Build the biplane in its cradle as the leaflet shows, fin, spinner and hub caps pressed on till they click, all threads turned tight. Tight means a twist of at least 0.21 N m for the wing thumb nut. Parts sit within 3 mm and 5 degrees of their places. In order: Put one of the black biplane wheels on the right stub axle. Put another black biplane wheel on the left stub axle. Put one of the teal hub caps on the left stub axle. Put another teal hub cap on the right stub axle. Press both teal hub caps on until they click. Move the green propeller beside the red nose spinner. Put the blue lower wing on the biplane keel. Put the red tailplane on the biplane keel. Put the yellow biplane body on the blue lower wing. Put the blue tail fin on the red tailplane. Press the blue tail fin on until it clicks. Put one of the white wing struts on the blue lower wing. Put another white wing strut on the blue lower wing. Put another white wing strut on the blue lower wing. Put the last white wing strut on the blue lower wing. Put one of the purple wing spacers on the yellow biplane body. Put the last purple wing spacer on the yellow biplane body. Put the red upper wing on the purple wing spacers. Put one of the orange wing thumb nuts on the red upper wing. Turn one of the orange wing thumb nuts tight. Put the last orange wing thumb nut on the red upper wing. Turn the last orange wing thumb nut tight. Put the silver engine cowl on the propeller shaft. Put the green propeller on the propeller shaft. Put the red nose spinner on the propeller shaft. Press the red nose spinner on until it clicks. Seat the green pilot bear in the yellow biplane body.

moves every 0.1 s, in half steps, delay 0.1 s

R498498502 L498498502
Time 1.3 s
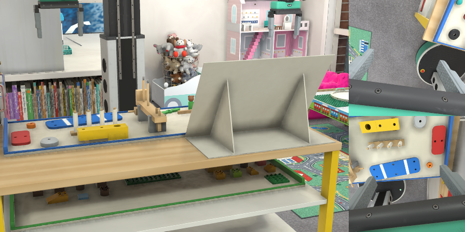C516 R415540612499600500408499460110e349491677 L608554724500600500408500460110e608463810

B499505494
B496516481
B494527469
B494529468
B496520478
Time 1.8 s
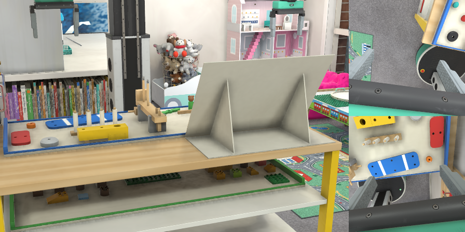C516 R411540619500600500406500466110e349491687 L610553718500600501406500466110e615463806

hold
hold
hold
R492502500
hold
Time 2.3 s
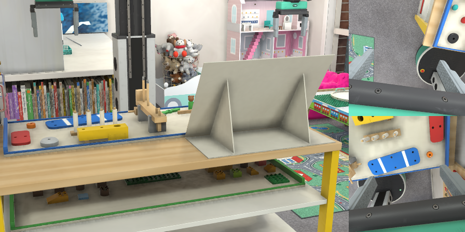C516 R409541622500600500405500469110e350491694 L611553716500600501405500469110e620464802

hold
hold
hold
hold
hold
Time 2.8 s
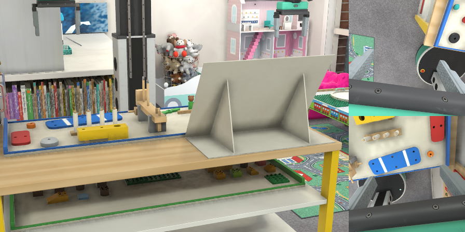C516 R411540623499600500405499468110e350491694 L612554717500600500405500469110e620463802

E507495
E525483
E544470
E549467
E535476
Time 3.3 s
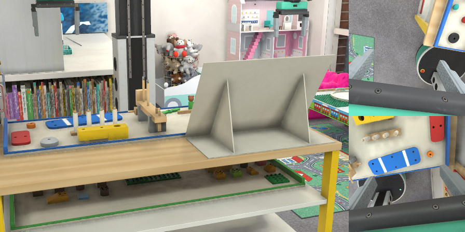C516 R410540623499600500405499468110e350491694 L612554717500600500405500469110e620463802

hold
hold
hold
hold
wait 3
R499504502e502508499 L499504502e499510498
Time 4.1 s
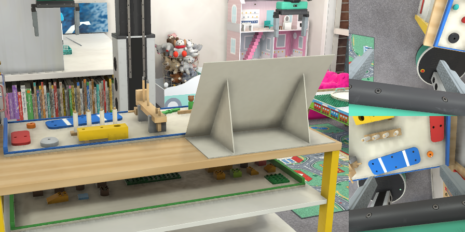C516 R410540622499600500405499468110e350491694 L612554717500600501405500469110e620463802

R499516502e502518499 L499514502e499520498
R499526502e502528499 L498526501e499530498
R498534501e502536499 L498536501e499538498
R498544501e502542499 L499544502e499546498
R499550502e504546499 L499548502e497550497
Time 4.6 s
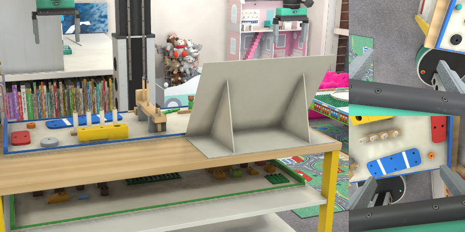C516 R410547622499600500405499468110e350497694 L612561717500600500405500469110e620469802

R499544502e504544499 L499544502e499548498
R498542501e502542499 L499540502e499544498
R497538503e501542498 L499538502e501542498
R499540504e502542499 L498540501e499546498
R499540502e503542497 L498538501e499544498
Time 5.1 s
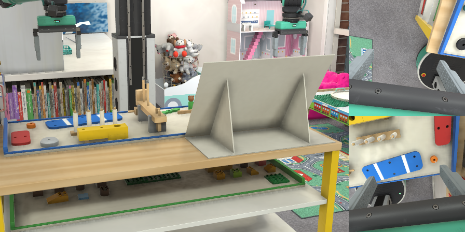C516 R410559623499600500405499468110e350508694 L612573717500600500405500469110e620481802

R498542501e503542497 L499540504e499544498
R498538501e503542497 L499538502e501544498
R499538502e502542499 L498538501e499544498
R499536502e503542497 L498536501e499542498
R499538502e503542497 L499538502e499544498
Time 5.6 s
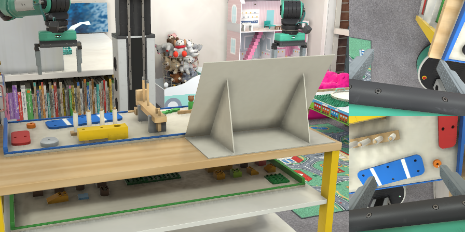C516 R410571623499600500405499468110e350520694 L612584717500600500405500469110e620492802

R498542501e502542499 L499542502e499546498
R498542501e502542499 L499540502e499544498
R499538502e503542497 L499536502e501542498
R499538502e503544497 L499538502e501544498
R498540501e502544499 L498542501e499548498
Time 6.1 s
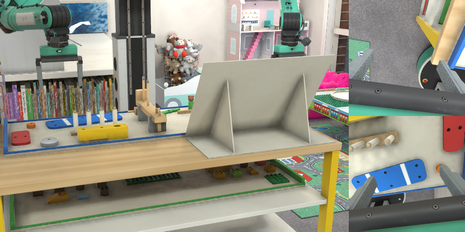C516 R410582623499600500405499468110e350531694 L612595717500600501405500469110e620503802

R498540501e502542499 L498540501e499546498
R499536502e503540497 L499534502e501542498
R499528502e501538496 L500526500e502536499
R499516502e501526496 L499516502e502526499
L498506501
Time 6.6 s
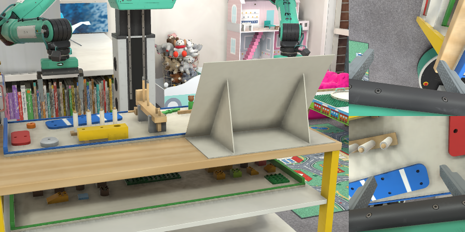C516 R410592623499600500405499468110e350542694 L612605717500600501405500469110e620514802

R498500499
hold
hold
hold
L481500495508502502460
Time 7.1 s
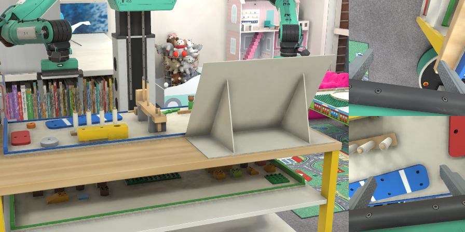C516 R410592622499600500405499468110e350543694 L612606717500600501405500469110e620515802

L459500489518506503460
L440500484526508505461
L430500482531510506500
L427500479533510507500
L427500479533510507500
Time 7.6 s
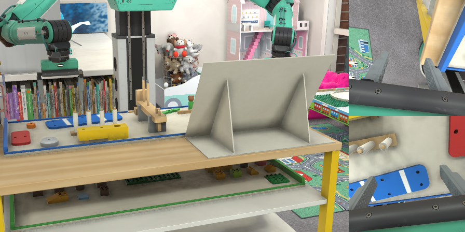C516 R410592622499600500405499468110e350543694 L598606713496598521403502475061e617526792

L427500479533510507500
L427498479533512507500
L427496479533512507500e469526405
L429496477531510506500e474506400
L429496477531510506500e472500400
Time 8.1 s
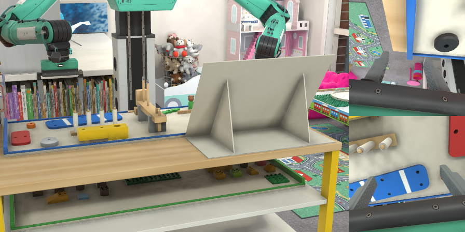C516 R410592622499600500405499468110e350543694 L579606706495586551401502486061e608539769

L431496478531510506500e468498401
L444496483526508505500e470494416
L458496487520506503500e475492438
L479498494e484496465
hold
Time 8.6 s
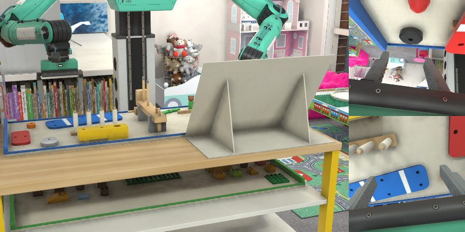C516 R410592622499600500405499468110e350543694 L564605701496571570400501494061e601538746

hold
L499500504
hold
L499506504e498498493
L500520506e499492487
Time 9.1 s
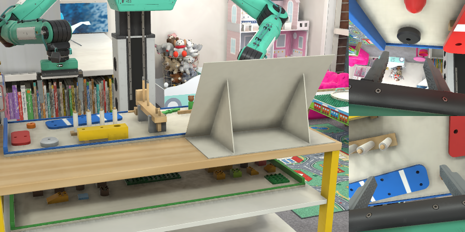C516 R410592622499600500405499468110e350543694 L564605701496571570400500494061e600538745

L502532509501500502500e500490484
L502536507e498490483
L501534504e495494486
L501528504
L501520502
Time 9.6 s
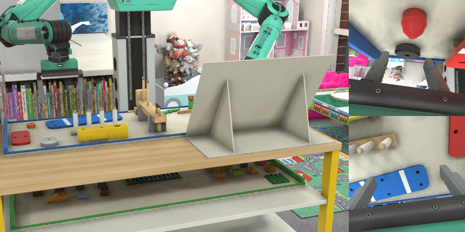C516 R410592622499600500405499468110e350543694 L564614703495570571400499494061e600536742

hold
L499500502
L499498502498500499472
hold
hold
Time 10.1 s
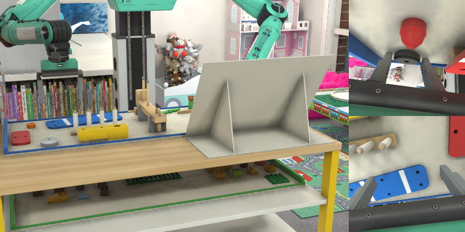C516 R410592622499600500405499468110e350543694 L564616703495571571400500494043e599536741

hold
L499496502
L499478502e508482492
L498458499e518466488
L487456493492504506500e519470492
L474464487486510513500
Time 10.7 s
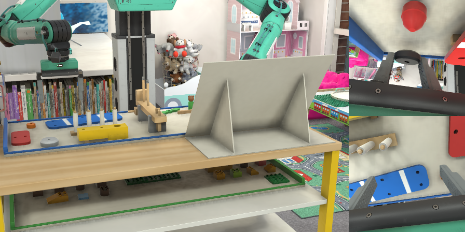C516 R410592622499600500405499468110e350543694 L564611702495571570400499494043e602533741

L462474480480514520500
L453480473476516523500
L452486471474516522500
L452488471474516522500
L450488470473518524500
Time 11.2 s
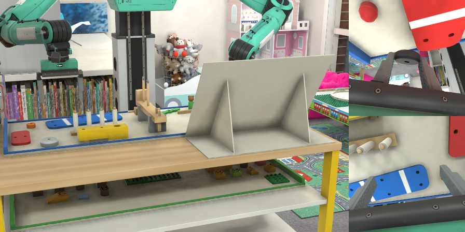C516 R410592622499600500405499468110e350543694 L552605695490583555402481510043e604530741

L449488472473518524500
L449488472473516524500
L448490470473516524500
L447492472474518522500
L447490472474518522500
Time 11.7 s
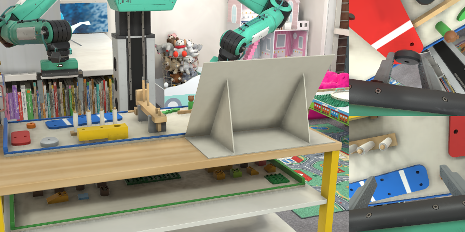C516 R410592622499600500405499468110e350543694 L538602687478591536412466533043e603532742

L448490470473516524500
L448492470473516524500
L447494472476516523500
L447496472474516522500
L447496472473516524500
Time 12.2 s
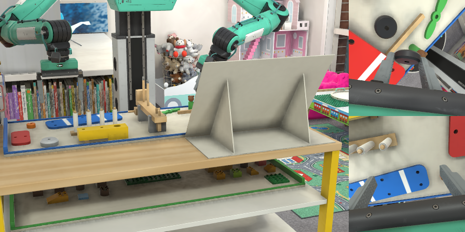C516 R410592622499600500405499468110e350543694 L524600678463591518427459555043e600535742

L447496474473518524500
L447496472473518524500
L447496472473516524500
L447498474473516524500
L447498472473516524500
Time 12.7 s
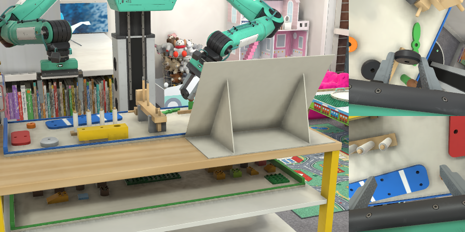C516 R410592622499600500405499468110e350543694 L509600670445583504447461576043e596541742

L447500474474516522500
L449502474474516522500
L454502478476514521500
L463500482481512518500
L479500493489506510500
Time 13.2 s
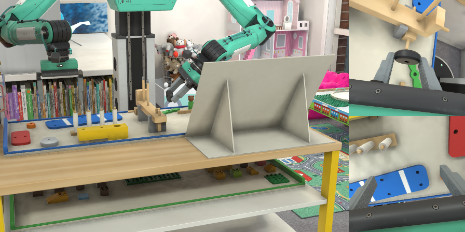C516 R410592622499600500405499468110e350543694 L495601663429570496467472590043e588549741

L494498498495502503500
hold
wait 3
L501498504
hold
hold
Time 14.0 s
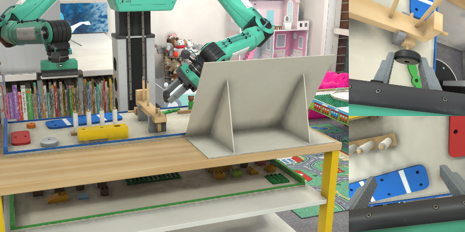C516 R410592622499600500405499468110e350543694 L494600662427568495469474592043e586550741

L501498502
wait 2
L498514508
L495534511
L493544513
L491546512
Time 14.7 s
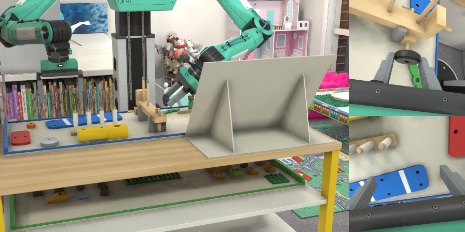C516 R410592622499600500405499468110e350543694 L493605664427568495469474592043e585552742

L489534510
L486518505
L486506498
L486500498500502500500
L492498500
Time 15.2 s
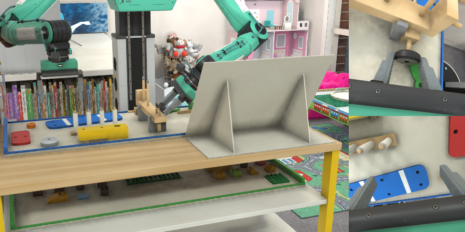C516 R410592622499600500405499468110e350543694 L489612664427568495470474592043e581555743

hold
hold
hold
L492498498
L483498495
L479498494
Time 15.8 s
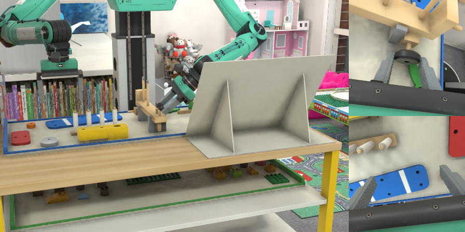C516 R410592622499600500405499468110e350543694 L487612664427568496470474592043e580555742

L481498495
hold
L498498501500500500512
hold
hold
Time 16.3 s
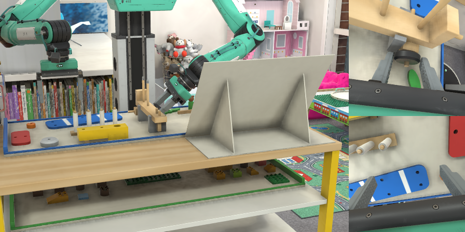C516 R410592622499600500405499468110e350543694 L484612663427568496470474592054e577556740

hold
R505496503500500500460 L503496503e505492495
R526496503504502501460 L517484505
R552496499508506500460 L537472501499502498500
R581498498514508502478 L562478491494510490500
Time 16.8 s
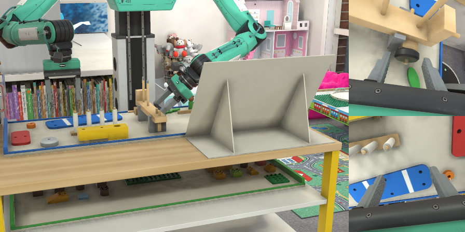C516 R414592622499600502405500470070e352544693 L486610663427568496470474592055e579554740

R599496499516510502500 L583488482492520481500
R611496502518512501500e595514444 L590496478492526477500
R612496505520512501500e583488437 L593496477490526475481
R612496506518512501500e577474433 L593496477490526475500
R611498510518512501500e580474440 L593498477490526475500
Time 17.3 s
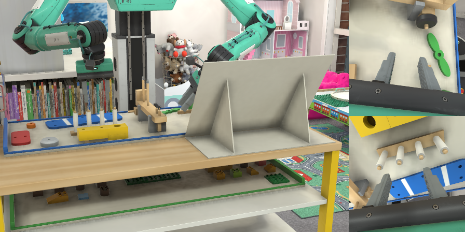C516 R442592622499598519402503480056e374548679 L509608657441581503485486598036e587545735

R612500513518512501500e587484450 L593498475490526475500
R610498514518512501500e596490463 L593496475490526475500
R611500519518512501500e595486467 L593496475490526475500
R612502523519512499500e598486474 L593496475490526475500
R606504528519512499500 L591498474490526475500
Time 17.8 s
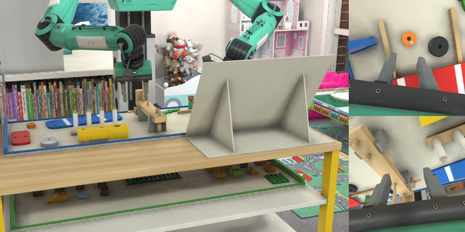C516 R472592626501593536400504492056e397543667 L535608650463592507508496600036e592535729

R606506538518512501500 L591496474490526475500
R601510549518512501500 L592494472490526475500
R596516558518512501500 L594494473490526475500
R588520568518512501500 L592494472490526477500
R584522576518512501500 L588494473490524477500
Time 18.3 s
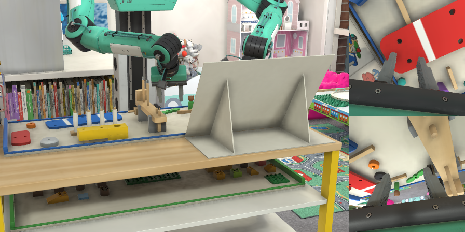C516 R500596637505585552400504504056e423544668 L560607642486599505532500595036e594528726

R576524582518512501500 L572496479491520479500e502478486
R569524584517512498500 L552494485494514484500
R562526588519512499500 L527496493
R553526584516512500500 L504496499499502498500
R541520571514510502500 L498498501
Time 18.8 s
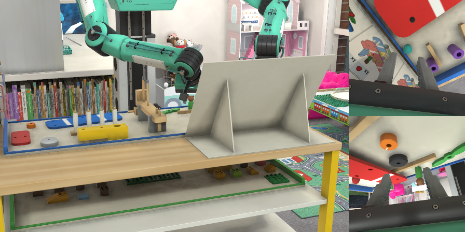C516 R520603660511575566401501516056e437550678 L575607637500600500545500590036e596523724

R526514550510506501500
R512506526
hold
hold
hold
hold
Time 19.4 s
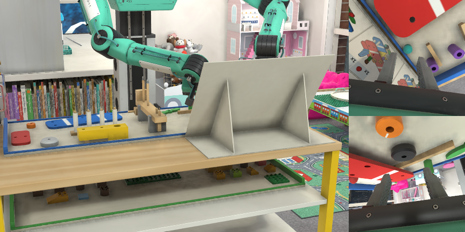C516 R525606669514571569402500519056e441553683 L575607637500600500545500589036e596523724

hold
R495496503 L496496501
Re496496493
L496496501
hold
hold
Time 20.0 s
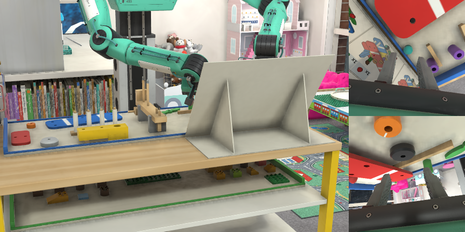C516 R525606669514571569402500519056e440553683 L575607637500600500545500589036e596523724

R499518498
R498536493500502500500
R497540495
R498534499
R498520501
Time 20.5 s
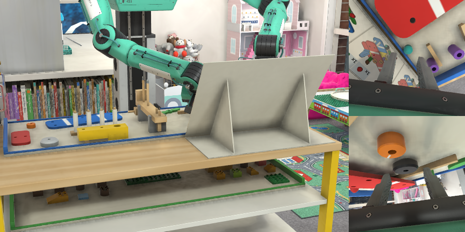C516 R525613668514571569402499520056e443552683 L575607637500600500545500589036e596523724

hold
R498498501
R498498501501500498477
hold
R497498503500500500500
hold
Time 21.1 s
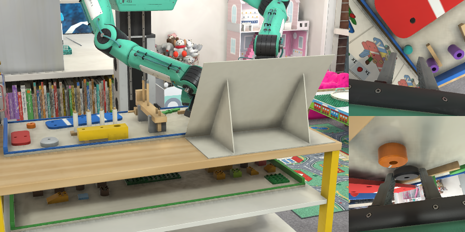C516 R525615668515570569402500520043e444552684 L575607637500600500545500589036e596523724

R498494501
R498476501
R496458499
R488452491496494493500
R478454480491486485500
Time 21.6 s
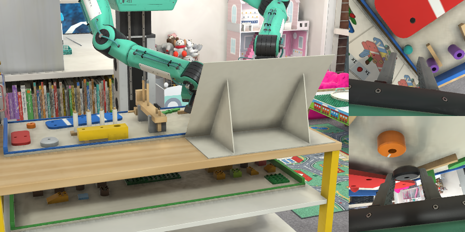C516 R525611668514571569402500520043e442553683 L575607637500600500545500589036e596523724

R471460470487480480500
R466466462485478478500
R463470461484476475500
R463472461484476475500
R460472463484476475500
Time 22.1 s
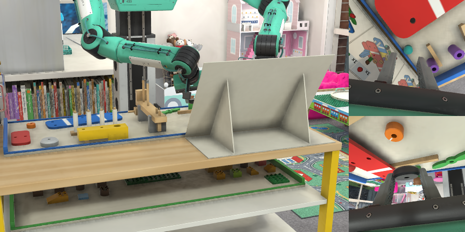C516 R518601659516576563402520501043e432552678 L575607637500600500545500589036e596523724

R458474464484476475500
R456476464482476475500
R456478464482476475500e451490481
R453480465484476475500e451488483
R453482465484478475500
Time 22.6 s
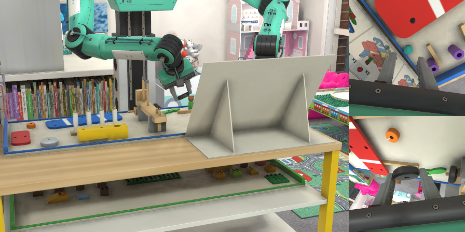C516 R507594649521582554412540474043e419551674 L575607637500600500545500589036e596523724

R453484467484478475500
R452484471484476475500
R450486470484476475500
R450488470484476475500
R449490472484476475500
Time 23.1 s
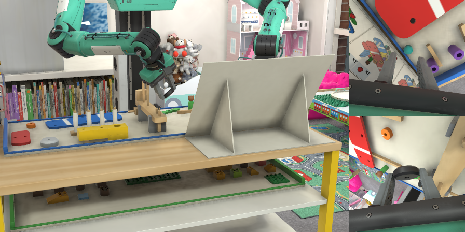C516 R494590639530583547432553449043e404550672 L575607637500600500545500589036e596523724

R446492476484476475500
R446494478484478475500
R445496480482478475500
R444498485482476475500
R442500491484476475500
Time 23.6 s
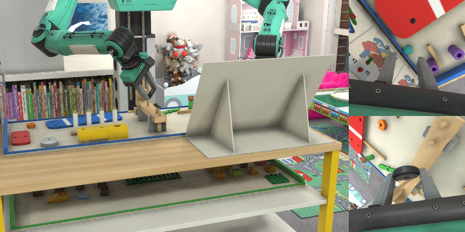C516 R480589632539582541459556428043e390549674 L575607637500600500545500589036e596523724

R444506500484476475500
R447510507484476475500
R450514518484476475500
R454518527482478475500
R463522538482478473500
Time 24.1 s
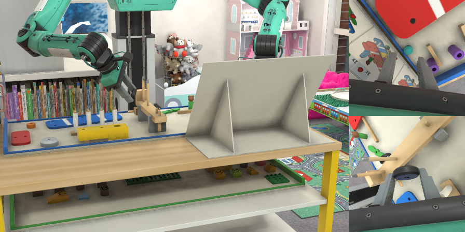C516 R465591632549578539490550414043e375550681 L574607637500600500545500589036e596523724

R470522544484476475500
R475524549484476475500
R479524548484476475500
R486522546485480478500
R490516539488484482500
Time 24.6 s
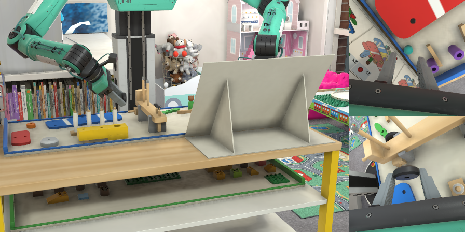C516 R457598644559571539520534408043e363553693 L574607637500600500545500589036e596523724

R494510523492490490500
R499502510
R501498502
hold
R499498502
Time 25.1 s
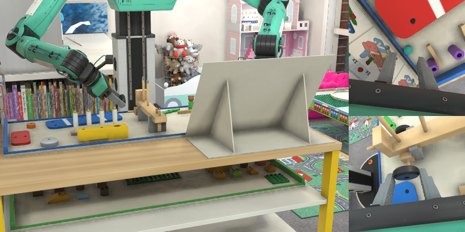C516 R455600649561568540530526408043e361554698 L574607637500600500545500589036e596523724

hold
hold
R501500502
hold
R501498502
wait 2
R500514506
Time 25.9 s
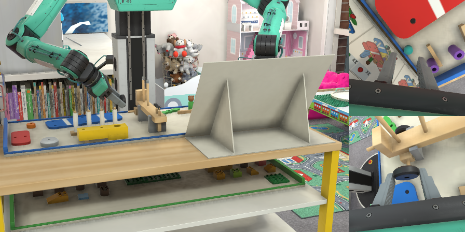C516 R456601649561568540530526408043e361554698 L574607637500600500545500589036e596523724

R499532510498498501500
R501542513
R501542511
R506530510
R510516509499498502500
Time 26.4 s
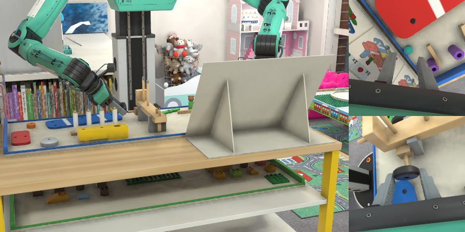C516 R456609651561569540531526408043e362557700 L574607637500600500545500589036e596523724

R513506507
R513500505
R509498504
hold
hold
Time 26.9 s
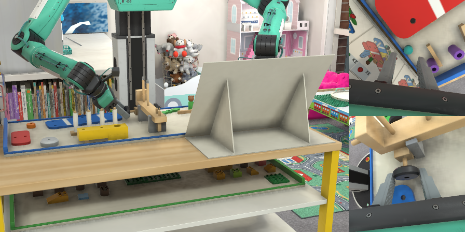C516 R459611652560570540532526409043e365558700 L574607637500600500545500589036e596523724

hold
R509496504
R518496509
R522498510
R521498507
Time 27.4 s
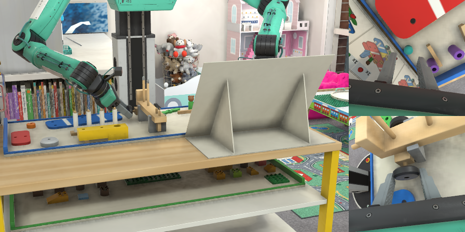C516 R461611653560570540532526409043e366558700 L574607637500600500545500589036e596523724

R511498505
R503498503498502499512
R499498502
R498498501500500500500
hold
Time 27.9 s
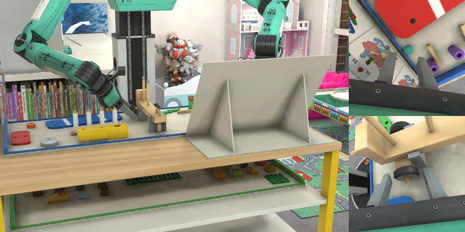C516 R464611654560570539531525408055e367559700 L574607637500600500545500589036e596523724

R498496499 L499500502
R487482493 L501512504
R475470485498498501500 L501524504
R474466481488490507500 L501530504
R478470480478484515500 L501532504499500498500
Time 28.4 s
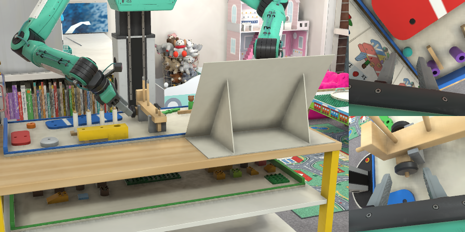C516 R460607652559571539532524408055e365558699 L575610638500600500545500589036e595524724

R481474478475482518500 L501530504
R485474478473480518481 L499524504
R483474477473480518500 L499512502
R483474477475480518500 L499502502500500500473
R481476477475480518500
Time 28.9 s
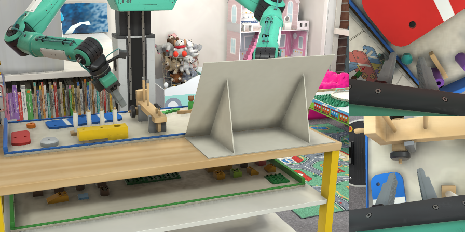C516 R455600645539587528546508411036e362551691 L575617638501600500545500589036e593527724

R482476475473480518500
R480478472473480518500
R480480472475482516500 L499496502
R480480472475482516500 L499480502
R481480468473480518500 L498462501
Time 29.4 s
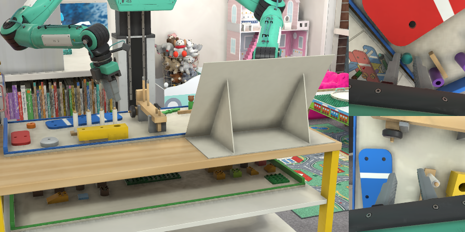C516 R450595637521597511561496421036e362545684 L575616638501600500545500589018e592527723

R479484468473480518500 L484454500500498500500
R478486465473480518500 L466458497500496500500
R478488465475480518500 L437464494500494500500e487490478
R478490465475482518500 L414468490500492500500e477492471
R479490463473482518500 L404466489500490500500
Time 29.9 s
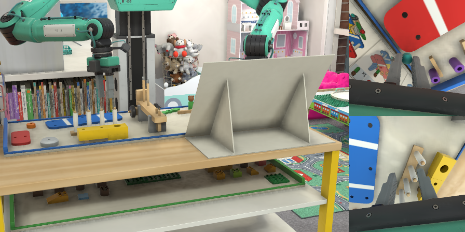C516 R444591628504599489576490436036e361540680 L565606637501600500541500591017e594524722

R479488463473480516500 L403464491502490501500
R480488464473480516500 L405462492501490502500
R482486466473482518500 L406462490499490502500
R482484466473482518500 L404470489500490500500
R482482466473480518500 L402484489500490500500
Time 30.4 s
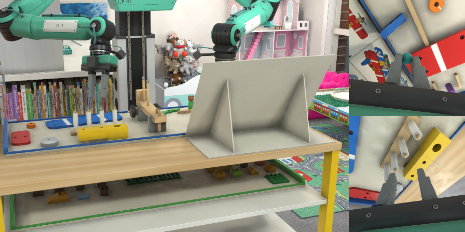C516 R439588617492593464588489453036e359535678 L538596633500600500532500595017e585523714

R482482466475480518500 L404506489500490500500e435508462
R482480466475482518500 L406526490500490500500
R484478467473482516500 L414544490500492500500
R484478467473480516500 L423556492498492501500
R487478472476482514500 L439554496498492501500
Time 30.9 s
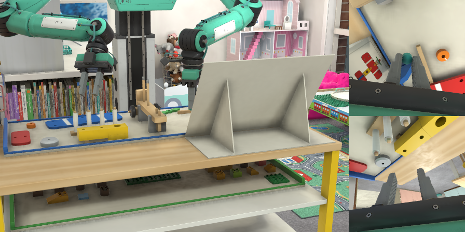C516 R434583607487579441596495472036e356532677 L513603630500600501524499597017e567527705

R491482479480486513500 L455546499498494499500
R497488489 L477538500500496500500
R499496498497498503500 L494530500
L502526501
R501498504 L501524502
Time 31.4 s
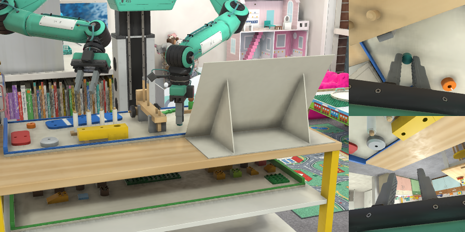C516 R432580603486571431598500481036e354530677 L505614629500600501520499598017e555533703

L501514502
hold
hold
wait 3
R502496501
hold
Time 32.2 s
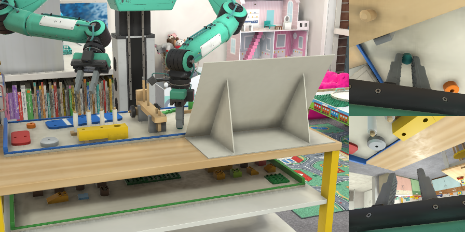C516 R432580603486571431598500480036e354530677 L505617629500600500520500598017e554534703

hold
hold
L501498502
hold
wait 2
R501498502 L501498502500500500513
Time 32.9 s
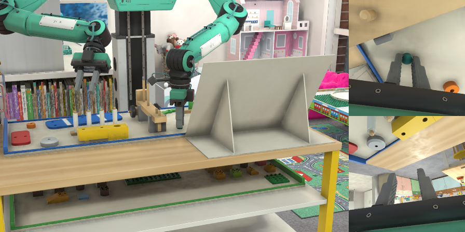C516 R432580603486571431598500480036e354530677 L505617629500600500520500598017e554534704

hold
hold
hold
L501488502
L503468503
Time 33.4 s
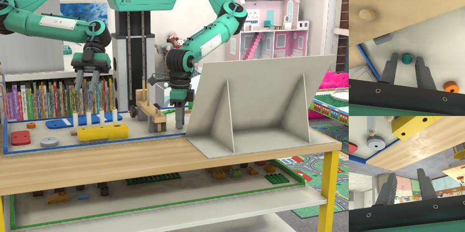C516 R432580603486571431598500480036e354530677 L505616629500600501520499598030e554534704

L516450508500494494500
L548440521502486484500
R509494504 L574438532504478476506
R530486512 L590440536505474472500
R553478520 L594446537507474473500
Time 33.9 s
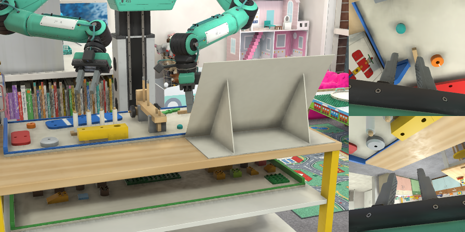C516 R433580603486571431598500480036e355530677 L516602633513599503507496600036e564529704

R576476526 L598452538507474473500e546470506
R593478531 L601460541508472471500e545470510
R602484535 L605468542508472471500
R602494535 L604474544507474473500
R602502535 L604478544508474471500
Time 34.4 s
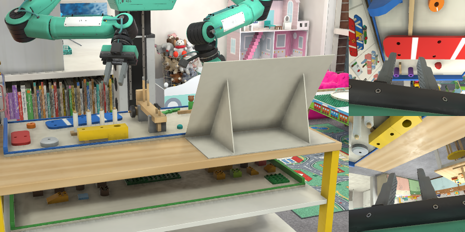C516 R456575611486571431598500480036e371536671 L543592643536592514481492598036e578522708

R601508534 L602478543506474470500
R600514536 L600476545506472470500e537464510
R599520534 L600472545505472472500e538436497
R597528533 L597468542507474473500e533426494
R591538532 L587468537507476475500e522436493
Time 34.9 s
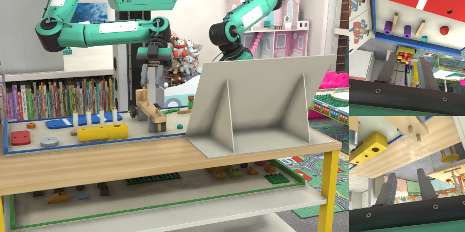C516 R484580619486571431598500480036e397544668 L571585655553579530456496590036e589513712

R587552531 L569472530505482481500e514448493
R573566527 L542478519504488486500e505466495
R556578523 L518488511e498488493
R535578515 L503496505501498498500e495498495
R516566508 L498498501
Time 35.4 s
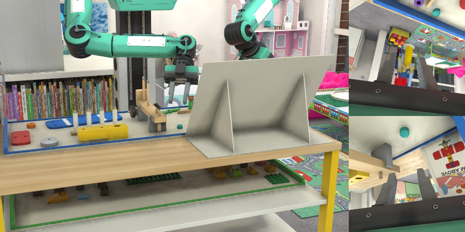C516 R504597626485571431598501480036e418550673 L584581660559571539445500583036e594501712

R505544503
R499520502
hold
hold
hold
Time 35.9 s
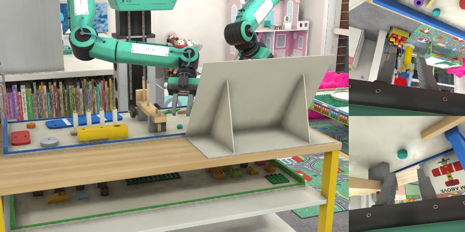C516 R505605627486571431598500480036e422553677 L584581660559571539445500583036e594501712

hold
hold
R496498501
hold
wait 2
R497518497
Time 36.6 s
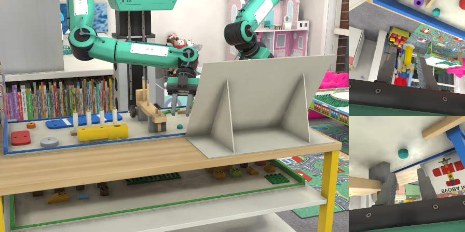C516 R505605627486571431598500480036e421553677 L584581660559571539445500583036e594501712

R495536495501500498500
R495542497
R496536499
R498520501
hold
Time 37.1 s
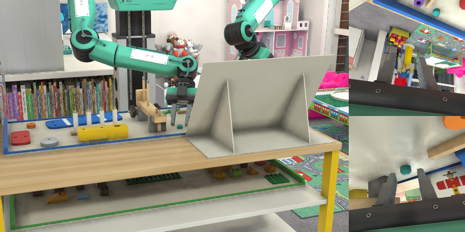C516 R504614625486571431598500480036e422555679 L584581660559571539445500583036e594501712

hold
R498498501498500499473
hold
R499498502500500500500
hold
R498494499
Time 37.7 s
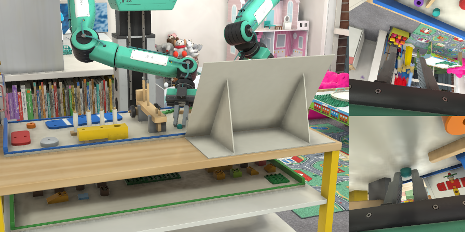C516 R504615626487571431598499480017e422555679 L584581660559571539445500583036e594501712

R498476501
R498456501501502498500
R495446495508506494500
R491446487513510489500
R486448484519512482500
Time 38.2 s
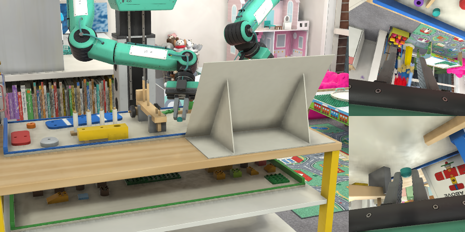C516 R504607625487573433598498479017e420553677 L584581660559571539445500583036e594501712

R480450482524516477500
R475452483526516478500
R468452488526518478500
R462458494526518478500
R454464501526518478500
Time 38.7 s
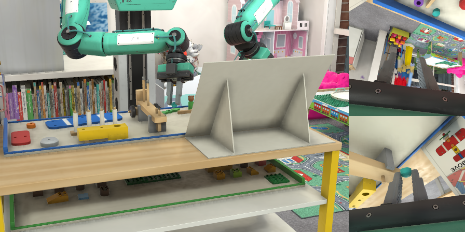C516 R499594621494587452592486463017e412551673 L584581660559571539445500583036e594501712

R451470506525516476500
R447476511525518476500
R446484517526518478500
R444490523526516478500
R443494527526516478500
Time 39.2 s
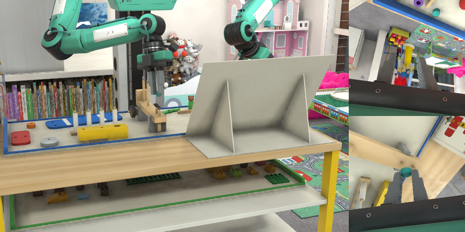C516 R486587623509596474580478444017e398552676 L584581660559571539445500583036e594501712

R445500529526518478500
R448506532526518478500
R450508532526518478500
R454512535527516476500
R457518536527516476500
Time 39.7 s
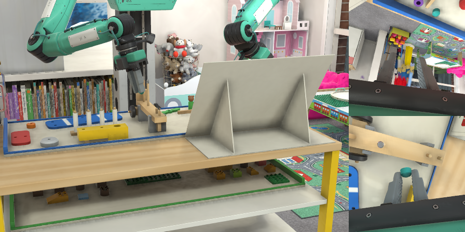C516 R471587630527596496565478427017e382557686 L584581660559571539445500583036e594501712

R461522539526516478500
R463526540526518478500
R467528541526518478500
R469532541526518478500
R473534540524516477500
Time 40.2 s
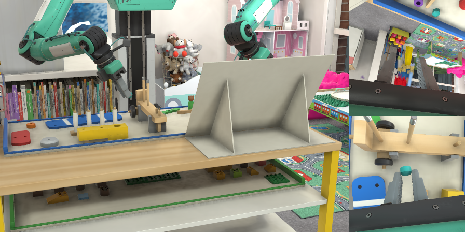C516 R461594641548587513547486413017e370561701 L584581660559571539445500583036e594501712

R477534540524516477500e487522559
R482532537524516479500
R488526530519512482500
R492514516511506490500
hold
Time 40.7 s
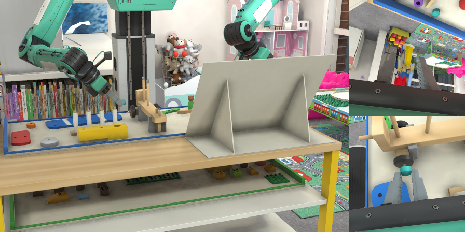C516 R455603650567571522533499406017e366566716 L584580660559571539445500583036e594501712

hold
hold
hold
hold
R503498505
hold
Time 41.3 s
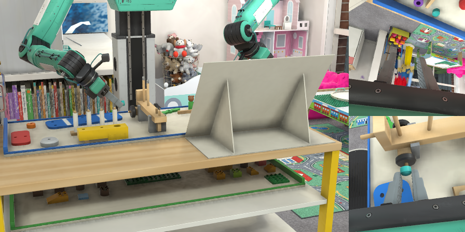C516 R455604651567570523532500405017e365566716 L584581660559571539445500583036e594501712

hold
hold
R501516502
R503532503499502502500
R507536504
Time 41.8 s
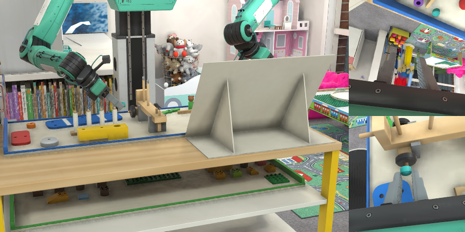C516 R455606651567570523532500405017e366566717 L584581660559571539445500583036e594501712

R511530505
R513518505
R513506505
R515500506
R515498506
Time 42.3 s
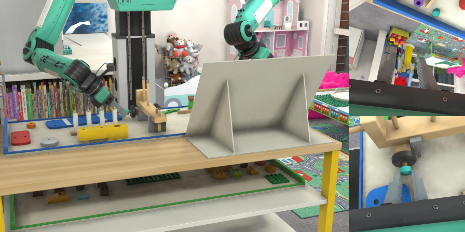C516 R458612652567571522531500405017e369568717 L584581660559571539445500583036e594501712

hold
R503498503
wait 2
R501498502
R499498502500500500513
hold
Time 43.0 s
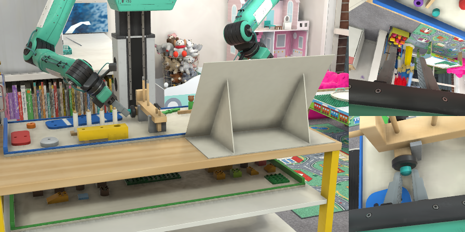C516 R459612652567571522531500405017e370568717 L584581660559571539445500583036e594501712

hold
hold
R498496501 L501500504
R486484496 L500516515e497498497
R474468489497500503500 L499536529e497500497
R466456471491502512500 L497556543e502514507
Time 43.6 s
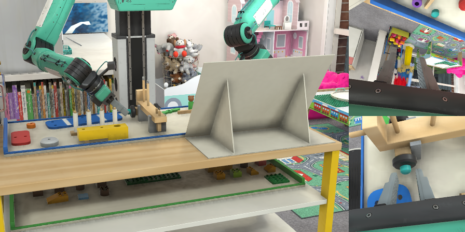C516 R458610652567571522531500405030e369567717 L584583662559571539445500583036e594501712

R465448452484502521500 L498572553e506534516
R467446438483502527500 L501576558e507540520
R466448431480504528506 L500574556
R465454427480504528500 L499560545
R461460426480504530500 L498540532
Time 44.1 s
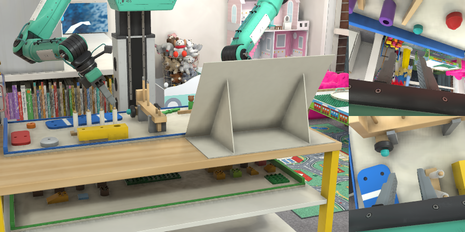C516 R448596636550586508530492405036e364561707 L584602676559571539445500583036e596508716

R459464421480504530500 L499520518
R461466421480502528500 L500504506
R462462424480504528500e514472448
R465462429480504528500e515474452
R471468445484502523500e513478460
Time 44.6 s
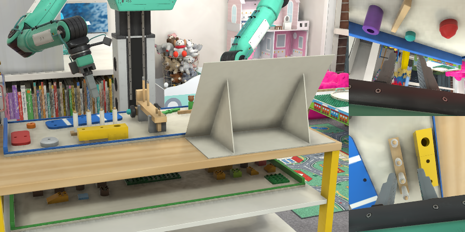C516 R438587615525596490530483406036e364552692 L584606679559571539445500583036e596512718

R480474460488502515500
R489484480494502509500
hold
hold
hold
hold
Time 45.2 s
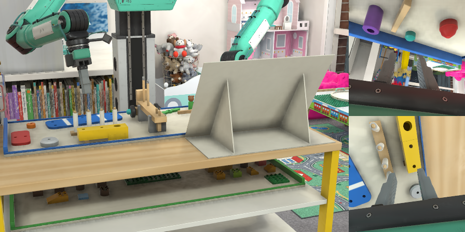C516 R434582607515597483531479407036e365549686 L584606679559571539445500583036e596512718

hold
L502500501
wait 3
L499518504
L499538504
L499544504
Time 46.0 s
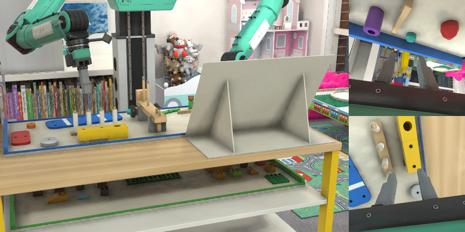C516 R434582607515597483531479407036e365549686 L584608679559571539445500583036e596513717

L499536502
L499520504
L499504502
hold
L499498502500500500473
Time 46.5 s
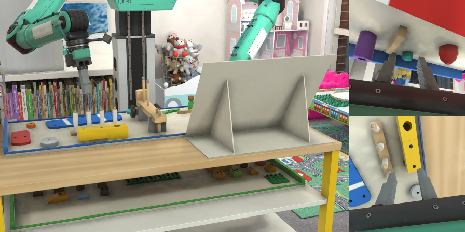C516 R434582607515597483531479407036e365549686 L584616679559571539445500583036e593518717

hold
hold
hold
L499496502
L499480502e503484497
L498462501498500501500
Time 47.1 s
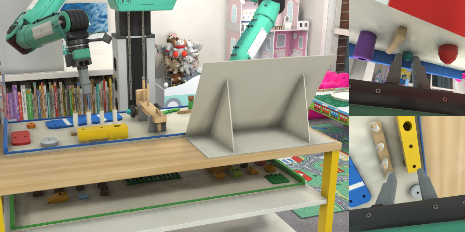C516 R434582607515597483531479407036e365549686 L583616679559571539445500583017e593518717

L484456498496500509500
L466464497492502516500
L448476493488504524500
L436486492486504529500
L430490492485504533500
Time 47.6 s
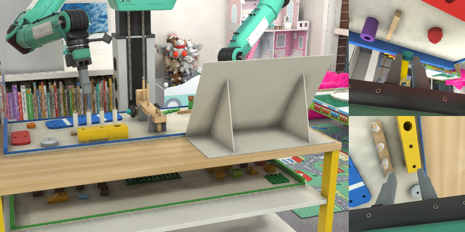C516 R434582607515597483531479407036e365548686 L576607678551579534446499584017e598511719

L426492491483504535500e515496514
L428494492483504533500
L428496490483506533500
L426498489485506533500
L426498489485504533500
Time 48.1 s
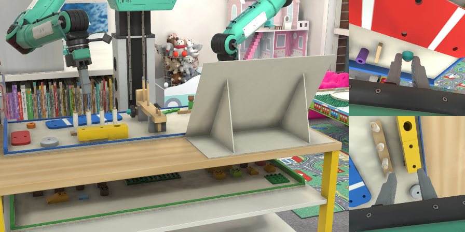C516 R434582607515597483531479407036e365548686 L557605675525595519451496587017e602511724

L426500489483504535500
L428502492483504535500e504518516
L426502491483506535500e503516513
L426502491483506533500
L426502491483504533500
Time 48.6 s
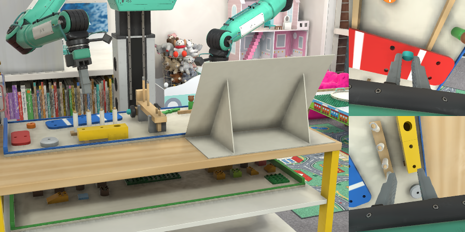C516 R434582607515597483531479407036e365548686 L536605671494600504457494590017e603515728

L426500489483504533500
L428500490483504533500
L428498492483506535500
L425496493483506535500e491530512
L426496491483504535500e487530509
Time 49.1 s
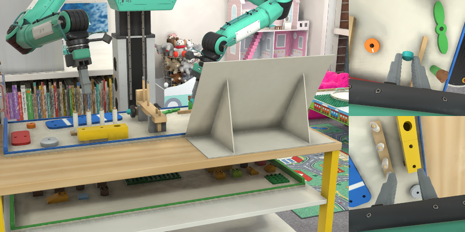C516 R434582607515597483531479407036e365548686 L516606668464593490463496593017e602523732

L426494491483504533500
L430492492483504533500
L437492494484504529500
L450494495488502524500
L471496499493502513500
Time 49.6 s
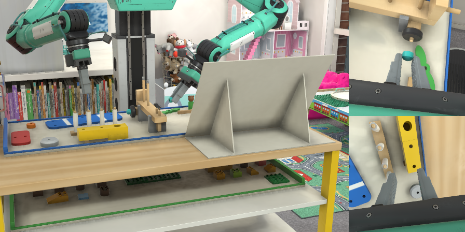C516 R434582607515597483531479407036e365548686 L497604666438576479467499595017e598532735

hold
L500498500499500502500
L501498502
L501498502
hold
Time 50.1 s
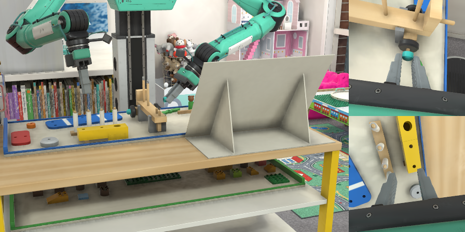C516 R434582607515597483531479407036e365548686 L493604665433571477468500595017e597535735

hold
L495516503
L493532502501500498500
L491536502
L490532499
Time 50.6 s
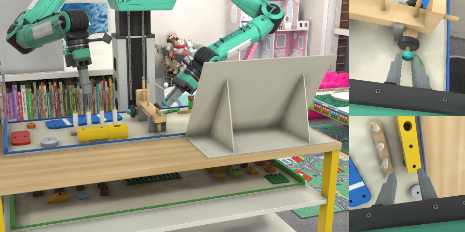C516 R434582607515597483531479407036e365548686 L492608665434571478468500595017e595537735

L486520498
L486506498
L486500498
L486498498
L492498500
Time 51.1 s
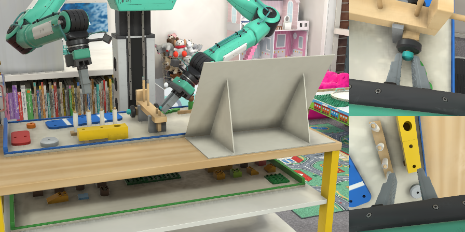C516 R434582607515597483531479407036e365548686 L489612664434571478468500595017e591540734

hold
hold
L499498502500500500513
Le498494491
hold
hold
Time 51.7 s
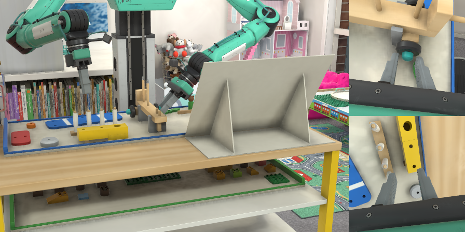C516 R434582607515597483531479407036e365548686 L488612664434571478468500595030e590539733

R505500512 L509490504501500498500
R514506533 L525474508501502496500
R525516556 L526474511507502489500
R534526575 L516490508514502479500
R540538585 L507504506520504470500
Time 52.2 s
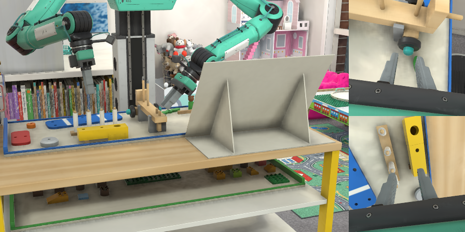C516 R436584613515597483530479407036e365550689 L492609665437575480469499595030e593536732

R539548587 L503508503523504469500
R538554584 L503508503523504469500
R537558582 L505508505523504467500
R535562579 L504506507523504467500
R533564573e515534547 L505504505523504469500
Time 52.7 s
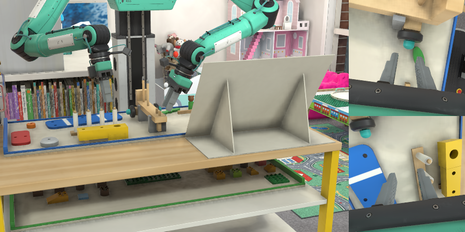C516 R447598636515597483531479407036e365558701 L493611666460592499470489595030e586530719

R528558561 L505504503520504470506
R521544545 L505502503517502473500
R511526528 L503502503513502481500
R505510514 L501500502
hold
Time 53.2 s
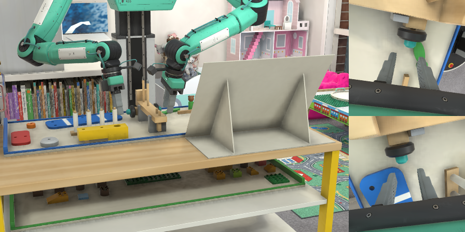C516 R453612650515597483531479407036e367564710 L495613666485597516469480593036e574526708

hold
hold
hold
hold
R499498502500500500464 L501498502500500500464
hold
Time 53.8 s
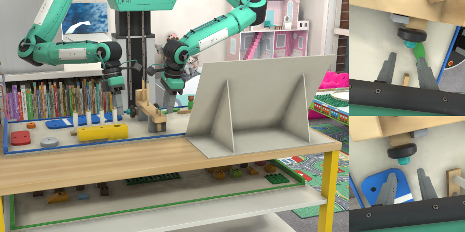C516 R453612650515597483531479407036e367564710 L494613666485597517469479593036e574526708

hold
hold
R505498503 L494498500e492494492
R513496505 L486498496
R517496505 L483498495
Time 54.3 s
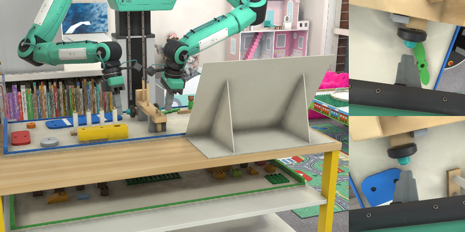C516 R454612650515597483531479407000e367564710 L494613666485597517469479593000e573525707

R514496504 L486498498
R509496504 L492498500
R509498506 L494498498
R509498504 L492498500
R513498505500498500500 L488498499
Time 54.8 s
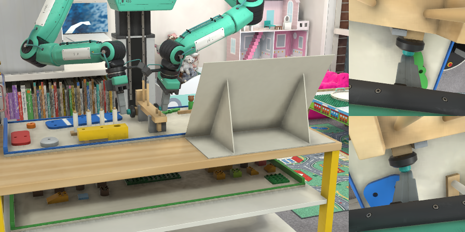C516 R456612651515597483531479407000e370565710 L491613665486597517469479593000e571526705

R516498508 L484498498
R518498509 L481498495
R520500509 L481498495
L478498496
R522500510
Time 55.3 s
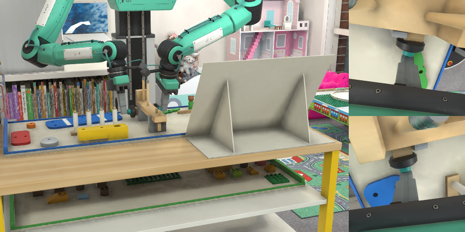C516 R457611651513598482531479407000e371566709 L491613665488598518469479593000e569526705

hold
hold
hold
R516500508 L482498497
R513500507 L488498499
R507500504 L494498500
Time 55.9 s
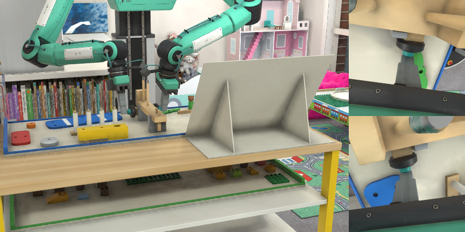C516 R457611651512598482531479407000e371566709 L491613665488598518469479593000e569525705

R499498502 L499498504
R496498501 L505498505
R492500500501500498530 L509498506499500502530
R494498500 L507498504
R496498501
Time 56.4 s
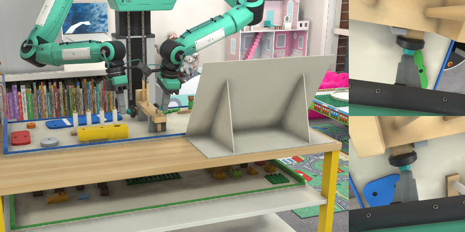C516 R456612651515597483531479407001e369565710 L492612665486597517469479593000e571526706

hold
R501498502
R509498504 L494498500
R515498506 L488498499
R515498506 L486498496
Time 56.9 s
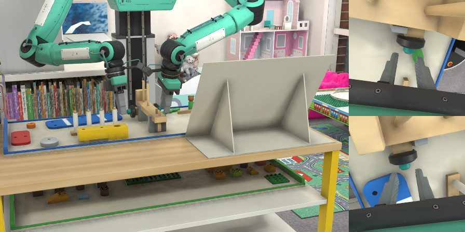C516 R456612651515597483531479407030e369565710 L491612665485597517469479593030e571526706

R513498505 L488500497
hold
L498498501
R501498502500500500479 L501498502500500500479
hold
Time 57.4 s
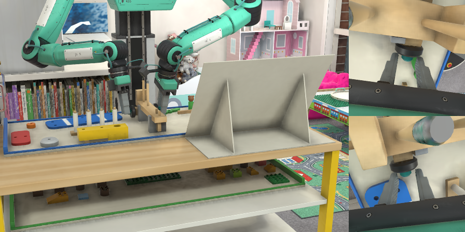C516 R459612651515597483531479407030e371566709 L489613664486597517469479593030e569526705

hold
hold
R499498502
hold
R498498501 L503498503
hold
R496498501 L505498503
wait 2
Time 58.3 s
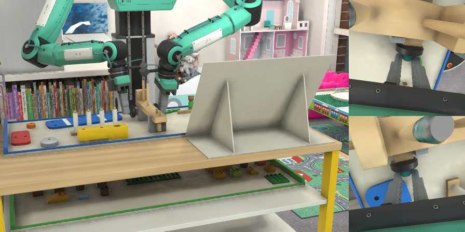C516 R459612651516597483531479407018e371566709 L489613664485597517469479593017e569526705

hold
R498500499
R499500502499500502512
L505498503
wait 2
R501494502
R498478506
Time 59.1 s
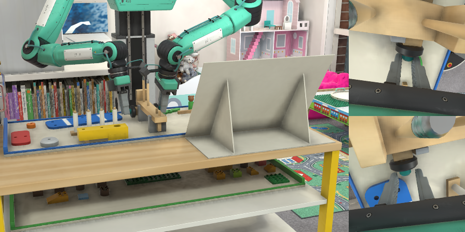C516 R458612651515597483531479407030e371566709 L489613664485597517469479593017e569526705

R488464507
R457472507506496508500 L501498502
R426490507513490514500 L499498502500498500513
R414500504516488517500e455470490
R412504504518488517540e459472491 L500494500
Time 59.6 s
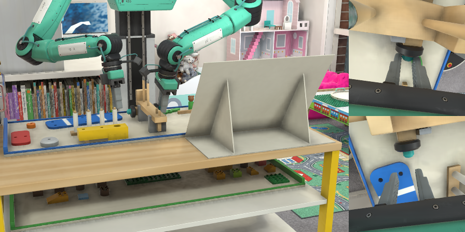C516 R449607653510599488535485408030e364562708 L489613665485597517469479593030e569526705

R429502504515490514540 L502478499
R451500504510494509540 L506460500499498498500
R476500504505498505530 L512458509495486495500
L514468524492476490500e526476503
R501498502 L516488533491470487500
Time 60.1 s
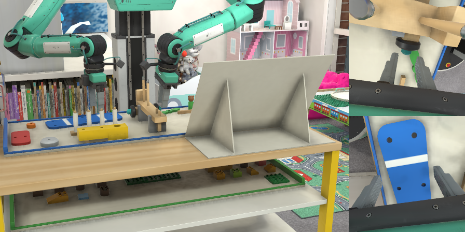C516 R433608653501600500543500410092e356556706 L490606665487598515464481591030e572523705

L514504535491470487500
L515514537491470487500
L516516535489470487500
L514514533491472487500
L511508528494478490500
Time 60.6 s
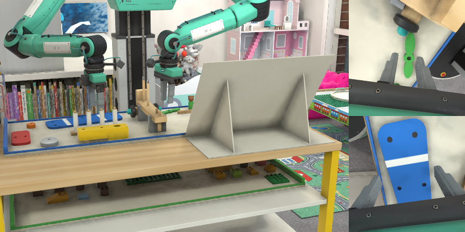C516 R433608653500600500543500410092e356556706 L494607673496600503438495579030e577523708

L508504519497488495500
hold
hold
hold
L499518502
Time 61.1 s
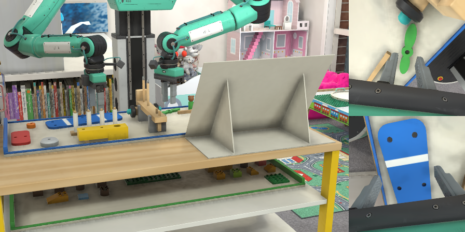C516 R433608653500600500543500410092e356556706 L496608677500600500430500572030e578524709

L499538502500502500500
L501544504
L501536502e489514501
L501522502
hold
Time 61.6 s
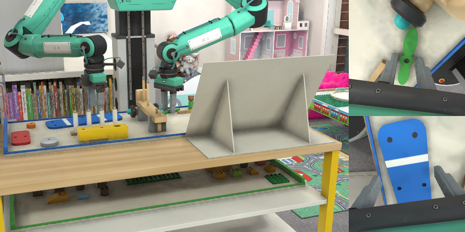C516 R433608653500600500543500410092e356556706 L496618677500600501431500572030e576528710

hold
L501498502500500500483
hold
hold
L499498502
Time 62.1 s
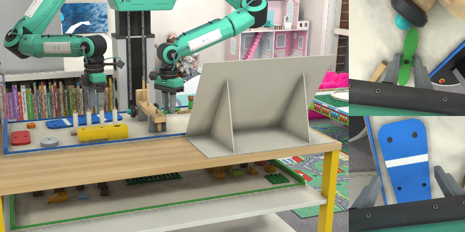C516 R433608653500600500543500410092e356556706 L496618677500600501431500572023e575529710

L499494502
L501478502
L501458502500502500500
L505442503500506500500
L511434507500512500500
L533430515500520500500
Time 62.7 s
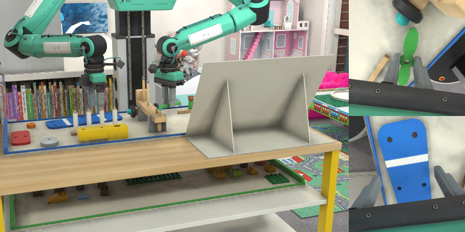C516 R433608653500600500543500410092e356556706 L496610677500600500433500574023e578525709

L562434524500528500500e562442516
L585452532500532500500e576442532
L596472537500532500500e579452547
L600488538502532501500
L600498538502532501500
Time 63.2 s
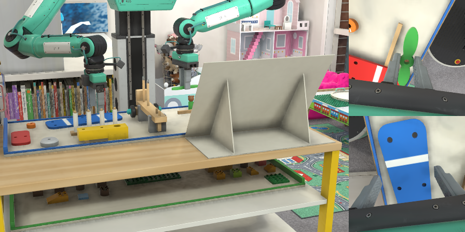C516 R433608653500600500543500410092e356556706 L513596684500600500453500588023e595511716

L600508538500532500500
L600514538501532498500
L598522538501532498500e551474567
L594530535500532500500e543478565
L592538534500532500500e537484563
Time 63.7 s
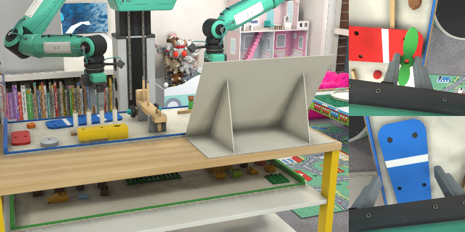C516 R433608653500600500543500410092e356556706 L540599694500600500482500598023e613504736

L588544533500530500500e529490557
L573546527498526499500e519496544
L556542523499522498500
L532536512501514498500
L511530505
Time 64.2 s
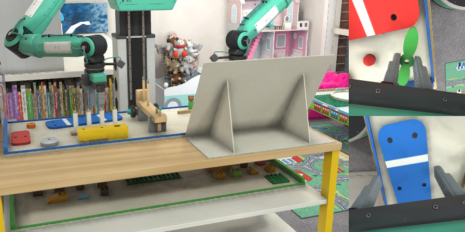C516 R433608653500600500543500410092e356556706 L561611702500600500509500600023e620501750

L500528500
L499524502
L499514502
hold
hold
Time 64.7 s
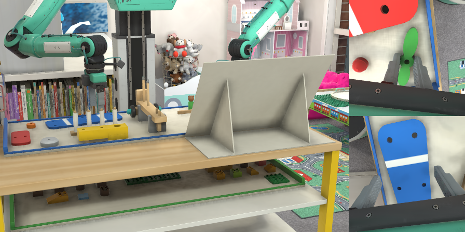C516 R433608653500600500543500410092e356556706 L563618702500600500511499599023e619505749

hold
hold
L499498502500500500512
hold
hold
hold
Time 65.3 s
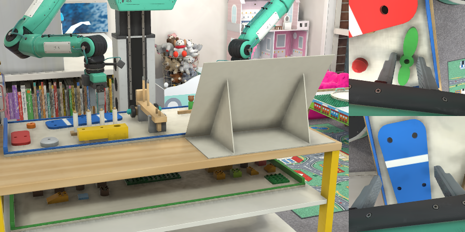C516 R433608653500600500543500410092e356556706 L563618702500600500511499599035e619505749

R498502501 L500496500
R496520499 L500476500
R495538495 L498456499500498500500
R497540497 L496452493498490499500
R498534499 L496458484500478500500
R499522502 L496468476500470500500
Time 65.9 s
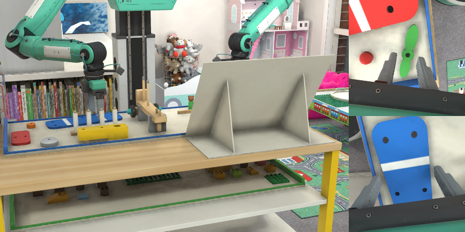C516 R433614652500600500543500410092e357557707 L563611701501600500508500600035e620501751

R500506500498500499482 L495476470500466500494
L495482470500462500500e494498482
R499498502 L495484470500462500500e494498482
L495484472500464500500e494500484
R499494502 L495482472500464500500e492502483
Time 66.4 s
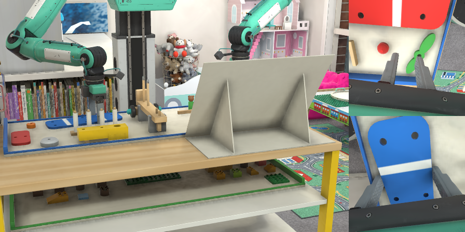C516 R432617652500600499543500410083e357558708 L562605693500600500475500597029e619500748

R499478502 L495482470500464500500e492504483
R499456502 L495484470498462499500e492504483
R500440500 L495482472498462499500e494498484
R500428500499502502500 L495482472500464500500
R505412503502504501500 L494482469500464500500
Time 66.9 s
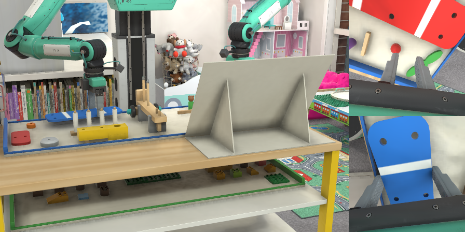C516 R433609652500600499543499410083e356556706 L561600685501600500443500582029e617501744

R515398504502504501500 L495484470500464500500
R530394506500504500500e514478446 L495482470499464502500
R545402510500504500500e516460424 L495482472499464502500
R563416512500506500500e530456411 L495482470498462499500
R578430516502506501500e548460409 L495484470498462499500
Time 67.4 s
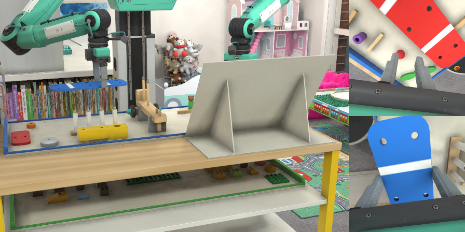C516 R439584653500600499539499408083e358550694 L559596676500600500419500558029e615501739

R594450520502504499500e564466411 L495484472500464500500
R602468520501504498500e575468418 L497482472500464500500
R604488521500506500500e581468426 L495482470500464500500
R598502519e579466436 L495480470500464500500
R576512518501504498500e560470452 L495482472500464500500
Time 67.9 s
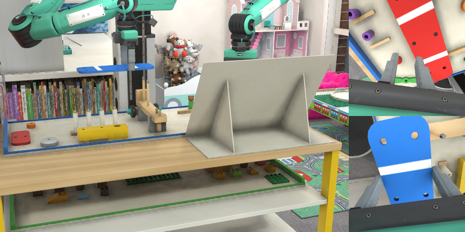C516 R464573658500600500534500406083e375540672 L559592668500600500404500526029e613501735

R551514511e541480469 L495482472498464499500
R525510507e522490485 L493482471498464499500
L494480469500462500500
L494482469500462500500
L494482469500464500500
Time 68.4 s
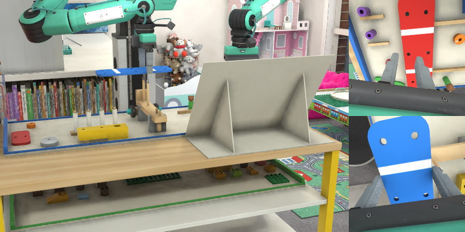C516 R476575660500600500532500405083e384536665 L557587659500600500400500492029e610501730

L495484472500464500500
L495482472500464500500
L494484476500468500500
L497486481498474499500
L497492489498486499500e493492488
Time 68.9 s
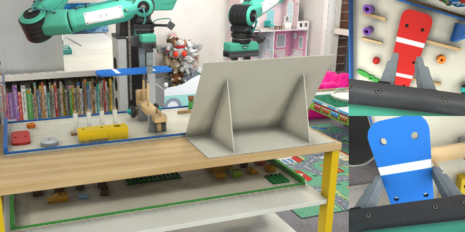C516 R476575660500600500532500405083e384536665 L556583651500600501409500459029e606502725

L499496498500496500500e494494490
hold
hold
R514500493499500502500
R531504483
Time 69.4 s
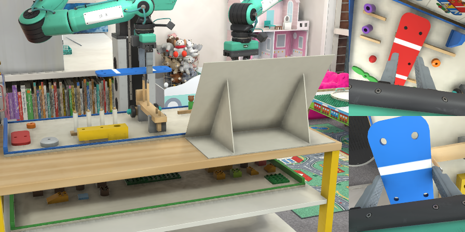C516 R476575660501600500532500405083e384536665 L556582649500600500412500453029e605501724

R541506478
R541506478498502501500
R531510485
R516514494
R505516497
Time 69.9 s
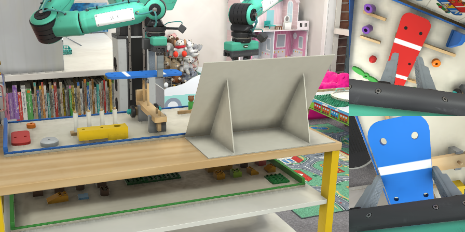C516 R485578655499600499531500405083e394536663 L556583649500600500412500453029e605501724

R498518499
R498518501
R499516502
R499508502
hold
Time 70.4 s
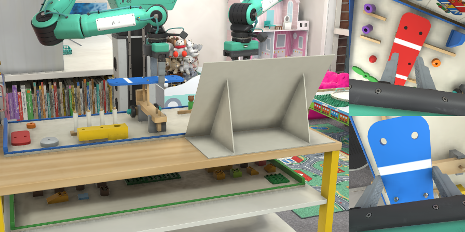C516 R486583654499600499531499405083e395538664 L556583649500600500412500453029e606501724

R498498501
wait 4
R498498501
hold
hold
hold
R498516499
R498536499
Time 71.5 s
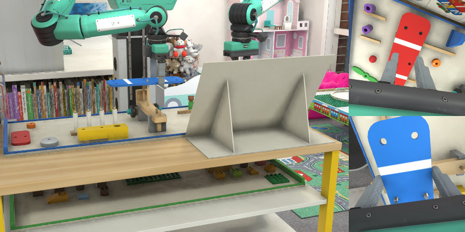C516 R486584654499600499531499405083e394538664 L556583649500600500412500453029e605501724

R498548501
R498552501
R499552502
R499546502
R498536501
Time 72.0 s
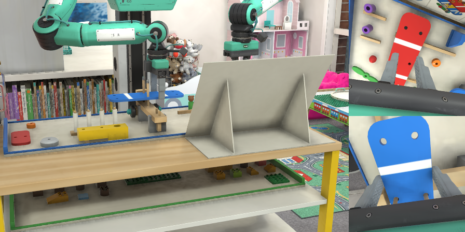C516 R486598654499600499531500405083e394542667 L556583649500600500412500453029e606501724

R498522501
R498510501
R499502502500500500512
hold
hold
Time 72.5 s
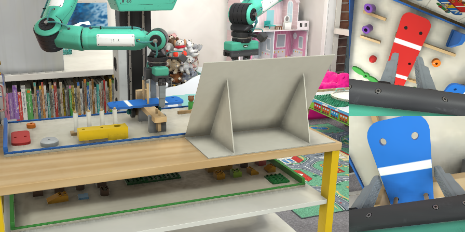C516 R486602654499600499532499405095e394544669 L556582649500600500412500453029e606501724

hold
R498494501
R498476501
R498452501500504500500
R498426501500512500500
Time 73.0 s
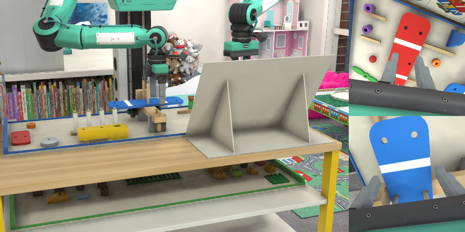C516 R486599654499600499531499405095e394544668 L556583649500600500412500453029e606501724

R494408498500522500500
R485400494500528500500
R476398490500532500460e487466478
R463406484500532500460e472440466
R448416476500530500460e452418461
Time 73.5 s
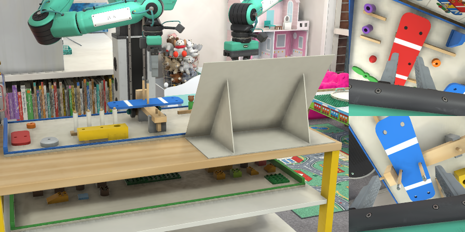C516 R482574652500600499508499400085e392537664 L556583649500600500412500453029e605501724

R429440465502530501460e435434481
R414466459502532501467e424462505
R408494457500532500500e422482521
R406514455500532500500e423488527
R412530458500530500500
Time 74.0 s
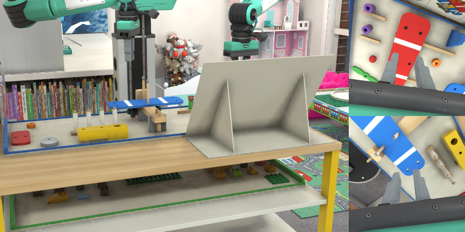C516 R461564642500600499478499402022e374523661 L556582649500600500412500453029e605500724

R421534461500528500500
R437530471500522500500
R456522480499516502500
R478512490499510502500
hold
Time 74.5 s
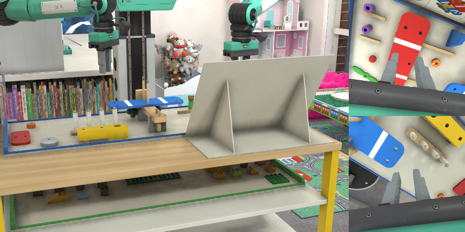C516 R444572633499600500458500409022e359522669 L556582649500600500412500453029e605501724

hold
hold
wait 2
R501498504
hold
R501498502
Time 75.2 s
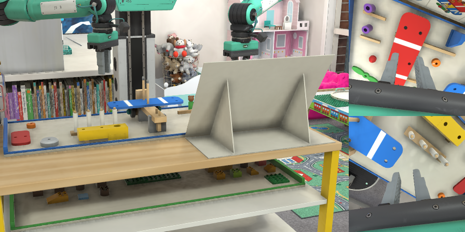C516 R444572633499600500458499409022e358522669 L556583649500600500412500453029e605501724

hold
hold
hold
Re508524508
Re518550519
Re523562524
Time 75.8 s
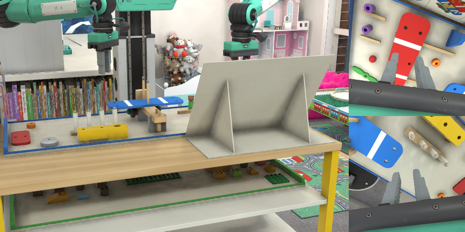C516 R444572633499600500458499409022e359524670 L556582649500600500412500453029e605501724

Re526562525
Re532564529
Re536562530
Re538560529
Re530542520
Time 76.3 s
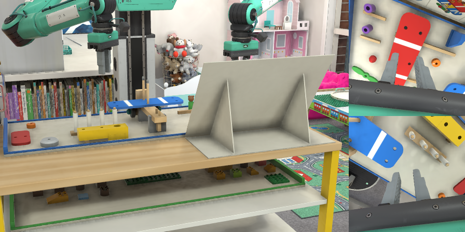C516 R444572633499600500458500409022e366540678 L556582649500600500412500453029e605500724

hold
hold
hold
R481508493498506499500e482488497
R461520482500514500500e459474500
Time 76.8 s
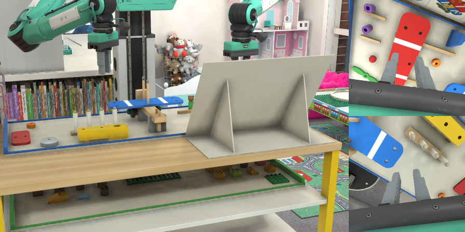C516 R444572633499600500457499410022e369546680 L556583649500600500412500453029e605501724

R441534472500522500500e444460500
R427542464500528500500e444466510
R419546462501530498500
R417546462500530500500
R415546461498532499500
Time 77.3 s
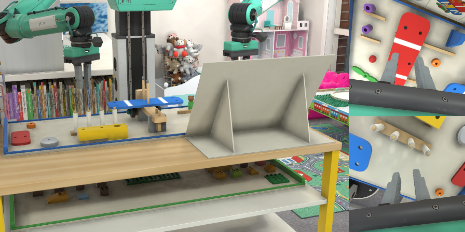C516 R426583624500600500437500422022e356538683 L556582649500600500412500453029e606501724

R417546460498532499500
R417544460500532500500
R417544460500530500500
R416542459498530499500e497506512
R416542459498532501500e504512509
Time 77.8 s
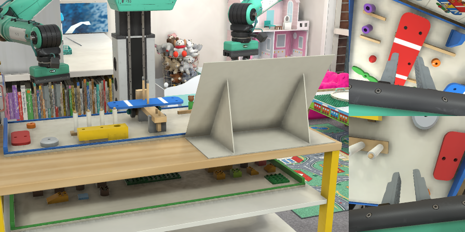C516 R403596612500600500417500444022e349537688 L556582649500600500412500453029e605501724

R417542462499530502500
R423540463499528502500
R440528470498522499500
R458518481498516499500
R479508493499508502500
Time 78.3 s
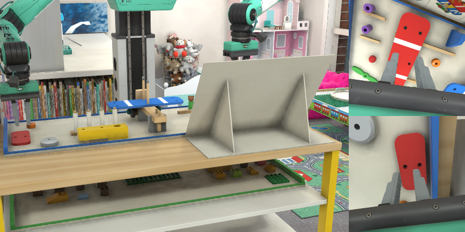C516 R383606602501600500406501466022e350539689 L556583649500600500412500453029e605501724

R494500498
hold
hold
hold
hold
R503514505
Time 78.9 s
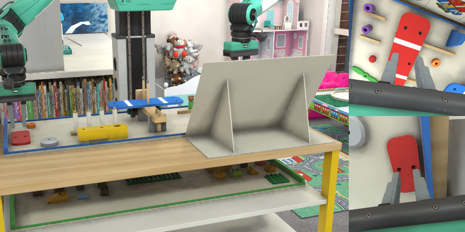C516 R381607601500600500405500468022e350539689 L556582649500600500412500453029e605501724

R502530507498502499500
R502532507
R500526506
R501520504
R501514502
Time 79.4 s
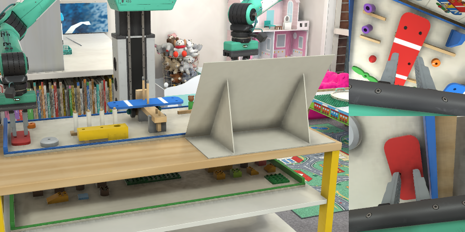C516 R381614602500600500405500469022e352541690 L556582649500600500412500453029e605501724

R499506502
R501504502
R507504504
R513504505
R518504509
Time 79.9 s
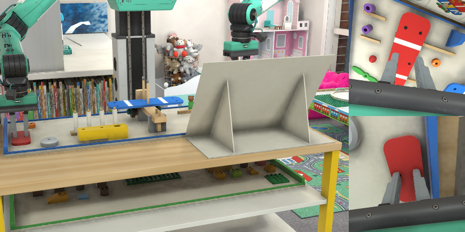C516 R382615602500600499405500469022e352542690 L556582649500600500411500453029e605501724

R518504509
R520504509
R518504509
R511504507
hold
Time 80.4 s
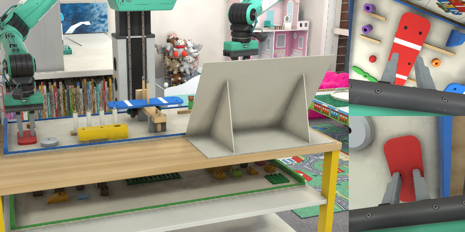C516 R386615603500600499405499469022e353543690 L556583649500600500412500453029e605501724

hold
R505488505
R506472502
R506462483
R510462470500500500540
R511474466500500500540
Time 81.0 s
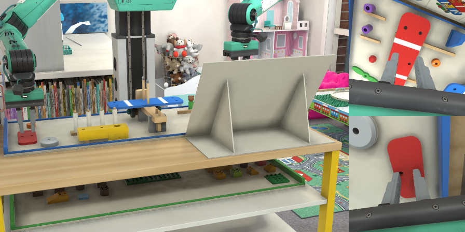C516 R387611602500600499405500469022e353542689 L556582649500600500412500453029e605501724

R510482471500498500540
R504490485
hold
hold
hold
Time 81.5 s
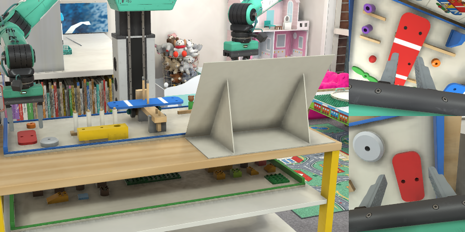C516 R389607596500600500405500468073e357540684 L556583649500600500412500453029e605501724

R499518502500502500500
R499538502
R499544504
R499534502
R501518502
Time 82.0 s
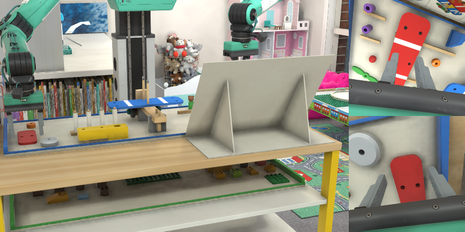C516 R388614596500600500405500469073e360542684 L556583649500600500412500453029e605501724

hold
hold
R499496502500500500472
R499498502
hold
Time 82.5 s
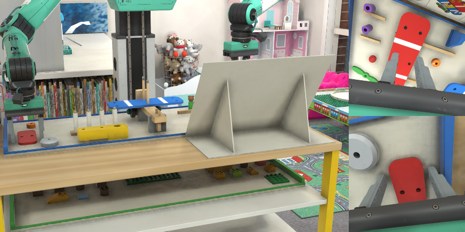C516 R388616596500600500405500469064e361543684 L556582649500600500412500453029e605501724

hold
R501494502
R501476502
R503458503
R514448508500492500500
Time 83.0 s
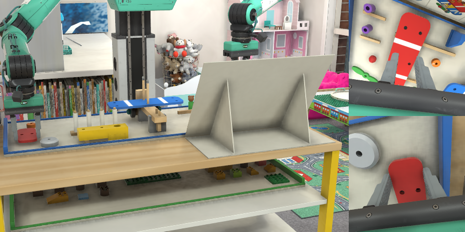C516 R388613596500600500405500469054e360543684 L556583649500600500412500453029e605501724

R532446512500482500500
R551446519500474500500
R568448524500466500500
R576452526500462500500
R577454528500462500500
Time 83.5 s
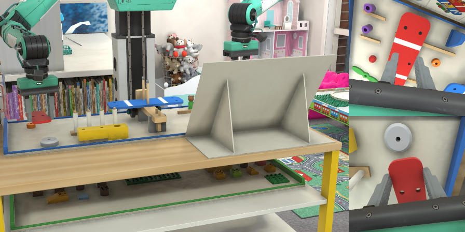C516 R401600600500600499415499448054e357540684 L556582649500600500412500453029e605501724

R577458528500464500500
R580462527502464501500
R582464528502462501500
R581468529501462498500
R583474530501462498500e533498478
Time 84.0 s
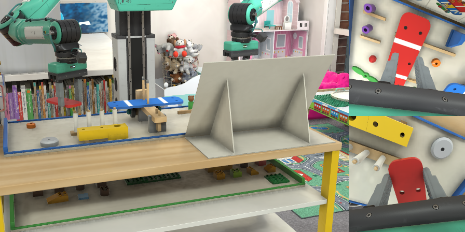C516 R423589607499600500438499422054e362540680 L556583649500600500412500453029e605501724

R583478530500464500500
R585482530500462500500
R587486531501462498500
R587492531501462498500
R587496531500464500500
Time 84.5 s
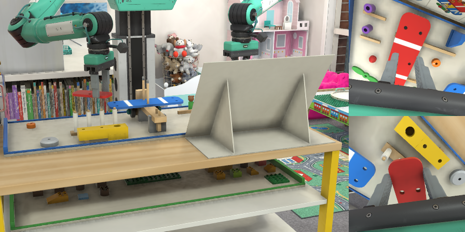C516 R446585615500600500469500405054e372541674 L556583649500600500412500453029e605500724

R585502530500464500500
R586506529498462499500
R585512530498462499500
R583516530501462498500
R581522529501464498500
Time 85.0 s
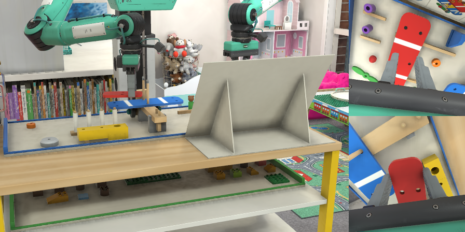C516 R469587623500600500504500400054e387543670 L556583649500600500412500453029e605500724

R577524528500464500500
R564520523498470499500
R545516516498478499500
R522508510500490500500
hold
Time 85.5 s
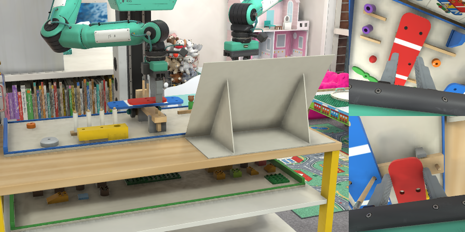C516 R486593628500600500531500405054e401544668 L556583649500600500412500453029e605500724

R498498501501500498500
hold
R501498498
R512500487
R524504471
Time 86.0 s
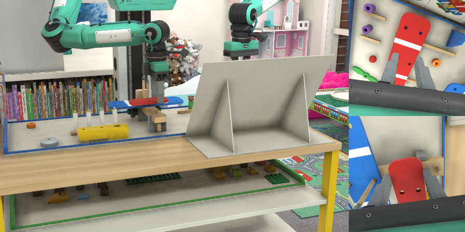C516 R487593628500600500531500405054e402544668 L556582649500600500412500453029e605500724

R532506463
R532508463
R523510477498498499500
R509514490
R501518498498500499500
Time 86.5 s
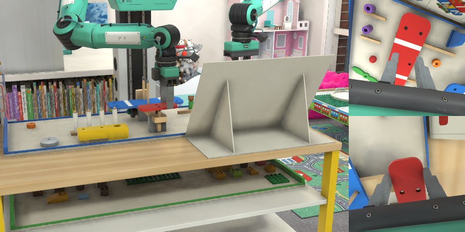C516 R495596619500600500532500405054e413542665 L556583649500600500412500453029e605500724

R498518499
R498518501
R499516502
R499510502
hold
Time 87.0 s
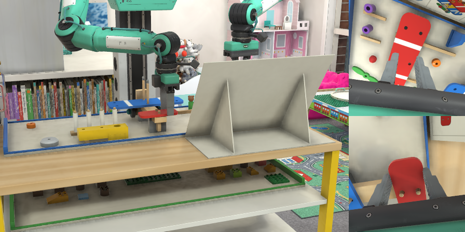C516 R495601619500600500532500405054e414543667 L556583649500600500412500453029e606500724

hold
R498500501500500500512
hold
hold
hold
R499488504
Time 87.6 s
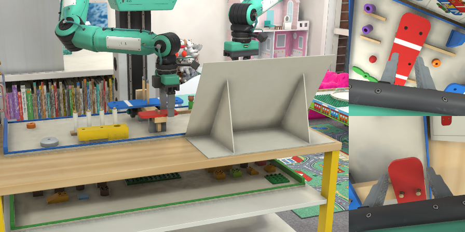C516 R494602619500600500532500405066e414543667 L556583649500600500412500453029e605500724

R498468501
R483456495
R458456487
R431468478
R416486472
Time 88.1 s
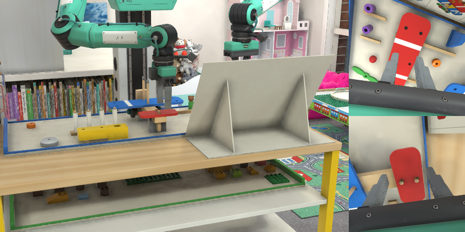C516 R491594618500600499532500405066e409541665 L556583649500600500412500453029e605500724

R409502470500500500491
R409508468
R407512468
R409516470
R411520470
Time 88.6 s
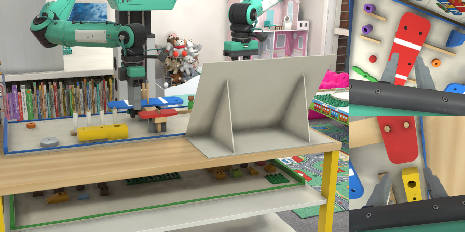C516 R467594609500600500532500405057e392539666 L556583649500600500412500453029e606500724

R416524472
R430524476
R448518484
R469512492500500500500
hold
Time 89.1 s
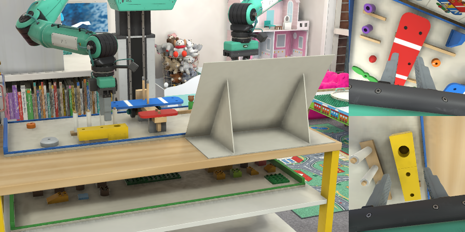C516 R447601602500600500532500405057e381538668 L556582649500600500412500453029e606500724

R498498501
hold
R499498502
R499506502
R499522502
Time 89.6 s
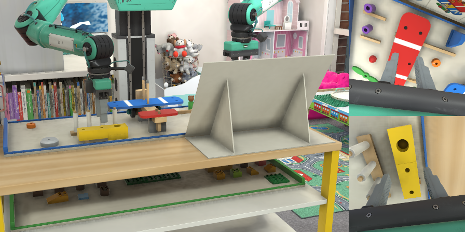C516 R445601601500600500532500405057e380538668 L556583649500600500412500453029e605500724

R499532502
R500536500
R500534500
R501530502
R501518502
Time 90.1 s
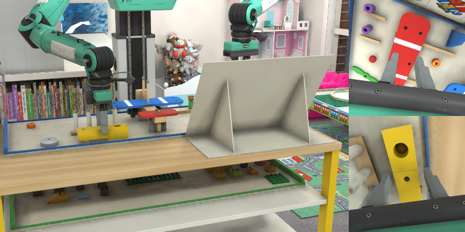C516 R445611601500600500532500405057e382541670 L556583649500600500412500453029e605500724

R499506504
hold
hold
R499498502500502500472
hold
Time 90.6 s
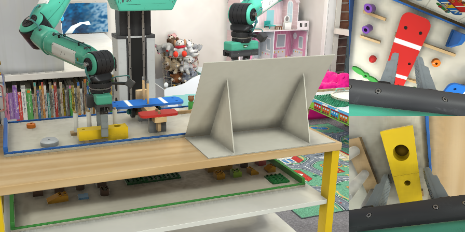C516 R445612601500600500532500405057e383542670 L556582649500600500412500453029e605500724

hold
hold
R499494502
R499478502
R500458500
R501446502500508500500e491482487
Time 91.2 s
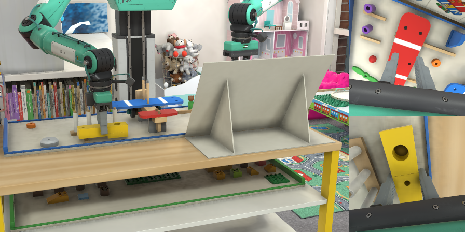C516 R445610601500600500531500405039e383541670 L556583649500600500412500453029e605500724

R502444507500518500500
R506448510500526500500
R509452515500532500500
R513454522500536500500
R514458526500538500500
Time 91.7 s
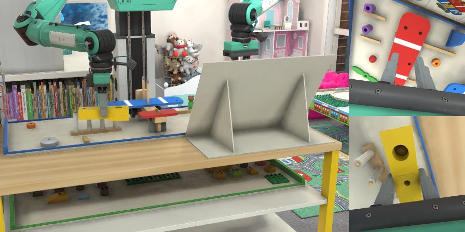C516 R447596603500600499510499400039e379538669 L556582649500600500412500453029e606501724

R517460529502536501500
R519462532502536501500
R520464534500536500500
R520468534500536500500
R520468534500536500500
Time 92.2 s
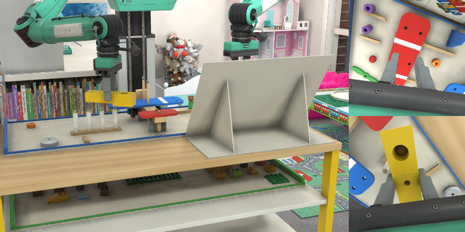C516 R451586611500600499475499403039e379540670 L556583649500600500412500453029e606501724

R521470537502536501500
R521470537502536501500
R521472537500536500500
R523472539500536500500e509500498
R523474539500536500500e503490490
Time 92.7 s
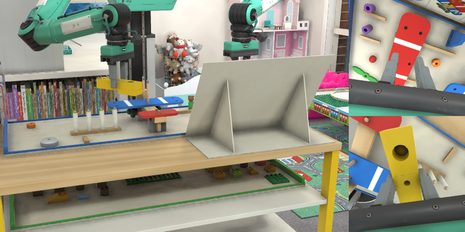C516 R458579621500600500444500417039e381544672 L556583649500600500412500453029e606501724

R523476539500536500500e503486488
R524480541502538499500e505488489
R525480540502538499500e505488487
R524482541500536500500e507490487
R524486543500536500500e509490490
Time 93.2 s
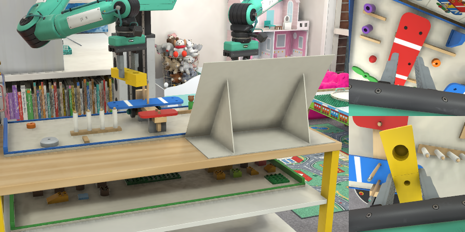C516 R464574631500600500418500442039e381541670 L556583649500600500412500453029e605501724

R524490541500536500500e509490490
R523496537500532500500e509490488
R519500532501526498500e507490489
R510498519502514499500e504492493
hold
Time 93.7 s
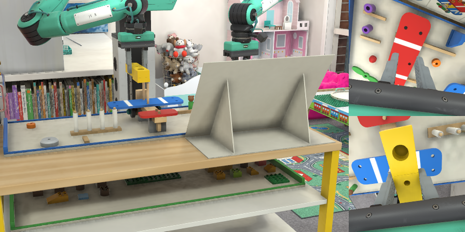C516 R470573641500600500405500468039e383538667 L556583649500600500412500453029e605501724

R499498502500500500500
hold
R503498505
R518504509
R533510515498500501500
R538514514
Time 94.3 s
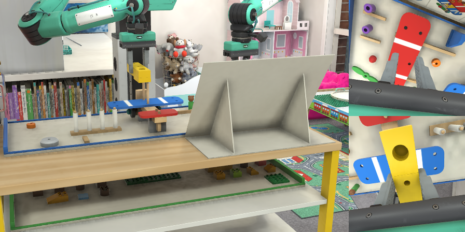C516 R472573642500600500405500468039e384538667 L556582649500600500412500453029e606501724

R532516512
R514518508
R503520505
R498520501
R498518501
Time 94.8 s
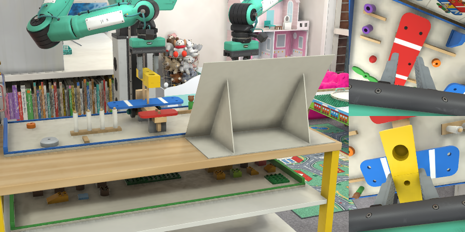C516 R478579644499600499405499468039e390541667 L556583649500600500412500453029e605501724

R499510502
R499502502
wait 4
R498498501
hold
hold
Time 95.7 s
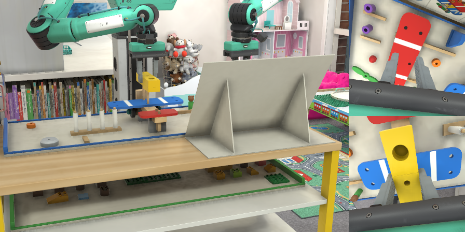C516 R478581644500600499405499468039e390542668 L556583649500600500412500453029e605501724

R499514502
R498532501
R498544501
R498546499
R500544500
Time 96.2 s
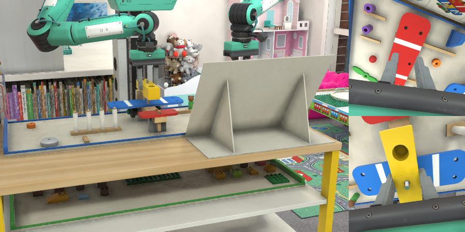C516 R478589644500600499405499468039e389544670 L556583649500600500412500453029e605501724

R498540501
R498530501
R499520502
R499510502
R499502502500500500512
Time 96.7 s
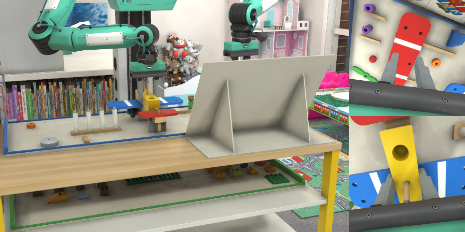C516 R478598643500600499405499468039e390547672 L556583649500600500412500453029e605501724

hold
hold
hold
R498494501 L496498501
R498474501 L486506492
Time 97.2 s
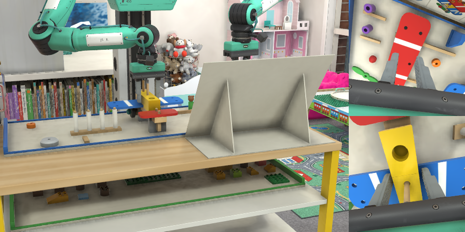C516 R478598643500600499405499468051e390547673 L556583649500600500412500453029e605501724

R498452493e501480482 L470516482
R487450462 L452528471
R476458427 L439536463
R462466409 L431542457
R450472406500500500476 L429542457
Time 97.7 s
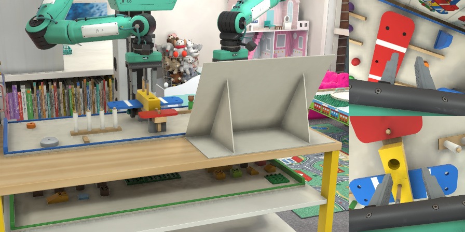C516 R475588633500600499405499468051e389542668 L545590642500600501411500454029e597505716

R436480413 L430540459e426528450
R423488424 L437536463e429522457
R410494439 L451528473
R402496454 L468518481
R396494471 L484506492
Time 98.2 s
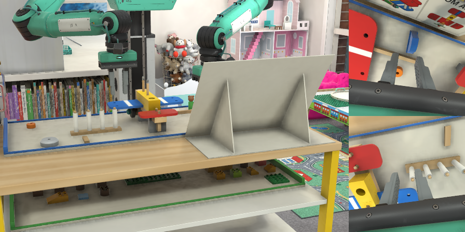C516 R454584612500600500405500468027e380534665 L529600632500600501412501453029e580512704

R399490484 L496500499
R419490495500500500500
R444492502
R472494503
hold
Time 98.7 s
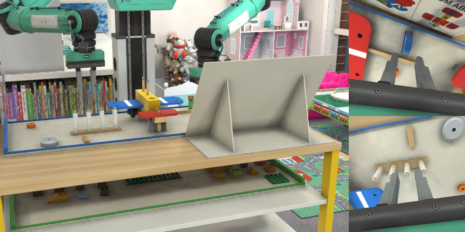C516 R433583608500600500405500468027e363529670 L527600631500600500411500453029e577513703

hold
hold
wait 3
R503498503 L501496504
Re504496493
hold
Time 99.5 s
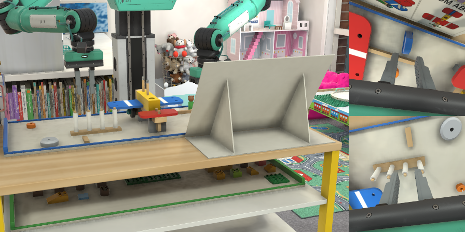C516 R432583608500600500405500468027e363529671 L527600631500600500411500454029e577513703

hold
L501498502
L501510502
L503528503
L501544502
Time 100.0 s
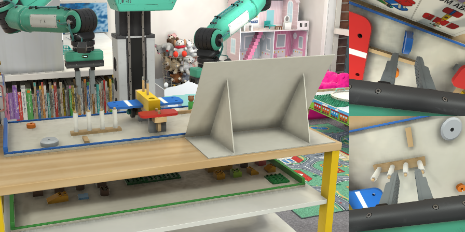C516 R433583608500600500405500468027e362528670 L528601631500600500412500453029e577514703

L502552501
L501550502
L501542502e476520498
L499526502
hold
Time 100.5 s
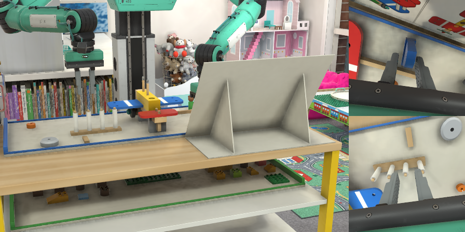C516 R433583608500600500405500468027e362528670 L528614631500600501411500454029e572521704

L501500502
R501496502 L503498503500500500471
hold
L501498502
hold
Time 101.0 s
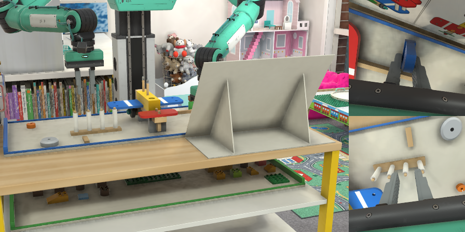C516 R433583608500600500405500468027e362528670 L528616631500600501411500454017e571521704

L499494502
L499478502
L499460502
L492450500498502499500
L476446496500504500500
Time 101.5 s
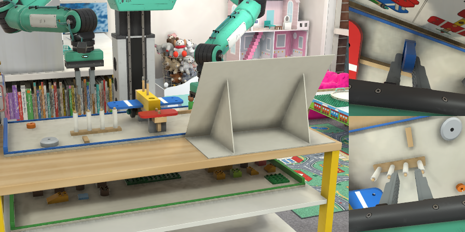C516 R433583608500600500405500468027e362528670 L528612631500600500411500453018e573519704

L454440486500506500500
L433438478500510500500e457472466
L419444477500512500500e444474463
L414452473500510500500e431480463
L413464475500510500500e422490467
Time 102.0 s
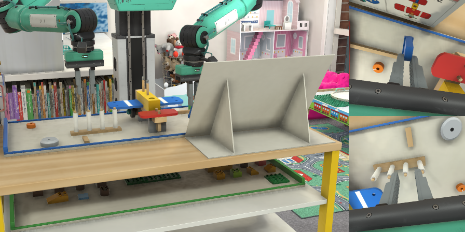C516 R432583608500600500405500468027e362528670 L514597626500600500408500460011e567512697

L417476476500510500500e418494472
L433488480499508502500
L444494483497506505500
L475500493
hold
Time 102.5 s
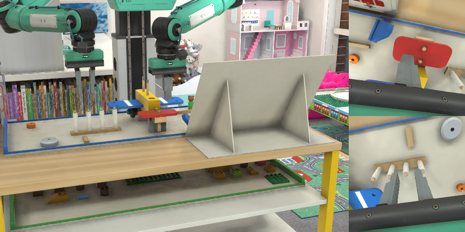C516 R432583608500600500405500468027e362528670 L494591619501600501405501468000e549510691

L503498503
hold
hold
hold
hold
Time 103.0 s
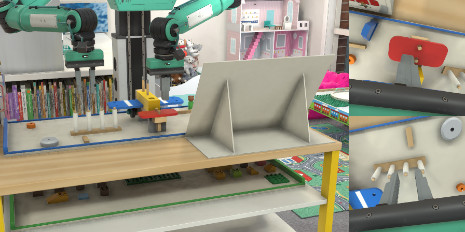C516 R433583608500600500405500468027e362528670 L493592619500600500405500468000e548511691

hold
L518504509500508500529
L540512514500518500500
L557520519500526500500
L565524521500532500500
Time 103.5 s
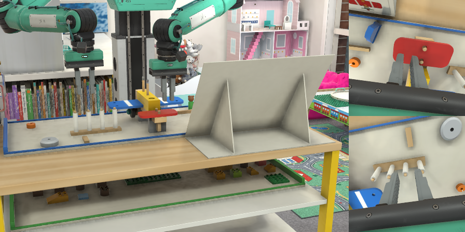C516 R432583608500600500405500468027e362528670 L497593620500600500403500474023e552511692

L569524522500534500500
L565524521500532500500e543504517
L555520519500526500500
L540514514500518500500
L522506510500510500500
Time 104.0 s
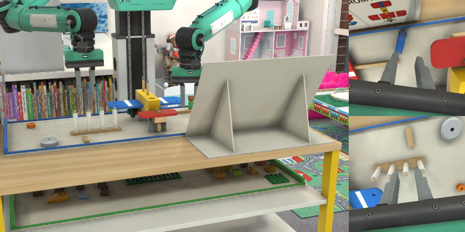C516 R433583608500600500405500468027e362528670 L514600625500600500400500503029e565513697

hold
L501498502
hold
L501502502
L501518502
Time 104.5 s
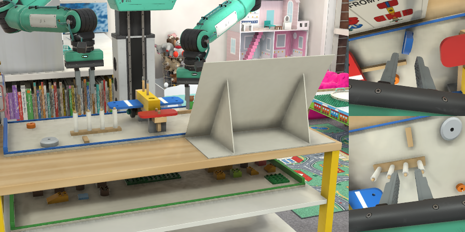C516 R432583608500600500405500468027e362528670 L516601626500600500400500507029e567514698

L501536502
L501546502
L502550501500502500500
L501544502
L501532502
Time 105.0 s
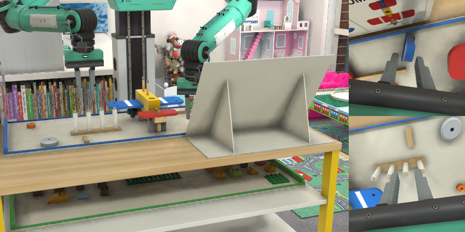C516 R433583608500600500405500468027e362528670 L517611626500600500400500508029e563519699

L501516502
hold
hold
L501498502500500500471
hold
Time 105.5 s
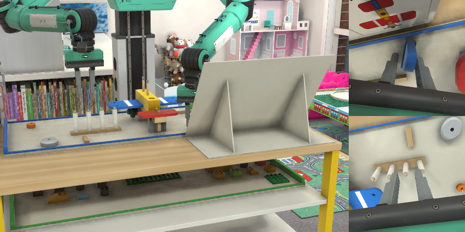C516 R433583608500600500405500468027e362528670 L517616626500600500400500508029e561522699

hold
hold
L499494504
L501476504e505484495
L499456502500498500500
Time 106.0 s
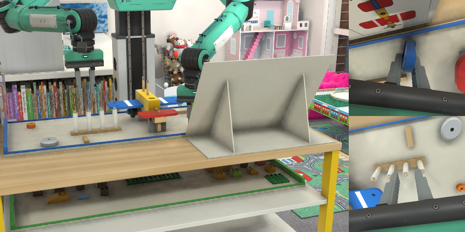C516 R433583608500600500405500468027e362528670 L516615626500600501400500508017e561522699

L494442498500492500500
L482434497500486500500
L467424491500476500500
L447422488499468502500e477466477
L428438483499464502500e450474470
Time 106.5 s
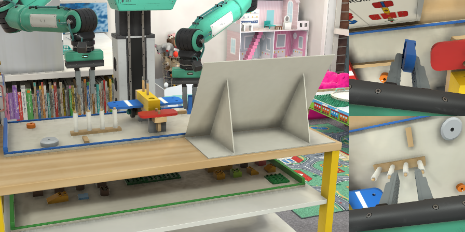C516 R433583608500600500405500468027e362528670 L511598624500600500400500493017e564514697

L418462481500466500500
L428484481500472500500
L452496487500480500500
L476500496
hold
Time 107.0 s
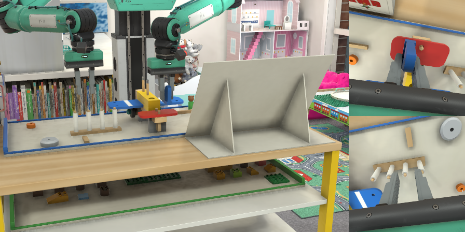C516 R432583608500600500405500468027e362528670 L494591619500600501405500468017e549511691

hold
hold
L480506505
L461512506
L464516505
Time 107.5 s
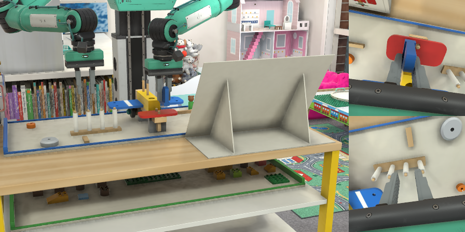C516 R433583608500600500405500468027e362528670 L491593619500600500405500469017e547512691

L482516504
L495518505500500500500
L501516504
L501508502
L499502504
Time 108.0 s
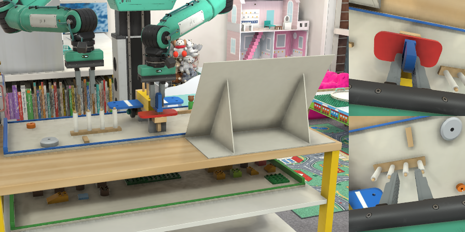C516 R433583608500600500405500468027e362528670 L487597620500600500405500468017e541515691

hold
hold
L501496504500500500510
L501496504500500500507
hold
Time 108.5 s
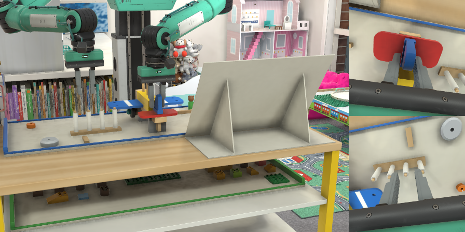C516 R433583608500600500405500468027e362528670 L487598620501600500405501469026e541515691

L501498502
hold
L501494502
L501492502
L501492502
hold
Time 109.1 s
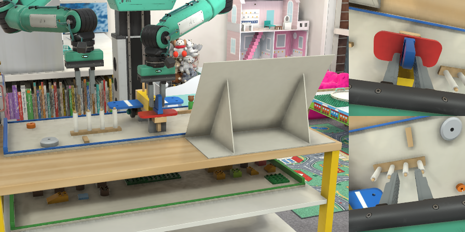C516 R433583608500600500405500468027e362528670 L487597620500600500405501469024e541515691

L501498502500500500476
hold
hold
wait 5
L501500504
L501506504
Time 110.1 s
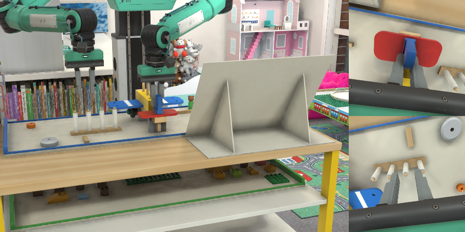C516 R433583608500600500405500468027e362528670 L487597620501600501405501468011e541514691

L501510502
L501514502
L501518502
L501522502
L501526504
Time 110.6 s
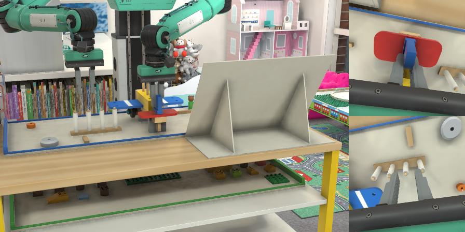C516 R433582609500600500405500468027e363528670 L487597620501600500405501468011e540515691

L501526504
hold
L501528504
Le487508501
hold
hold
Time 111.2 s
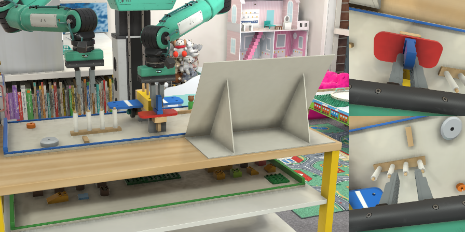C516 R433582609500600500405500468027e363528670 L487598620501600500405501469012e540515691

L499516504
L499510504
L499504504
L499500504
L499496504
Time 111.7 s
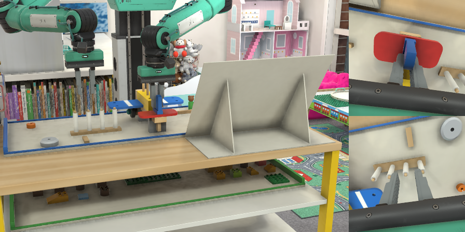C516 R433583608500600500405500468027e363528670 L487598620501600500405501469011e540514691

L499494504
hold
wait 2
L499492504
L499490504
hold
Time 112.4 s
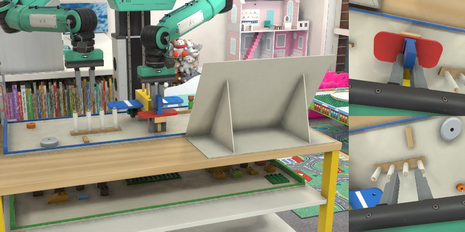C516 R433582608500600500405500468027e362528670 L487597620501600500405501469011e541514691

hold
L499492502
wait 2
L499496502
L499500502
L501502502
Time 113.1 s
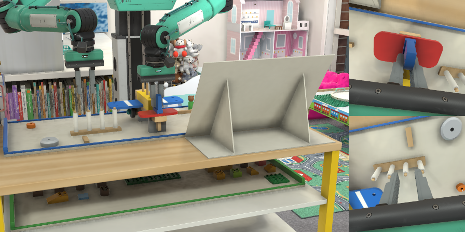C516 R433582608500600500405500468027e362528670 L487597620501600500405501469011e541514691

L501502502501500502512
hold
L501498504
hold
L503494503
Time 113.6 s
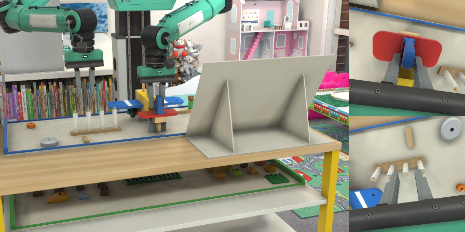C516 R432583608500600500405500468027e362528670 L486598620500600501405500469023e540514691

L501474502
R503498505 L503452503
R513504512 L516438510
R529512524 L535438517e552466499
R546520537 L565450529e580468511
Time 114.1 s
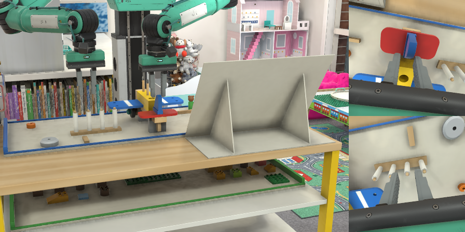C516 R434584610500600500405500468027e363528670 L489587621500600500405500469023e545510690

R556526546 L591466540500500500514
R560530549 L603482548
R556528548 L603492548
R544522538 L603504548e590496544
R528514526 L601514547e581498546
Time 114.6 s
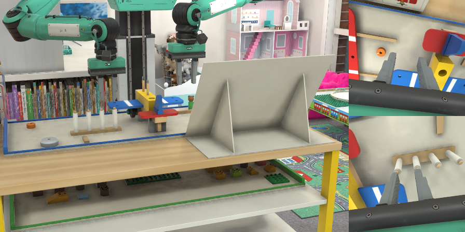C516 R449591621500600500405500468027e369535671 L513581631500600500405500469037e572505697

R517506515 L602524545e576504551
L600534545500500500500e567510553
L596540544e559514552
L594540543e554512553
L596540544500498500500e552512555
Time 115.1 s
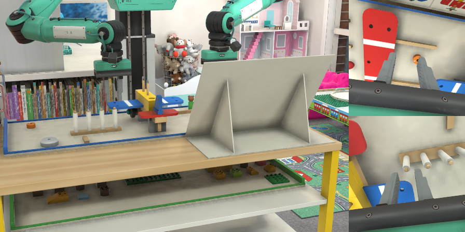C516 R452593623500600500405500468027e372537671 L540590643500600500405500469037e593506712

L598536544e549508556
R499498502 L598534544e546504555
L596532544
L596528544
L592522543
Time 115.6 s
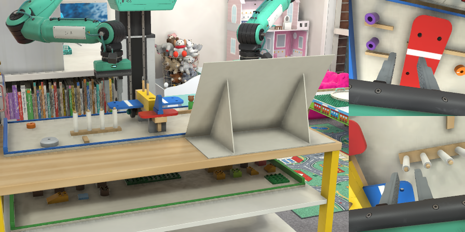C516 R452593623500600500405500468027e372537671 L566600654500600500405500468037e607507728

L573514536
L552508524
L526502511
L507500504
hold
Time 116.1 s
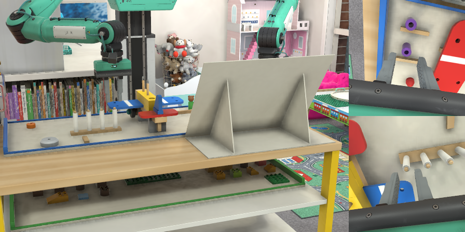C516 R452593623500600500405500468027e372537671 L581603661500600500405500468037e613508739

hold
hold
hold
R498498501 L498498501
hold
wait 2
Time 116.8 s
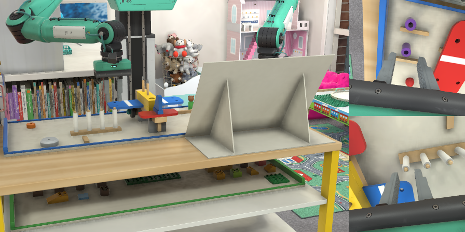C516 R452593623500600500405500468027e371537671 L581603661500600500405500468037e613508739

R499516502
R499534502
R501544502
R501544502
R501540504
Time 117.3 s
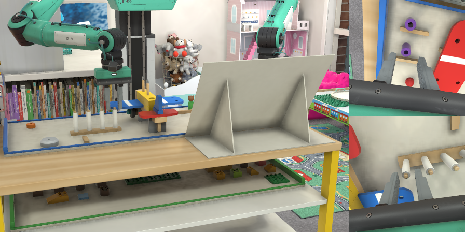C516 R452600623500600500405500468027e372539673 L581603661500600500405500468037e613508739

R499530502
R500516500
R499504502500500500500
hold
R499498502500500500480
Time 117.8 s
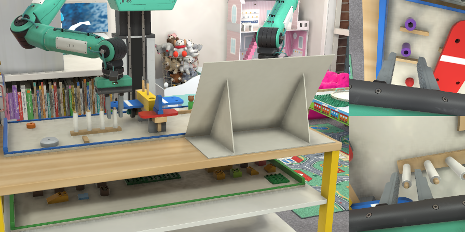C516 R452606623499600500405499468027e374542674 L581603661500600500405500468037e613508739

hold
hold
hold
R498494501
R498476501
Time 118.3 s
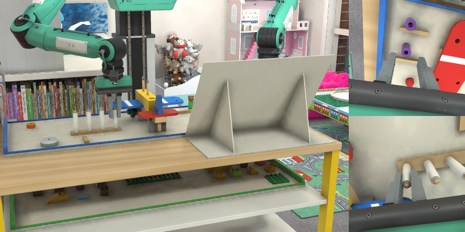C516 R452606623499600500405499468014e374542674 L581603661500600500405500468037e613508739

R501454502
R513436507500494500500
R525424517500488500500e508476477
R537412524500484500500
R546404529500482500500
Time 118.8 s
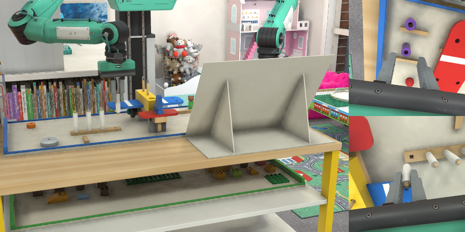C516 R456591625500600499407499463014e373538671 L581603661500600500405500468037e613508739

R554406533502480501500
R557412534502480501500
R568420540500480500500e557478465
R575434544500482500500e558464459
R584462551502480501500e567470464
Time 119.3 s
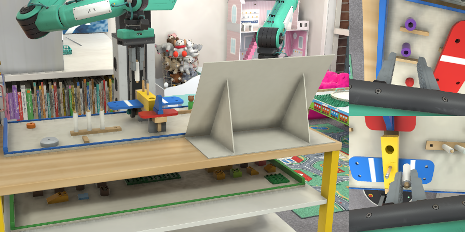C516 R472568635500600499416499446014e383532663 L581603661500600500405500468037e613508739

R589492554502480499500e572474469
R586526551501482498500e571492483
R579552547501482498500
R567570542501480498500
R557576536498482499500
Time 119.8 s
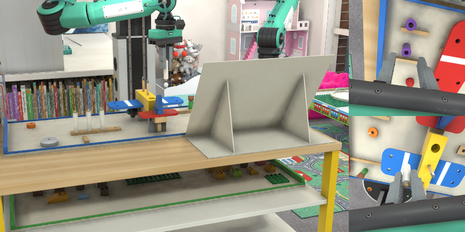C516 R495573648499600501427500432014e402528657 L581603661500600500405500468037e613508739

R540564527498486499500
R526546519501490498500
R510524509
hold
hold
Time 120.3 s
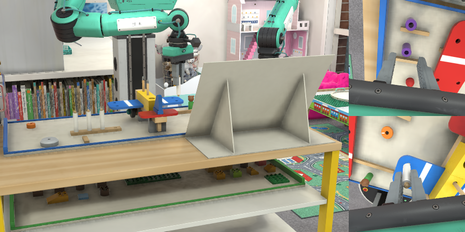C516 R504586653500600500434500425014e411535661 L581603661500600500405500468037e613508739

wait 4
R496498499
hold
hold
hold
R492508506
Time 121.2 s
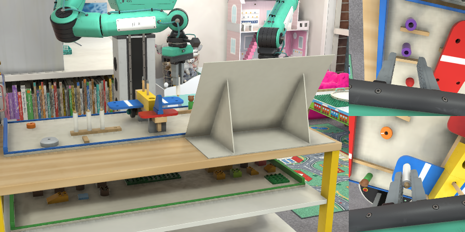C516 R504586653500600500434500425014e411535660 L581603661500600500405500468037e613508739

R489518510
R492520508
R495516503
R498514501
R498514501
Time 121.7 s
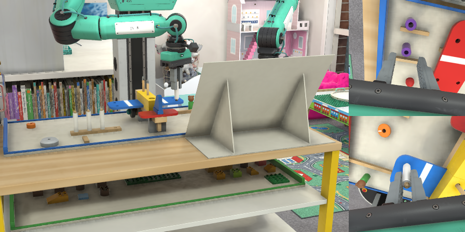C516 R502590654500600500434500425014e410537662 L581603661500600500405500468037e613508739

hold
R498502501498500499500
R498498501
hold
R498498501500500500512
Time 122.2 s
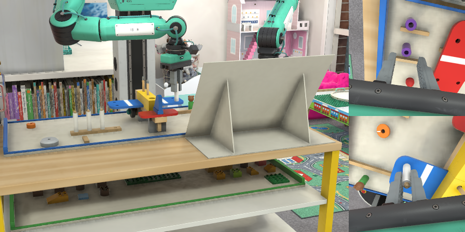C516 R502592654500600500434500425014e409537662 L581603661500600500405500468037e613508739

hold
hold
hold
R498494501
R498476501
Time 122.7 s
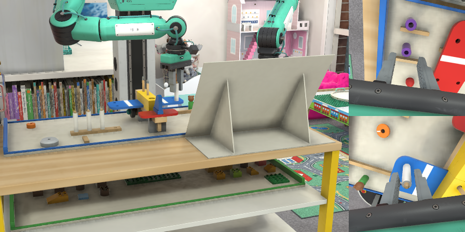C516 R502592654500600500434500425026e409537662 L581603661500600500405500468037e613508739

R496456499
R487442495500498500500
R474438487500496500500e480468480
R447444472500494500500e456464480
R426454460500492500506
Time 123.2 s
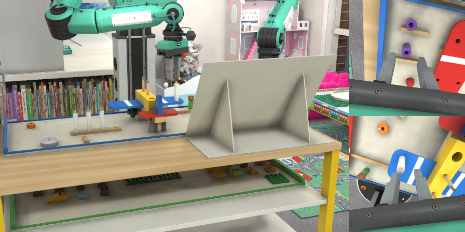C516 R499579651500600499435499424026e407533659 L581603661500600500405500468037e613508739

R413470454500490500500
R409482452500490500500
R409498452500490500500
R411512452500490500500
R413526453500490500500
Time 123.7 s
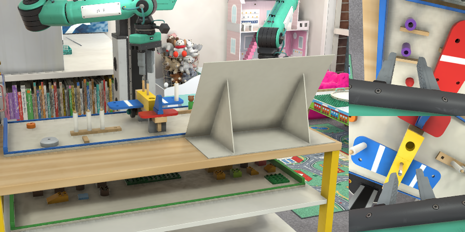C516 R475574638500600499443500418032e386526658 L581603661500600500405500468037e613508739

R415534453500490500500
R417540455500488500500
R418546458500488500500e450490518
R422548459500490500500e459490516
R429548463498492499500
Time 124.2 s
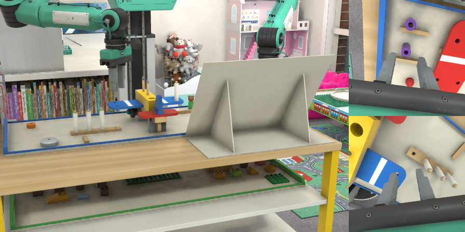C516 R453585626500600500452500412032e369523663 L581603661500600500405500468037e613508739

R447538472498494499500
R464528480500494500500
R482512491
R494502500
R499498502
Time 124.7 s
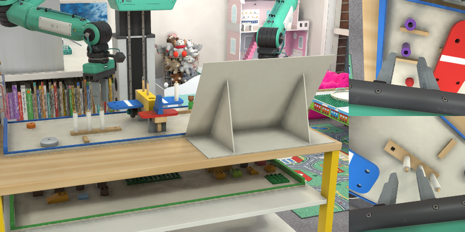C516 R442593620500600500456500410032e363523667 L581603661500600500405500468037e613508739

hold
hold
hold
R501498502
hold
R501498502
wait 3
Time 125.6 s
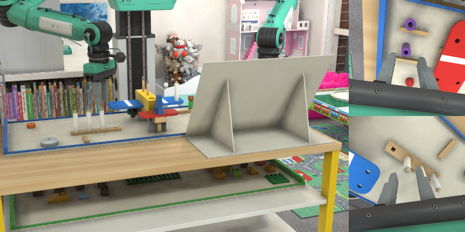C516 R442593620500600500456500410032e363523667 L581603661500600500405500468037e613508739

R498516501
R497532503498502501500
R497542503
R498542501
R498538501
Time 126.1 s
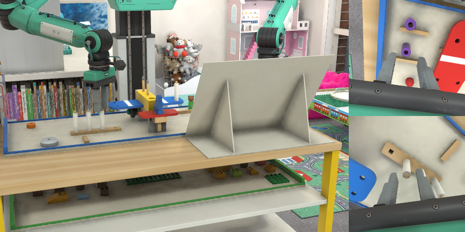C516 R442600620500600499455499411032e364525668 L581603661500600500405500468037e613508739

R499530504
R499514502
hold
R499498502
R499498502500500500475
hold
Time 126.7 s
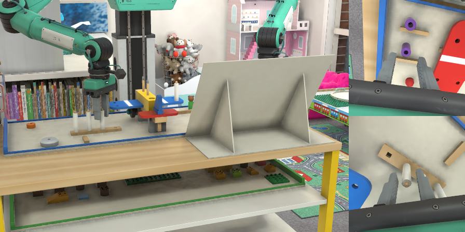C516 R442606620500600499455499411032e365528668 L581603661500600500405500468037e613508739

hold
hold
R499496502
R499478502
R501456502
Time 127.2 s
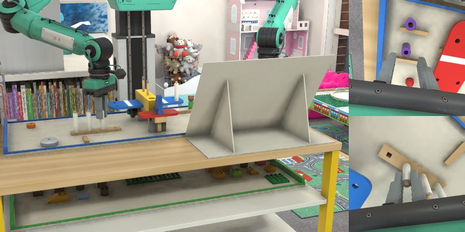C516 R442605620500600499455499411013e365528668 L581603661500600500405500468037e613508739

R512438511500502500500
R525426521500504500500
R539418531500506500500e511478480
R548412537500508500500
R553414541502510501500
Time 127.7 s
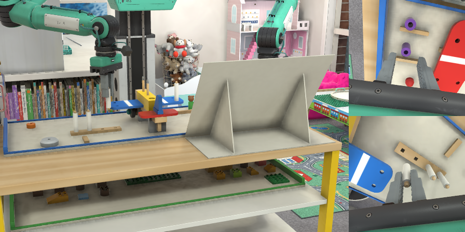C516 R448587625500600499452499412014e364523666 L581603661500600500405500468037e613508739

R557418544502508501500
R564424550502508501500
R569434553500508500500
R576450557500508500500
R581468562502508501500
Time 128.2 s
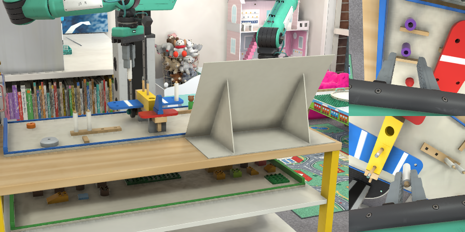C516 R466567637500600499445499417013e374520660 L581603661500600500405500468037e613508739

R585492563500508500500e581516482
R585516563500508500500 Le498496493
R579540560501510498500
R572556556501510498500
R562566549501508498500
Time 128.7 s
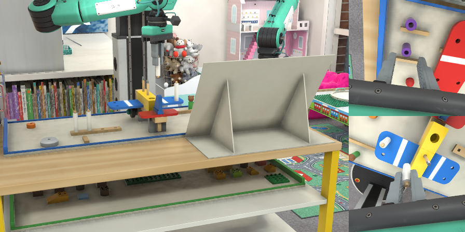C516 R488570654499600499438499422013e395526657 L581603661500600500405500468037e613507738

R554570545501508498500
R541558533
R527542522498504499500
R512522511
hold
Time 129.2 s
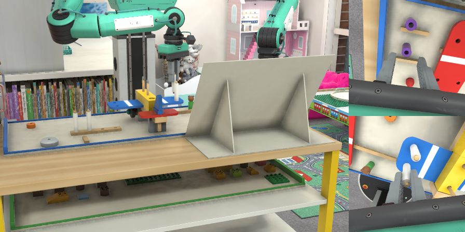C516 R501586663499600499434499425013e408536662 L581603661500600500405500468037e613507738

hold
hold
R498498501
hold
R496498501
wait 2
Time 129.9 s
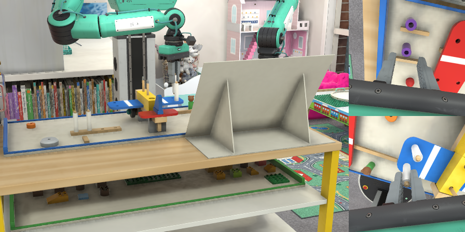C516 R500586663500600499434499425013e408537662 L581603661500600500405500468037e613507739

hold
R492508506502500501500
R487516509
R490516508
R495514505
R497514503
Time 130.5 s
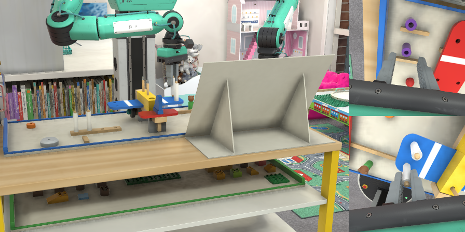C516 R499589664499600500434500425013e406538663 L581603661500600500405500468037e613507738

R498512501
R498506499
R498502501500502500500
hold
R499498502500500500500
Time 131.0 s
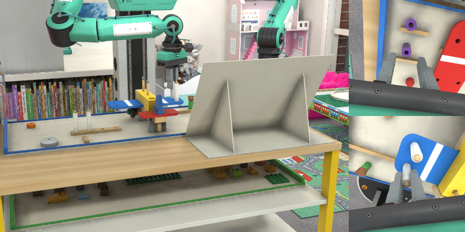C516 R499592664499600500433500426013e406539664 L581603661500600500405500468037e613507738

R499498502500500500513
hold
hold
hold
R498494501
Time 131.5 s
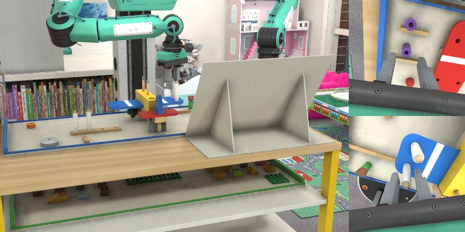C516 R499592664499600500433499426026e406539664 L581603661500600500405500468037e613507738

R498476499
R496456499
R487444493500506500500
R477442486500516500500e484474483
R461452475500526500500
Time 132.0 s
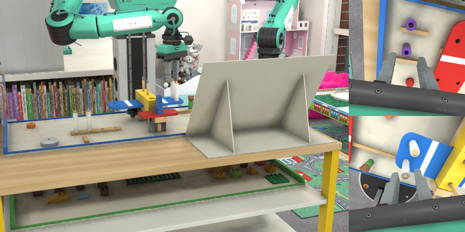C516 R498584663499600500432500427026e406537662 L581603661500600500405500468037e613507738

R449464466500534500506
R442474462500536500500
R440478460500536500500
R440484460500536500500
R440490462499536502500
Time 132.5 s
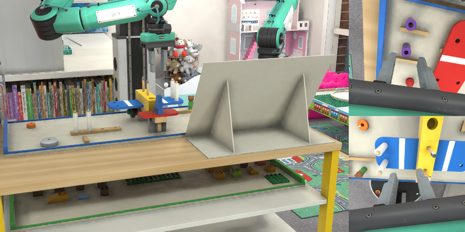C516 R485574654500600500413500451032e393533661 L581603661500600500405500468037e613507739

R440496460499538502500
R440500460500538500500
R440506460500538500500
R440510460500536500500
R442516462500536500500
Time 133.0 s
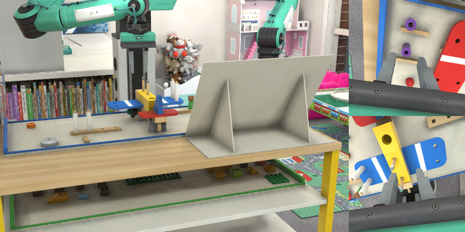C516 R469574643499600501401500484032e380532664 L581603661500600500405500468037e613507739

R442520462500536500500
R442522462500536500500e463494513
R444522463500536500500
R446524463498538501500
R446528463498538501500
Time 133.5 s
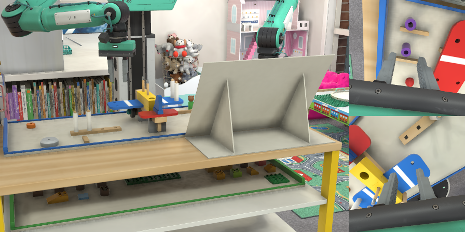C516 R454579632500600501402500518032e368531669 L581603661500600500405500468037e613507739

R446530463500536500500
R447530464500536500500
R447532466500536500500
R449532466498536499500
R456528472498532499500
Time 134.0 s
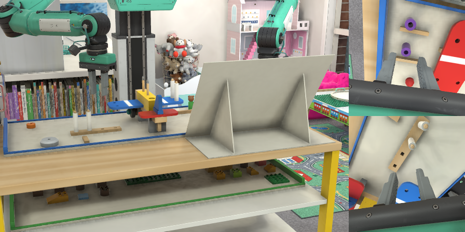C516 R439588621500600501414499551032e362532673 L581603661500600500405500468037e613507738

R466522479500524500500
R480514489500514500500
hold
hold
hold
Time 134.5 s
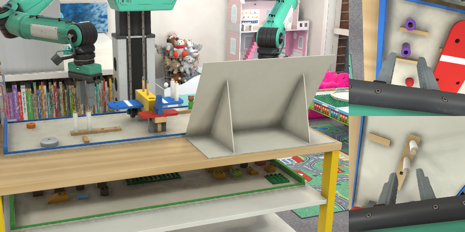C516 R432593616501600501425500566032e359533676 L581603661500600500405500468037e613507738

hold
hold
R501496502
R503496503
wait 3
R499516502
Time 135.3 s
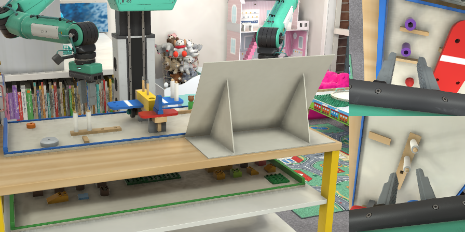C516 R432593616500600501425500566032e360533675 L581603661500600500405500468037e613507738

R499534504498500501500
R499542504e510510501
R501542504
R501538504
R499530502
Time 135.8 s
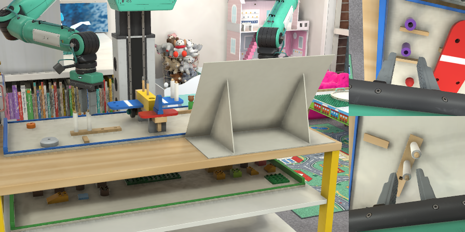C516 R432602617500600500425500566032e361535676 L581603661500600500405500468037e613507738

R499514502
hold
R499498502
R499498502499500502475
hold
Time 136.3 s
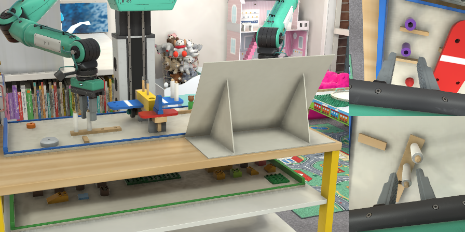C516 R432606617500600500425500566032e362537677 L581603661500600500405500468037e613507738

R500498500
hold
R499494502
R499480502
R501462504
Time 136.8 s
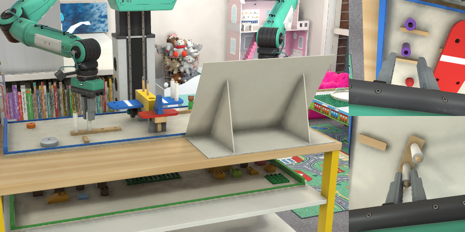C516 R432606617499600500425499566014e362537677 L581603661500600500405500468037e613507738

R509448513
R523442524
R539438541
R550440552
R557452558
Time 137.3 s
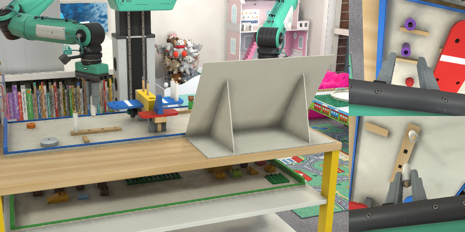C516 R437592622499600499425500566014e361534676 L581603661500600500405500468037e613507738

R557470560502500499500e525508490
R547486551
R534496536
R516502519
R504500507
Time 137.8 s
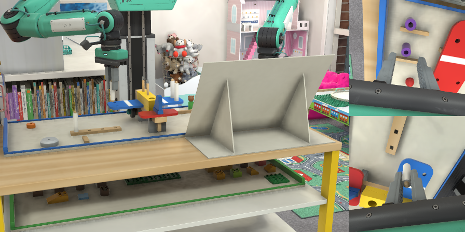C516 R450586635499600500425500566014e366537674 L581603661500600500405500468037e613507738

hold
hold
R506508508
R512516511
R508518510
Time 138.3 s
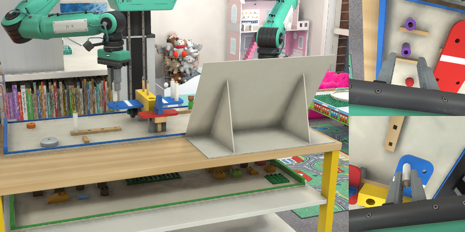C516 R452587636500600500425500566014e367537674 L581603661500600500405500468037e613507738

R503516505
R499516504
R498514501
hold
R499500502
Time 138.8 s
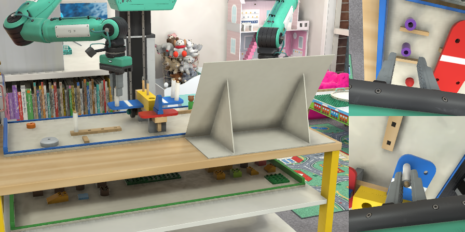C516 R453592637500600500425500566014e368539675 L581603661500600500405500468037e613507738

hold
hold
hold
hold
R498500501
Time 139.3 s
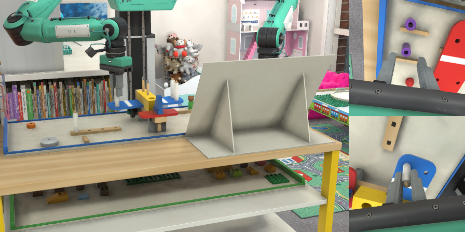C516 R453592637500600500425500566014e368540675 L581603661500600500405500468037e613507738

hold
hold
hold
R499498502498500499512
hold
R498500501500500500500
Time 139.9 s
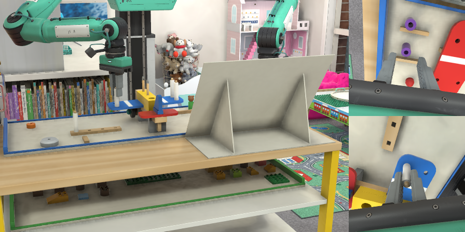C516 R453592637500600500425500566020e368540676 L581603661500600500405500468037e613507738

hold
R499486502
R499462502
R495452497500504500500
R486458490500514500500
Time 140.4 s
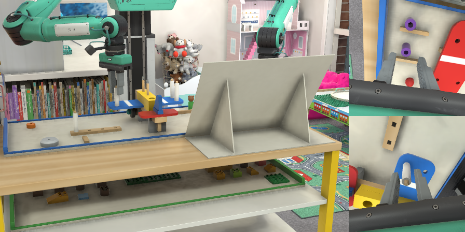C516 R453588637500600500425500566026e367539675 L581603661500600500405500468037e613507738

R475476483500524500500
R467496477500532500500
R462510471500536500500e484494506
R460514471500538500500
R460514471500538500506
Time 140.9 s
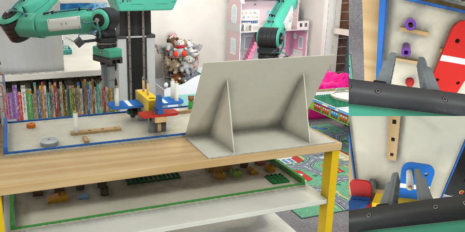C516 R446584632500600500443500582026e363536675 L581603661500600500405500468037e613507738

R460514471500536500500
R460512471500536500500
R461512473500538500500
R462514471500538500500
R462512471500538500500
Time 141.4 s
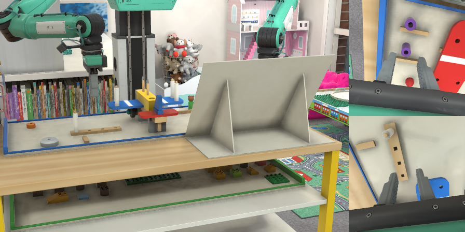C516 R435588624500600501475500597032e360537679 L581603661500600500405500468037e613507738

R461514473499538502500
R460514471498538501500
R463512474498534499500
R469508477500530500500
R479506484500522500500
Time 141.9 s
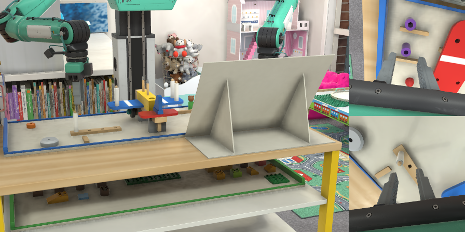C516 R425592615500600500510500600032e358537681 L581603661500600500405500468037e613507738

R491502494
hold
hold
hold
hold
R499516502
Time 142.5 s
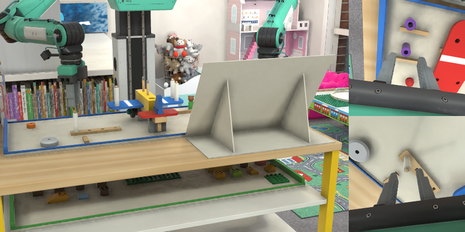C516 R422593613500600500519500598032e357538681 L581603661500600500405500468037e613507738

R499532502e506506500
R501542502498500501500
R499542502
R501538504
R501528502
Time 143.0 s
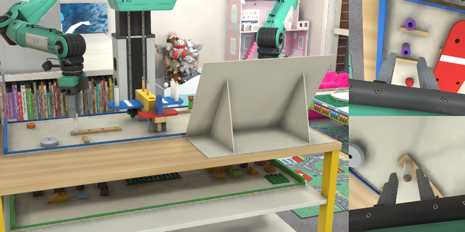C516 R422603613500600499519501598032e359540682 L581603661500600500405500468037e613507738

R499516502
hold
hold
R499496502500500500475
hold
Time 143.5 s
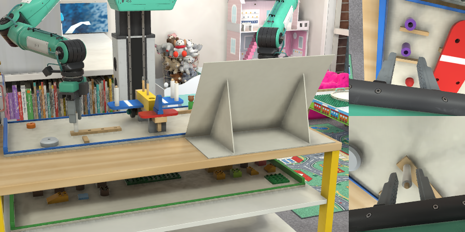C516 R422606613500600499519501598032e360541683 L581603661500600500405500468037e613507738

hold
hold
R499494502
R499478502
R503458505
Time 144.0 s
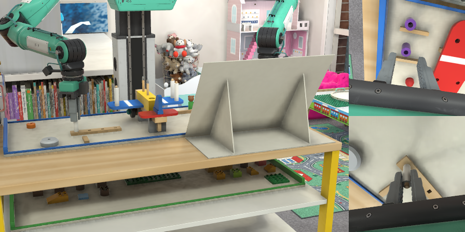C516 R422605613500600499519501598014e360541683 L581603661500600500405500468037e613507738

R520452526500490500500
R536456551500480500500
R550454571500472500500
R554448578502468501500e500492494
R556444579502468501500
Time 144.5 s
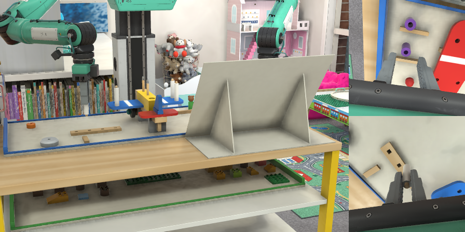C516 R431593625500600499503501600014e357539683 L581603661500600500405500468037e613507738

R556444577502468499500
R558454579502468499500
R555468576502468501500
R538498553502474501500
R521524530502482501500
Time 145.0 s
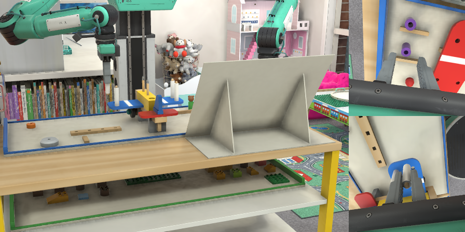C516 R446582645500600499474501596014e360540681 L581603661500600500405500468037e613507738

R507524514
R501508504501498498500
hold
hold
R506508502
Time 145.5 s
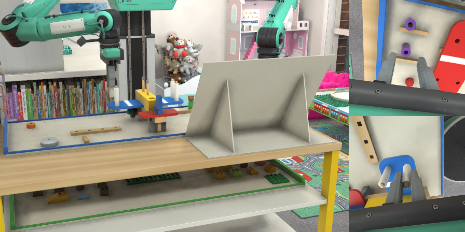C516 R447586647500600501468500595014e361541682 L581603661500600500405500468037e613507738

R510518501498498499500
R508520502
R503516503
R501514502
R499512502
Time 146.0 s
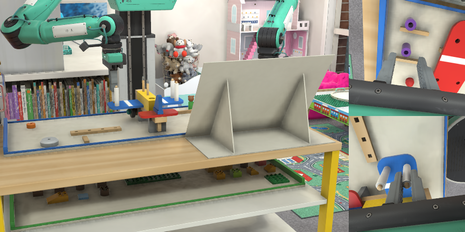C516 R449590647500600500467500595014e363543682 L581603661500600500405500468037e613507738

R498506501
hold
hold
hold
R499500502500500500512
hold
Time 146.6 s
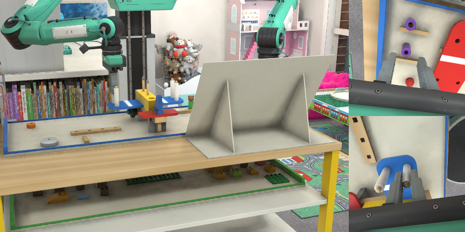C516 R449592647500600500467500595014e363544683 L581603661500600500405500468037e613507738

hold
hold
R499486502e501492490 L499506502
R499468502 L499522502
R497452495500504500500 L499534502
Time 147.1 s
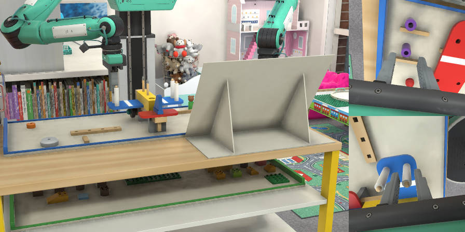C516 R449590647500600500467500595026e363543682 L581604661500600500405500468037e613507738

R493444488500508500500 L499538504
R486452474500516500500 L499536504
R480470458500526500500 L499530502
R477482444500534500520 L499520502
R476492442500536500500
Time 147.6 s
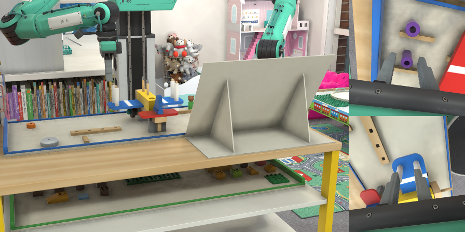C516 R446579640500600500483500599026e362540679 L581614661500600500405500468037e610513737

R475502444500534500500 L499500502500500500472
R475508444499534502500
R476510442499534502500
R474510442500534500500
R474510442498534499500e511494488 L499486502
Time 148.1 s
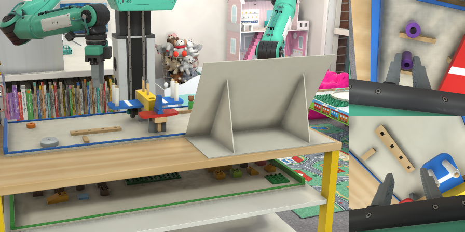C516 R439580623500600500516500599046e364539678 L581615661500600500405500468019e610513737

R475508444498534501500 L498466501
R476504448498532501500 L486452498
R481502456500526500500 L466454497e501482490
R487500470500516500500 L440458493e491482473
R493500488498508499500 L415460486
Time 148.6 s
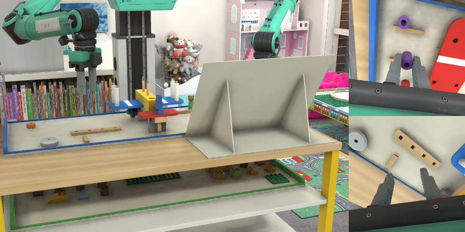C516 R433582609500600501543500591046e367538675 L576606660500600500405500468019e611510737

L399460484
L395460483
R499496502 L395458483
L396460485e459492444
L397458483
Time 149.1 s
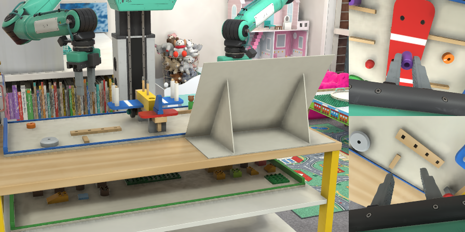C516 R433582608500600500544500590046e367538675 L549595655500600500405500468019e604508726

L397456483
L397456483
L397456483
L399458484e438490445
L397462483e434488445
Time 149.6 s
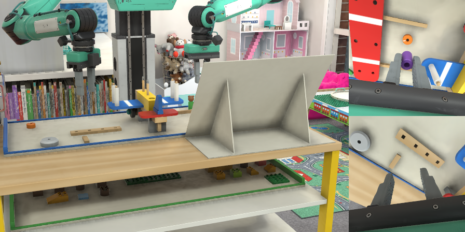C516 R433582608500600500544500590046e367538675 L521584650500600500405500468019e591506711

L397464483e427494448
L394468485e422496451
L396472485e417496454
L396474485e416498459
L410480487498502501500e420498465
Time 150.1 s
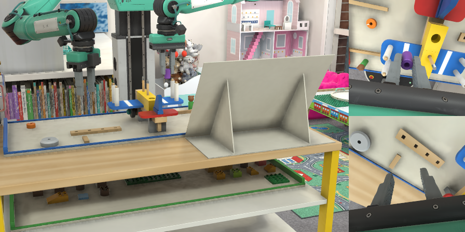C516 R433582608500600500544500590046e367538675 L492575645500600501405500468019e571504697

L432486491
L460490496
L485494500
L499498502
L501498502500500500500
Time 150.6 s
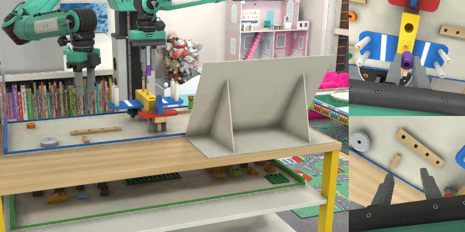C516 R433582608500600500544500590046e367538675 L479573643500600500405500468019e558503691

hold
hold
L499508512
L497518520502500501500
L498520516
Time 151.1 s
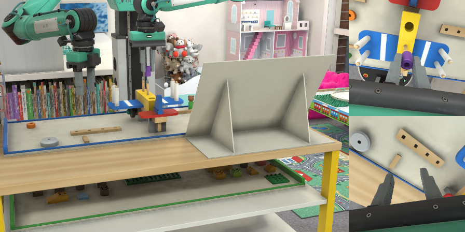C516 R433582608500600500544500590046e367538675 L479574644500600500405500468019e558504691

L499518510
L501518504
L501518502
L501516502
L501514502
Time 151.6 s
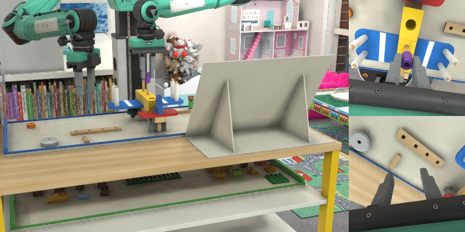C516 R433582608500600500544500590046e367538675 L478580645500600501405500468019e557507692

L501508502
L501508502500498500500
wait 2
L501504502
L501502502
hold
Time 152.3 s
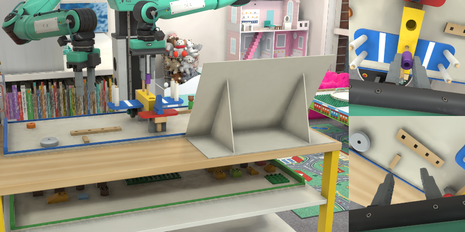C516 R433582608500600500544500590046e367538675 L478580645500600501405500468019e557508692

L502502501
hold
L503502503
hold
L503502505
L501502504
L499502504
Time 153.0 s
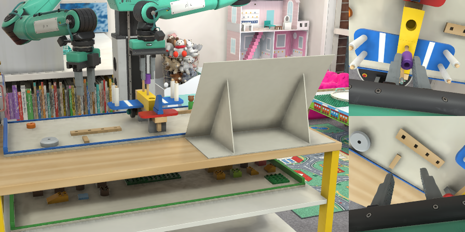C516 R433582608500600500544500590046e367538675 L478580645500600501405500468019e557508692

hold
hold
L499502502
L500502500
hold
L502498501
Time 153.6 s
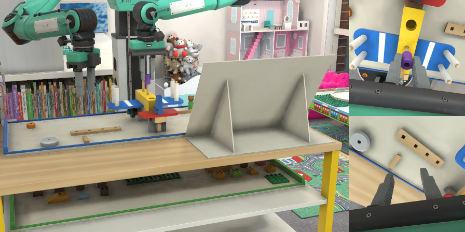C516 R433582608500600500544500590046e367538675 L478581645500600501405501468019e557509692

L504500501
L501502502
L501502502
hold
hold
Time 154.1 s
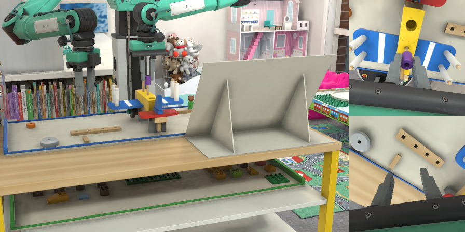C516 R433582608500600500544500590046e367538675 L478581645500600501405500468019e557509692

L501498502
hold
hold
L503498503
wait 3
L501512502
L501528502
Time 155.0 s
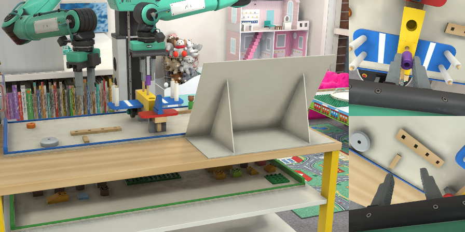C516 R433582608500600500544500590046e367538675 L478581646500600501405500468019e557509693

L501534502
L503530503e490510499
L503524503
L502518501
L502510501
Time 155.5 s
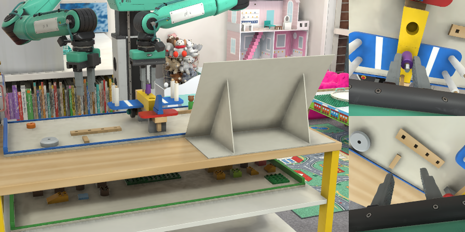C516 R433582608500600500544500590046e367538675 L478589646500600501405500468019e556512693

L504502501500500500512
hold
L501500502
hold
L499494504
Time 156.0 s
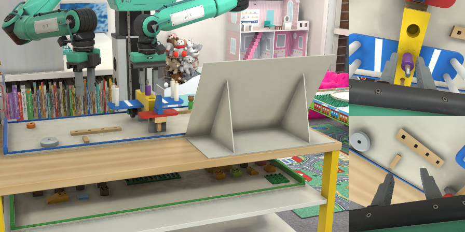C516 R433583608500600500544500590046e367538675 L479591645500600501405500468031e555513693

L501474502
L501452502
L510438503
L522438504
L557458504e547472508
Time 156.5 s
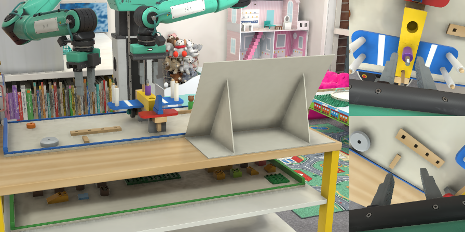C516 R433582608500600500544500590046e367538675 L479582645500600501405500468031e558509693

L590488505500500500506
L606506505
L608512505
L606516507e568498539
L604518506e564496539
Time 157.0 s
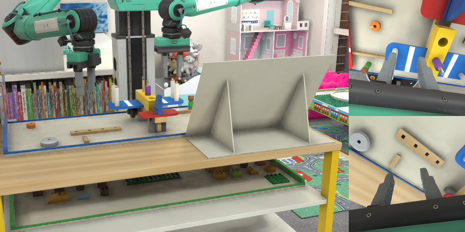C516 R433582608500600500544500590046e367538675 L502579646500600501405500468037e576506700

L604518504e561500543
L606520505498500499500e557502544
L606522505e551502542
L604524506e545504541
L604524506e543504542
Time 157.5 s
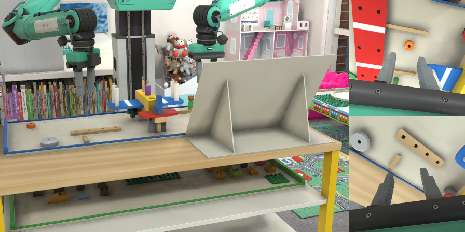C516 R433582608500600500544500590046e367538675 L530585647500600500405500468037e593505712

L604524506e539502541
L604526506e534504538
L602528506e528504534
L602528504
L600528503
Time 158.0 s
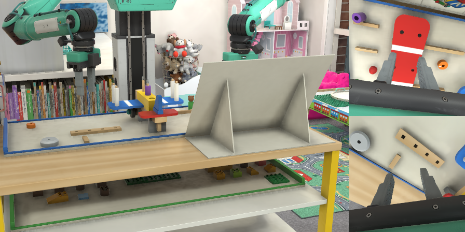C516 R433582608500600500544500590046e367538675 L558592648500600501405500468037e604506724

L600530505
L592530505
L571524504
L548518504e501504504
L526508503
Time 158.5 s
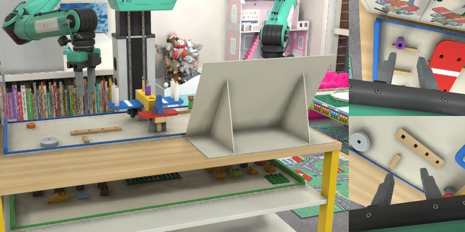C516 R433582608500600500544500590046e367538675 L583600649500600501405500468037e608508731

hold
hold
hold
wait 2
L496498501
hold
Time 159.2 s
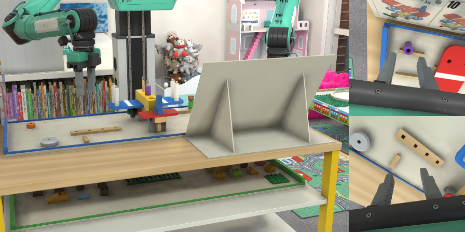C516 R433582608500600500544500590046e367538675 L586602649500600500405500468037e609508731

hold
hold
L499512502
L500528500
L500536500
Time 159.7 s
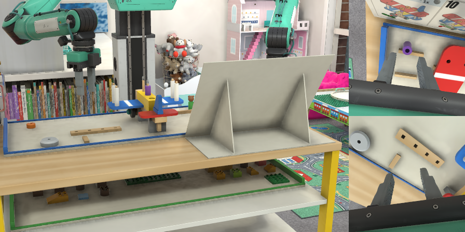C516 R433582608500600500544500590046e367538675 L586603649500600500405500468037e608509731

L499536502
L498532501
L499524502
L499512504
L499502502
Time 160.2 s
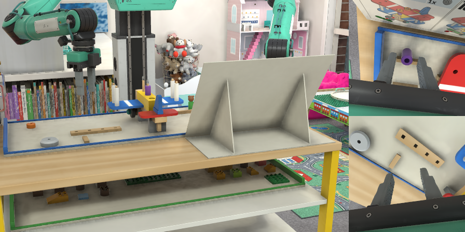C516 R433582608500600500544500590046e367538675 L586612649500600501405500468037e605514730

hold
L499498502498500499473
hold
L499498502
hold
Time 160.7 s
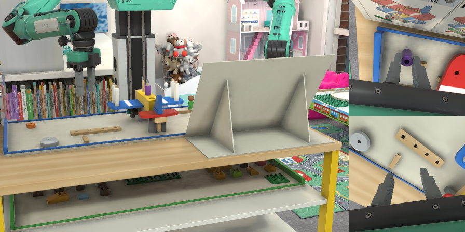C516 R433582608500600500544500590046e367538675 L586613649500600500405500468019e605514730

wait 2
L501490498
L503476490
L498464491
L486454498e504476491
L458454503
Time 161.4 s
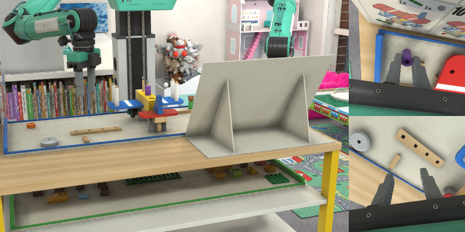C516 R433582608500600500544500590046e367538675 L586608647500600500405500468019e605512729

L426458507
L402464512
L394462510
L394460512e479490468
L394458512e477486463
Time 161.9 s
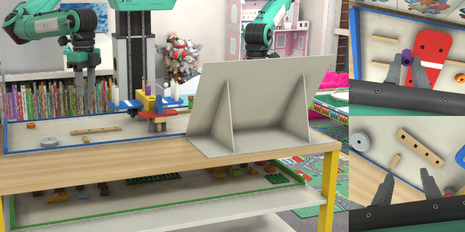C516 R433582608500600500544500590046e367538675 L566598648500600499405500468019e605508727

L396456510
L396454512
L398452511
L396452510e460488454
L396454510
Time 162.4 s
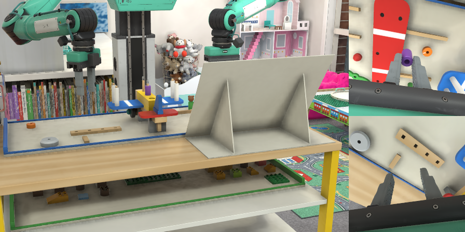C516 R433582608500600500544500590046e367538675 L538586651500600499405500468019e599505717

L396456510
L396460512
L396466512e436494450
L394470512
L392476511
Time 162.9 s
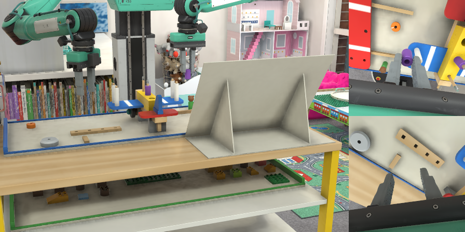C516 R433582608500600500544500590046e367538675 L509575653500600500405500468019e585503705

L392482511
L394488512
L406494511e428504469
L430498508e442500477
L459498508
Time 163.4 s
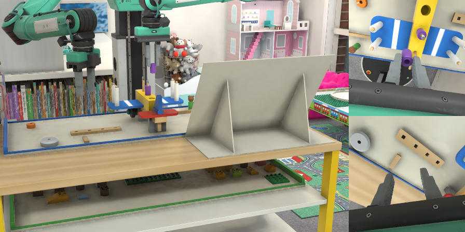C516 R433583608500600500544500590046e367538675 L480571655500600500405500468019e564504694

hold
L499498502
hold
hold
L501498504500502500500
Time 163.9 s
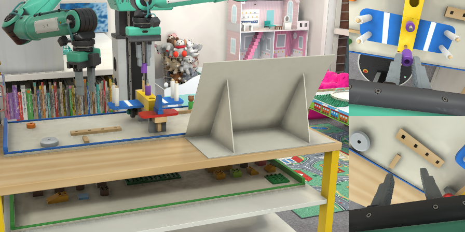C516 R433582608500600500544500590046e367538675 L475571656500600499405500468019e560504692

L501500504
L499506512
L496514522501500502500
L497516520
L499516512
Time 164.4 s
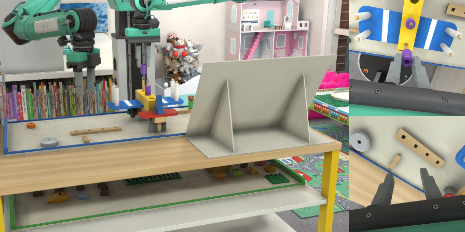C516 R433582608500600500544500590046e367538675 L474573658500600500405500469019e560505693

L498518506
L499518502
L501516502
L501514502
L501510502
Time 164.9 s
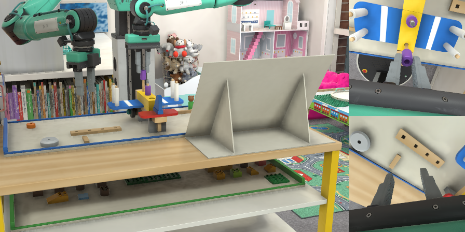C516 R433582608500600500544500590046e367538675 L474578659499600500405499469019e560508693

hold
hold
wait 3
L505498503
hold
hold
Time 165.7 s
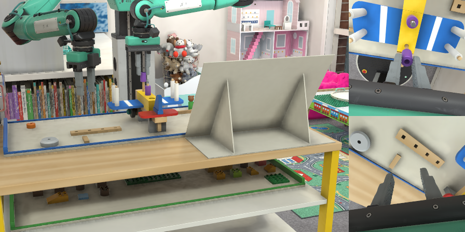C516 R433582608500600500544500590046e367538675 L474579659499600500405499469019e560509694

L501498502
hold
L501500502
L501512502
L501526502
L501532502
L503530503
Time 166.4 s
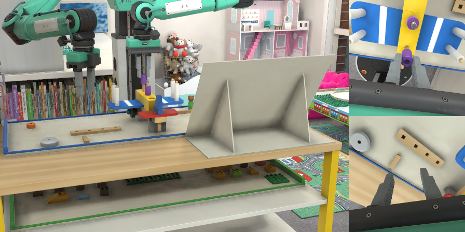C516 R433582608500600500544500590046e367538675 L474582659499600500405499469019e560511694

L503524503
L503518503
L501510502
L501502502500500500512
hold
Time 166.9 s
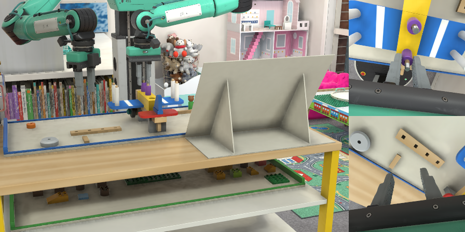C516 R433582608500600500544500590046e367538675 L474588659499600500405499469019e559514695

hold
hold
L501494504e497490495
L501476504
L501456502
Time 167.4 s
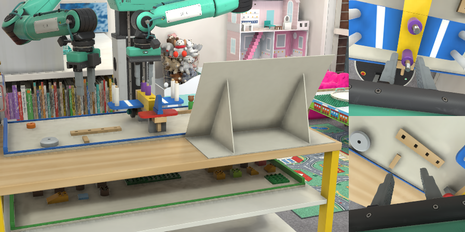C516 R433582608500600500544500590046e367538675 L474588659499600501405499468031e559513695

L512442503
L526442505
L558458507
L588480511500500500540
L604490513500500500540e584482536
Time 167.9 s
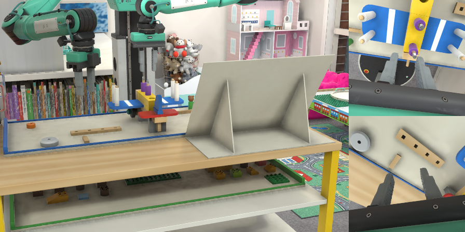C516 R433583608500600500544500590046e367538675 L480576660499600500405499469031e566507695

L606494513500500500540e582482542
L604500513501500498540e579488547
L604506513501500498524e574492550
L602514512e569494553
L602524512e562500555
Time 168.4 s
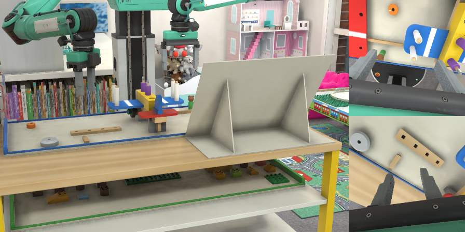C516 R433583608500600500544500590046e367538675 L508575663499600500405499469101e589503708

L596540513e552508553
L588554513e541514548
L580562511
L574568509
L568574509
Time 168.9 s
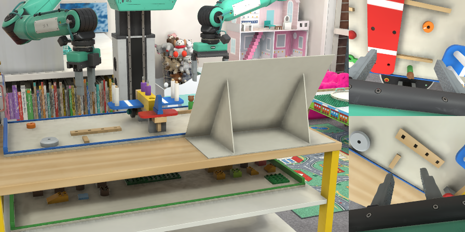C516 R433582608500600500544500590046e367538675 L533587665499600500405499469101e603505722

L558572509
L546560508499500498500
L530542504
L516520502e498504499
hold
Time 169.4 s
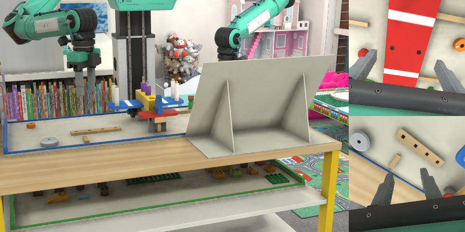C516 R433582608500600500544500590046e367538675 L547605667500600500405500469101e606512729

hold
hold
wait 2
L498498501
hold
hold
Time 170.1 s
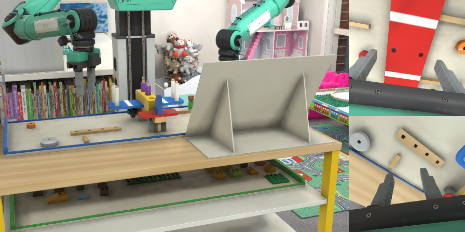C516 R433582608500600500544500590046e367538675 L548605667500600500405500469101e606511729

hold
L497520503
L497540505
L499546504
L499538502
L499520502
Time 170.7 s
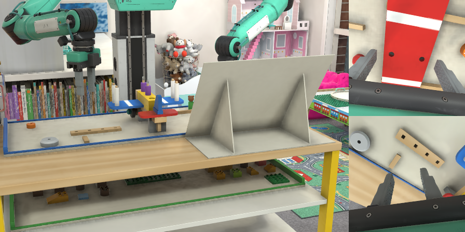C516 R433582608500600500544500590046e367538675 L547612667500600500405500469101e604515729

hold
hold
L499498502500500500472
hold
hold
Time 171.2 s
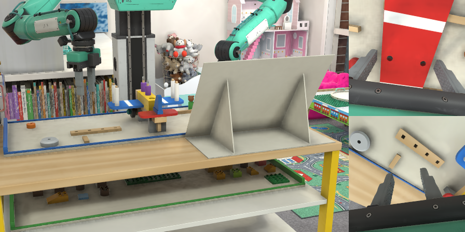C516 R433582608500600500544500590046e367538675 L547615667500600500405500469088e603517729

hold
L501496502
L501478502
L498458501498502499500
L488446497498508501500e506472491
L479444494500516500500
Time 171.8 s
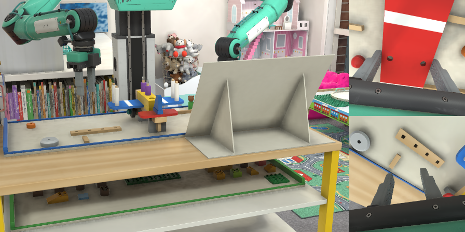C516 R433582608500600500544500590046e367538675 L547611667500600500405500469083e604515729

L467444491502526501500
L456444486500534500500
L454446486500536500500
L452448487500538500500
L450450487500536500500e475474460
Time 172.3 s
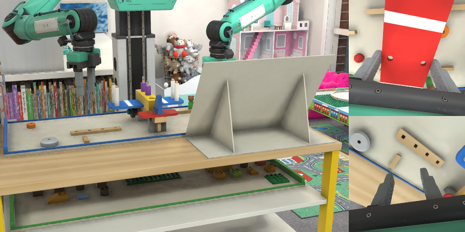C516 R433582608500600500544500590046e367538675 L538596664500600500400500494083e603508723

L448450484500536500500
L446452484500536500500
L446456484500536500500
L444458483500538500500
L442460483500536500500
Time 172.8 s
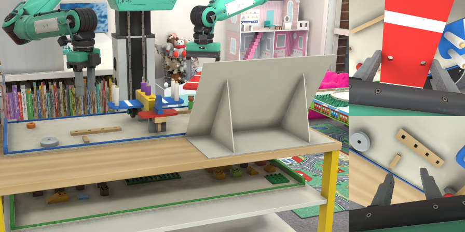C516 R433582608500600500544500590046e367538675 L524584660500600500404500529083e595502713

L441464482500536500500e457482460
L439468482500536500500e453482459
L437472481500536500500e449486460
L437478481500536500500e447492464
L435482481499536502500e445496465
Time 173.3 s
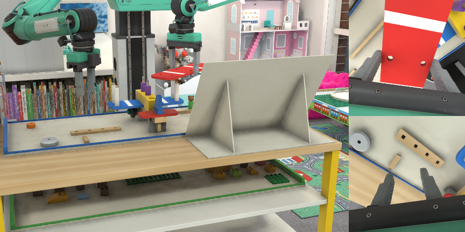C516 R433583608500600500544500590046e367538675 L507575654500600501420500560083e584497702

L435488481498536501500e443498466
L435494479498536499500
L433498480500538500500
L432506482499536502500
L437510481499534502500
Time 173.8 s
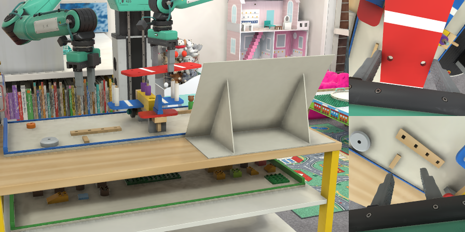C516 R433582608500600500544500590046e367538675 L489573648500600501445500584083e568497693

L446512484498532499500
L460510487498524499500
L479506494500514500500
L494500500499504502500
hold
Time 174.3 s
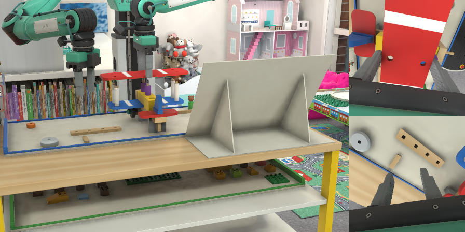C516 R433583608500600500544500590046e367538675 L476576643500600501468499595083e554499689

hold
hold
hold
L503500521501502498500e504496501
L504504538e512496503
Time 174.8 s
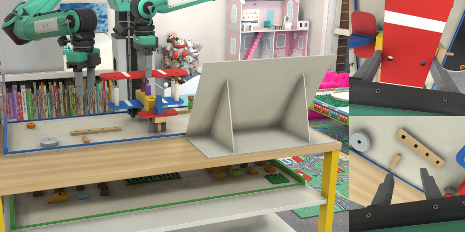C516 R433582608500600500544500590046e367538675 L476576644500600500468499595083e555500689

L505508545498502499500e514500504
L504510540
L504512524
L501516511
L501516504
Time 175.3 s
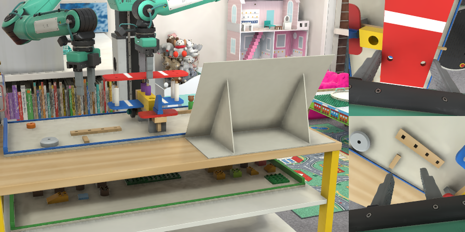C516 R433582608500600500544500590046e367538675 L477580652500600500469500595083e558500691

L499514502
L501514502
L501514502
L501508502
hold
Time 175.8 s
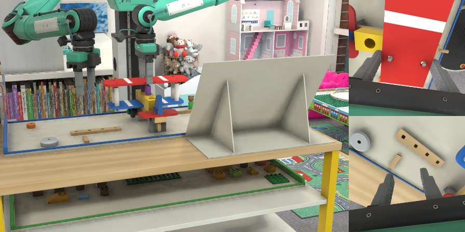C516 R433582608500600500544500590046e367538675 L477584652500600500469500595083e558503691

hold
L501502502
L501500502
L502500501
hold
L504500501
hold
L503498505
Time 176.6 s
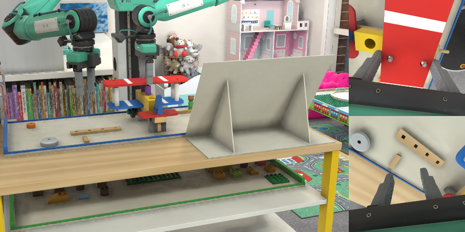C516 R433583608500600500544500590046e367538675 L477584652500600500469500595083e558503691

L503498505500502500500
L500498506
L499498504
L498498501
L499496502500498500500
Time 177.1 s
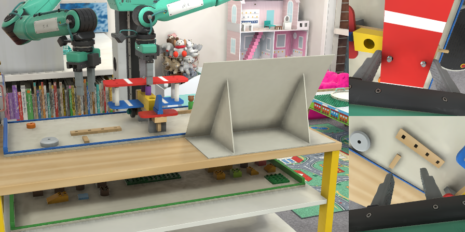C516 R433582608500600500544500590046e367538675 L477584653500600500470500595083e558503691

L500496500500500500500
hold
L502498501
L504498501
L503498503
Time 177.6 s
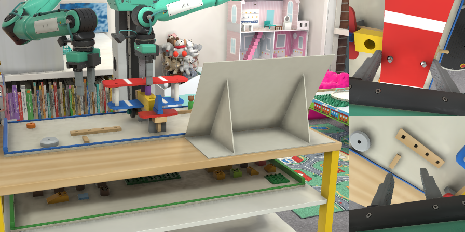C516 R433582608500600500544500590046e367538675 L476584652500600500470500595083e557503691

L503500505
hold
hold
hold
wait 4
R481498495 L503502505
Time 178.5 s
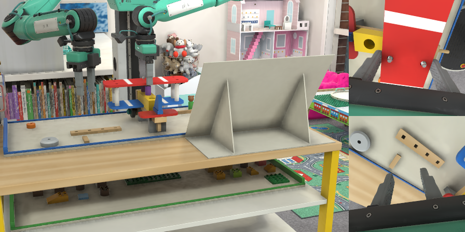C516 R433582608500600500544500590046e367538675 L477584653500600500470500595083e558503691

R457498489 L503506505
R437498481 L501504502
R427496477 L501500502501500498512
R435496479
R454498488 L503494503
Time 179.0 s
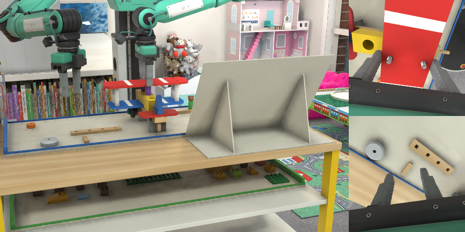C516 R420582604500600500544500590046e361536677 L477585653500600500470500595083e557504691

R479498494 L504476501
L507458498500496500500
R501496502 L517458484502484499500
L529470468507472496500e497482495
Re502494494 L535480460509466496500
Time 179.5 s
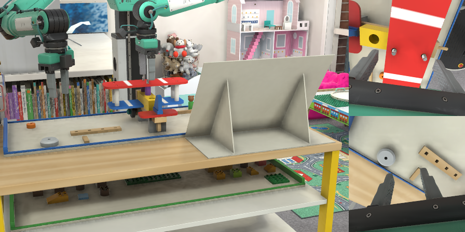C516 R414582602500600500544500590046e359534677 L478579651501600501465499594095e559501691

L538484458509464496460
L542492459510464494460
L543498462510466494463
L542506466507466496500
L544512468507466496500
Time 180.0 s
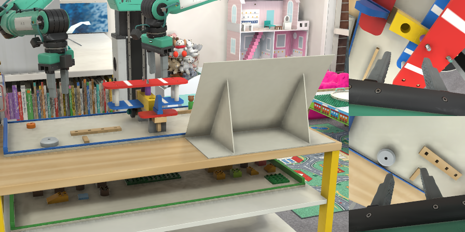C516 R414582602500600500544500590046e358533677 L489576639504599512436493577046e557499690

L545520470508466494500
L544524474510466494500
L542530482509466496500
L544536491507464496500
L545538503507464496500e499520504
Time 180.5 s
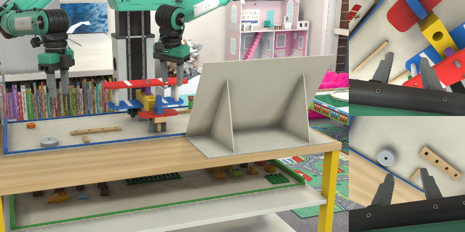C516 R414582602500600500544500590046e358533677 L500582631503598521415491552046e555504690

L542538513507466496500
L540536521508466494500
L538536530510464494500
L536534536509464496500
L533534540507466496500
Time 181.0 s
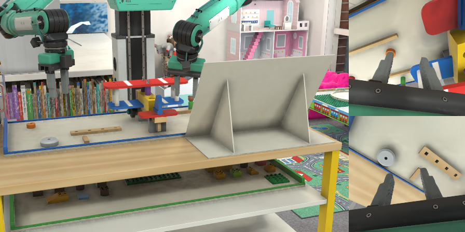C516 R414582602500600500544500590046e358533677 L511593634499595530402493519046e559510693

L530534543510466494500
L528532544510466494500
L527528546509466496500e532516521
L525528546509466496500
L522524541507470496500
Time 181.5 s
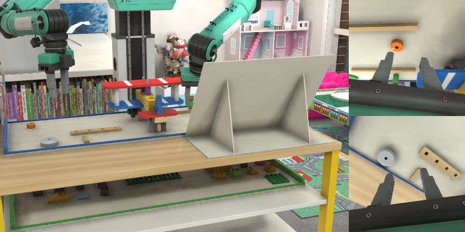C516 R414582602500600500544500590046e358533677 L519603646492593536401497486046e569515700

L518520536505476497500
L511510521504486499500
hold
hold
hold
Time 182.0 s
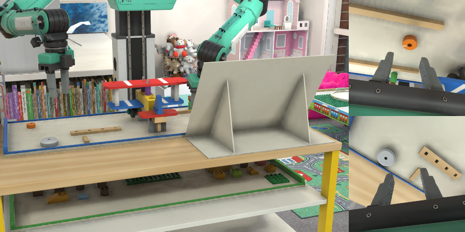C516 R414582602500600500544500590046e358533677 L523607652488591539405501469046e574518704

hold
hold
R503496503
R503496503
R503496503
hold
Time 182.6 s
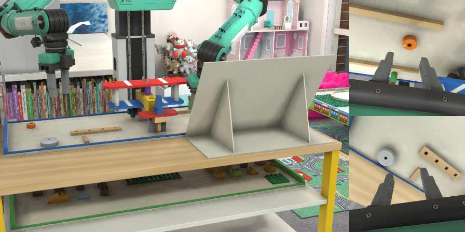C516 R414582602500600500544500590046e358533677 L523607652488591539405501469046e574518704

hold
hold
L499520504498498499500
L497540503
L497546503
L499536502
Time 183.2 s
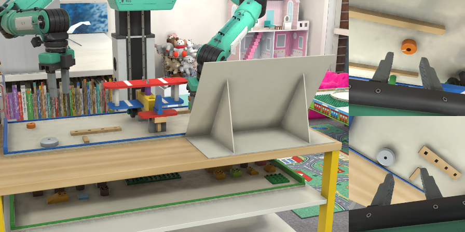C516 R414582602500600500544500590046e358533677 L522612653488591539405501468046e573521704

L501520502
L501504502
hold
L501498502499500502472
hold
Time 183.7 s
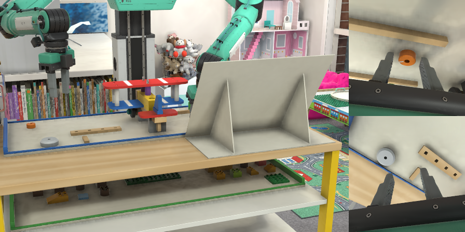C516 R414582602500600500544500590046e358533677 L522617653488591538405501468046e570524704

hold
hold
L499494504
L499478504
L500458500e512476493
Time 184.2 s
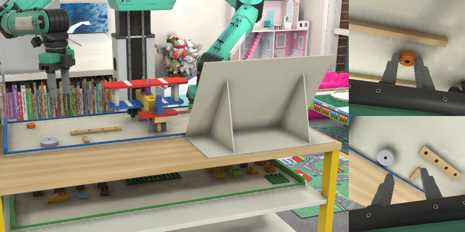C516 R414582602500600500544500590046e358533677 L522616653487591538405500468027e570524705

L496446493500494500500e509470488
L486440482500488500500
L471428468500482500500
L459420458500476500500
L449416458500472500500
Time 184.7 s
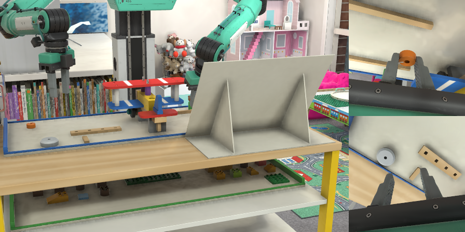C516 R414582602500600500544500590046e358533677 L519602648484592537408500460027e573516702

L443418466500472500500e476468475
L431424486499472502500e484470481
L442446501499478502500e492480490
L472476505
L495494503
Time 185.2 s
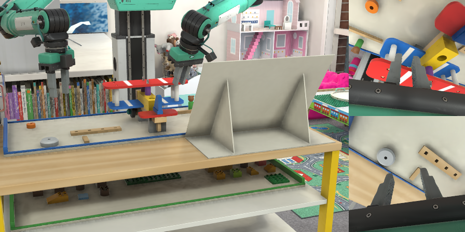C516 R414582602500600500544500590046e358533677 L503583641475592532421500439018e569508697

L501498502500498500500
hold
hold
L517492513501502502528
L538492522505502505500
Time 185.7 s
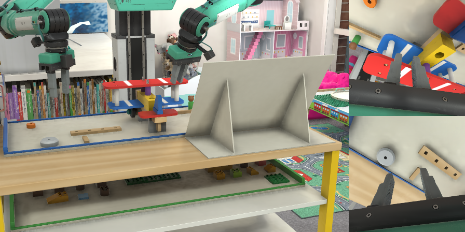C516 R414582602500600500544500590046e358534677 L502582641475592532422500437018e569508697

L558510532511504507500
L565536538512506509500
L559558536514506510500
L552572532514506510500e498540516
L542576528514506510500e483542508
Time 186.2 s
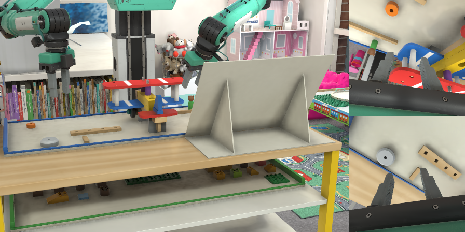C516 R414582602500600500544500590046e358534677 L516588649470586541419500441046e577514704

L535574524512506509500e472544503
L526560519509504506500
L517542513505504503500
L511520507503502503500
hold
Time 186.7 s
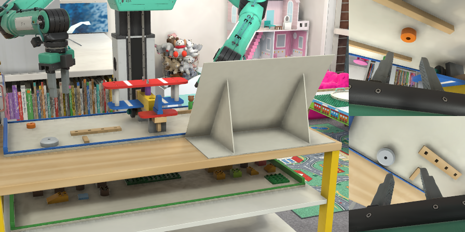C516 R414582602500600500544500590046e358533677 L524606654466579551417500445046e573523706

hold
hold
L499520502
L499540502501500498500
L499544502
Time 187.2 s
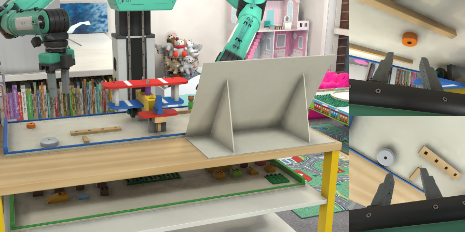C516 R414582602500600500544500590046e358533677 L524608654466579551417500445046e571525705

L502536501
L501520502498500499500
hold
hold
L501498502
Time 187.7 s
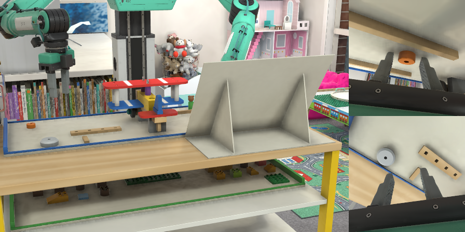C516 R414582602500600500544500590046e358534677 L524616654466579552417501445046e566529705

L501498502500500500472
hold
hold
hold
L501494504
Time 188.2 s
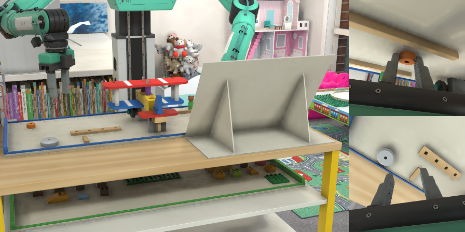C516 R414582602500600500544500590046e358534677 L524616654467579552417501445027e565529705

L501476504
L501460502498500499500
L507462506489502495500e542472505
L513476512480502491500
L516490517472504487500
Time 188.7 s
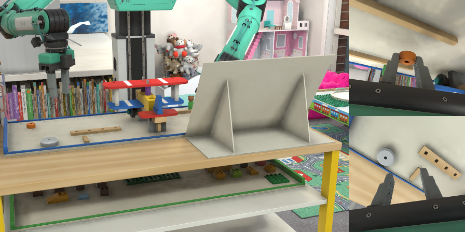C516 R414582602500600500544500590046e358534677 L525610654470583547416500446027e572525706

L520502518467504483500
L520504518465504483500
L520504518467506485500
L521502516467506485500
L521502516465504483500e538476522
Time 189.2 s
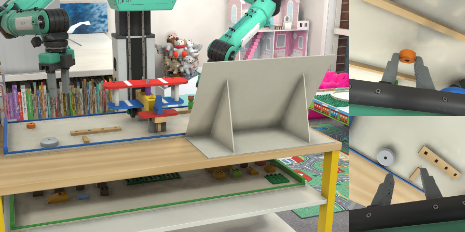C516 R414582602500600500544500590046e358534677 L530611658484597521413497450027e589519714

L521502516465504483500
L520502518465506483500
L520502518465506483500
L521502516465506483500
L521500516465504483500
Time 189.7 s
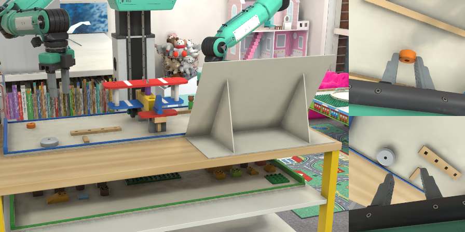C516 R414582602500600500544500590046e358533677 L535611662501599488410495456027e598514721

L519498515465504483500
L519498515465506483500
L521500516465506483500e513516528
L519498515465506483500e511520528
L518496517465504483500e509526529
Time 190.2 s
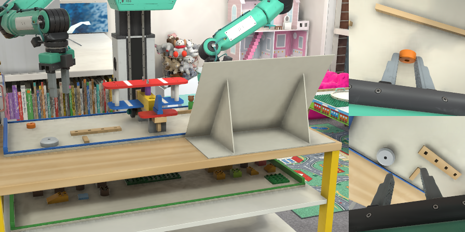C516 R414582602500600500544500590046e358533677 L540611666514589457408496462027e603517729

L518496517463504482500e506528531
L518494517463506482500
L516494517465506483500
L516496517467504485500
L512506511478502490500
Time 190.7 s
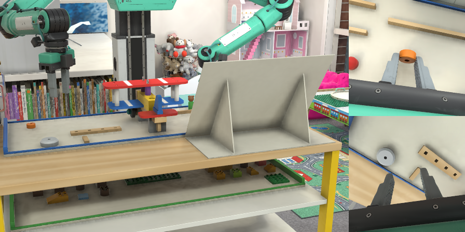C516 R414582602500600500544500590046e358534677 L545610670524568430406499467027e606524738

L507518506489502495500e491516502
L501526502
L500526500
L499516502
L499504502
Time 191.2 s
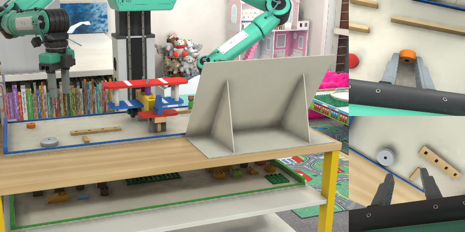C516 R414582602500600500544500590046e358534677 L546616671525561425405500468027e604529741

hold
hold
hold
L499500502502500501517
hold
L499498502500500500500
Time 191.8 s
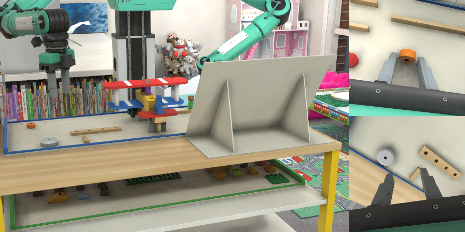C516 R414582602500600500544500590046e358534677 L546616671525561425405500468044e604530741

hold
L501498502
hold
L499496504
L495486517504500501500
L492478529510500503500
L491478525519500507500e514470493
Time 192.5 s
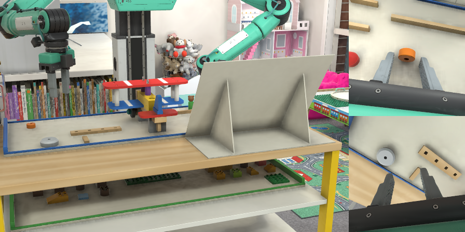C516 R414582602500600500544500590046e358534677 L545615673525562426405500468044e604529741

L495484513529500510503
L497486505534500511500
L498486506536500513500
L498486506536500513500e510454478
L501486504536500512500e505452472
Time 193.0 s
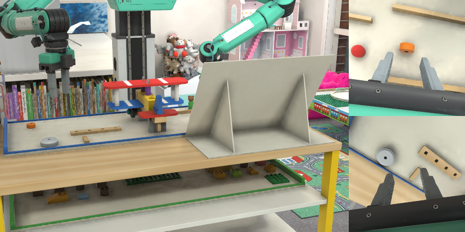C516 R414582602500600500544500590046e358534677 L544610676519581444405500468047e608520739

L499486504536500512500e501456471
L499486502536500512500
L500486500536500512500
L501488498536498513500
L501490498536498513500
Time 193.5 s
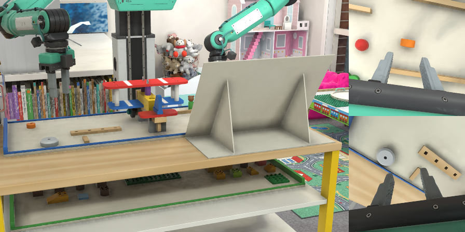C516 R414582602500600500544500590046e358534677 L544607677509596475405501469047e609509732

L501492498536500512500
L501494496536500512500e483484469
L502494494536500513500
L503494495536500513500
L502496494536500513500
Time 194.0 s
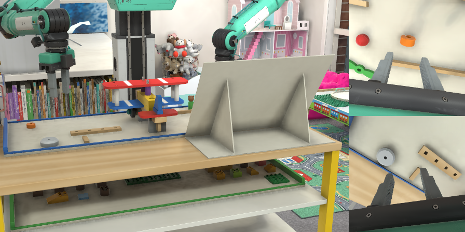C516 R414582602500600500544500590046e358534677 L545606675498600508405501468047e606504725

L501498496536500512500
L501498496534500511500
L502500494534500513500
L504500493536500513500
L503500495536500512500
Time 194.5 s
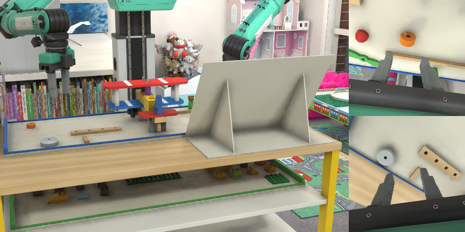C516 R414582602500600500544500590046e358534677 L545605673486590541405500468047e598509718

L503500495534500511500
L503502497530500510500
L502502499523500506500
L500500500514500504500
hold
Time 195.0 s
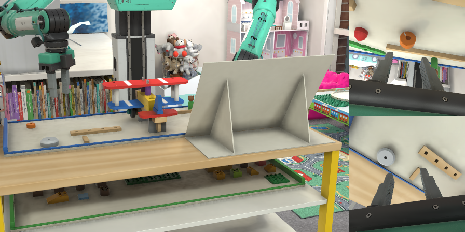C516 R414582602500600500544500590046e358534677 L546606671478572565405500468047e585517711

hold
hold
L506518500e482508491
L511538497e468520488
L509544498
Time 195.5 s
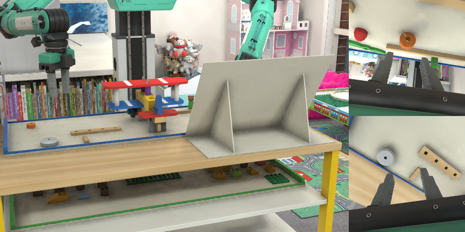C516 R414582602500600500544500590046e358534677 L546607670478571567405500468047e583518709

L504538501
L501520502
hold
hold
L501498502
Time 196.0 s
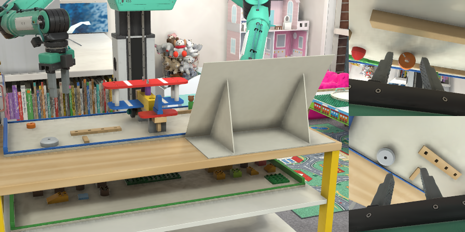C516 R414582602500600500544500590046e358534677 L547615670478571567405500468047e578523708

L501498502500500500471
hold
hold
hold
L501496504
L501480502
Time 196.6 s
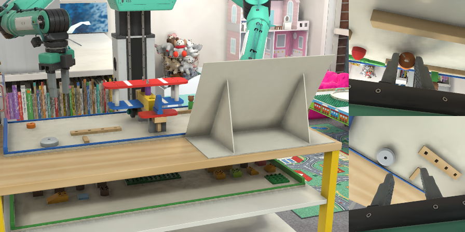C516 R414582602500600500544500590046e358534677 L548615670478571567405500468027e578523708

L499460502498500501500
L492448500492500498500
L486444496485500494500
L477444492475500491500e542446507
L470444490468500489500
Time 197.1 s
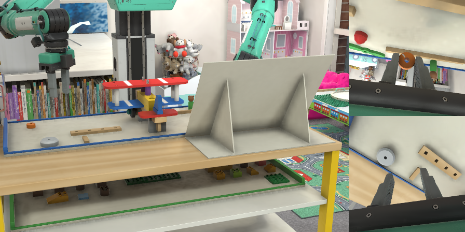C516 R414582602500600500544500590046e358534677 L546605669480575562405501468027e586516710

L466446489466500489500
L464446488465500491500
L462448486466500489500
L460450486466500489500
L458452485466500489500e504458493
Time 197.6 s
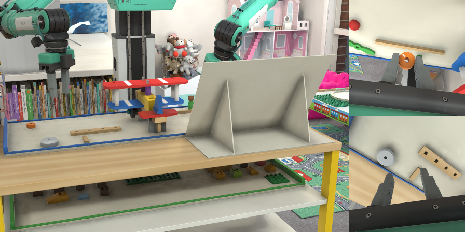C516 R414582602500600500544500590046e358534677 L536591665489593535405500468027e596501713

L457452485466500489500e499458489
L455454484466500489500e493460486
L450458485466500489500e486468482
L446464484464500488500
L445468481464500488500
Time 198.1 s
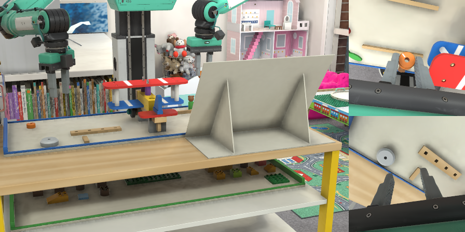C516 R414582602500600500544500590046e358534677 L524579661499600504405500468027e595490710

L441474482466500489500
L439478480466500489500
L437484481464500488500
L439488482464500488500e436498459
L438494484464500488500e432506460
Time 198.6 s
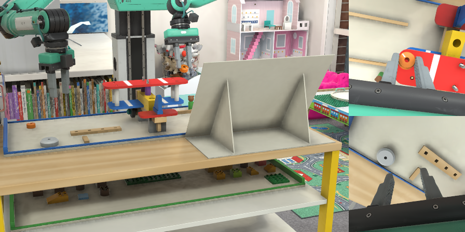C516 R414582602500600500544500590046e358533677 L507573655510595471405500468027e584488701

L437496481464500488500e429518463
L436504483466500489500e422526465
L441506482466500487500e417526468
L450508487470500490500e428524475
L459506491475500493500
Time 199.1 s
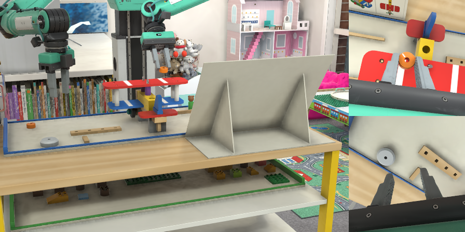C516 R414582602500600500544500590046e358533677 L490573649520579442405500468027e564492691

L476504496485500496500
L494500500
hold
hold
L486504498501500498500
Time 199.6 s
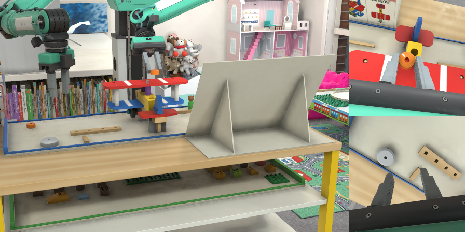C516 R414582602500600500544500590046e358534677 L484574647522571433405500468027e556495689

L473510493
L473512491501500498500
L481512493
L490514499
L499514502e490508499
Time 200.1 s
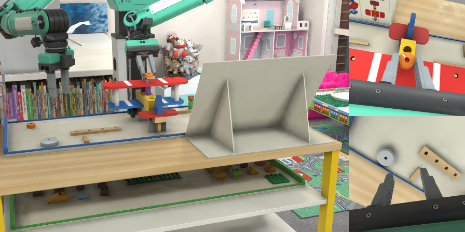C516 R414582602500600500544500590046e358534677 L479577645523571433405501468027e550498688

L501514502e490506499
L501512502
L501508502
hold
hold
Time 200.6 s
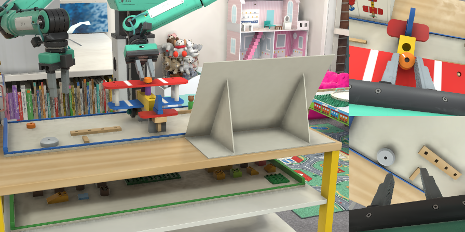C516 R414582602500600500544500590046e358533677 L478580645523571433405501469027e549499688

L501498502
hold
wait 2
L501498502500500500511
hold
hold
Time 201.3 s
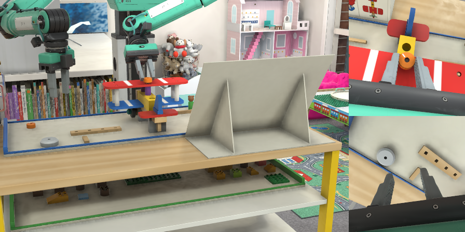C516 R414582602500600500544500590046e358533677 L478580645523571433405501469028e549499688

hold
L501500502504500501500
L501502502515500506500
L502504501527500509500
L502502501532500511500
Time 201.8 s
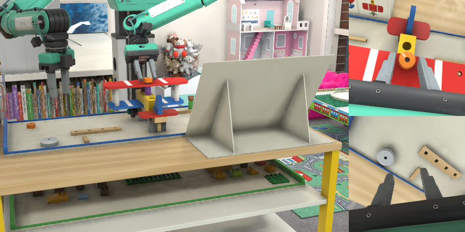C516 R414582602500600500544500590046e358533677 L478581645522574437405501469038e550499688

L501500502534500511500e520492503
L501500504536500513500
L499500504536500513500
L501500504536500513500
L501498504536500513500
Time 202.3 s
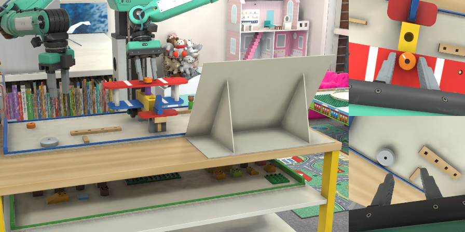C516 R414582602500600500544500590046e358534677 L478582645513592464405501469038e556499690

L501498504536500512500e499508502
L499498504534500511500
L499496504528500511500
L501498504522494510500
L503502505511480505500
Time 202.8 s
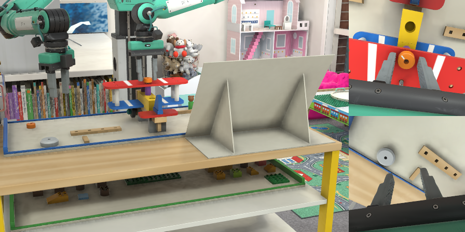C516 R414582602500600500544500590046e358533677 L478581646502600495405501469038e557502691

L501504504502458501500
L501500502500426500500e496508501
L501498502500402500500
L501498502498394499500
L501500502498404499500e499516504
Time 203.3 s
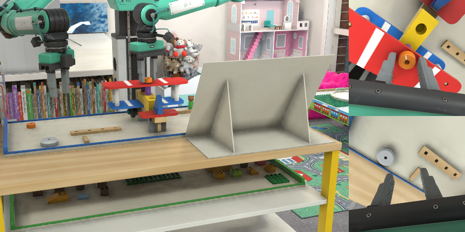C516 R414582602500600500544500590046e358533677 L478582646500600501434501425038e557505691

L501498502500430500500
L501498502500458500500
hold
L501498502500496500500
hold
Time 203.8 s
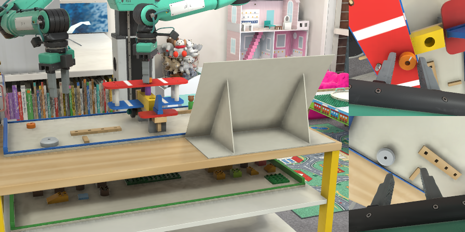C516 R414582602500600500544500590046e358533677 L478582646500600500484500401038e557507692

L499498502500500500462
hold
hold
hold
hold
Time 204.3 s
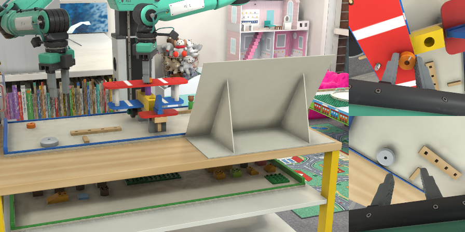C516 R414582602500600500544500590046e358533677 L478582646501600501484501401027e557507692

hold
L501498504500516500500
L501500504500536500500
L501500502500568500500e495486495
L501500502500596500500
L501500504500608500500
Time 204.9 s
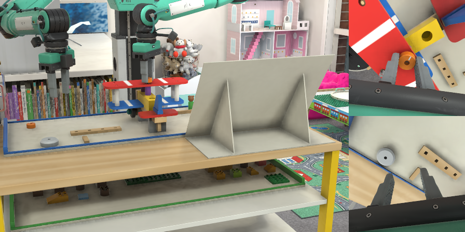C516 R414582602500600500544500590046e358533677 L478582646501600501449501414027e557506692

L501498502499612502500e497486495
L501498502499610502500
L501498502500610500500
L501498502500610500500e491486494
L499498502500610500500
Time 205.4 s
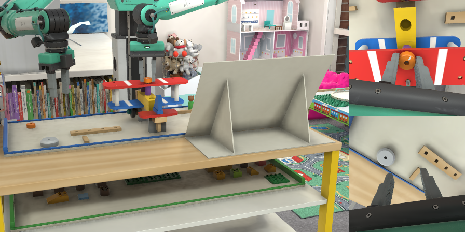C516 R414582602500600500544500590046e358533677 L478582646501600500400501501027e556502691

L499498502500612500500
L499498502500612500500e495492497
L501498504499612502500
L499498504501612502500e495490497
L499498504502610501500
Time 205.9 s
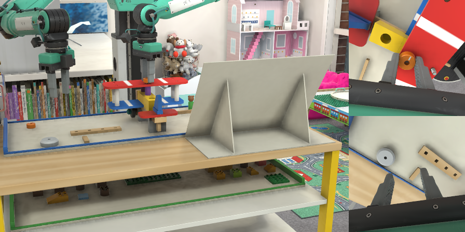C516 R414582602500600500544500590046e358534677 L479582646500600500451500587027e556499690

L499498504500612500500
L499498504500610500500e493492496
L499498504502610501500
L499498504502610501500
L501498504499610502500e495496497
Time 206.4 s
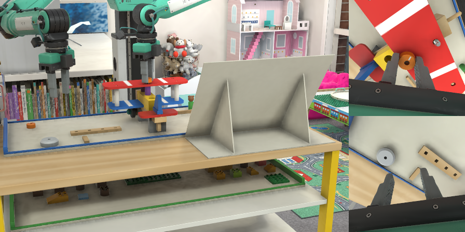C516 R414582602500600500544500590046e358533677 L478582646501600500550499586027e555496689

L501498504499610502500
L501498504500612500500
L499498504500610500500e494498498
L501498504502610501500
L501498504502612501500e491494496
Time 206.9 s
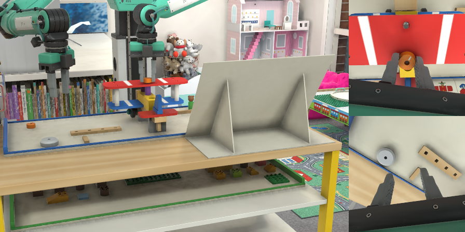C516 R414582602500600500544500590046e358533677 L478582646500600500600500500027e555494689

L501498504500606500500
L501498504500580500500
L501498502500550500511
L501498502500524500500
hold
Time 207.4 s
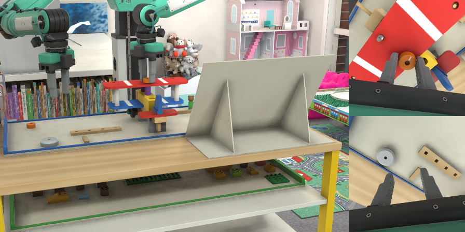C516 R414582602500600500544500590046e358534677 L478582646501600500574500433038e554493688

hold
L501498502500498500500
L501498502500484500500
L501498502500464500500
L501498502500434500500e499502502
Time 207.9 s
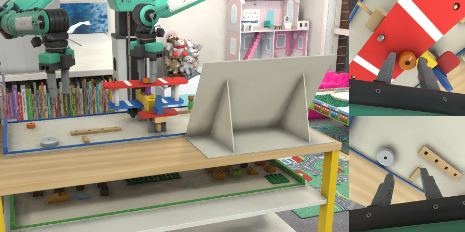C516 R414582602500600500544500590046e358534677 L478582646501600500579500439038e554494688

L501498502500406500500
L501498502498392499500e496502499
L501498502498388499500
L499496502498390499500
L501498502500390500500e499510502
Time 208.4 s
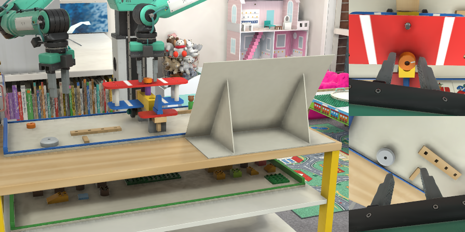C516 R414582602500600500544500590046e358533677 L478582646501600500597499525038e554494688

L501498502500390500500
L501498502500388500500e501508502
L501500504500390500500
L501498502498388499500
L501498502498388499500e499510502
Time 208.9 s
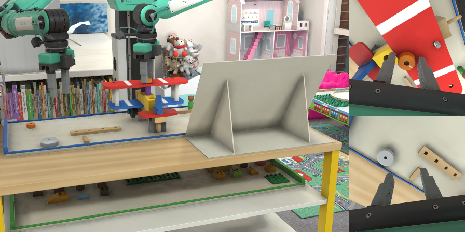C516 R414582602500600500544500590046e358533677 L478583646500600500527499596038e555496689

L501498502500390500500
L501498502500390500500e499508502
L501498502500390500500
L501498502500390500500e498510501
L501498502500390500500
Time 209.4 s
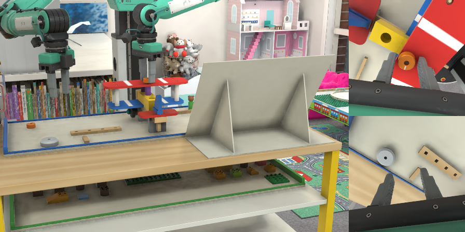C516 R414582602500600500544500590046e358533677 L478582646501600500431500572038e556499690

L501498502500390500500
L501500504500390500500e499512502
L501498502498388499500
L501498502498390499500
L501498502500390500500e499514504
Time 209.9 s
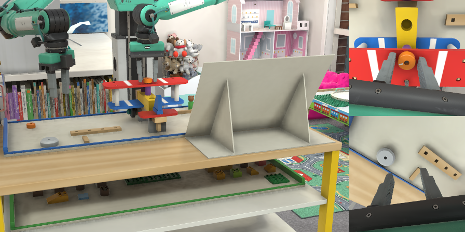C516 R414582602500600500544500590046e358534677 L478582646501600500403501476038e556502690

L501498502500390500500
L501498502498390499500
L501500502498396499500e499516504
L501498502500420500500
L501496502500450500500
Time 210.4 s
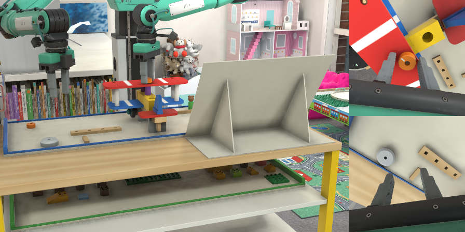C516 R414582602500600500544500590046e358533677 L478583646501600500467501406038e557506692

L501498504500476500500
hold
hold
L499498502499500502462
hold
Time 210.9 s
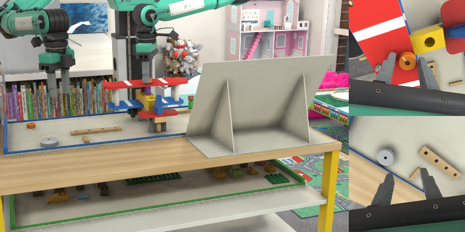C516 R414582602500600500544500590046e358533677 L478582646501600501482501402038e557507692

hold
hold
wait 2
L501500502498516499500
L501500502498536499500
L501500502500568500500e493486494
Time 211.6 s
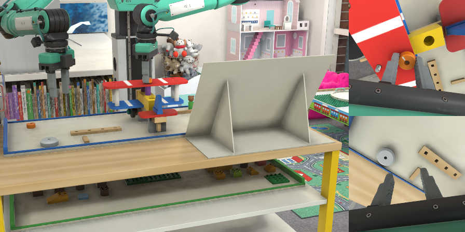C516 R414582602500600500544500590046e358533677 L478582646500600500474500403027e557507692

L501500502500594500500
L501500502500608500500
L501500502500610500500e493488494
L501500502500610500500
L501500502500612500500e493486494
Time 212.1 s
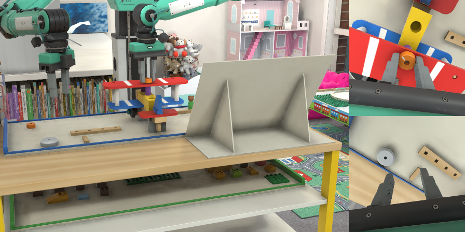C516 R414582602500600500544500590046e358533677 L478582646501600500408501461027e556503691

L501498502500610500500
L501498502500610500500
L501498502502612501500e495490497
L499498502502610501500
L499498502500610500500e493490496
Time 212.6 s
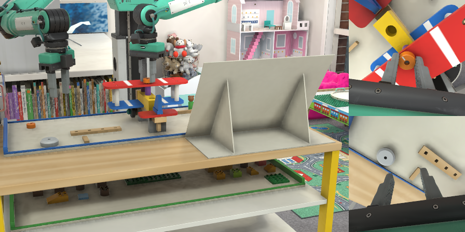C516 R414582602500600500544500590046e358533677 L478583646501600501420500560027e556500690

L499498502499612502500
L499498502499612502500e495492497
L499498504500610500500
L499498504500610500500
L499498504500610500500e498494499
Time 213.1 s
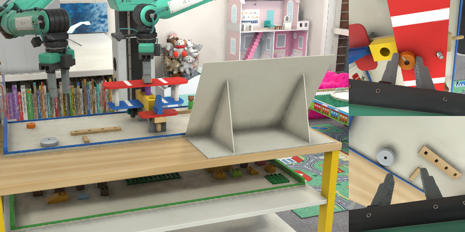C516 R414582602500600500544500590046e358533677 L478583646501600500511500599027e555497689

L501498504501610502500
L499498504502610501500e496494499
L499498504500610500500
L501498504500610500500e493494496
L501498504502610501500
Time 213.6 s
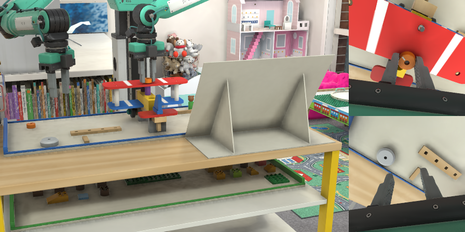C516 R414582602500600500544500590046e358533677 L478583646501600500591499541027e554495689

L501498504502610501500
L501498504500612500500e496498499
L501498504500606500500
L501498502500580500500
L501498502500550500511e496498499
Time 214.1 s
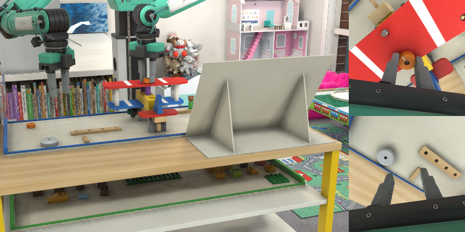C516 R414582602500600500544500590046e358533677 L478583646501600500584499445027e554493688

L501498502500524500500
hold
hold
L501498502500496500500
L501498502500484500500
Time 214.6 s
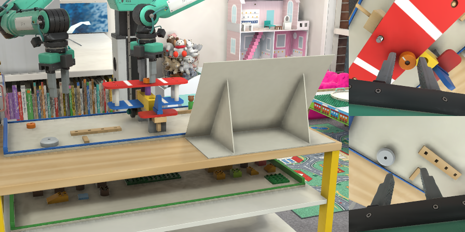C516 R414582602500600500544500590046e358533677 L478583646501600500574500433038e554493688

L501498502500466500500
L503498503500434500500
L503498503500404500500e498504499
L501498502500392500500
L499498502498390499500
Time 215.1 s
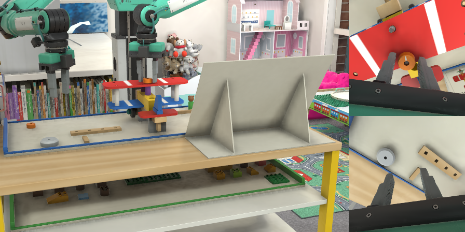C516 R414582602500600500544500590046e358534677 L478583646501600501599500484038e554494688

L501498502498390499500e499508502
L501498502500390500500
L501498502500388500500e499510502
L501500504500388500500
L499498502500390500500e496504499
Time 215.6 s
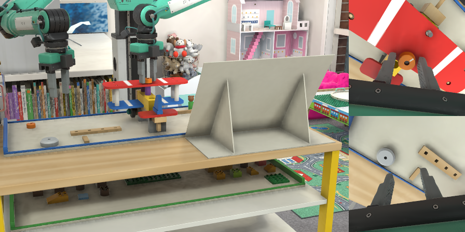C516 R414582602500600500544500590046e358533677 L478583646500600500563499577038e555496689

L501498502500390500500
L501496502498390499500
L501498504500388500500
L501498502500390500500e496510501
L501498502500390500500
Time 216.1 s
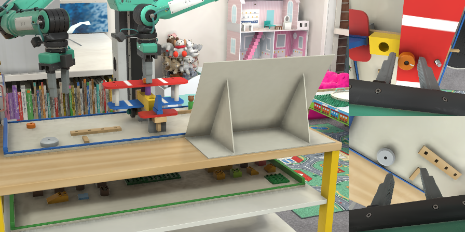C516 R414582602500600500544500590046e358534677 L478583646500600500465500594038e556498689

L501498502500388500500
L501500502500390500500e498512501
L501498502500390500500
L501498502500390500500
L501498502500388500500e498514501
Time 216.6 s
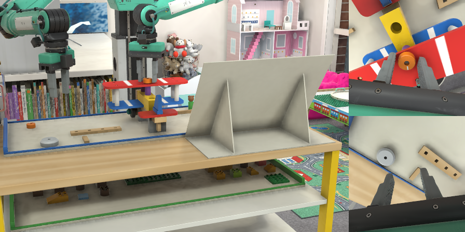C516 R414582602500600500544500590046e358533677 L478583646500600501402500518038e556500690

L501498502498388499500
L501498502498390499500
L501498504500390500500e499514504
L501498502500388500500
L501498502500394500500
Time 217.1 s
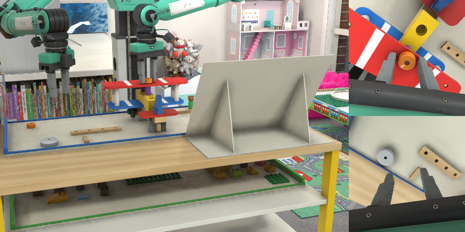C516 R414582602500600500544500590046e358533677 L478583646500600500436501424038e557504691

L501500502500420500500e496510501
L501498502500450500500
L501498502498478499500
L501498502
L501498502500500500500
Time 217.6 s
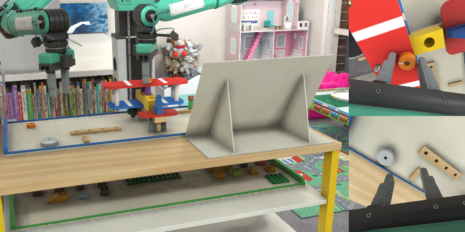C516 R414582602500600500544500590046e358533677 L478583646501600500483500401038e557506692

L501498502500500500462
hold
hold
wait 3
L501498502500516500500
L501498502500536500500
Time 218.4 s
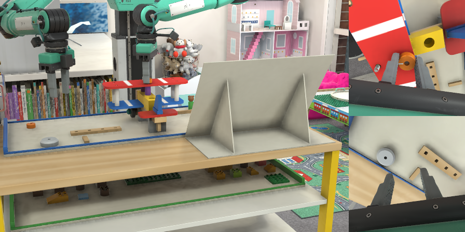C516 R414582602500600500544500590046e358533677 L478583646501600500483500401027e557506692

L501498502500568500500
L501498502500594500500e495488495
L501498502500608500500
L501498504500612500500e495486495
L501498504502610501500
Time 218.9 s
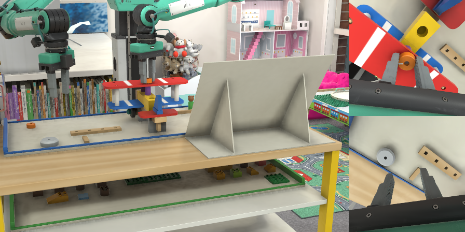C516 R414582602500600500544500590046e358534677 L478583646501600500424501435027e556504691

L501498504502610501500e495488497
L501498504500612500500
L501498504500612500500e495490497
L501498502502612501500
L501498502500610500500e495490497
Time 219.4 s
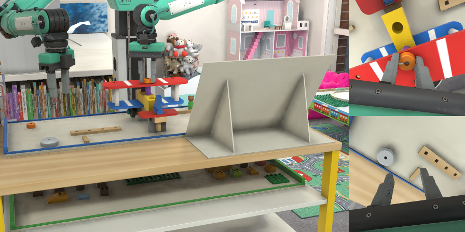C516 R414582602500600500544500590046e358533677 L478583646500600500405500533027e556500690

L501498502500610500500
L501498502500610500500e495490497
L501498502500612500500
L501498502500612500500
L501498502500610500500e493492496
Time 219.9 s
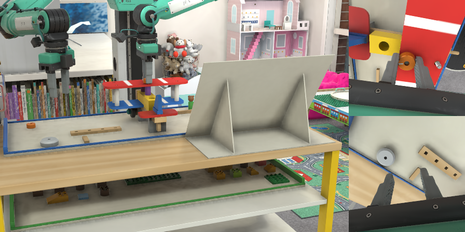C516 R414582602500600500544500590046e358533677 L478583646500600500481500598027e555498689

L501498502500610500500
L501498502500610500500
L501496502500610500500e496496499
L501496502500610500500
L501496502500612500500e493492496
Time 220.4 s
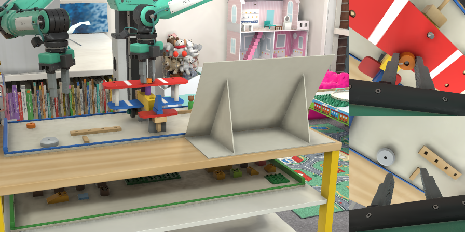C516 R414582602500600500544500590046e358533677 L478583646500600500575500567027e555496689

L501496502500610500500
L499496502500610500500e491492496
L499496502500612500500
L501496502500606500500
L501496502500580500500
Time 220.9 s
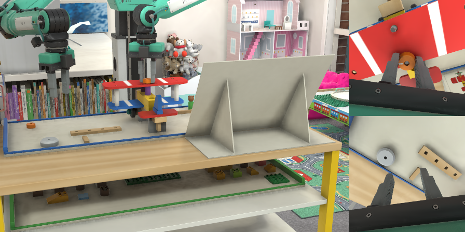C516 R414582602500600500544500590046e358533677 L478583646501600500595500469027e554493688

L501498502500550500511e496498499
L501498502500524500500
hold
hold
L501498502500496500500
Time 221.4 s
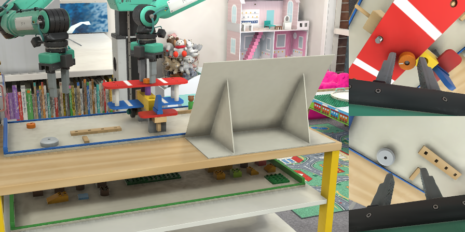C516 R414582602500600500544500590046e358533677 L478583646501600500573500432038e554493688

L501498502500484500500
L501498502500466500500
L501498502500434500500
L501498504500404500500e501504502
L501498504498392499500
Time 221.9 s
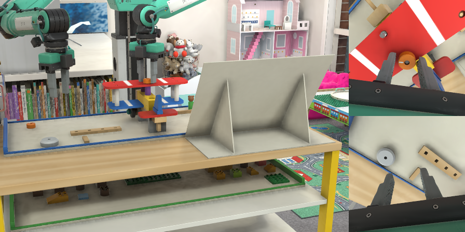C516 R414582602500600500544500590046e358534677 L478583646501600501589500455038e554494688

L501498502498390499500e496504499
L501498502500390500500
L502496501500390500500
L501498502498390499500e499510502
L501498502498390499500
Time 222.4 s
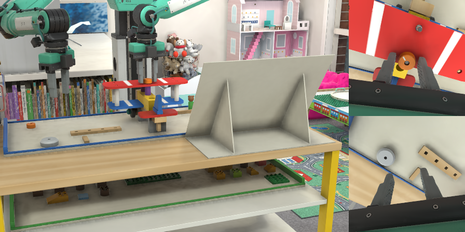C516 R414582602500600500544500590046e358533677 L478583646500600501584499554038e555495689

L501498504500388500500e496504499
L501500502500390500500
L499498502500390500500
L501498502500390500500e498512501
L501498502500390500500
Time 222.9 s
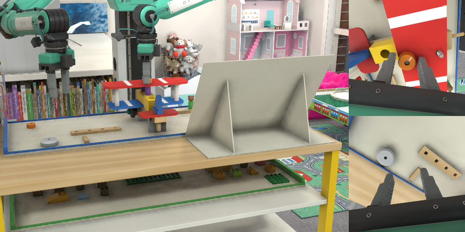C516 R414582602500600500544500590046e358533677 L478583646501600500497500600038e555497689

L501498502500390500500
L501498504500388500500e499510502
L501498502498390499500
L501498502498390499500
L501498502500388500500e498512501
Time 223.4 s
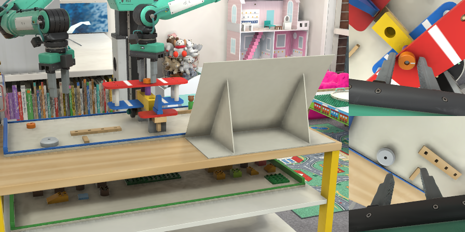C516 R414582602500600500544500590046e358533677 L478583646501600500412501548038e556499690

L501498502500388500500
L501498502500390500500
L501498502500390500500e501516504
L501498502500390500500
L501498502498390499500e499514504
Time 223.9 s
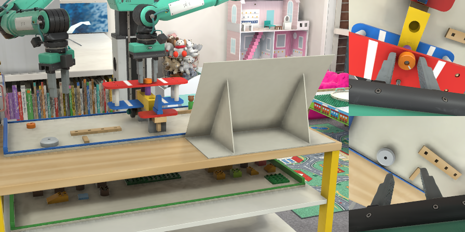C516 R414582602500600500544500590046e358534677 L478583646501600501415501448038e556503691

L501500502498394499500
L501498504500420500500
L501498504500450500500
L501498502498476499500e498498499
hold
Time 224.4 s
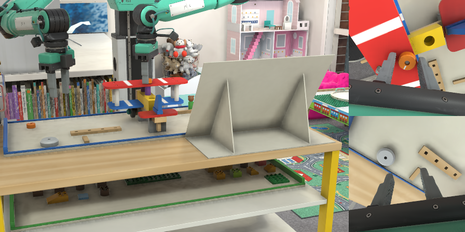C516 R414582602500600500544500590046e358533677 L478583646501600501479501402038e557507692

hold
L501498502500502500462
hold
hold
hold
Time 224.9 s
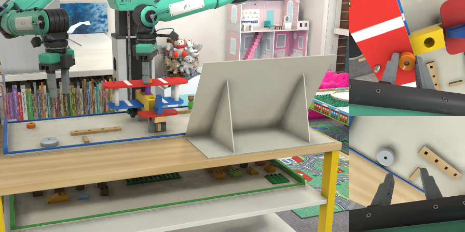C516 R414582602500600500544500590046e358533677 L478583646501600500482500402027e557506692

hold
hold
L501498502499516502500
L501498502499536502500
L501498502500566500500
L499498502500594500500e493486494
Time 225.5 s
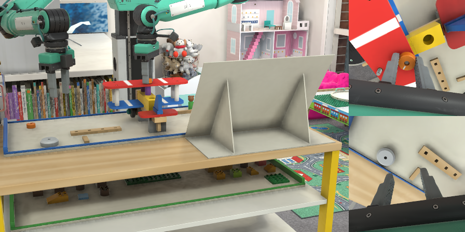C516 R414582602500600500544500590046e358533677 L478583646500600500463501407027e557506692

L501498502500608500500
L501498502500610500500e495486495
L501498502500610500500
L501498502500610500500e497488497
L501498502500610500500
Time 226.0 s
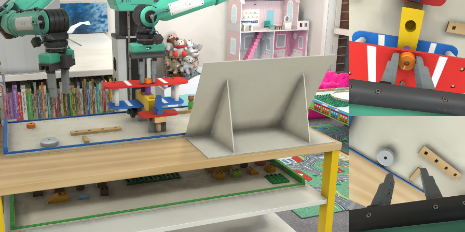C516 R414582602500600500544500590046e358534677 L478583646501600500402501481027e556502690

L501498502500610500500e497488497
L501498502502610501500
L501498502502612501500e493490496
L501498502500612500500
L501498502500610500500
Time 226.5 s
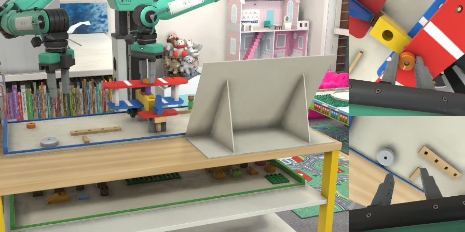C516 R414582602500600500544500590046e358533677 L478583646501600500434500575027e555499690

L501498502500610500500e495492497
L501496502500612500500
L501496502500610500500e495492497
L501496502502610501500
L501496502502610501500e496496499
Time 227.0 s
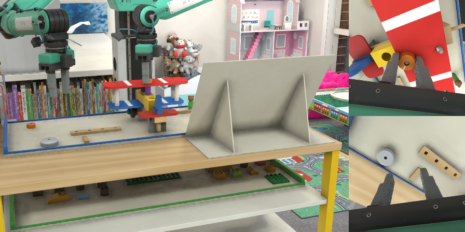C516 R414582602500600500544500590046e358534677 L478583646501600500532500595027e555496689

L501496502500610500500
L501496502500610500500e493490496
L501496502500610500500
L499496502500610500500
L499496502500610500500e494496498
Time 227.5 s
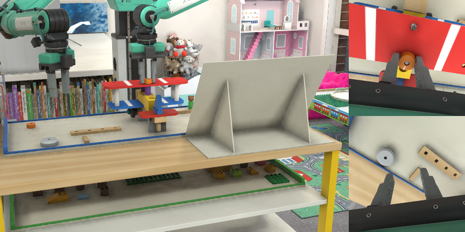C516 R414582602500600500544500590046e358534677 L478583646501600500598499520027e554494688

L501496502500610500500
L501496502500606500500
L501496502500580500500e498500499
L501496502500550500511
L501496502500524500500
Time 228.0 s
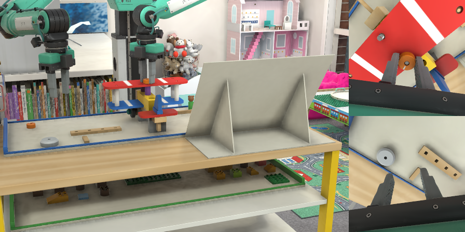C516 R414582602500600500544500590046e358533677 L478583646501600500578499437031e554494688

hold
hold
L501500502500498500500
L501498502500484500500
L501496504500464500500e496502499
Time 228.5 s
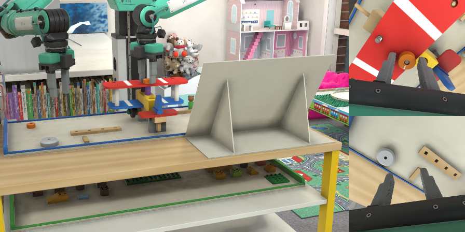C516 R414582602500600500544500590046e358533677 L478583646501600500575500434038e554493688

L501496504500434500500
L501498502500406500500e496502499
L501500502500392500500
L501498502498390499500
L501498502498390499500e501510502
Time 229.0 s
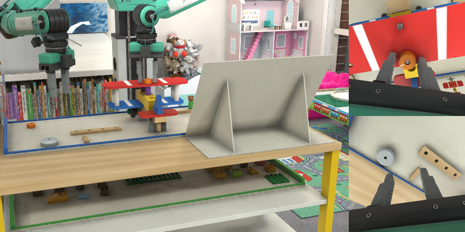C516 R414582602500600500544500590046e358533677 L478583646501600501600499504038e554494688

L501498502500388500500
L501498502500390500500e499506502
L501498502498390499500
L499498502498390499500e496504499
L501498504500390500500
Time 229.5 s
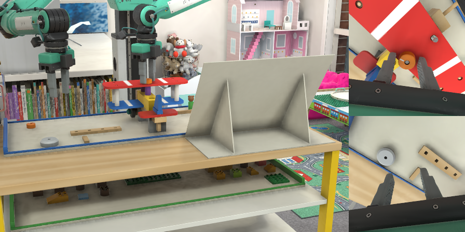C516 R414582602500600500544500590046e358533677 L478583646501600500547500589038e555496689

L501496502500390500500
L501498502500390500500e498510501
L501500502500390500500
L501498502500390500500
L501498502500388500500e499510502
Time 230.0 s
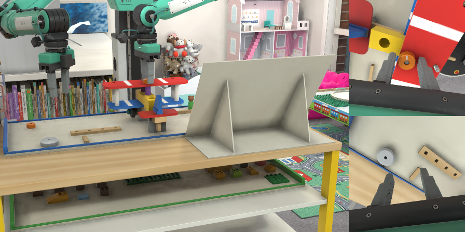C516 R414582602500600500544500590046e358533677 L478583646501600500447500585038e555498689

L501498502498390499500
L499498502498390499500
L501498504500388500500e498512501
L501498502500390500500
L501498502500390500500
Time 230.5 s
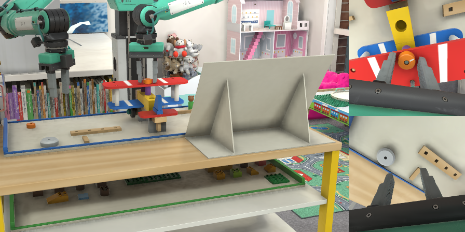C516 R414582602500600500544500590046e358533677 L478583646501600500400501497038e556500690

L501498502500390500500e501516504
L501498502498390499500
L501498502498390499500e499514504
L501498502500394500500
L501498502500420500500
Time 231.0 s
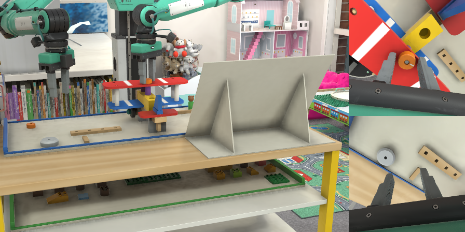C516 R414582602500600500544500590046e358533677 L478583646501600500451501413038e556504691

L501500504500450500500e499506502
L501498502498476499500
hold
hold
L501498502499500502462
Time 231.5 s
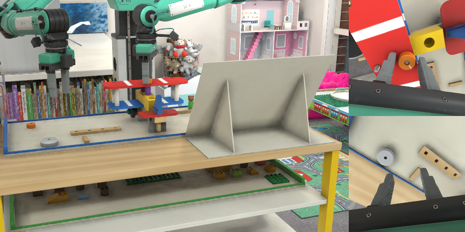C516 R414582602500600500544500590046e358533677 L478583646501600500482500402038e556506691

hold
hold
hold
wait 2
L501498502500516500500
L501498502500538500500
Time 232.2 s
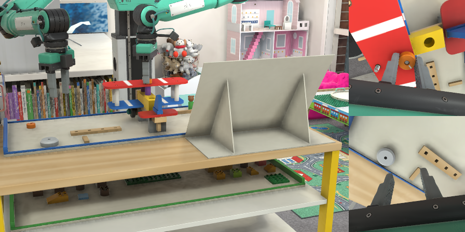C516 R414582602500600500544500590046e358533677 L478583646500600500481500402027e557506692

L501498502500568500500
L501498502500594500500e495486495
L501498502500608500500
L501498502500610500500e493486494
L501498502500612500500
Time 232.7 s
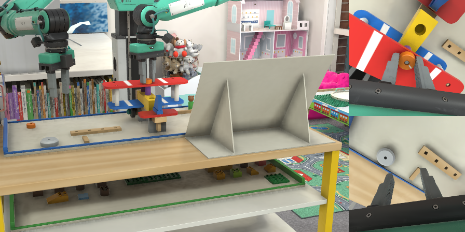C516 R414582602500600500544500590046e358533677 L478583646500600500418500443027e556503691

L501498502500610500500e491488494
L501498502500610500500
L501498502500610500500
L501498502500612500500e493490496
L501498502500612500500
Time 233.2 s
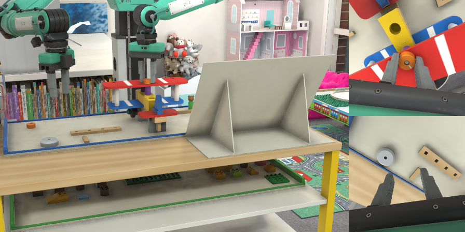C516 R414582602500600500544500590046e358534677 L478583646500600500409500542027e556500690

L501498502500612500500
L501498502500610500500e495492497
L501498502500610500500
L501498502500612500500e493494496
L501498502500610500500
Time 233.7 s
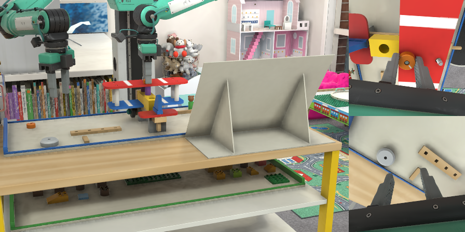C516 R414582602500600500544500590046e358533677 L478583646500600500492500600027e555497689

L501498502501610498500e489492495
L501498502501610498500
L501498502500610500500
L501498502500610500500e496496499
L501498502500612500500
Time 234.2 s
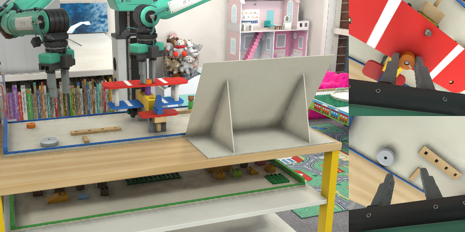C516 R414582602500600500544500590046e358533677 L478583646500600500582500558027e555496689

L501498502500610500500e491492496
L501496502500606500500
L501498502500496500500
hold
hold
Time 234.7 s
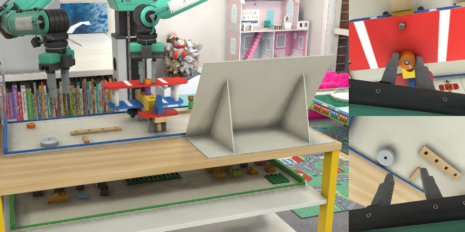C516 R414582602500600500544500590046e358533677 L478583646500600500600500510027e554494688

hold
hold
L501498502500510500500
L501498502500522500500
L501498502500524500500
L501498502500522500500e496496499
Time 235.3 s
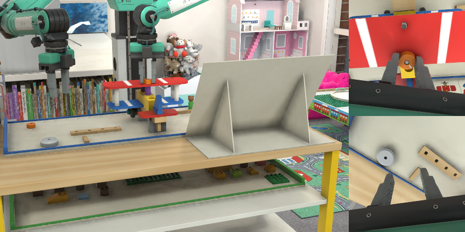C516 R414582602500600500544500590046e358533677 L478583646500600500600500504027e555495689

hold
hold
hold
L501498504498504499513
hold
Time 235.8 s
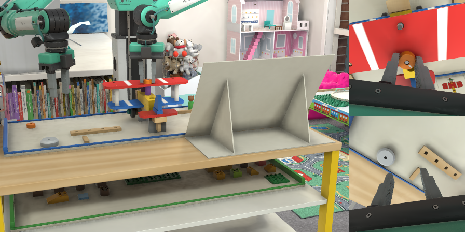C516 R414582602500600500544500590046e358533677 L478583646500600500600500495027e554494688

L501498502500502500500
hold
L503488505500498500500
L508466508500496500500
L528458520500488500500
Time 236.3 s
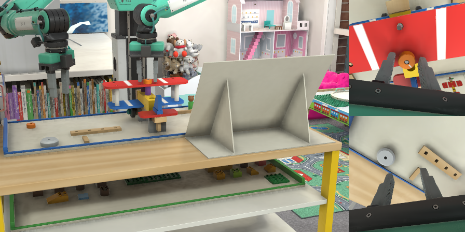C516 R414582602500600500544500590046e358533677 L479582646500600500600500495040e555493688

L554468539499474502500
L574480550499464502500e576480526
L579486554500462500500e575478530
L579492554500462500500
L577502555502462501500
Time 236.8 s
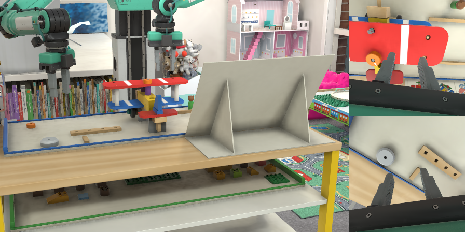C516 R414582602500600500544500590046e358533677 L495575657500600499597500522040e572487694

L578508556502462499500
L579514556501462498500
L577520553500464500500e562502547
L575526553500464500500
L574528550500462500500
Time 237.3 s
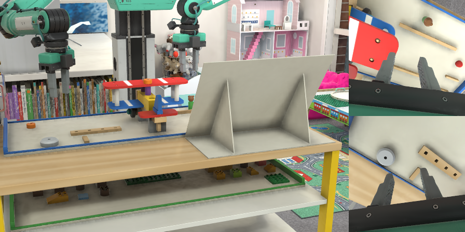C516 R414582602500600500544500590046e358533677 L516579671500600500583500555040e592487707

L574534550500462500500
L572536550500462500500
L572538550500462500500
L572540550500462500500
L570542547500464500500e538516560
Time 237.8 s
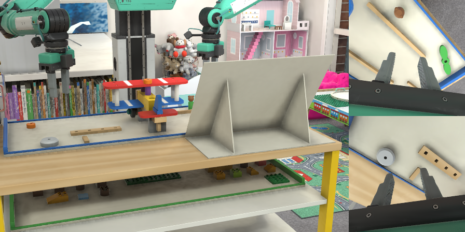C516 R414582602500600500544500590046e358533677 L535589684500600499558501581040e607491724

L570544547500462500500
L568544547500462500500
L566546546500464500500
L566548546500464500500
L559544542501466498500
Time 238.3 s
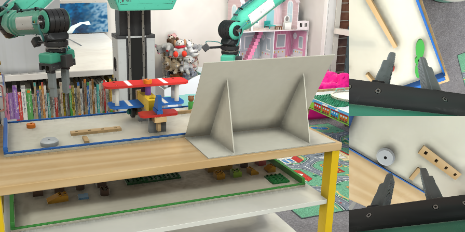C516 R414582602500600500544500590046e358533677 L554601697500600500527501596040e617496742

L545534532501474498500
L528520520500484500500
L513508507500492500500
hold
L498498501
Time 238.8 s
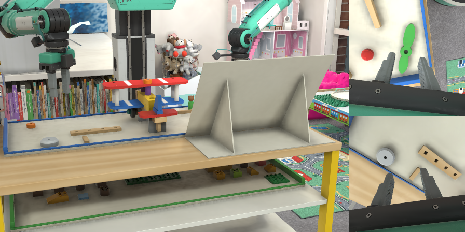C516 R414582602500600500544500590046e358533677 L563608702500600500509500600040e621499752

hold
Re510510501
Re523530508
Re532542512
Re538546514
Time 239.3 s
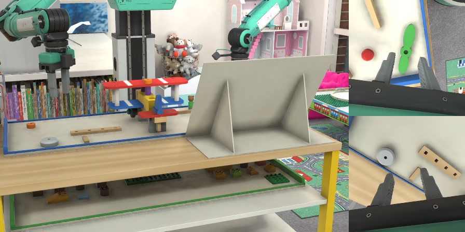C516 R414582602500600500544500590046e360536678 L562608702500600500509500600040e621500752

Re542544513
Re539536510
hold
hold
hold
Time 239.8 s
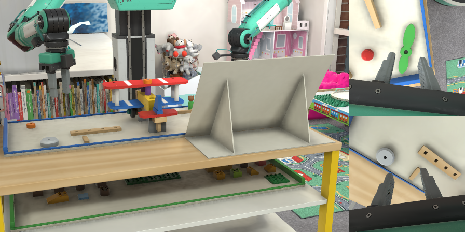C516 R414582602500600500544500590046e368546682 L562608702500600500509500600040e621499752

R486508513500504500500
R471518525500506500500
R454530540500510500500
R444538549500512500500
R440544557500514500500
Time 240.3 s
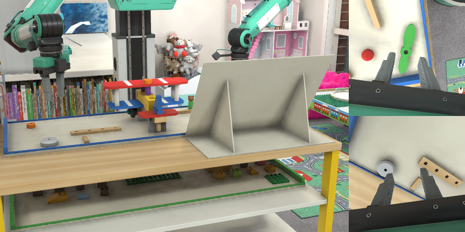C516 R407587608500600500549500587046e363547687 L562608702500600500509500600040e621499752

R437544558500514500500
R437544558500514500500
R435544558500516500500
R438544554500514500500
R443540551500512500500
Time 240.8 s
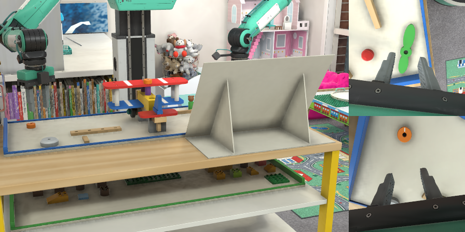C516 R390600623500600500561500579046e349550705 L562608702500600500509500600040e621500752

R456530540500510500500
R470520529500508500500
R486510515
R497502505e494496498
hold
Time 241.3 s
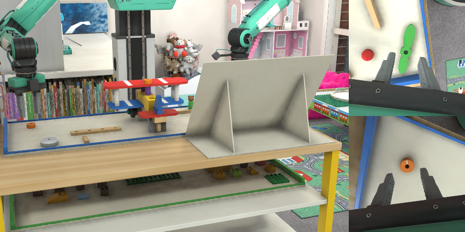C516 R382606631501600500566500575046e343549716 L562608702500600500509500600040e621500752

hold
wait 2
R499500502
hold
hold
R499498502
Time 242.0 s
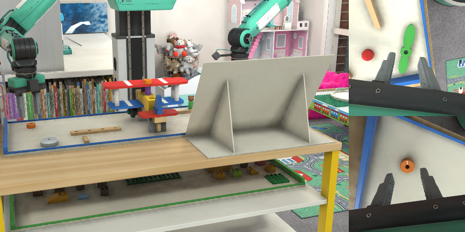C516 R381607631500600500566500575046e342548716 L562608702500600500509500600040e621500752

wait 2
R499520504499500502500
R498540508
R500544506
R499536502
R499520502
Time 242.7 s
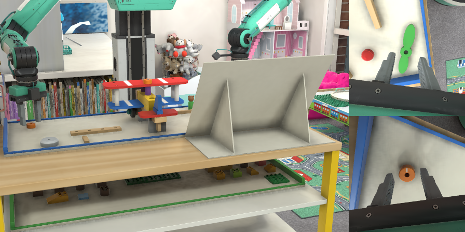C516 R381615631500600500566500575046e344551717 L562608702500600500509500600040e621500752

hold
hold
R499498502500500500472
hold
hold
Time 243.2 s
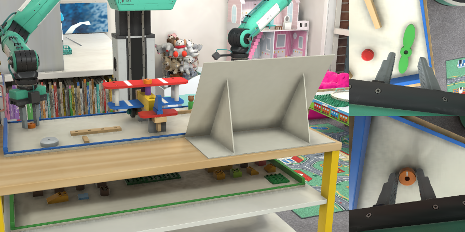C516 R381616631500600500566500575028e345551717 L562608702500600500509500600040e621500752

hold
R501494502
R501478502
R501460502
R513452505500496500500
R532450511500488500500
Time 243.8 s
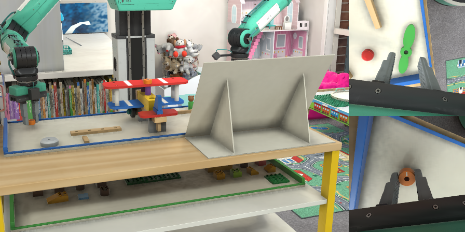C516 R381612632500600500566501575027e344550717 L562608702500600500509500600040e621500752

R558448517500480500500e501492482
R577446522500472500500
R587446525500470500500
R589446525502470499500
R589444525502468499500
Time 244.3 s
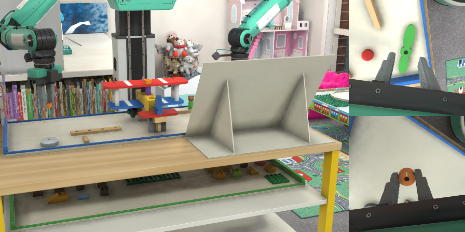C516 R398599636499600499550501587027e345549713 L562608702500600500509500600040e621500752

R587446525500468500500
R586446527500468500500
R586446527501468498500e541506453
R589448525501470498500
R589452525501470498500
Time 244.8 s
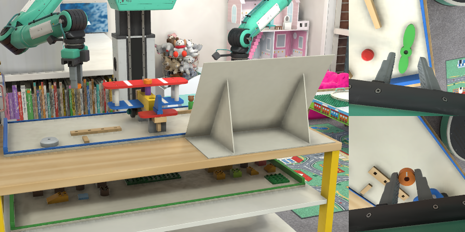C516 R422584643499600499521501598027e354552703 L562608702500600500509500600040e621500752

R592458526502468499500e554500442
R596464527500468500500e544476427
R598474530500468500500e546472425
R596484529502470499500e553476433
R596496529502470499500e565490449
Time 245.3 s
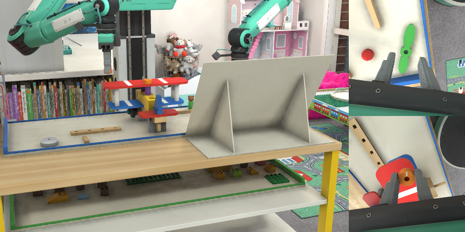C516 R447574650499600499492501600027e367549686 L562608702500600500509500600040e621500752

R590504528501472498500e571504467 L499498502
R573508523501478498500
R550508515501484498500
R523504508
R505502503
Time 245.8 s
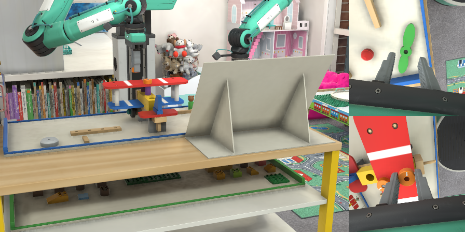C516 R469575656499600500469499595027e383550677 L563608703500600500509500600040e621500752

hold
hold
R498498501
hold
R496498501
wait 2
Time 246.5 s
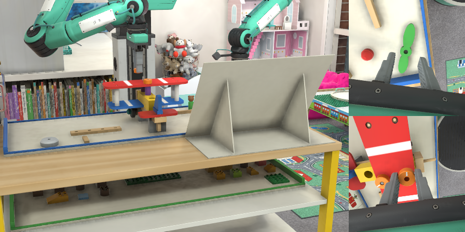C516 R469575656500600500469500595027e384550678 L563608703500600500509500600040e621500752

hold
R513508507498498499500
R526516513
R522518512
R509518506
R501518504500500500500
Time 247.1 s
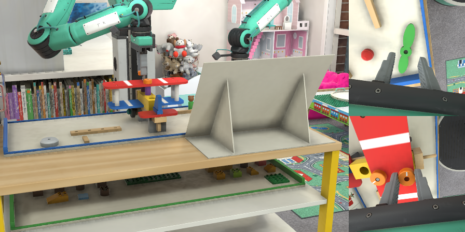C516 R473578657500600500468500595027e387551678 L563608703500600500509500600040e621500752

R498516501
R498510501
hold
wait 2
R498498501
hold
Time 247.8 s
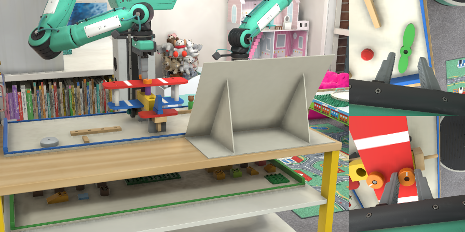C516 R474581658500600500468500595027e387552679 L563608703500600500509500600040e621500752

hold
hold
R498500501500500500511
hold
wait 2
R499498502500494500500
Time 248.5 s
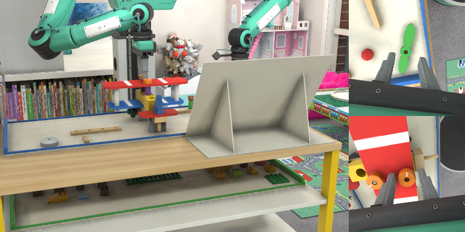C516 R474581658500600500468500595038e387552679 L563608703500600500509500600040e621500752

R499498502500480500500
R499498502501458498500e491478479
R500498500501426498500e479448455
R498500501498402499500
R496498501500394500500e485450463
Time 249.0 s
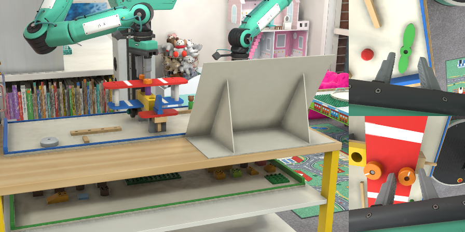C516 R474581657500600499431500573038e385547674 L563608703500600500509500600040e621500752

R498498501501394498500
R498498499501396498500
R499498504500394500500
R498498501500394500500
R498498501500394500500e496462474
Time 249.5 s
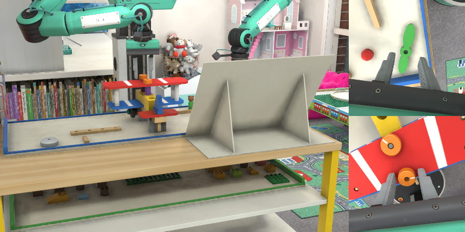C516 R474581658500600499402500481038e382536666 L563608703500600500509500600040e621499752

R498498501500396500500
R499498502501394498500
R499498502501394498500
R498498501500394500500
R498498501500394500500
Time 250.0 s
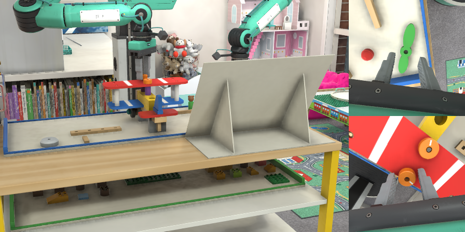C516 R474581658500600500462500407038e381527661 L563608703500600500509500600040e621499752

R499498502500394500500
R499498502500394500500
R499498502501394498500
R498500501501394498500
R498498501498394499500
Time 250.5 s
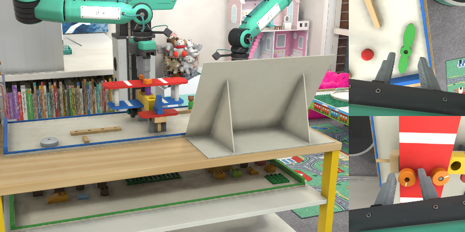C516 R474581658500600500558500419038e381520657 L563608703500600500509500600040e621499752

R499498502499394498500
R499498502501392498500
R498498501500394500500
R498498501500394500500
R499498502501394498500
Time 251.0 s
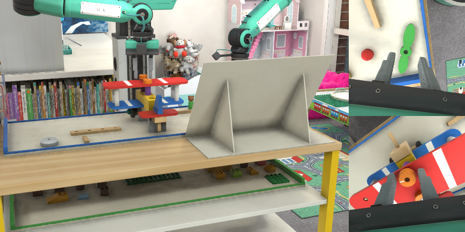C516 R474581658500600500600500505038e382513654 L563608703500600500509500600040e621499752

R499498502501406498500
R498498501500432500500
R498498501498460499500
R499500502498482499500
hold
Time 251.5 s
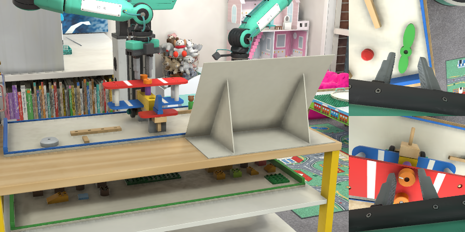C516 R474581658500600499576501565038e383508652 L563608703500600500509500600040e621499752

R498498501
R498498501500502500462
hold
hold
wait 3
R499500502500514500500e501498498
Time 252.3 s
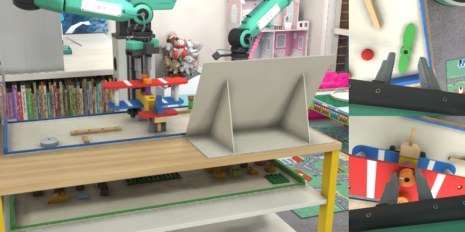C516 R474581658500600499576501565028e383508652 L563608703500600500509500600040e621499752

R499500502500534500500
R499500502500564500500
R499500502500590500500
R498500501500602500500
R498500501500602500500
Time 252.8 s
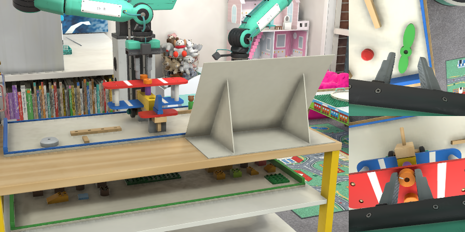C516 R474581658500600499597501525028e383511653 L563608703500600500509500600040e621500752

R498500501500602500500
R498500501500602500500e502520509
R498500501502602501500
R498500501502604501500
R498498501500604500500
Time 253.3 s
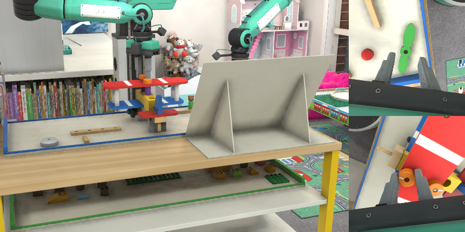C516 R474581658500600500576500435028e381517656 L563608703500600500509500600040e621499752

R498498501499602502500
R498498501501602502500
R498498501502602501500
R497498503500602500500
R499498504502602501500e503524513
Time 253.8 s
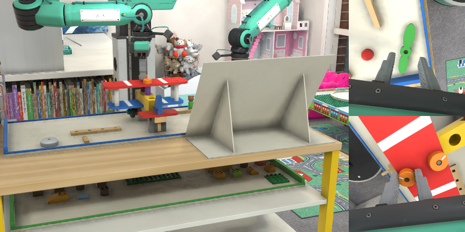C516 R474581657500600499489499401028e381526660 L563608703500600500509500600040e621499752

R499498504502602501500
R499498504500602500500
R499498504502604501500
R499498504502604501500
R499498504500602500500
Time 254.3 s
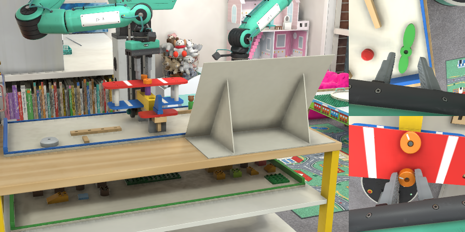C516 R474582657500600499412499453028e381534665 L563608702500600500509500600040e621499752

R499498504500602500500e507532520
R499498504500602500500
R499498504500604500500
R499498504500602500500e509528521
R499498504501596498500e504508507
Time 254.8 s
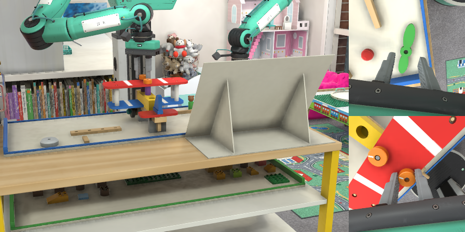C516 R474582657499600499411500546028e383544672 L563608702500600500509500600040e621500752

R499498502501576498500
R499498502502548501510
R499498502502524501500
R499498502
hold
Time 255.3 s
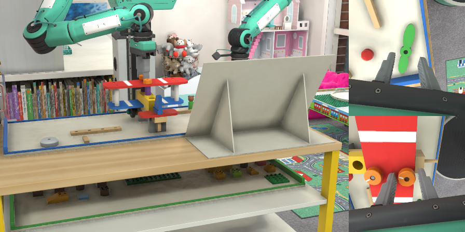C516 R474582658500600500453500588038e385547674 L563608703500600500509500600040e621499752

R498498501498496499500
R498498501498484499500e497488489
R499498502500466500500
R499498502500436500500
R498498501501410498500
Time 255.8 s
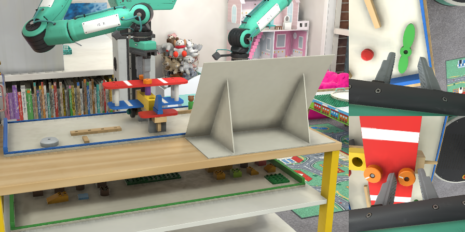C516 R474582658499600500442500582038e384545673 L563608703500600500509500600040e621500752

R498500501501398498500
R498498501500398500500e493460471
R499498502500398500500
R498498501500398500500
R498498501501398498500
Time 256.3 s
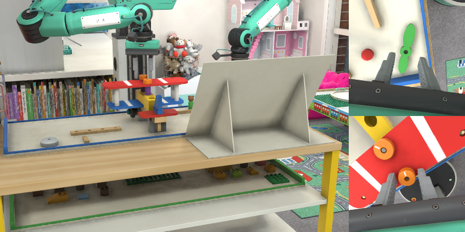C516 R474582658500600500400500504038e382535666 L563608703500600500509500600040e621499752

R499498502501396498500
R499498502500396500500
R498498501500398500500e501466480
R498498501500398500500
R498498501501398498500
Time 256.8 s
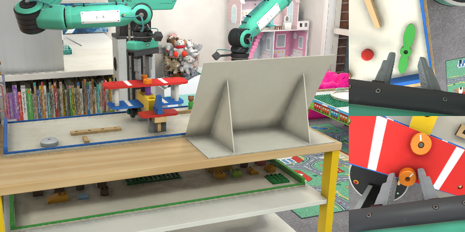C516 R474582658500600500440500420038e381527661 L563608703500600500509500600040e621499752

R498500501501398498500
R499498502498398499500e505468483
R499498502498396499500
R499498502500396500500
R498498501500398500500
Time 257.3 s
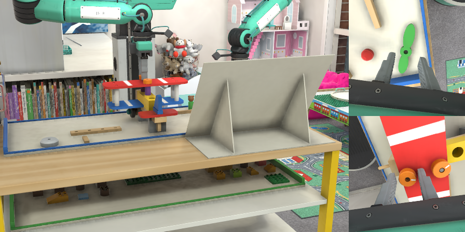C516 R474582658500600499533499405038e381519657 L563608703500600500509500600040e621499752

R498498501501398498500
R499498502501398498500
R499498502500398500500
R499498502500396500500e508468486
R498498501500396500500
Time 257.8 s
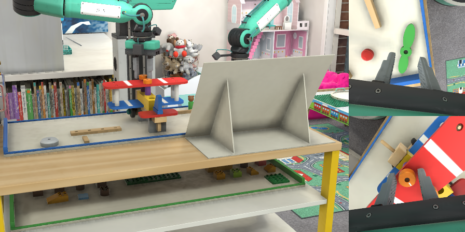C516 R474582658500600500596500473038e382513654 L563608703500600500509500600040e621499752

R498498499499396498500
R498498501501398498500
R498498501501398498500
R499498502500402500500
R499498502500426500500
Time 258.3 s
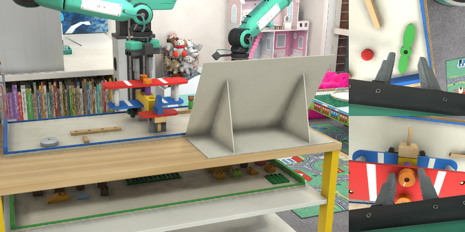C516 R474582657500600500576500565038e384506651 L563608703500600500509500600040e621499752

R499498502500452500500
R498500501500476500500
hold
R498498501
R498498501501500498462
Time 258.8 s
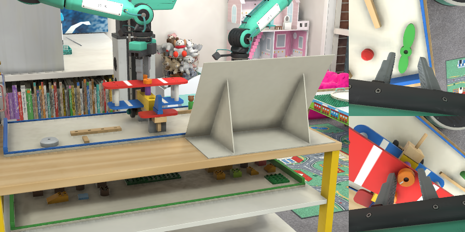C516 R474582658499600500544500590038e385503650 L563608703500600500509500600040e621500752

hold
hold
hold
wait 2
R499500504500516500500
R499500504500536500500e504504501
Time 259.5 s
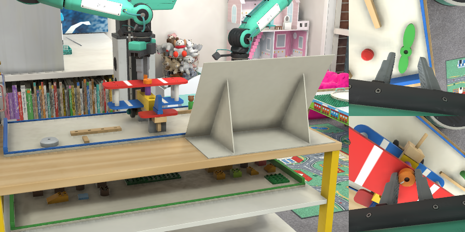C516 R474582657500600500544500590027e384503650 L563608702500600500509500600040e621500752

R499500504500564500500
R499500504500590500500
R499500504500602500500
R499500502499604502500
R498500501501604502500
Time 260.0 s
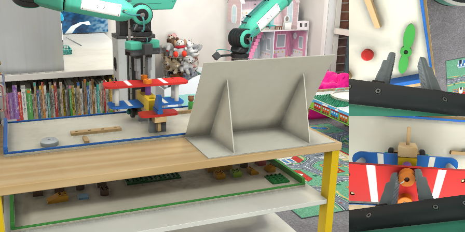C516 R474582657500600499589500545027e383507652 L563608702500600500509500600040e621499752

R498500501502604501500e498522508
R498500501500604500500
R499500502499604502500
R499500502501604502500
R498500501502602501500
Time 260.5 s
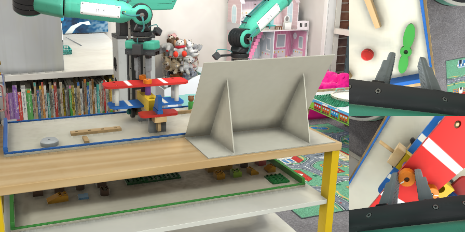C516 R474582657500600499587499451027e382514654 L563608703500600500509500600040e621499752

R497500503502602501500
R497498503501604502500e502522509
R499498504501602502500
R499498504502602501500
R499498504502602501500
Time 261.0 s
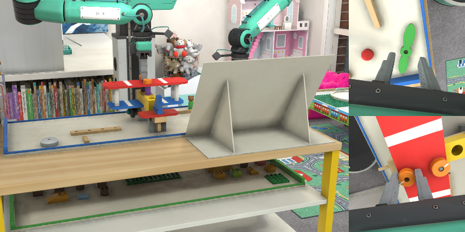C516 R474582657500600499509499400027e381521658 L563608702500600500509500600040e621500752

R499498504502604501500
R499498504502604501500
R499498504502602501500e502526515
R499498504500602500500
R499498502500602500500
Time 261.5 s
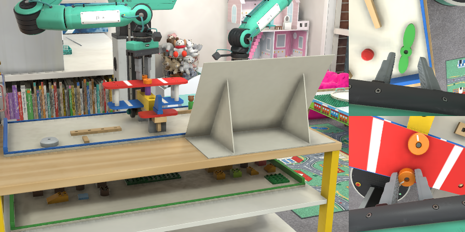C516 R474582657500600499423499436027e381529662 L563608702500600500509500600040e621499752

R499498502502602501500
R499498502500604500500e504530518
R499498502500604500500
R498498501500602500500
R498498501500602500500
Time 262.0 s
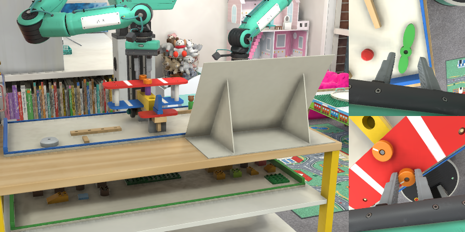C516 R474582658500600500404500527027e382538667 L563608703500600500509500600040e621500752

R498498501500598500500
R499498502500576500500e510524517
R499498502500548500511
R499498502500524500500
hold
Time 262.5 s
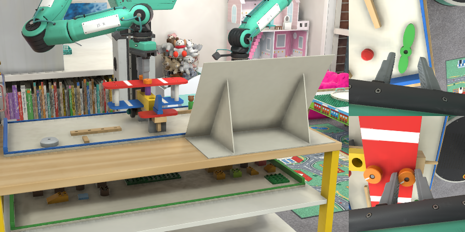C516 R474582658500600499449500586029e384545673 L563608703500600500509500600040e621500752

hold
R498498501500496500500
R498498501500484500500
R498500501500466500500
R498500501500436500500
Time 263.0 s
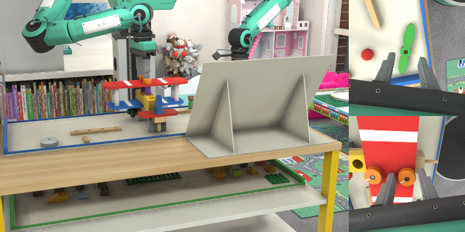C516 R474582658500600500448500585038e384545673 L563608703500600500509500600040e621500752

R499498502501410498500
R498498501500400500500e491460471
R498498501500398500500
R499498502501396498500
R498498501501398498500
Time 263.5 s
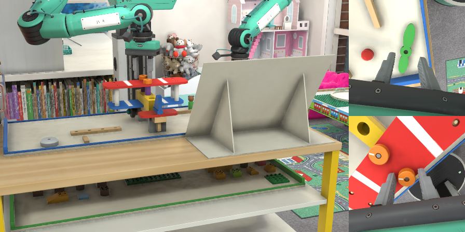C516 R474582658500600499402500522038e382537667 L563608703500600500509500600040e621499752

R498496501500398500500
R499498502500396500500e500464477
R499500502500398500500
R498498501501398498500
R498498501501398498500
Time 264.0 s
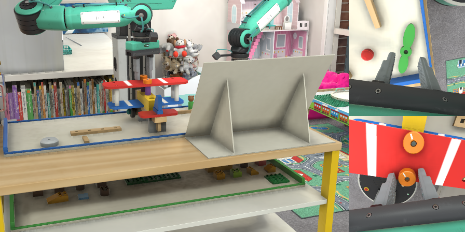C516 R474582658500600500427499432038e381528662 L563608703500600500509500600040e621499752

R498498501500398500500
R499498502500398500500e505468481
R499498502498396499500
R499498502499396498500
R498498501501398498500
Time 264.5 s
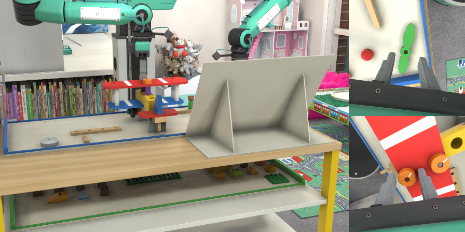C516 R474582658500600500515500401038e381520657 L563608703500600500509500600040e621500752

R498498501500398500500
R498498501500396500500
R499498502500396500500e508470486
R499498502500398500500
R499498502501398498500
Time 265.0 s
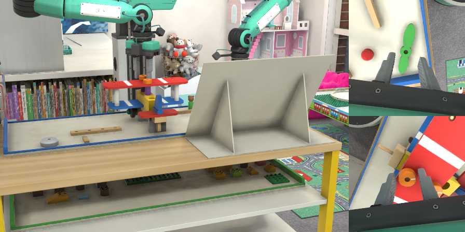C516 R474582658500600500590500457038e382513654 L563608703500600500509500600040e621500752

R498498501501396498500
R498498501499396498500
R499498502498398499500
R499498502500398500500e509474490
R498498501500402500500
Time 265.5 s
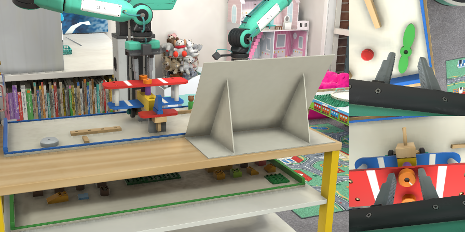C516 R474582658500600499587500550038e383507652 L563608703500600500509500600040e621500752

R498498501501424498500
R498498501501452498500
R498500501500478500500
hold
hold
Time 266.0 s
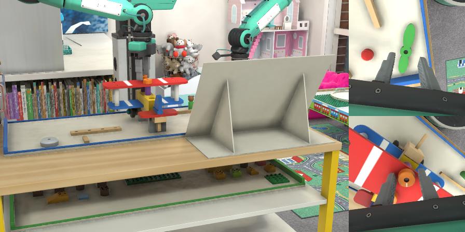C516 R474582658500600500544500590038e384503650 L563608703500600500509500600040e621499752

R499498502500500500462
hold
hold
hold
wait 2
R498498501500516500500
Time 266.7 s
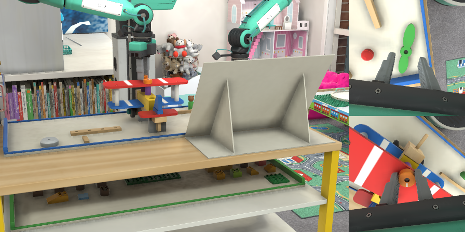C516 R474582658500600500543501590027e385503650 L563608702500600500509500600040e621499752

R498498501500536500500
R499498502500564500500
R499498502500588500500e499514504
R498498501500600500500
R498498501500602500500
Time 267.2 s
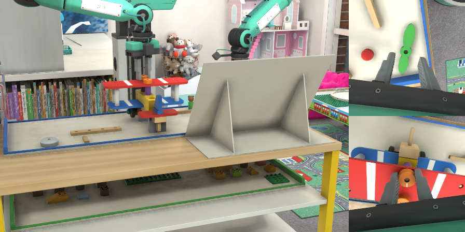C516 R474582658500600499584500554027e384506651 L563608703500600500509500600040e621500752

R499498502501602502500
R499498502501604502500
R499498502499604502500
R498498501500602500500
R498498501500602500500e497522510
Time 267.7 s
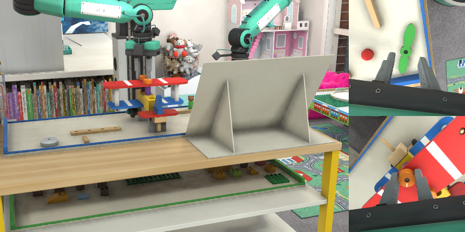C516 R474582658500600499592500461027e382513654 L563608703500600500509500600040e621500752

R498498501501604502500
R498498501501602502500
R498498501502602501500
R498498501502604501500
R497498503502604501500e503524511
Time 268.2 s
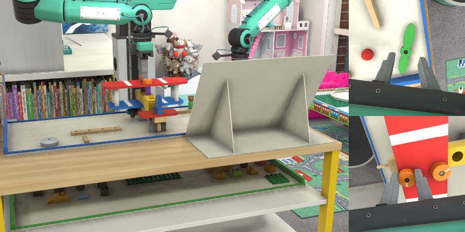C516 R474582657500600499520499402027e381520657 L563608703500600500509500600040e621499752

R499498504501602502500
R499498504502602501500
R499498504502604501500
R497498503502602501500
R499496504502602501500e502526515
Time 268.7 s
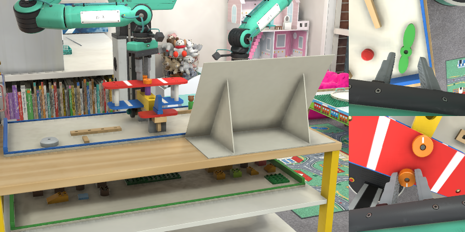C516 R474582657500600499431499428027e381527661 L563608702500600500509500600040e621499752

R499496504500604500500
R499496504500604500500
R499496504500602500500
R499496504500602500500e505532520
R499496504502602499500
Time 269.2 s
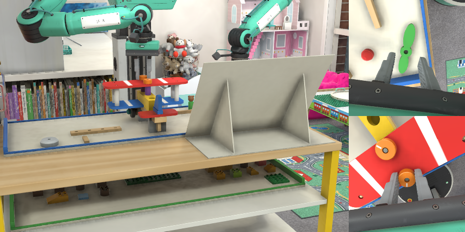C516 R474582657499600499401500517027e382536666 L563608702500600500509500600040e621499752

R499496504502602499500
R499496504500600500500e510532523
R499496504500576500500
R499496502500548500511
R499496502500522500500
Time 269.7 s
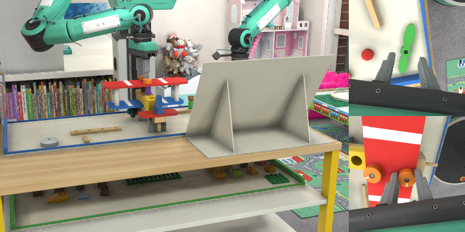C516 R474582658500600499446500584027e383544673 L563608702500600500509500600040e621499752

hold
R498500501
R498500501500498500500
R498500501500486500500
R499498502500466500500
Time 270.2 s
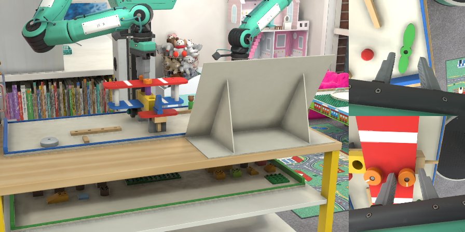C516 R474582658500600499449500586038e384545673 L563608703500600500509500600040e621499752

R499498502500436500500
R498498501500410500500
R498498501501398498500e491460471
R498498501501398498500
R498498501500396500500
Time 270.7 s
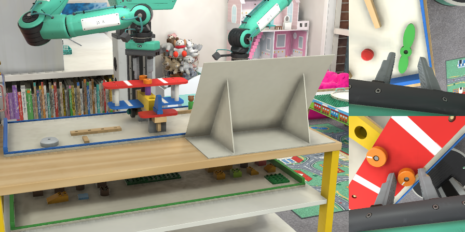C516 R474582658500600500405500530038e382539668 L563608703500600500509500600040e621499752

R499498502500398500500
R500498500500398500500
R499498502501396498500e498464477
R498498501501396498500
R498498501500396500500
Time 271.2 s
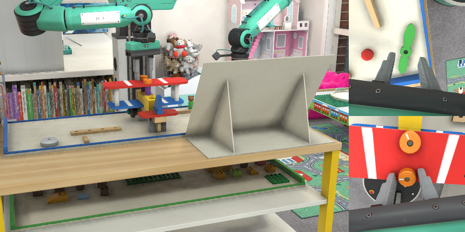C516 R474582658500600500421500438038e381530662 L563608703500600500509500600040e621500752

R498498501500398500500
R498498501500398500500
R499498502501396498500
R499498502501396498500e504468485
R498498501498396499500
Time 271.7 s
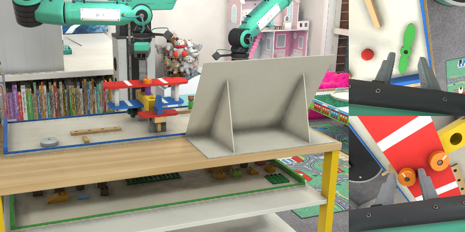C516 R474582658500600500507500400038e381522658 L563608703500600500509500600040e621500752

R498498501498398499500
R499498504500398500500
R499498502500398500500
R499498502501396498500e505470487
R498498501501396498500
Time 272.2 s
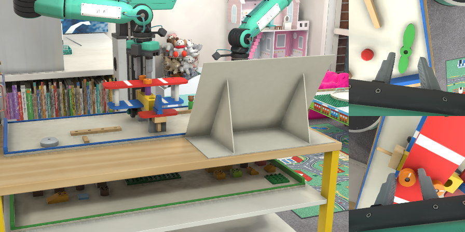C516 R474582658500600500586500449038e382515655 L563608703500600500509500600040e621499752

R498498501500396500500
R498498501500398500500
R499498502501398498500
R499498502501396498500
R498498501499396498500e509472490
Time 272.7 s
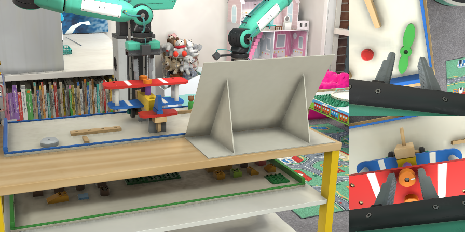C516 R474582658500600500591500542038e383508652 L563608703500600500509500600040e621499752

R498498499498402499500
R498498501500424500500
R499500502500452500500
R498498501500478500500
R498498501
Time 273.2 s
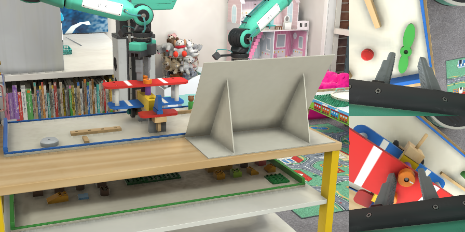C516 R474582658500600499543501590038e385502650 L563608703500600500509500600040e621499752

hold
R499498502501500498462
hold
R498500501500500500500
hold
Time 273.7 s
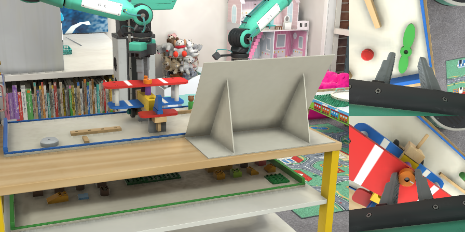C516 R474582657500600500542500591027e385502650 L563608702500600500509500600040e621499752

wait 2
R498500501500516500500
R498500501500536500500
R498500501499564502500
R499500502499590502500
R498500501499602502500
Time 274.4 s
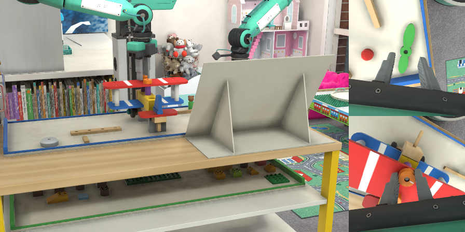C516 R474582658500600500564500577027e384504651 L563608703500600500509500600040e621499752

R498500501500604500500
R498500501500602500500e496520507
R498500501501604502500
R498500501501604502500
R498500501499604502500
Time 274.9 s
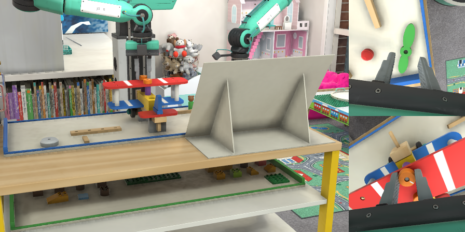C516 R474582658500600500600500491027e382510653 L563608703500600500509500600040e621499752

R498500501499602502500
R498500501499604502500
R498500501502604501500e499522510
R498500501502604501500
R498500501502604501500
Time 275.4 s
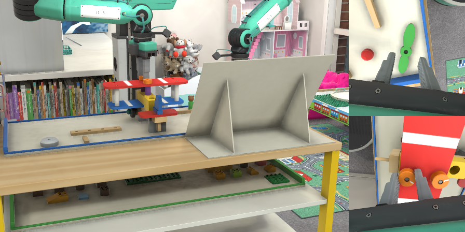C516 R474582657500600499548499412027e381517656 L563608703500600500509500600040e621499752

R497500503501602502500
R497500503502602501500
R497500503502604501500
R499500504502604501500e503526513
R499498504502604501500
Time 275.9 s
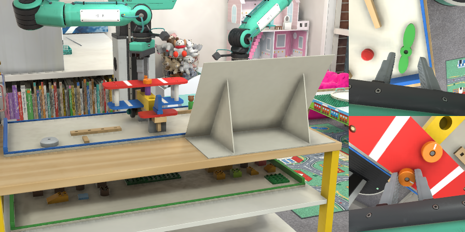C516 R474582657500600499455499411027e381525660 L563608702500600500509500600040e621499752

R499498504502602501500
R499498504502602501500
R499498504502604499500
R499498504501604498500e504530518
R499498504500602500500
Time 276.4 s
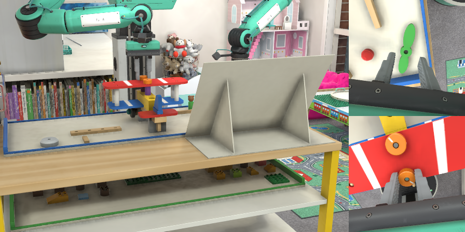C516 R474582657500600499401500487027e381534665 L563608702500600500509500600040e621499752

R499498502502602501500
R499498502501604498500
R499498502500600500500
R499498502500576500500e510524517
R499498502500546500511
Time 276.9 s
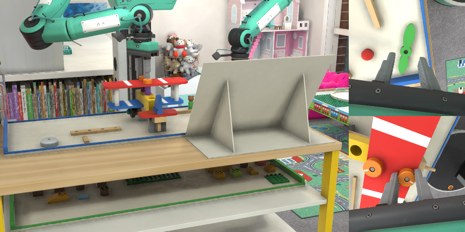C516 R474582658500600500433500574027e383543672 L563608703500600500509500600040e621500752

R499498502500522500500
R499498502500508500500
hold
R498498501500496500500
R498498501501484498500
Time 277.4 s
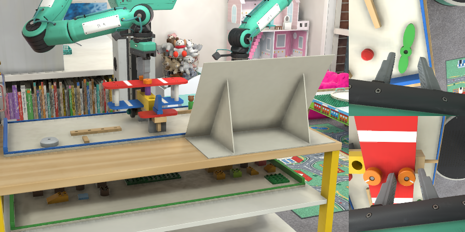C516 R474582658499600500451500587038e384545673 L563608703500600500509500600040e621500752

R498498501501466498500
R499498502500436500500
R499498502498410499500
R498498499498400499500e491460471
R498498501500398500500
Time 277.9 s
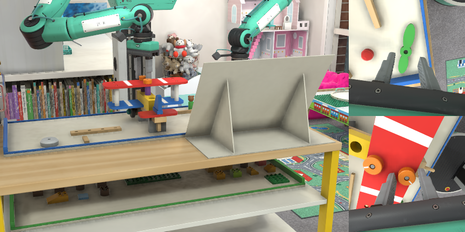C516 R474582658500600499418500557038e383541670 L563608703500600500509500600040e621500752

R498498501500398500500
R498498501501396498500
R498498501500396500500
R499498502500396500500e502464478
R499498502500396500500
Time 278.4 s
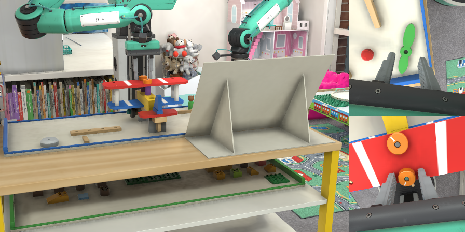C516 R474582658500600499407500464038e381532664 L563608703500600500509500600040e621500752

R498498501500396500500
R498498501500398500500
R498498501500398500500
R499498502501398498500e503466482
R499498502501398498500
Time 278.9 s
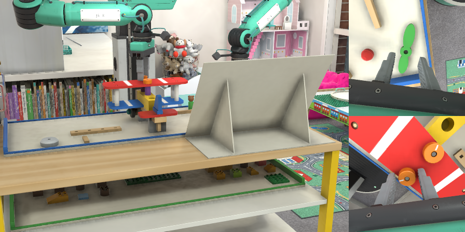C516 R474582658500600499478499403038e381523659 L563608703500600500509500600040e621499752

R499498502500396500500
R498498501500398500500
R498498501500398500500
R499498502500396500500
R499498502501396498500
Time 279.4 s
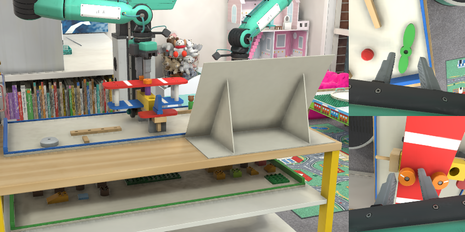C516 R474582658500600500567500426038e382515655 L563608703500600500509500600040e621499752

R498498501501396498500e505472489
R498498501499396498500
R499498502499398498500
R497500503500398500500
R499498502500396500500
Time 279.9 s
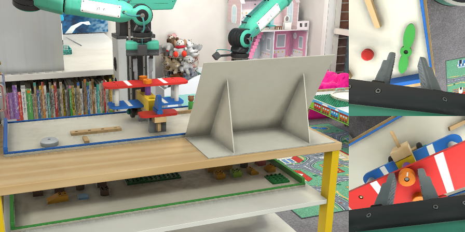C516 R474582658500600500599500514038e383509652 L563608703500600500509500600040e621499752

R499498502500396500500e507474489
R498498501501402498500
R498498501501424498500
R498498501500452500500
R499498502500478500500
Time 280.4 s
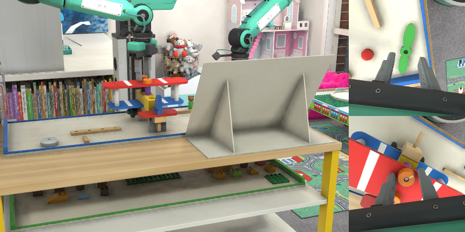C516 R474582658500600500551500586038e384503650 L563608703500600500509500600040e621500752

hold
hold
R498498501498500499462
hold
R498498501500500500500
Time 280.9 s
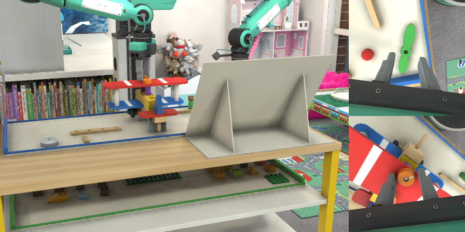C516 R474582658500600500542500591037e385502650 L563608703500600500509500600040e621500752

hold
hold
hold
R499500502500516500500
R499500502500536500500
R499500502500564500500e497512503
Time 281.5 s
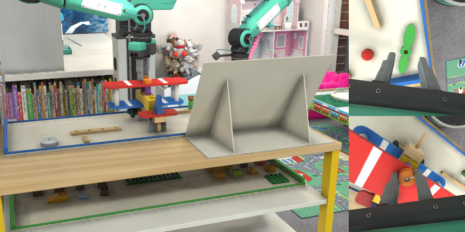C516 R474582657500600499550501587027e385503650 L563608703500600500509500600040e621500752

R499500502500588500500
R499500502500600500500
R498500501502602501500
R498500501502604501500
R499500502500604500500e496520507
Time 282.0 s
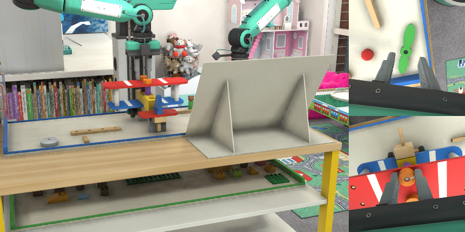C516 R474582658500600500598500520027e383508652 L563608703500600500509500600040e621500752

R499500502500604500500
R499500502500602500500
R498500501499602502500
R498500501499604502500
R498500501502602501500
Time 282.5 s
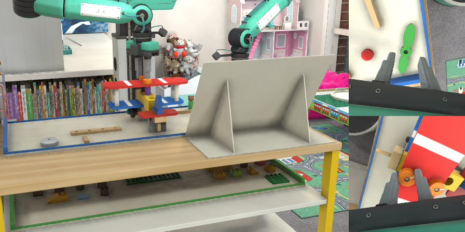C516 R474582658500600499571499430027e382515655 L563608703500600500509500600040e621499752

R498500501502604501500e499524510
R498500501501604502500
R498498501501604502500
R499498502502602501500
R499498504500602500500
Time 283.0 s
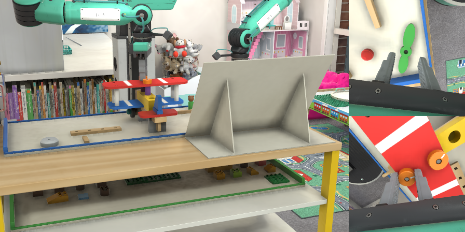C516 R474582657500600499482499402027e381522658 L563608703500600500509500600040e621500752

R499498504500602500500e503526513
R499498504502604501500
R499498504502602501500
R499498504500604500500
R499498504500604500500
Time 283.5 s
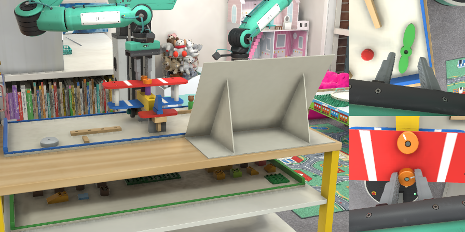C516 R474582657499600499409499459027e381530662 L563608702500600500509500600040e621500752

R499498504501604498500e503528519
R499498502501602498500
R499498502500598500500
R499498502500576500500
R498498501500468500500
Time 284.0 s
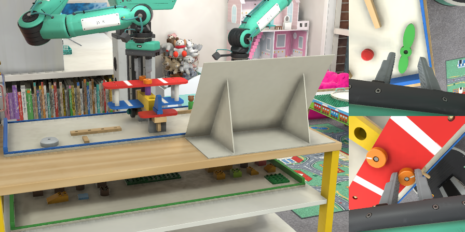C516 R474582658500600500412500548027e382538668 L563608703500600500509500600040e621499752

hold
hold
hold
hold
R499498502500512500500
R499498502500522500500
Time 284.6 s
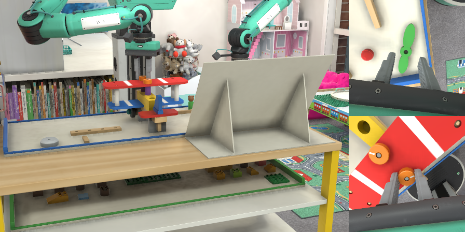C516 R474582658500600500404500529027e382537667 L563608703500600500509500600040e621499752

R498498501500524500500
R498498501500522500500
hold
R498498501500506500500
hold
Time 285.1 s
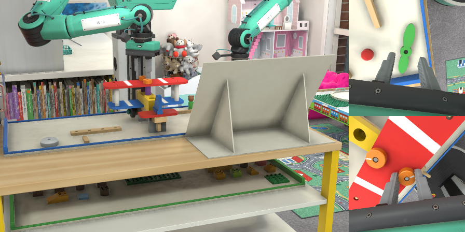C516 R474582658500600500410500544027e382539669 L563608703500600500509500600040e621499752

hold
R498498501500508500500
R498498501500514500500
R498498501500516500500e502500499
R498498501500514500500
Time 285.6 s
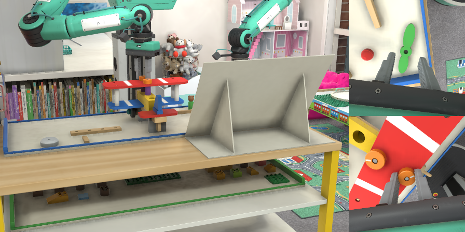C516 R474582658500600500413500548027e382540669 L563608703500600500509500600040e621499752

hold
hold
hold
R498498501500502500513
hold
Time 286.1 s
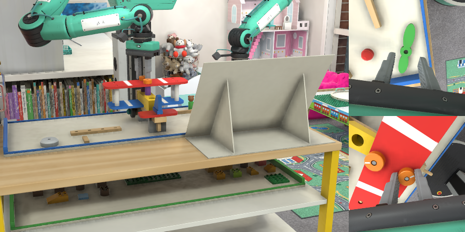C516 R474582658500600500415500553027e382540669 L563608703500600500509500600040e621500752

hold
hold
R498488499
R496470499498502499500
R487462488499510496500
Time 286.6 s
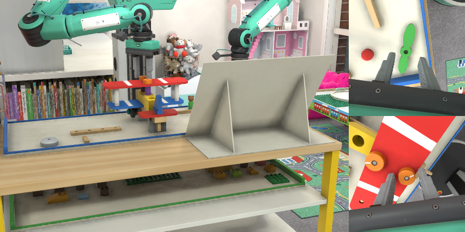C516 R474580657500600500416500554040e382539669 L563608703500600500509500600040e621500752

R469470469502522492500
R457480458503528488531
R452486452502530486500
R457490458501528488500
R465492466501524490500
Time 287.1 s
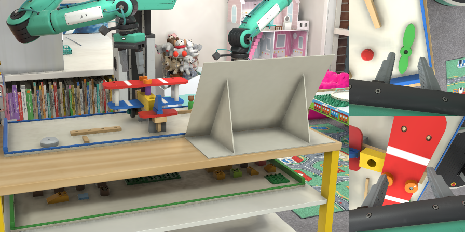C516 R465574648509600500430507571071e372537671 L562608702500600500509500600040e621500752

R479496478502516494500
R488496489
hold
hold
hold
hold
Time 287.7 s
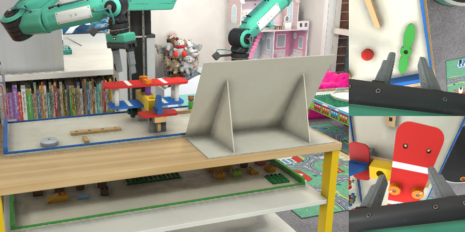C516 R461573643513599500437508577071e367535673 L563608703500600500509500600040e621500752

hold
Re508516508
Re519538522
Re525552529
R499500502498500499500e529552532
Re524538525
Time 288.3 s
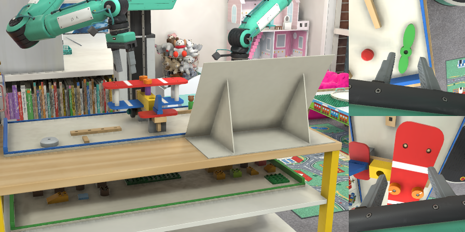C516 R461573644513599500437508577071e370542677 L563608703500600500509500600040e621499752

hold
hold
hold
R483498485501510496500
R467498469502522492500
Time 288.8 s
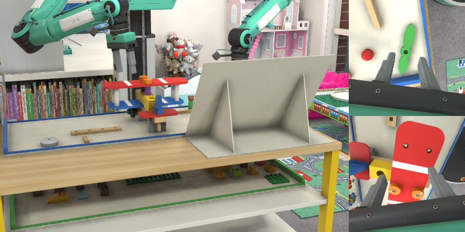C516 R461574643513599499438509578071e372547680 L563608703500600500509500600040e621499752

R456500455501528488500
R449502450502532486500
R448506447502534486500
R448510445502536486500
R450516448502534486500
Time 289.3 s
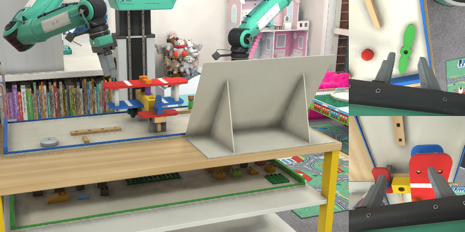C516 R448575630524597496464513592071e363546686 L562608703500600500509500600040e621499752

R450518448502534486500
R452520448502534486500
R452524448502536486500
R451528450502534486500
R453530451500534485500
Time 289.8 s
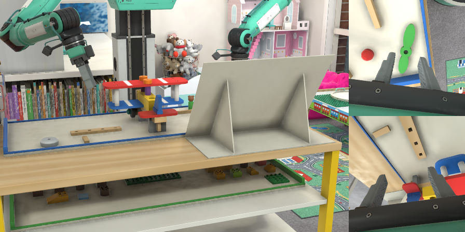C516 R435581615535593489497513599071e358547692 L562608702500600500509500600040e621499752

R455532451499534487500
R454534453501536488500
R454536453502536486500e501510511
R456538453502534486500
R456540455502534486500
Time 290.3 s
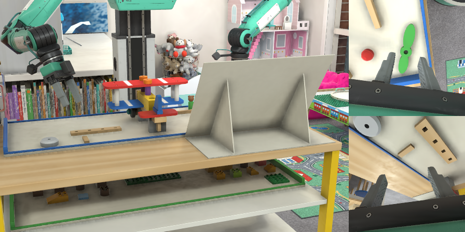C516 R422591601541588477531510595071e357550697 L562608703500600500509500600040e621499752

R460542456502534486500
R458544456502534486500
R459544458499534487500
R468538465501530490500
R476530473500522492500
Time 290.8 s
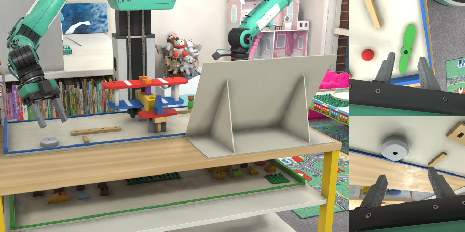C516 R411603589544583466560502580071e361554699 L562608702500600500509500600040e621499752

R487514486499512496500
R495502497
hold
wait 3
R501498502
R504496501
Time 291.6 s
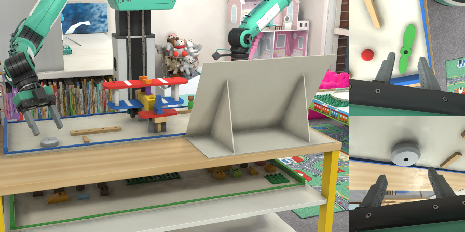C516 R408606586543582462566500575071e363556698 L562608702500600500509500600040e621499752

hold
R499498502
hold
hold
R497516505500502500500
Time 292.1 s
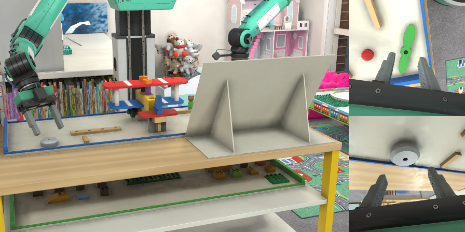C516 R409606586543582462566500575071e364556698 L562608702500600500509500600040e621499752

R496536509
R498542508
R499534504
R499520504
hold
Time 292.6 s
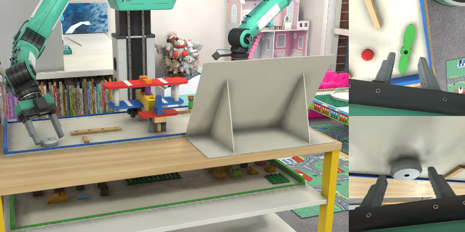C516 R408614587543582462566500575071e366558699 L562608702500600500509500600040e621499752

hold
R499498502500500500472
hold
hold
hold
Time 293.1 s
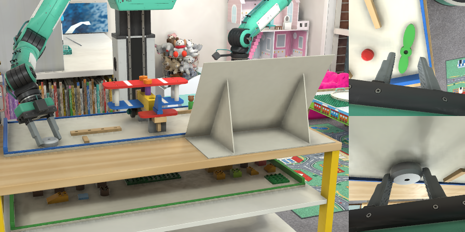C516 R408615587543582462566500575053e366558699 L562608702500600500509500600040e621499752

R499494502
R499476502
R499458504498498501500
R499456518494492507500
R500466539489486512500e461492529
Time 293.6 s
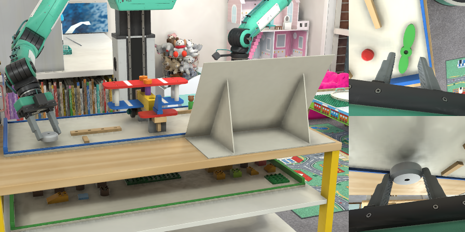C516 R408610588543582462565501576053e364557700 L562608702500600500509500600040e621499752

R502476554482480514500e453492544
R500486562479476515500
R502488565479474517500
R504490565478474519500
R504490565478474519500
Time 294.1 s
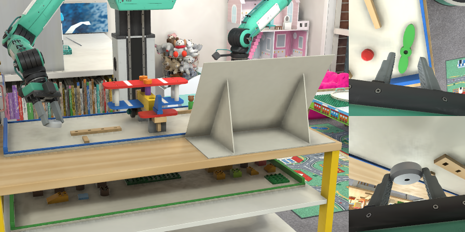C516 R408605603538581456547524585053e352555712 L562608703500600500509500600040e621499752

R506490566478474519500
R506488564477476519500
R510488565479476517500
R510488565479474517500e465478540
R511490563478474519500e467476539
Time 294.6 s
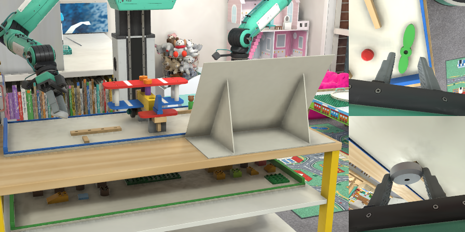C516 R410602620535578448520549585053e342551727 L562608703500600500509500600040e621499752

R512490565478474519500
R514488564478474519500
R514488564478476519500
R517488562477476519500
R519488563477474519500
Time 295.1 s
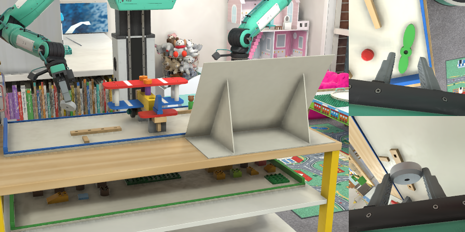C516 R414600638535572440489566574053e335546739 L562608703500600500509500600040e621499752

R521488561478474519500e488486538
R526488560478474519500e493490535
R530488558478476519500e499496537
R535488557478476519500e503502536
R538488553478474519500
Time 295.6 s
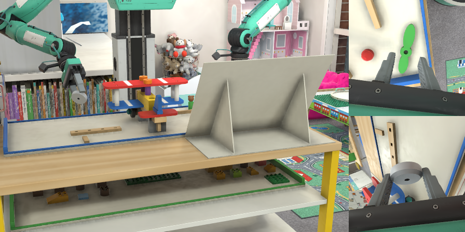C516 R421597654537566435460575553053e333543751 L562608702500600500509500600040e621499752

R543488550478474519500
R548488548479474517500
R550488544479474517500
R554488539477474519500
R555488535477476519500e519520505
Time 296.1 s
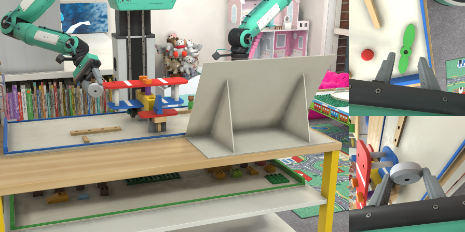C516 R434594666542559431437574525053e336546758 L562608703500600500509500600040e621499752

R557490534478476519500
R558490532478474519500
R560490530479474517500
R561490526479474517500
R562490524478474519500e524526473
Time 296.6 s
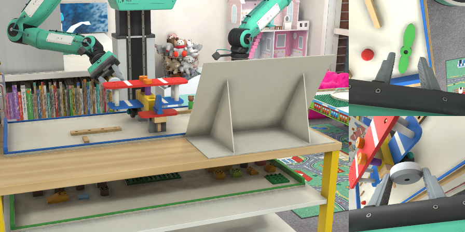C516 R450591675548553430422563493053e342552759 L563608702500600500509500600040e621500752

R557492521481478518500e522524471
R545492516484482512500
R527494509490488506500
hold
hold
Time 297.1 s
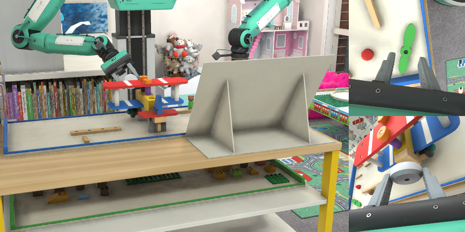C516 R462590678554549431418551472053e347557754 L563608702500600500509500600040e621499752

hold
hold
R499500502499500502500
R498500501
hold
hold
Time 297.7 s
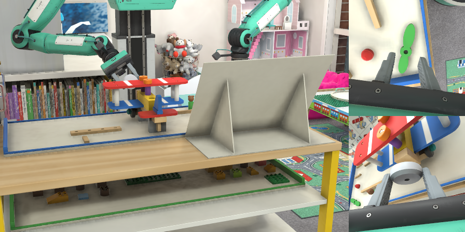C516 R461590678553550431418550472053e347557754 L563608703500600500509500600040e621500752

hold
R507516504
R517532506
R523540506500502500500
R523542506
R518532501
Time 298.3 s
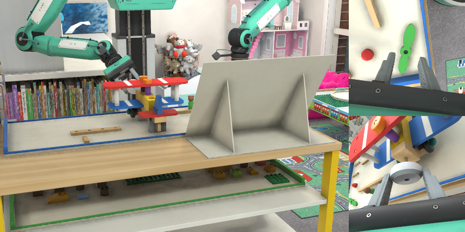C516 R465596679553550431418550473053e352560757 L563608703500600500509500600040e621500752

R512516495
R507506489
R505502487
R502500492
hold
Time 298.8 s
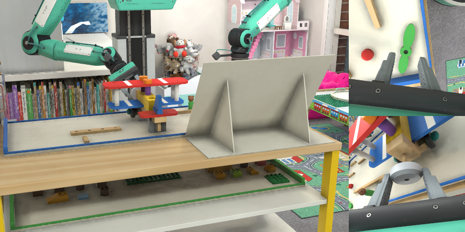C516 R468601677553550431418550473053e356564756 L563608703500600500509500600040e621500752

R498498501
hold
R499498498e499500487
R505498483e503506472
R511498468e512510462
R511500466
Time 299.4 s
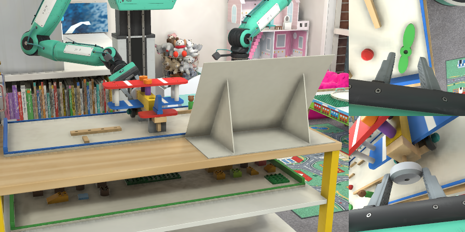C516 R469601675553550431418550473053e356564753 L563608703500600500509500600040e621500752

R507498473
R504498486
R501498498500500500512
hold
hold
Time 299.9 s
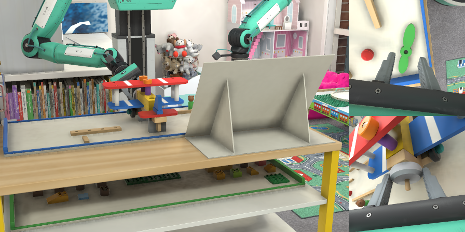C516 R471601669553550431418550473053e358566748 L563608703500600500509500600040e621499752

hold
R495498503 L500500500
R485488517 L500512500
R477474531499498502500 L500524500500502500500
R477460531502492507500 L500530500
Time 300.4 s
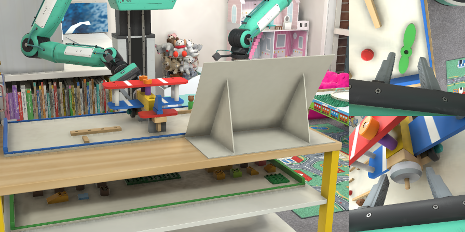C516 R470600670553550431418550473065e357565749 L563609702500600500509500600040e621500751

R484450521505484514500 L498532499
R494446507505478520500 L498530499
R503446497506474524460 L500524500
R509446490506470524460e487472375 L499514502
R510448484506470524460e499470376 L499502502498502499473
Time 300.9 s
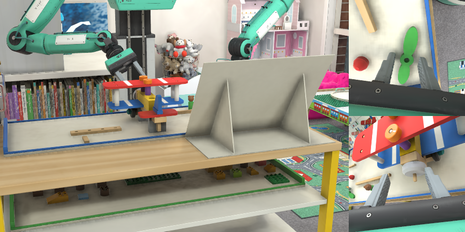C516 R467587674554560441416539462050e348558734 L563617702500600500510500599040e619505749

R510452478508472525472
R513456472508472525500 L499498502500500500500
R515462467506470526500
R516466463506470526500 L498494499
R515470458508472525500 L498476499
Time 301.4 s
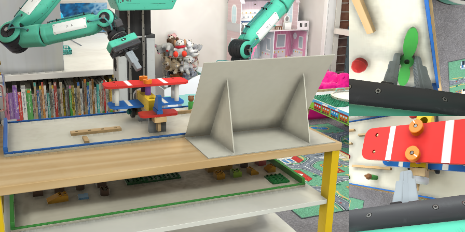C516 R470575668551576460422522442000e351550704 L563618702500600500511500599023e619505749

R517476457508472525500 L496458501498500499500
R518480455506472524500 L482450499492498500500
R518482453506472524500 L463450492482496497500
R517488451508472525500 L442452485472494497500
R517494451508472525500 L426458481466492495500e489520485
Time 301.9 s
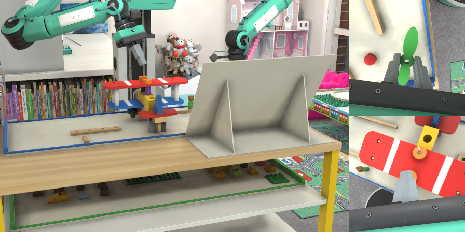C516 R475569655540589477436509424000e364543682 L559608701501600493509507599023e620502752

R517500449506472524500 L418464481464492497500e482530475
R517508451506472524500 L414466480462492496500
R515514452506472524500 L414470480462492496500
R514522454506474524500 L414474480462492496500
R514528456504474524500 L414476480462494494500
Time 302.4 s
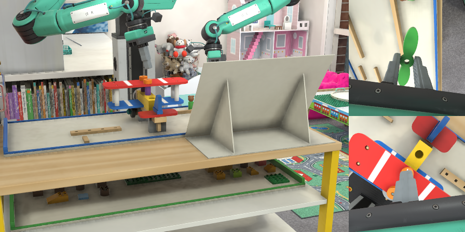C516 R480570641522597492457503410000e380537668 L537598695506592461503539592023e615512745

R511532459504472524500 L412480479462494494500
R509532467505476522500 L410482481462492496500e425574447
R507528475504480518500 L410486481462492496500e416574449
R502516486501488511500 L412488481462492494500e410572456
L413492484462492494500e404568463
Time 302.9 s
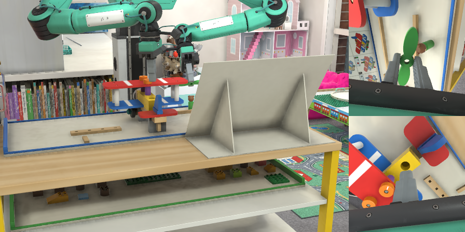C516 R483579631502600500479501402000e394533661 L514593689513573432499568573023e596532733

L411494483462492496500e399562466
L411494483462492496500e397558469
L411496483462492496500e394554479
L413498486462494494500e400564509
R501498502 L413498486462494494500e404574541
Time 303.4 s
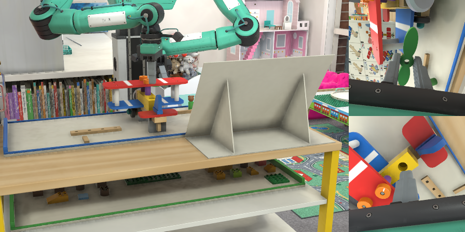C516 R483580630500600500480500402000e395532660 L490592684522544413497590544023e568549724

L416500488464492497500e405574556
L416504488464494497500e401568563
L419510487464494495500e401556563
L436514492470496496500e414540552
L458518495478498496500e438524538
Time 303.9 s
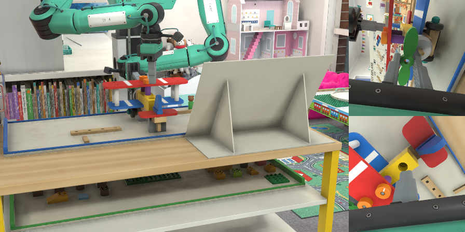C516 R483580630500600500480500402000e395532661 L466593680530510405499599511023e540568738

L480514499488498499500e467514522
L496506501496500499500
hold
hold
L501498502
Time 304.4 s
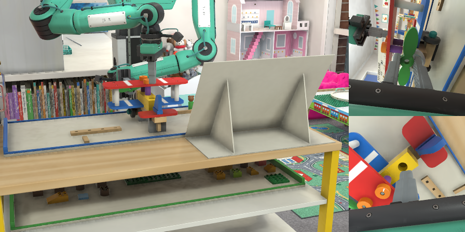C516 R483580630500600500480500402000e395532660 L460595679532500405500600500023e532571744

hold
hold
R501498502
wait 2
L518510503e512506518
L534522505e522512535
L534522503e524508527
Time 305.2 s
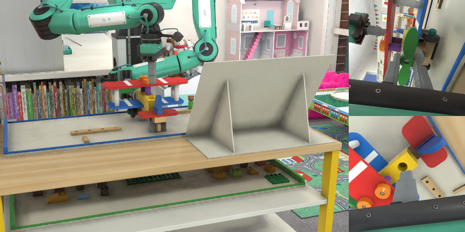C516 R483580630500600500480500402000e395532660 L463597679532500405501600500023e533572745

L526514494
R501498502 L516506488
L510502486
hold
hold
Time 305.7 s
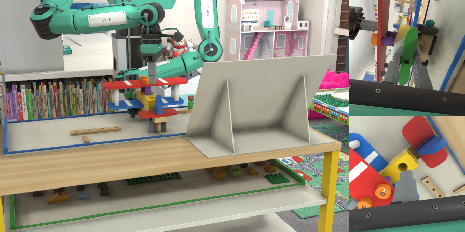C516 R483580630500600500480500402000e395532660 L468600676532500405501600500023e537572748

hold
R501484502 L503498495
R501474502 L507498489
R499492502 L508498486
R499516502 L505498489
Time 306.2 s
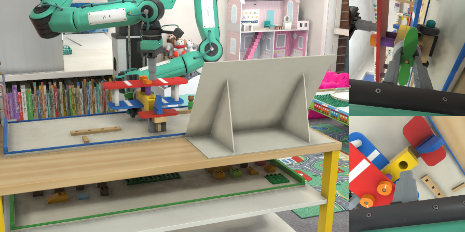C516 R483577630500600500480500402000e395531660 L468600674532500405500600500023e537572747

R501518502 L504498493
L502498499499498502512
hold
L501498502500500500500
hold
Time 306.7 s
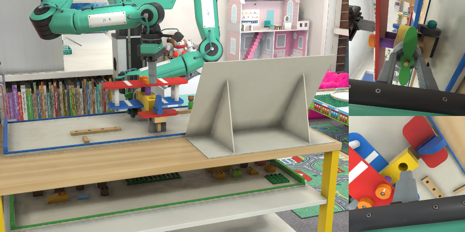C516 R483580630500600500480500402000e395532661 L469600673532500405500600500035e537572747

L498498506
L492498523
L491498543
L509496552509500496500e522506518
L534496552519500490500e549502519
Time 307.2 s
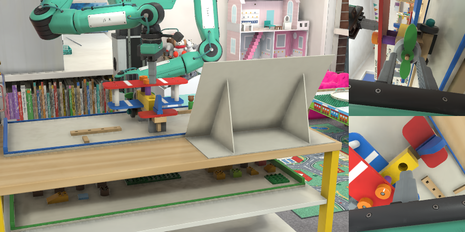C516 R483580630500600500480500402000e395532661 L468600679532501405500600501035e537573749

L560494540526500486500e569496520
L576496534531500485506e579490521
L582496528531500483500e582484517
L582496526531500483500e578482516
L583498522531498483500e576478516
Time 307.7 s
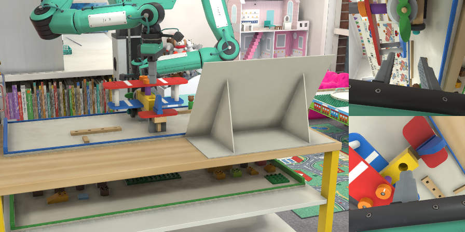C516 R483580630500600500480500402000e395532661 L486599689533522408514595528041e556571754

L586502518533498484500e575474515
L587504514533500484500e573470513
L586504512531500483500e569468512
L586506510531498483500e563466510
L587510506533498484500e560464507
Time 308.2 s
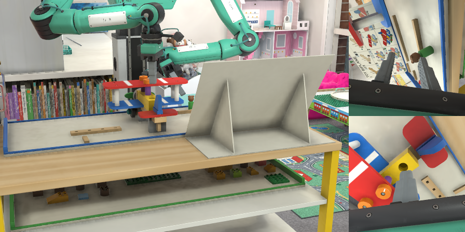C516 R483580630500600500480500402000e395532661 L509600693538544419528579555041e576564759

L586510502533500484500e559462505
L585510497533500484500e555462502
L586508496533498484500e550460499
L585506491533498484500
L584506487531500483500
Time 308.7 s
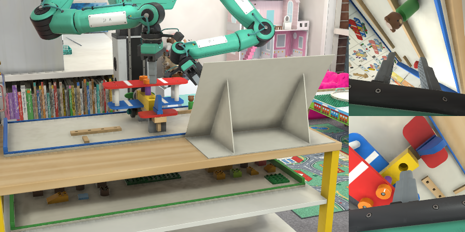C516 R483580630500600500480500402000e395533661 L533603692547560435538552576041e591553760

L585506485533500484500
L584504480533500484500
L580502478533500484500
L581500476533498484500
L575500474531498485500
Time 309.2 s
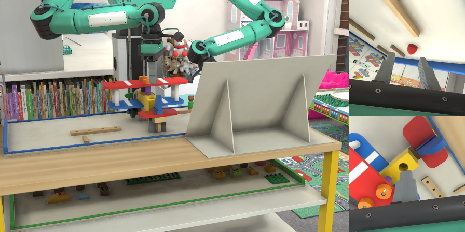C516 R483580630500600500480500402000e395532661 L556605686557569456544520588041e601543758

L562498477526500488500
L546498483519500490500e508478477
L525498492510500494500
L507498498
L498498501500500500500
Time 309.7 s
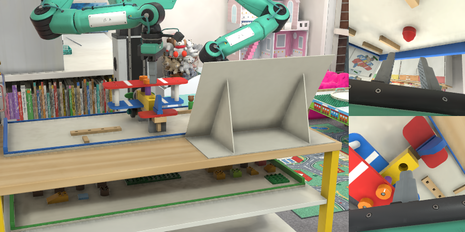C516 R483580630500600500480500402000e395532661 L569605682563571469544500590041e604537753

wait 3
L498498499
R498498499 L496498499
hold
R498498501
hold
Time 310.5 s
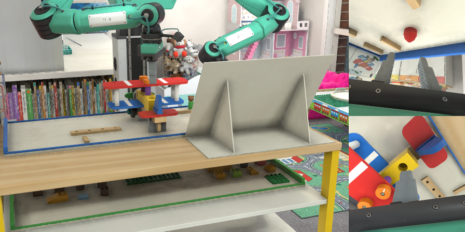C516 R483580630500600500480500402000e395532661 L568605681563571469544500590041e604537753

hold
L498512501
L498526501
L495534503
L495534503
L497532503502500501500
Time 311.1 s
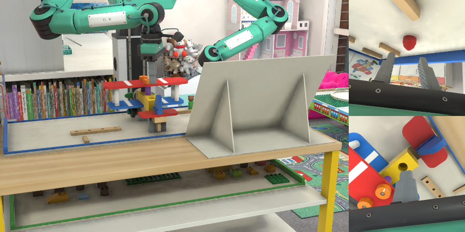C516 R483580630500600500480500402000e395532661 L568610681563571469544500590041e602539753

L498524501
L499512502
L499502502
hold
L499498502500500500472
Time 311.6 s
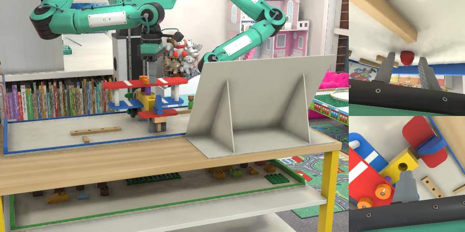C516 R483580630500600500480500402000e395532661 L568616681563571469544499590041e600541752

hold
hold
hold
L498494499
L498478499
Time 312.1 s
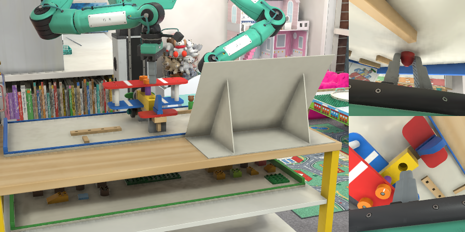C516 R483580630500600500480500402000e395532661 L568616681563571469544499590022e600541753

L496460501498500499500
L487456503495494505500
L474462504491486510500
L460472504486480515500
L452480502483476518500
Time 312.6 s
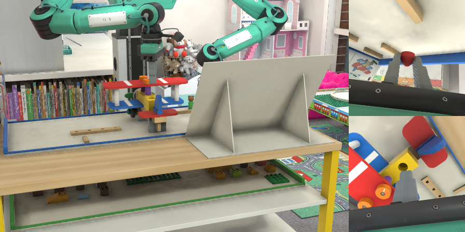C516 R483580630500600500480500402000e395532661 L565607682562573470540504592022e601540753

L450486503482476520500
L448486503482476520500
L450484503482474520500
L448484503482474520500
L448486503480474520500
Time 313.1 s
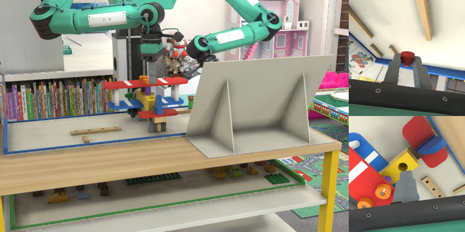C516 R483580630500600500480500402000e395532661 L552603682554579471515525596022e596547753

L450486503480476520500
L450486503482476520500
L450484501482476520500e470524496
L448486503482474520500e470524496
L448486503482474520500
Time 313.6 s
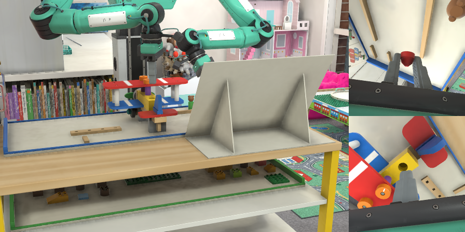C516 R483580630500600500480500402000e395532661 L538599682546583469486541590022e588554754

L450486503483476518500
L448486503480476520500
L448486501480474520500
L448486501482474520500
L448486501482476520500
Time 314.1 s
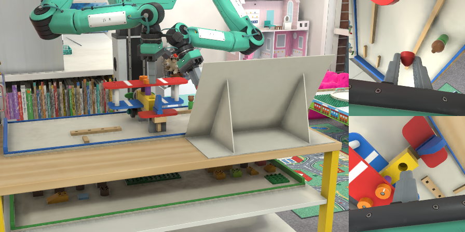C516 R483580630500600500480500402000e395532661 L524596682538585465457550575022e578562755

L448488501480476520500
L450488501480476520500
L448488503482476520500
L448490503482476520500
L448492501480474520500
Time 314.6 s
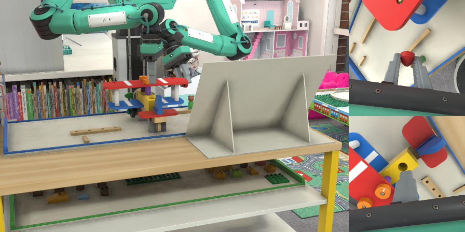C516 R483580630500600500480500402000e395532661 L510592682530586458432550553022e566569758

L448492501480474522500
L448492501482476520500
L448494501482476520500
L448496503480474520500
L450496503480474520500e455512515
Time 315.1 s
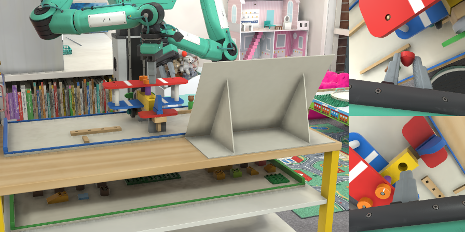C516 R483580630500600500480500402000e395533661 L496591682525583450413542526022e552575763

L448498501482476520500
L450500501482476520500
L450502501480476522500
L450504503480476522500
L450504503482476520500
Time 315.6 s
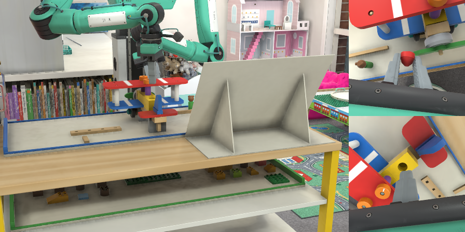C516 R483580630500600500480500402000e395532661 L482591682522578442403526498022e538578768

L450504501482476520500
L452504502482476520500e455504515
L458506503483478518500e462502511
L467506502486482515500
L481502501492490508500
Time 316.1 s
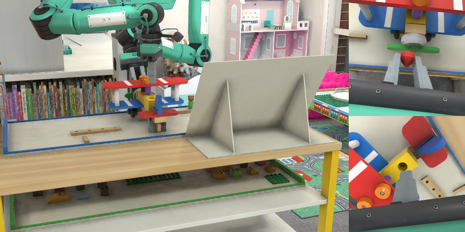C516 R483580630500600500480500402000e395533661 L468592682523572435404505473022e526579773

hold
L499498502
hold
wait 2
L503498503
hold
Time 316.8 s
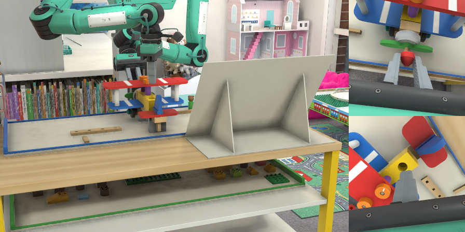C516 R483580630500600500480500402000e395533660 L466593682523571433405501468022e523579774

L503498503
hold
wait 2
L502516499
L503534497499500502500
L504538493
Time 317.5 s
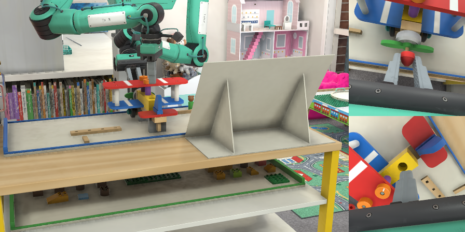C516 R483580630500600500480500402000e395533661 L466594682523571433405501468022e523579775

L504530491
L507518489500502500500
L507506487
L507500487
L505498487
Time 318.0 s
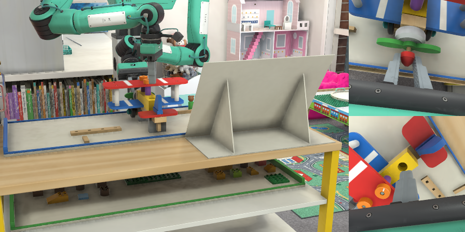C516 R483580630500600500480500402000e395533661 L467601679522571433405500469022e525579774

hold
hold
hold
hold
L501498502498500499513
hold
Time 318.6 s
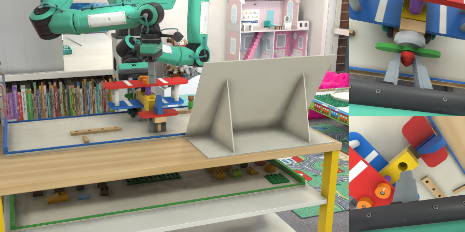C516 R483580630500600500480500402000e395533661 L468601677522571433405500469022e525579773

hold
hold
R501500502 L498496506
R501516502 L495484519e504500501
R501534502 L492472531499504498500
R502544501 L491476527498516491500
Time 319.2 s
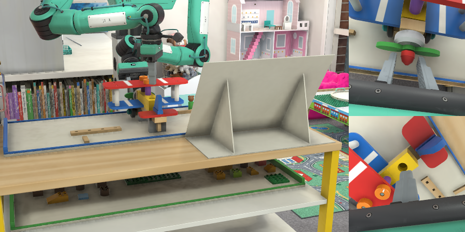C516 R483581630500600500480500402000e395533661 L467600678522570432405500469035e525579774

R502546501 L492488516495528486500
R502538501 L495496511494532482500
R501524502 L496500509494534482506
R501516502 L494498509494534482500
R501512502 L493498511494532482500e546494481
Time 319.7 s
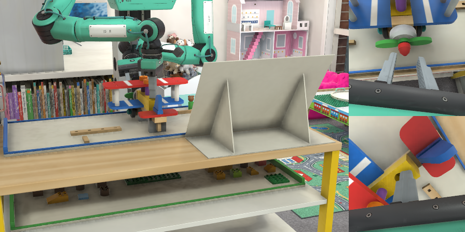C516 R483592629500600500480500402000e396537663 L465597683514565426401512493035e534579773

R501514502 L493498511494532482500
R501520502 L493500511496534482500
R501524502 L494498509496534482500
R501530502 L494500509494534482500
L494500509494532484500
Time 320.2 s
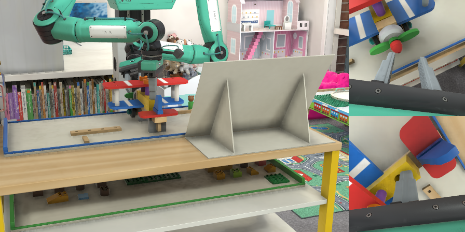C516 R483593629500600500480500402000e397537663 L463596686500560420407529522041e546577769

L494500509494532482500e544486474
L494500509496534483500
L494500509496534482500
L493500511496532482500
L493500511494532484500
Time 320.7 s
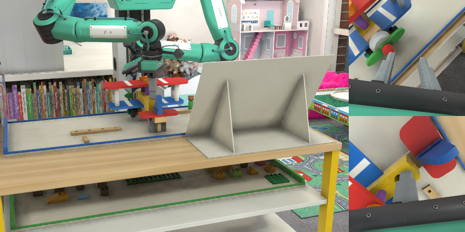C516 R483593629500600500480500402000e397537663 L461597689485558420425546547041e556573763

L495502511494534482500
L497502512496534482500e536476464
L496502509496534482500e535474462
L498504508494534482500e534474463
L501504502496532482500e533470461
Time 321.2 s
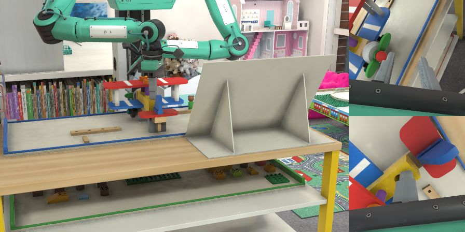C516 R483593629500600500480500402000e397537663 L459597692470557424451560564041e566567755

L505504497496532482500
L504504491496534484500
L504502491496534484500
L504502491494532482500
L504502493494532482500e523454444
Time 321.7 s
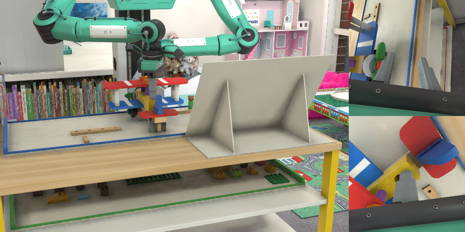C516 R483593629500600500480500402000e397537663 L459599691457560433483568571041e575558744

L504502493496534482500
L506502491496534482500
L506502491494532482500
L504502493494532482500
L504502493497534481500
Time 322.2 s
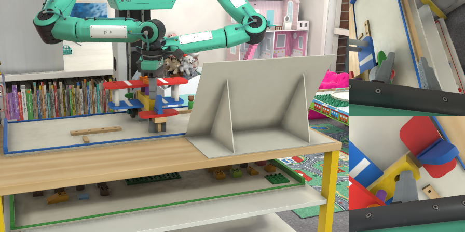C516 R483593629500600500480500402000e397537663 L461599689448564444517572567041e580545729

L506502493497534481500
L504500493496534482500
L504502493496532482500
L506502491494532482500e485426438
L506502491494534482500
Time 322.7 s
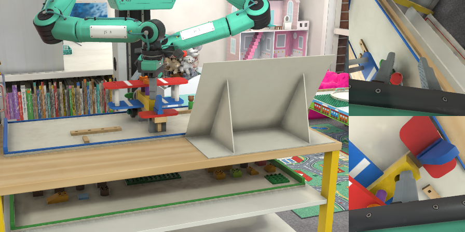C516 R483593629500600500480500402000e397537663 L462600688445572458549569553041e579529714

L508502492496534482500
L508502494496532482500
L506502493496528482500
L503502495497524487500
L503500497498514493500
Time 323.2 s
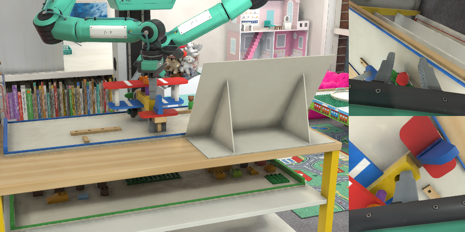C516 R483593629500600500480500402000e397537663 L463601686446579470573561531041e572509699

hold
hold
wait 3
L501500498
L501502496
hold
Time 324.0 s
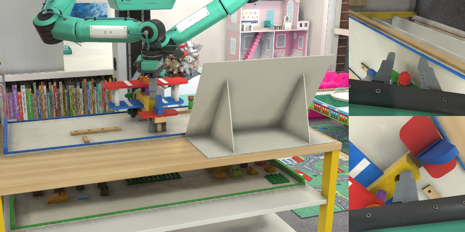C516 R483593629500600500480500402000e397537663 L464601686447580473576559526041e570505697

hold
hold
L502500501500500500460
hold
hold
hold
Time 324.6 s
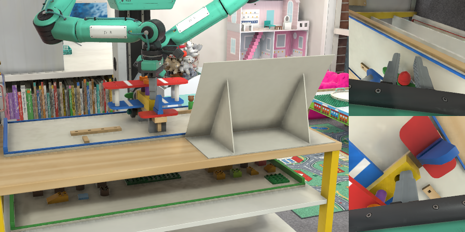C516 R483593629500600500480500402000e397537663 L464601685447580473576559526014e570505697

hold
hold
L506500493
L512498485502502499500
L515498481
L510500486
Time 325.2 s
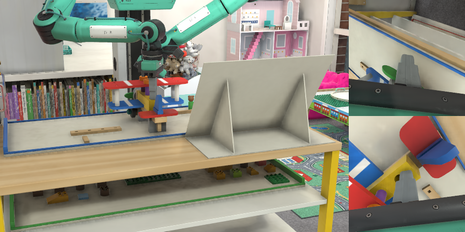C516 R483593629500600500480500402000e397537663 L465601684447581473577559526000e570503696

R501532504 L506500491
L505500489
R498534506 L506500485
L507500481
R498536508 L510500478
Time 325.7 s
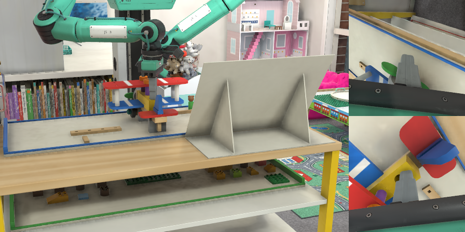C516 R483593629500600499480499402000e397537663 L466601683447581475577558526000e569501695

L510500476
R497538510 L511500474
L510500471
hold
hold
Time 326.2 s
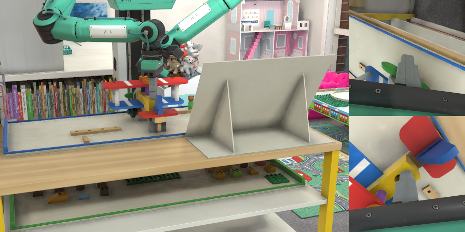C516 R483593629500600499480499402000e397537663 L466601682446581477577558526000e569499695

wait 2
L508500475
R498536508 L507500481
R498534506 L505500487
R500532506 L504500493
R499532504 L502500499
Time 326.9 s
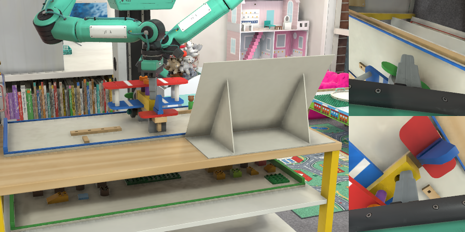C516 R483593629500600499480499402000e397537663 L466601682446581476577558526000e569500695

L499500502496496499535
hold
hold
hold
hold
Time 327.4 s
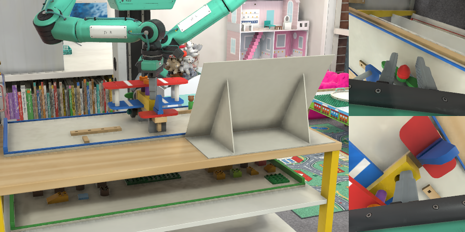C516 R483593629500600500480500402000e397537663 L466601682448581473577558526035e570502696

L505500489
L508500477
L509500475
L507500481
L505500489
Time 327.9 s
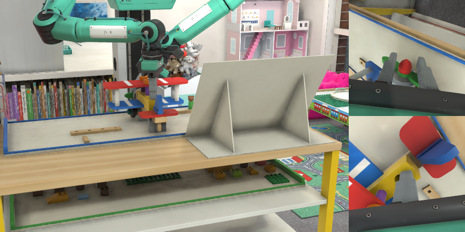C516 R483593629500600500480500402000e397537663 L467601679448581473577558526035e570500695

hold
hold
L502500501500500500478
hold
hold
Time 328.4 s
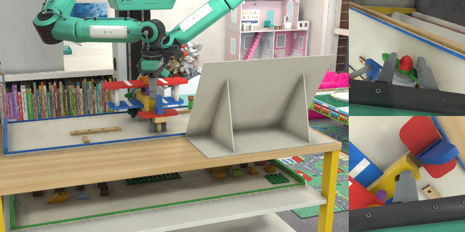C516 R483593629500600500480500402000e397537663 L467601678448581473577558526034e569499695

hold
hold
L502502501
L501502502
hold
L501502504
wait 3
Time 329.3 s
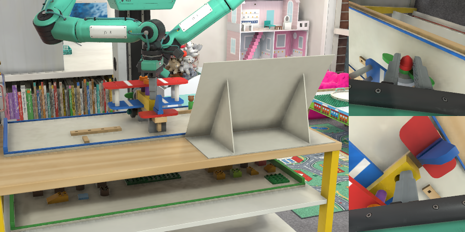C516 R483593629500600500480500402000e397537663 L467601678448581473577559526023e570500695

R499522504 L501502502
R499516504 L502502501502502501512
R499508504
R499498504 L502498501
R499480504 L510480509500498500500
R501460502 L523466516500494500500
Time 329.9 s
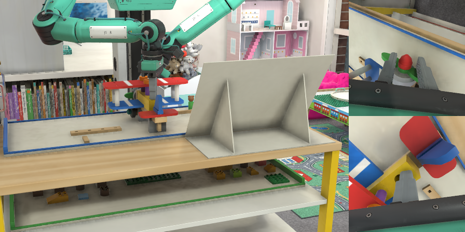C516 R483592629500600500480500402000e396537663 L468601677447581474577558526035e570499695

R501444502 L524474521504484501500
R496442501 L520490520510472503500
R470460490e476476490 L516500519511466505500
R442482477 L514502518511464505506
R421496469 L514502516509464504500
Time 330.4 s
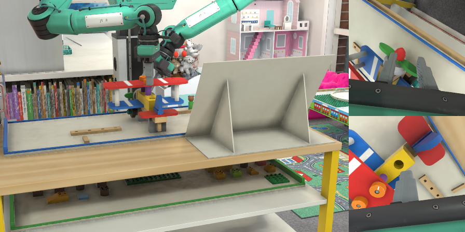C516 R479580628500600500480500402000e393532661 L474596682452582468567558546035e578502700

R412502465 L514502516510464503500
R408506464 L516502519512464503500
R408508464 L518502519511464505500
R408506464 L520502518509464504500
R412504465 L521500516509466504500
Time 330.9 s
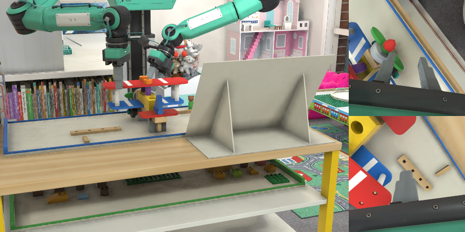C516 R455582617500600500480501402000e376528664 L478597686461584462545554572041e584513708

R414506465 L519500515509466504500e509526521
R417506468 L519502515510464503500
R434504475 L519502513512464503500
R457502485 L521502514511464505500
R479500493 L523500514509464504500
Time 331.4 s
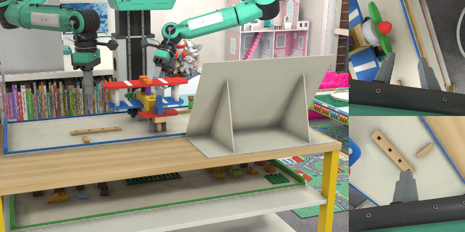C516 R434583609500600501480501402000e362524668 L483597690471587459516546587041e587521715

L525500515509466504500
L524502512509466504500
L524502510512464503500
L524500510512464503500e506512516
L525500508509466504500e506510516
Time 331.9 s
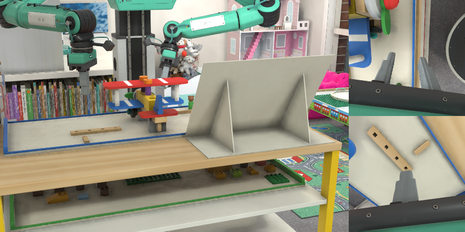C516 R432583608500600501480501402000e361524669 L489597692482590460484537591041e590528722

L525500507509464504500
L525502507511464505500
L525502507512464503500
L524500504510466503500
L524500502509466504500
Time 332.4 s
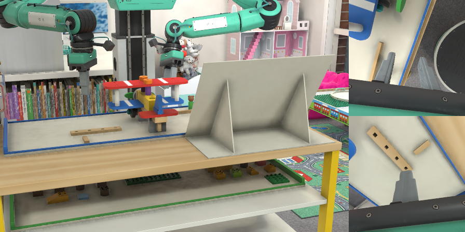C516 R432583608500600501480501402000e361524669 L496598694491593465453527584041e591532727

L525500500511464505500
L525500500512464503500
L523500498510466503500e504504507
L523502498509464504500e504504509
L521500497509464504500
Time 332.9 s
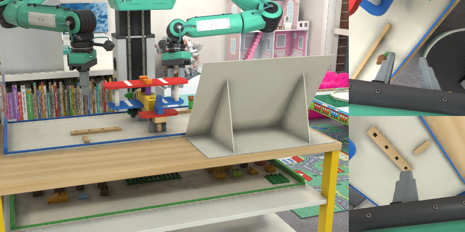C516 R432583608500600501480501402000e361524669 L502598693498596473427517566041e593535731

L521500497511466505500
L522500495511466505500
L522500493510464503500
L520500493510464503500
L518498494511466505500
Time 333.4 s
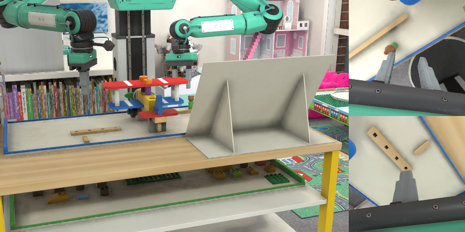C516 R432583608500600500480501402000e361524669 L508599691502598483408509539041e593537734

L519500492511466505500
L519500492510464503500
L519500492510464503500e499502502
L517498492511464505500
L517498490509466504500
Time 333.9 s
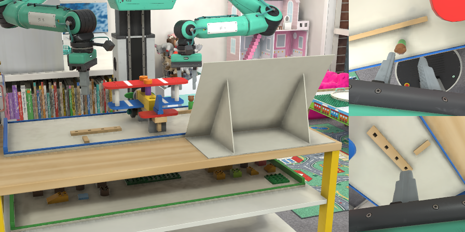C516 R432583608500600500480501402000e361524669 L513599689502600494400503507041e593539736

L515500491509470504500
L512500495508476502500
L507498498504486501500
hold
hold
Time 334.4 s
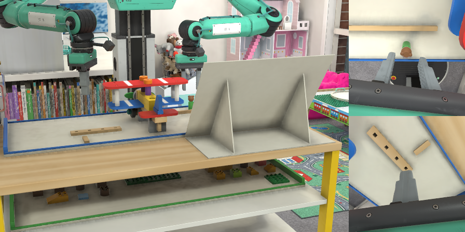C516 R432583608500600501480501402000e361524669 L516599687500600501401500486041e593540737

L499500502500500500500
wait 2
R501496502 L501498504
hold
L501498504
hold
R501498502
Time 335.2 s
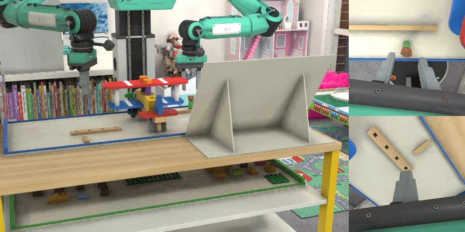C516 R432583608500600500480501402000e361524669 L516599687500600501401501486041e593540738

hold
L499506502
L501520504498500499500
L501532504
L501536504
L501534504498500501500
L501528502
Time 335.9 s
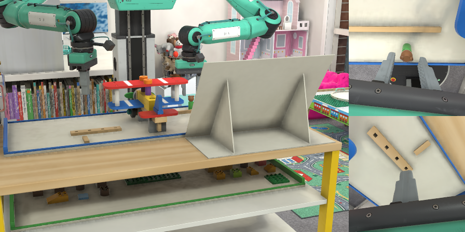C516 R432583608500600500480501402000e361524669 L516605687501600500401501486041e592542739

L501518502
hold
L499500502
L499500502500500500471
hold
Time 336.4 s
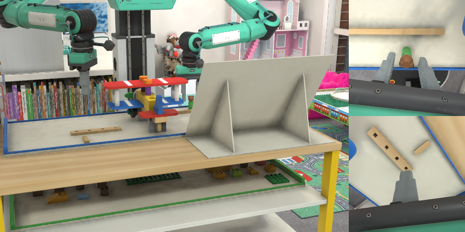C516 R432583608500600501480501402000e361524669 L516609687500600499401500486041e592543741

L501498502
hold
L501496502
L499480502
L502460499e507484487
L507450489500498500500e509478482
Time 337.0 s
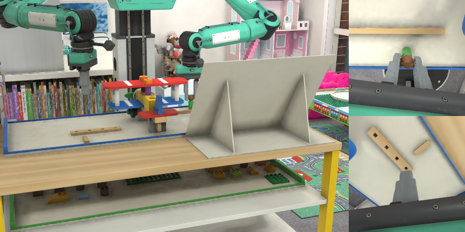C516 R432583608500600501480501402000e361524669 L516608688500600499401500485023e592543740

L513450474e507476479
L523448452502496501500e505474472
L530444431500494500500e503468466
L528444423500494500500
L521444419500494500500
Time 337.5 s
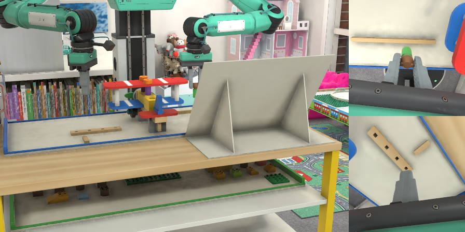C516 R432583608500600501480501402000e361524669 L521594677500600500402500482023e594536734

L509446418500494500500
L495448416498494499500
L472454418498494499500
L449464425500494500500
L430478436500494500500
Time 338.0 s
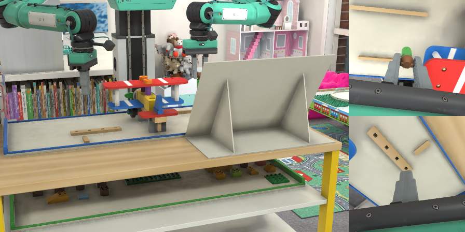C516 R432583608500600500480500402000e361524669 L521581654500600500403500477023e587529720

L417488445498494499500e421490438
L411496452498494499500e418490443
L410502458498494501500e413494453
L410508464498494501500
L414510471498496499500
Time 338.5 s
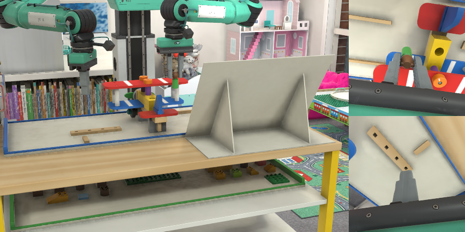C516 R432583608500600500480501402000e361524669 L499578638500600500404500471023e565527704

L431510480498496499500
L452506487
L476504496499498502500
hold
hold
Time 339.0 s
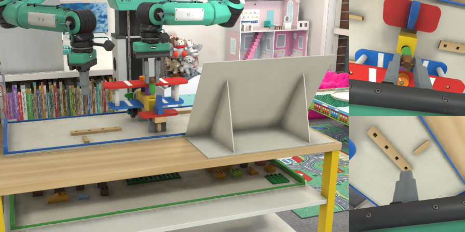C516 R432583608500600501480501402000e361524669 L482581633500600500405500468023e549527698

hold
hold
hold
L502510509499504502500
L501522513499506502500
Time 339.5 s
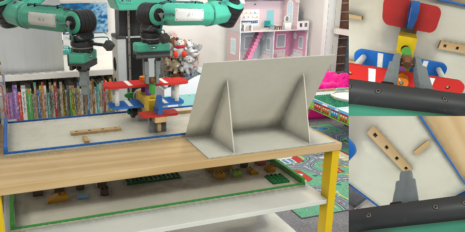C516 R432583608500600501480501402000e361524669 L482581633500600500405500468023e549527698

L501526511499504502500
L501522504
L501522502
L501520502
L501518502
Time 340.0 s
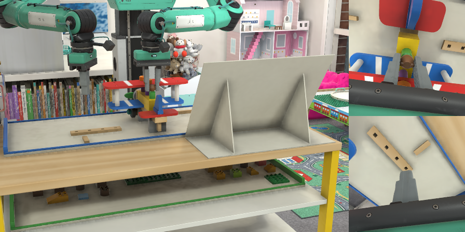C516 R432583608500600501480501402000e361524669 L482588634499600500404499471023e549530700

L501516502
L501510504
hold
L501502502
R501498502
L501498502
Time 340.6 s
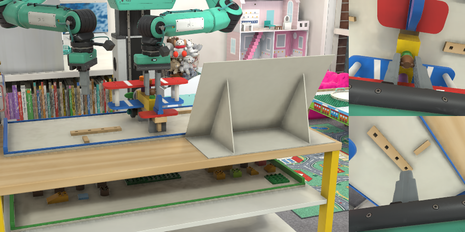C516 R432583608500600500480500402000e361524669 L482591634499600500404499471023e548531701

hold
hold
hold
L501498502498500499511
hold
L501496502500500500500
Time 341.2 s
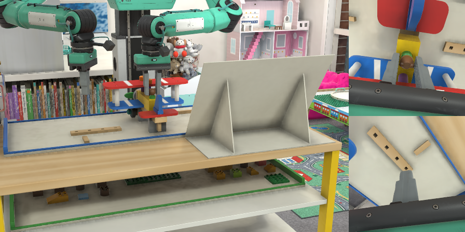C516 R432583608500600501480501402000e361524669 L482591634499600499404499471034e549532701

L501480502
L503460503
L527452515
L558454532
L580458544
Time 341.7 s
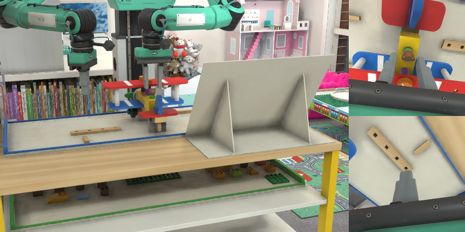C516 R432583608500600501480501402000e361524669 L484584635499600499404499471034e552530701

L591460548502502501517e590492534
L592464551e589488538
L593464549500500500500
L591464548
L589466548
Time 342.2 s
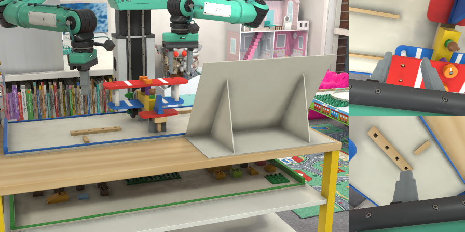C516 R432583608500600501480501402000e361524669 L508574647499600499404498471051e576528711

L574472540
L554480531
L528488518
L510494509
L501498502
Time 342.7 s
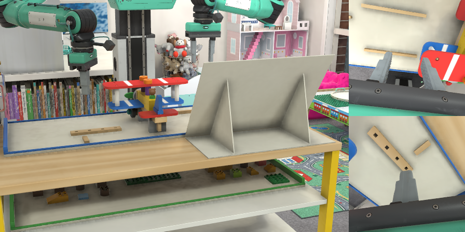C516 R432583608500600500480501402000e361524669 L524568656499600499404498471051e591526721

hold
hold
hold
hold
hold
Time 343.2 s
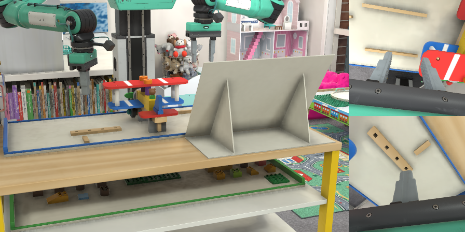C516 R432583608500600501480501402000e361524669 L525568656499600500404499471051e591526721

hold
hold
hold
hold
hold
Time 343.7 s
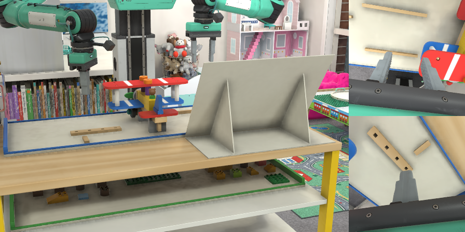C516 R432583608500600501480501402000e361524669 L525568656499600500404499471051e591526721

done
